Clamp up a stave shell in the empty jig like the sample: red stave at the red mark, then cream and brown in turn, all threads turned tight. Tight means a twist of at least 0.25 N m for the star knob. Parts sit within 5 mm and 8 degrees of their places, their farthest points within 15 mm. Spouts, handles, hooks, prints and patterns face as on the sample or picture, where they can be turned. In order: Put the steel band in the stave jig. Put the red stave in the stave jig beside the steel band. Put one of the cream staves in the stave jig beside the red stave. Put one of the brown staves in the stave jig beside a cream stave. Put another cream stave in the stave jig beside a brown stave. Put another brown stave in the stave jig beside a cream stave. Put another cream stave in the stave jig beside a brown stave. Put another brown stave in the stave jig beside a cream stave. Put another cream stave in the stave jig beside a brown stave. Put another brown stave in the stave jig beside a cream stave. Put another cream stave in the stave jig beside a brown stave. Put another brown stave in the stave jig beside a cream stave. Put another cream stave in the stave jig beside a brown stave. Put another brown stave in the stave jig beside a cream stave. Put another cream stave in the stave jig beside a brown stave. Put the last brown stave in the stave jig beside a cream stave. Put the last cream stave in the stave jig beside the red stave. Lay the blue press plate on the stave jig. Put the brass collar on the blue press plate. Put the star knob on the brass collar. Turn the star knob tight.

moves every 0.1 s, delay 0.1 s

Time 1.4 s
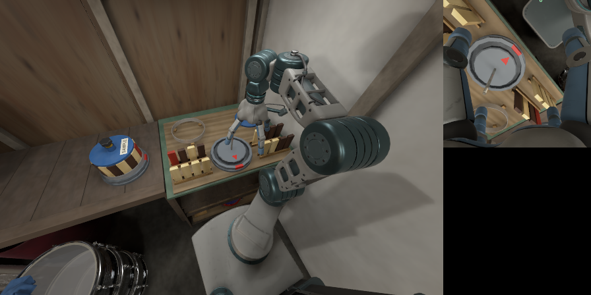C550 R532607358500600500409500459160t500407658i593500658m500593658r407500658e557550295

hold
R500497500e500497500
R500490500e500490500
R500482500e501482501
R500477500e504478502
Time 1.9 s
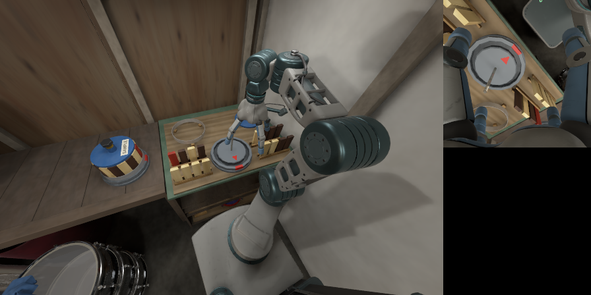C550 R532606358500600500409500459160t500407658i593500658m500593658r407500658e557551295

R500476500e504477501
R500481500e497480498
R500489500e495488497
Re498497499
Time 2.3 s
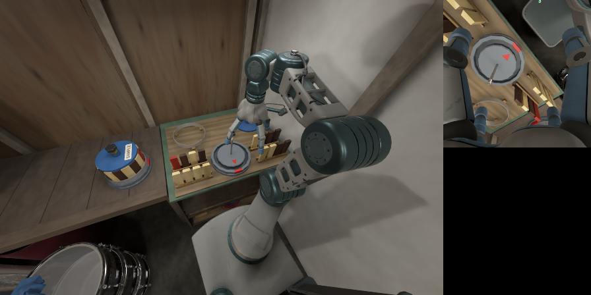C550 R532607358500600500409500459160t500407658i593500658m500593658r407500658e558551295

hold
hold
hold
B502500498
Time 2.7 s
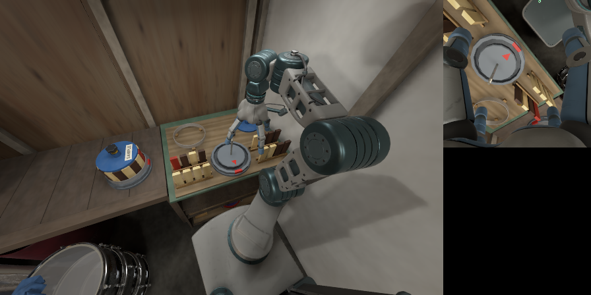C550 R532607358500600500409500459160t500407658i593500658m500593658r407500658e557550295

B511500487
B525499470
B535499456
B536499457
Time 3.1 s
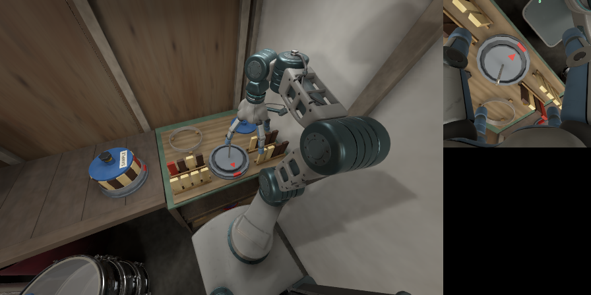C550 R532606358500600500409500459160t500407658i593500658m500593658r407500658e558550293

B526499469
B511500486
hold
hold
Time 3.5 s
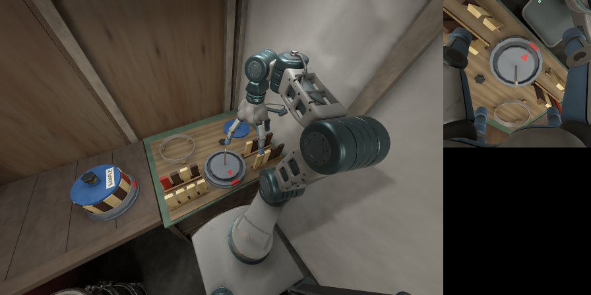C550 R532607358500600500409500459160t500407658i593500658m500593658r407500658e557550295

hold
hold
hold
hold
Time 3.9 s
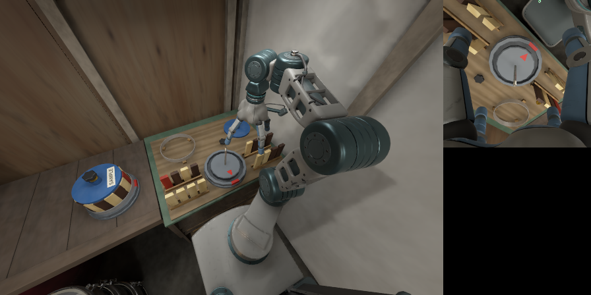C550 R532607358500600500409500459160t500407658i593500658m500593658r407500658e557550295

hold
hold
R498500502500502500500
R492501508500506501500
R484502516499512501500e502496520
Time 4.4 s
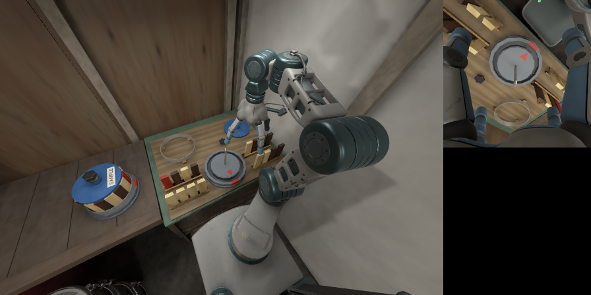C550 R531607359500600500408500461160t500407658i593500658m500593658r407500658e557550295

R476504521499517501500e502495529
R468507524499521501500e497497533
R460512525499524501500e490499535
R454516523499526500500e484502535
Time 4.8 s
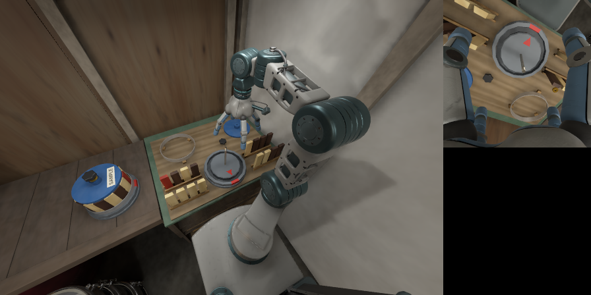C550 R519609368498600498401498487160t500407658i593500658m500593658r407500658e556549306

R451519519500526500500e479506532
R451522513501525499500e476509525
R456523507502522499500e476511518
R463520503502518499500e479511512
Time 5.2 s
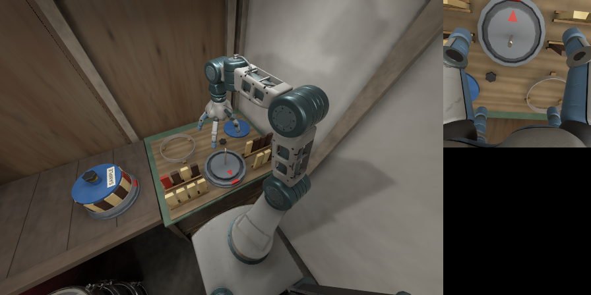C550 R499618375500600498403500525160t500407658i593500658m500593658r407500658e547551320

R474515501502513500500e484509508
R485509500501507500500
hold
hold
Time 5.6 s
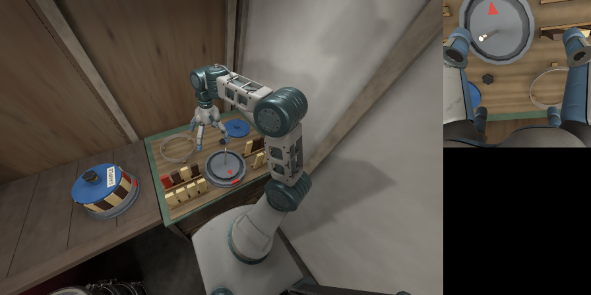C550 R489623376501600499409501541160t500407658i593500658m500593658r407500658e540555325

hold
hold
R490505504500505501500t500507500i493500500m500493500r507500500
R480510508500511501500t500512500i488500500m500488500r512500500
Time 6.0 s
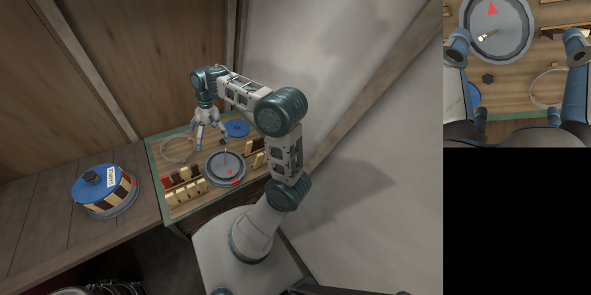C550 R489624376500600500409500541160t500407658i593500658m500593658r407500658e540555325

R471515512500515502500t500511500i489500500m500489500r511500500
R467519513500518503500t500511499i489500499m500490499r511500499
R467522512500519505500t500511500i489500500m500489500r511500500
R469525511500518506500t500511500i489500500m500489500r511500500
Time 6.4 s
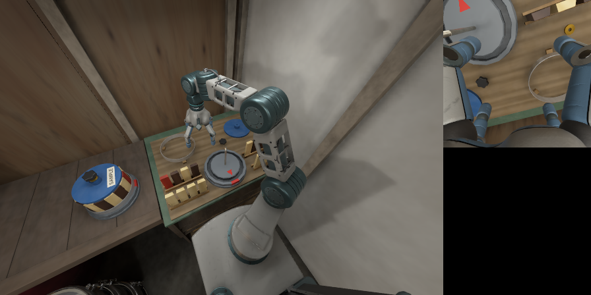C550 R476631381497600500421498562137t500423657i578500658m500579658r422500658e532558331

R472527510500518507500t500512500i489500500m500489500r512500500
R474528509501518508500t500511500i489500500m500489500r511500500
R478530508502518509500t500512500i489500500m500489500r511500500
R482531506502517509500t500512500i489500500m500489500r511500500
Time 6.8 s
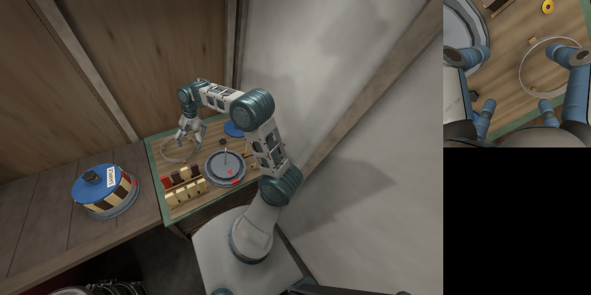C550 R464642385487599502441491581109t500438658i565500658m500565658r435500658e526562337

R487532506503517509500t500512500i489500500m500489500r511500500e499510500
R490534505503518509500t500512500i488500500m500488500r512500500e501512498
R494536504504518509500t500512500i488500500m500488500r512500500
R497536504504517508500t500512500i488500500m500488500r512500500
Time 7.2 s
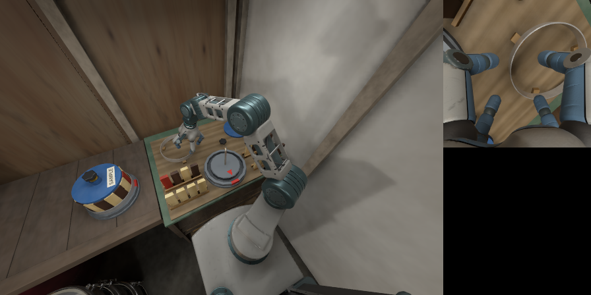C550 R458657388477597510466482592080t500453658i552500658m500552658r449500658e524566338

R498531503504515506500t500513500i487500500m500487500r513500500
R500524502504511505500t500513500i487500500m500487500r513500500
R501513501502506503500t500506500i487500500m500487500r513500500
R501504500t500506500i489500500m500488500r508500500
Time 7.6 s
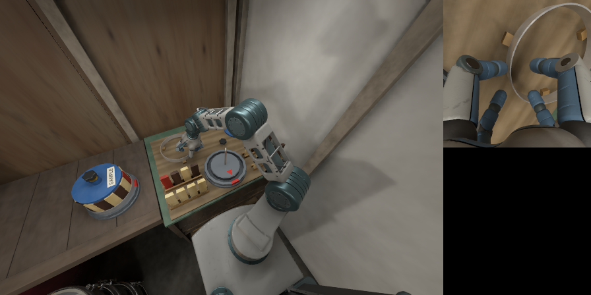C550 R457669389472594520487476596049t500469658i536500658m500537658r464500658e523570337

R500500500i494500500m500494500r506500500
Rt500504499i495500498m500495498r506500498
R500501500t500501500i498500500m500498500r503500500
R500509499m500499500
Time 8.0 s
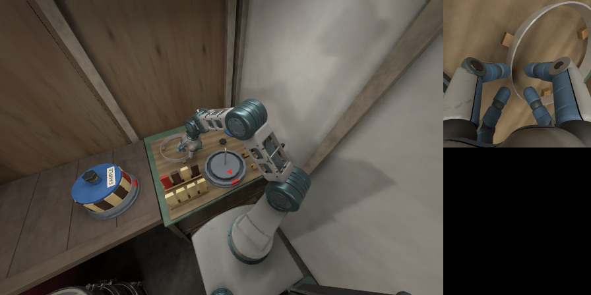C550 R457669389471594520488476596035t500474657i527500657m500527657r473500657e522570337

R500517498
R500520498
R500517499t500506500i494500500m500495500r506500500
R500511500
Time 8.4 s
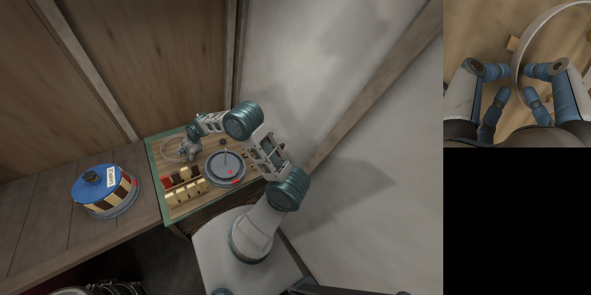C550 R457676388471594520487476596035t500473658i527500658m500527658r473500658e521572338

Rt500506500i494500500m500495500r506500500
R500501500t500506500i494500500m500495500r506500500
R500501500t500506500i494500500m500495500r506500500
Rt500506500i494500500m500495500r506500500
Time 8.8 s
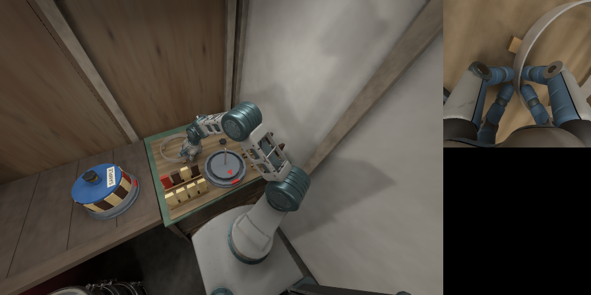C550 R457678388471594520487475596020t500482658i519500658m500521658r481500658e520573338

R500501500t500506500i494500500m500495500r506500500
R500501500i494500500m500495500r506500500
R500502500t500500499i499500499m500495500r502500499
Rt500507497i489500495m500491496r510500495
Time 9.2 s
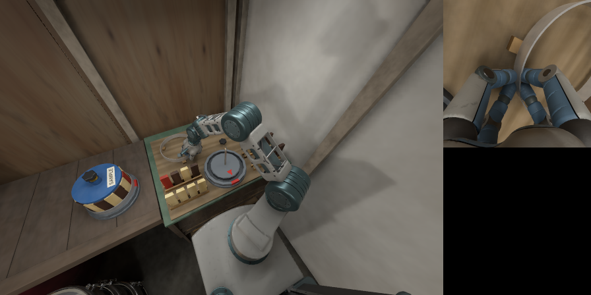C550 R457678388471594520487475596010t500487659i515500659m500516658r486500659e520574339

Rt500519489i472500482m500475484r527500483
Rt500528480i459500467m500462469r540500468
Rt500530478i456500462m500460465r543500463
R500497501m500461466
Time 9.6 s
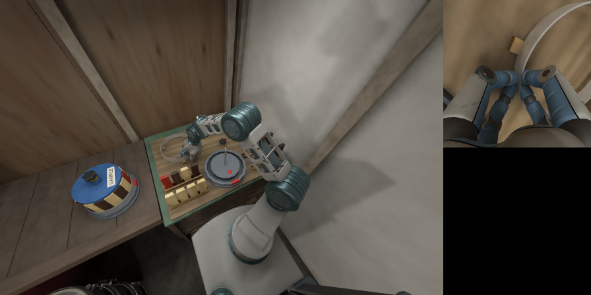C550 R457679388472594520487476596002t500490656i512500657m500511656r488500657e520574339

R499487500m500463468
R499474500r541500464
R502460499
R506450498
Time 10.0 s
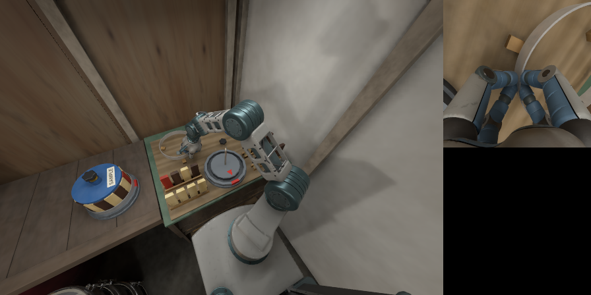C550 R457672388472594519487476596002t500490656i512500657m500511656r489500657e521571338

R513448494
R521451490e530481476
R530457486e534480474
R536462483e536479472
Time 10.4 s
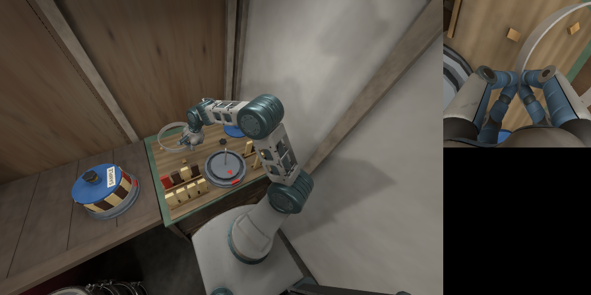C550 R466649384472594520487476596002t500490656i512500657m500511656r489500657e534560328

R539468481e537483469
R541470479
R543471479
R542472480
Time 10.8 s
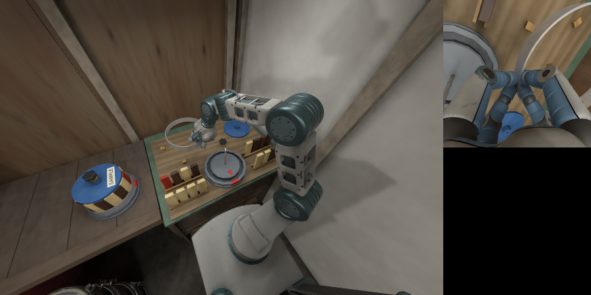C550 R481638377472594520487476596002t500490656i512500657m500511656r489500657e546555318

R543474480
R544476478
R546481478t500528480i457499462r541499464
R547487477i457499462r541499464
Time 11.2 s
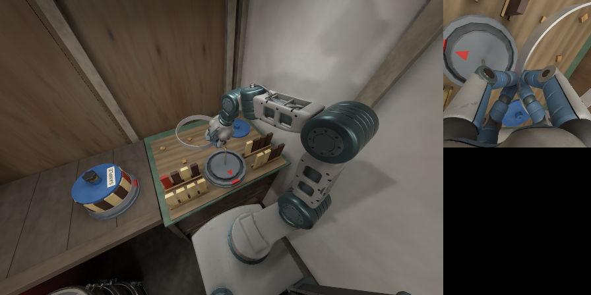C550 R500627368472594520487476596002t500490656i512500657m500511656r489500657e560550302

R549495477i457499462r541499464
R548501477i457499462r541499464
R545512478i457499461r541499463
R540522481i457499461r541498463
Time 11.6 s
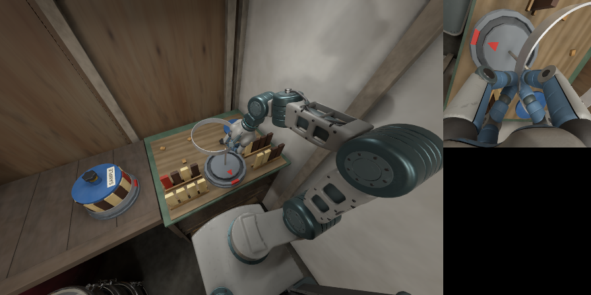C550 R520626358472594520487476596002t500490656i512500657m500511656r489500657e570549286

R530533486i457498461r541498463
R519541491i457498462r541498464
R510546495i457498462r541498464
R504547498i457498462r541498464
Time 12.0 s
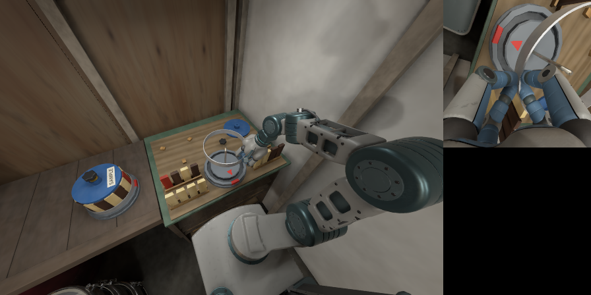C550 R531642353472594520487476596002t500490656i512500657m500511656r489500657e571549279

R501546499i457498462r541498464
R500544500i457498462r541498464e490507526
R500536500i457498462r541498464
R500525498i457498462r541498464
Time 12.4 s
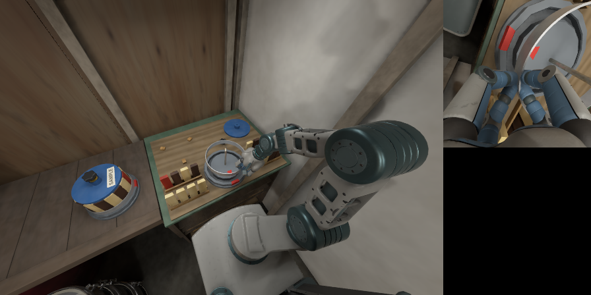C550 R532662353472594519487477596002t500490656i512500657m500511656r489500657e568550290

R499512500i457498461r541498463
R500503501i457498462r541498464
Rt500527481i457498462r541498464
Ri457498461r541498464
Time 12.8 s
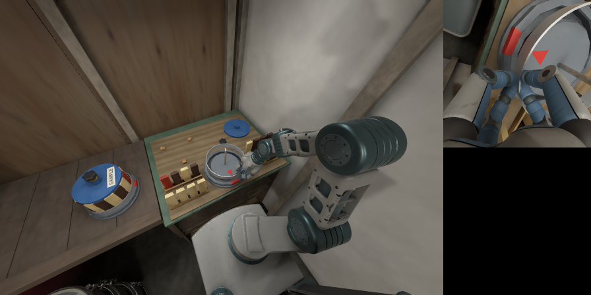C550 R532667353472594520487476596002t500490656i512500657m500511656r489500657e566552296

Ri457498461m500463469r541498464
Ri457498461r541498464
R499499500502500501500i457498461r541498464
R499498500i457498461r541498464
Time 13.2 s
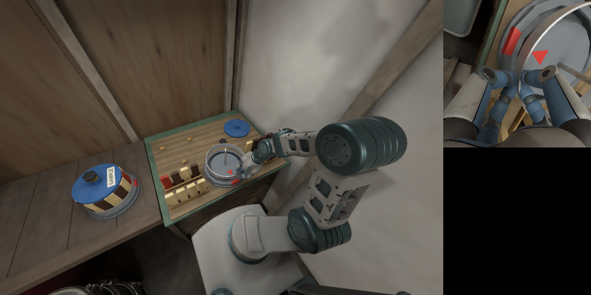C550 R532667353472594520487476596002t500490656i512500657m500511656r489500657e566552296

R500498500501500502500i457498461r542497464
Ri457498461r542497464
Ri457497460r542497463
Ri457497460r542497463
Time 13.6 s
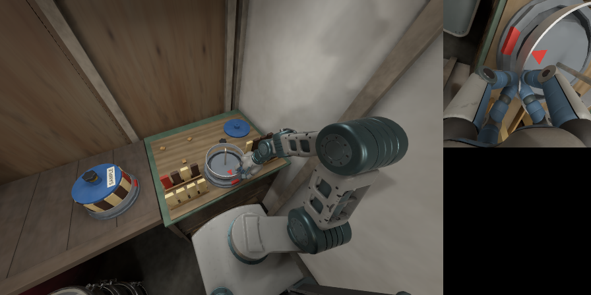C550 R532667353471594520487475596002t500490656i512500657m500511656r489500657e566552295

R499502499500500500500i457497461r542497464
R499507498499500497500i457497461r542497464
R499510498498500496500i457497461m501464470r542497464
R499510498498500497500i457497460r542497463
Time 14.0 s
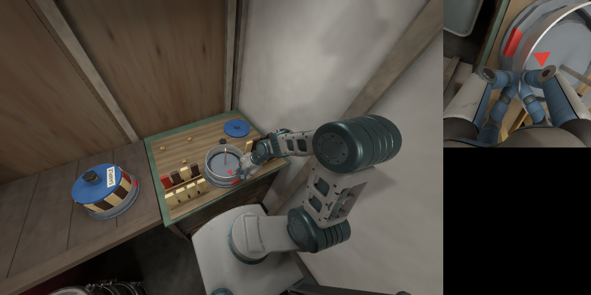C550 R532669352475595519487478597002t500490656i512500657m500511656r489500657e565552297

R499509499499500499500i457497460r542497463
R500508499i457497460r542497463
R500506500500500500500t500514492i475498484m500480487r524498485
Rt500499500i500500501m500501500r500500501
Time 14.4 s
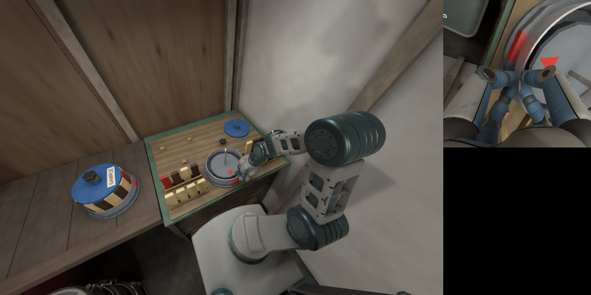C550 R532674352478596516486480597002t500490656i512500657m500511656r489500657e563553301

R500499500t500498500i502500500m500502500r498500500
Rt500496500i504500500m500504500r496500500
Rt500489500i510500499m500510500r490500499
Rt500486500i512500498m500513500r488500499
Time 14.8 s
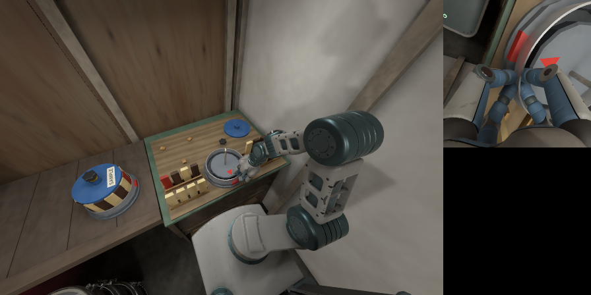C550 R531674352477596516486480597010t500486657i516500658m500515657r485500657e563553302

Rt500491501i509500499r491500500
Ri503500500m500504501r496500500
R500498500m500500501
R500488500
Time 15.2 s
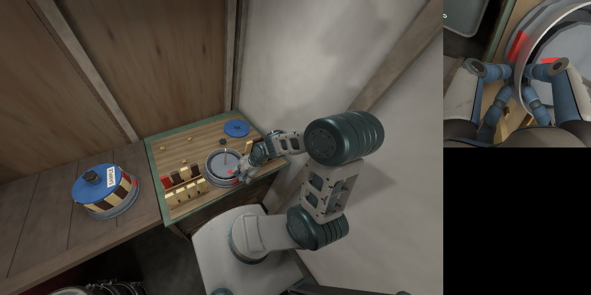C550 R532674352477596516486480597032t500475657i525500657m500526657r475500657e563553302

R500475500499501499500t500494500i506500500m500505500r494500500
R499462500496502495500
R498453501493502491500
R496449501491503488500
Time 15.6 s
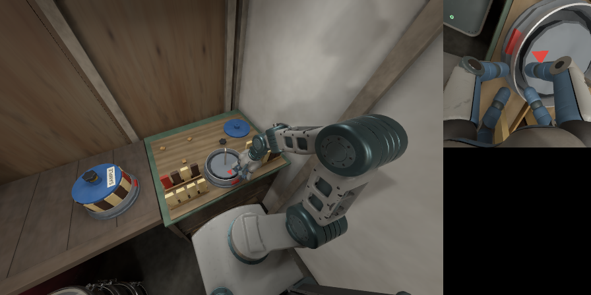C550 R532661352482597513487484598041t500470658i530500657m500529657r470500657e565551295

R493451499489505486500
R478464491491507489500
R462479484494507494500e488501510
R452491481497507497500e484502512
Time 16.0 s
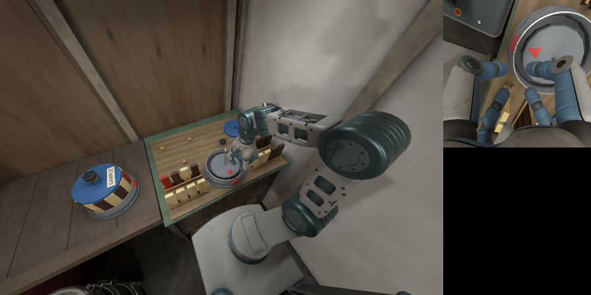C550 R525644349498600502493498600043t500469658i531500657m500531657r469500657e565549293

R448498483499506499500e481503515
R446501489500506500500
R446502492500506500500
R446502494500506500500
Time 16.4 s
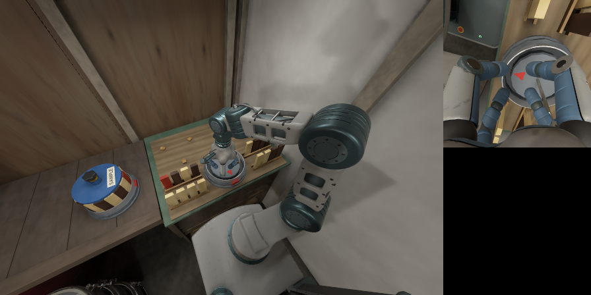C550 R503642343501600500503500600043t500469658i531500657m500531657r469500657e557550300

R446502496500506501500
R446502496500506501500
R446502496500506501500
R445502497500506501500
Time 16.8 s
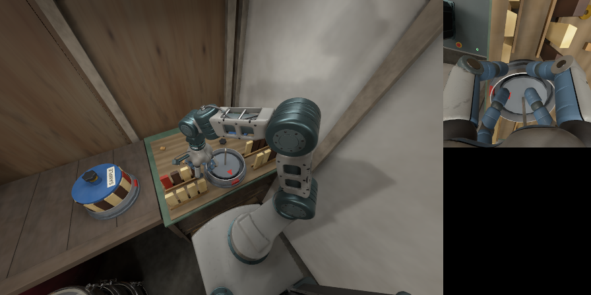C550 R480643341501600500512500599043t500469658i531500657m500531657r469500657e542553310

R446502497500506501500
R446503496500506501500
R446503496500506501500
R447506497500506501500
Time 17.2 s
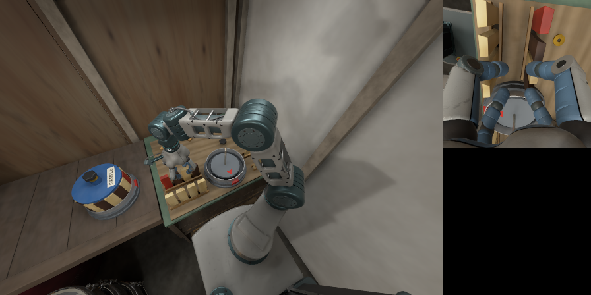C550 R456644339501600500521500598043t500469658i531500657m500531657r469500657e524559317

R451510497500506501500
R462512497501505501500
R475511498501503501500
R488506499
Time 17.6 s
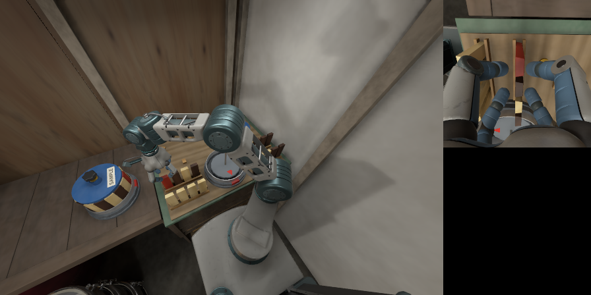C550 R438648337501600500529500596043t500469658i531500657m500531657r469500657e507566322

hold
hold
R501499500500500500500
hold
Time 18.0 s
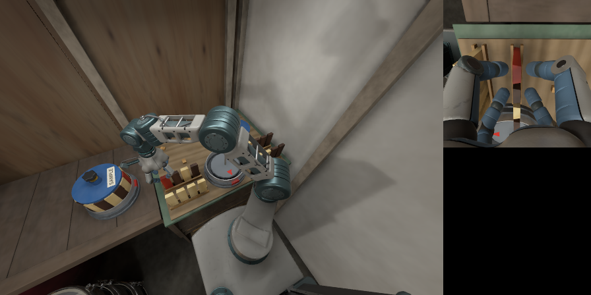C550 R436649337500600500530500595043t500469658i531500657m500531657r469500657e504567322

hold
R501509501
R501517501t500505500i496500500m500495500r504500500
R501520500
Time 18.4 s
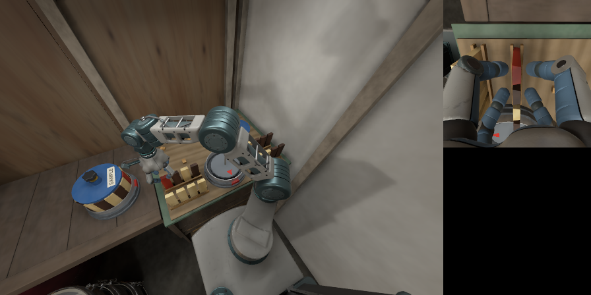C550 R436652338500600500530500595042t500469658i531500657m500531657r469500657e504567322

R500517500t500505500i496500500m500495500r504500500
R500510500t500505500i496500500m500495500r504500500
R500504500t500505500i496500500m500495500r504500500
Rt500505500i496500500m500495500r504500500
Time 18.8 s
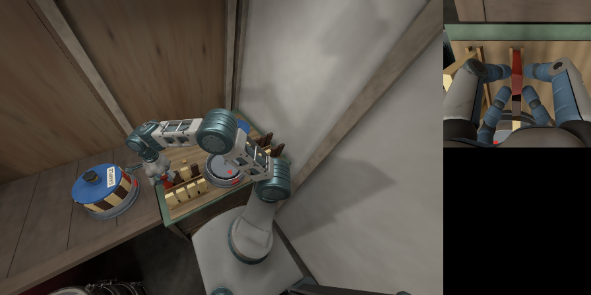C550 R436658338500600500530500595029t500476658i526500657m500524657r474500657e502569323

Rt500505500i496500500m500495500r504500500
Rt500502499i498500499m500497499r502500499
Rt500504497i493500497m500493496r506500497
Rt500507496i489500495m500488494r511500495
Rt500508496i488500495m500488494r511500495
R501500500t500507497i489500495
hold
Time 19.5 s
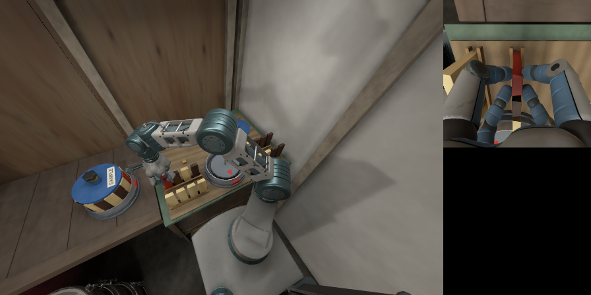C550 R436658337500600500530500595022t500480657i523500657m500521657r478500657e502569323

hold
R500500500
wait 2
R500489500
R500476500
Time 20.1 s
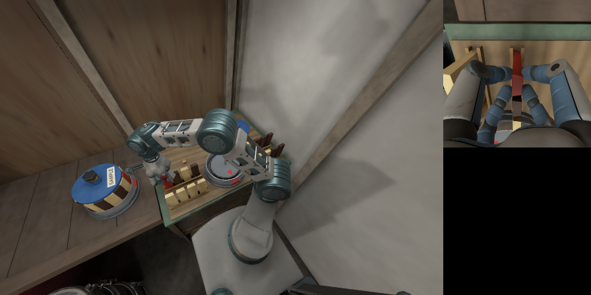C550 R436656337500600500530500595022t500480657i522500657m500521657r478500656e503569322

R500462500
R500452500e507489499
R500447500e507490499
R501447500e504491500
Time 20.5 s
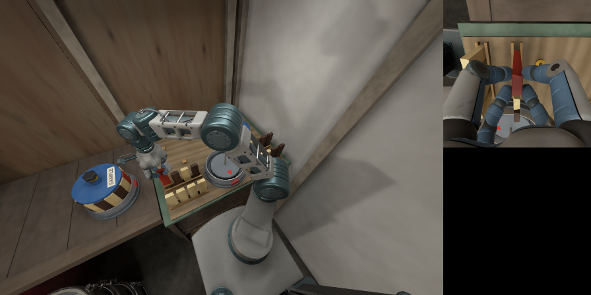C550 R436640338500600500530500595022t500480657i522500657m500521657r478500656e506565322

R508450501
R517456502
R533471503
R546486505
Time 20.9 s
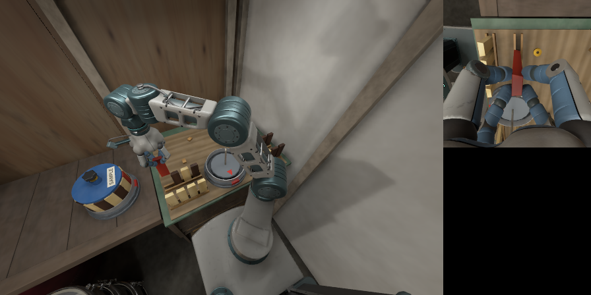C550 R441620338500600500530500596022t500480657i522500657m500521657r478500656e510560322

R552495506
R553499506
R552500506
R552500507
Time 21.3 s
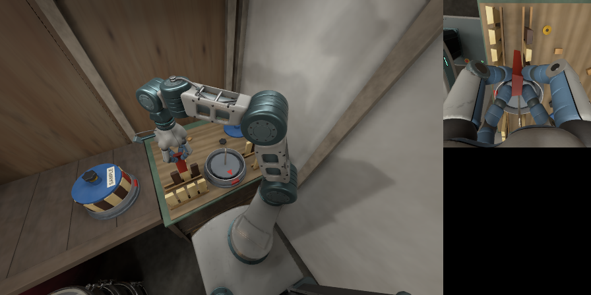C550 R464618341500600500530500595022t500480657i522500657m500521657r478500656e529554317

R553500507
R553500506
R553499506
R552499507
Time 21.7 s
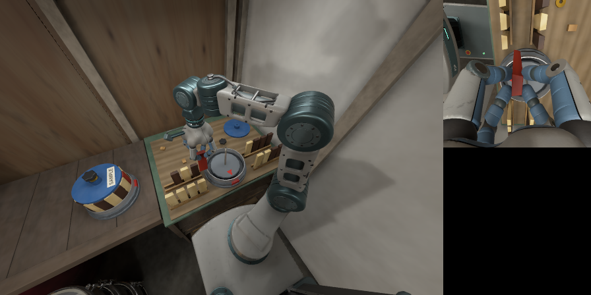C550 R486618344500600500530500596022t500480657i522500657m500521657r478500656e548550310

R552500507
R552501506e525499474
R551506506
R546513505
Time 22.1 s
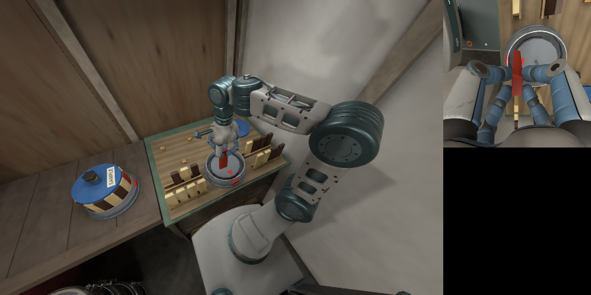C550 R512619347500600500530500595022t500480657i522500657m500521657r478500656e564549297

R531529505
R515540502
R505537500
R501526500
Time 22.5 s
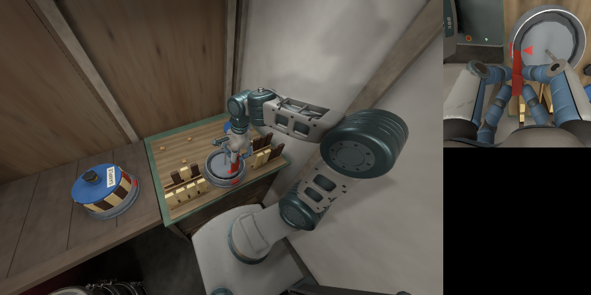C550 R521632348500600500530500596022t500480657i522500657m500521657r478500656e566549294

R500513500
hold
hold
hold
R500508501500498500500
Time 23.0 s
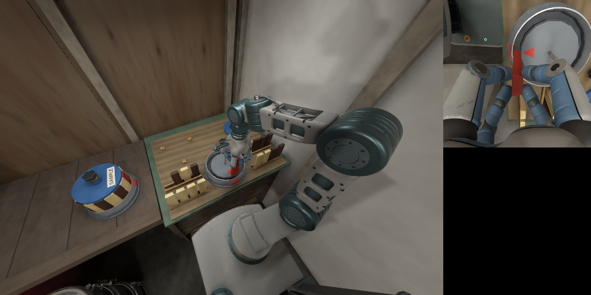C550 R521637348500600500530500595022t500480657i522500657m500521657r478500656e565549296

R499517502501496500500
R499521501
R500520499
R501520498
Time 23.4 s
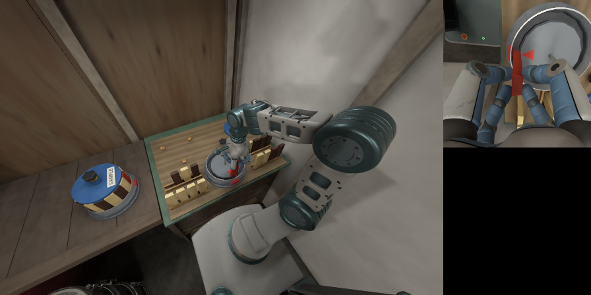C550 R520643348500600501526499596022t500480657i522500657m500521657r478500656e563549297

R501520499
R500519499
R500517499t500505498i493500497m500492496r507500497
R500511500t500502499i497500499m500497499r502500499
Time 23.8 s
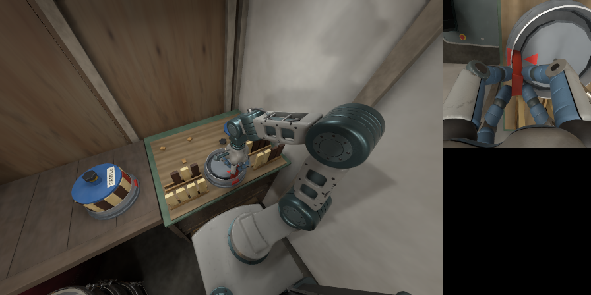C550 R521652348500600501526499596022t500480657i522500657m500521657r478500656e561550300

R500505500t500499500i501500500m500501500r499500500
R500503500t500497500i503500500m500503500r497500500
R500504500t500495500i505500500m500505500r495500500
Rt500490500i509500500m500509500r491500500
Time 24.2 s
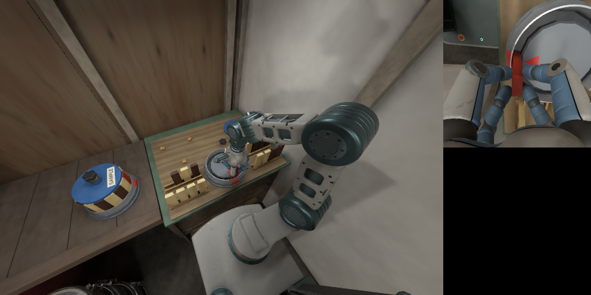C550 R521655348500600501526499596026t500478657i524500657m500523657r476500657e560550302

Rt500492500i506500500
Rt500496500i503500500m500505500r497500500
hold
R500498500i500500501r501500501
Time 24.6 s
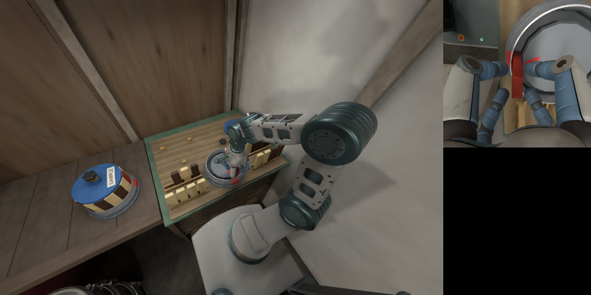C550 R521655348500600501526499596043t500469657i531500657m500531657r468500657e559550302

R500489500
R502479501
R510472507
R521471514499501500500
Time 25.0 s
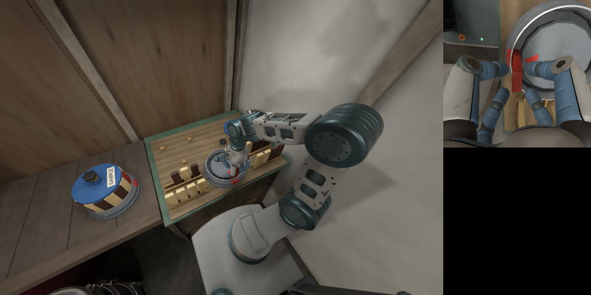C550 R522649348500600501526499596043t500469657i531500658m500531657r469500658e563549298

R532482521
R539496526499501500500
R542504529499502499500
R542506529500502499500
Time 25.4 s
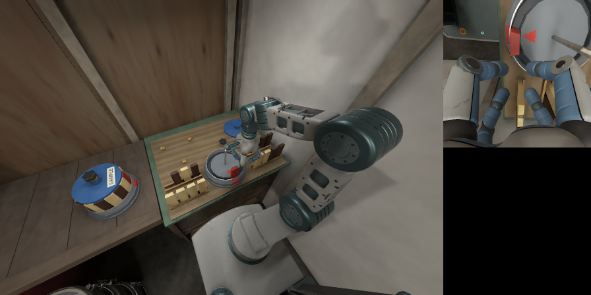C550 R533643356499600500527500596043t500469657i531500658m500531657r469500658e565549298

R541509527
R539511525501501500500
R530512520e505508514
R519510513501501499500
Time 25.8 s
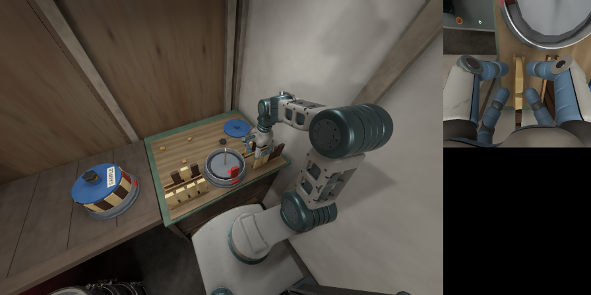C550 R551647368499600499529501596043t500469657i531500658m500531657r469500658e566551305

R508506505
hold
R500500501
R500499499500500500500
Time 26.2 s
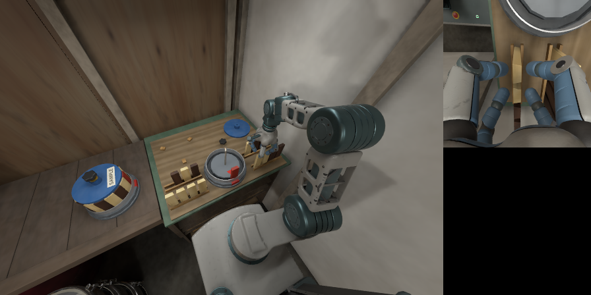C550 R556650372500600500530500595043t500469657i531500658m500531657r469500658e567553307

hold
R500502500
R500509500
R500516500t500504501i494500500m500496501r506500500
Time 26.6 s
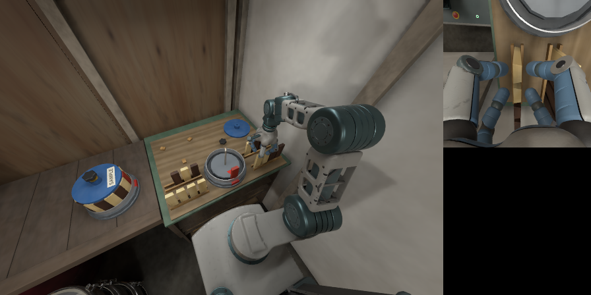C550 R556650372500600500530500595043t500469657i531500658m500531657r469500658e567553308

R500519500
R500517500t500504500i494500500m500495500r506500500
R500510500t500506500i494500500m500494500r506500500
R500504500t500506500i494500500m500494500r506500500
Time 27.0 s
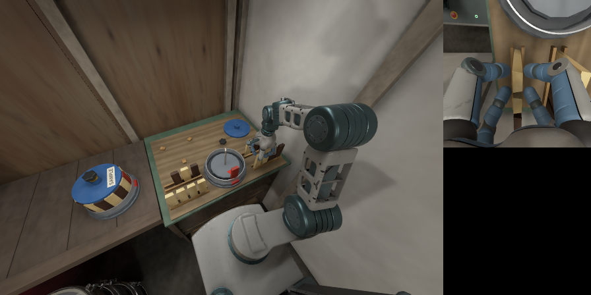C550 R556657372500600500530500595036t500473658i526500658m500528658r474500658e566554311

R500501500t500505500i494500500m500494500r506500500
Rt500502499i497500499m500498499r502500499
Rt500504498i493500497m500493497r506500497
Rt500507496i488500494m500489494r511500494
R500498500t500508496i487500493m500487494r513500494
R500488500
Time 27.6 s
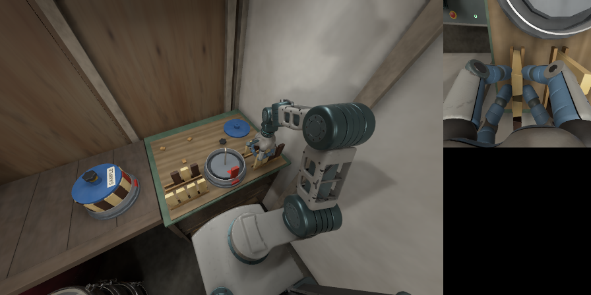C550 R556658372500600500530500595025t500478657i521500658m500522657r479500657e566554311

R500476500
R500463500500497500500m500489495
R500452500500494500500
R500447500500493500500
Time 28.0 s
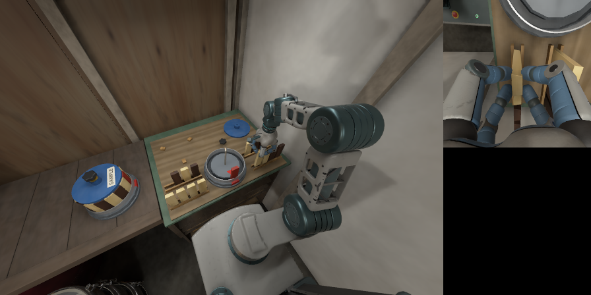C550 R556649372500600500529500596024t500479657i521500657m500522657r479500657e567552307

R498447499499493500500
R492450496499492500500
R483455492500491500500
R469471485500491500500
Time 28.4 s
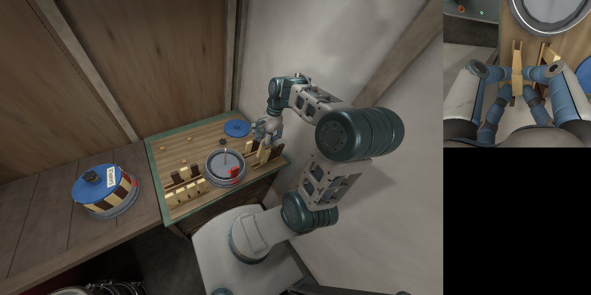C550 R555626371500600500518500598024t500479657i521500657m500522657r479500657e567550300

R458488479499491500500
R454503477499491499500
R457514479499491500500
R471529485499491500500
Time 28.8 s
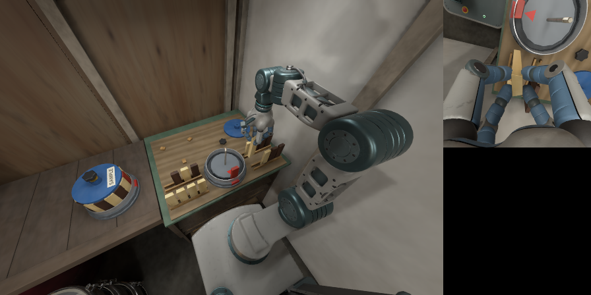C550 R537620362501600500503499600024t500479657i521500657m500522657r479500657e566549296

R485541493500492501500
R495538497500494501500
R499526499500496501500
R500513500
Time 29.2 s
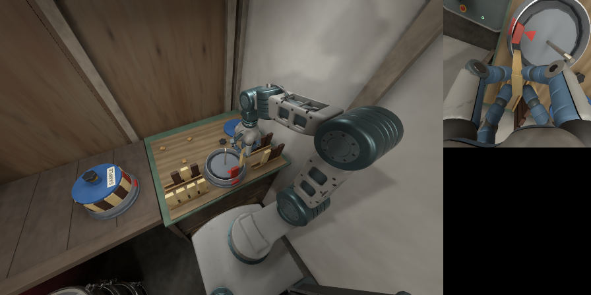C550 R531634359500600500493500600024t500479657i521500657m500522657r479500657e565549298

hold
R501500500500500500500
hold
R499501499
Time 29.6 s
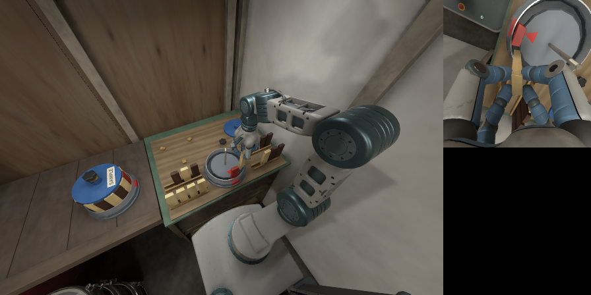C550 R531637359500600500491500600024t500479657i521500657m500522657r479500657e564549299

R495506494
R491513489501500499500
R492518489
R495521493500501499500
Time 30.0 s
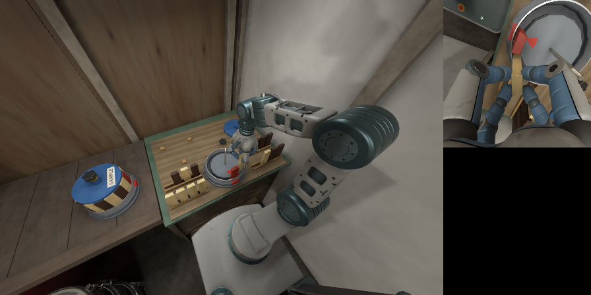C550 R528641356501600501491499600024t500479657i521500657m500522657r479500657e564549299

R499522496e493504504
R500522498500500500500
R501520497
R500518500t500505498i491500496m500491496r509500495
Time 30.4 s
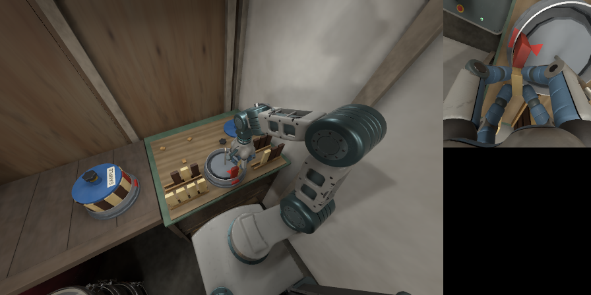C550 R528650354502600501492499600024t500479657i521500657m500522657r479500657e561550301

R500513500t500502500i497500499m500497499r503500499
R500505499t500499500i501500500m500501500r499500500
R500502500t500497500i503500500m500503500r497500500
R500503500t500495500i505500500m500505500r495500500
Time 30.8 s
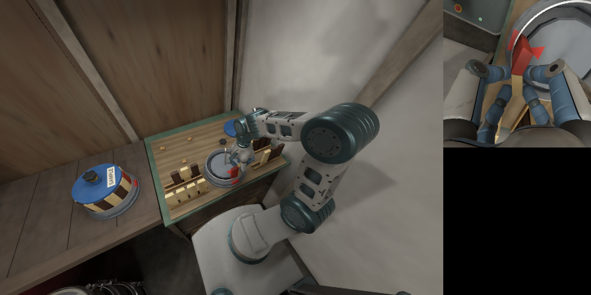C550 R528654354501600501492499600027t500477657i522500657m500523657r478500657e560550303

Rt500491500i509500500m500508500r490500500
R500501499r492500500
Rt500496500i504500500m500504500r495500500
Rm500501500r499500500
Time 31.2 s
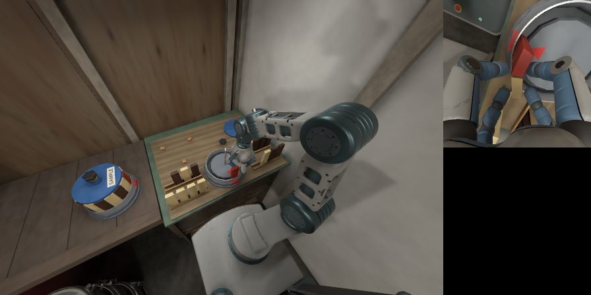C550 R528655354501600501492499600043t500469657i531500658m500531657r469500657e560551303

R500498500t500501500
R500490500500501500500
R500481500500503500500
R501477501500509501500
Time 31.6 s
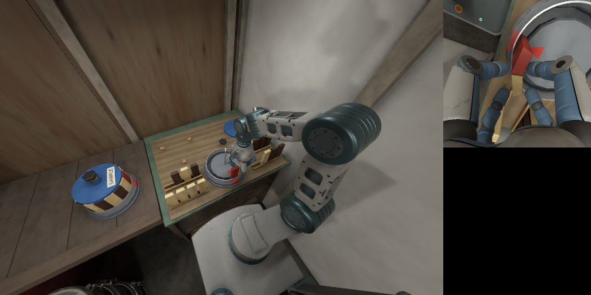C550 R528653353501600501493499600043t500469657i531500658m500531657r469500657e561550302

R502479502499515501500
R504483503499518501500
R507487505500519500500
R512492507500519500500
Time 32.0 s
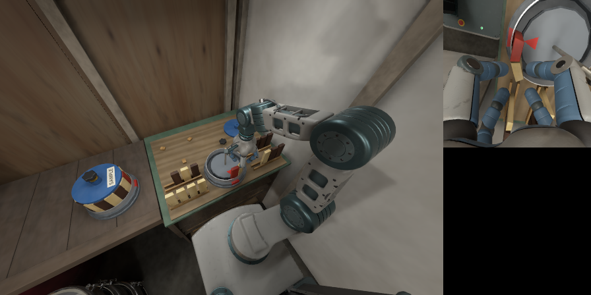C550 R529644354500600500515500599043t500469657i531500658m500531657r469500657e563549298

R516496509500519500500
R518499511500519500500
R519501511500519500500
R520501511500518500500
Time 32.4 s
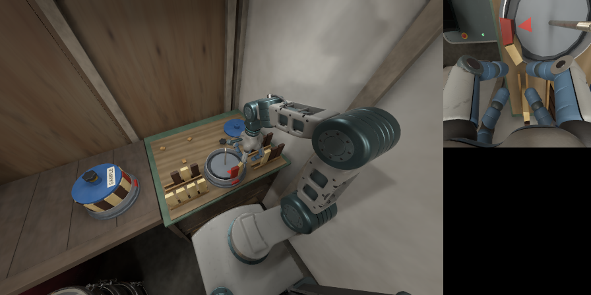C550 R536643359500600500543500590043t500469657i531500658m500531657r469500657e564549298

R520501512500518500500
R520501511500519500500
R519501511501519500500
R519501511501519500500
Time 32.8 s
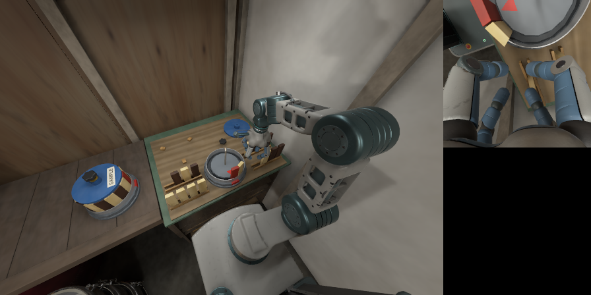C550 R545643363500600500567501575043t500469657i531500658m500531657r469500657e565550300

R520501512500518499500
R520501512500518499500
R519501512500519500500
R520502511500519500500
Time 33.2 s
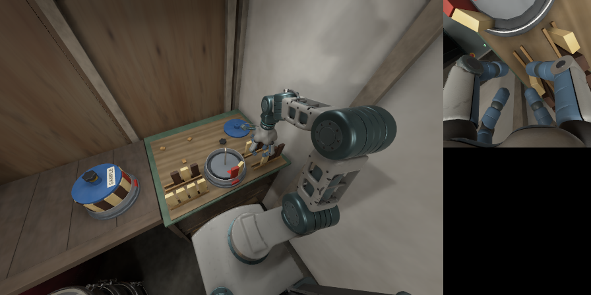C550 R553644368500600500585500553043t500469657i531500658m500531657r469500657e566551303

R520501511500518500500
R519501511500518500500
R519501511501519499500
R519502511501519499500
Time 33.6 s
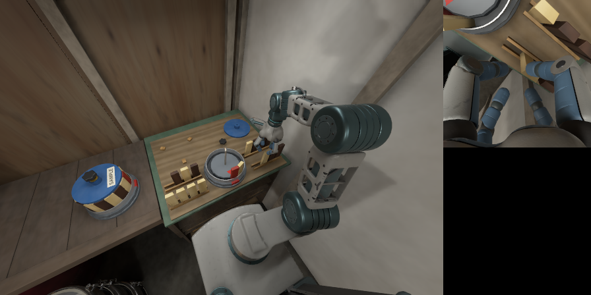C550 R562644373500600499596501528043t500469657i531500658m500531657r469500657e568552307

R519502511500518500500e506506509
R519504511500518500500
R519505511500519500500
R518506511501519500500
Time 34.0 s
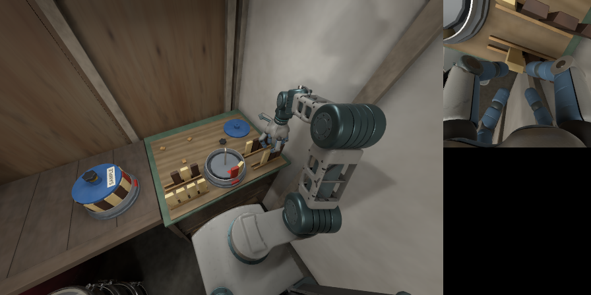C550 R570646378500600499600500500043t500469657i531500658m500531657r469500657e570554311

R517508510501518499500
R516508509500516499500
R512507508500513500500
R507505504500508500500
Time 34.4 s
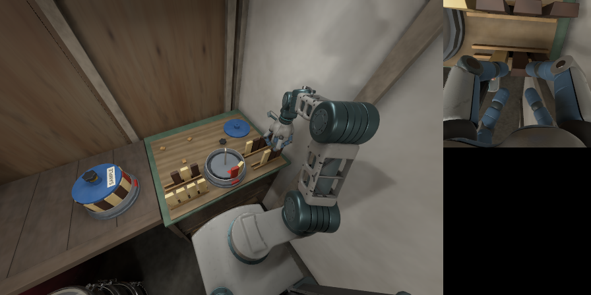C550 R577649383500600500597500474043t500469657i531500658m500531657r469500657e572556316

hold
hold
hold
R500509500
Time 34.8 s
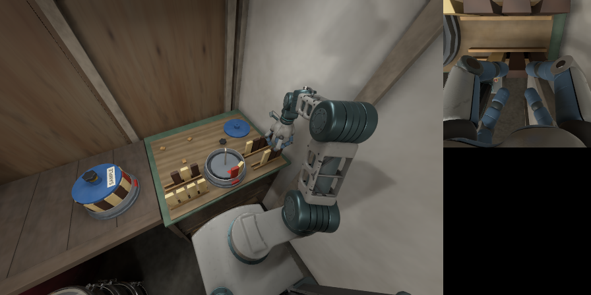C550 R578650383500600500595500470043t500469657i531500658m500531657r469500657e573556317

R500517500t500504500i495500500m500495500r505500500
R500520500
R500517500t500504500i495500500m500495500r505500500
R500510500t500504500i495500500m500495500r505500500
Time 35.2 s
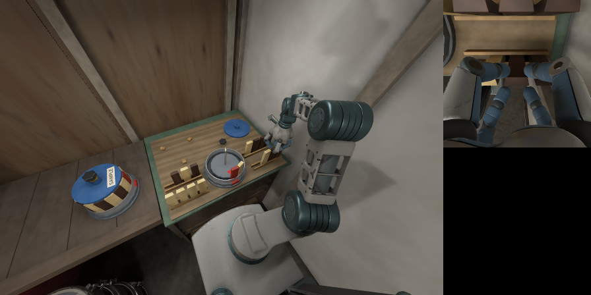C550 R578656383500600500595500470036t500473657i527500658m500527657r473500657e573557319

Rt500504500i495500500m500495500r505500500
Rt500504500i495500500m500495500r505500500
R500500500t500504500i498500500m500495500r505500500
Rt500502499i496500498m500496498r504500498
Rt500504498i491500496m500492496r508500496
R500499500t500507496i487500493m500488493r512500493
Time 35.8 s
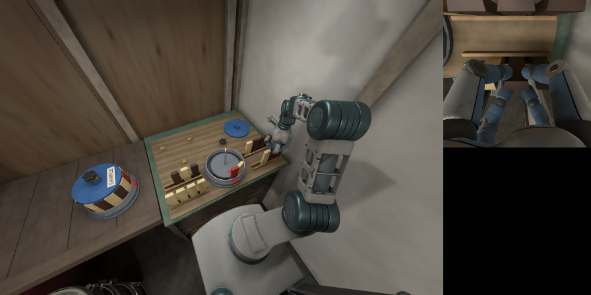C550 R578658383500600500595500470026t500477658i523500658m500522658r478500658e573558320

R499489500m500489494r511500494
R499477500i488500495m500490495r510500495
R500464500500496500500i489500495
R500454500500492500500
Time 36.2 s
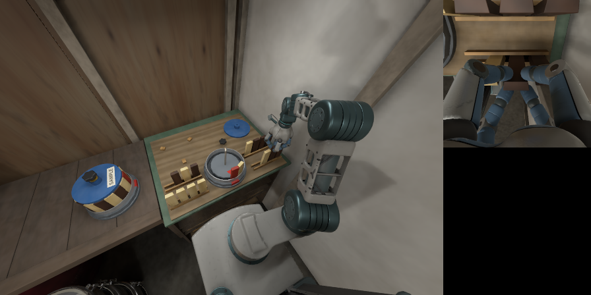C550 R578653383500600500595500470024t500478656i521500657m500521656r479500656e573557319

R500449500500490500500e499494485
R499448500500488500500e499496488
R494450498499487500500e497496490
R486455496499486500500
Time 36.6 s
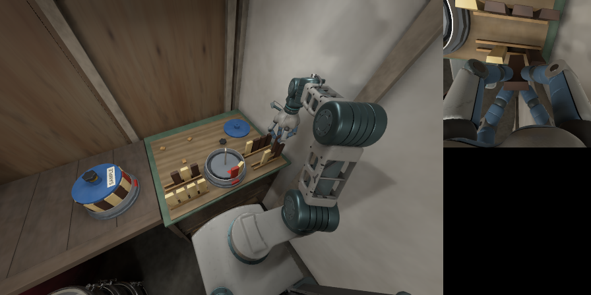C550 R578632383500600501599500484024t500478656i522500657m500521656r479500656e572554312

R471469491499486500500
R459484486500487500500
R452494484500487500500
R451498483499487500500
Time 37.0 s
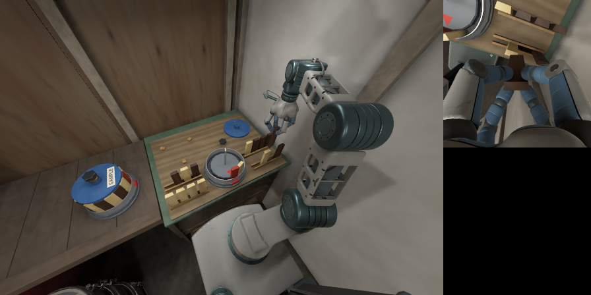C550 R567618379500600501600500504024t500478656i522500657m500521656r479500656e568551307

R451500483499488500500
R451502484499488501500
R453508484500487501500
R458516486500487500500
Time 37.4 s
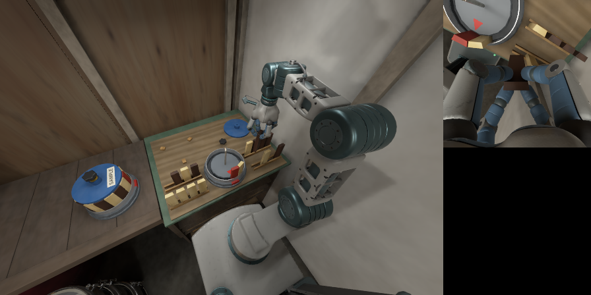C550 R546618372500600500597500523024t500478656i522500657m500521656r479500656e565549303

R472530491500487500500
R487540496499488501500
R497536499499490501500
R500525500500494501500
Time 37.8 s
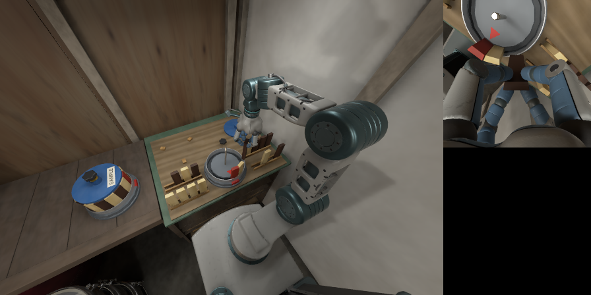C550 R533630368501600500591499541024t500478656i522500657m500521656r479500656e562549304

R500512500
R501503499500499500500
R501500500
hold
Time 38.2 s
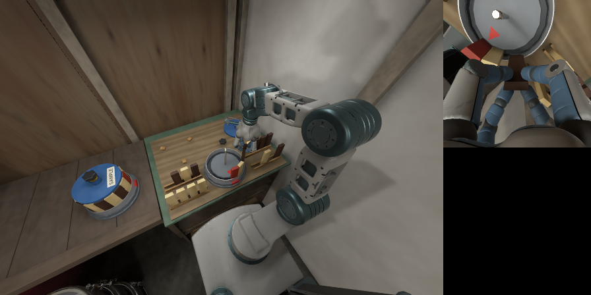C550 R533637368500600500589500546024t500478656i522500657m500521656r479500656e562550305

hold
hold
R497506493501500501500
R495513486
R496518486
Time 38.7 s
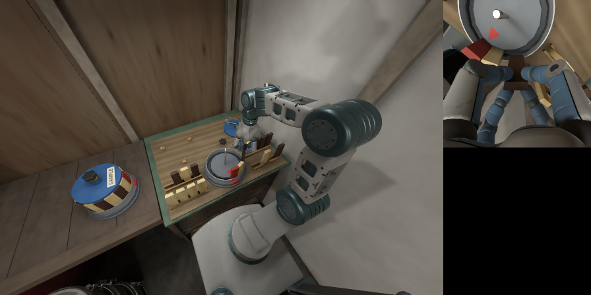C550 R533638367500600500589500546024t500478656i522500657m500521656r479500656e562550304

R499521492
R501523497
R501522498
R500520498
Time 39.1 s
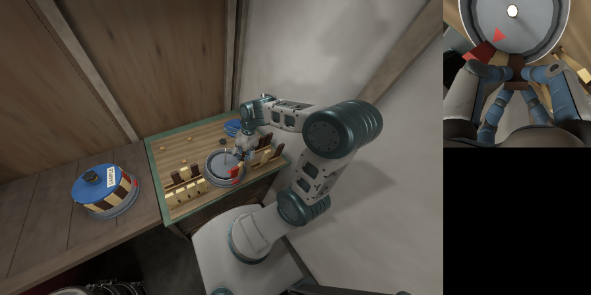C550 R532647363500600500589500546024t500478656i522500657m500521656r479500656e562550305

R500518499t500504498i491500496m501493497r507500497e497505504
R500512500t500501499i497500499m500497499r502500499
R500505499t500499500i501500500m500501500r499500500
R499502500t500497500i503500500m500503500r497500500
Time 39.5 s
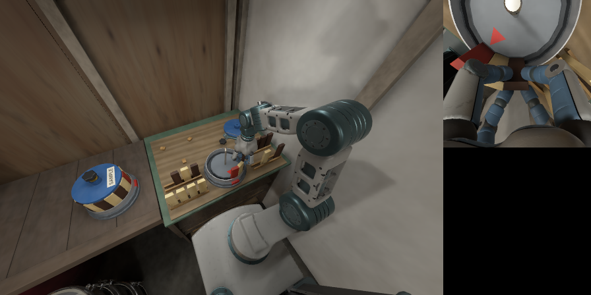C550 R532654362500600500589500546025t500478656i522500657m500521657r479500657e560551307

R500503500t500495500i505500500m500505500r495500500
Rt500492501i508500500m500508500r492500500
Rt500494501r492500500
R500500500t500497501r495500501
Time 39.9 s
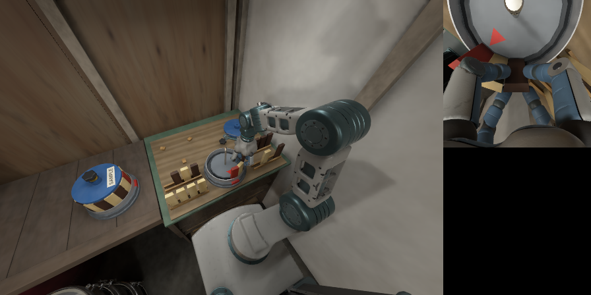C550 R532655362500600501589500546036t500472657i527500657m500527657r474500657e560551307

Ri501500500
R500498500
R500489500500501500500m500500501
R501479500500503500500
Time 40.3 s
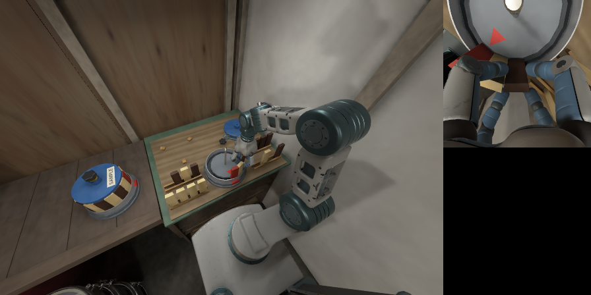C550 R532655362500600500589500546043t500469658i531500657m500531657r468500658e560551307

R504473502500509500500
R509474504500515500500
R518483508499518500500
R527492511499519499500
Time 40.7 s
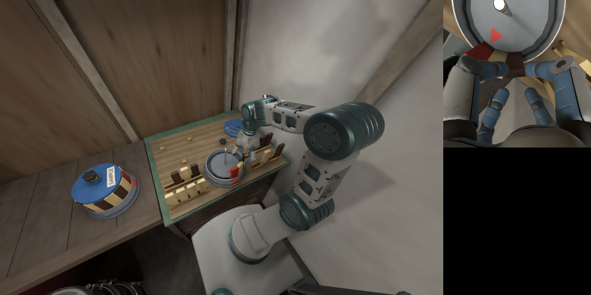C550 R534645363499600501594500535043t500469658i531500657m500531658r468500658e563550303

R533499514499519499500
R535503515500519500500
R536504516500518500500
R536505516500518500500
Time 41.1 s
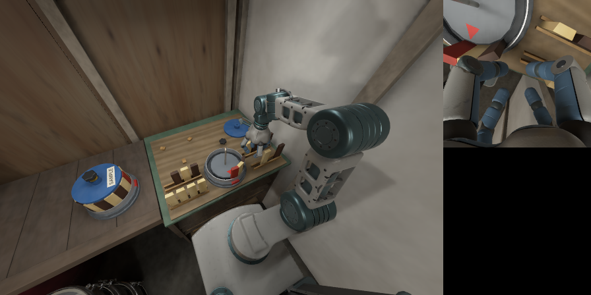C550 R547643369500600500600500507043t500469658i531500657m500531658r468500658e565550304

R535508515501518499500
R533511514501518499500
R526511511500515500500
R519509508500511500500
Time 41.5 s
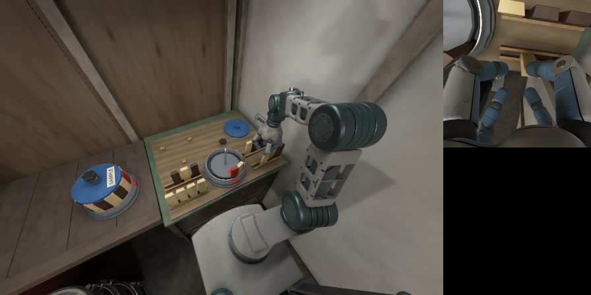C550 R562647375500600500598500480043t500469658i531500657m500531658r468500658e568552310

R510505504
hold
hold
R499500500
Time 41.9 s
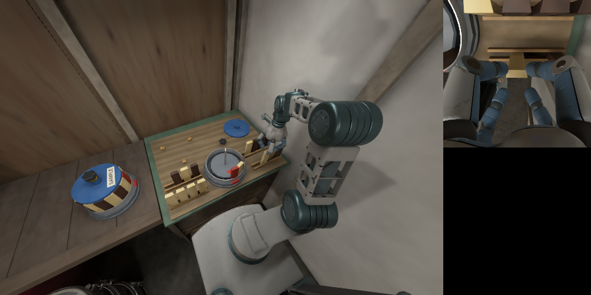C550 R567649377500600500595500470043t500469658i531500657m500531658r468500658e569553312

hold
hold
hold
R499500500
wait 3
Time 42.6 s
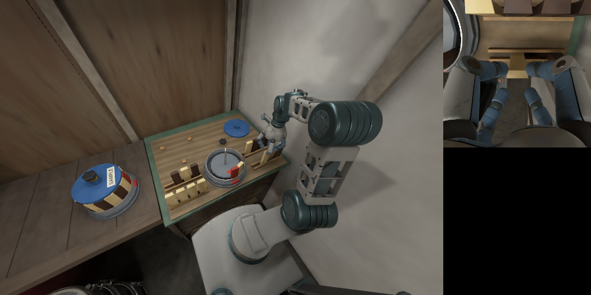C550 R567649377500600500595500470043t500469658i531500657m500531658r468500658e569553312

R500509500500502500500
R500517501t500505500i496500500m500494500r505500500e502506506
R500520501
R501517499t500505500i496500501m500494500r506500500
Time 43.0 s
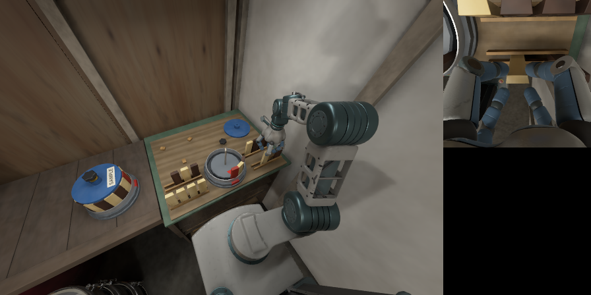C550 R567654378500600500595500469038t500472658i529500657m500528658r471500658e569554314

R500510500t500505500i496500501m500494500r506500500
R500504500t500505500i495500500m500494500r505500500
Rt500505500i494500500m500494500r506500500
Rt500501499i498500499m500498499r501500499
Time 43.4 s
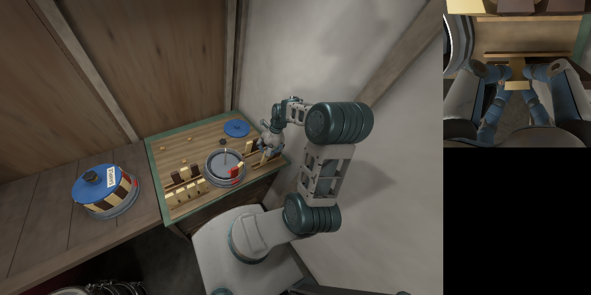C550 R567658378500600500595500469025t500478658i524500658m500522658r477500658e569556316

Rt500503498i494500497m500494497r506500497
Rt500506497i489500495m500489495r510500495
R500498500t500508496i487500494m500487493r513500494
R500488500m500488494
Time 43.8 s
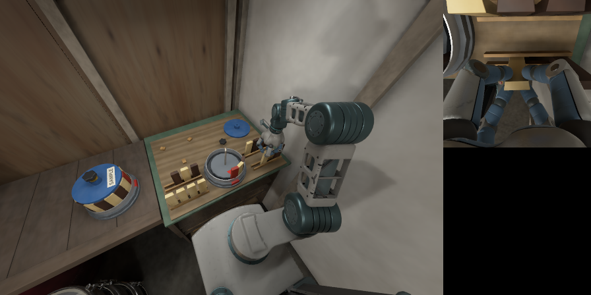C550 R567658377500600500595500469023t500478657i523500657m500520658r478500657e569556316

R500476500r511500495
R499464500500493500500t500507497
R499455500500486500500
R500452500500482500500
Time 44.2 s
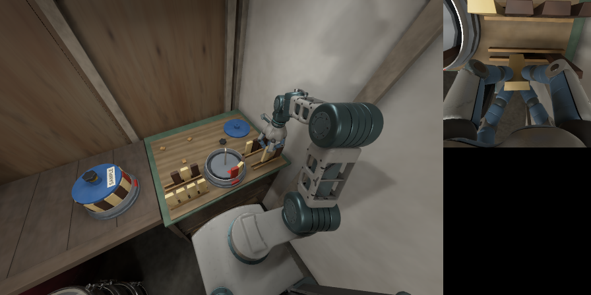C550 R567646377500600500597500475022t500479657i523500657m500520657r479500657e569554312

R500452500500481500500
R498454500499481500500
R493459500499481500500
R483469501499481500500
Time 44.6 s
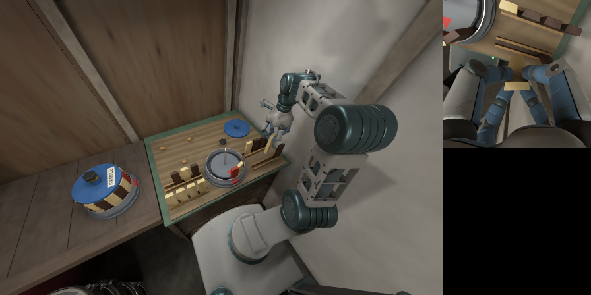C550 R566626377500600501600500503022t500479657i523500657m500520657r479500657e569551306

R473479500500481499500
R462490500500481499500
R455497499500481500500
R452501499499481500500
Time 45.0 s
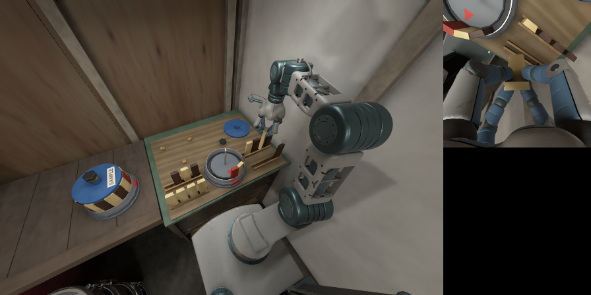C550 R553618377500600501595500531022t500479657i523500657m500520657r479500657e566550306

R454502499499481500500
R461509500500481500500
R470518500500482501500
R482529500500482501500
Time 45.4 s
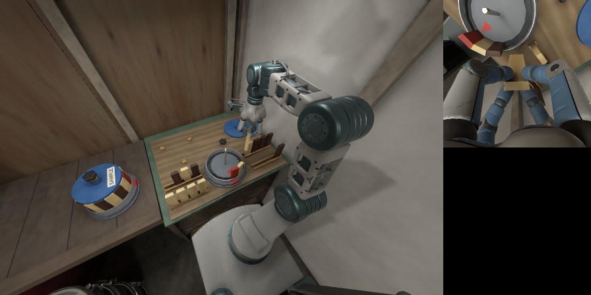C550 R535621377501600500582499557022t500479657i523500657m500520657r479500657e561550309

R492537500500482501500e498506507
R498534499500485500500
R501524499500490500500
R500513500500495501500
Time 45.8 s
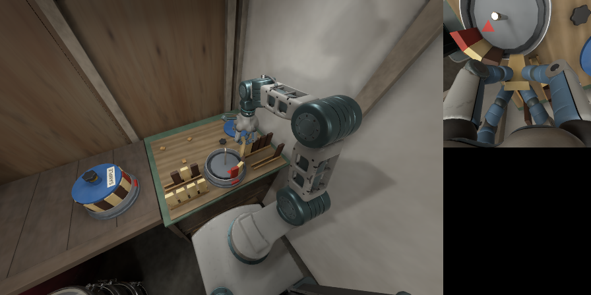C550 R531635377501600500567500575022t500479657i523500657m500520657r479500657e559552313

hold
hold
hold
R501504494501500500500
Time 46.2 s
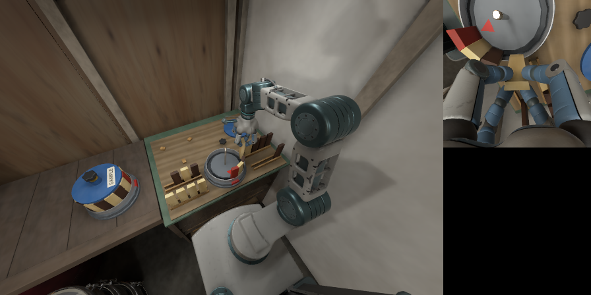C550 R532637377500600500565500576022t500479657i523500657m500520657r479500657e559552313

R502509488501500499500
R502513487
R502517491
R502518495501501500500
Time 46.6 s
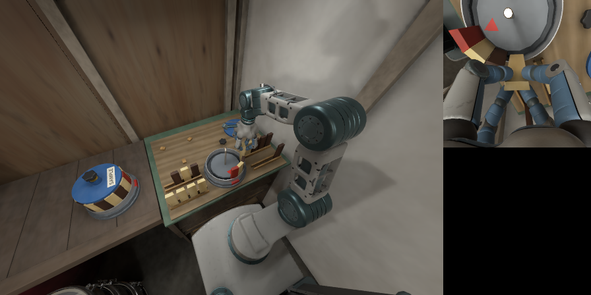C550 R532642373501600501565499576022t500479657i523500657m500520657r479500657e560552310

R502518497
R502518498500500500500
R501518499
R501516499
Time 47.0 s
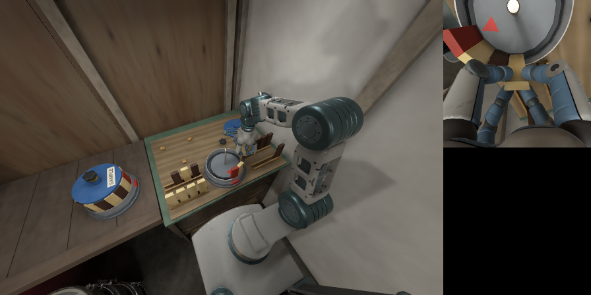C550 R533650371501600501565499576022t500479657i523500657m500520657r479500657e559552311

R500514499t500505498i491499496m500491496r508499497
R500509500t500502500i497500499m500497499r503500499
R500504500t500499500i501500500m500501500r499500500
R500502499t500497500i503500500m500503500r497500500
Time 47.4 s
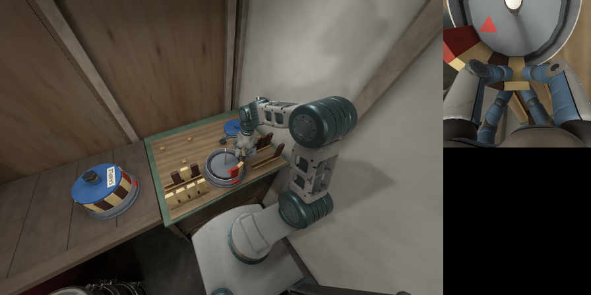C550 R533654371500600501565499576024t500478657i524500657m500521658r478500657e558553313

R500504499t500495500i505500500m500505500r495500500
Rt500491500i508500500m500510500r492500500
Rt500493500i506500500r493500500
Rt500497500i503500500m500505500
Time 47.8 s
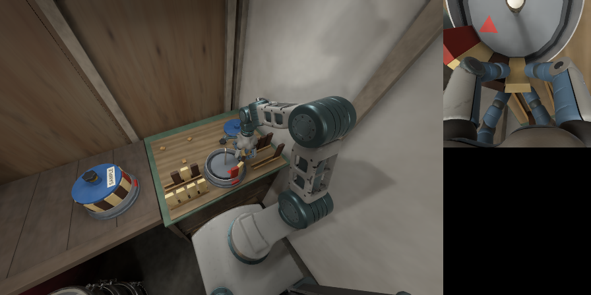C550 R533656371501600501565499576038t500471657i530500657m500528658r472500657e558553314

hold
R500498501
R500489500500501500500
R501479500500503500500
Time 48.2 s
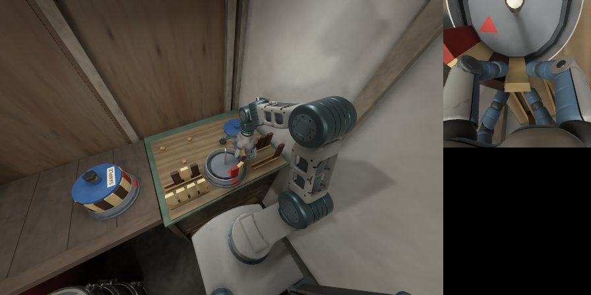C550 R533654371501600501565499576043t500469657i531500657m500531658r469500657e559553313

R504474501500509500500
R508475503499514501500
R515481506499517501500
R524490508499518500500
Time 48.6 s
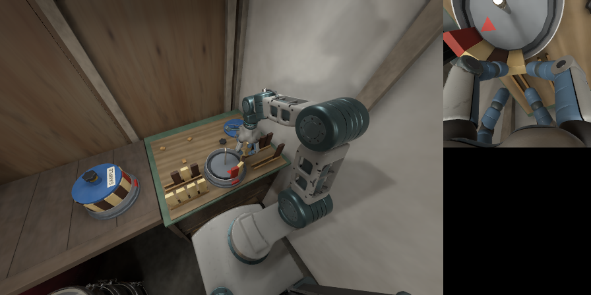C550 R536644372500600501576500565043t500469657i531500657m500531658r469500657e561551310

R530497510500518500500
R534501510500518500500
R535501511500518500500
R535502511500518499500e509506505
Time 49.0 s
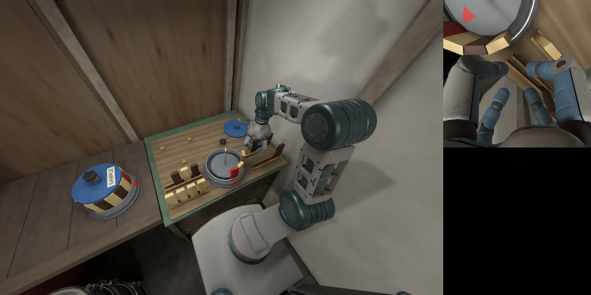C550 R551643377499600500592500539043t500469657i531500657m500531658r469500657e564552311

R535502511500518499500
R535502510500518500500
R535502512500518500500
R535502512500518500500
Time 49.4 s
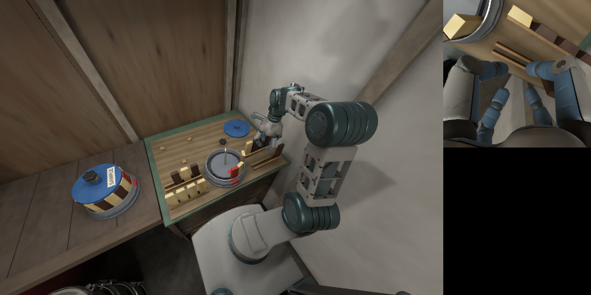C550 R566644382500600500599500513043t500469657i531500657m500531658r469500657e569554314

R535503511501518499500
R534505510501518499500
R533507511500518500500
R531509510500517500500
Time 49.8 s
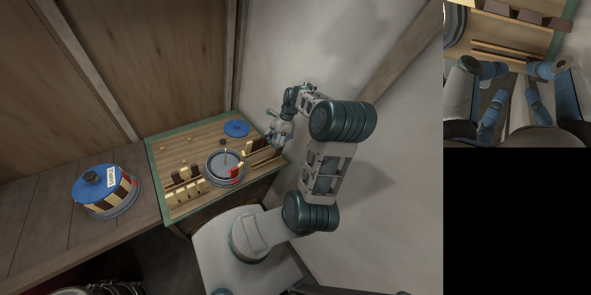C550 R579646386500600500599500489043t500469657i531500657m500531658r469500657e572556317

R525510508500514499500
R518509506501510499500
R509505503501506500500
R503501501500502500500
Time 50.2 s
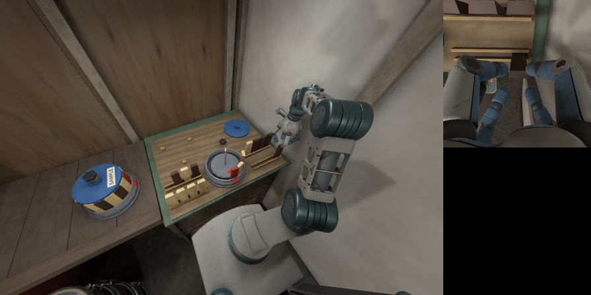C550 R589650389500600500595500470043t500469657i531500657m500531658r469500657e576559322

hold
R499500500
R500502499
R500509500
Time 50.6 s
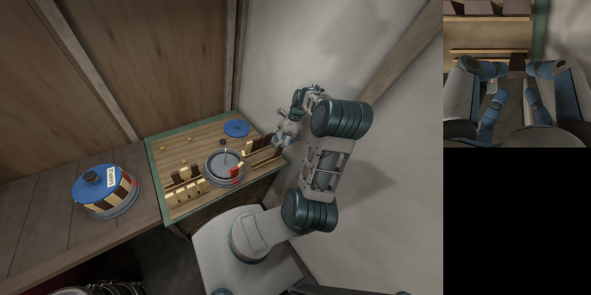C550 R589650389500600500595500470043t500469657i531500657m500531658r469500657e576559323

R500516500500501500500t500504500i495500500m500495500r504500500
R500519500
R500517500t500504500i495500500m500495500r504500500
R500510500t500504500i495500500m500495500r504500500
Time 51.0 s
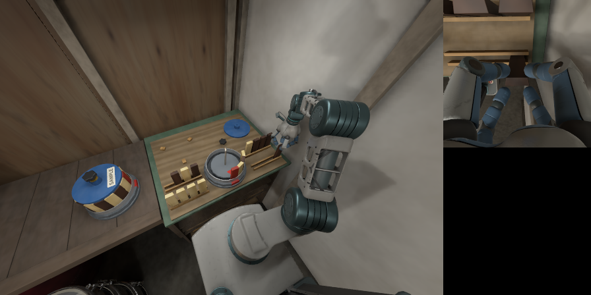C550 R589657389500600500595500469034t500473657i527500657m500526658r472500657e577561325

R500504500t500504500i495500500m500495500r504500500
Rt500504500i495500500m500495500r504500500
Rt500504501i498500500m500494500r504500501
Rt500502500i500500499m500500499r504500500
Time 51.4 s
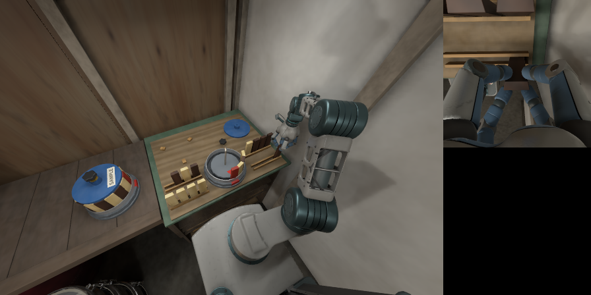C550 R589658389500600500595500469025t500478658i523500658m500522659r476500658e577561326

Rt500502499i494500498m500495498r503500499
R500499500t500504497i489500496m500490495r507500496
R500489500t500507496i486500494m500486493r511500494e500500494
R499477500m500487494
R500464500500494500500
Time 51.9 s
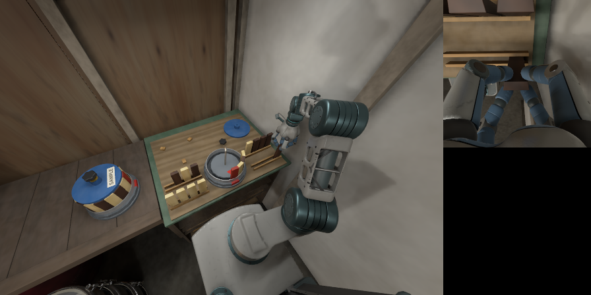C550 R589656389500600500595500469023t500479657i522500657m500521657r478500657e577561324

R500456501500486500500
R500454500500482500500
R499454499500482500500
R498455500500482500500
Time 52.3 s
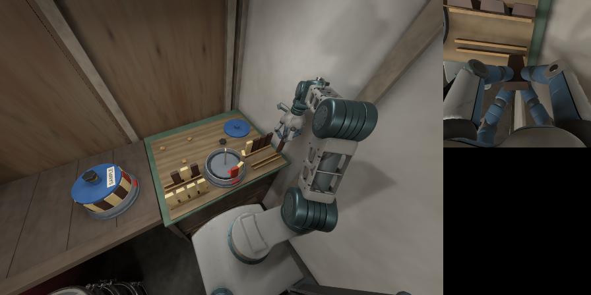C550 R589639389500600500599500485023t500479656i521500657m500521657r478500656e576557320

R495458500499482500500
R487467499499481500500
R476477499500481500500
R465488498500482500500
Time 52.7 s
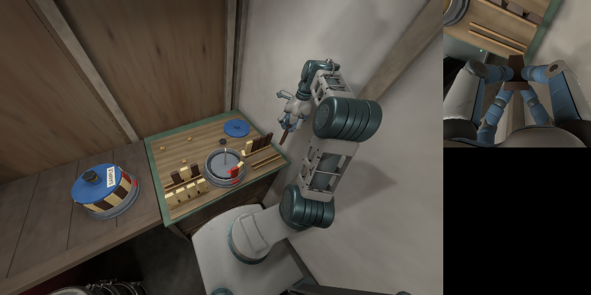C550 R587621389500600500599500513023t500479656i521500657m500521657r478500656e573555317

R458496497499482500500
R454500498499481500500e489499497
R453500497500481500500
R454500496500482500500
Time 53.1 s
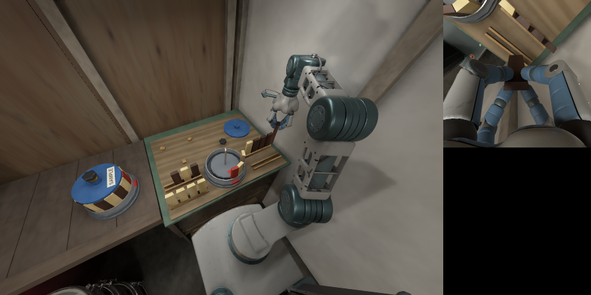C550 R570618388500600500592500540023t500479656i521500657m500521657r478500656e568553315

R454500497500482500500
R453500498500482500500
R454500497500481501500
R454500497500481501500
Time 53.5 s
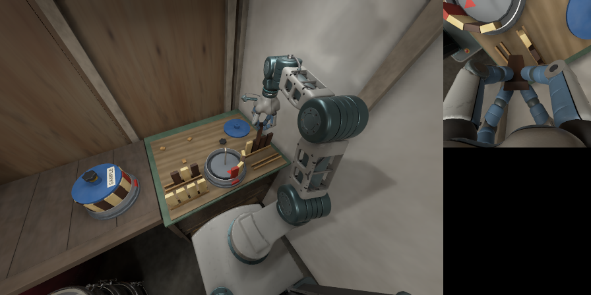C550 R550618386501600501577499563023t500479656i521500657m500521657r478500656e563552315

R456502497500482500500
R463510498500482500500
R473519498499481501500
R485529498499481501500
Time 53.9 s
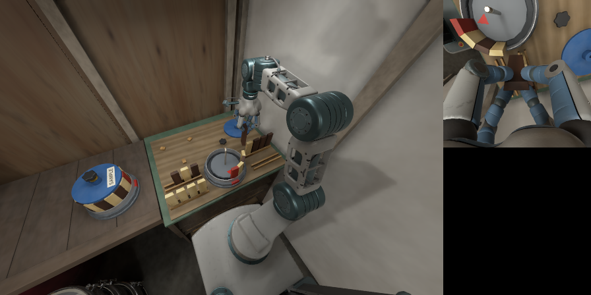C550 R530621385500600500554499584023t500479656i521500657m500521657r478500656e557552318

R493536499500483500500
R498533499500486500500
R500524500500490501500m501488495
R501512500501495501500m501488495e502505500
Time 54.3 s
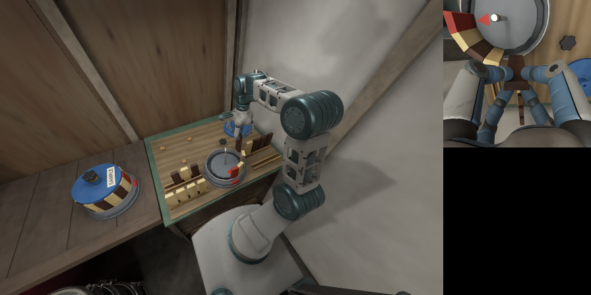C550 R527634384500600500534500594023t500479656i521500657m500521657r478500656e555553320

Rt500505498m501488495
R501499499500500500500m501488495
Rm501488495
Rm501488495
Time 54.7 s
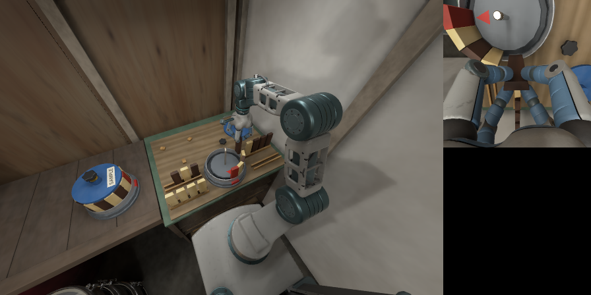C550 R527637384500600500530500595023t500479656i521500657m500521657r478500656e555555320

R500500500m502488495
Rm502488494
R501503496501501500500m502488494
R505509489501502501500m502488494
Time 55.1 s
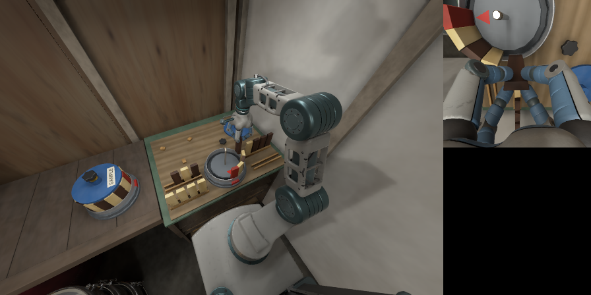C550 R527637384500600500530500595023t500479656i521500657m500521657r478500656e555555320

R507515487501502501500m502488495r509500496
R505520491m502488495
R503522496m502488495
R502522498m502488494
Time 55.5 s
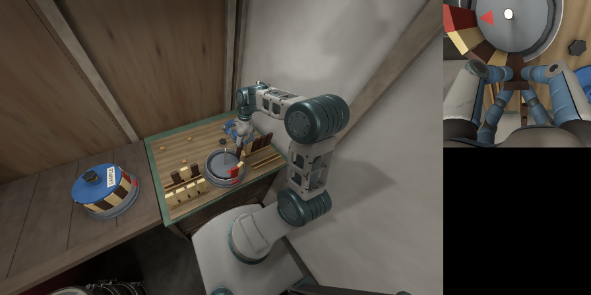C550 R529643380499600501532499595023t500479656i521500657m500521657r478500656e557554317

R502521499m502488494
R501520499m502488494
R500515500t500503499i494500497m501494497r505500498
R500509500t500501500i501500500m500500501r500500499
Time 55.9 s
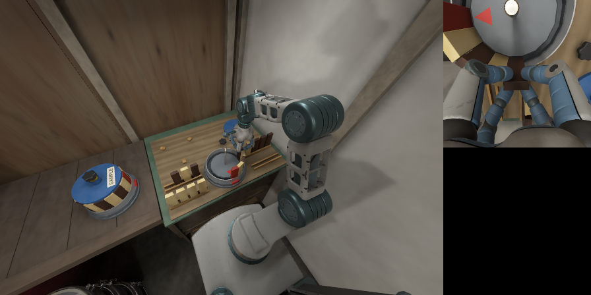C550 R530652380499600501532499595023t500479656i521500657m500521657r478500656e556555319

R501504500t500498500i502500500m500502500r498500500
R500503500t500496500i504500500m500504500r496500500
R500503500t500492500i508500500m500509500r492500501
Rt500491501i508500500m500510500r491500501
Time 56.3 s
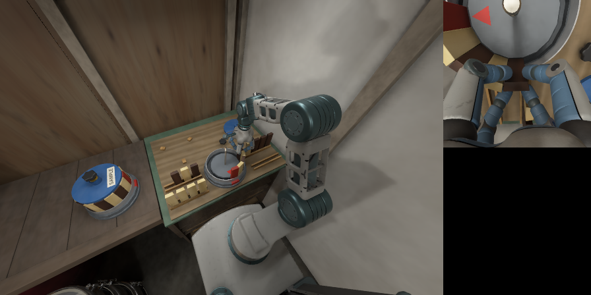C550 R530655380499600501532499595028t500476657i524500657m500523658r476500656e556556320

Rt500495501i505500500m500506500r494500501
Rm500502500r498500500
hold
R500495500r501500500
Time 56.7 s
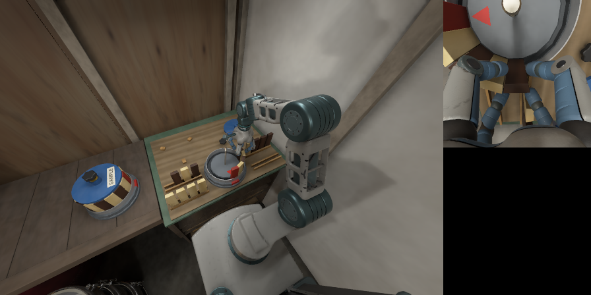C550 R530655380499600501532499595044t500469658i531500657m500532658r468500657e556556320

R500486500500501500500
R500481500500506500500
R500483500500513500500
R500487500499517500500
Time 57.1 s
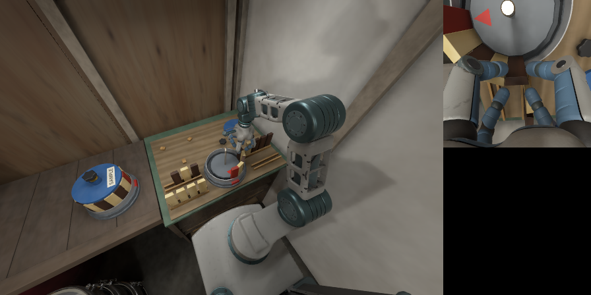C550 R530650380499600502538499592044t500469658i531500657m500531658r469500657e557555319

R500488500499519499500
R501489501499519499500
R502491503500519500500
R504493504500519500500
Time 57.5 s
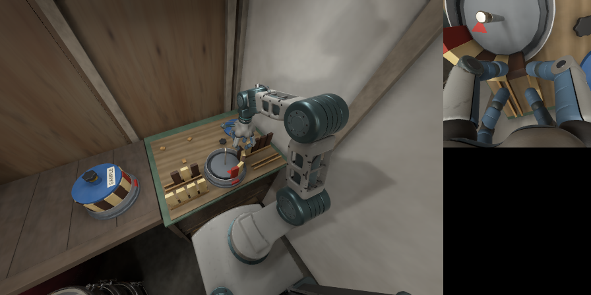C550 R530644380500600501562500578044t500469658i531500657m500531658r469500657e557554318

R505495505499519500500
R506498506499518500500
R507501508500518500500
R509502509500519500500
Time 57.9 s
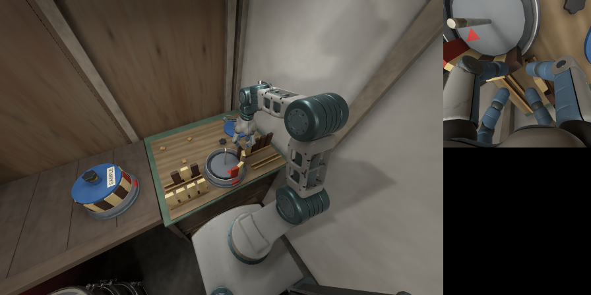C550 R533643382500600500582500558044t500469658i531500657m500531658r469500657e557554319

R509502509500519500500e502505506
R509502509500519500500e503507505
R509503508500518500500e502503505
R509504508500518499500e501503505
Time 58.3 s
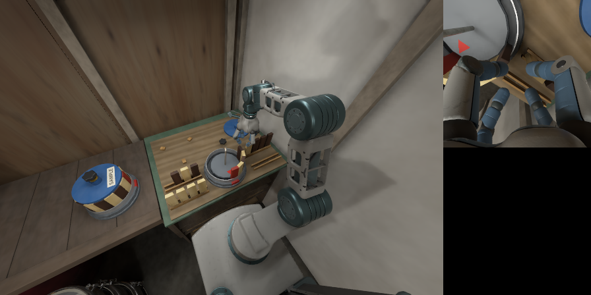C550 R536644386500600500595500532044t500469658i531500657m500531658r469500657e558556321

R508504509500519499500e501503505
R509504508501519500500
R509505508501519500500
R508506508500518500500
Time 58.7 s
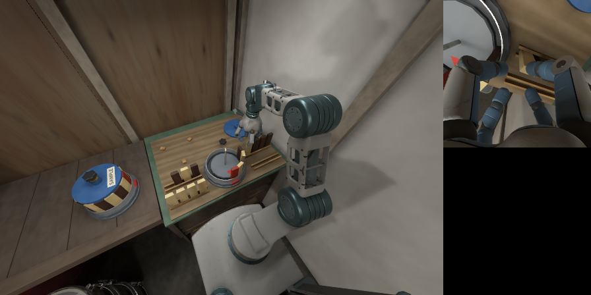C550 R540646390500600500600500504044t500469658i531500657m500531658r469500657e559557324

R507506508500518500500
R507507507500518500500
R507506506500517500500
R505505504500512500500
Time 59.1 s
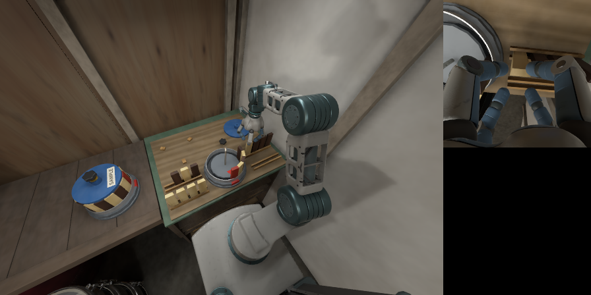C550 R544649393500600500597500474044t500469658i531500657m500531658r469500657e559559328

R502502502
hold
hold
R500500500
R500505500
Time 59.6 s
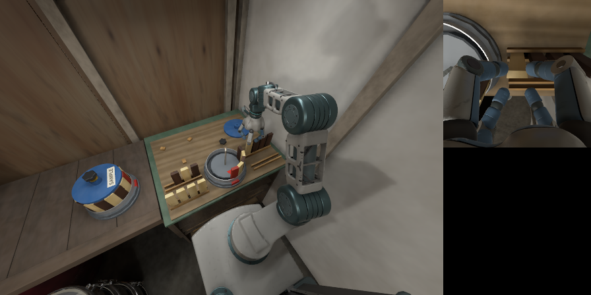C550 R544650394500600500595500470044t500469658i531500657m500531658r469500657e559559328

R500513500
R500518500t500506500i495500500m500494500r505500500
R500519500
R500514500t500506500i495500500m500494500r505500500
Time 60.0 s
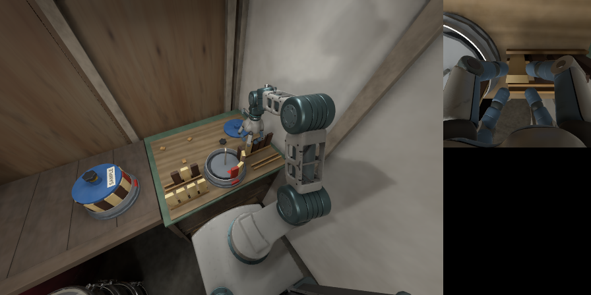C550 R544654394500600499595500470041t500470658i530500657m500530658r470500657e559560330

R500507500t500506500i495500500m500494500r505500500
Rt500506500i495500500m500494500r505500500
Rt500506500i495500500m500494500r505500500
Rt500502499i499500499m500498499r501500499
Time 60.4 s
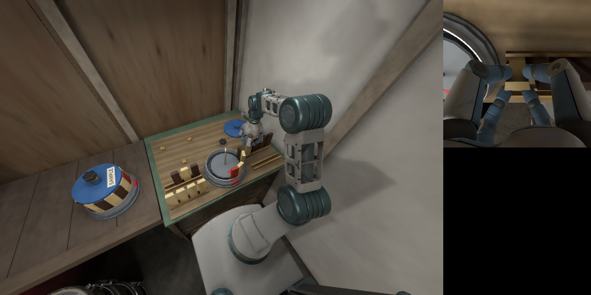C550 R544658394500600500595500470026t500478658i524500658m500523658r476500658e559561331

Rt500504498i495500498m500494497r506500498
Rt500507496i490500495m500489494r510500495
R500494500t500509496i488500495m500487494r513500494
R500482500
R500474500500497500500t500508496
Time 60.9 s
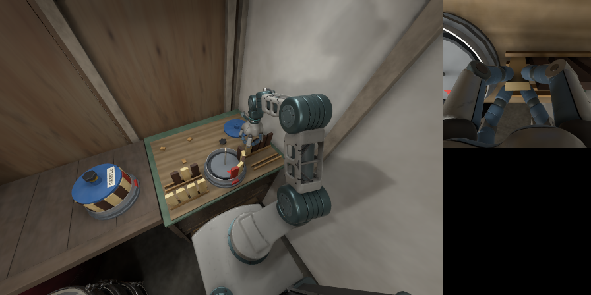C550 R544657394500600500595500470022t500480657i522500657m500521657r478500657e559561331

R500472500500490500500
R499472500500484500500
R499473500500482500500
R500474500500481500500
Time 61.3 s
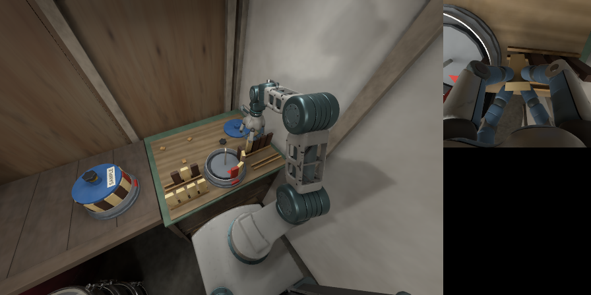C550 R544646394500600500599500483022t500480657i522500657m500521657r478500657e559558327

R500474500500481500500
R500474500500481500500
R500474500500481500500
R500475500500481500500
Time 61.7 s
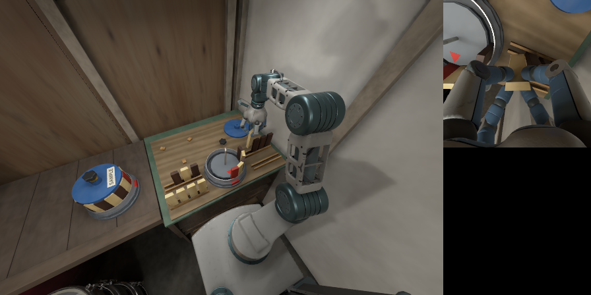C550 R544634394500600500599500512022t500480657i522500657m500521657r478500657e560555324

R499475500500481499500
R497477500499481499500e499503500
R493480499499481500500e499502501
R490485498500481500500
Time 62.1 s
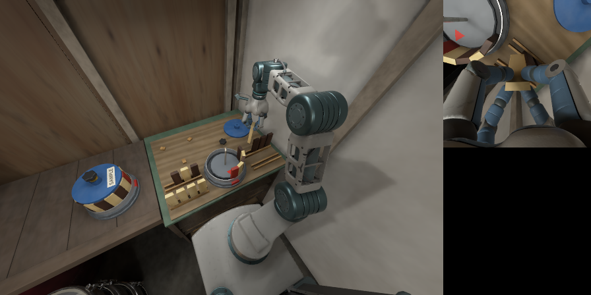C550 R544624394500600500592500539022t500480657i522500657m500521657r478500657e560555323

R485489498500481500500
R480493497500481500500
R477497497500481500500
R475499496500481500500
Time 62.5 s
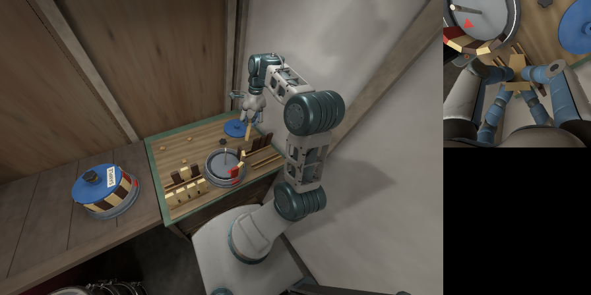C550 R536618393500600501574500567022t500480657i522500657m500521657r478500657e557554323

R474500496500481500500
R475501497500481500500
R478503497500481500500
R481506497500481500500
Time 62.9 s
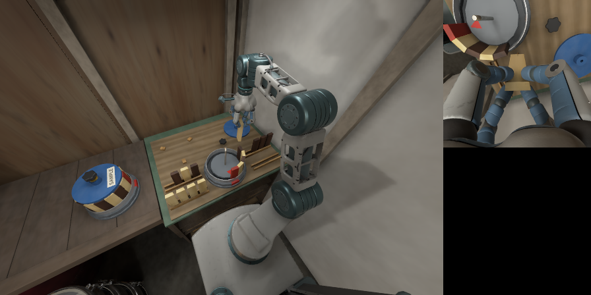C550 R527618391500600500555500583022t500480657i522500657m500521657r478500657e554554324

R485510497500481500500
R490515498499481500500
R494520500500481500500
R498523500500481501500
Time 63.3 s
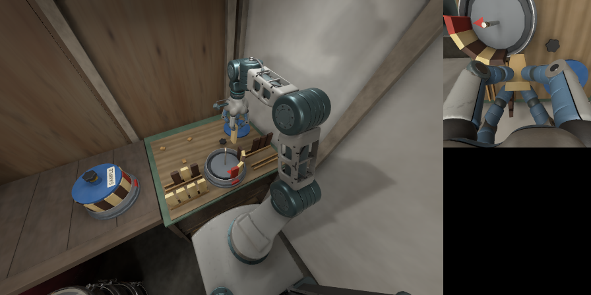C550 R520623390500600500529500596022t500480657i522500657m500521657r478500657e551555325

R500525499500481501500
R501524499500482500500
R500521500500484500500e500506502
R500514500500489500500
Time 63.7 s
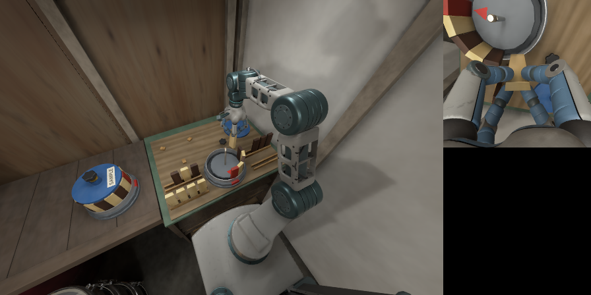C550 R520633390500600500501500600022t500480657i522500657m500521657r478500657e551556326

hold
R500501500
hold
hold
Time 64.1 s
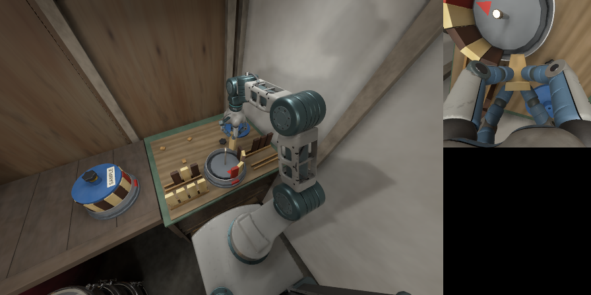C550 R520637390500600500491500600022t500480657i522500657m500521657r478500657e551557326

R505504495
R509509491501500499500m499488495
R509513491m499488495
R506516493m499488495
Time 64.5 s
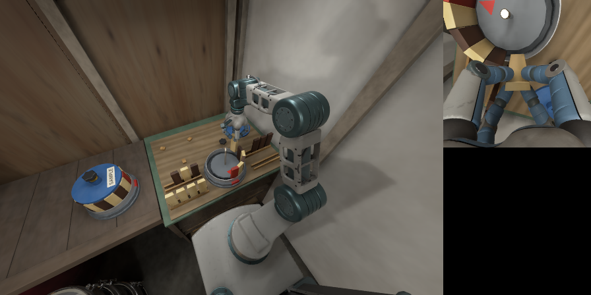C550 R522640388501600501492499600022t500480657i522500657m500521657r478500657e552556325

R505518497m499488495
R504518499m499488494
R502518500m499488494
R501518500m499488494
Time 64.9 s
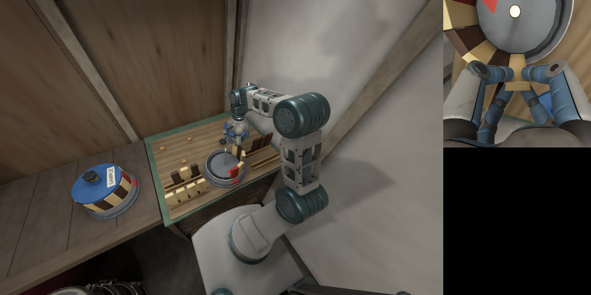C550 R524647387501600501492499600022t500480657i522500657m500521657r478500657e552557324

R501516500m499488495
R501514500t500506498i492500497m499491496r509500496
R501509500t500502499i497500499m500497499r503500499
R500505500t500499500i501500500m500501500r499500500
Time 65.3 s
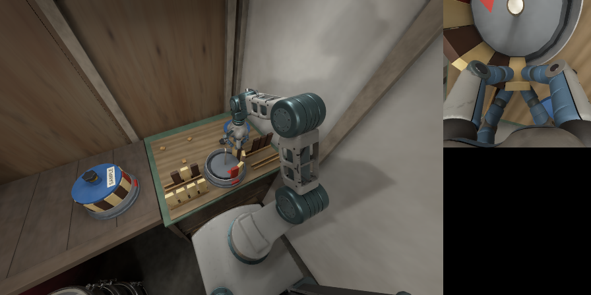C550 R525654386501600501492499600023t500479657i522500657m500521657r478500657e552558326

R500503499t500497500i503500500m500503500r497500500
Rt500495500i505500500m500505500r495500500
R500502500t500490500i509500500m500509500r491500500
Rr492500500
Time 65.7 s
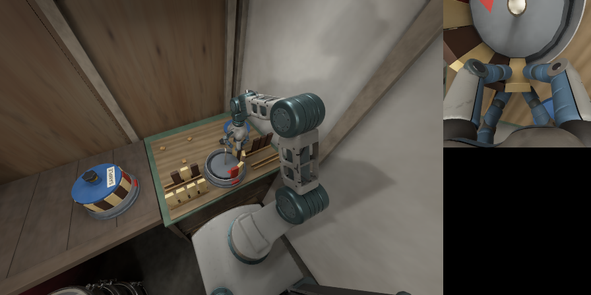C550 R525655386501600501492499600031t500475657i526500657m500525658r474500657e552559327

Rt500496500i504500500m500505500r497500500
Rm500501500
R500498500
R500488500500501500500
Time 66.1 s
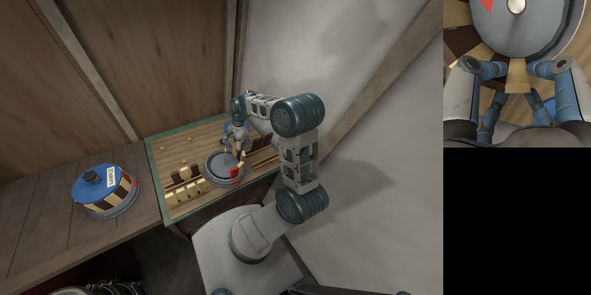C550 R525655386501600501492499600043t500469657i531500657m500531658r469500657e552559327

R502478501500503500500
R512472505500508500500
R525473510499514501500
R538484516499515501500e516503501
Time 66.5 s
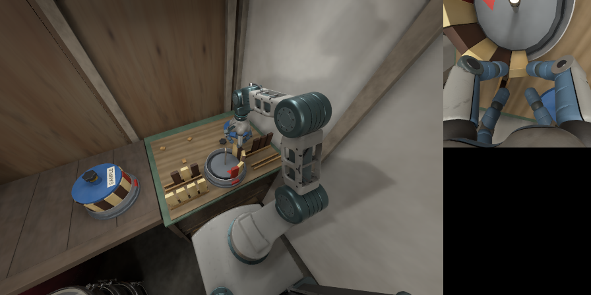C550 R528646388500600501500499600043t500469657i531500657m500531658r469500657e553557325

R546499520499514500500
R548509520500514500500
R544513519500513500500
R535513514500510500500
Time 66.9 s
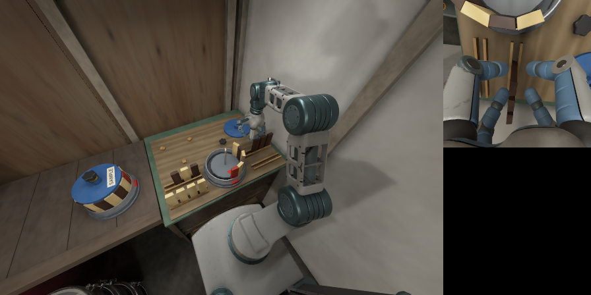C550 R549646397499600500524501597043t500469657i531500657m500531658r469500657e561560329

R523511510501507499500
R511506505501504499500
hold
hold
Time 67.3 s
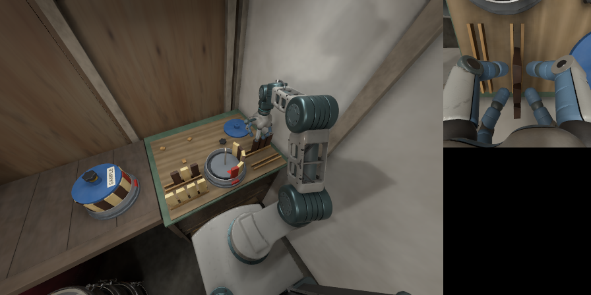C550 R556650400500600500530500595043t500469657i531500657m500531658r469500657e563561332

hold
R499508500
R500517501t500505500i496500500m500495500r504500500
R500520501
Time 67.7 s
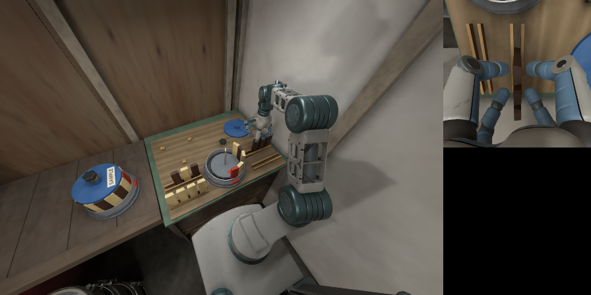C550 R556652400500600500530500595042t500469657i531500657m500531658r469500657e563562332

R500517500t500505500i496500500m500495500r504500500
R500510499t500505500i496500500m500495500r504500500
R500504500t500505500i496500500m500495500r504500500
Rt500505500i496500500m500495500r504500500
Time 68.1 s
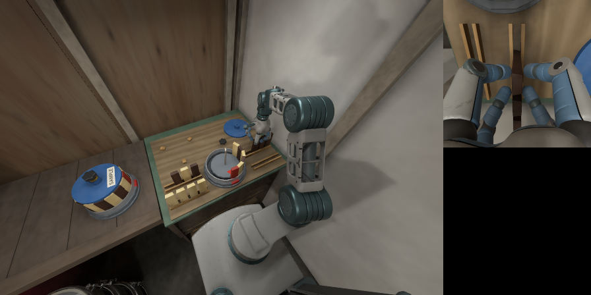C550 R556658400500600500530500595027t500477658i526500657m500524658r475500657e563563334

Rt500505500i496500500m500494500r504500500
Rt500501500i499500500m500498499r501500500
Rt500504498i494500498m500493497r505500498
R500499500t500507496i490500495m500489494r510500495
R500489500t500508495i488500494m500487493r512500494
R500477500500498500500t500507496m500488494
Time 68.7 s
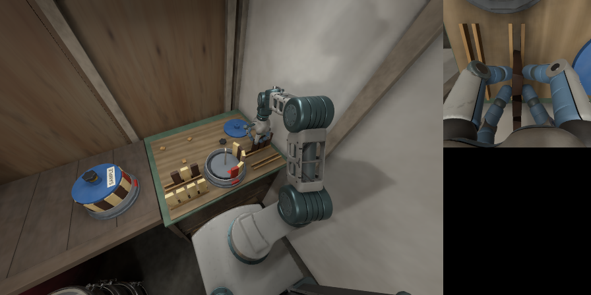C550 R556657400500600500530500595022t500480657i523500657m500521657r478500657e563563333

R500472500500493500500r510500496e502496491
R500471500500487500500i490500496
R500472500500483500500
R499473500500481500500
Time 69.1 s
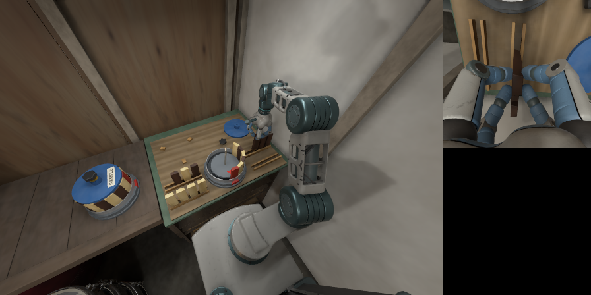C550 R556647400500600500520500598022t500480657i522500656m500521657r478500657e563562331

R500473500500481500500
R500472500500481500500
R500473500499481500500
R500474500499482500500
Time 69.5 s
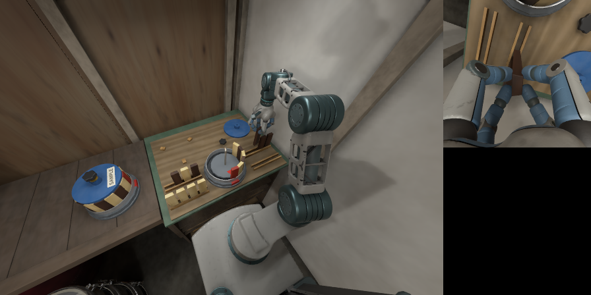C550 R556635400500600501492499600022t500480657i523500657m500521657r478500657e564559328

R498474500500482500500
R497475500500481500500
R494479499500481500500
R490484499500481500500
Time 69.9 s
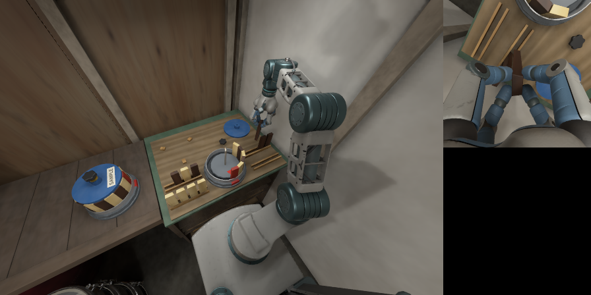C550 R555624400499600500465500593022t500480657i523500657m500521657r478500657e563557328

R485488498500481499500
R480492497500481499500
R476497496500482500500
R475499495500482500500
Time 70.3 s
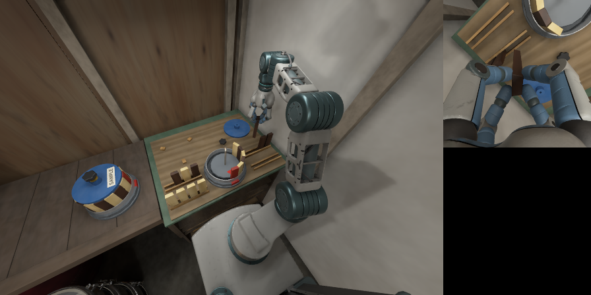C550 R548618399500600500437500577022t500480657i523500657m500521657r478500657e560556327

R474500495499481500500
R472500496499481500500e492503502
R473500496500481500500e492503501
R474500495500482500500
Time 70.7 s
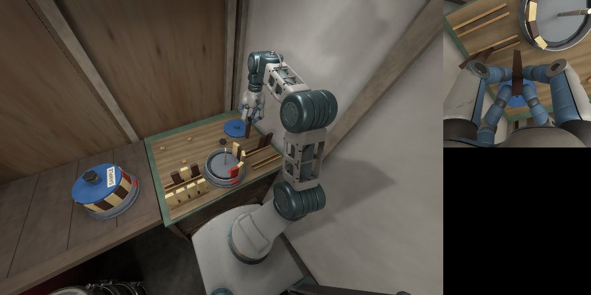C550 R538618397500600500420500559022t500480657i523500657m500521657r478500657e557556327

R473500496500482500500
R473500496500481500500
R473500496500481501500
R474500495500481501500
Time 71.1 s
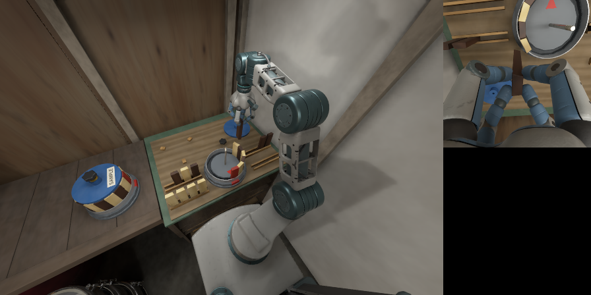C550 R526618395500600500406500535022t500480657i523500657m500521657r478500657e553557328

R475502496500481500500
R477504496500481500500
R481507497500482500500
R486512498500482500500
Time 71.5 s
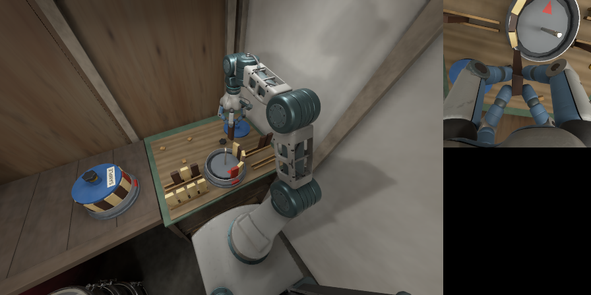C550 R515619393500600500400500507022t500480657i523500657m500521657r478500657e549557329

R491518499500481500500
R495522499500481500500
R499524499500481500500
R500525500500482501500
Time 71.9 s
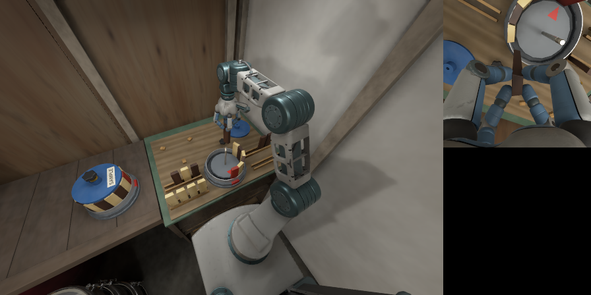C550 R511626392500600499402500479022t500480657i523500657m500521657r478500657e546558330

R500523500501484501500
R500518500501487500500
R500510499500493500500
R500503500500498500500
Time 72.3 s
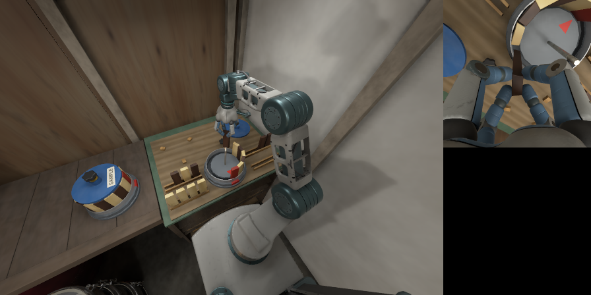C550 R511636392500600500410500456022t500480657i523500657m500521657r478500657e546559330

hold
hold
R506504498500499500500
R513509496500497501500
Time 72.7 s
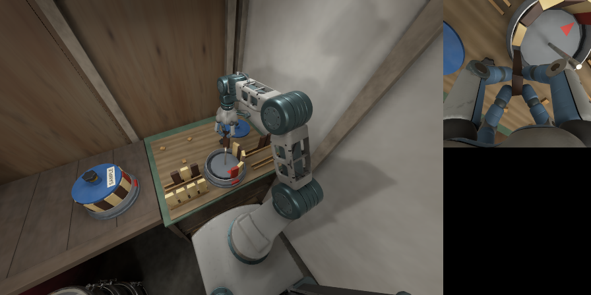C550 R511637392500600500411500454022t500480657i523500657m500521657r478500657e547560330

R514513496500497501500
R510516497e506505497
R505518500
R504518502
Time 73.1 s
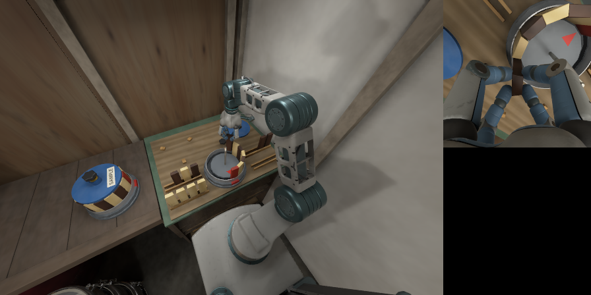C550 R516642391499600500413499451022t500480657i523500657m500521657r478500657e549560329

R502518502
R501518501
R501517499
R501515499t500505498i492499496m500491496r508499496
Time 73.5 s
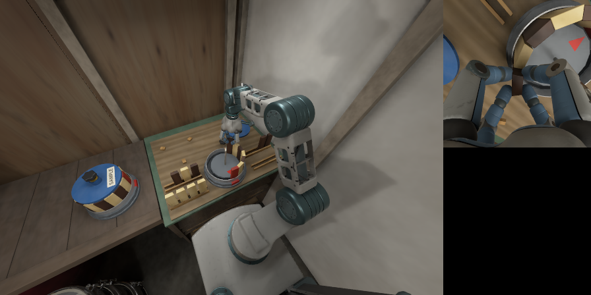C550 R517650391499600500413499451022t500480657i523500657m500521657r478500657e549562331

R501509500t500502500i497500499m500497499r503500499
R500504500t500499500i501500500m500501500r499500500
R500503500t500497500i503500500m500503500r497500500
R500504500t500495500i505500500m500505500r495500500
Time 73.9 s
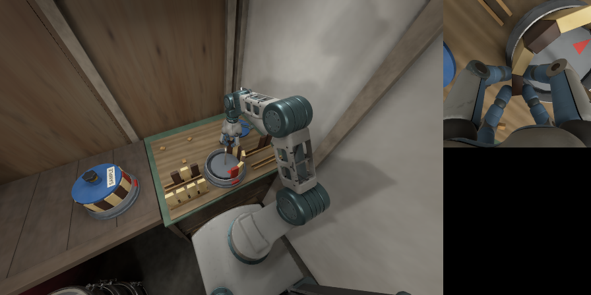C550 R517654391499600500413499451024t500479657i523500657m500522657r477500657e548563332

Rt500491500i508500500m500509500r491500500
Ri507500500m500508500
Ri503500500m500505500r497500500
hold
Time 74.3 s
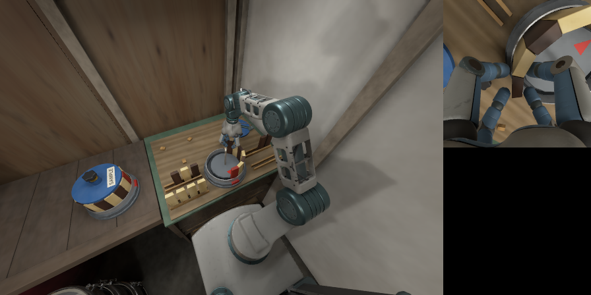C550 R517655391499600500413499451040t500471657i531500657m500530657r469500657e548564332

R500498500500499500500
R500489500i499500501r500500501
R500477500500498500500
R499463498500495500500
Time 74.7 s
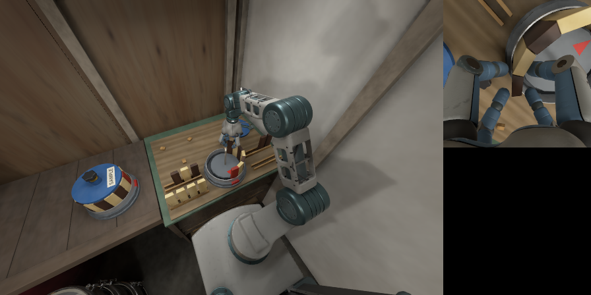C550 R517654391499600500413499450043t500469657i531500657m500531657r469500657e548563331

R496455495500490499500
R487460484500487499500
R478471473500485499500
R473487464500486499500
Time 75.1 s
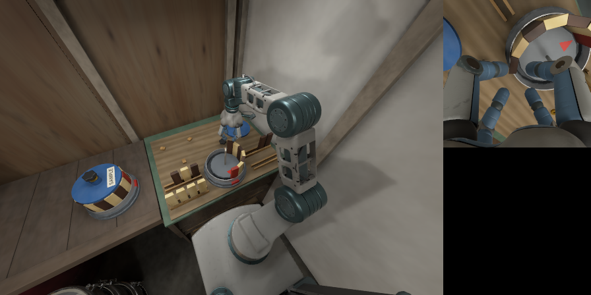C550 R515637388499600500420500440043t500469657i531500658m500531657r469500658e549558326

R470501460499488500500
R469509458499488500500e495498482
R469510458499489500500e494501483
R469510458500489500500i501500500e494498486
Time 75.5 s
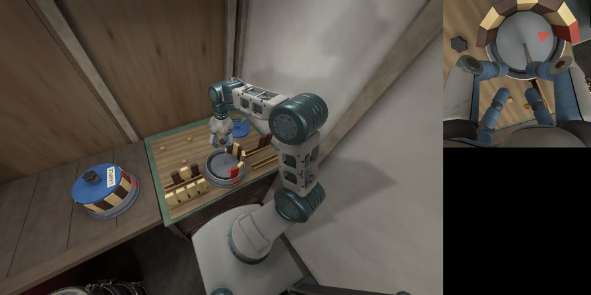C550 R502635371500600500434500425043t500469657i530500658m500531657r469500658e548555317

R469511459500489500500e493497489
R469510460499489500500e492498491
R469509459499489501500e490500492
R469510459499489501500e489499495
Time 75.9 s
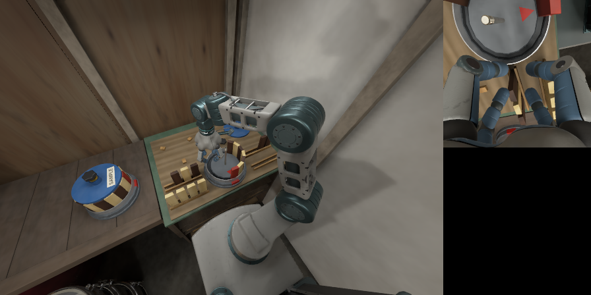C550 R487640351501600500449501414043t500469657i531500658m500531657r469500658e543554311

R470512459500489500500e487497499
R470514460500489500500e484497502
R472515463499490500500e482499504
R479513472499492501500e484500504
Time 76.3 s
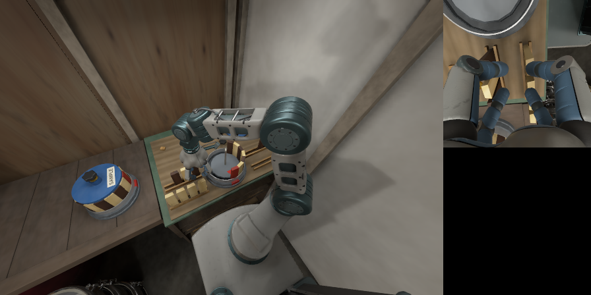C550 R476645336501600501462501408043t500469657i531500658m500531657r469500658e538553311

R487511482500494501500e488500502
R494506491
hold
R500500500
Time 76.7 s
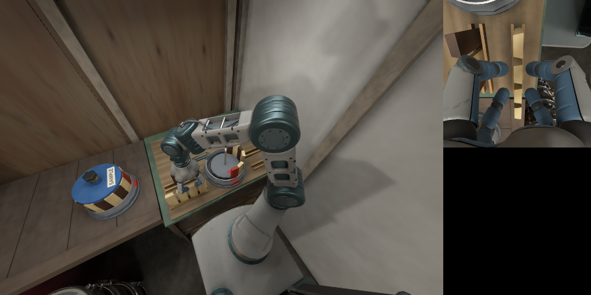C550 R469650327500600501470500405043t500469657i531500658m500531657r469500658e533554312

hold
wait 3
R501500500
hold
hold
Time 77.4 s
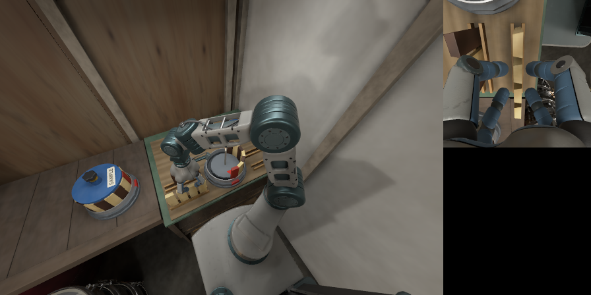C550 R470650327500600500470500405043t500469657i531500658m500531657r469500658e533553312

hold
R500508500
R501517500t500504501i495500500m500495500r506500500
R500520500
R500517500t500504500i495500500m500495500r506500500
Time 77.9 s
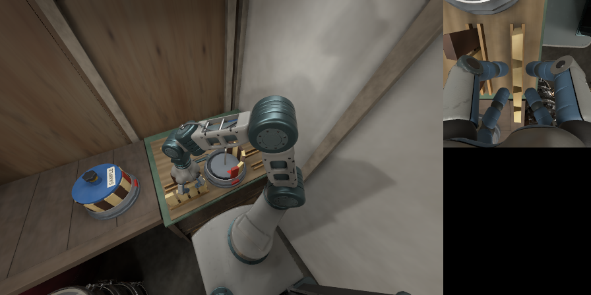C550 R470653327500600500470500405042t500470657i530500658m500531657r470500658e532554312

R500510499t500506500i495500500m500495500r506500500
R500504500t500506500i495500500m500495500r506500500
Rt500505500i495500500m500495500r506500500
Rt500501499i498500499m500499499r502500499
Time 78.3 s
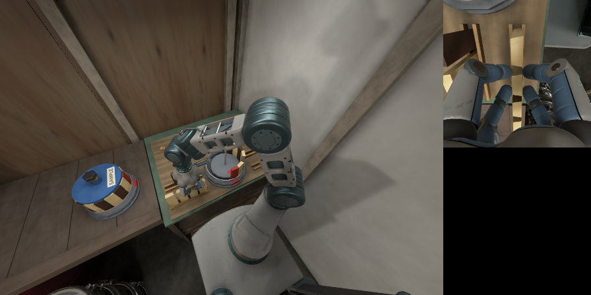C550 R470658327500600500470500405029t500477658i524500658m500524658r477500658e530555313

Rt500504498i494500497m500494497r506500497
Rt500507497i490500495m500490495r511500495
R500498500t500508496i488500494m500487494r513500493
R500488500m500488495r512500494
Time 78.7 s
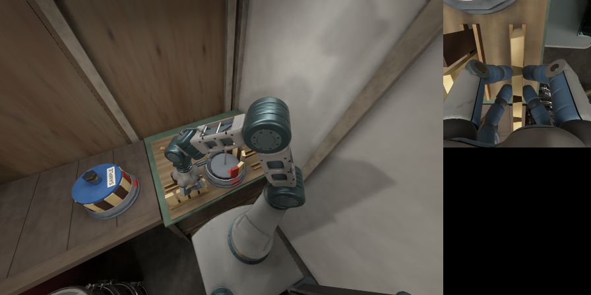C550 R470658327500600500470500405025t500478657i522500657m500523657r479500658e530555313

R500478500500502500500
R500474500500507499500
R500474500500513499500t500506498
R500476500500517500500
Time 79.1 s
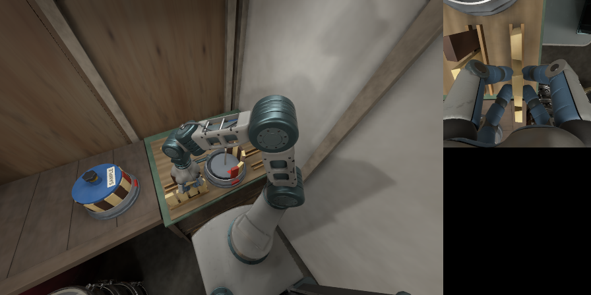C550 R470650327500600500465500406024t500479656i522500657m500522657r480500657e533553312

R500477500499519500500
R500477500499519500500
R500477500500519500500
R500477499500519500500
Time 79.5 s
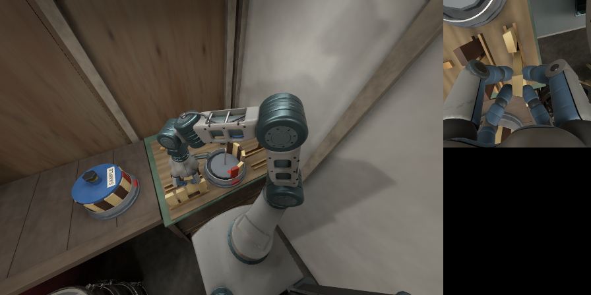C550 R470640327500600500442500419024t500479657i522500657m500522657r480500657e537552312

R500477499500519500500
R499477501500519500500
R500477501500519500500
R501478501500519499500e502502497
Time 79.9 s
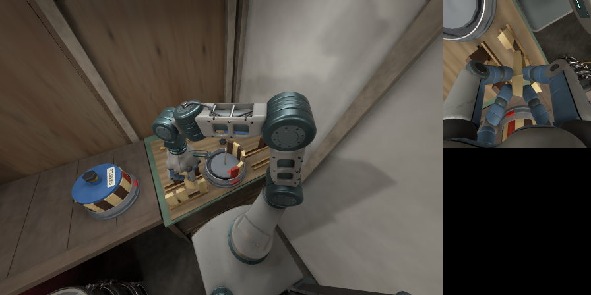C550 R470630327499600500421500439024t500479657i522500657m500522657r480500657e539551311

R501480502500518499500
R503483505500518500500
R504486509500519500500
R506490512499519500500
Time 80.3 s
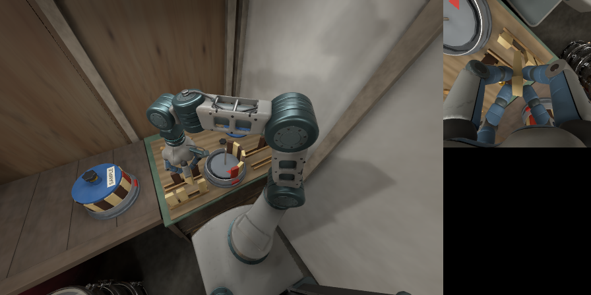C550 R470621328500600500407500463024t500479657i522500657m500522657r480500657e540551311

R507494515500519500500
R509497518500519500500
R510499520500519500500
R511500520500519500500
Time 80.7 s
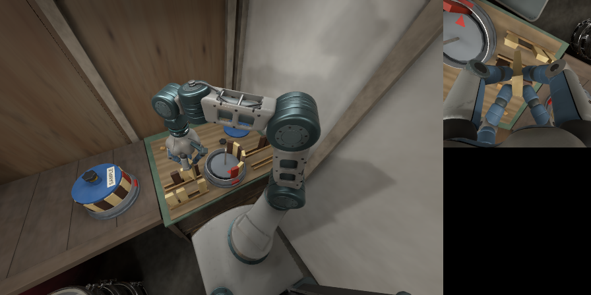C550 R473618334500600500400500491024t500479657i522500657m500522657r480500657e542551311

R510500520500519500500
R510500521500519500500
R510500521500519500500
R510500521501519500500
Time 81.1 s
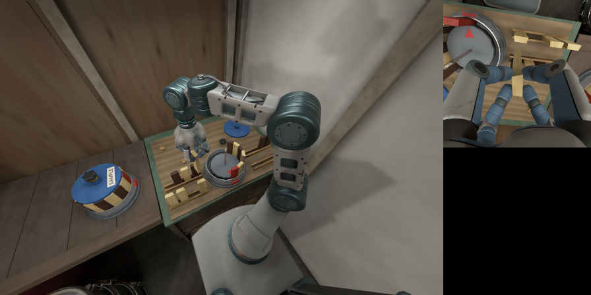C550 R478618343500600500402500520024t500479657i522500657m500522657r480500657e543551312

R510499520501518500500
R510499520500518500500
R511500521500519500500
R511501521500519500500
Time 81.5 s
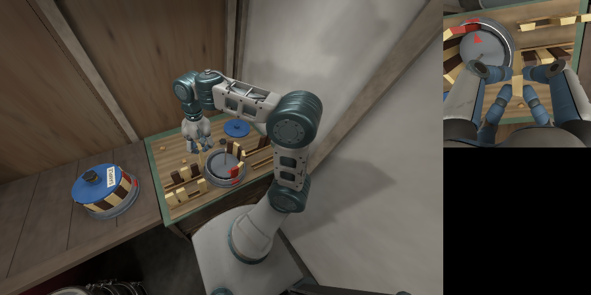C550 R482618352500600500411500546024t500479657i522500657m500522657r480500657e544552314

R510500520500519500500
R510499520501519500500
R511500521501519500500
R510500521500519500500
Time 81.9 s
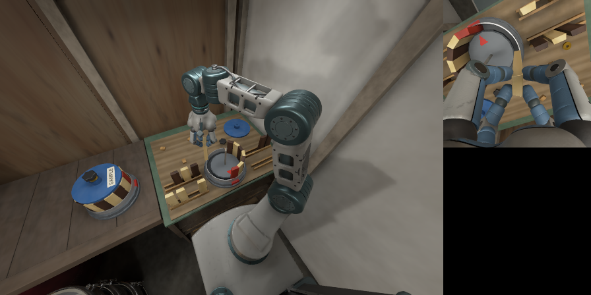C550 R487618362500600500431500572024t500479657i522500657m500522657r480500657e544552317

R510500521500519500500
R510500520500519500500
R510500520500519500500
R510500520500519500500e498506509
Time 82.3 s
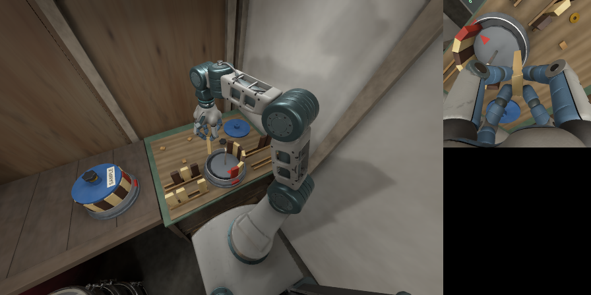C550 R491618370500600500451500587024t500479657i522500657m500522657r480500657e544553320

R510499521501519500500e497506509
R511499520501519500500
R511500520500518500500
R510501521500518500500
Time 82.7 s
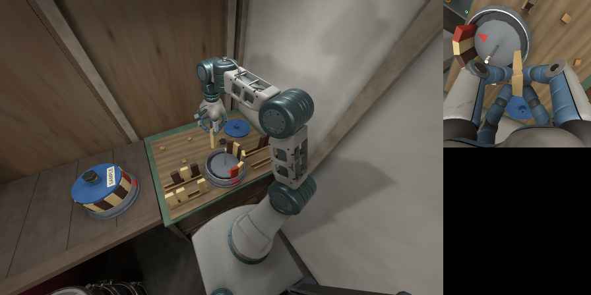C550 R496618379500600500478500598024t500479657i522500657m500522657r480500657e543555324

R509502520500519500500
R508504517501519500500
R508507514501519500500
R505510510500519500500
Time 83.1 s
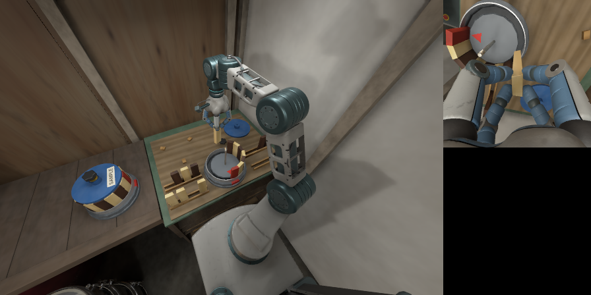C550 R500619387500600500506500600024t500479657i522500657m500522657r480500657e542557329

R504514507500519500500
R502518504500519500500
R501520502501519500500
R500522501501519500500
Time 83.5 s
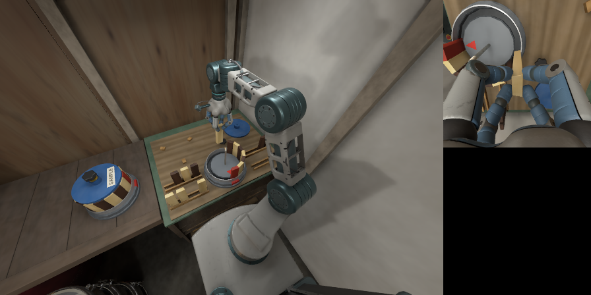C550 R502625391500600500535500594024t500479657i522500657m500522657r480500657e542558331

R500523500500518500500
R500520500500516500500
R500516500500514500500
R500509499500508500500
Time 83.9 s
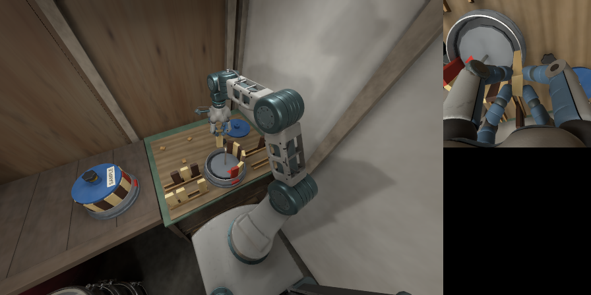C550 R502635391500600500561500580024t500479657i522500657m500522657r480500657e541560332

hold
hold
hold
R507504500500499501500
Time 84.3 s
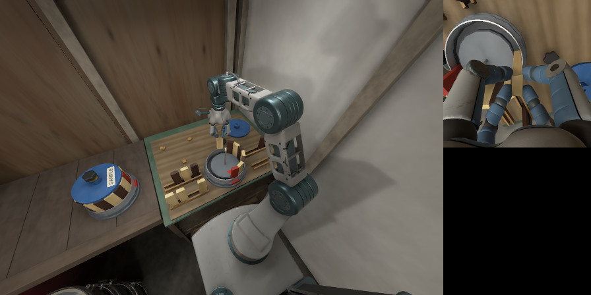C550 R502637391500600500564500577024t500479657i522500657m500522657r480500657e541560332

R513510501500498501500e508504499
R514514501
R509516501500499500500
R504518501
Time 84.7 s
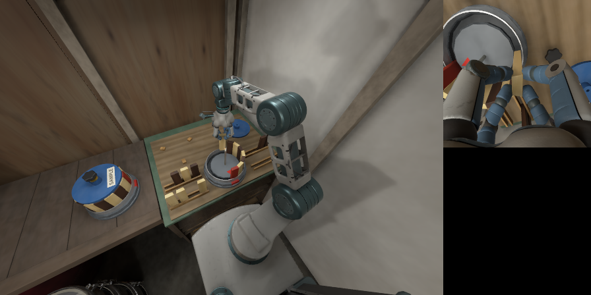C550 R506642391500600500563500578024t500479657i522500657m500522657r480500657e544561332

R503518502i489501495m501489495r511501495
R502518502i489501495m501489495r511501495
R501518501i489501495m501489495r511501495
R500516500i489501495m501489495r511501495
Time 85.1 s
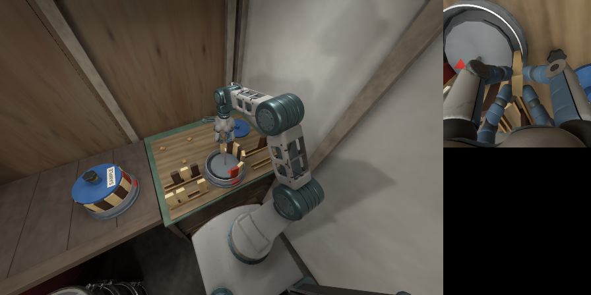C550 R507650392500600500562500578024t500479657i522500657m500522657r480500657e543563333

R501513500t500505498i492501497m501491496r508501496
R501509500t500502499i497500499m500497499r503500499
R500505500t500499500i501500500m500501500r499500500
R500502500t500497500i503500500m500503500r497500500
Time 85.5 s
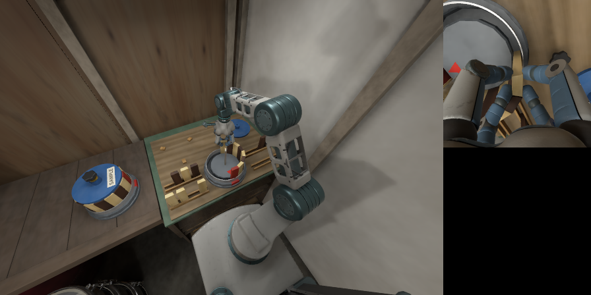C550 R508655392500600500562500578025t500479657i522500657m500523657r479500657e543564334

R500503500t500495500i505500500m500505500r495500500
Rt500491500i509500500m500509500r490500500
Ri507500500
Ri503500500m500503500r495500500
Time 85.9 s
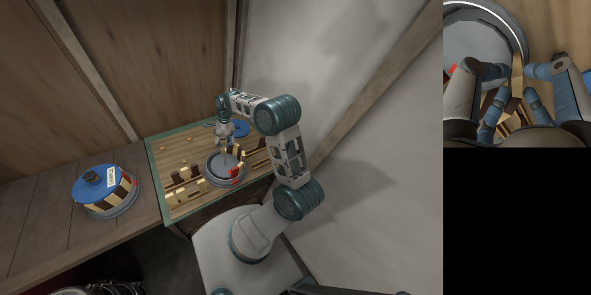C550 R508656392500600500562500578040t500471657i529500657m500530657r472500657e543564334

Rt500499500
R500498500
R500488500500499500500
R502476501500498500500
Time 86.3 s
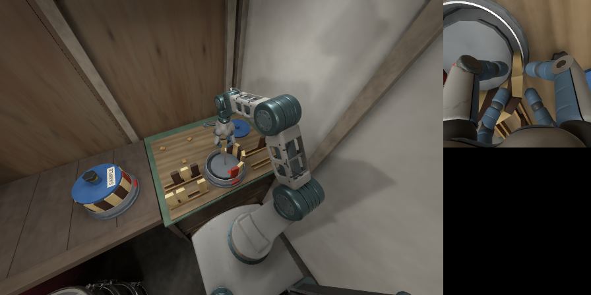C550 R508655392500600500562500578043t500469657i531500657m500531657r469500657e543564334

R515470503500495500500
R531472506500492500500
R545484510500491500500e521499495
R552496512499491500500
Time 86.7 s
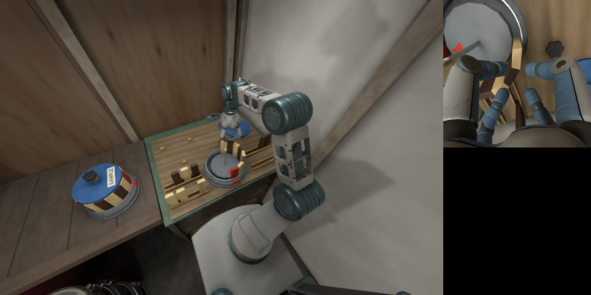C550 R519643395499600501554500584043t500469657i531500657m500531657r469500657e550561331

R554503512499491499500
R554503512500492499500
R554503512500492500500
R555504512500492500500
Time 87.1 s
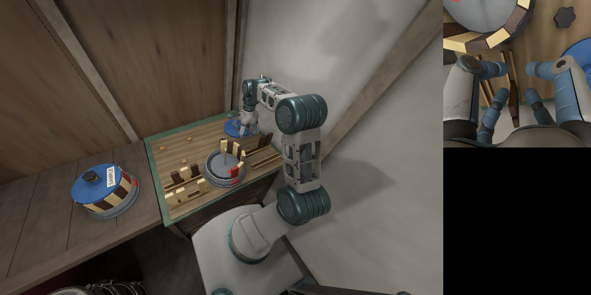C550 R540643399500600500544500590043t500469657i531500657m500531657r469500657e556561331

R553507512500492500500e521509505
R550510511501492499500
R539512508501494499500
R525511505500496500500
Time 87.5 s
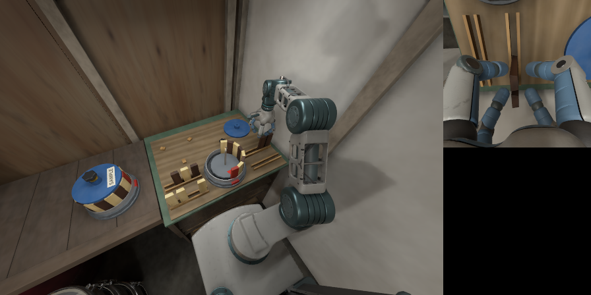C550 R562647404500600500533500594043t500469657i531500657m500531657r469500657e565565334

R512506503
R504502501
hold
hold
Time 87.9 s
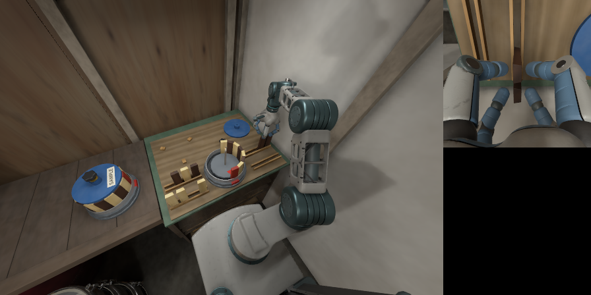C550 R567649405499600500530500595043t500469657i531500657m500531657r469500657e568566336

hold
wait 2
Re497492501
hold
R499500501500499499500e493489503
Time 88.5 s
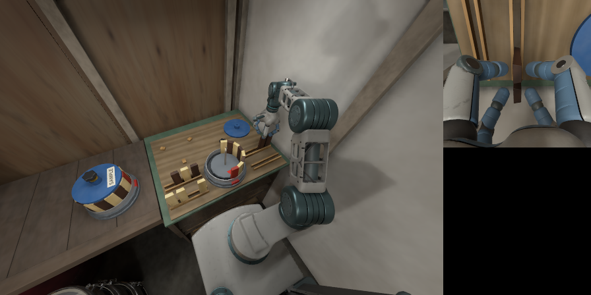C550 R567649405499600500531500595043t500469657i531500657m500531657r469500657e568565336

Re492488504
R499500500500500500500
hold
R501499499
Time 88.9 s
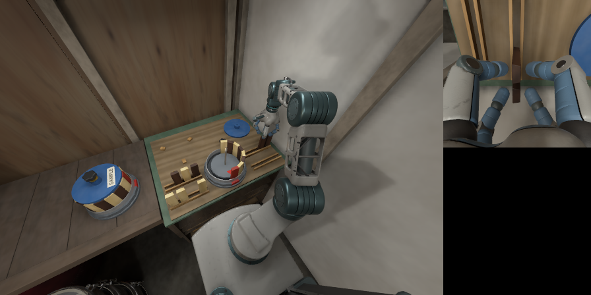C550 R567650405500600500530500595043t500469657i531500657m500531657r469500657e566561337

hold
hold
R500501500
R500509500
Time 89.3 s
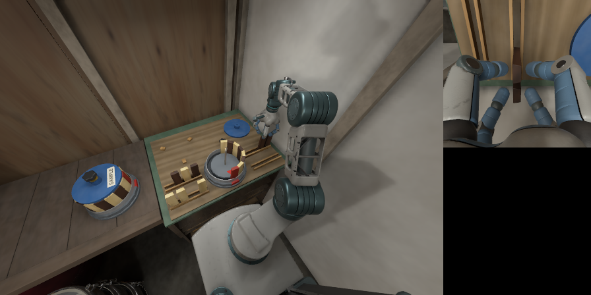C550 R567649405500600500530500595043t500469657i531500657m500531657r469500657e566561337

R499517500t500504500i496500500m500496500r505500500
R499519501
R500517500t500504500i496500500r505500500
R500511500t500504500i496500500m500496500r505500500
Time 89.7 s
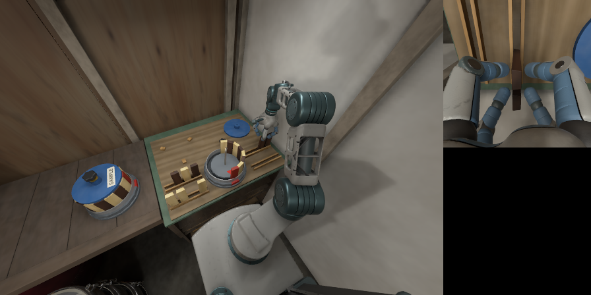C550 R566655406500600500530500595038t500472657i528500657m500528657r472500657e566563339

Rt500504500i496500500r505500500
Rt500504500i496500500m500496500r505500500
Rt500504500i496500500m500496500r505500500
Rt500502500i499500500m500499500r501500500
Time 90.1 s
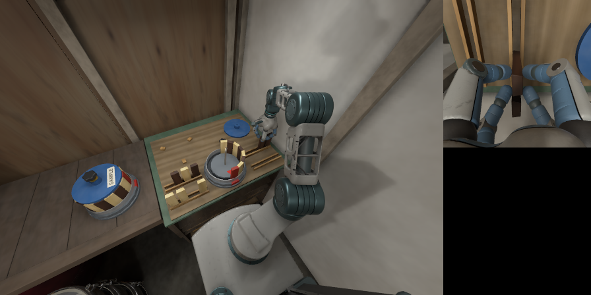C550 R566658406500600500530500595029t500477657i524500657m500525657r478500658e566564340

Rt500502499i496500498m500497498r504500498
R500498500t500504497i491500495m500492496r509500495
R500488500t500506497i488500495m500488495r512500494
R500477500500498500500
R500472500500492500500i490500496m500490496
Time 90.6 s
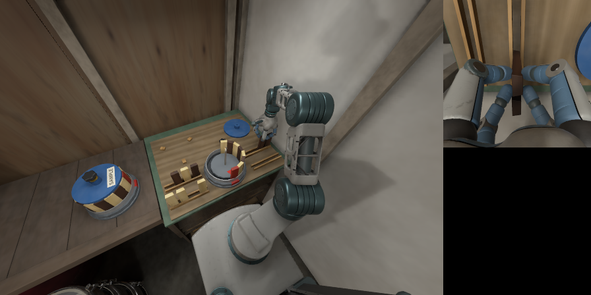C550 R566656405500600500530500595026t500478656i522500656m500523656r480500657e566563339

R500472500500486500500
R500472500500483500500
R500473500500481500500
R500473500500481500500
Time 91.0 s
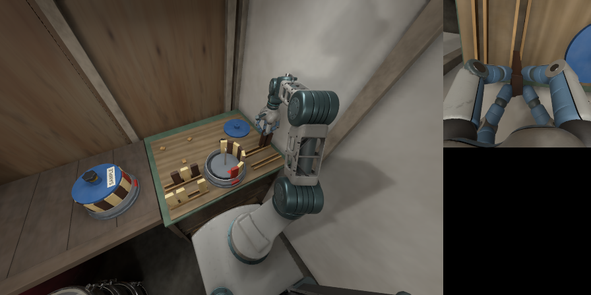C550 R567644406500600500513500599025t500478656i521500657m500523656r480500657e565560336

R500473500499481500500
R500472500500481500500
R499473500500481500500
R499474500500481500500
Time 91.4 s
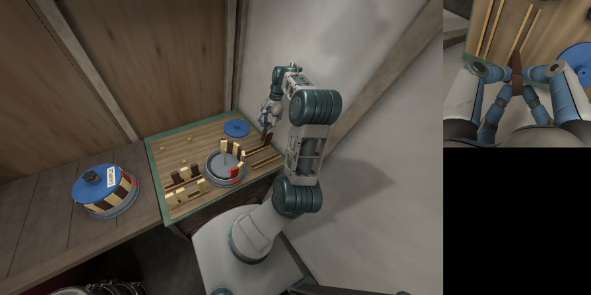C550 R567632406499600500484500599025t500478656i521500657m500523656r480500657e565558334

R497476500500481499500
R494480498499481499500
R489484497499481500500
R485489497500481500500
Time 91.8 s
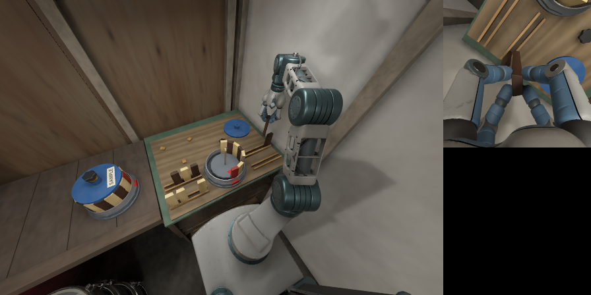C550 R565622405500600500456500590025t500478656i521500657m500523656r480500657e564557333

R481493495500481500500
R477496493500481500500
R475499493500481500500
R474500493500481500500
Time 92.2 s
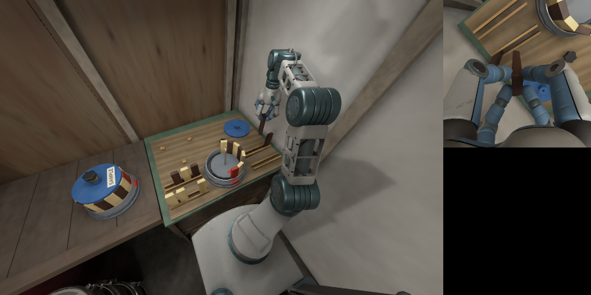C550 R557618403500600500432500574025t500478656i521500657m500523656r480500657e561556331

R473500493500480500500
R473499493499480500500
R474499493499481500500
R474500493500481500500e495501497
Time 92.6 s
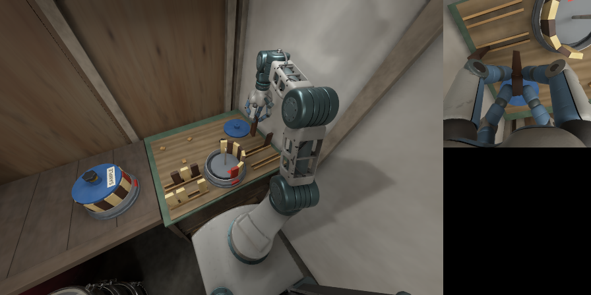C550 R546618400500600500414500551025t500478656i521500657m500523656r480500657e557555329

R474500493500481501500
R474500493500481501500
R474500494500481500500
R473500493500481500500
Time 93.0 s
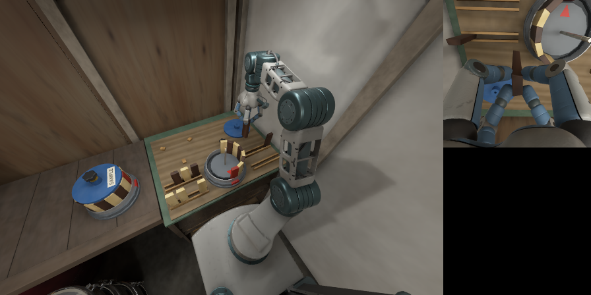C550 R535618397500600500403500524025t500478656i521500657m500523656r480500657e555555328

R474499493500481500500
R474500493500481500500
R474500493500481500500
R473500493500481500500
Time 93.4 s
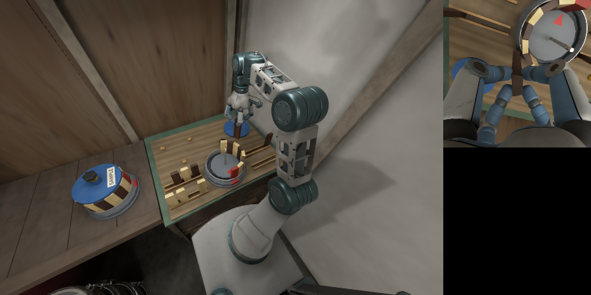C550 R523618394500600500400500495025t500478656i521500657m500523656r480500657e551554327

R474500493500481500500
R474500493500481501500
R474499493500481501500
R474499494500481500500
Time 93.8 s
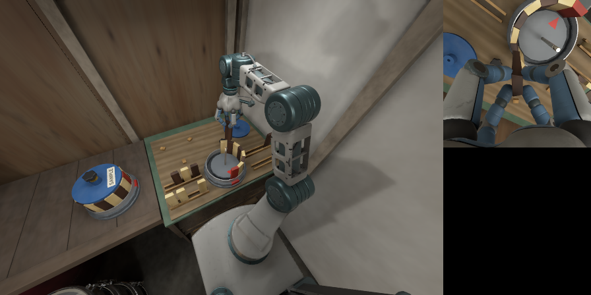C550 R512619391500600500406500467025t500478656i521500657m500523656r480500657e547554328

R474500494500481500500
R475502493500480500500
R478504494500481500500
R481508495500481500500
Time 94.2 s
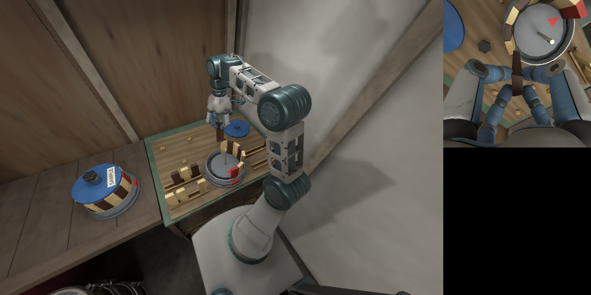C550 R501619388500600500419500441025t500478656i521500657m500523656r480500657e542555329

R485512496500481500500
R491517497500481500500
R495521499500481500500
R498525500500481500500
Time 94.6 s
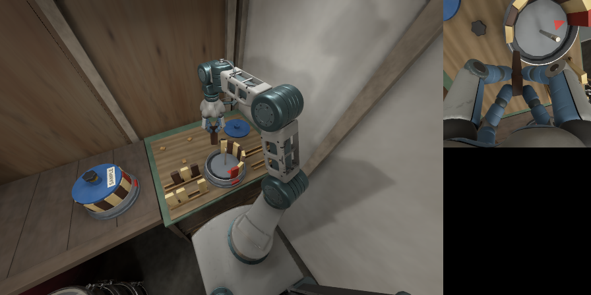C550 R494624386500600500439500421025t500478656i521500657m500523656r480500657e539555330

R500526500500481501500
R501523500500483501500
R500518500500487500500
R499510500500492500500
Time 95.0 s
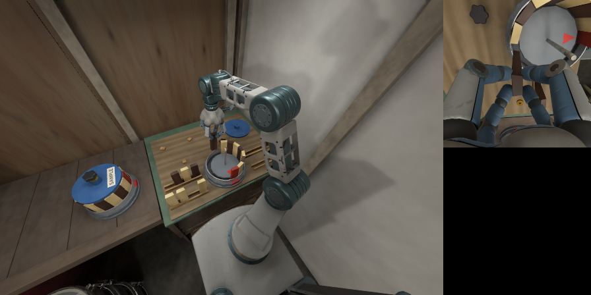C550 R494635386500600500464500407025t500478656i521500657m500523656r480500657e538557331

hold
hold
hold
R506504503e503505501
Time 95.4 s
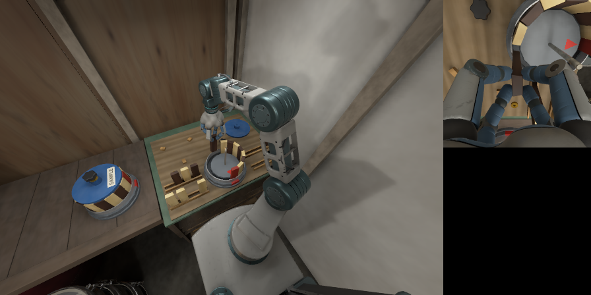C550 R494637386500600500470500405025t500478656i521500657m500523656r480500657e538557331

R513509506500501499500
R514513506
R509516505499501500500
R504518504
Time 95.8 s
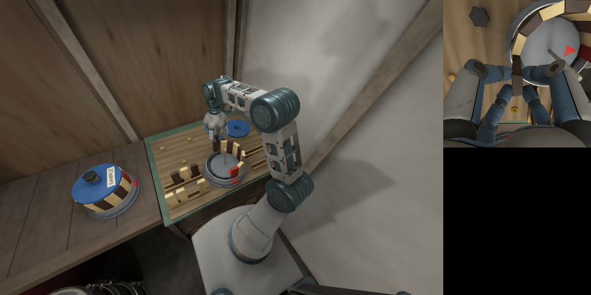C550 R498640388501600499469500405025t500478656i521500657m500523656r480500657e539559332

R502518503
R501518502
R500518501i490499496r510499496
R501517500
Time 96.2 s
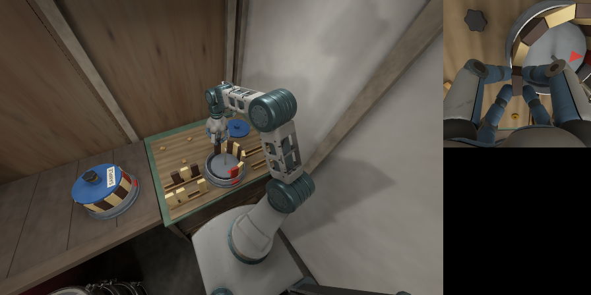C550 R499648389501600498469499405025t500478656i521500657m500523656r480500657e538561335

R501515500t500504498i493499497m500493497r507499497
R500509500t500501499i498500499m500498499r503500499
R500504500t500499500i501500500m500501500r499500500
R500503500t500497500i503500500m500503500r497500500
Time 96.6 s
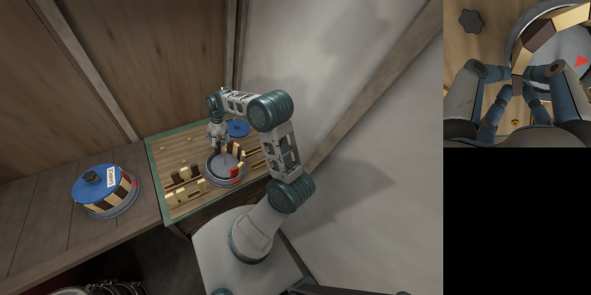C550 R499655390501600498469499405026t500478656i522500657m500523656r479500657e538562336

Rt500495500i505500500m500505500r495500500
R500502500t500492501i508500500m500507500r491500500
Rt500494501r492500500
Rm500503501
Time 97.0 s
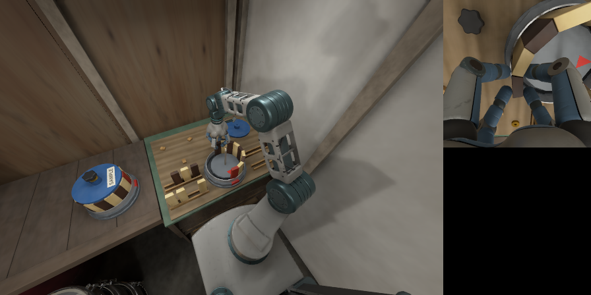C550 R499655390501600499469499405037t500472657i527500657m500528657r474500657e537562336

Rr498500500
R500498500
R500488500
R498478498
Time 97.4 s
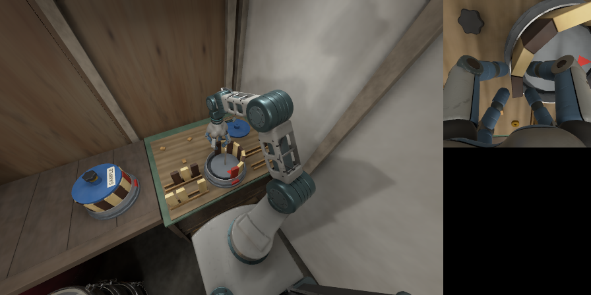C550 R499655390501600499469499405043t500469657i531500657m500531657r469500657e537562336

R489471490501500500500
R479471480502500501500
R470482470
R464496464
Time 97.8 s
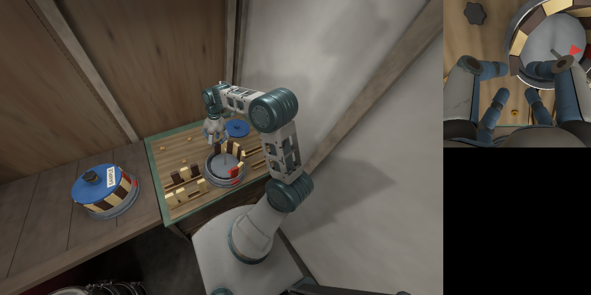C550 R495644385500600500469500405043t500469657i531500657m500531658r469500657e538558331

R461503463
R461503462e484503491
R462503462500499500500
R462504462
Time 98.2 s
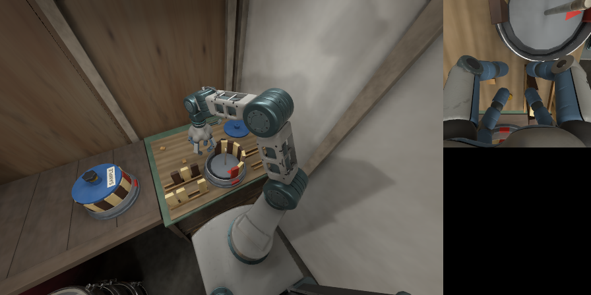C550 R479644369500600501469501405043t500469657i531500657m500531658r469500657e533557326

R462507464
R465511466
R474511473
R482510482
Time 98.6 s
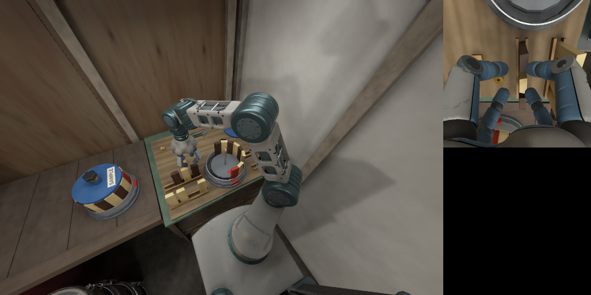C550 R463647354500600501470501405043t500469657i531500657m500531658r469500657e524558323

R491506491
hold
hold
hold
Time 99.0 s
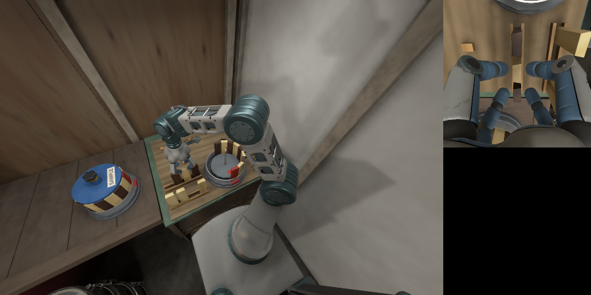C550 R458650349500600501470501405043t500469657i531500657m500531658r469500657e521559323

R500509501
R500517501t500504500i496500500m500495500r504500500
R500520500
R500517500t500504500m500495500r504500500
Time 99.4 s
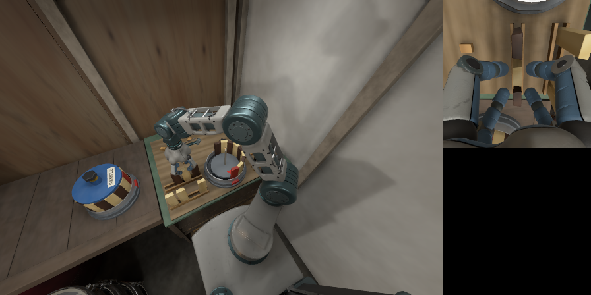C550 R458653349500600501470501405041t500470657i531500657m500530658r470500657e520560323

R500510500t500504500i496500500m500495500r504500500
R500504500t500504500m500495500r504500500
Rt500504500i496500500m500495500r504500500
Rt500504500i496500500m500495500r504500500
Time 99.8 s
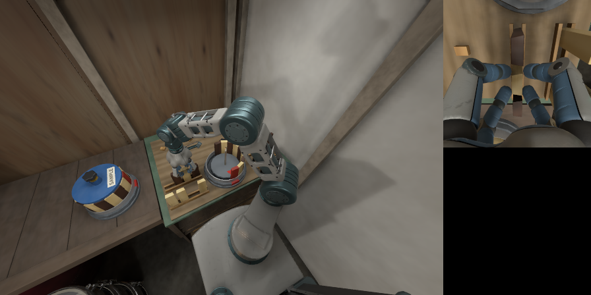C550 R458658349500600501470501405029t500476657i526500657m500524658r475500657e518561324

Rt500505500i496500500m500499499r499500500
Rt500501499i498500499m500496498r502500499
R500498500t500503498i494500497m500491496r508500497
R500488500t500506496i490500495m500487494r513500494
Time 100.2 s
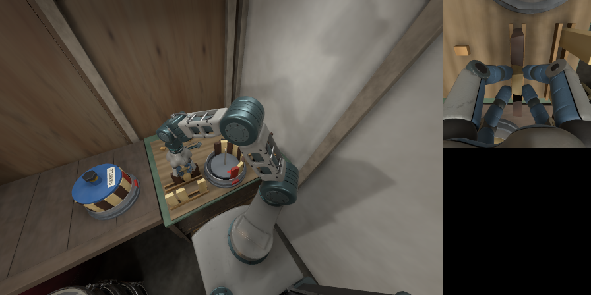C550 R458658349500600501470501405025t500478657i524500657m500522657r476500657e518561324

R500477500500502500500t500507496i489500495
R501474500500508500500t500507497i490500496
R500475500499514500500i491500496r511500495
R500475500499517500500t500506498
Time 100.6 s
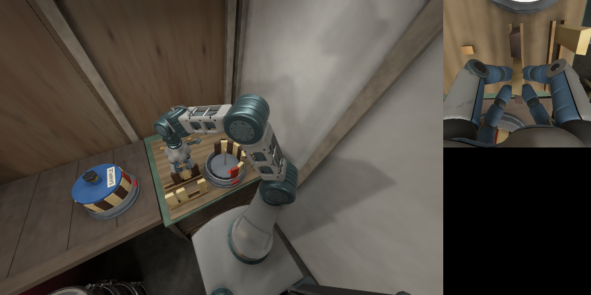C550 R458648349499600500459500409022t500479656i522500656m500520657r478500657e521558323

R500476500500519499500
R500476500500520499500e504498498
R500477500500520500500e504500498
R501477500500519500500
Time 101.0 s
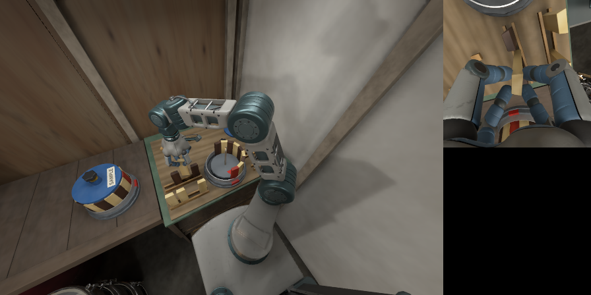C550 R458638349500600500438500422022t500479657i522500656m500520657r478500657e523557322

R500477500500519500500
R499477500500519500500
R500477500500519500500
R501478501500520500500
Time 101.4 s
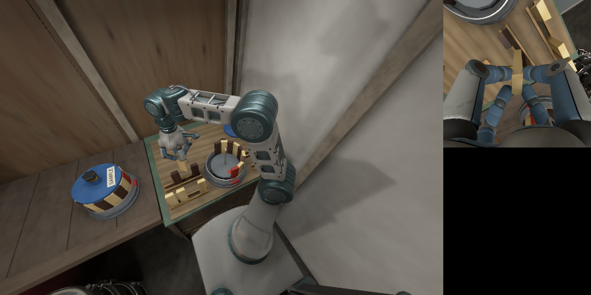C550 R458628349500600501418500443022t500479657i522500656m500520657r478500657e525556321

R502480503499520500500
R505483505499519500500
R508487507500519499500
R510491509500519499500
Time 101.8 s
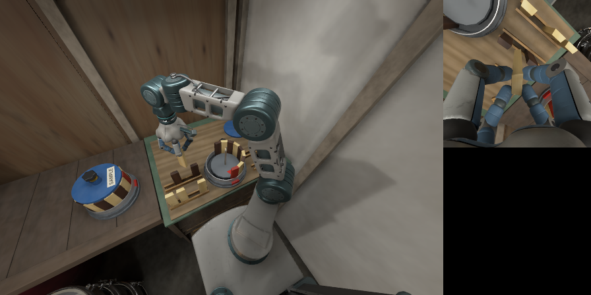C550 R460620350500600500405500469022t500479657i522500656m500520657r478500657e526555322

R512494512500519500500
R515497515500520500500
R517499516500520500500
R516500516500519500500
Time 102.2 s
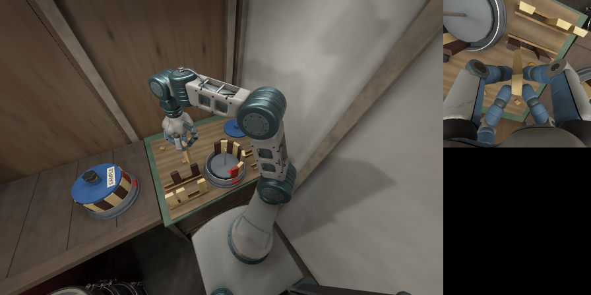C550 R465618356500600500400500499022t500479657i522500656m500520657r478500657e528554322

R517500516500519500500
R517500516500519500500
R517500516500519500500
R517500517500520500500
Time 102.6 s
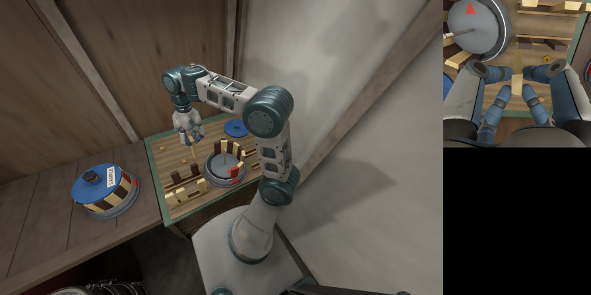C550 R472618363500600500404500527022t500479657i522500656m500520657r478500657e532554323

R517500517500520500500m499489495
R516500516500519500500m499490495
R516500516500519500500m499490495
R516500516501519499500m499490495e505504503
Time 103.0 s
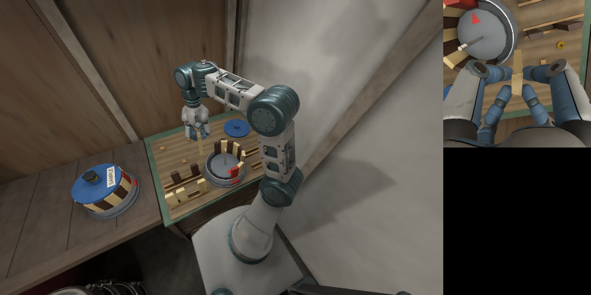C550 R480618370500600500416500554022t500479657i522500656m500520657r478500657e535554324

R516501516501520499500m499490495
R514503513500519500500m499490495
R512507511500519500500m499490495
R509511509500520500500m499490496
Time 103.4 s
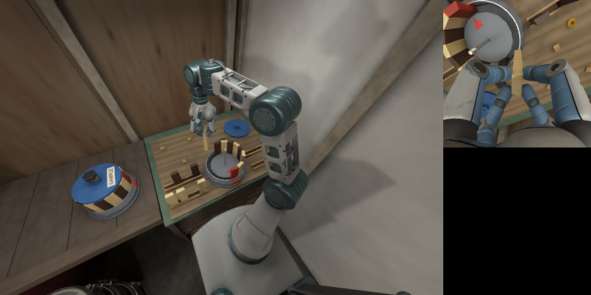C550 R486619376500600500435500576022t500479657i522500656m500520657r478500657e537555326

R506514506500520500500m499490496
R504518504500519500500m499490496
R502521502500519500500m499489495
R500522500501519500500i491499496m498489495
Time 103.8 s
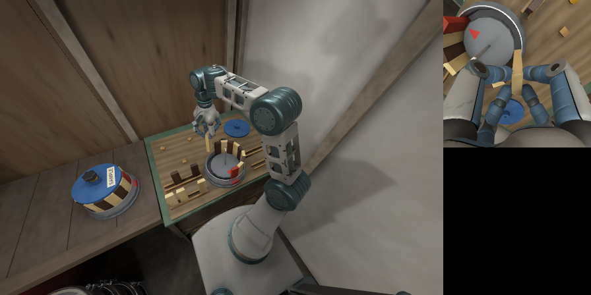C550 R489626379501600499461501592022t500479657i522500656m500520657r478500657e538556327

R500522499501519500500i491499496m498490495r511499495
R500520499500517500500i491499496m498490495r511499495
R500517500500514501500i491499496m498490495r511499495
R500510500500508501500i491499496m498490496r511499495
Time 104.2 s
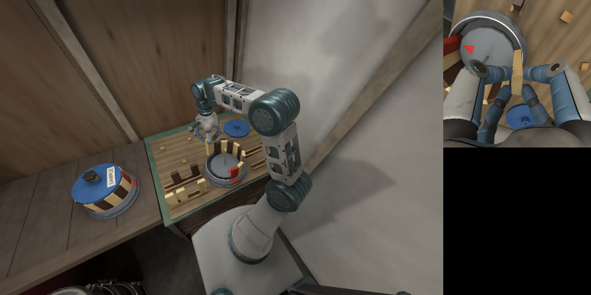C550 R488635379501600500486500599022t500479657i522500656m500520657r478500657e537557328

Ri491499496m498490496r511499495
Ri491499496m498490496r511499495
R500499500500500500500i491499496m498490495r511499495
R501500501i491499496m498490495r511499495
R504504506500498500500i491499496m498490495r511499495
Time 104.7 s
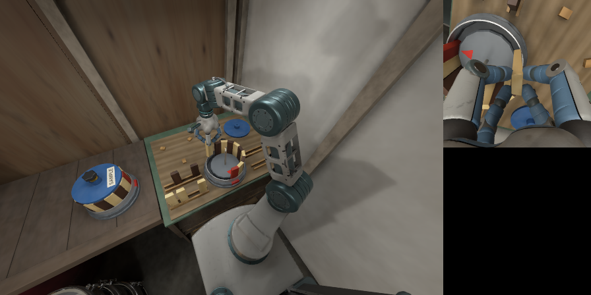C550 R489637379500600500491500600022t500479657i522500656m500520657r478500657e537557328

R508508510500496499500i491499496m498490496r512499495
R509513511500496499500i491499496m498490496r512499495
R507516508i491499496m498490496r512499495
R503518505500499500500i491499496m498490495r512499495
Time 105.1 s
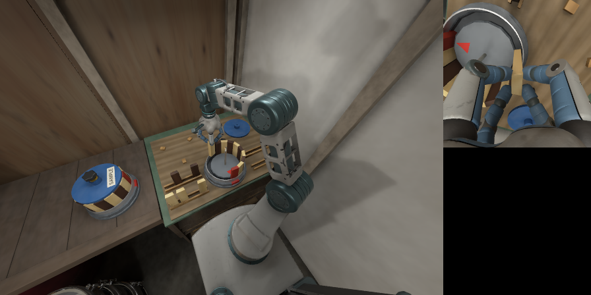C550 R492641383501600500487500599022t500479657i522500656m500520657r478500657e537558330

R500518504i491499496m498490495r512499495
R499518503i491499496m498490495e498508504
R500518501i491499496m498490495
R501516500i491499496m498490495r512499494
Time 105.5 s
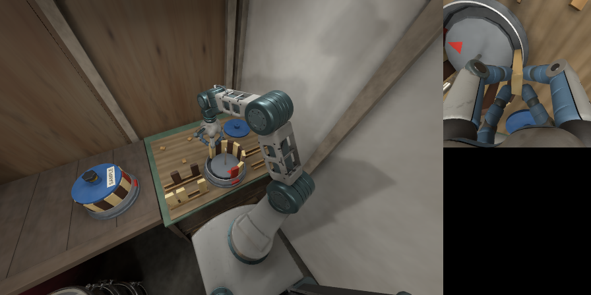C550 R492649384501600500486501599022t500479657i522500656m500520657r478500657e536561332

R500514501t500505498i493499497m498492497r509499496
R500510501t500502499i498500499m499497499r503500499
R501505500t500499500i501500500m500501500r499500500
R501502500t500497500i503500500m500503500r497500500
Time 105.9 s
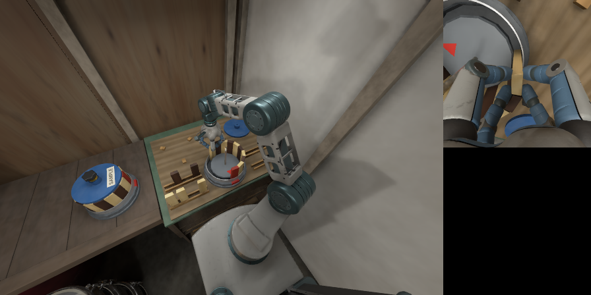C550 R492654384501600500486500599023t500478657i523500656m500521657r477500657e535562333

R500504500t500495500i505500500m500505500r495500500
Rt500492500i509500500m500510500r492500500
Ri507500500r494500500
Rt500496501i503500501m500505500r497500500
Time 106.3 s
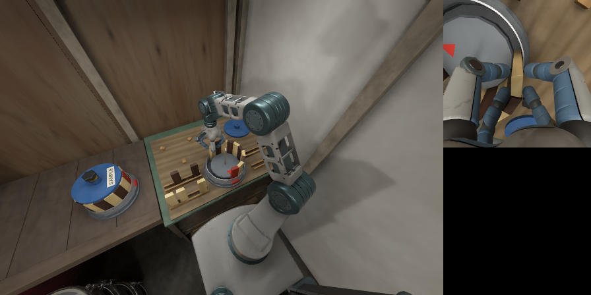C550 R492655384501600500486500599037t500471657i529500657m500528657r471500657e535563334

hold
R500498500
R500488500500499500500
R501477501500497500500
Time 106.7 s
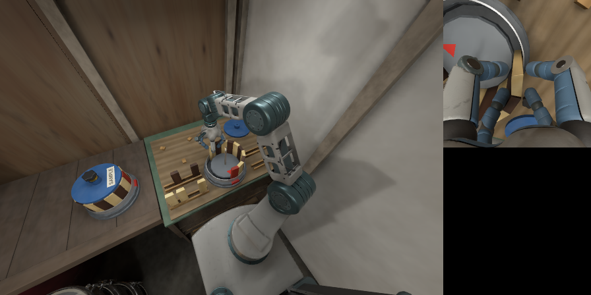C550 R492654384501600500486500599043t500469658i531500657m500531657r469500657e535563333

R508470507500491500500
R516470514500485501500
R529481521500482501500
R542494524500482500500
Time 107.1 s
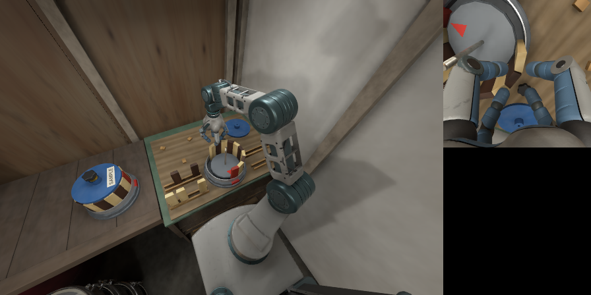C550 R499642390500600500467500594043t500469658i531500657m500531657r469500657e540559333

R549501522500482500500
R552502517500483500500
R552502514500483499500e522504499
R552502513500483499500
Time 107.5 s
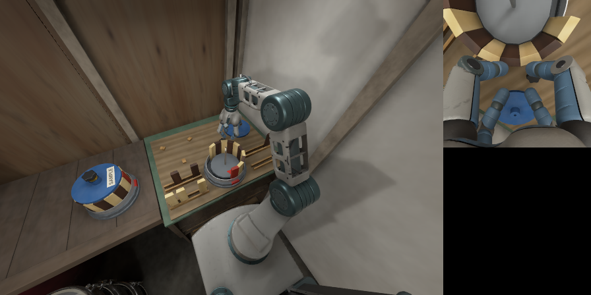C550 R518642397499600500446500584043t500469658i531500657m500531657r469500657e547560334

R553502512500483500500
R553502512500482500500
R553502512501482500500
R553502512501483499500
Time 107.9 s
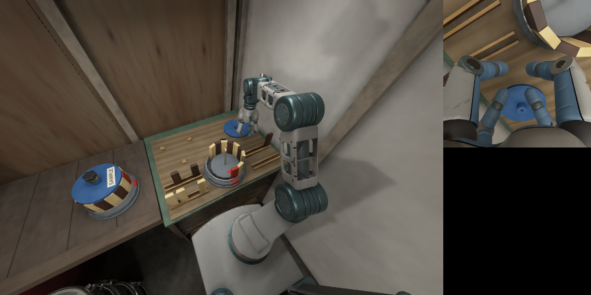C550 R541644403499600500426500567043t500469658i531500657m500531657r469500657e556562334

R552502512500483499500
R552503512500483499500e519509507
R551507511500483500500e521513508
R548510510500484500500
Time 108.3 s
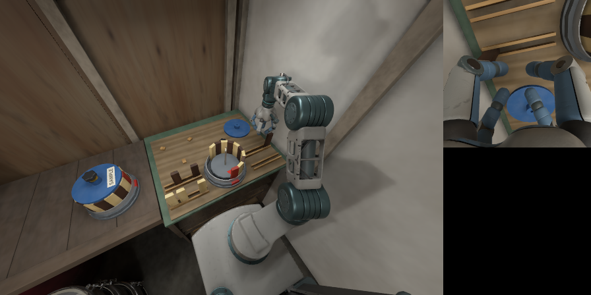C550 R564645408500600500411500546043t500469658i531500657m500531657r469500657e565564337

R536511509501487500500
R523510506501491499500
R511506502500495499500
hold
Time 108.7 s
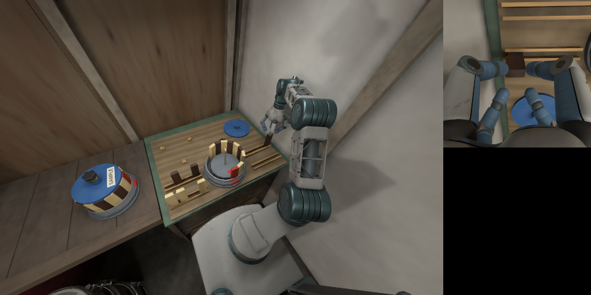C550 R578649411500600500405500530043t500469658i531500657m500531657r469500657e572569341

hold
R499500500
hold
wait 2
Re497493501
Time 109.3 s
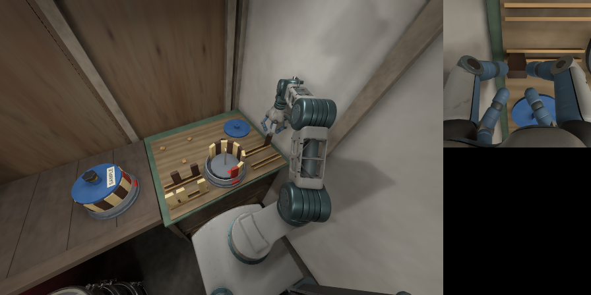C550 R578649411500600500405500530043t500469658i531500657m500531657r469500657e572569341

Re495489502
Re494489503
Re493489503
hold
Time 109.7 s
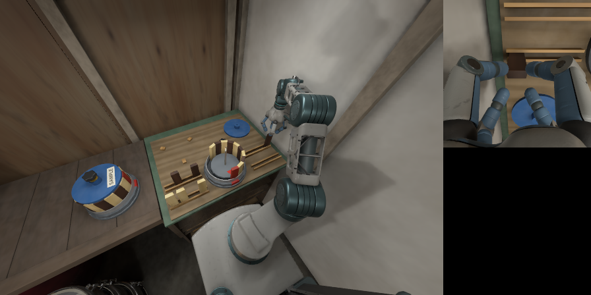C550 R578650411500600500405500530043t500469658i531500657m500531657r469500657e570566342

hold
hold
R500508500
R500517501t500506500i495500500m500496500r504500500
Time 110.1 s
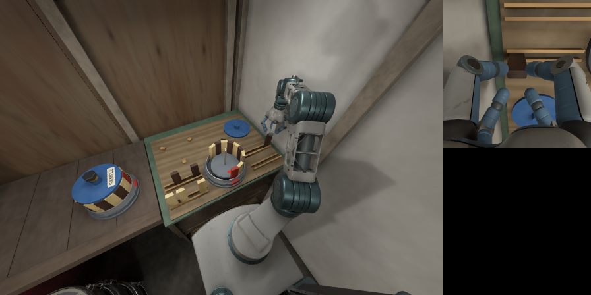C550 R578650411500600500405500530043t500469658i531500657m500531657r469500657e569564342

R500520500
R500517500t500506500i495500500m500496500r504500500
R500510500t500506500i495500500m500496500r504500500
R500504500t500506500i495500500m500496500r504500500
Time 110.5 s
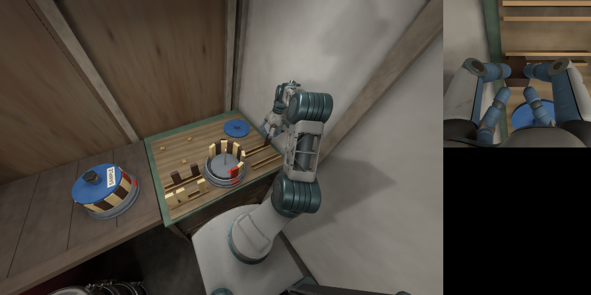C550 R578657411500600500405500530033t500475658i526500657m500527657r473500657e569566345

Rt500506499i495500500m500496500r504500500
Rt500501499i495500500m500496500r499500500
Rt500502499i498500499m500498499r501500499
Rt500505498i494500497m500494497r507500497
R500498500t500508497i490500495m500490495r512500495
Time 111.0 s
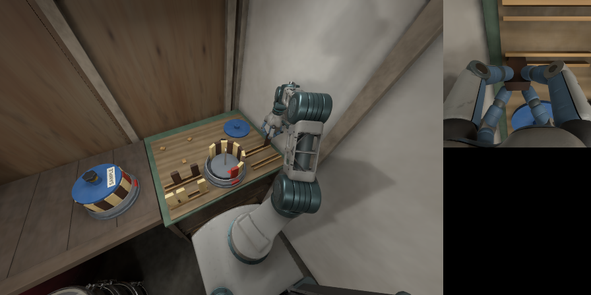C550 R578658411500600500405500530026t500479657i521500658m500524658r474500657e569567345

R500488500t500508497i489500495m500488495r513500495
R500476500501501500500i489500495
R500465500500508500500t500507497
R500458500500514500500
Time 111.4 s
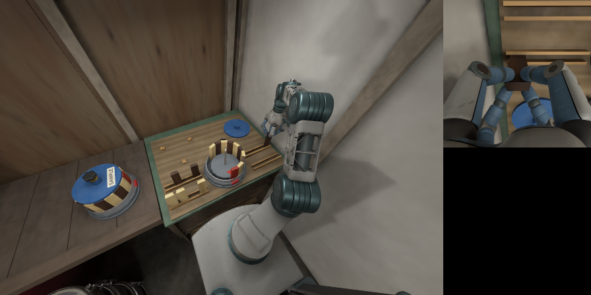C550 R578653411500600500405500530022t500481657i520500657m500523657r476500657e569565343

R499456500500518500500
R500456500500519500500
R499457500499519500500
R497460499499519500500
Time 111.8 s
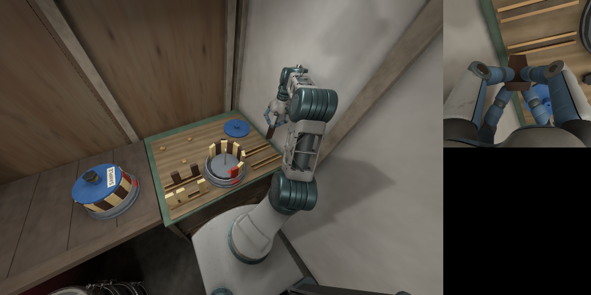C550 R578634411500600501415500553022t500481657i520500657m500523657r476500657e567561340

R490467497500519500500
R482475495500519500500
R473485492500519500500
R465493490499519500500
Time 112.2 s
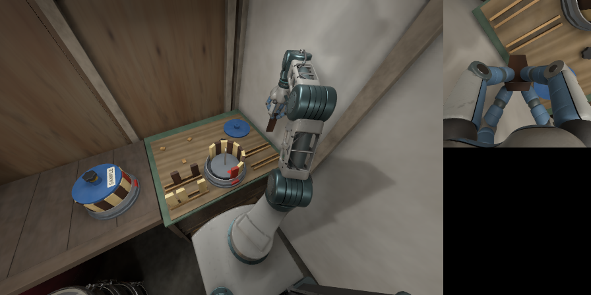C550 R574620410500600501434500575022t500481657i520500657m500523657r476500657e563558338

R460498488499519500500
R458500488500518500500
R458500487500518500500
R458499487500519501500i490500495m499489495
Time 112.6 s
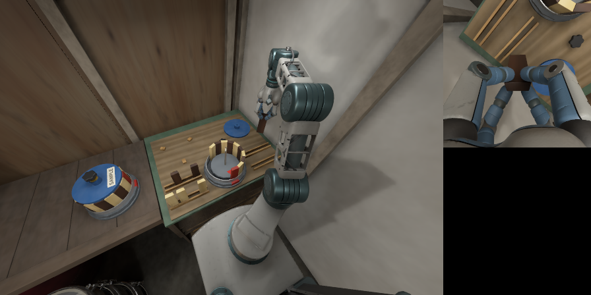C550 R558618405501600500457500590022t500481657i520500657m500523657r476500657e557554333

R458499488500519501500
R459500488500519500500m499489495
R458500488500519500500m499489495
R458499487499519501500m499489495
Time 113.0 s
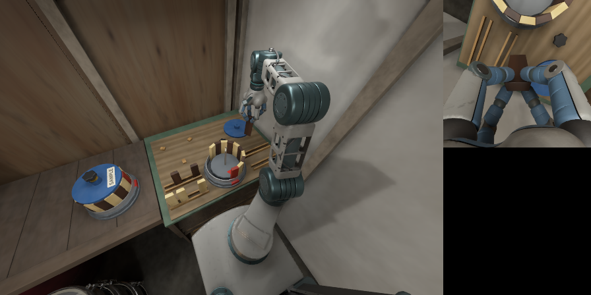C550 R539618400501600501484500599022t500481657i520500657m500523657r476500657e550551328

R458499487499519501500m498489495e490500497
R459500488500519500500m498489495
R459500487500519500500m498489495
R459500486500519501500m498489495
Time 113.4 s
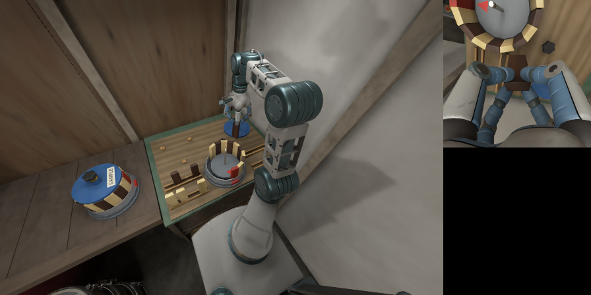C550 R521618394501600500513500599022t500481657i520500657m500523657r476500657e544550326

R461500484500519501500m498489495
R463500481500520500500m498489495
R464499478500520500500m498489495
R466500475499519501500m498489495
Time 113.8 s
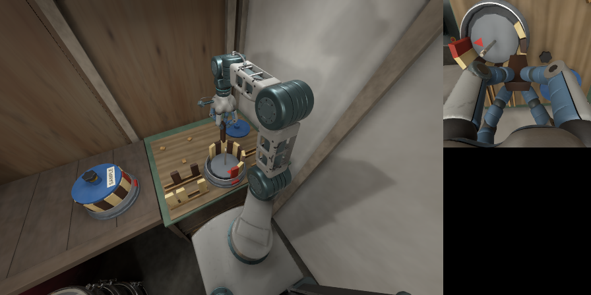C550 R504618387500600500541499591022t500481657i520500657m500523657r476500657e539550324

R470500472499519501500m498489495
R473502471500519500500m498489495
R478510475500519500500m498489495r512500495
R485519482500519500500m498489495
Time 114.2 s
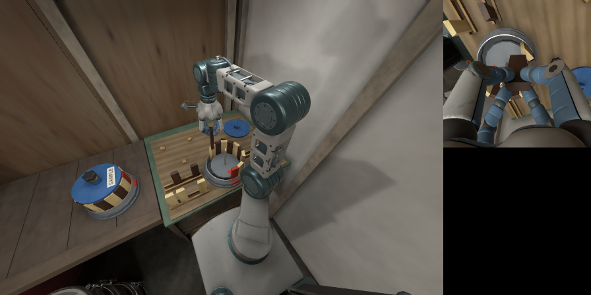C550 R490619374500600500568500574022t500481657i520500657m500523657r476500657e536549319

R492529490500519500500i491500496m498489495
R496535496500518501500m498489495e498500506
R499532499500515501500m498489495
R501524500500511501500m498489495
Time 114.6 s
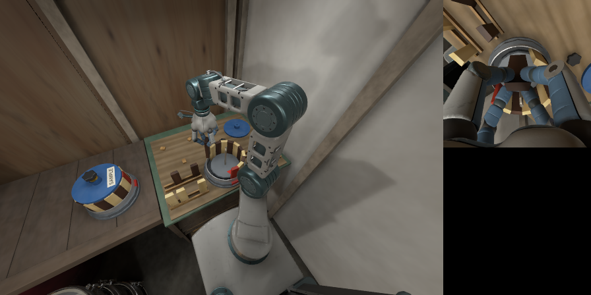C550 R486630370501600500584499555022t500481657i520500657m500523657r476500657e535549319

R500513500500506500500m498489495
Rm498489495
Rm498489495
Rm497489495
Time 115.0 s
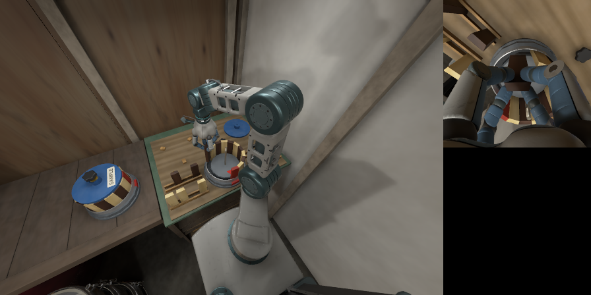C550 R486637370500600500589500546022t500481657i520500657m500523657r476500657e534549321

R501500501m497489495
R502504506499501501500m497489495
R504509512499503501500m497489495
R504514512499503500500m497489495
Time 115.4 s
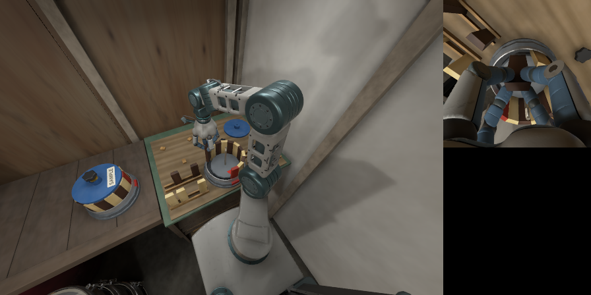C550 R487638371500600500589500545022t500481657i520500657m500523657r476500657e533549322

R502517509m497489495
R500518505m497489495
R499518503m497489495r513500494
R498517502m497489495
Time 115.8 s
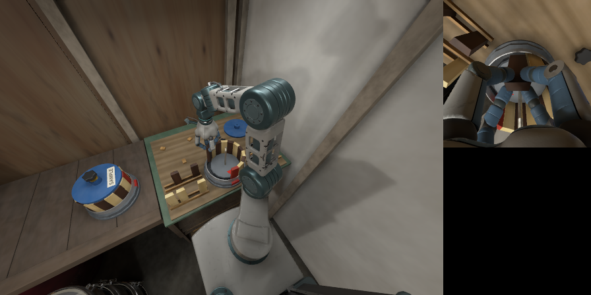C550 R488645375500600498590501543022t500481657i520500657m500523657r476500657e530550326

R499517501m497489495
R500516501m497489495r512500495
R500514501t500505498i494500497m498491496r509500496
R500509500t500502499i498500499m499497499r503500499
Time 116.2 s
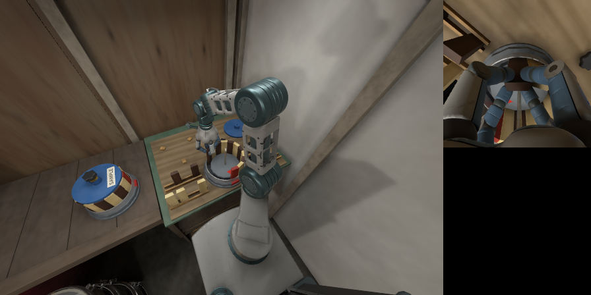C550 R487652376500600498590501543022t500481657i520500657m500523657r476500657e528551329

R500505500t500499500i501500500m500501500r499500500
R501503500t500497500i503500500m500503500r497500500
R500503500t500495500i505500500m500505500r495500500
R500502500t500488500i510500500m500510500r490500500
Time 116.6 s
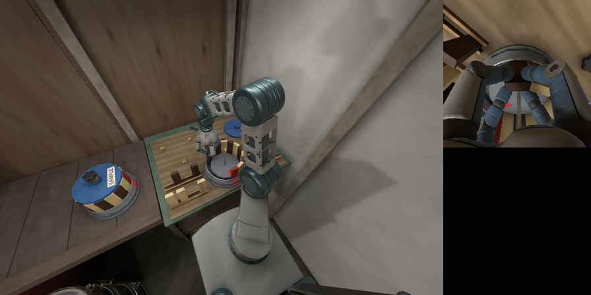C550 R487655376500600499590501543026t500480657i522500657m500525657r474500657e527551330

Rt500490500r493500500
Rt500494500i505500500m500503500r499500500
Rt500499500m500499500
R500498500
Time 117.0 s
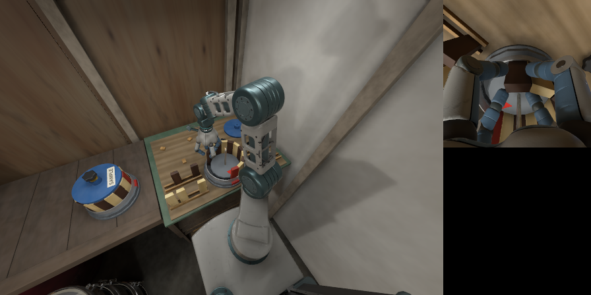C550 R487655376500600499590501543045t500469657i531500657m500533657r467500657e527551330

R500490500500499500500
R500481500500497500500
R500478499500491500500
R499479498501485500500
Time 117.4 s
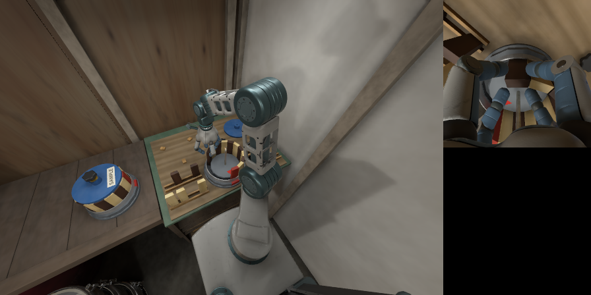C550 R487651376500600499589501545043t500469657i531500657m500531657r469500657e528551328

R497483496501482500500
R495486492500481500500
R492491489500481500500
R490496486500481499500
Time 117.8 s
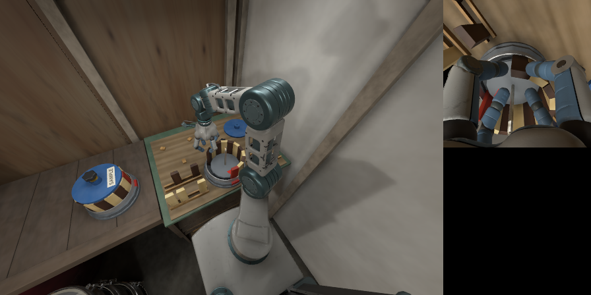C550 R486643374500600500575500566043t500469657i531500657m500531657r469500657e531550325

R489499483500481499500
R488500482500481500500
R488501481500481500500
R487501481499482500500
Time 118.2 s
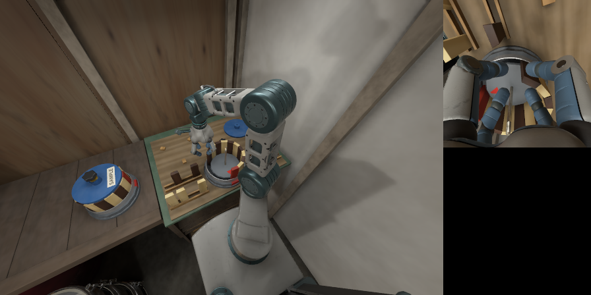C550 R482642367500600500554500584043t500469657i531500657m500531657r469500657e531549322

R487501481499482500500
R488501481500481500500
R488501481500481500500
R487501481500481500500
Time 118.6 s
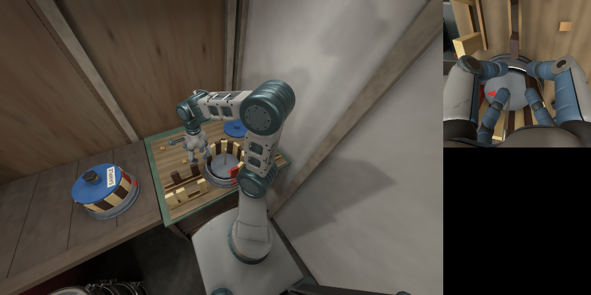C550 R476643359500600500528500596043t500469657i531500657m500531657r469500657e530549320

R487501482499481500500
R488501481499481500500
R488501481500482500500
R488500481500482500500
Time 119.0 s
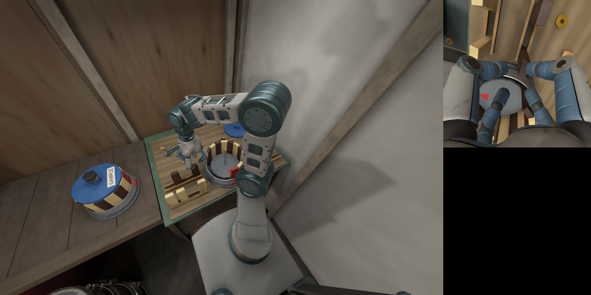C550 R471643351501600500500500600043t500469657i531500657m500531657r469500657e528549320

R487500481500481500500
R488501482499481500500
R488501481499481500500
R488501481500482500500
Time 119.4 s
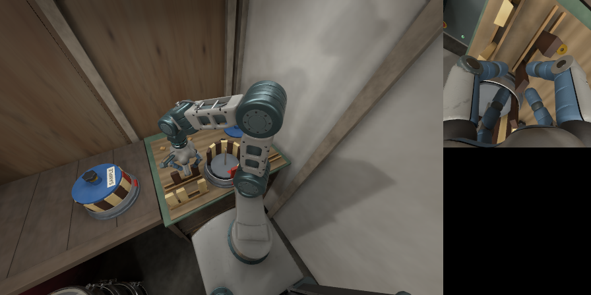C550 R465644342501600500472500596043t500469657i531500657m500531657r469500657e526549319

R487501481500482500500
R487501481500481500500
R487501481499481500500
R488501482499481500500
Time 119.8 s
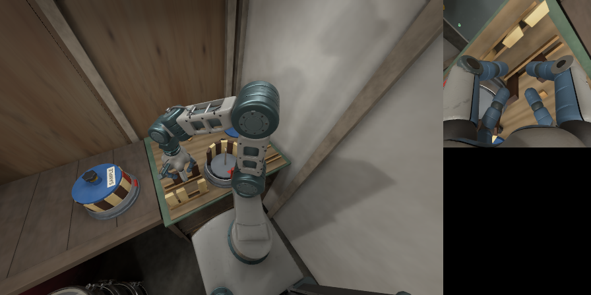C550 R460644334501600500446500584043t500469657i531500657m500531657r469500657e523549318

R488501482500481501500
R488502482500482501500
R488503482500482500500
R488505482500481500500
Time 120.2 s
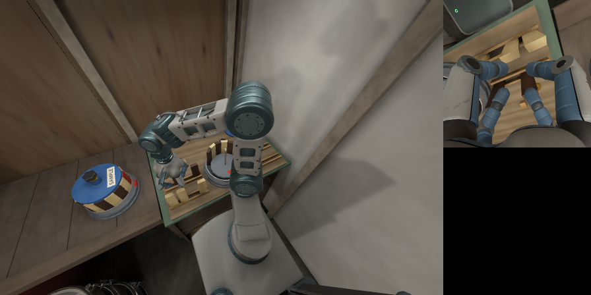C550 R455645326500600500425500566043t500469657i531500657m500531657r469500657e519549318

R488507482500481500500
R489508483500482500500
R490507485500484500500
R492507488499486500500
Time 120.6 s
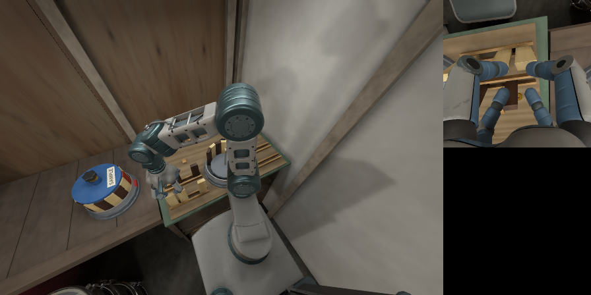C550 R450647318500600501409500542043t500469657i531500657m500531657r469500657e513549317

R496504494499492500500
hold
R500500500
hold
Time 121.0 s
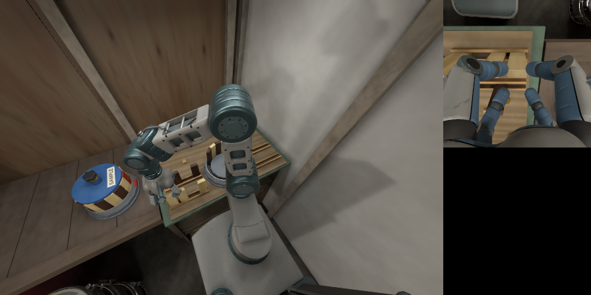C550 R447649315501600500405501530043t500469657i531500657m500531657r469500657e510550316

hold
hold
R500509501
R500518500500499500500t500505500i496500500m500496500r504500500
R500520500
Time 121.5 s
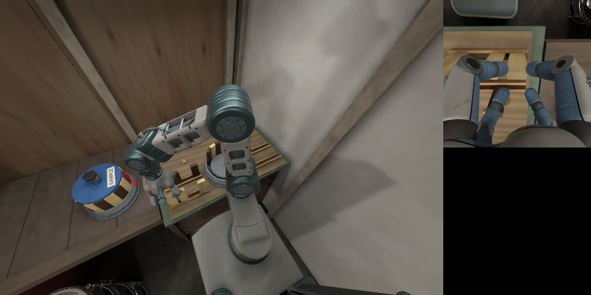C550 R447652315501600500405501530043t500469657i531500657m500531657r469500657e509550316

R500517500t500505500i496500500m500496500
R500510500t500505500i496500500m500496500r504500500
R500504500t500505500i496500500m500496500
Rt500505500i496500500m500496500r504500500
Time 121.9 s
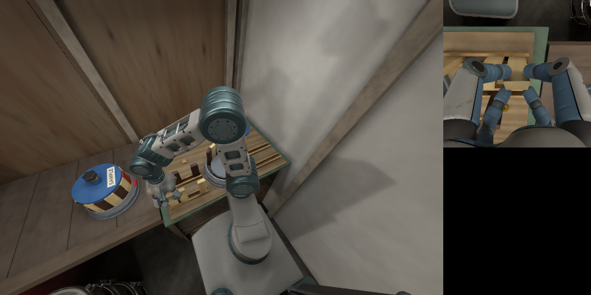C550 R447658315501600500404501530031t500476657i526500657m500526657r474500657e506551316

Rt500505500i496500500m500496500r504500500
Rt500499500i496500500m500496500r499500500
Rt500501500i499500500m500499500r501500500
R500498500t500505498i496500498m500495498r506500498
R500488500t500509497i492500496m500491496r511500496
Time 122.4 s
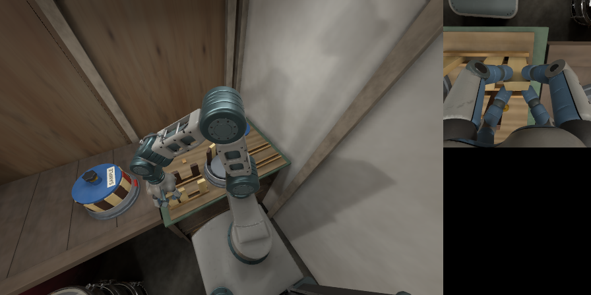C550 R447658315501600500404501530026t500478658i523500658m500523658r475500657e506551316

R500476500500501500500t500509495i489500494m500488494r513500494
R501467500500508500500t500508496
R500463500500514500500i490500496
R500461500500518500500i491500496r511500495
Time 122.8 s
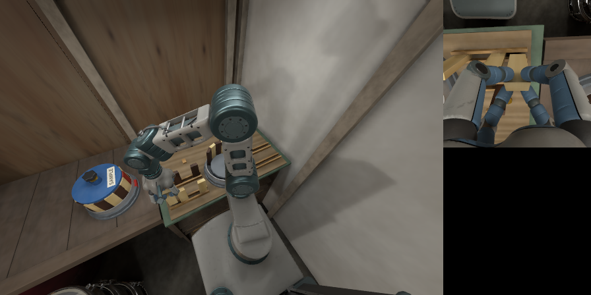C550 R447645315500600500408500540023t500480657i521500656m500522657r477500657e513549316

R500461500500519500500
R500462500500519500500
R500463501500520499500
R503466503500520499500
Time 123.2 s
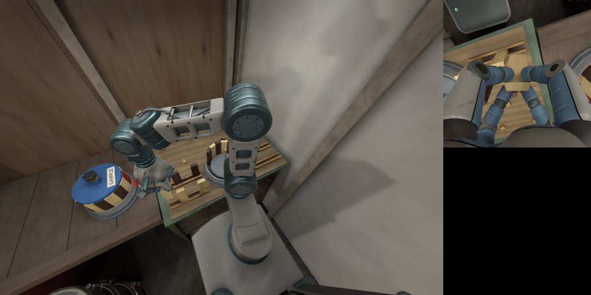C550 R447630315500600500421500561023t500480657i521500656m500522657r477500657e517549316

R506471506500519500500
R512480513500519500500
R517487519500519499500
R521494524500519499500e519500504
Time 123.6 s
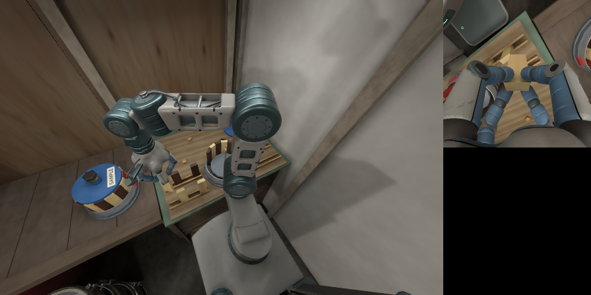C550 R452619321500600500445500584023t500480657i521500656m500522657r477500657e524549316

R524498527500519500500
R526500529500519500500
R525500528500519500500
R525500528500519500500
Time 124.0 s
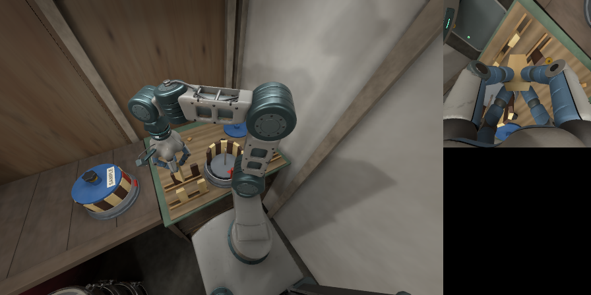C550 R461618331500600499468501595023t500480657i521500656m500522657r477500657e531549316

R527500529501519500500
R526500529501520499500
R525500528500520499500
R525500529500519500500
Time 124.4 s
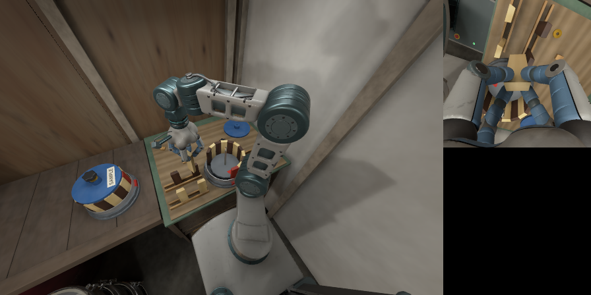C550 R473618344500600500497500600023t500480657i521500656m500522657r477500657e538549315

R526500529500519500500
R524502527501519500500
R521505524501519500500
R517512519500519499500
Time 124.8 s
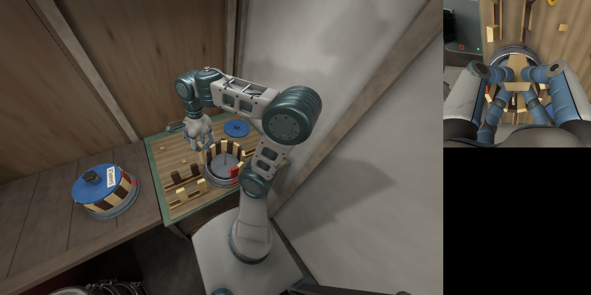C550 R484619357500600500529500596023t500480657i521500656m500522657r477500657e542549313

R512519514500519499500
R506528508501519500500
R503533503501519500500
R501530500500516500500
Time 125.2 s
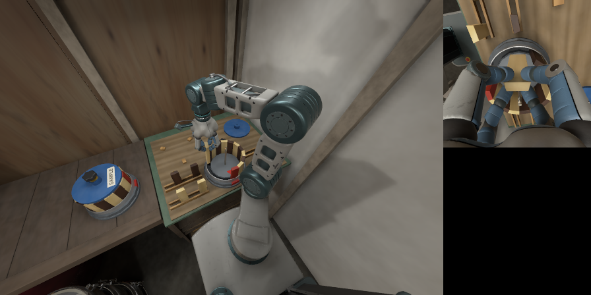C550 R488629361500600500552500585023t500480657i521500656m500522657r477500657e541549314

R499523500500512500500
R500512500501506500500i491499497m499489495
Rm499489495r512499495
R500499499m499489495r512499495
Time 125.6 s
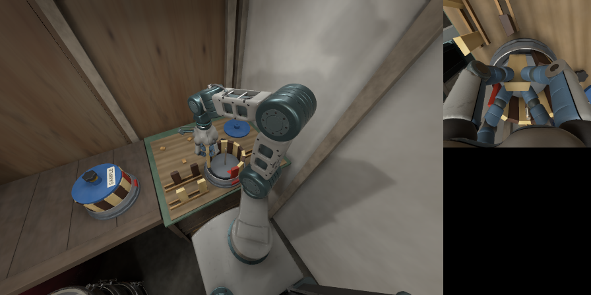C550 R488637361500600500564500577023t500480657i521500657m500522657r477500657e539549316

Ri491499496m499489495
Ri491499496m499489495
R500500500i491499496m498489495
R499503504500501500500i491499496m498489495r512499495
R498507510499502500500i491499496m498489495r512499495
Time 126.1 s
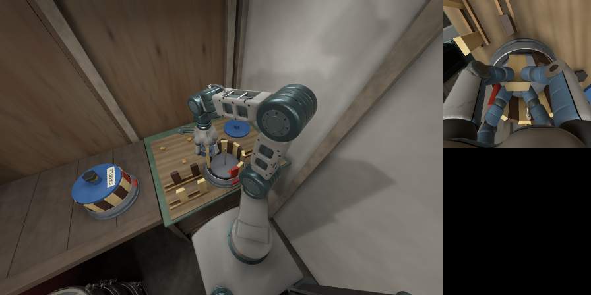C550 R487637361500600500564500577023t500480657i521500657m500522657r477500657e538549316

R498511513499503500500i491499496m498489495r512499495
R498515511i491499496m498489495r512499495
R499517506t500507497i491499496m498489495r512499495
R498518503i491499496m498489495r512499495
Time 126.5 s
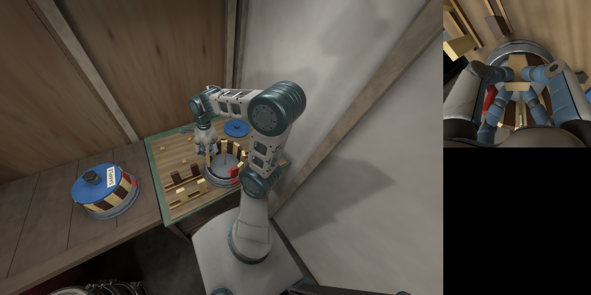C550 R487643366500600499566501575023t500480657i521500657m500522657r477500657e535549320

R497518502i491499496m498489495r512499495
R498518502i491499496m498489495r512499495
R500517501i491499496m498489495r512499495
R500515501i491499496m498489495r512499495
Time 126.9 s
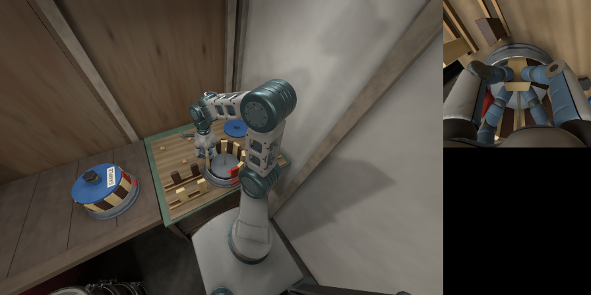C550 R486651366501600499566500575023t500480657i521500657m500522657r477500657e531549323

R500511500t500504499i496500498m499495498r506500498
R500507500t500501500i499500500m500501500r499500500
R500503500t500498500i502500500m500502500r498500500
R500503500t500496500i504500500m500504500r496500500
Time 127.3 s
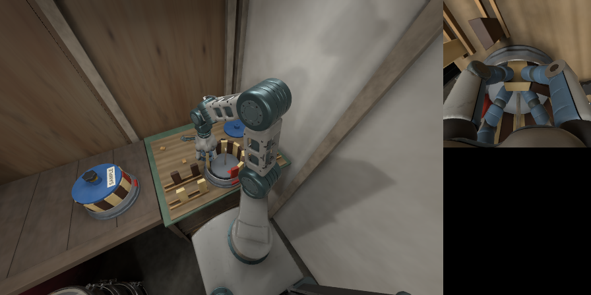C550 R486655367500600499566500575025t500480658i522500657m500523657r476500657e529550325

R500503500t500490500i509500500m500508500r492500500
Rt500490500i510500500m500509500r492500500
Rt500494500i506500500m500505500r496500500
Ri502500500m500501500
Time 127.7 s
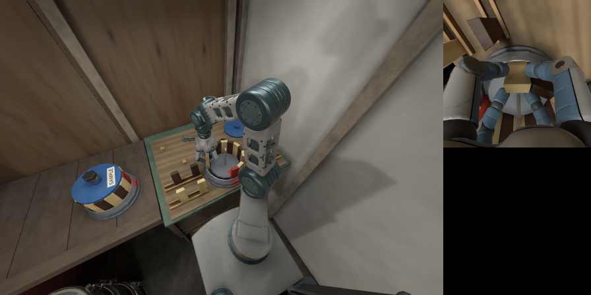C550 R486655366500600499566500575043t500469657i531500657m500531657r468500657e529550325

Rr501500500
R500495500
R500485500500499500500
R500480500500494500500
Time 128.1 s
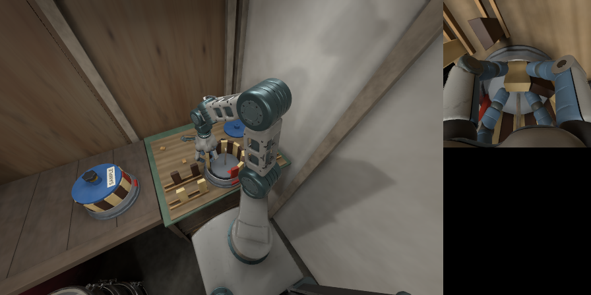C550 R486654366500600499566500575043t500469657i531500657m500531657r469500657e529550325

R500480500500487500500
R499483500500483500500
R497485498500481500500
R494489496500481500500
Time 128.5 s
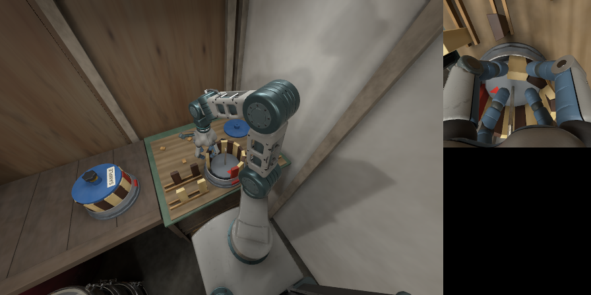C550 R486646366500600500550500586043t500469657i531500657m500531657r469500657e532549322

R491492495500481500500
R489496494500481500500
R487499492500481500500
R485500491500481500500
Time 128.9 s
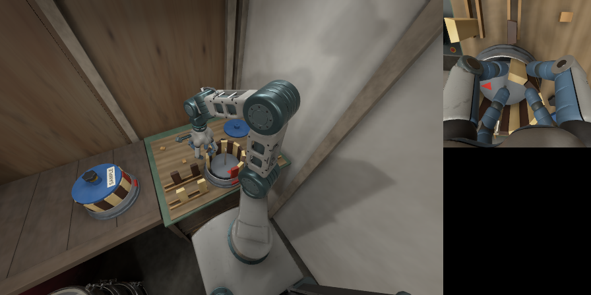C550 R482643364500600500523500597043t500469657i531500657m500531657r469500657e532549321

R484501491500481500500
R484501491500481500500
R484501490500481500500
R484501490500481500500
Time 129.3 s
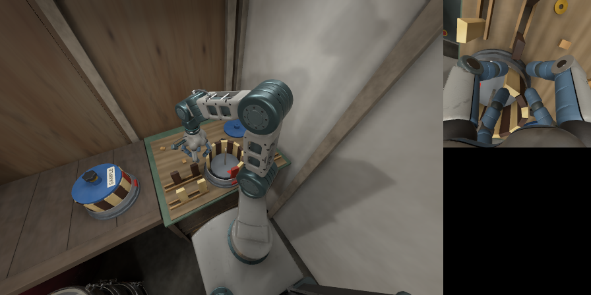C550 R475643360500600500495500600043t500469657i531500657m500531657r469500657e529549321

R484501490500481500500
R484501491500481500500
R484502491499481500500
R484502491499481500500
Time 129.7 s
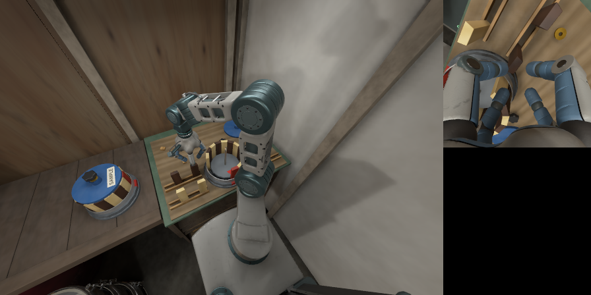C550 R467644355501600500463500593043t500469657i531500657m500531657r469500657e524550322

R484501490500481500500
R484501490500482501500
R484501491500482501500
R485502491500481500500
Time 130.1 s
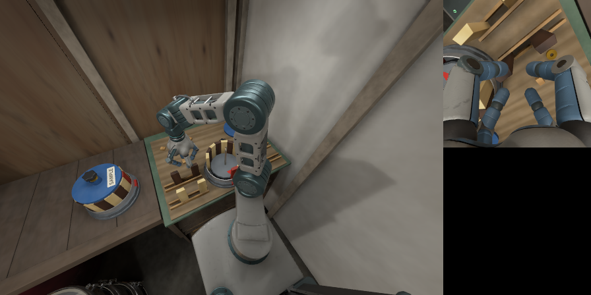C550 R461644352500600500442500581043t500469657i531500657m500531657r469500657e521550323

R485503491500481500500
R485504491500481500500
R485504491500481500500e490504503
R486505491500481500500
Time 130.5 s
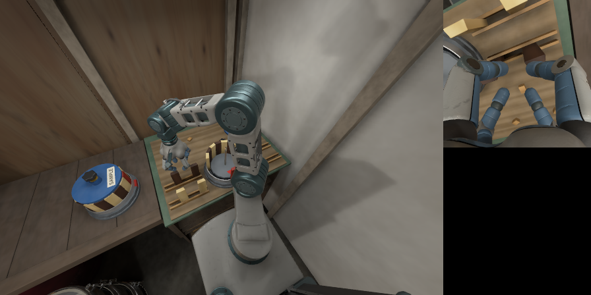C550 R454646348500600500421500561043t500469657i531500657m500531657r469500657e516550323

R487507492500481500500
R486508492500482500500
R488507493500484500500
R492505495500489501500
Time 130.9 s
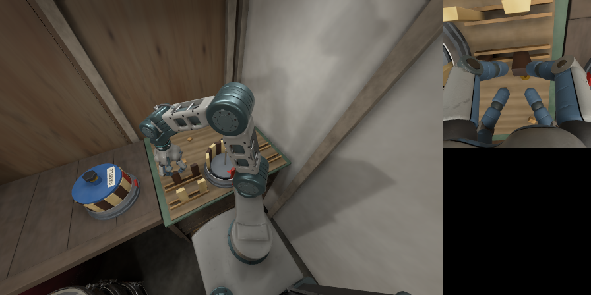C550 R449649344501600500407501537043t500469657i531500657m500531657r469500657e511552324

R497502498500495501500
hold
R500500500
R500500500
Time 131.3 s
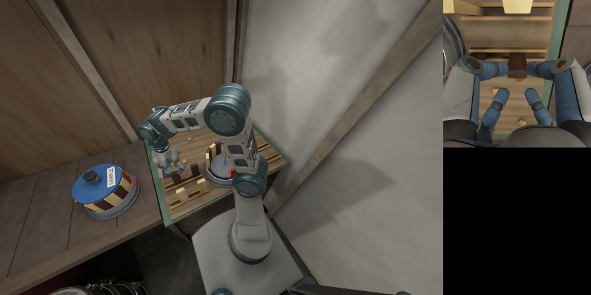C550 R447650343500600500405500530043t500469657i531500657m500531657r469500657e509553324

R500505500
R500513501
R500518501500499500500t500505500i496500500m500496500r505500500
R500519501
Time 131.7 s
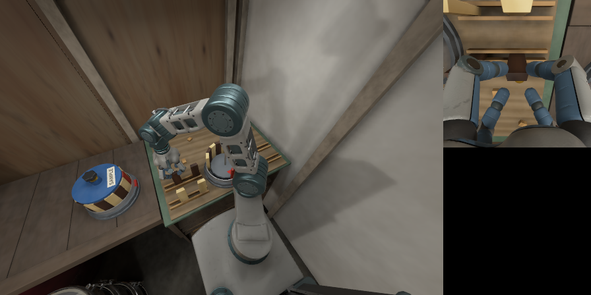C550 R447653343500600500405500530043t500469657i531500657m500531657r469500657e508553324

R500514500t500505500i496500500m500496500r505500500
R500507500t500505500i496500500m500496500r505500500
R500502500t500505500i496500500m500496500r505500500
Rt500505500i496500500m500496500r505500500
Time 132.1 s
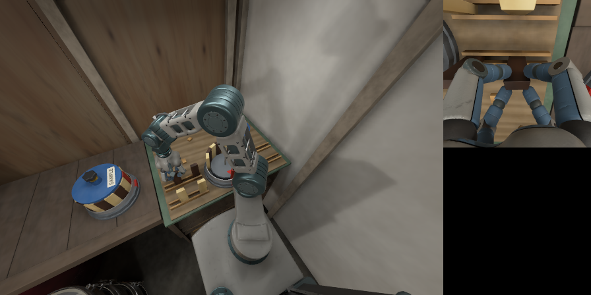C550 R447658343500600500404500529031t500476658i526500657m500526657r475500657e505554325

Rt500501500i496500500m500496500r499500500
Ri496500501m500496501r499500500
Rt500503499i499500500m500499500r503500499
R500494500t500506498i496500498m500495498r509500497
R501483500t500509497i491500495m500490495r513500495
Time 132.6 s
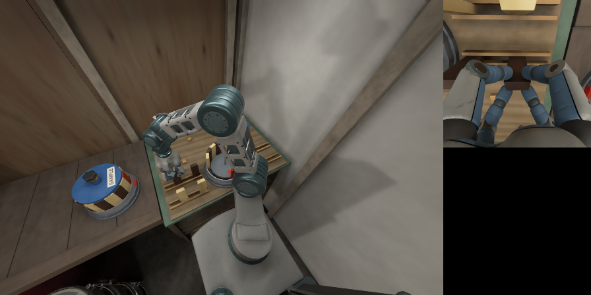C550 R447658343500600500404500529026t500478658i523500658m500523658r476500658e505554325

R500472500500504500500t500509496i489500494m500488494r514500494
R500464500500510500500
R500461500500515500500i491500496m500490495
R500460500500518500500r512500495
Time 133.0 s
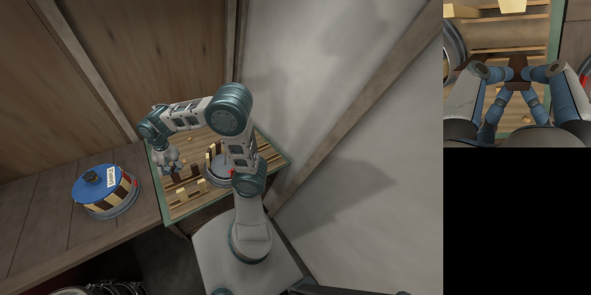C550 R447645343500600500408500539023t500480657i521500656m500521657r478500657e510552323

R500460500500519499500
R500461500500518499500
R502464500500518500500
R507468501500518500500
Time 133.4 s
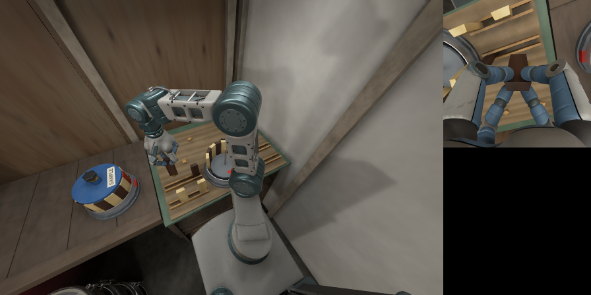C550 R447628343500600500422500562023t500480657i521500656m500522657r478500657e514550321

R515475503499518500500
R523484505499518500500
R530491506500519499500
R536496507500519499500
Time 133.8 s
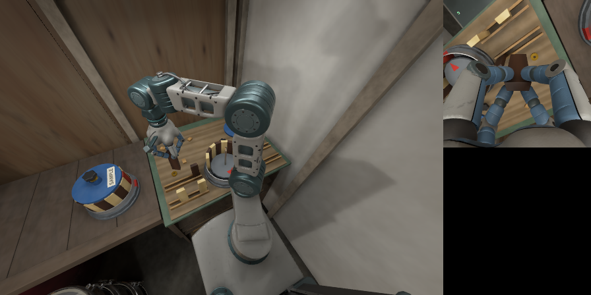C550 R455619345500600500442500581023t500480657i521500656m500522657r478500657e521549319

R538500508500518500500
R540500509500518500500
R539500508500518500500
R539500508500518499500
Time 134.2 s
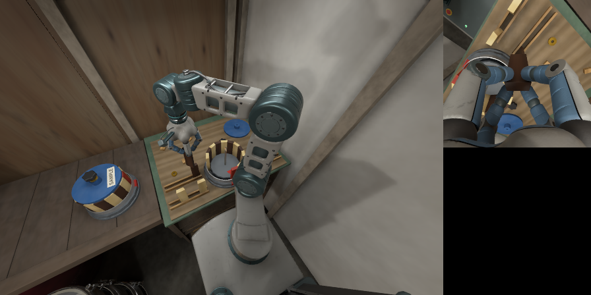C550 R471618348500600500466500594023t500480657i521500656m500522657r478500657e534549316

R538501508500518499500
R536503507500519500500e524501491
R530508506500518500500m499490495
R523516505500518499500m499490495
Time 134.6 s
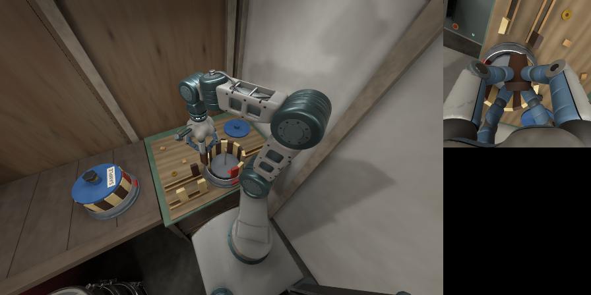C550 R487619352500600500494500600023t500480657i521500656m500522657r478500657e545549311

R513525503500518499500m499490495
R506532501500518500500m499490495
R503532500500516500500m498490495
R500526500500513500500m498490495
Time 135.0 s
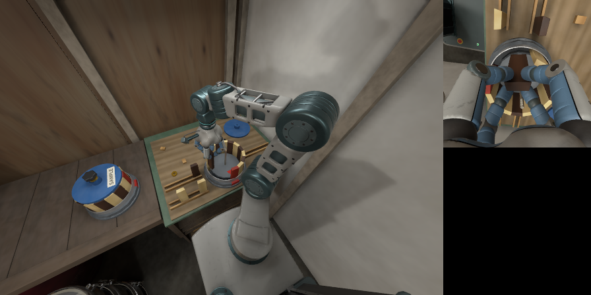C550 R492631353500600500520500598023t500480657i521500656m500522656r478500657e548549310

R499517500500508500500m498490495
R500507500m498490495
Rm498490495
Rm498490495
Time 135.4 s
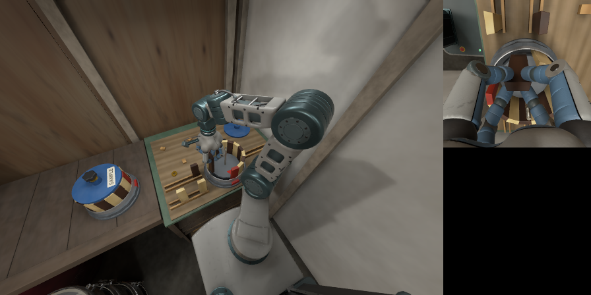C550 R492637353500600500530500595023t500480657i521500656m500522656r478500657e546549311

Rm498490495
R498502503500501500500m498490495
R495506509499502500500m498490495
R493511511499502499500m498490495r513500494
R494516510m498490495
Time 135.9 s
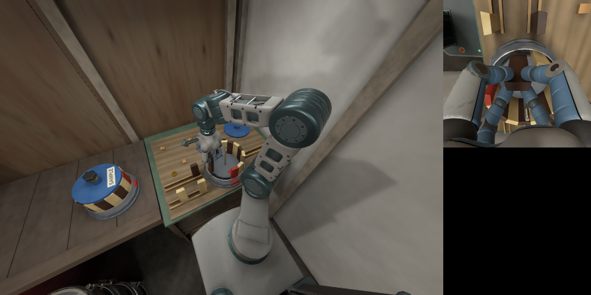C550 R491638355500600499531501595023t500480657i521500656m500522656r478500657e544549312

R496517506m498490495
R497518502m498490496
R497518501m498490496
R498518501m498490496
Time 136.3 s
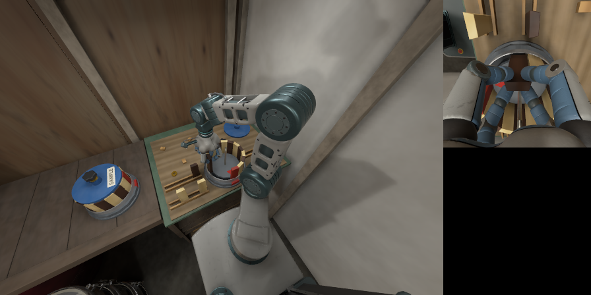C550 R489646357501600499532501595023t500480657i521500656m500522656r478500657e538549317

R499517501m498490495
R500515500m498490495
R500511500500500500500t500504498i496500498m499495498r506500497
R500507500t500500501i500500501m500500501r499500500
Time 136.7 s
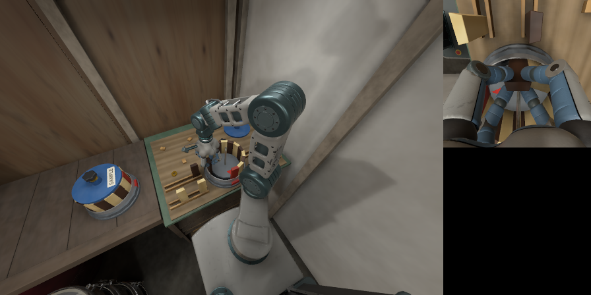C550 R489653358501600499532501595023t500480657i521500656m500522656r478500657e534549319

Rt500498500i502500500m500502500r498500500
R500502500t500496500i504500500m500504500r496500500
R500503500t500490499i509500500m500509500r492500500
Rt500489499i510500500m500510500r492500499
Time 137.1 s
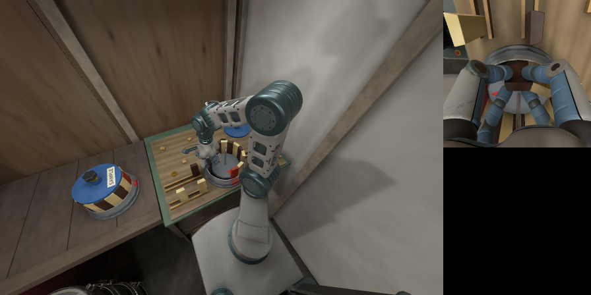C550 R489655358501600499532501595028t500477658i524500657m500524657r475500658e533549320

Rt500494500i505500501m500505501r495500500
Rt500499500r499500500
hold
R500494500m500499500
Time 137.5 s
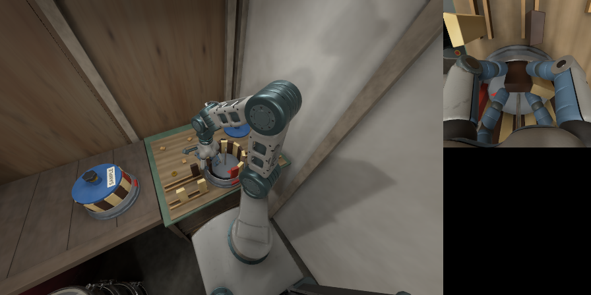C550 R489656358501600499532501595044t500468657i531500658m500532658r469500657e533549321

R500484500500498500500
R500478499500493500500
R499477498501487501500
R497480497501482501500
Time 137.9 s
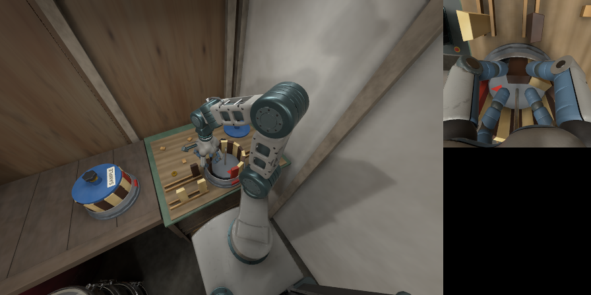C550 R489649357501600499525501597044t500469657i531500658m500531658r469500657e536549318

R495485493500481501500
R491491489500481500500
R488496486500481500500
R486499483500480500500
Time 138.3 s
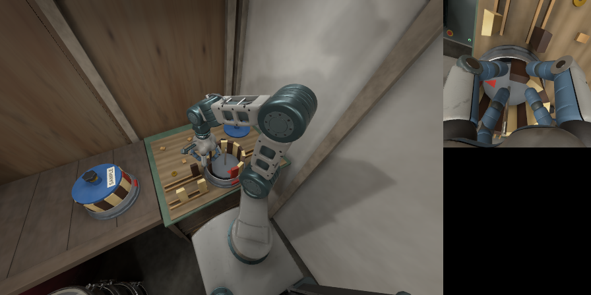C550 R486643354500600500497500600044t500469657i531500658m500531658r469500657e539549315

R485501482500480500500
R484501481500481500500
R484501481499481500500
R485502481499481500500
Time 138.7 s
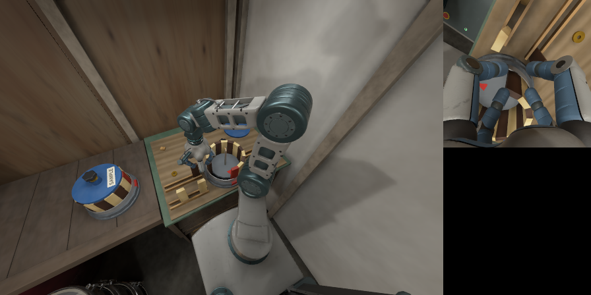C550 R479643346500600500468500595044t500469657i531500658m500531658r469500657e538549315

R485502482500481500500
R484501482500481500500
R484501481500480500500
R484502481500480500500
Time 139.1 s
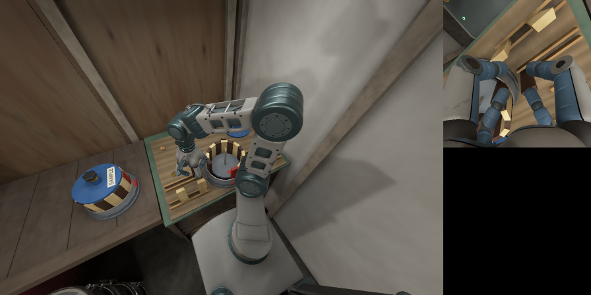C550 R472644338500600500442500582044t500469657i531500658m500531658r469500657e535549316

R485502481499481500500
R485503482499481500500
R485504483500481500500
R485506483500481500500
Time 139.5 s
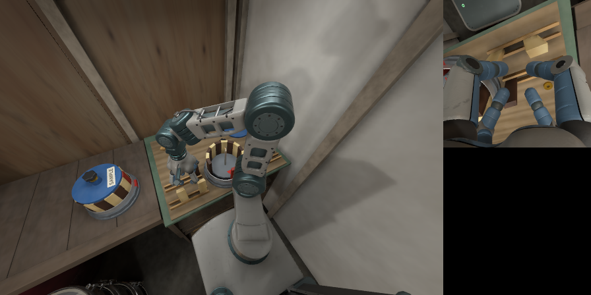C550 R466645330500600500421500561044t500469657i531500658m500531658r469500657e530549317

R485507482500481500500
R487508484500482501500
R489508486500484501500
R493506491499488500500
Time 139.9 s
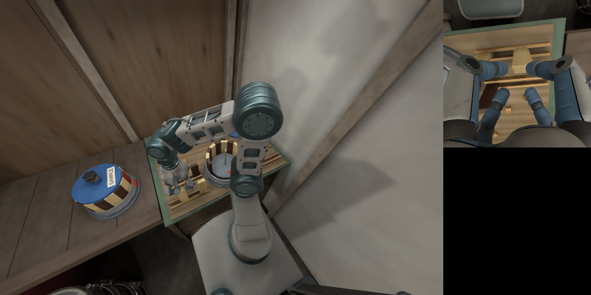C550 R460648323500600500407500537044t500469657i531500658m500531658r469500657e524549317

R496503496
hold
hold
hold
R501509500500500500500
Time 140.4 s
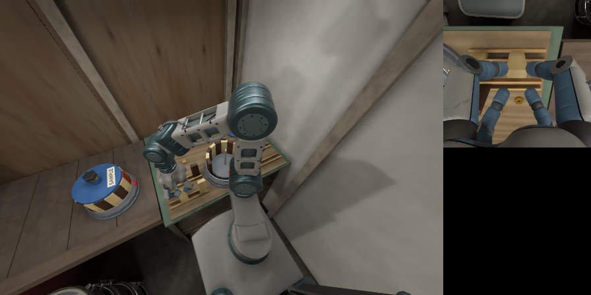C550 R458649321500600500405500530044t500469657i531500658m500531658r469500657e521549317

R500518500500499500500t500504500i494500500m500494500r504500500
R499520501
R500517501t500504500i494500500m500495500r504500500
R501510500t500504500i494500500m500494500r504500500
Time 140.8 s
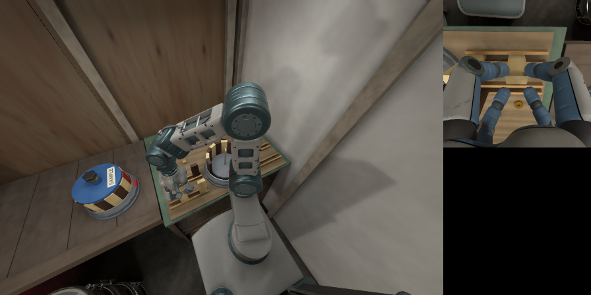C550 R458656321501600500404501529035t500472657i526500658m500527658r472500657e516549317

R500504500t500504500i494500500m500494500r504500500
Rt500504501i494500500m500494500r504500501
Rt500504500i500500499m500500499r504500500
Rt500501500m500500499r505500500
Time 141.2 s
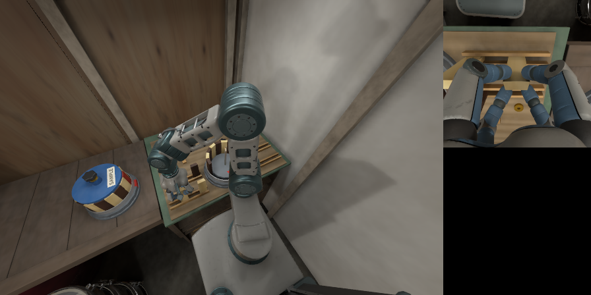C550 R458658321500600500404500529028t500476657i522500658m500523658r476500658e516549317

Rt500502499i494500498m500494498r503500499
R500498500t500505498i488500496m500488496r507500497
R500488500t500508496i484500494m500485494r511500494
R500475500500501500500t500508496m500485494r512500494
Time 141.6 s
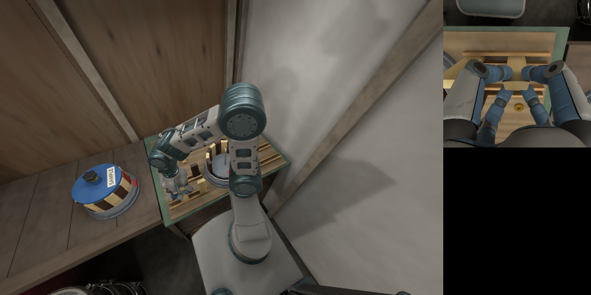C550 R458657321500600500404500529025t500478657i521500658m500522658r478500658e516549317

R500460499500507500500
R500450499500514500500
R500445500500518500500
R501445501500519500500
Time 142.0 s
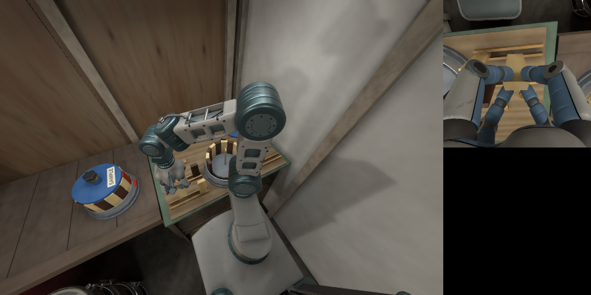C550 R458639321500600500409500542023t500479657i521500658m500521658r479500657e525549317

R506451504500519499500
R514460509500519499500
R526475517500520499500
R538488524500520500500e533502497
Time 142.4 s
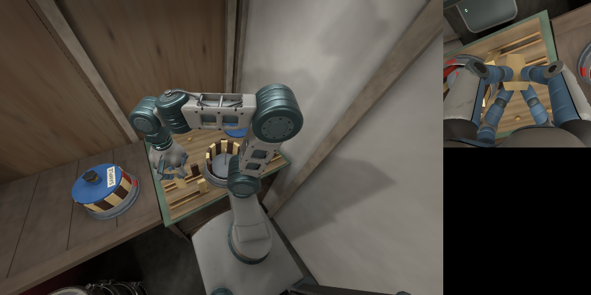C550 R463620324500600500425500566023t500479657i521500658m500521658r479500657e533549316

R545496528500519500500
R547498529500519500500
R546500529500519499500
R546502529500519499500
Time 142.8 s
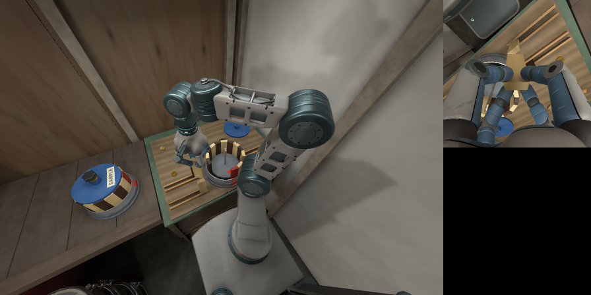C550 R484618337500600500450500586023t500479657i521500658m500521658r479500657e551550310

R542507527500519499500
R535514522500519499500
R521528514501519499500t500506498i486501494m501486493r511501495
R510539507501518500500
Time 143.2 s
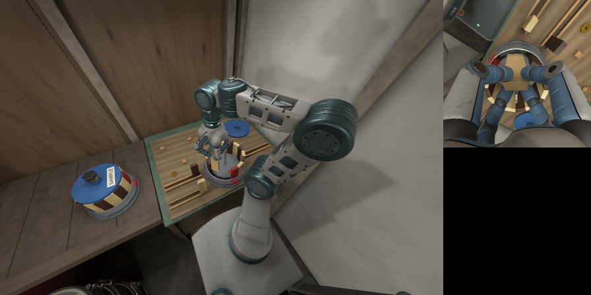C550 R498623346500600499473501596023t500479657i521500658m500521658r479500657e556551305

R503537502501514500500
R500527500500509500500i486501493m501486493r511501494
R499513500500505500500i486501493m501486493r511501494
Ri486501493m501486493r511501495
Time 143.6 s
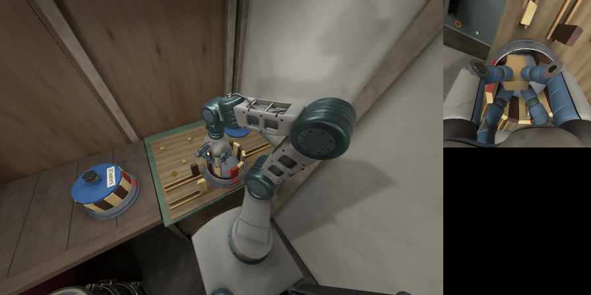C550 R500637347500600499491501600023t500479657i521500658m500521658r479500657e555550305

Ri486501493m501486493r511501495
Ri486501493m501486493r511501495
R499501500i486501493m502486493r511501495
R495504504501499501500i486501493m502486493r511501495
R490508509502498502500i486501493m502486493r511501495
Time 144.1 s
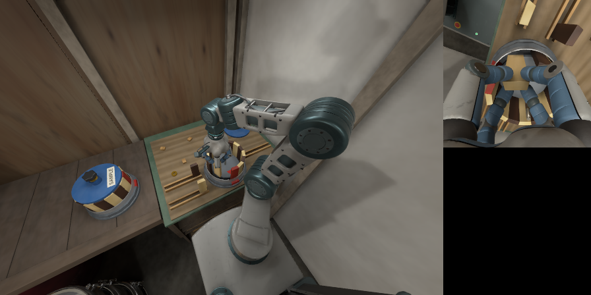C550 R499637348500600500492500600023t500479657i521500658m500521658r479500657e554550306

R490513509i486501493m502486493r511501495
R492516506i486501493m502486493r511501495
R494518503i486501494m502486494r511501496
R496518501i486501494m502486494r511501496
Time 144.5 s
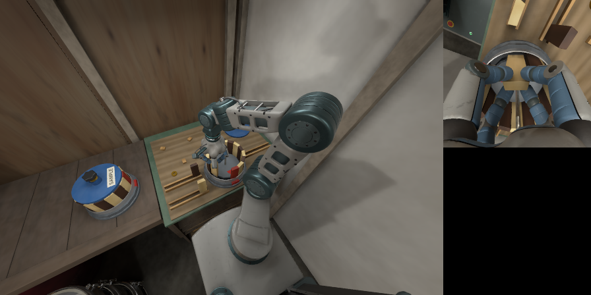C550 R495643351498600501490499599023t500479657i521500658m500521658r479500657e549549309

R498518500i486501493m502486493r511501495
R499517500i486501493m502486493r511501495e495498509
R500517500i486501493m502486493r511501495e496498510
R500514500t500505498i489501495m501489495r508501496e496499508
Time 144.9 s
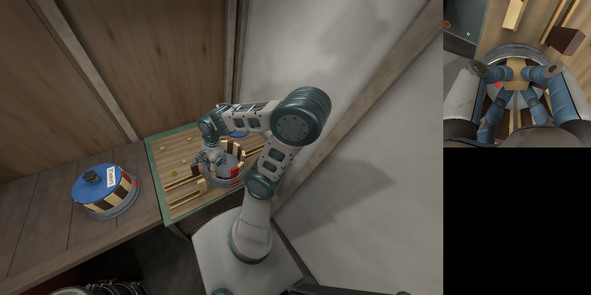C550 R494651351499600501490499599024t500479657i521500658m500521658r479500657e545549313

R499509500t500502500i496500499m501496499r503500499
R499505500t500499500i501500500m500501500r499500500
R501503500t500497500i503500500m500503500r497500500
R501504500t500495500i505500500m500505500r495500500
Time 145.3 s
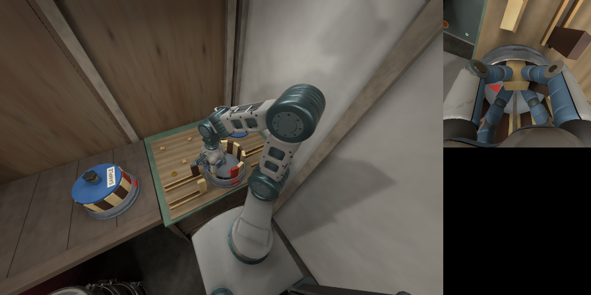C550 R494654351498600501490498599026t500477657i522500658m500523658r477500657e544549315

Rt500490500i510500499m500509499r491500500
Rt500492500m500508499
Rt500497500i505500500m500505500r496500500
Ri501500500m500501500
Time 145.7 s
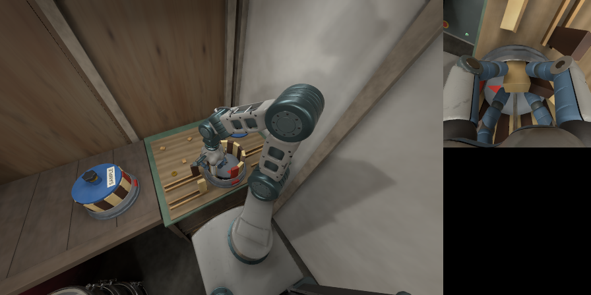C550 R494655351498600501490499599044t500468657i531500657m500531657r469500657e543549316

R500498500
R500490500
R499481500500501500500
R494474501499507499500
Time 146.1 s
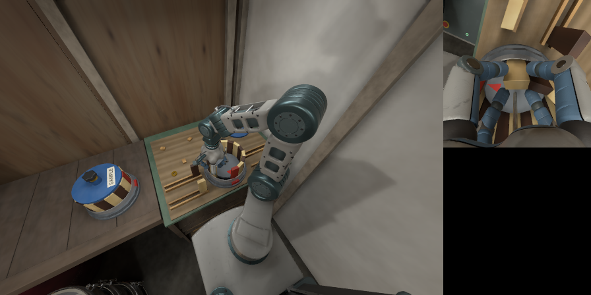C550 R494652351498600501490498600043t500469657i532500658m500531658r469500657e544549315

R486472502499513498500
R473483504499516498500
R461497506499516499500
R456509507499516500500
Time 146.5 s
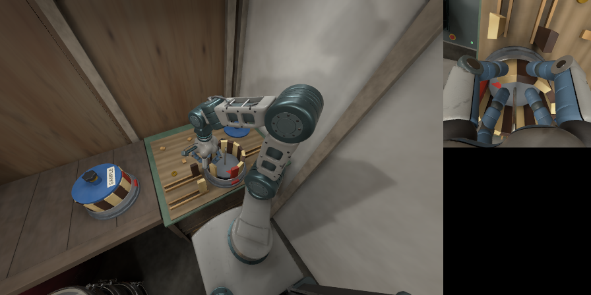C550 R486644352500600500509500600043t500469657i531500658m500531657r469500657e542549315

R459513506500515500500
R470512504501511500500e473505515
R480510503501507501500
R491506501500504501500
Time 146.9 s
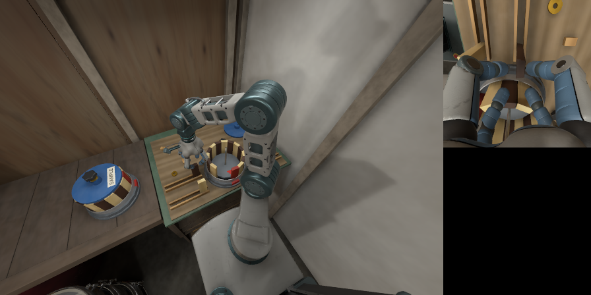C550 R471649354501600500528500596043t500469657i532500658m500531657r469500657e527550323

hold
hold
hold
hold
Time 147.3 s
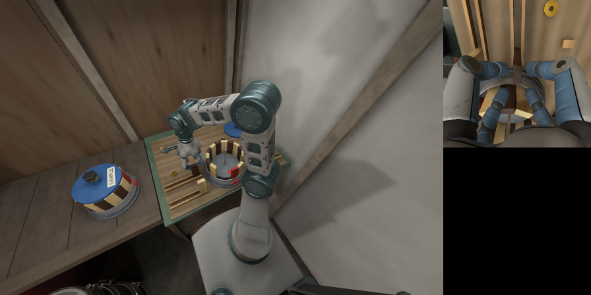C550 R469650354500600500530500595043t500469657i531500658m500531657r469500657e525551324

hold
R501508501
R502517501t500505500i495500500m500495500r505500500
R501520501
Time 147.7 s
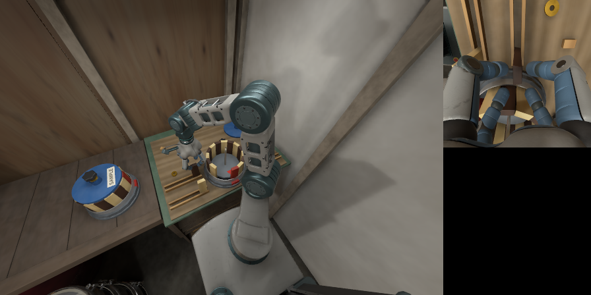C550 R469653355500600500530500595041t500470657i530500658m500530657r470500657e523551325

R500517500t500505500i495500500m500495500r505500500
R500510500t500505500i495500500m500495500r505500500
R500504500t500505500i495500500m500495500r505500500
Rt500505500i495500500m500495500r505500500
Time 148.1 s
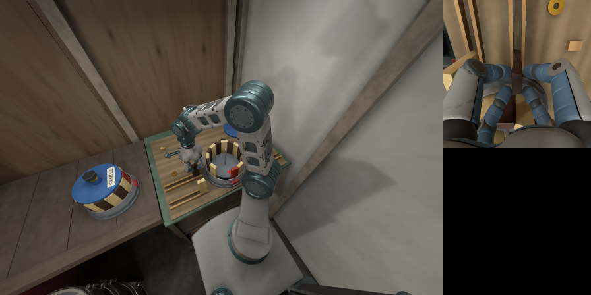C550 R469658355500600499530500595029t500476657i525500658m500525658r475500657e521552326

Rt500499500i499500500m500495500r505500500
Rt500502499i496500498m500496498r504500498
Rt500506497i491500496m500492496r508500496
R500498499t500509496i487500494m500488494r512500494
R500489499
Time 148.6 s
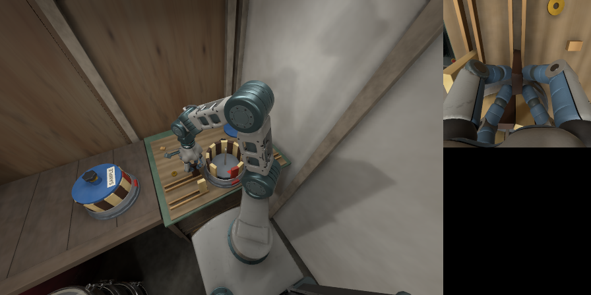C550 R469658355500600500530500595025t500478657i523500657m500522658r478500657e521552326

R500477500500501500500
R500463500500505500500i489500495
R500452500500509500500
R500447500500512500500
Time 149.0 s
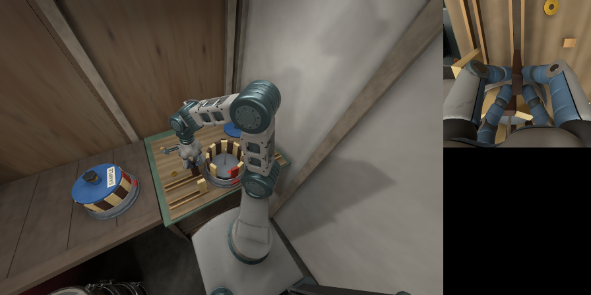C550 R469649355500600500533500594024t500479657i522500657m500522657r479500657e526550323

R501447500500514500500
R507450498500515499500
R517455496500516499500
R532471492500515500500
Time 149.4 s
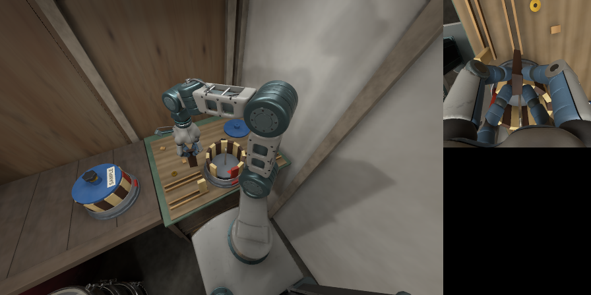C550 R471626354500600500551500586024t500479657i522500657m500522657r479500657e533549319

R545487489500515500500
R551496487499514499500
R551500487499514499500
R549506487499514499500
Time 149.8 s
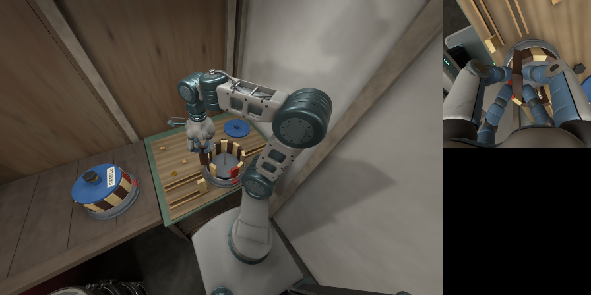C550 R488618350500600500569500573024t500479657i522500657m500522657r479500657e548549310

R545514488500515500500
R530529493500515500500
R514541497499514499500
R504537499499511499500
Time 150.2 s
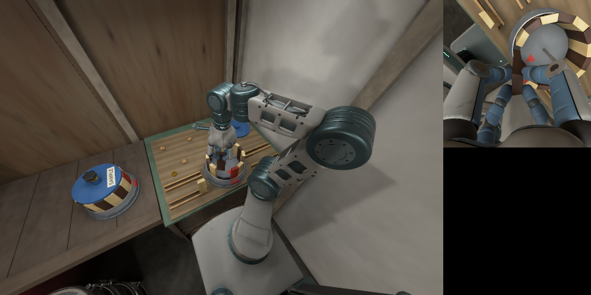C550 R506627346499600500584500554024t500479657i522500657m500522657r479500657e561552301

R501525499500507500500
R501512499
hold
hold
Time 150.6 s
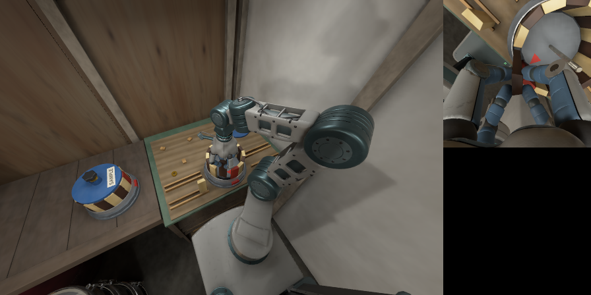C550 R507637345500600500589500546024t500479657i522500657m500522657r479500657e561552301

hold
R494507503500500499500
R489515505e486494515
R489520504e487494516
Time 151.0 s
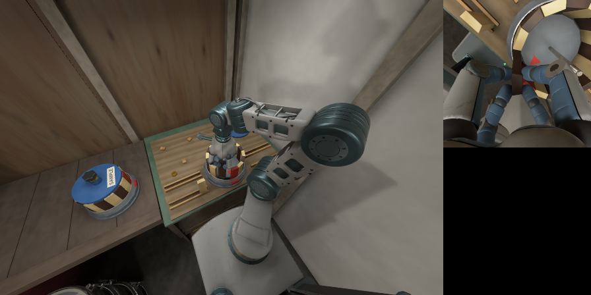C550 R505640346501600500589499546024t500479657i522500657m500522657r479500657e558550304

R494521501e490496512
R497521499e492497510
R498521499e492497509
R499520500
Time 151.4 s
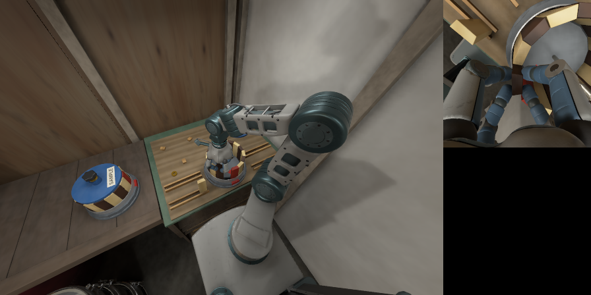C550 R503648346501600500589499546024t500479657i522500657m500522657r479500657e554549308

R499518500t500505498i492499497m500491496r508499496
R499511500t500502500i497500499m500497499r503500499
R500505500t500499500i501500500m500501500r499500500
R501503500t500497500i503500500m500503500r497500500
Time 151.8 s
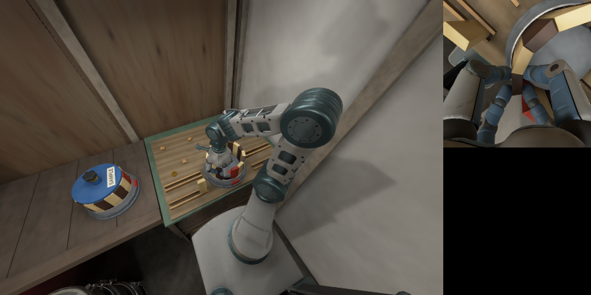C550 R502654346501600500589499546025t500479657i522500657m500522657r478500657e550549311

R500503500t500495500i505500500m500505500r495500500
R500502500t500491500i508500500m500508500r491500500
hold
Rt500496500i504500500m500504500r496500500
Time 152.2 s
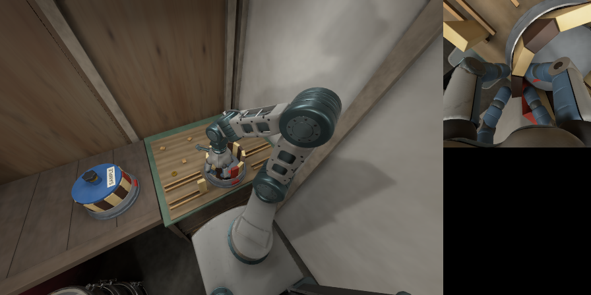C550 R503655346501600500589500546039t500471657i529500657m500529657r472500657e550549312

hold
R500498500
R500490500500499500500
R500480500500497500500
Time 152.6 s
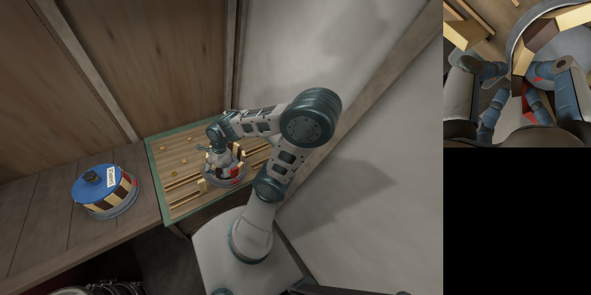C550 R503655346501600500589499546043t500469657i531500657m500531657r469500657e550549312

R498476499500491500500
R496477497500485500500
R491483495500482500500
R487489492500482500500
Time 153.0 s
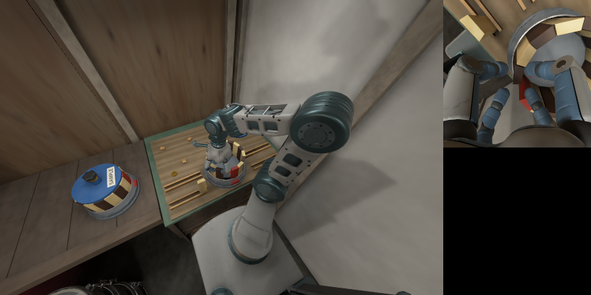C550 R501645345500600500580500560043t500469657i531500657m500531657r469500657e555549308

R481496489500482500500
R478501486500482500500
R476505485499482500500
R477507485499482500500
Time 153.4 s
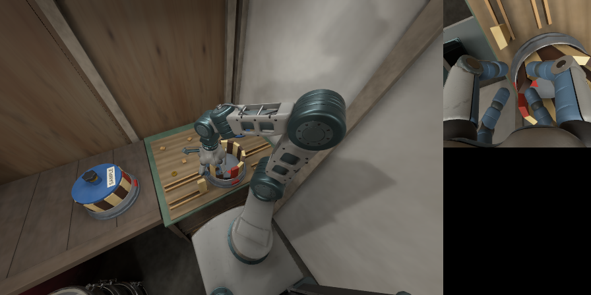C550 R493644340500600501561499579043t500469657i531500657m500531657r469500657e553549310

R477509486500482500500
R478510487500483501500
R481509488500485501500
R486508491500488500500
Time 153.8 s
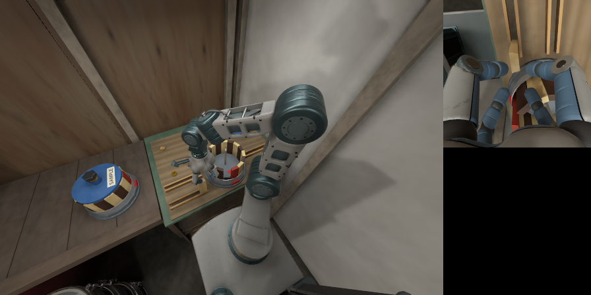C550 R484648334500600500538500592043t500469657i531500657m500531657r469500657e545549314

R492505495500493500500
hold
hold
hold
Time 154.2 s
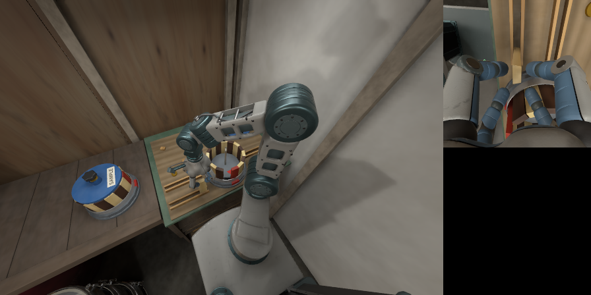C550 R480649332500600500530500595043t500469657i531500657m500531657r469500657e541549315

hold
hold
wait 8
R501509500
R501518500t500504500i495500500m500495500r505500500
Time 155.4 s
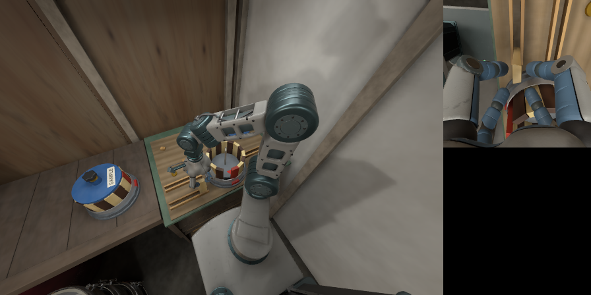C550 R481650332500600500530500595043t500469657i531500657m500531657r469500657e541549315

R500520501
R500517501t500504500i495500500m500495500
R500510500t500504500i495500500m500495500r505500500
R500504499t500504500i495500500m500495500r505500500
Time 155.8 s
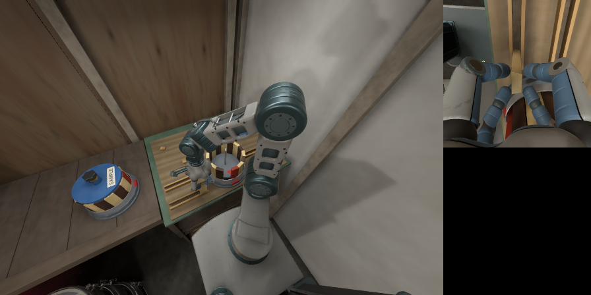C550 R481658333500600500530500595034t500473657i526500657m500526657r474500657e536549317

Rt500504500i495500500m500495500r505500500
R500500500t500504500i495500500m500498500r505500500
Rt500501500i497500499m500497499r503500499
Rt500503498i493500496m500492496r507500496
R500498500t500506497i489500494m500487494r511500494
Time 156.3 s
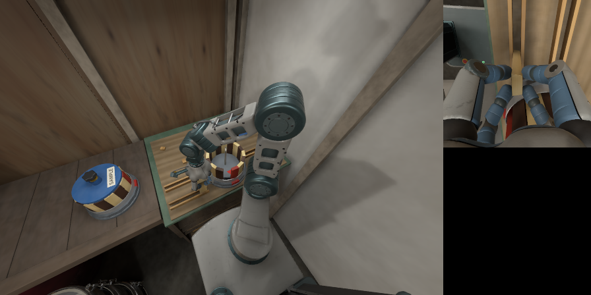C550 R481658333500600500530500595027t500477658i522500658m500523658r478500658e536549317

R500489500t500507496i489500494r512500494
R500477500r511500495
R500463500500502500500i491500496
R500453500500505500500t500506498
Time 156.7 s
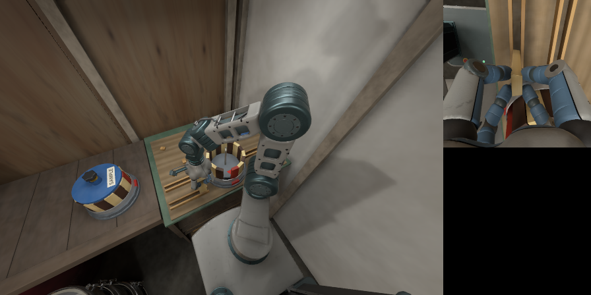C550 R481653333500600500530500595025t500478656i521500656m500521657r479500657e539549316

R500449500500507500500
R501448500500508499500
R507450501499509499500
R516455503499509499500
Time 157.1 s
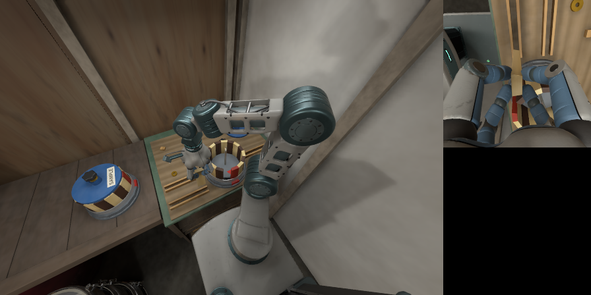C550 R481632333499600501539500592025t500478656i521500656m500521657r479500657e549549313

R531469506500509499500
R544485508500509499500e534503483
R551496509500509500500e536503477
R551503508500508500500e532504474
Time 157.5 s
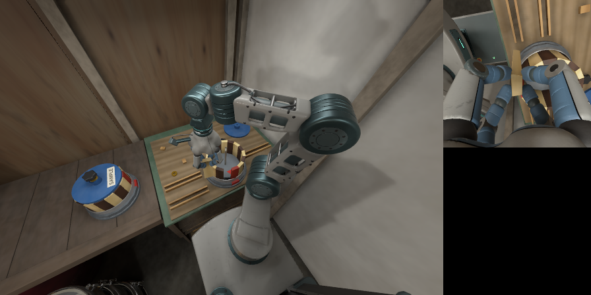C550 R493618335500600500551500586025t500478657i521500656m500521657r479500657e561551308

R541518507500508499500
R529530506500509499500
R515530504500507499500
R505523501500504500500
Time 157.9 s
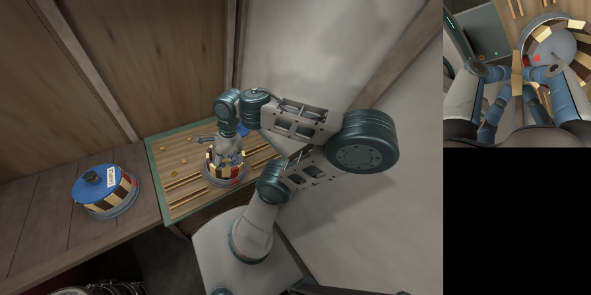C550 R511625338500600500561500579025t500478656i521500656m500521657r479500657e571552298

R500513500500502500500
hold
hold
hold
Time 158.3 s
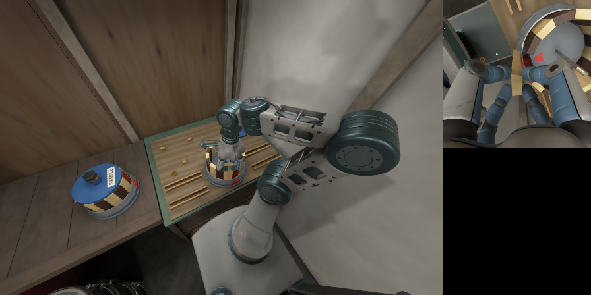C550 R512632338500600500564500577025t500478657i521500656m500521657r479500657e570552298

R499502508501501500500
R499505515501502499500
R498509515
R499512511
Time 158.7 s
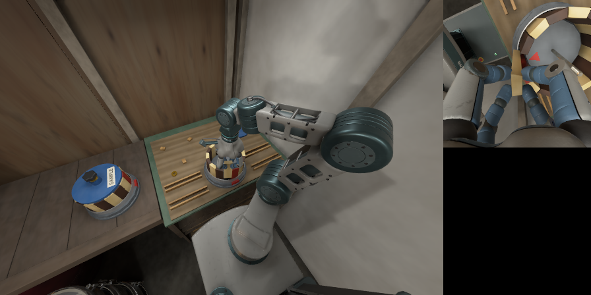C550 R512633342501600500566499576025t500478657i521500656m500521657r479500657e568551299

R500513507501501500500
R500514505
R499515503
R500516502
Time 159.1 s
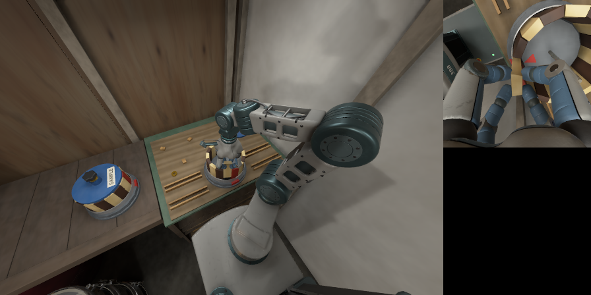C550 R512639345501600501566499575025t500478657i521500656m500521657r479500657e564550301

R500516500
R500517499
R500519499
R500519500
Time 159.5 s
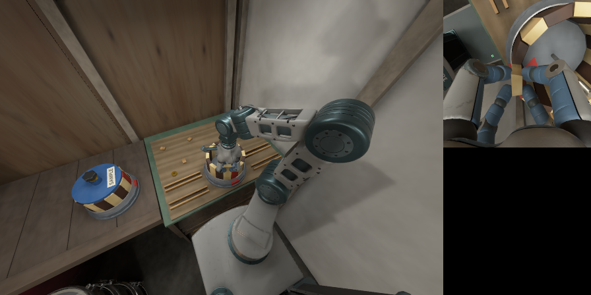C550 R512647345501600501566498575025t500478657i521500656m500521657r479500657e561550303

R500517500
R500515499t500504498i493500497m499491496r508500496
R500510499t500501499i498500499m500497499r503500499
R500505500t500499500i501500500m500501500r499500500
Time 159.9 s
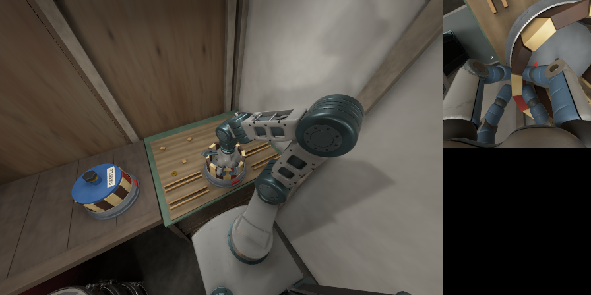C550 R512654345501600501566498575025t500478656i521500657m500521657r479500657e557549306

R500502501t500497500i503500500m500503500r497500500
R500503500t500495500i505500500m500505500r495500500
Rt500492500i509500500m500509500r492500500
Rt500494501m500507500r493500500
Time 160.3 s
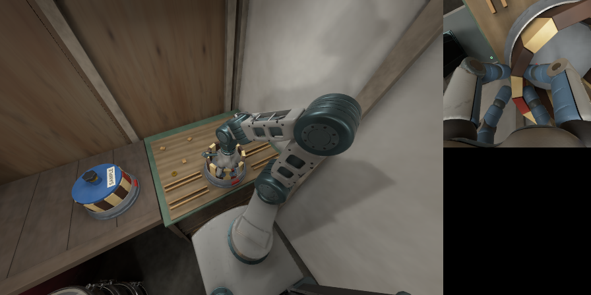C550 R512656345501600501566498575033t500473656i525500657m500526657r475500657e556549307

Rt500497501i504500501m500504500
hold
R500498500
R500488500
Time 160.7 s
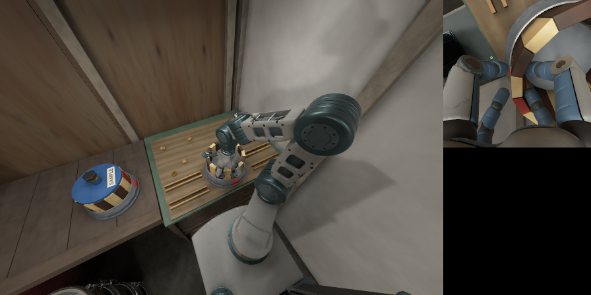C550 R512655345501600501566498575043t500469657i531500657m500531657r469500657e556549307

R501476501t500494500i507500500m500506500r494500500
R501462503t500493500i508500500m500507500r493500500
R501454507499501501500m500506500
R503459522500501501500e502498497
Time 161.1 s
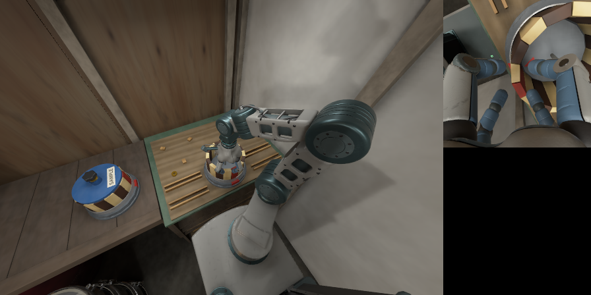C550 R512643346500600501566499575054t500463657i537500658m500536657r463500657e561550303

R505471537502501500500
R507489547503501500500m500501500
R506502553503501500500
R507508554503501500500
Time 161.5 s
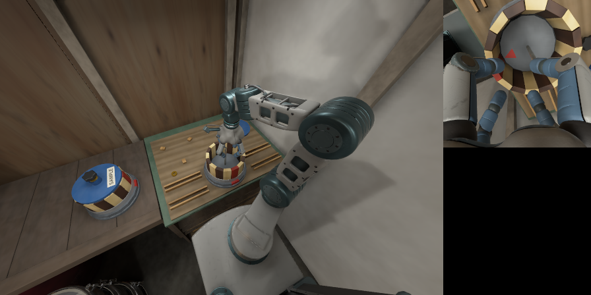C550 R514633362499600504568498574057t500462657i538500658m500538657r462500657e559549304

R508509554504501500500
R508509554505501500500
R508510555505501499500
R508512555505501499500
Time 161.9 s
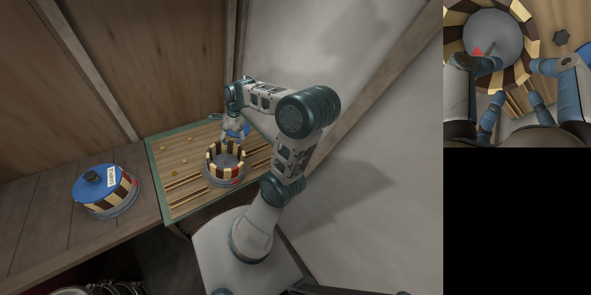C550 R517637385499600508569495572059t500460658i538500658m500538657r462500657e550549317

R507512553505501500500
R508514552504501500500
R510517552503501500500
R510521551
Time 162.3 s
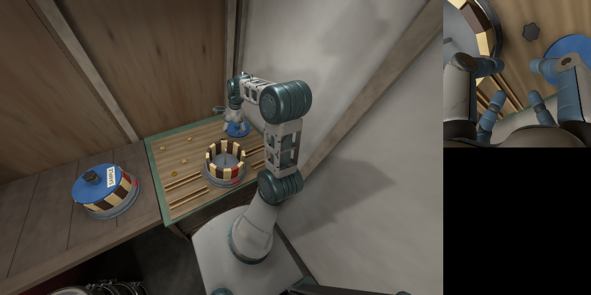C550 R521642408500599512570492571058t500461657i538500658m500539657r462500657e544554333

R511524549502500500500
R512526548502501500500
R512528547
R511528546
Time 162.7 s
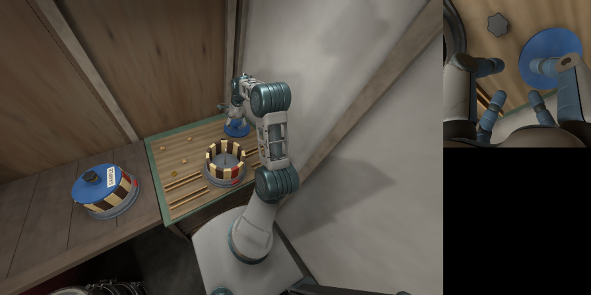C550 R526652429500599513571491570058t500461657i538500658m500539657r462500657e541563351

R511529546
R511529546501501500500
R511528543
R509523534
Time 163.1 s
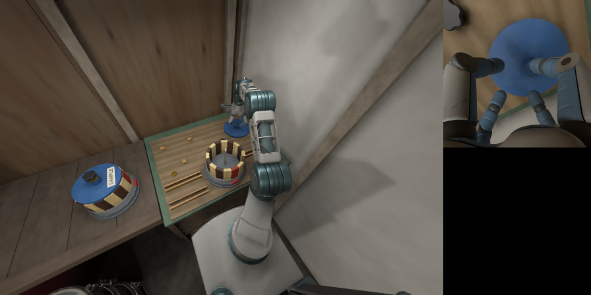C550 R530664448500599513571491569058t500461657i538500658m500539657r462500657e539578368

R506517523
R502509512
hold
R500500501
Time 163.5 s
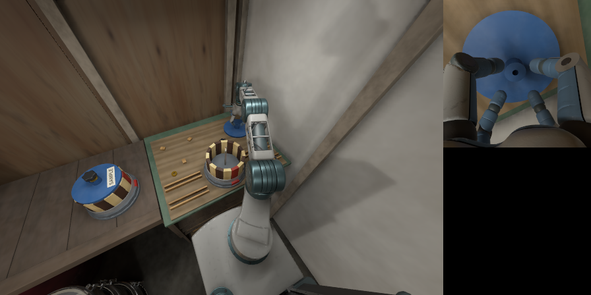C550 R532670456500599514571491569058t500461657i538500658m500539657r462500657e537591377

hold
R500502500
R500510500
R500518500e502509502
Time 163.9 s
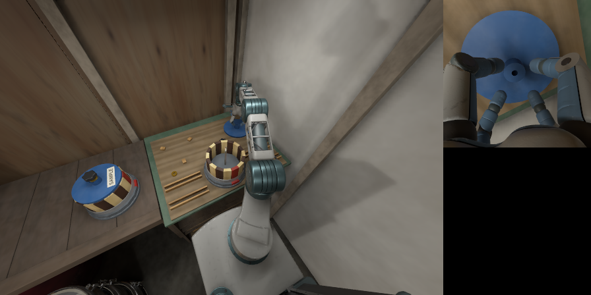C550 R533671457500599514571490569058t500461657i538500658m500539657r462500657e537591377

R500522500e502511502
R500520500t500505500i495500500m500495500r504500500e501509502
R500512500e500505501
R500504500t500505500i495500500m500495500r504500500e501502500
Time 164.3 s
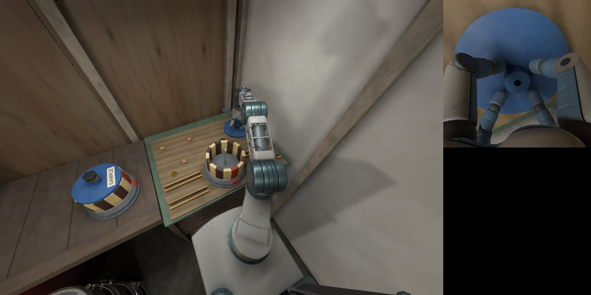C550 R533679456500599514571490569053t500464657i536500658m500536657r463500657e538595378

R500502499t500505500i495500500m500495500r504500500
R500501500t500505500i495500500m500495500r504500500
R500501500t500505500i495500500m500495500r504500500
R500501500t500505500i495500500m500495500r504500500
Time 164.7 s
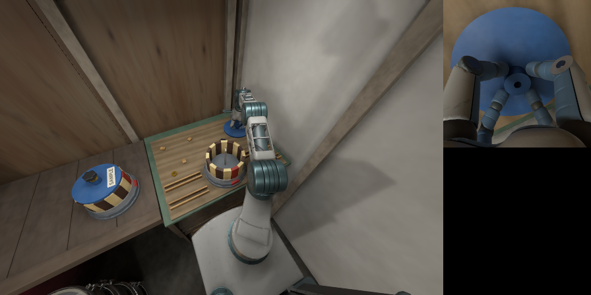C550 R533680457500599514571490569041t500470657i530500658m500530657r468500657e538596378

R500501500t500505500i495500500m500495500r504500500
R500501500t500500499i494500500m500495500r504500500
R500501500t500499500i499500500m500500499r504500501
Ri500500499m500500499r501500500
Rt500513495i481500491m500481492r516500493
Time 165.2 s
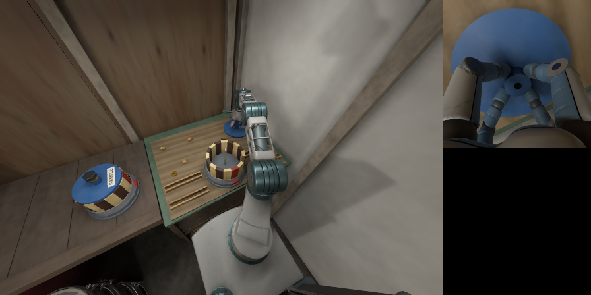C550 R533680457500599514571490569036t500472657i527500658m500527658r472500658e538596378

Rt500523489i467500481m500467482r530500483
R500498500t500523488i465500479m500465480r532500481
R500488499t500525487i462500476m500463477r535500478
R499475497t500527484i459500472m500459472r539500474
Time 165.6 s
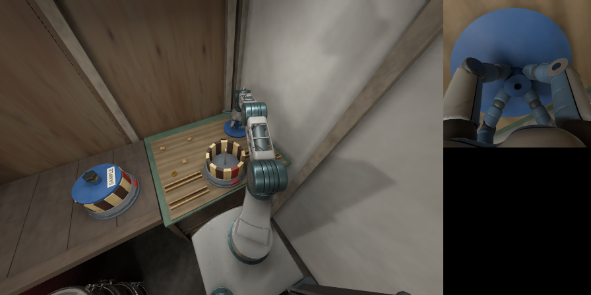C550 R533680456500599514571490569031t500475657i525500657m500525657r475500657e538596378

R497463488t500530482i456500468m500456468r542500470
R494456479
R492456469
R491459464
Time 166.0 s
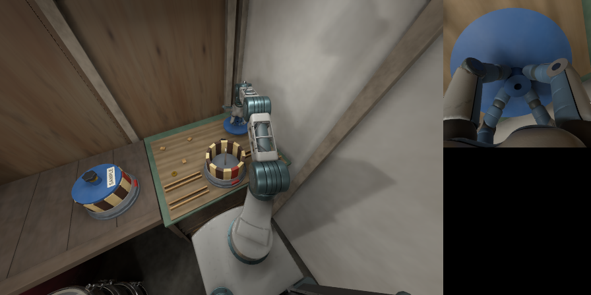C550 R531667452500599515571490569030t500475656i524500657m500525657r475500656e539585372

R490462462
R490462461
R490462460
R489463460
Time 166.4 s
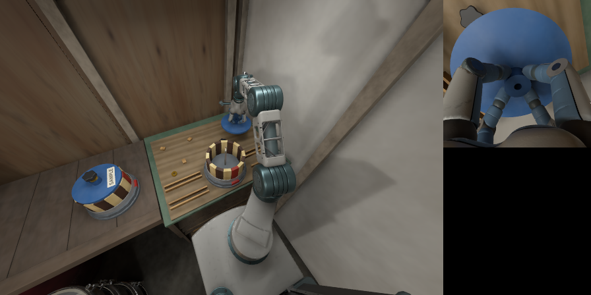C550 R527651436500599515571490569030t500475656i524500657m500525657r475500656e540567357

R489466459e506478462
R488468457e507481461
R489471454e507481460
R488474453e507483460
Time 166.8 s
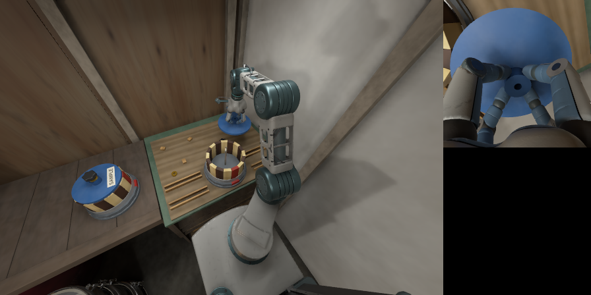C550 R522634416500599515571490569030t500475656i524500657m500525657r475500656e543554336

R487479452e509486461
R487484450e511489462
R486491448
R485496448
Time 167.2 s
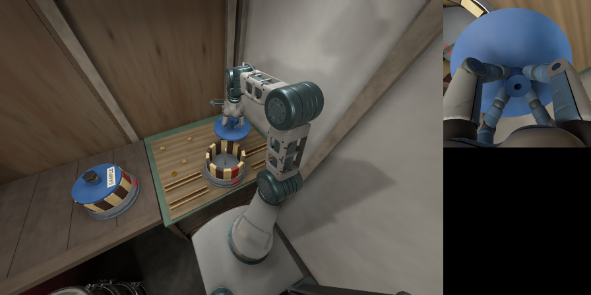C550 R517627398500599515571490569030t500475656i524500657m500525657r475500656e547550323

R486500448
R487502451
R489503461
R492502473
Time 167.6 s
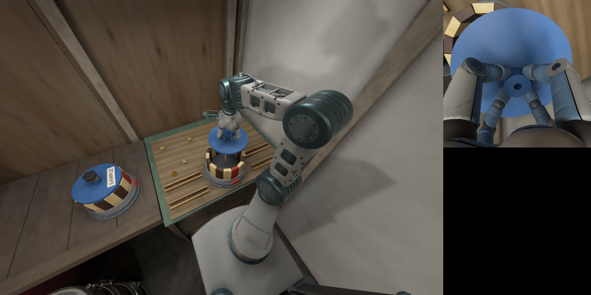C550 R512627376500599515571489569030t500475656i524500657m500525657r475500656e553549309

R496500486
hold
hold
hold
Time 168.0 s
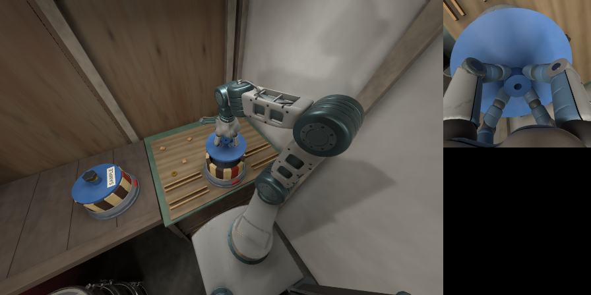C550 R510628368500599515571490569030t500475656i524500657m500525657r475500656e556549306

R499504500499500499500
R499508500
R499509501t500529483m499456467
R500508500
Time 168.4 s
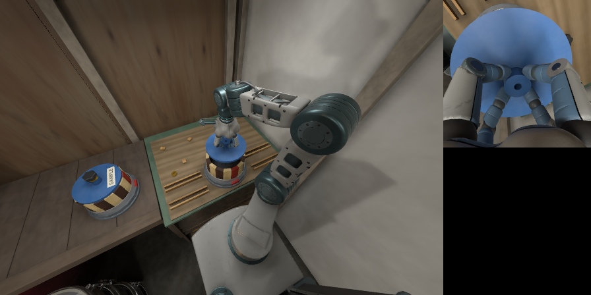C550 R510630368501599514571490569030t500475656i524500657m500525657r475500656e555549307

R501507500
R500506500
R500503500
hold
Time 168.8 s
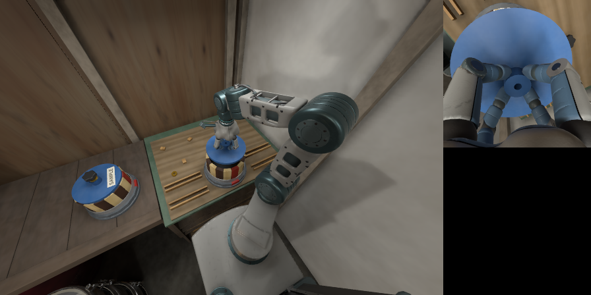C550 R510634369501599513571490569030t500475656i524500657m500525657r475500656e554549308

hold
R500508500
R500517500
R500521500
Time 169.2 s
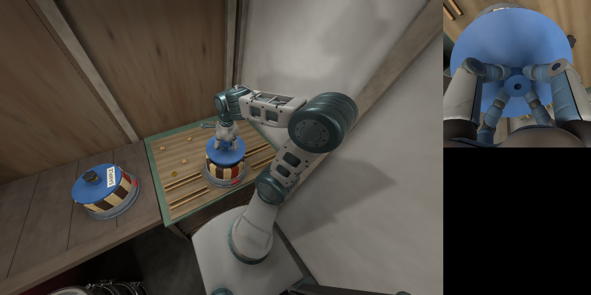C550 R510635369501599514571490569030t500475656i524500657m500525657r475500656e554549308

R500520499
R500518500t500530482m500456468
R500513500t500523488i465500478m500465479r533500480
Rt500508497i487500495m500487495r512500495
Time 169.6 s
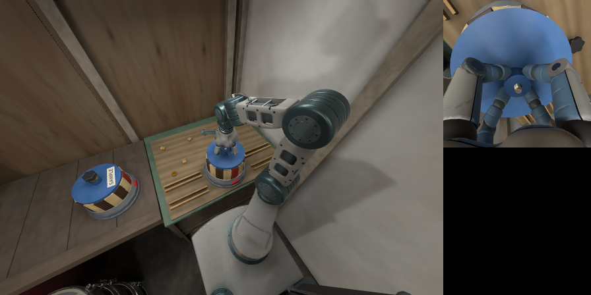C550 R510644369501599513571490569030t500475656i524500657m500525657r475500656e552549311

Rt500499500i501500500m500501500r499500500
R500500500t500497500i503500500m500503500r497500500
R500500500t500495500i505500500m500505500r496500500
Rt500489500i512500499m500511499r489500500
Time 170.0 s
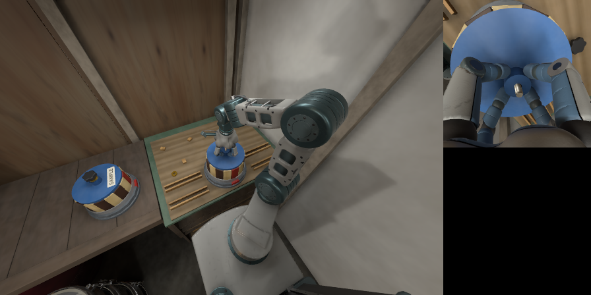C550 R510645369501599514571490569035t500473657i527500658m500527657r472500657e551549311

Ri510500500m500510500
Rt500492501m500506500
Rt500495501
R500500500r497500501
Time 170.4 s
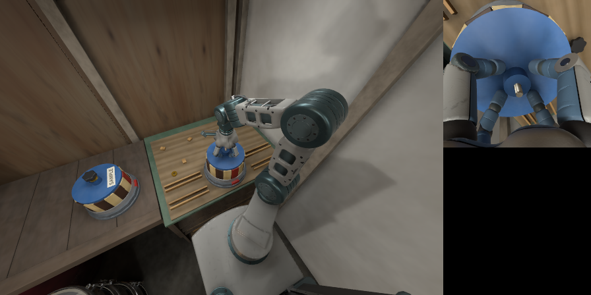C550 R510645369501599513571490569055t500463657i537500657m500537657r463500657e551549311

R500495500r499500500
R500487500t500503500i494500499m500494499r506500499
R500479500497500500500t500510497i486500496m500487496r514500496
R500474501492500500500t500501500i501500500m500501500r500500501
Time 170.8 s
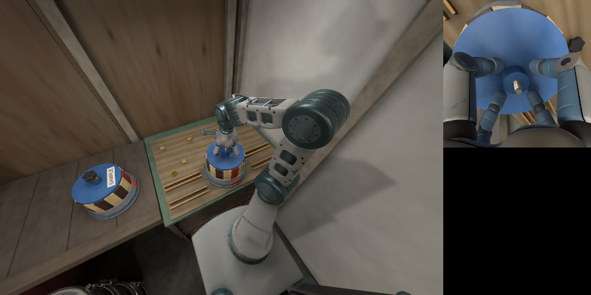C550 R510643369501599514571490569056t500461657i537500657m500536657r462500657e552549310

R499476502490500500500
R500482501492500500500m500508502r493500502
R500490500495500500500
hold
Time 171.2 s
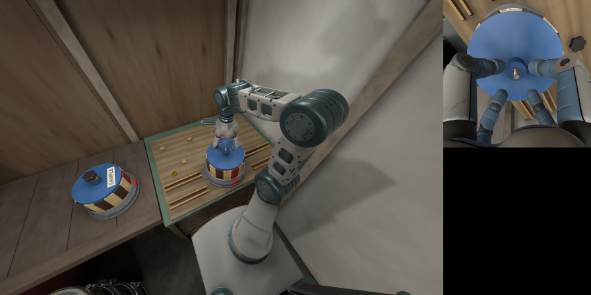C550 R510632369500600501571499570055t500463657i537500657m500536657r463500658e551549312

hold
R500500500
Rt500496502i508500502m500505502r493500502
Rt500480505i533500504m500520505r473500505
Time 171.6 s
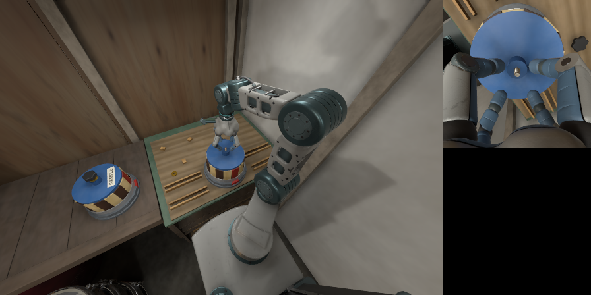C550 R510632369500600500571500570056t500462657i537500657m500537657r462500658e551549312

Rt500465504i555500499m500540504r438500496
Rt500457499i573500481m500547499r428500483
Rt500465495i556500478m500537495r449500482
Rt500479495i526500487m500521495r475500486
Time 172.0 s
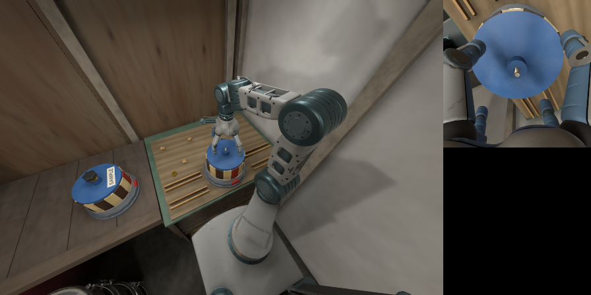C550 R510632369500600500571500570140t500420661i602500653m500580661r398500653e551549312

Ri511500492r486500490
Ri507500494r491500492
Rt500502500m500498500r493500494
R492500499t500513500m500488500
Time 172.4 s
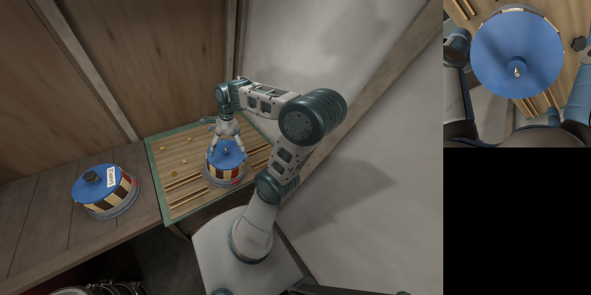C550 R510632369500600500571500570160t500407657i621500640m500593657r378500640e551549312

R482500498500501500500
R468501496500502500500t500511500m500489500
R456501495500503500500t500512500m500489500
R450500494500503500500t500512500m500489500
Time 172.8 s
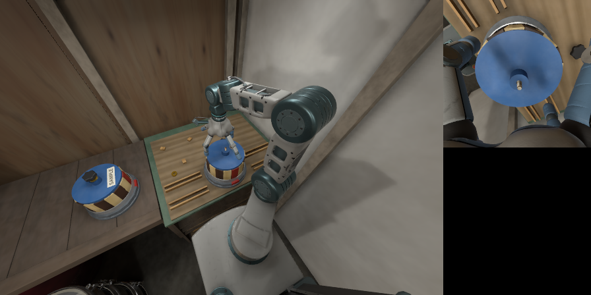C550 R500632367500600500573499569139t500421658i624500638m500580658r376500638e547549314

R448500494500503500500t500511500m500489500
R449501493500503501500t500512500m500490500
R449501493500503501500t500512500m500489500e470504516
R449501494500503501500t500512500m500489500
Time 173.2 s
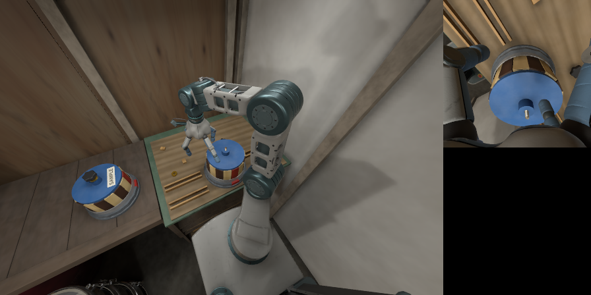C550 R478632365501600500576499565110t500437658i624500638m500567658r376500638e534549321

R449502494500503501500t500512500m500489500
R450508494500503501500t500512498m500489499
R452515494500503500500t500512488m500488499
R459525495500503500500t500512480m500488493
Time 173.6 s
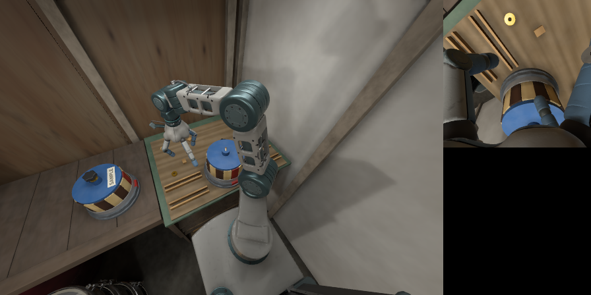C550 R456635362501600500579500561081t500453656i624500638m500553658r376500638e519552327

R465535496501503501500t500513474m500488485
R475543497501503501500t500511482m500487474
R483547498500503501500t500509490m500488476
R487550498500503501500t500502497m500489484
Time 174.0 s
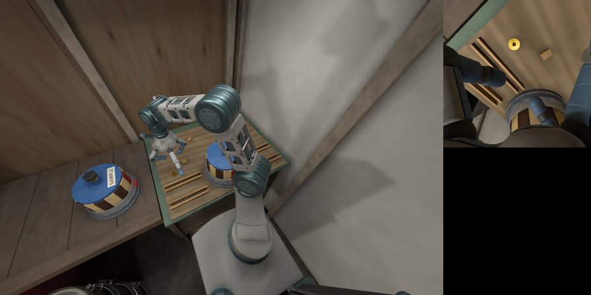C550 R442651360501600500582499557048t500470629i624500638m500537638r376500638e503557331

R489551499501503501500t500502499m500500501
R491548499501502501500t500506496i497500503m500495499r502500502e479520508
R495545500500502501500t500501500i501500500m500496497r500500499
R499537500t500504497i497500503m500488489r502500501
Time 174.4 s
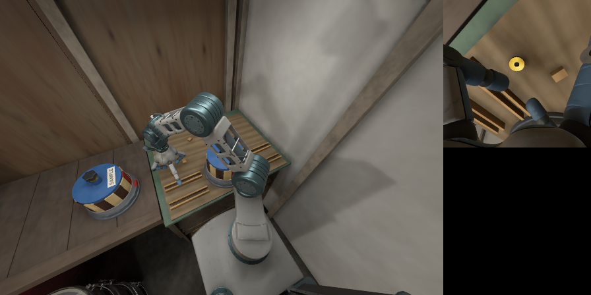C550 R437672359501600500584499554036t500475627i623500639m500530631r377500639e492564335

R500528500t500498501i501500499m500498498r499500499
R500516500i501500499
hold
hold
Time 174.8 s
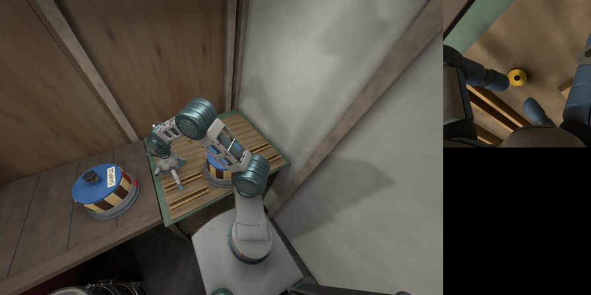C550 R437682359500600500585500553033t500473627i623500639m500526627r376500638e487570337

R500500500
hold
R500504500
R500510500
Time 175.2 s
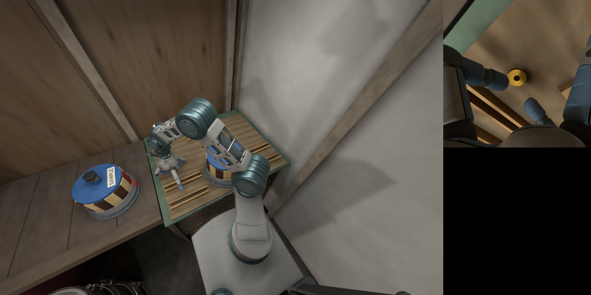C550 R437682359500600500585500553035t500473627i624500638m500526628r376500638e487570337

R500515500
R500516500
R500514500
R501513500
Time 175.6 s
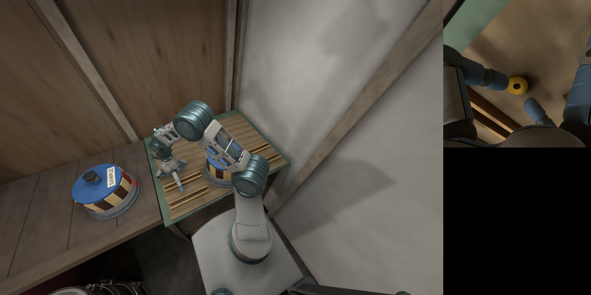C550 R437689359500600500585500553035t500473627i624500638m500526628r376500638e484573338

R500509500
hold
Rt500505500m500495500
R501504500
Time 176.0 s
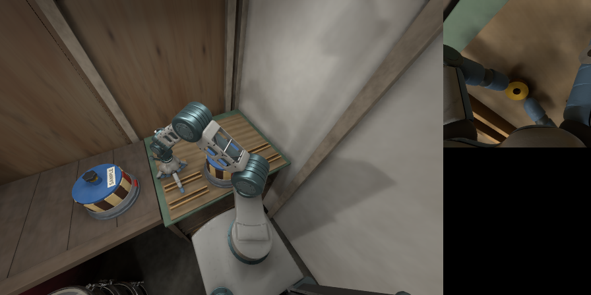C550 R436691359500600500585500553034t500473627i626500636m500526628r374500636e483574339

R501505500t500505500m500495500
Rt500505500m500495500
Rt500505500m500495500
Rt500500499m500499499
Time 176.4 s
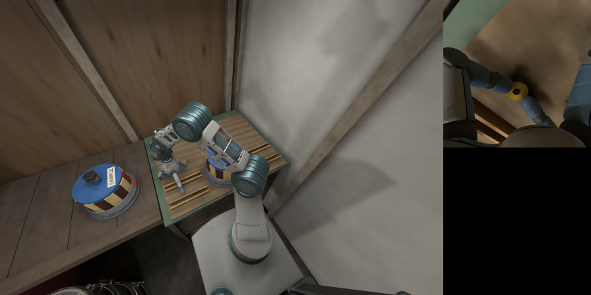C550 R436691360500600500584500553022t500479628i626500636m500521628r373500635e483574339

Rt500501498i497500503m500497498r505500504
Ri494500506m500497497r506500506
Ri493500507
hold
Rt500503498i493500507m500497498
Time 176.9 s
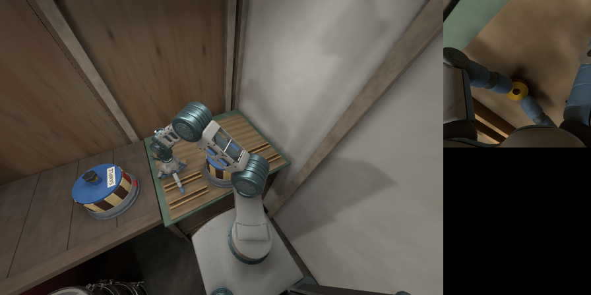C550 R436691360499600500584500553022t500479627i625500637m500520627r373500635e483574339

Rm500496497r507500507
R501506499
hold
hold
R501502500
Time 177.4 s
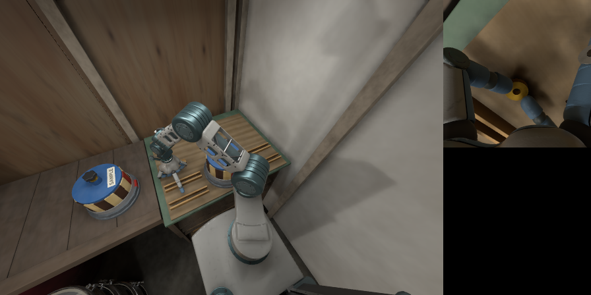C550 R436691360499600500585500553022t500479627i625500637m500520627r374500636e482574339

R501498500
R501494499
R501491499i492500506r507500507
R501489500i492500506r508500506
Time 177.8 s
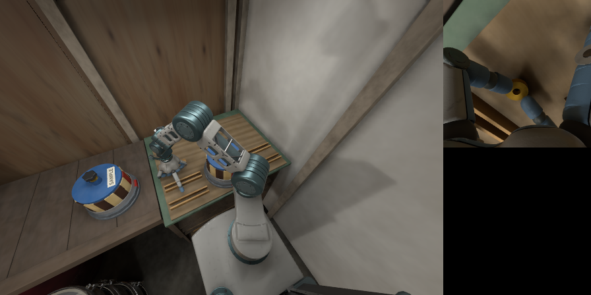C550 R437689359500600500584500554022t500479627i620500642m500520627r379500641e483573338

R501486501i493500505r508500506
R501477500i493500505r507500505
R500466500i493500505r507500505
R500455500i493500505r507500505
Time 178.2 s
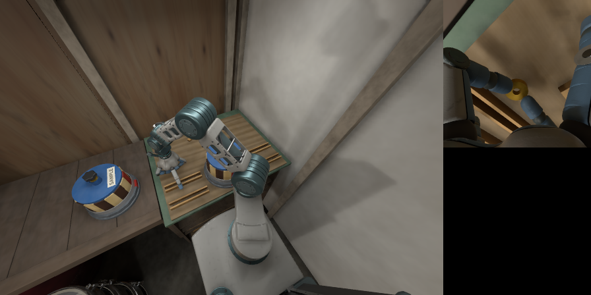C550 R437680359500600500585500553022t500479627i611500648m500520627r388500648e486570337

R500448500i493500504r507500505
R500446500500498499500i494500504r504500503
R500445500500496499500r501500500e518488492
R502445500500492500500i497500502r497500498
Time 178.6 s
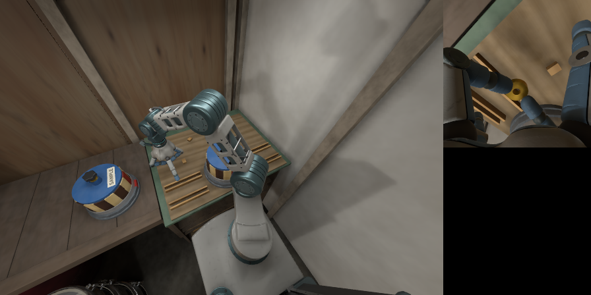C550 R437658359500600500583500555022t500479627i604500653m500520627r395500653e494561333

R508447501500489500500i500500499r496500497
R521454502500486499500
R534464504499485499500i500500499
R546478506499486500500i496500502
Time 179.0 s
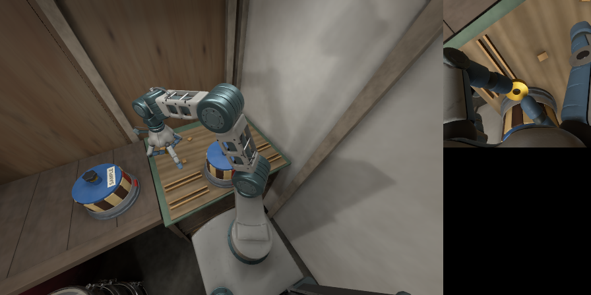C550 R445635360500600500571500571022t500479627i602500653m500520627r391500650e509554329

R552491507500488499500
R554499507500489499500
R554501507499489499500
R555500507499489500500
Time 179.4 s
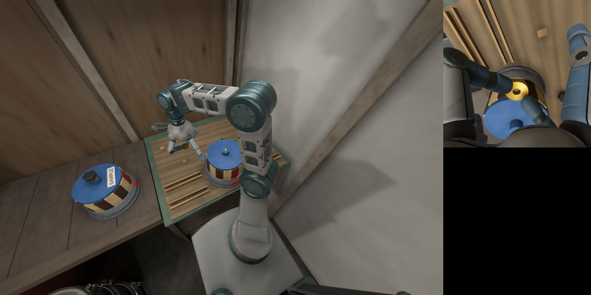C550 R465633363500600500559500581022t500479627i599500655m500520627r391500650e522551326

R554500507500489500500
R554502506500489499500
R554504507500489499500
R553507507500489499500
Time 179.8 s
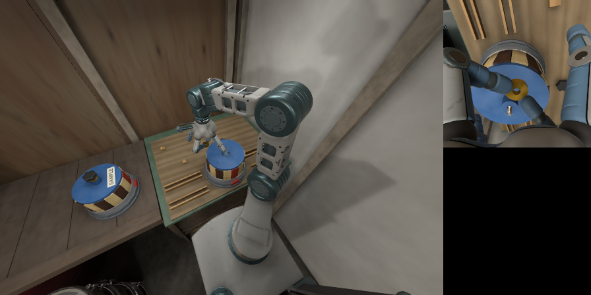C550 R489634366500600500544500590022t500479627i598500655m500520627r391500650e539549320

R550510506500490499500
R538510505500492499500
R526508504500494500500
R513505502
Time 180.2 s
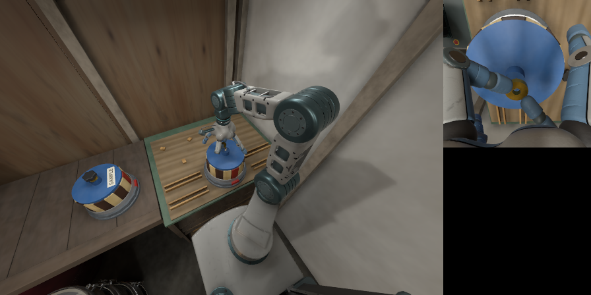C550 R509638369499600500530500595022t500479627i598500656m500520627r391500650e549549314

hold
hold
R499499500500500499500
hold
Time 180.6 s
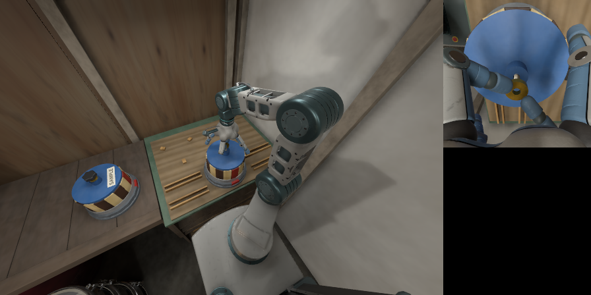C550 R510639369500600500530500595022t500479627i598500656m500520627r391500650e550549314

R500500500
hold
R500503500
R500506500
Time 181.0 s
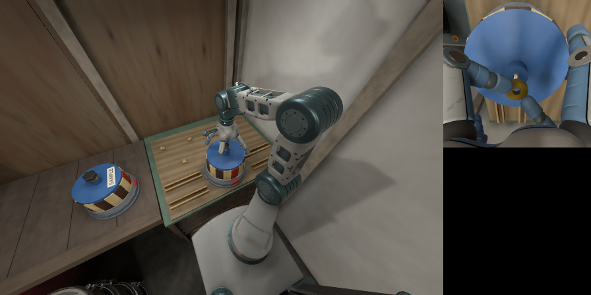C550 R510639369500600500530500595022t500479627i598500656m500520627r391500650e550549314

R500508500
R500508500
R500508500
R500509500
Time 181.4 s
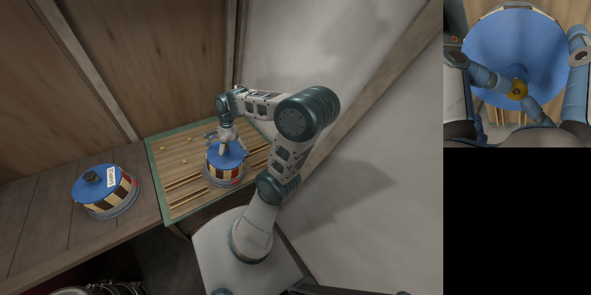C550 R510642369500600500530500595022t500479627i598500656m500520627r391500650e549549315

R500510500
R500509500i499500500m500497498
R500506500t500501499m500499499
R500503500t500499500i501500500m500501500
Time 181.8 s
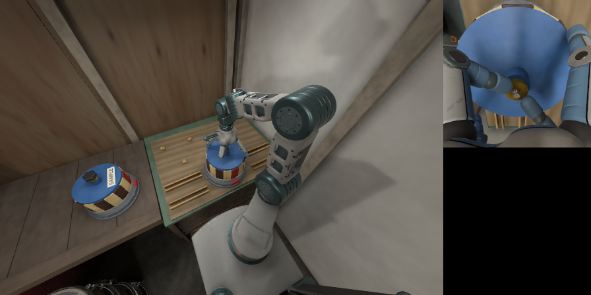C550 R510646369500600500530500595022t500479627i598500656m500521627r391500650e548549316

Rt500496500i501500500m500503500
Rt500494500m500506500
Rt500495500i512500493m500507500r493500495
Ri518500489
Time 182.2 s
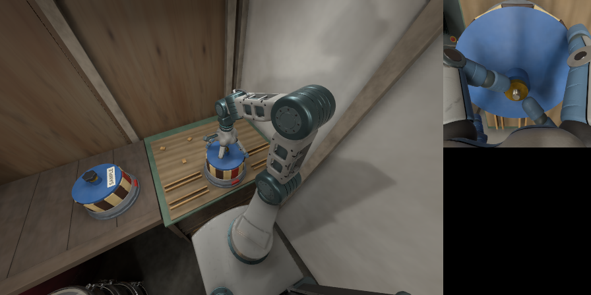C550 R510647369500600500530500595033t500474627i601500654m500526627r390500649e548549317

R500499500i518500488m500502500r494500495
R500492500i513500490r494500495
R500484500i509500492r494500495
R500475500i506500495r494500495
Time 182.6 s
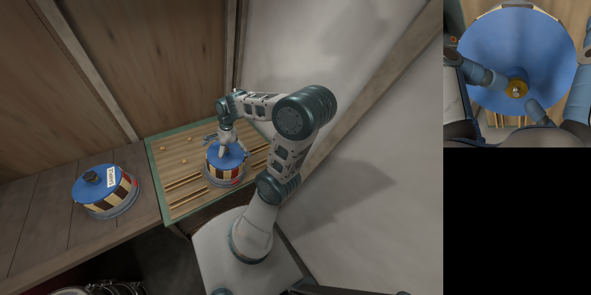C550 R510644369500600500530500595036t500473627i619500642m500528627r383500644e548549316

R500471500r495500495
R500475500
R500483500i501500499
R500491500
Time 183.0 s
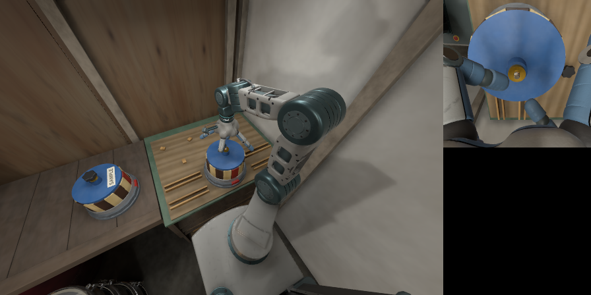C550 R510633369500600501530500595036t500473627i624500639m500528627r377500639e550549313

R500497500r499500499
hold
hold
Rt500499501m500500501
Rt500493511i496500504m500506511r504500504
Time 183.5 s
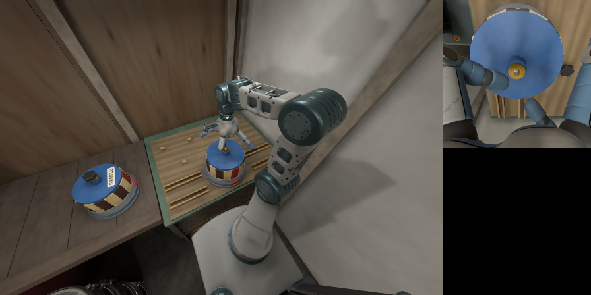C550 R510632369500600500530500595036t500473627i624500638m500528627r376500638e551549312

Rt500476526i486500511m500526527r513500511
Rt500456529i476500516m500550530r523500516
Rt500445517i474500515m500557518r525500515
Rt500462505r519500510
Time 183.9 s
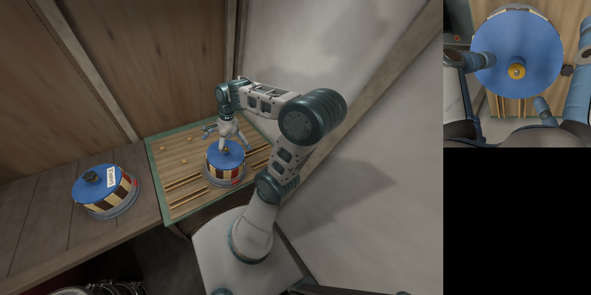C550 R510632369500600500530500595106t500437658i607500651m500562657r392500651e551549312

Rt500481498m500521498
Rt500493498i496500502
Rt500497499
R500500502t500505500i492500501m500494500r507500500
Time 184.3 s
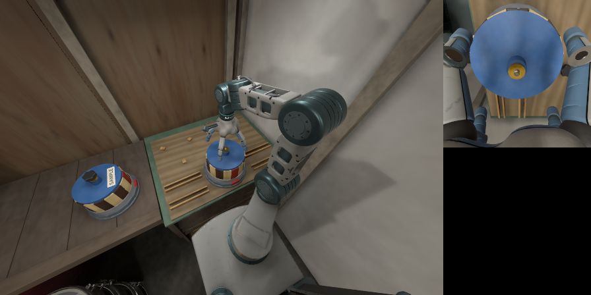C550 R510632369500600500530500595160t500407658i594500657m500593658r406500658e551549312

R499500512500499500500t500512500i487500500m500488500r512500500
R498500525500497500500t500512500i488500500m500488500r511500500e492502519
R497501539500494500500t500511499i489500499m500489499r510500499
R498501549500493500500t500511500i489500500m500489500r510500500
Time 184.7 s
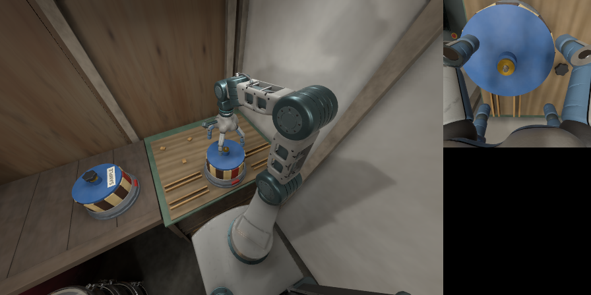C550 R509632376500600500527500596143t500420658i581500658m500581658r418500658e549549316

R496501555500493500500t500512500i489500500m500489500r511500500
R496501556501492500500t500512500i488500500m500488500r511500500
R497501555501492500500t500512500i489500500m500489500r511500500
R496503555501492500500t500512500i489500500m500489500r511500500
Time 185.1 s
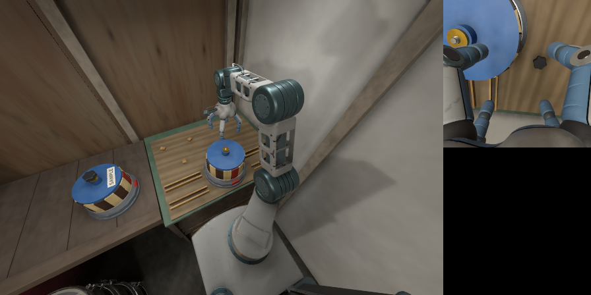C550 R508632399500600499516501599114t500435658i568500658m500568658r430500658e540553334

R496511553501492500500t500512500i488500500m500488500r511500500
R497521548501491500500t500512500i488500500m500488500r511500500
R497534536501490500500t500512500i488500500m500488500r511500500
R498546522502490500500t500510500i488500500m500488500r512500500
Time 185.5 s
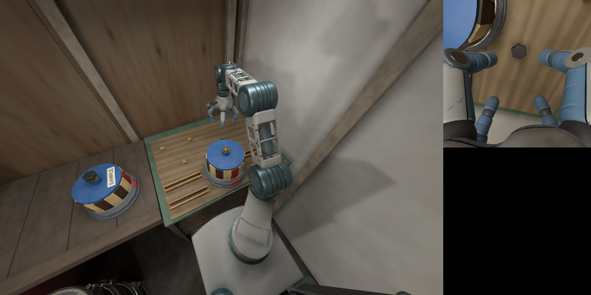C550 R506641422500600498501502600081t500452658i552500658m500552658r445500658e530566356

R499551509502492500500t500505500i489500500m500489500r512500500e499518513
R500551499501494500500t500503500i494500500m500494500r506500500
R500549492i496500500m500496500r506500500
R500544489t500504499i495500499m500495499r505500499
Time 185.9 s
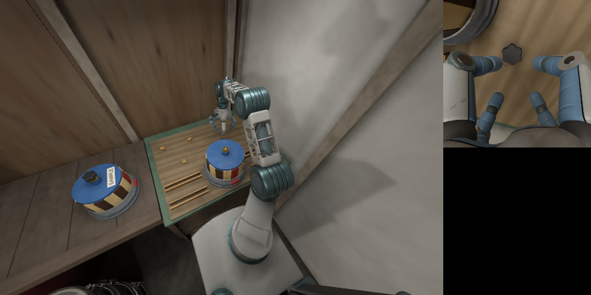C550 R506663423500600499492501600066t500458658i543500658m500543658r455500658e530572360

R500534489t500501500i499500500m500499500r503500500
R501525492
R500514495i501500500m500501500
Rt500499500
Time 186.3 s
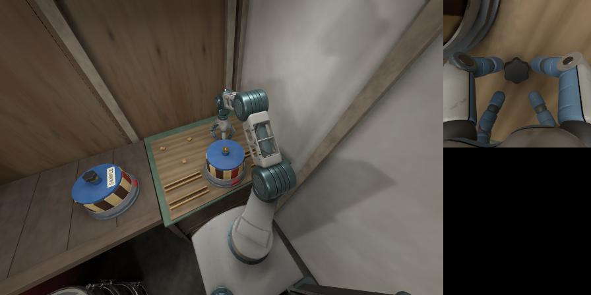C550 R506674420500600500492500600063t500459658i541500658m500541658r458500658e529574361

hold
hold
R500507500500499500500
R501514500500498500500
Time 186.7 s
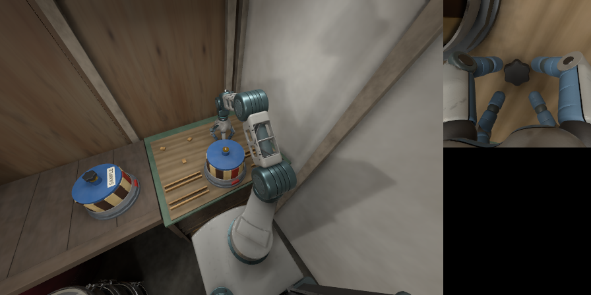C550 R506675420500600500492500600064t500458658i541500657m500541657r458500658e529574361

R501516500
R500513500t500505500i495500500m500495500r506500499
R499508500
R500504500t500505500i495500500m500495500r506500500
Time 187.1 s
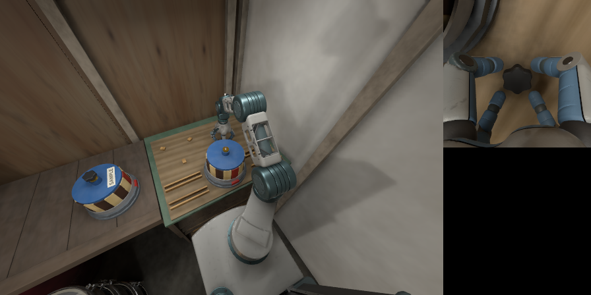C550 R506681420500600500490500600059t500461658i539500657m500539657r461500658e529577363

Rt500505500i495500500m500495500r505500500
R500501500t500505500i495500500m500495500r505500500
Rt500505500i495500500m500495500r505500500
R500501500t500505500i495500500m500495500r505500500
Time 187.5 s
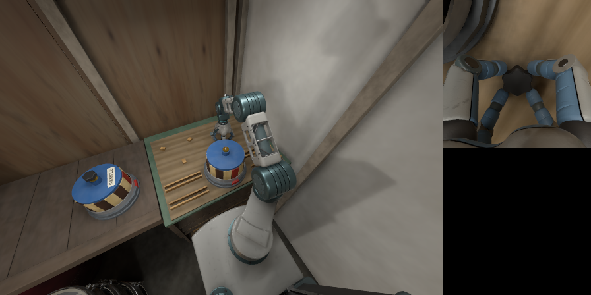C550 R506682420500600500490500600047t500467657i533500657m500533657r467500657e529577363

R500501500t500505500i495500500m500495500r505500500
R500501500t500505500i495500500m500495500r505500500
R500501500t500503498i496500498m500495498r505500498
Rt500508496i487500494m500487494r513500494
Rt500514493i479500490m500479490r521500490
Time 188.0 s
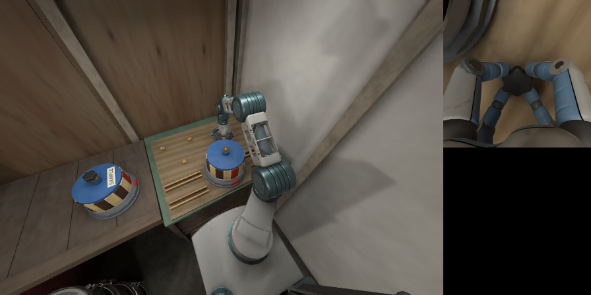C550 R506682420500600500490500600040t500471658i530500658m500530658r470500658e528578364

Rt500515494i478500490m500478490r523500490
R500498500m500478490r522500490
R500488500
R500475501
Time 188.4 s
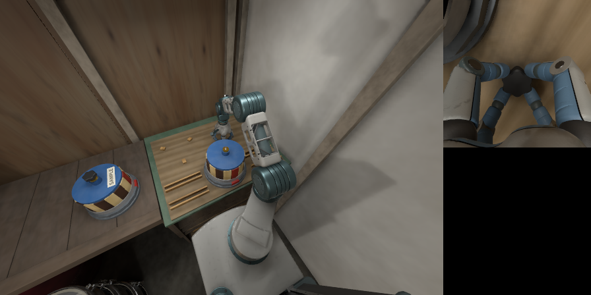C550 R506682420500600500490500600038t500472657i528500657m500529657r472500657e528578363

R500460506
R499450511500499500500
R499446512500497500500e504491493
R499445509500493500500
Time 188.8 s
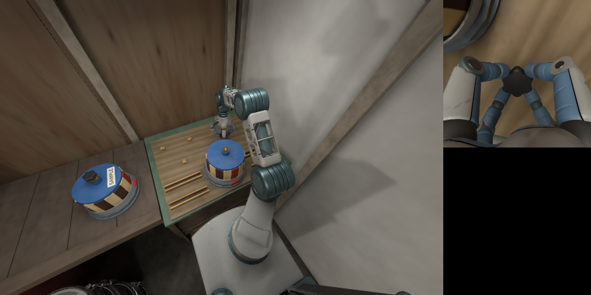C550 R506666422500600500490500599038t500472657i528500657m500529657r472500657e530572360

R500445504500488500500
R500447498499484500500
R500453488499481500500
R502460479500480500500
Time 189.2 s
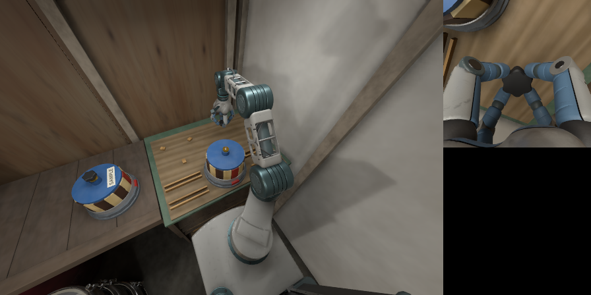C550 R506640423500600500470500595038t500472657i528500657m500529657r472500657e532565355

R502470468500480500500
R502478459500481500500
R503487451499481499500
R504494446499481499500
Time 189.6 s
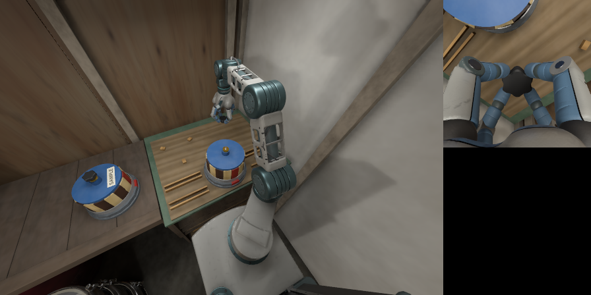C550 R507629411500600501447499584038t500472657i528500657m500529657r472500657e536559344

R503497444499482500500
R503499444499482500500
R503503444499482500500
R503507448499483500500
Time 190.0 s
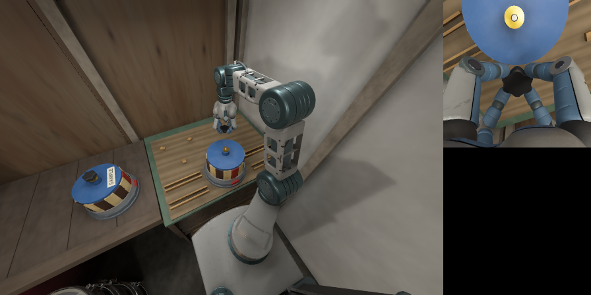C550 R509627385500600501423499564038t500472657i528500657m500529657r472500657e547550321

R503509459499487500500
R502509473499491500500
R500506487499495500500
hold
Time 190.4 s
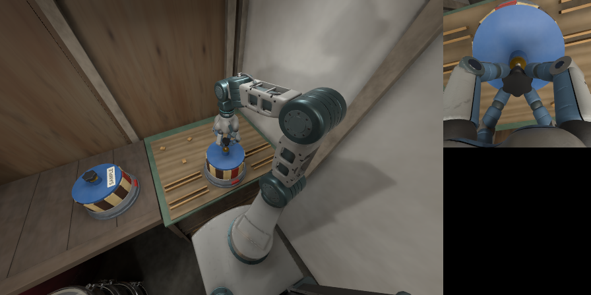C550 R510630370500600501413499550038t500472657i528500657m500529657r472500657e552549313

R500500499
hold
R500500500499497500500
R500500500499480500500
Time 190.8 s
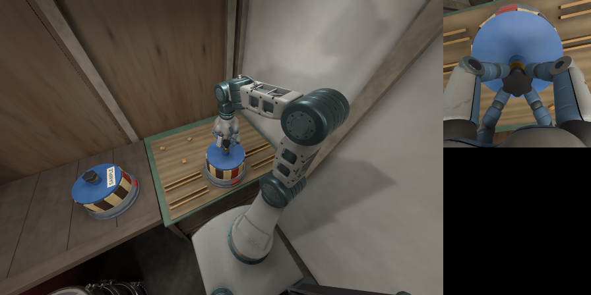C550 R510631369500600500413500549038t500472657i528500657m500529657r472500657e552549313

R500500501500462500500
R500500500500454500500
R500500500500453500500
R500499500500452500500
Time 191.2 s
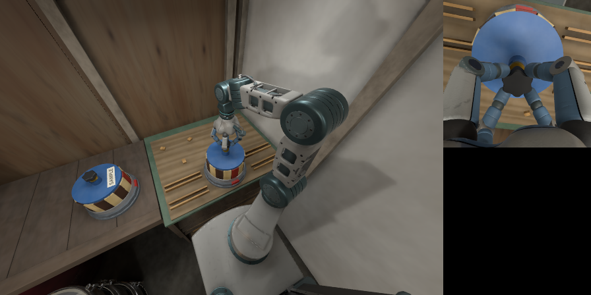C550 R510631369500600500400500504038t500472657i528500657m500529657r472500657e552549313

R500499500500452500500
R500500500500452500500
R499500500500452500500
R500500500500452500500
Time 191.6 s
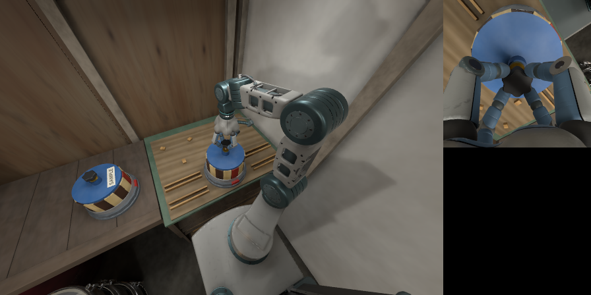C550 R510631369500600500422500438038t500472657i528500657m500529657r472500657e552549313

R500500500500454500500
R500501500500466500500
R500502500501479500500
R500504500500485500500
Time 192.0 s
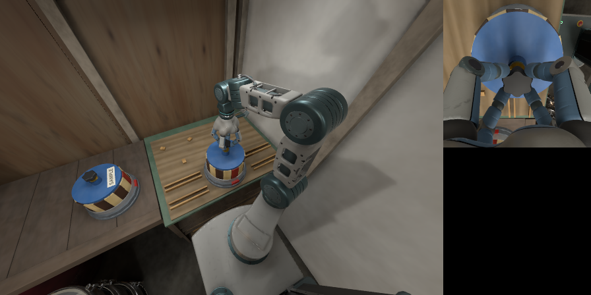C550 R510631369500600500474500403038t500472657i528500657m500529657r472500657e552549313

R500504500500486500500
R500504501500488500500
R500504500500491500500
R500505500500495500500
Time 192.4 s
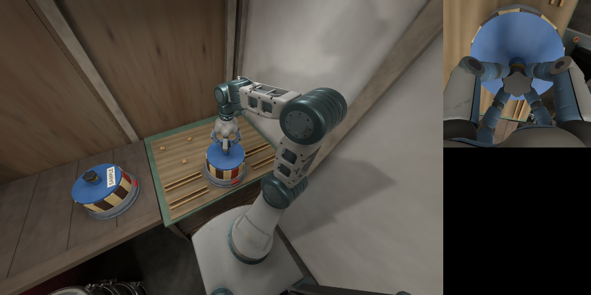C550 R510633369500600500495500400038t500472657i528500657m500529657r472500657e552549314

R500506500
hold
hold
hold
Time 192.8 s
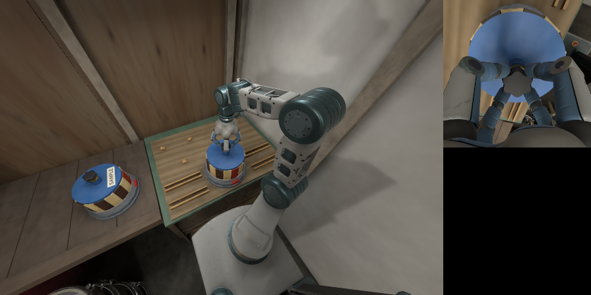C550 R510635369500600500500500400038t500472657i528500657m500529657r472500657e551549314

R500501500500523500500
R500501500500546500500
R500501500500555500500e502502501
R500501500500556500500
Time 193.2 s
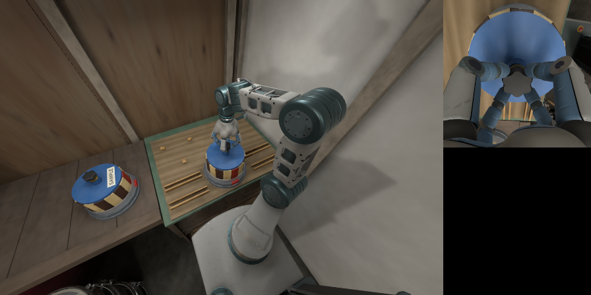C550 R510635369500600500468500405038t500472657i528500657m500529657r472500657e551549314

R500501500500556500500
R499501500500556500500
R499501500500555500500
R499501500500555500500
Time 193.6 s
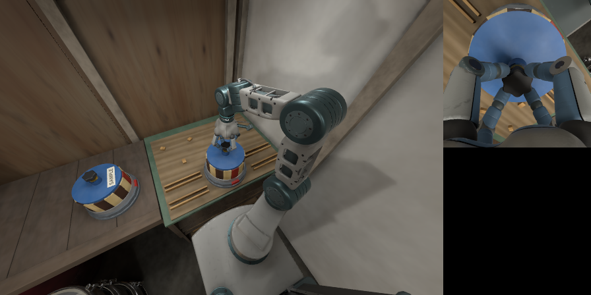C550 R510635369500600500408500460038t500472657i528500657m500529657r472500657e552549314

R499501500500555500500
R500501500500555500500
R500501500499555500500
R499501500499555500500
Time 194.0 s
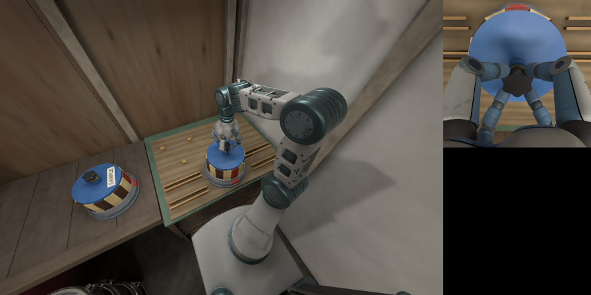C550 R510635369500600501408500539038t500472657i528500657m500529657r472500657e552549314

R499501500500555500500
R500501500500555500500
R500501500500555500500t500513495m500478489
R500501500500555500500e502501502
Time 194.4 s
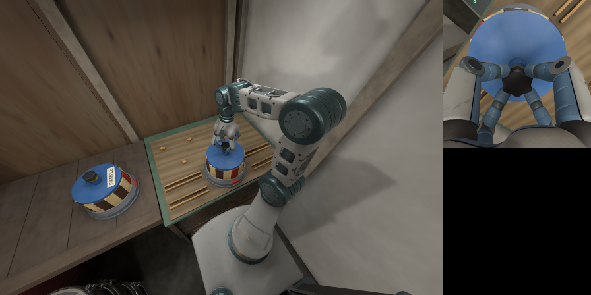C550 R510635369500600500466500594038t500472657i528500657m500529657r472500657e551549313

R500501500500556500500
R500501500500556501500
R500501500500555500500
R500501500500555500500
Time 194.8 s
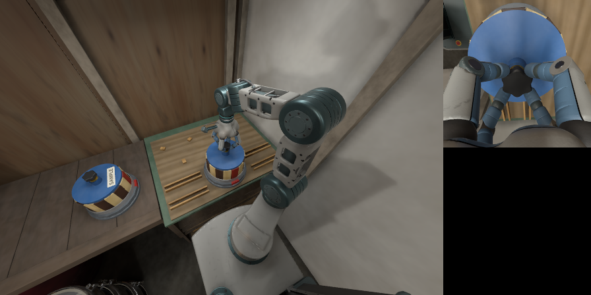C550 R510635369500600500546500589038t500472657i528500657m500529657r472500657e551549314

R500501500500555500500
R500501500500555500500
R500501500500555500500
R500501500500555500500
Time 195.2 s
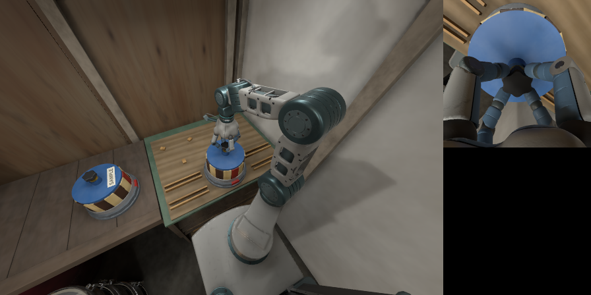C550 R510635369500600500596500527038t500472657i528500657m500528657r472500657e551549313

R500501500500555500500
R500501500500552500500
R500501500500533500500
R500501500500512499500
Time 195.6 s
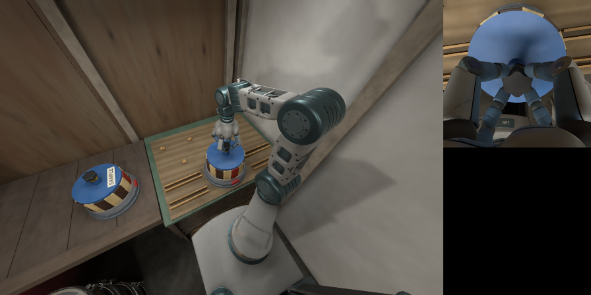C550 R510635369500600500586500449038t500472657i528500657m500528657r472500657e550549313

hold
hold
R500501500500498500500t500510496i484500493m500483493r517500493
Rt500503499i494500498m500494498r506500498
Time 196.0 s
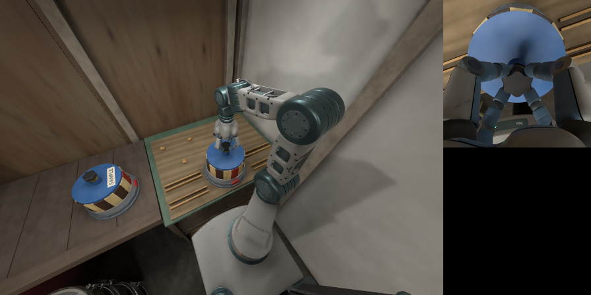C550 R510635369500600500580500440038t500472657i528500657m500528657r472500657e550549313

R500501500500498500500t500499500i501500500m500501500r499500500
R500501500500494500500t500497500i503500500m500503500r497500500
R500501500500475500500t500495500i505500500m500505500r495500500
R500501500500455500500t500492500i507500500m500507500r492500500
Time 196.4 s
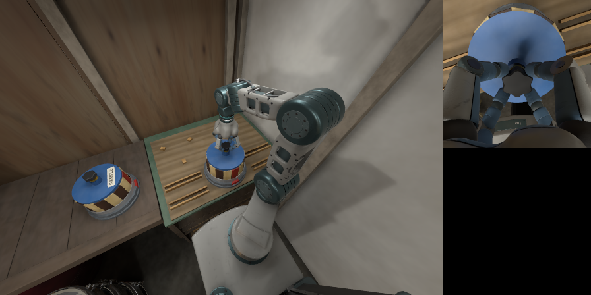C550 R510635369500600500582500443042t500470657i531500657m500531657r470500657e550549313

R500500500500446500500t500494500r494500500
R500499500500445500500m500503500
R500500500500445500500e505501502
R500500500500445500500
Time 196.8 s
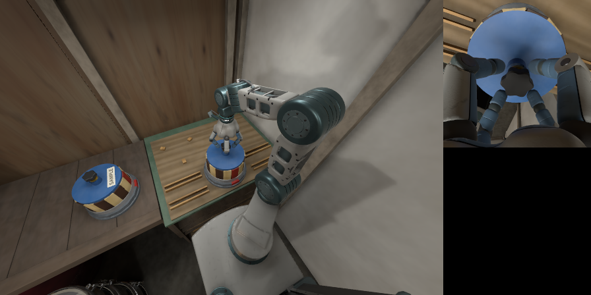C550 R510635369500600500599500513055t500463657i537500657m500537657r463500657e550549313

R501500500500445500500
R499500500500445500500
R499500500500445500500
R501500500500445500500
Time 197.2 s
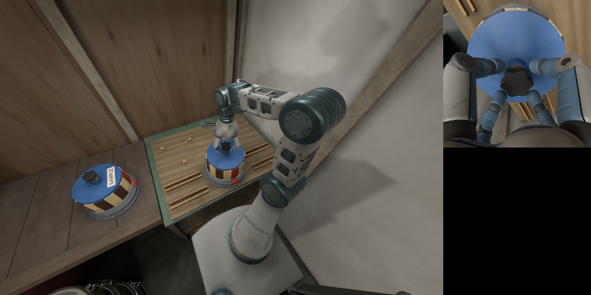C550 R510635369500600500558500581056t500462657i537500657m500537657r463500657e552549313

R500500500500445500500
R500500500499445500500
R500500500499445500500
R500500500500445500500
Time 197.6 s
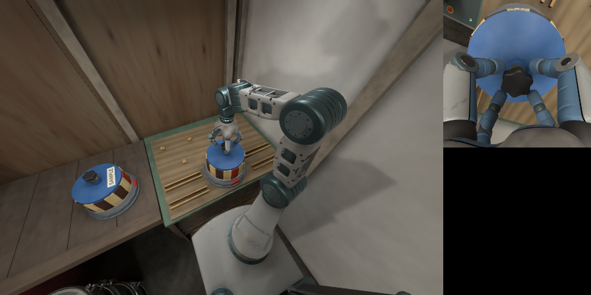C550 R510635369500600500480500598056t500462657i537500657m500537657r463500657e552549314

R500500500500445500500
R500500500500445500500
R500500500500445500500
R500500500501445500500
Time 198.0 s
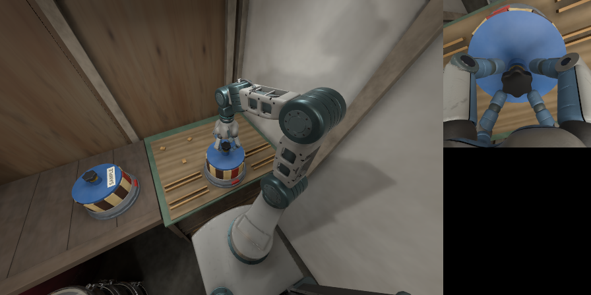C550 R510635369500600499414500552056t500462657i537500657m500537657r463500657e552549314

R500500500501446500500
R500500500500446500500
R500500500500445499500
R500500500500445500500
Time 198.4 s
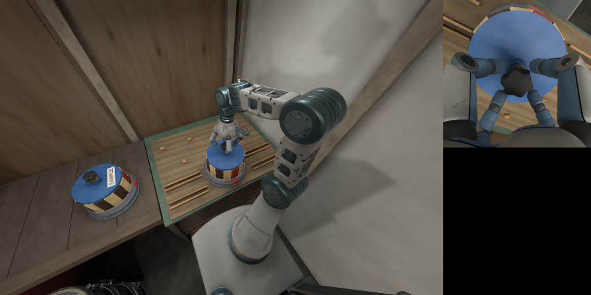C550 R510635369500600500404500473056t500462657i537500657m500537657r463500657e552549314

R499499500500445500500
R500500500500445500500
R500500500500445500500
R500500500500445500500
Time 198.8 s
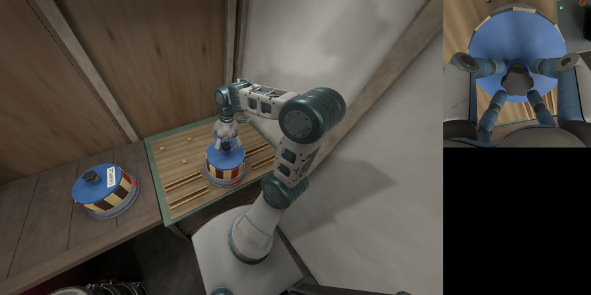C550 R510635369500600500454500411056t500462657i537500657m500537657r463500657e551549314

R500500500501445500500
R500500500501449500500t500504500i496500500m500496500r504500500
R500500499500468500500
Ri496500500m500496500r504500500
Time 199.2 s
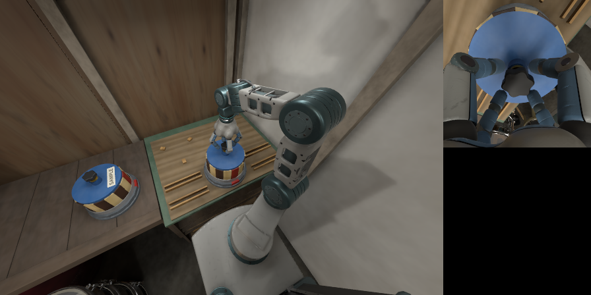C550 R510635369500600500532500405054t500463657i537500657m500536657r463500657e552549314

R500500500500500500500t500504500i496500500m500496500r504500500
R500500500500506500500i496500500m500496500r504500500
R500500500500524500500t500504500i496500500m500496500r504500500
R500500500500544500500t500504500i496500500m500496500r504500500
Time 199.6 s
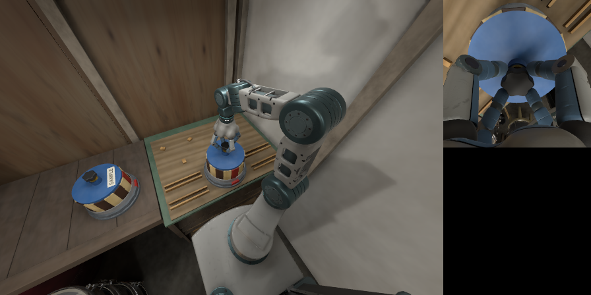C550 R510635369500600500538500407044t500469657i532500657m500531657r468500657e552549314

R500500500500554500500t500499500i501500500m500501500r504500500e502502501
R500500500500555500500t500504498i492500497m500492497r507500497
R500500500500555500500t500510496i483500493m500483493r515500493
R500500501500556500500t500515494i477500490m500477490r522500489
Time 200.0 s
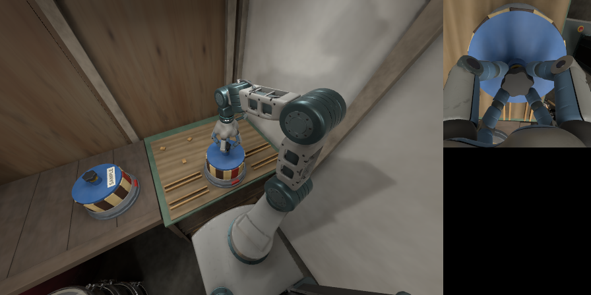C550 R509635369500600500467500405042t500469657i531500657m500530657r470500658e552550314

R500500500500556500500
R500500500500555500500
R500500500500555500500
R500499500500555500500
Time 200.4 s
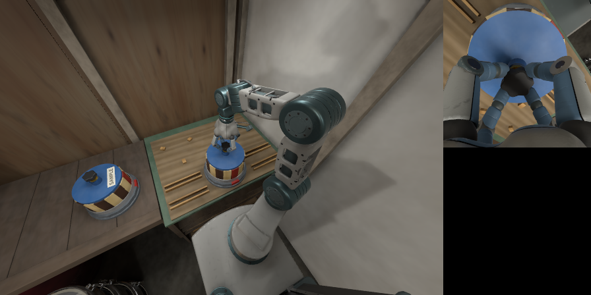C550 R510635369500600500408500460038t500471656i529500657m500528657r472500657e552549314

R500500500500555500500
R500500500500555500500
R500499500500555500500
R500500500500555500500
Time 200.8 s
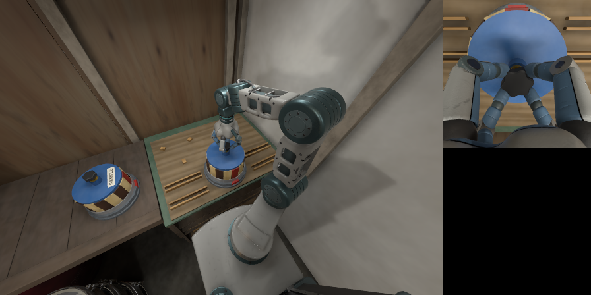C550 R510635369500600500408500540038t500471656i529500657m500528657r472500657e551549314

R500500500500556500500
R500499500500556500500
R500499500500555500500e502501500
R500500500500555500500
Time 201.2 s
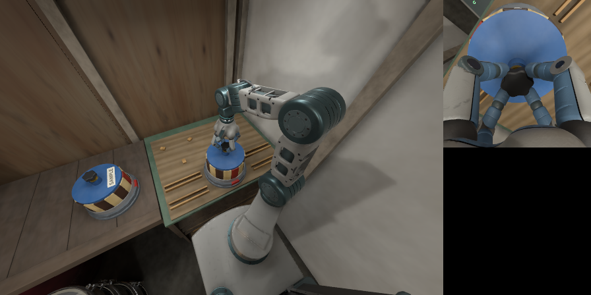C550 R510636369500600500467500594038t500471656i529500657m500528657r472500657e551549314

R500500500500555500500
R499500500500555500500
R499499500500555500500
R499499500500555500500
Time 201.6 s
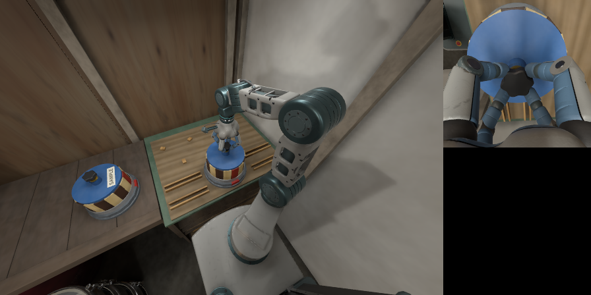C550 R510635369500600500546500589038t500471656i529500657m500528657r471500657e551549314

R499500500500555500500
R499500500500556500500e501500501
R499499500500556500500
R500500500500555500500
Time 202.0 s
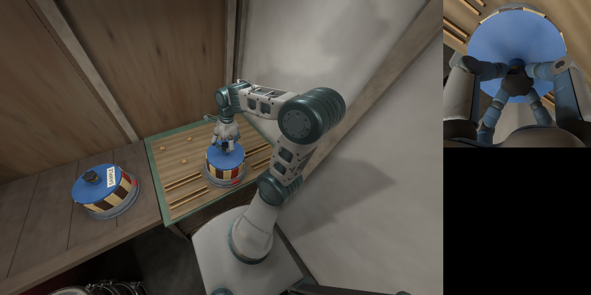C550 R510636369500600500597500526038t500471656i529500657m500528657r471500657e551549313

R499500500500555500500
R499499500500551500500
R500499500500532500500
R500500500500512500500
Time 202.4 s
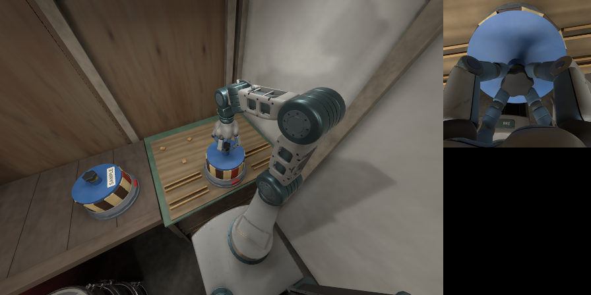C550 R510636369500600500583500444038t500471656i529500657m500528657r472500657e550549313

hold
hold
R499499500500499500500t500510496i484500493m500484493r516500493
Rt500503499i494500498m500494498r506500498
R500500500500498500500t500499500i501500500m500501500r499500500
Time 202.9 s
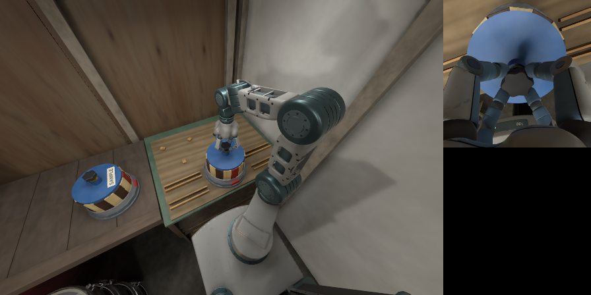C550 R510636369500600500580500440038t500471656i529500657m500529657r471500657e550549313

R500500500500494500500t500497500i503500500m500503500r497500500
R500500500500476500500t500495500i505500500m500505500r495500500
R500500500500456500500t500493500i507500500m500507500r493500500
R500500500500447500500t500495500i505500500
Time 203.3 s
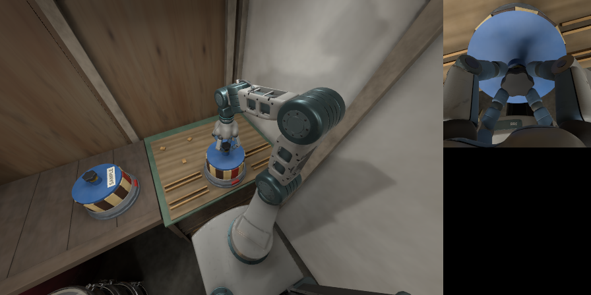C550 R510636369500600500593500462047t500466657i533500657m500533657r467500657e550549313

R500500500500445500500t500498501
R500500500500445500500m500501500
R500500500500445500500
R500500500500445500500
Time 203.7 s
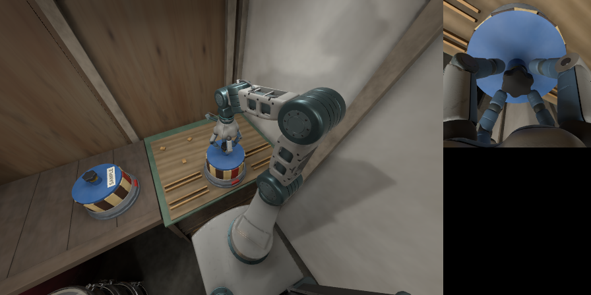C550 R510636369500600500591500541055t500463657i537500657m500537657r463500657e551549313

R500500500500445500500
R500499500500445500500
R500499500500445500500t500499500
R500500500500445500500
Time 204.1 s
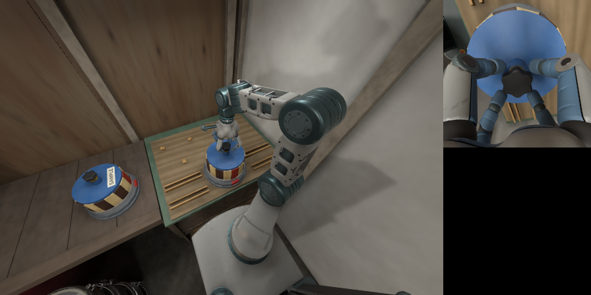C550 R510636369500600500541500591055t500463658i537500657m500537657r463500657e551549313

R500501500500445499500
R500500500500445499500
R500500500500445500500
R500500500500445500500
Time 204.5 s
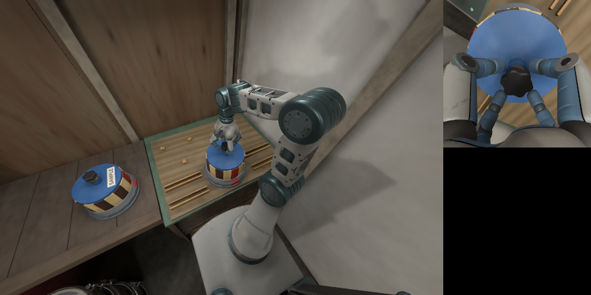C550 R510636369500600500461500592056t500462658i537500657m500537657r463500657e551549313

R500500500500445500500
R499500500500444500500
R500500500500444500500
R500500500500445499500
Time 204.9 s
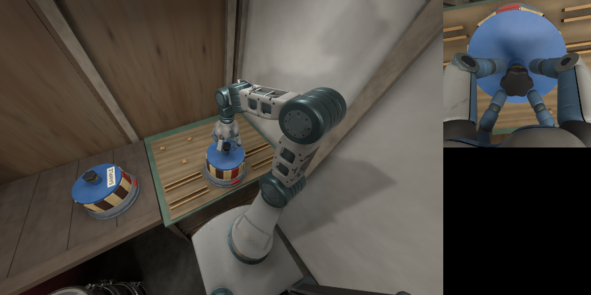C550 R510636369499600500406500534056t500462658i537500657m500537657r463500657e551549314

R500500500500445499500
R500500500500445500500
R500500500500445500500
R500500500500445500500
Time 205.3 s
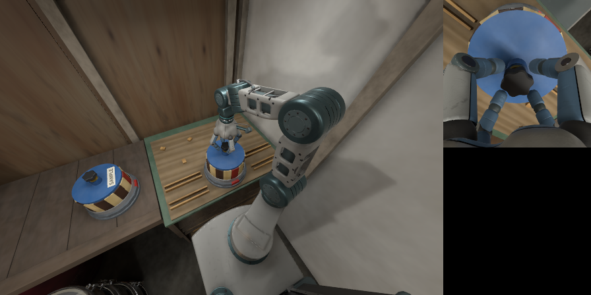C550 R510636369500600500416500445056t500462658i537500657m500537657r463500657e551549314

R500500500500445500500
R500500500500445500500
R500499500500445500500
R500499500500445500500
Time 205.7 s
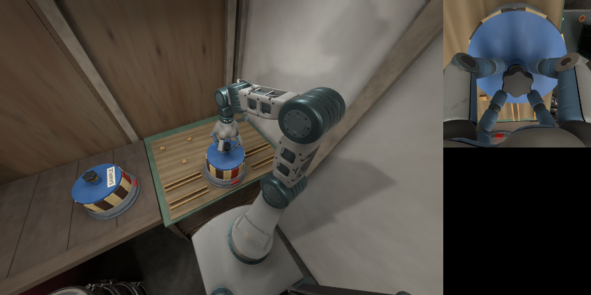C550 R510636369500600500473500404056t500462658i537500657m500537657r463500657e551549314

R500500500500449500500t500505500i496500500m500495500r504500500
R500500500500469500500
R500500500t500505500i496500500r504500500
Rt500505500i496500500m500496500r504500500
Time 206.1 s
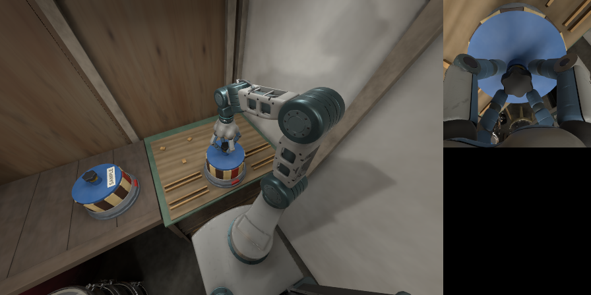C550 R510636369501600500540499408049t500466658i535500657m500534657r465500657e551549314

R500500500500505500500t500505500i496500500m500496500r504500500
R500500500500524500500t500505500i496500500m500496500r504500500e503503500
R500500500500544500500t500500499i496500500m500501500r504500500
R501500499501554500500i501500500r501500500
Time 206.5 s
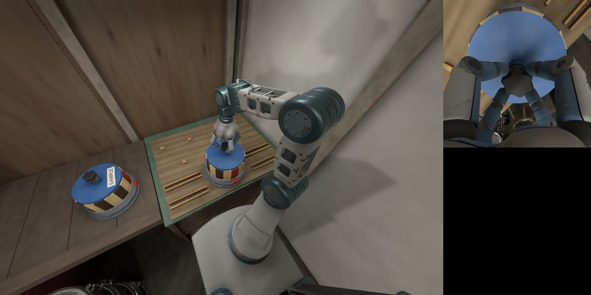C550 R510635369501600500527499404042t500471658i531500657m500531658r469500657e552549314

R500501500500555500500t500508497i493500497m500491497r508500497
R500500500500555500500t500514495i484500493m500482493r516500493
R500500500500556500500t500517494i476500490m500476490r522500490
R500500499500556500500i478500490
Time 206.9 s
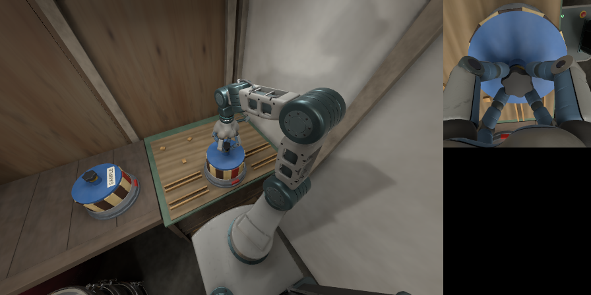C550 R510635369500600500449500414040t500471657i530500657m500530657r471500657e552549314

R500499499500555500500
R499499499500555500500
R499500500500555500500
R499500500500555500500
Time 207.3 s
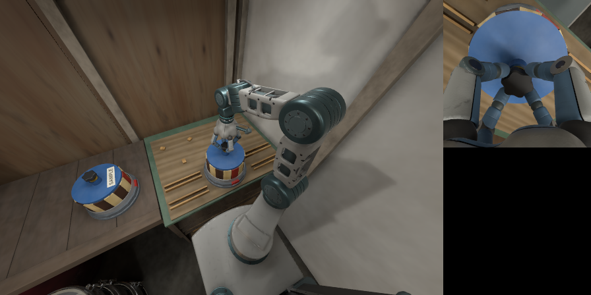C550 R510636369500600500402500479039t500472657i529500657m500530657r471500657e551549314

R499499500500555500500
R499499500500555500500
R499500500500555500500e503501501
R499500500500555500500
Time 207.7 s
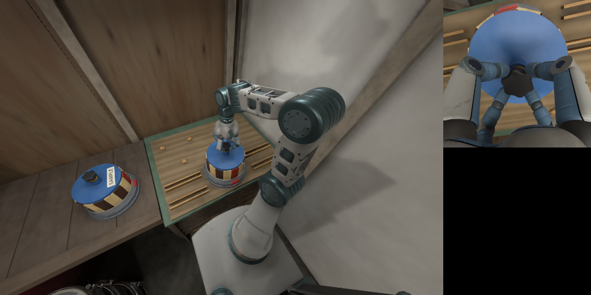C550 R510636369500600500418501558039t500472657i529500657m500530657r471500657e551549314

R499499500501555501500
R499500500500556500500
R499500500500556500500
R499499501500555500500
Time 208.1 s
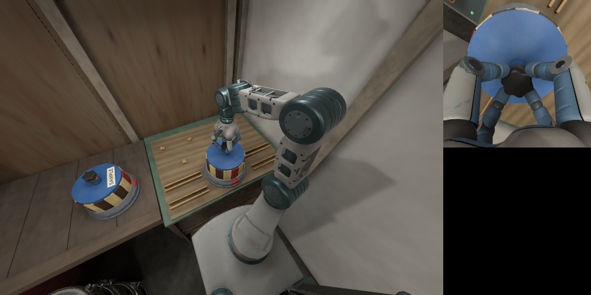C550 R510636369500600500487500599039t500472657i529500657m500530657r471500657e551549314

R499499501501555500500
R500500501501555500500
R500500501501555500500
R500499501500556500500
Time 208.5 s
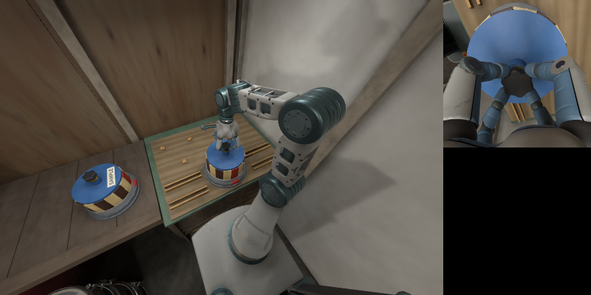C550 R510636369500600500563500577039t500472657i529500657m500530657r471500657e551549314

R500500501500556500500
R500500501500555500500
R500499500501555500500e502500500
R500500500500555500500
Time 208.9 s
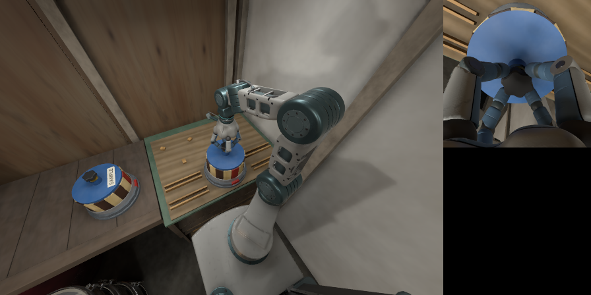C550 R510636369500600500600500506039t500472657i529500657m500530657r471500657e550549314

R500500500500552500500
R500500500500533500500
hold
hold
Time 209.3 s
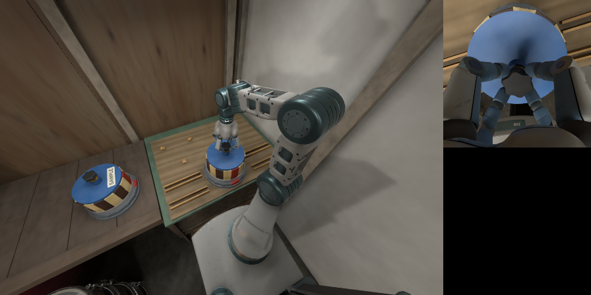C550 R510636369500600500581500441039t500472657i529500657m500530657r471500657e551549313

hold
Rt500508497i489500496m500488495r511500496
R500499500500499500500t500499500i501500500m500499500r499500500
R500499500500498500500t500498500i502500500m500502500r498500500
R500500500500494500500t500496500i504500500m500504500r496500500
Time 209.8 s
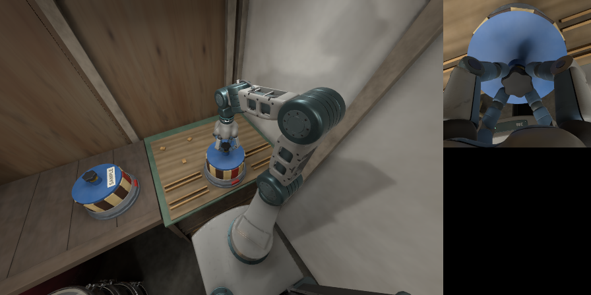C550 R510636369500600500581500441042t500470657i531500657m500531658r469500657e551549313

R500500500500476500500t500493500i507500500m500507500r493500500
R500500500500457500500t500493500i506500500r494500500
R501500500500447500500i503500500m500503500
R500500500500445500500
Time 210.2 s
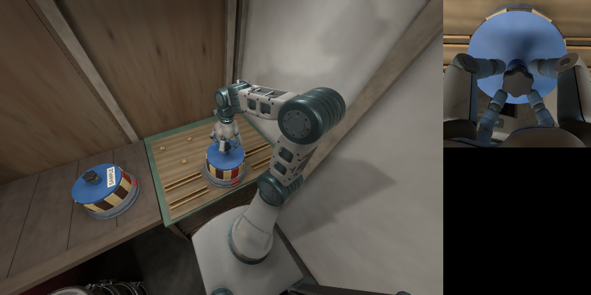C550 R510636369500600500598500481055t500463657i537500657m500537658r464500657e551549313

R500500500500445500500
R500500500500445500500
R500500500500444500500
R500500500500444500500
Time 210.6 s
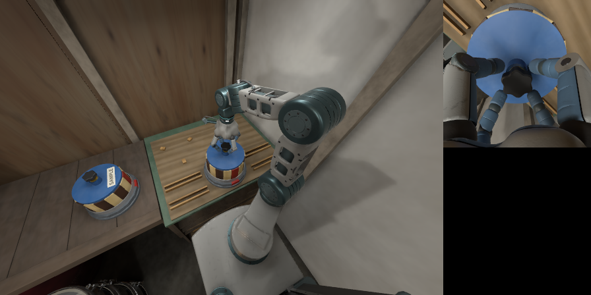C550 R510636369500600500580500559056t500462657i537500657m500537658r463500657e551549313

R500500500500445500500
R500500500500445500500
R500500500500445500500
R500500500500445500500
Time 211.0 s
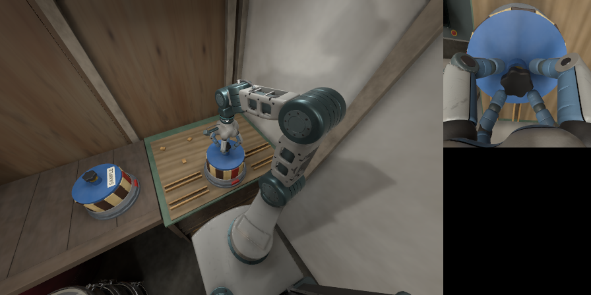C550 R510636369500600500501500600056t500462657i537500657m500537658r463500657e551549314

R500500500500445500500
R500500500500445500500
R499500500500445500500
R500500500500445500500
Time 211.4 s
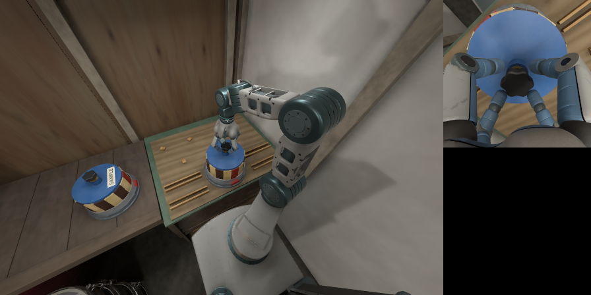C550 R510636369499600500435500576056t500462657i537500657m500537658r463500657e551549314

R500500500500445500500
R500500500501445500500
R500500500501445500500
R500500500500445500500
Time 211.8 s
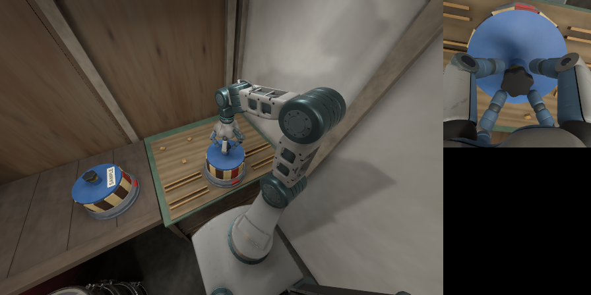C550 R510636369499600500400499503056t500462657i537500657m500537658r463500657e551549314

R500500500500445499500
R500500500500445499500
R500499500500445500500
R500499500500445500500
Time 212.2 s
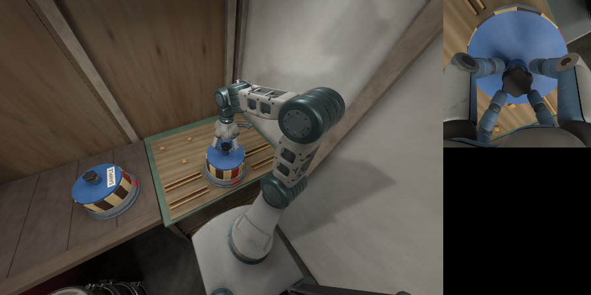C550 R510636369500600500430500429056t500462657i537500657m500537658r463500657e551549314

R500500500500445500500
R500500500500445500500
R500500500500445500500
R500500500500448500500t500505500i496500500m500495500r504500500
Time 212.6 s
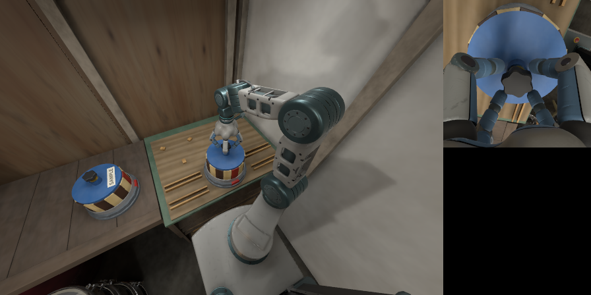C550 R510636369500600500504500400056t500462657i537500657m500537658r463500657e551549314

R500500500500468500500
Rt500505500i496500500m500495500r504500500
Rt500505500i496500500m500495500r504500500
R500500500500506501500t500505500i496500500m500495500r504500500
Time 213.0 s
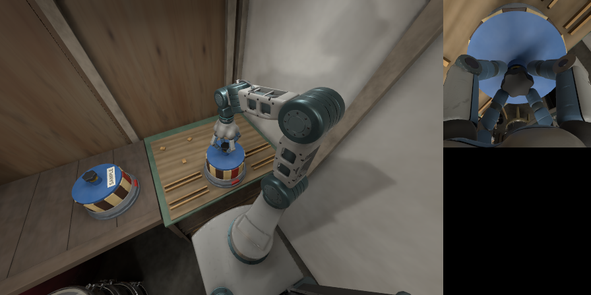C550 R510636369501600500541500409044t500468657i533500657m500532658r467500657e551549314

R500500500500525500500t500505500i496500500m500495500r504500500e503503500
R500500500500544500500t500499500i496500501m500500499r504500501
R500500499500553500500t500503499i496500499m500493498r504500499
R500501500500555500500t500510496i488500495m500485494r513500495
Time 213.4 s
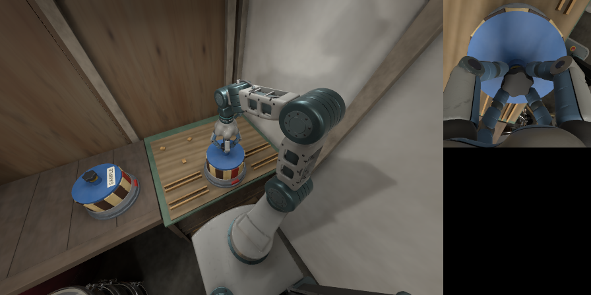C550 R510636369500600500488500401042t500469658i530500658m500531658r470500658e552550314

R500500500500555500500t500516493i479500490m500477490r520500490
R500500500500556500500t500516493i478500489m500476489r521500490
R500500500500556500500
R500499500500555500500i479500490
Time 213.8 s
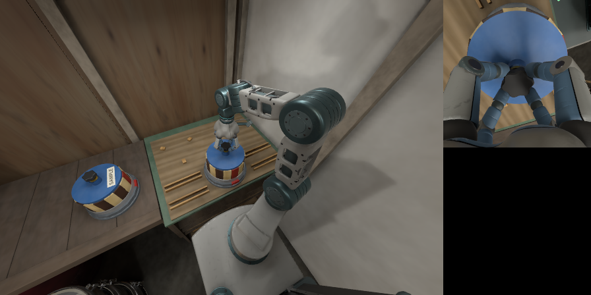C550 R510636369500600500425500434039t500471657i529500657m500529657r471500657e552549314

R500499500500555500500
R499500500500555500500
R499500500500555500500
R499499500500555500500
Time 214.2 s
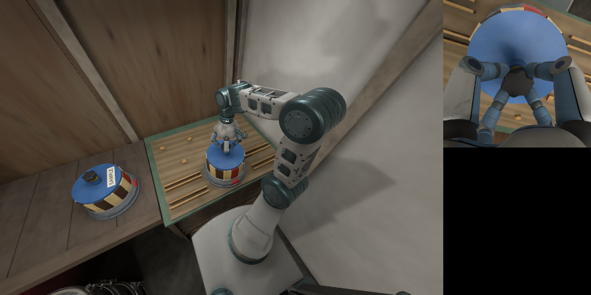C550 R510636369500600500402500519039t500471657i529500657m500529657r471500657e551549314

R500499500500555500500
R500500500500555500500
R500500500500556500500e501501502
R500499500499556500500
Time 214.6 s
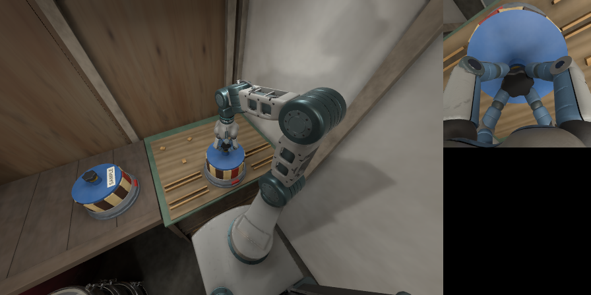C550 R510636369500600500439500579039t500471657i529500657m500529657r471500657e551549314

R500499500500555500500
R499500500500555500500
R500499500500555501500
R500499500500555501500
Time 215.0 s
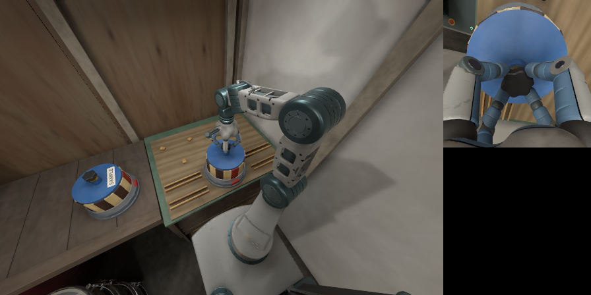C550 R510636369500600500517500599039t500471657i529500657m500529657r471500657e551549314

R500500500500555500500
R500500500500555500500
R500499500500556500500
R500499500500556500500
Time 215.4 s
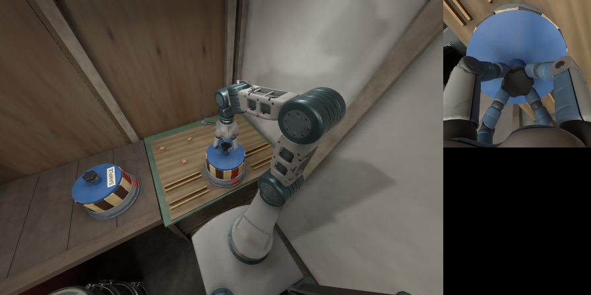C550 R510636369500600500584500555039t500471657i529500657m500529657r471500657e551549313

R500500500500555500500e502501501
R500500500500555500500
R500499500500555500500
R500500500500552500500
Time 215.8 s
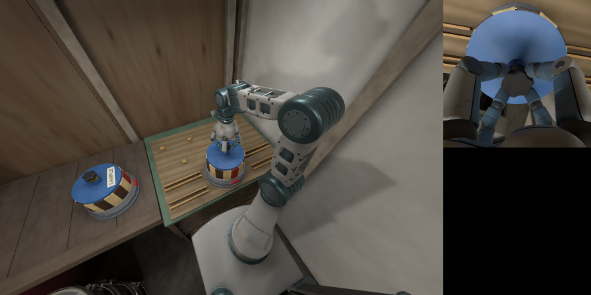C550 R509636369500600500597500476039t500471657i529500657m500529657r471500657e551549314

R500499500501533500500
hold
hold
hold
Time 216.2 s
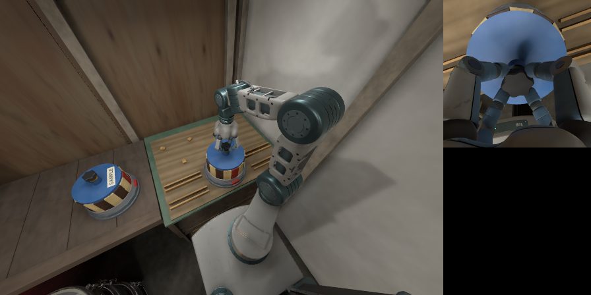C550 R510636369501600500580500441039t500471657i529500657m500529657r471500657e550549313

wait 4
Rt500507498i489500496m500488496r511500496
R500499500500499500500t500499500i501500500m500501500r499500500
R500499500500498500500t500498500i502500500m500502500r498500500
R500499500500494500500t500496500i504500500m500504500r496500500
R500499500500476500500t500494500i506500500m500507500r494500500
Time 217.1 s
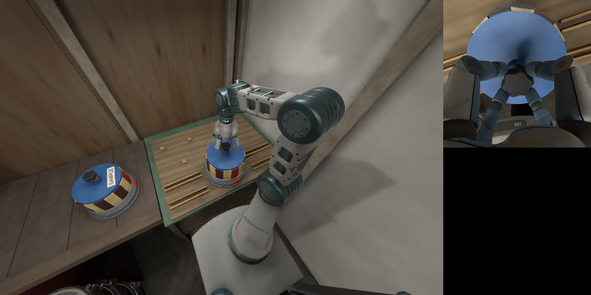C550 R510636369500600500582500443043t500469657i531500657m500531658r469500657e550549314

R500500500500457500500t500494500r494500500
R500500500500448500500m500504500r496500500
R500500500500446500500i502500500
R500500499500445500500
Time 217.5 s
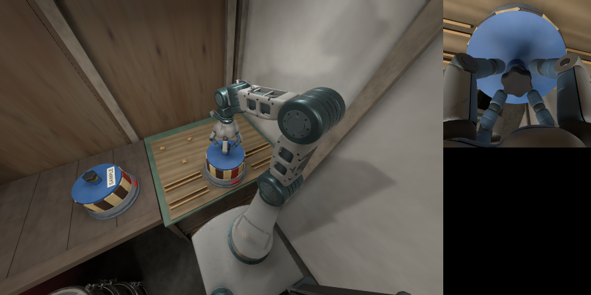C550 R510636369500600500600500502056t500463657i537500657m500538658r463500657e551549313

R500500500500445500500
R500500500499445500500
R500500500499445500500
R500500500500445500500
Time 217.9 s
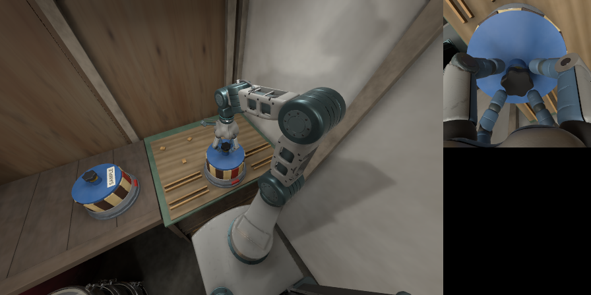C550 R510636369500600500567500574056t500463657i537500657m500538658r463500657e551549314

R500500500500446500500
R500500500500446500500
R500500500500445500500
R500500500500445500500
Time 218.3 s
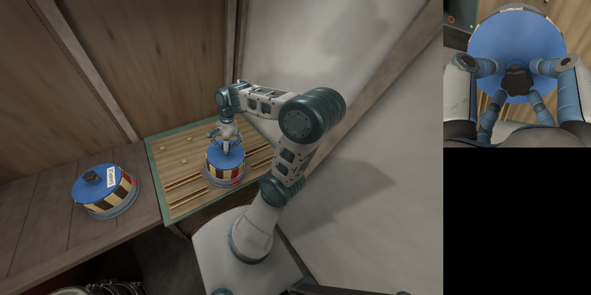C550 R510636369500600500492500600056t500463657i537500657m500538658r463500657e551549314

R500500500500445500500
R499500500500446500500
R500500500500446500500
R500500500500445500500
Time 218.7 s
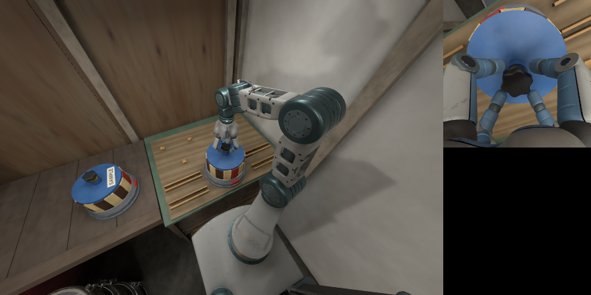C550 R509636369500600500422500562056t500463657i537500657m500538658r463500657e551549314

R500500500500445500500
R500500500500445500500
R500500500500445500500
R500500500500446500500
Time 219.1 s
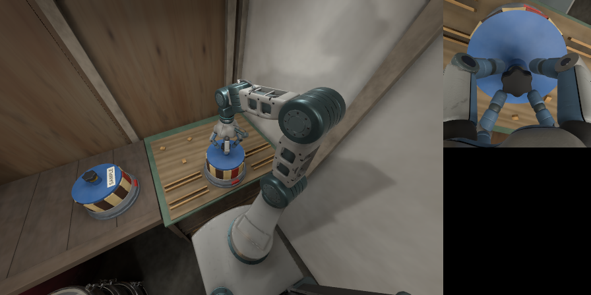C550 R510636369500600499401500485056t500463657i537500657m500538658r463500657e551549314

R500500500501446500500
R500500500501445500500
R500499500500445500500
R500500500500446500500
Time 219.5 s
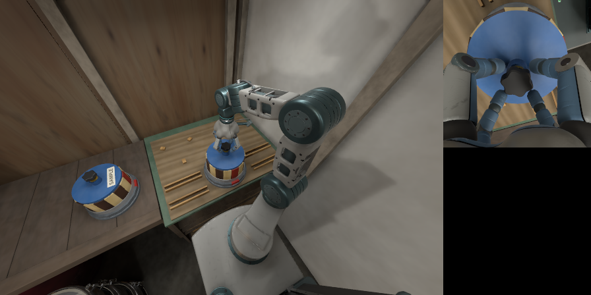C550 R510636369500600500443500418056t500463657i537500657m500538658r463500657e551549314

R500500500500446500500
R500500500500445500500
R500500500501449500500t500504500i495500500m500494500r505500500
R500500500501469500500
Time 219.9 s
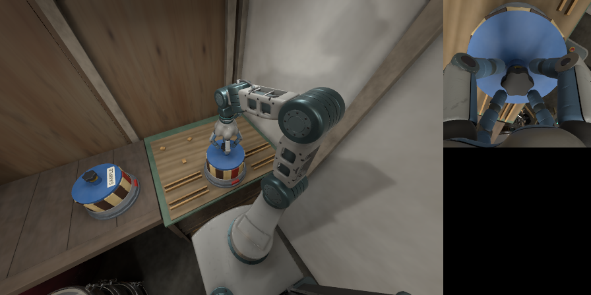C550 R510636369500600500520500402056t500463657i537500657m500538658r463500657e551549314

Rt500504500i495500500m500494500
Rt500504500i495500500m500494500r505500500
R500500500500505500500t500504500i495500500m500494500r505500500
R500500500500523500500t500504500i495500500m500499499r505500500
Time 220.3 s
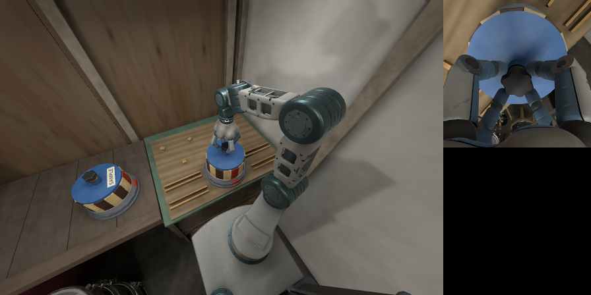C550 R510636369500600500535500406043t500469657i531500658m500531658r469500658e551549314

R500500500500542500500t500501500i498500500m500497499r501500500
R500500500500551500500t500506498i490500496m500488495r510500496e502502501
R500500500500552500500t500511495i481500491m500479491r518500492
R500500500500552500500t500514493i476500488m500474488r523500489
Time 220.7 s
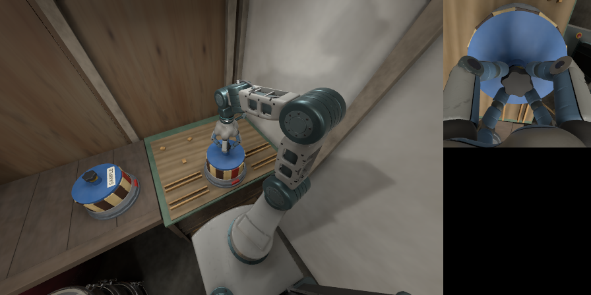C550 R510636369500600500477500403041t500470657i530500658m500530658r470500657e552549314

R499500500499552500500t500514494i477500489m500476489
R500499500500552500500
R500499500500552500500
R500499500500553500500
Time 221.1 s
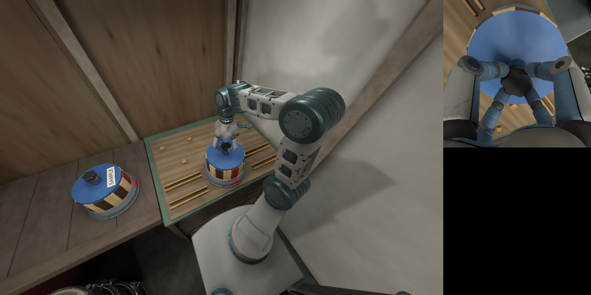C550 R510636369500600500415500447039t500471656i529500657m500529657r471500657e552549314

R500499500500553500500
R500499500500552500500
R500499500500552500500
R500499500500552500500
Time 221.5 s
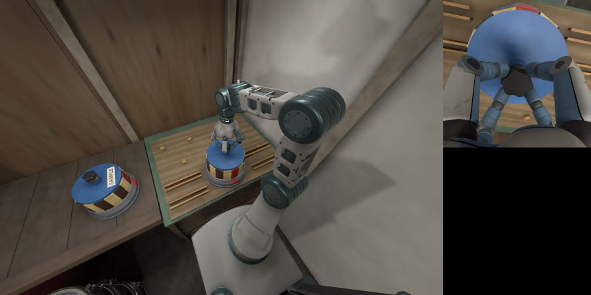C550 R510636369500600500402500522039t500471656i529500657m500529657r471500657e551549314

R499499500500552500500
R499499500500552500500
R499499500500552500500e502501501
R499499500500552500500
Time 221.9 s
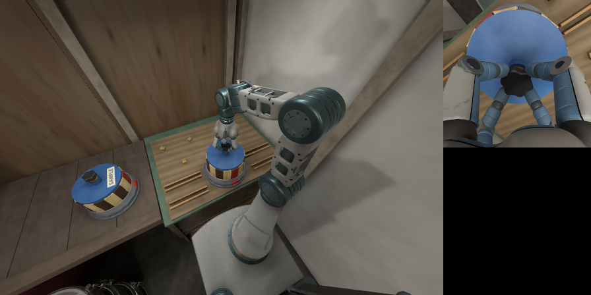C550 R510636369500600500446500584039t500471656i529500657m500529657r471500657e551549314

R500499500500552500500
R499499500500553500500
R500499500500553500500
R500499500500553500500
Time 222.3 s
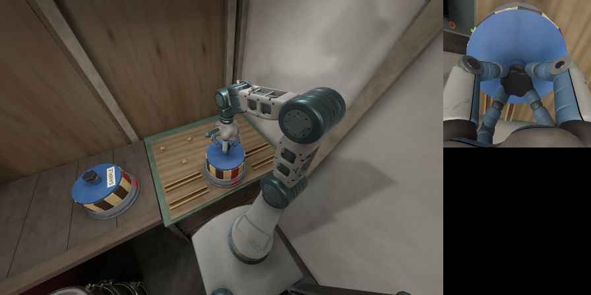C550 R510636369500600500520500598039t500471656i529500657m500529657r471500657e551549314

R499499500500553500500
R500499499500553500500
R500499499500550500500
R500500499500532500500
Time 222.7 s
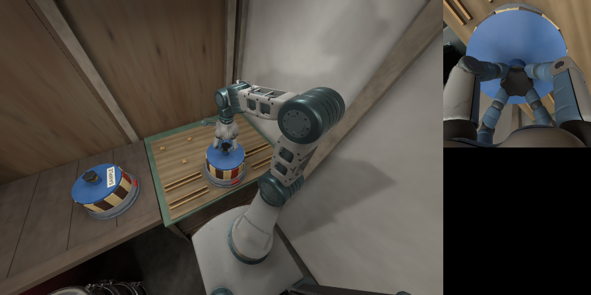C550 R510636369500600500582500557038t500472656i528500657m500528657r471500657e551549314

R500500499500513500500
hold
hold
R500500499500516500500
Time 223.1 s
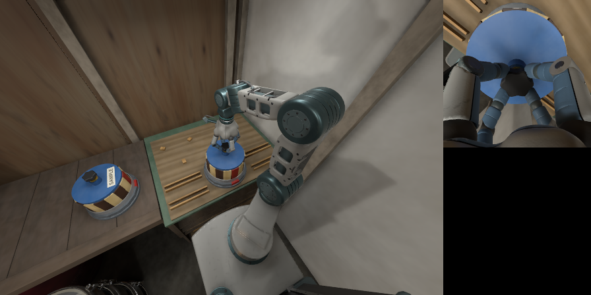C550 R510636369500600500591500542038t500472656i528500657m500528657r471500657e550549313

R500500499500529500500
R500500500500523500500
hold
R500500499500504500500
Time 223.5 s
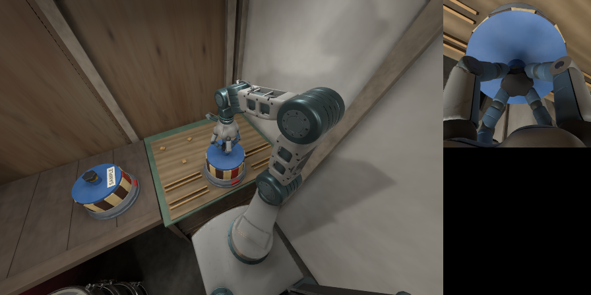C550 R510636369500600500598500518038t500472656i528500657m500528657r471500657e550549313

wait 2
R500499499t500509497i484501494m499482493r517501493
Rt500503499i495500498m500494498r506500498
R500498500t500499500i501500500m500501500r499500500
R500496500t500497500i503500500m500503500r497500500
R500486500t500495500i504500500m500505500r495500500e506500499
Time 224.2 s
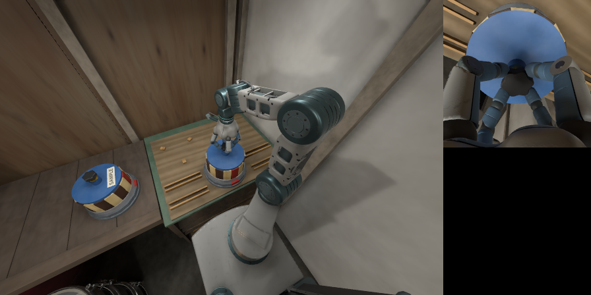C550 R510636369500600500599500516042t500470657i530500657m500530658r469500657e550549313

R503475502500500500500t500485500i515500500m500515499r485500500e507500497
R514469508500493500500t500488500i513500500r487500500
R524470517500487500500t500492501m500509500r492500500
R532479521499483500500
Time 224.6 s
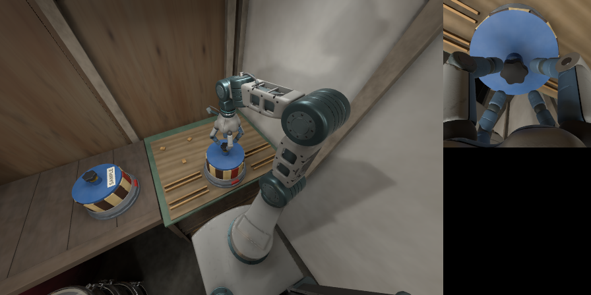C550 R512627370500600501598500519065t500458657i541500657m500542657r458500658e553549312

R535488522500482500500
R530494520500484500500
R522496515500488500500
R512498508
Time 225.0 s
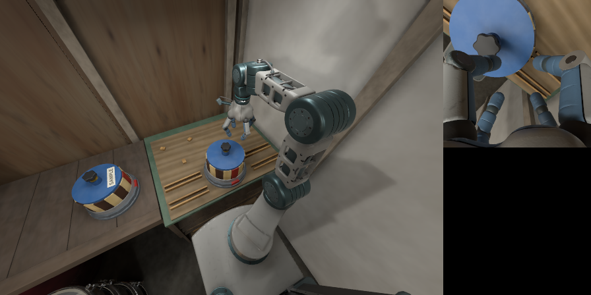C550 R525620379499600500590501543071t500455658i544500657m500545658r456500657e555549313

hold
R499500500500500499500
hold
hold
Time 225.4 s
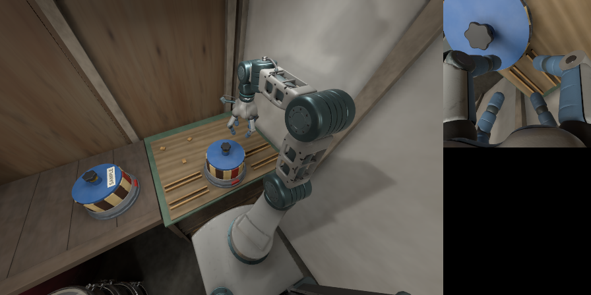C550 R529620381500600500588500548071t500456658i544500657m500545658r456500657e555549314

hold
hold
hold
hold
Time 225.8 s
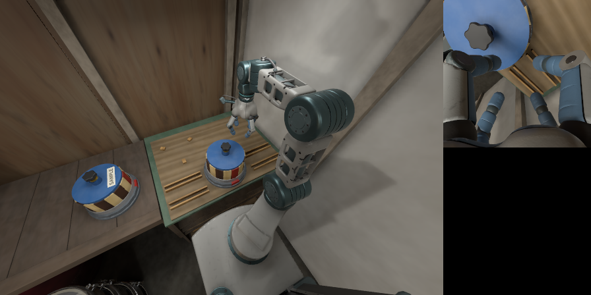C550 R528620381500600500588500548071t500456658i544500657m500545658r456500657e555549314

hold
hold
hold
hold
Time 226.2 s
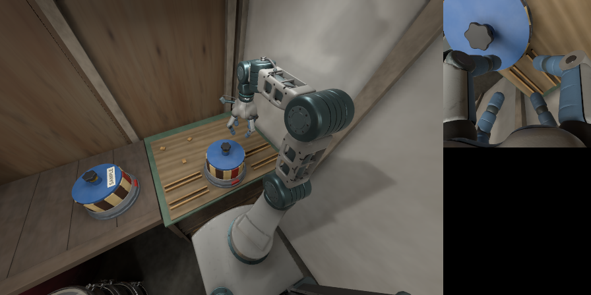C550 R528620381500600500588500548071t500456658i544500657m500545658r456500657e555549314

done
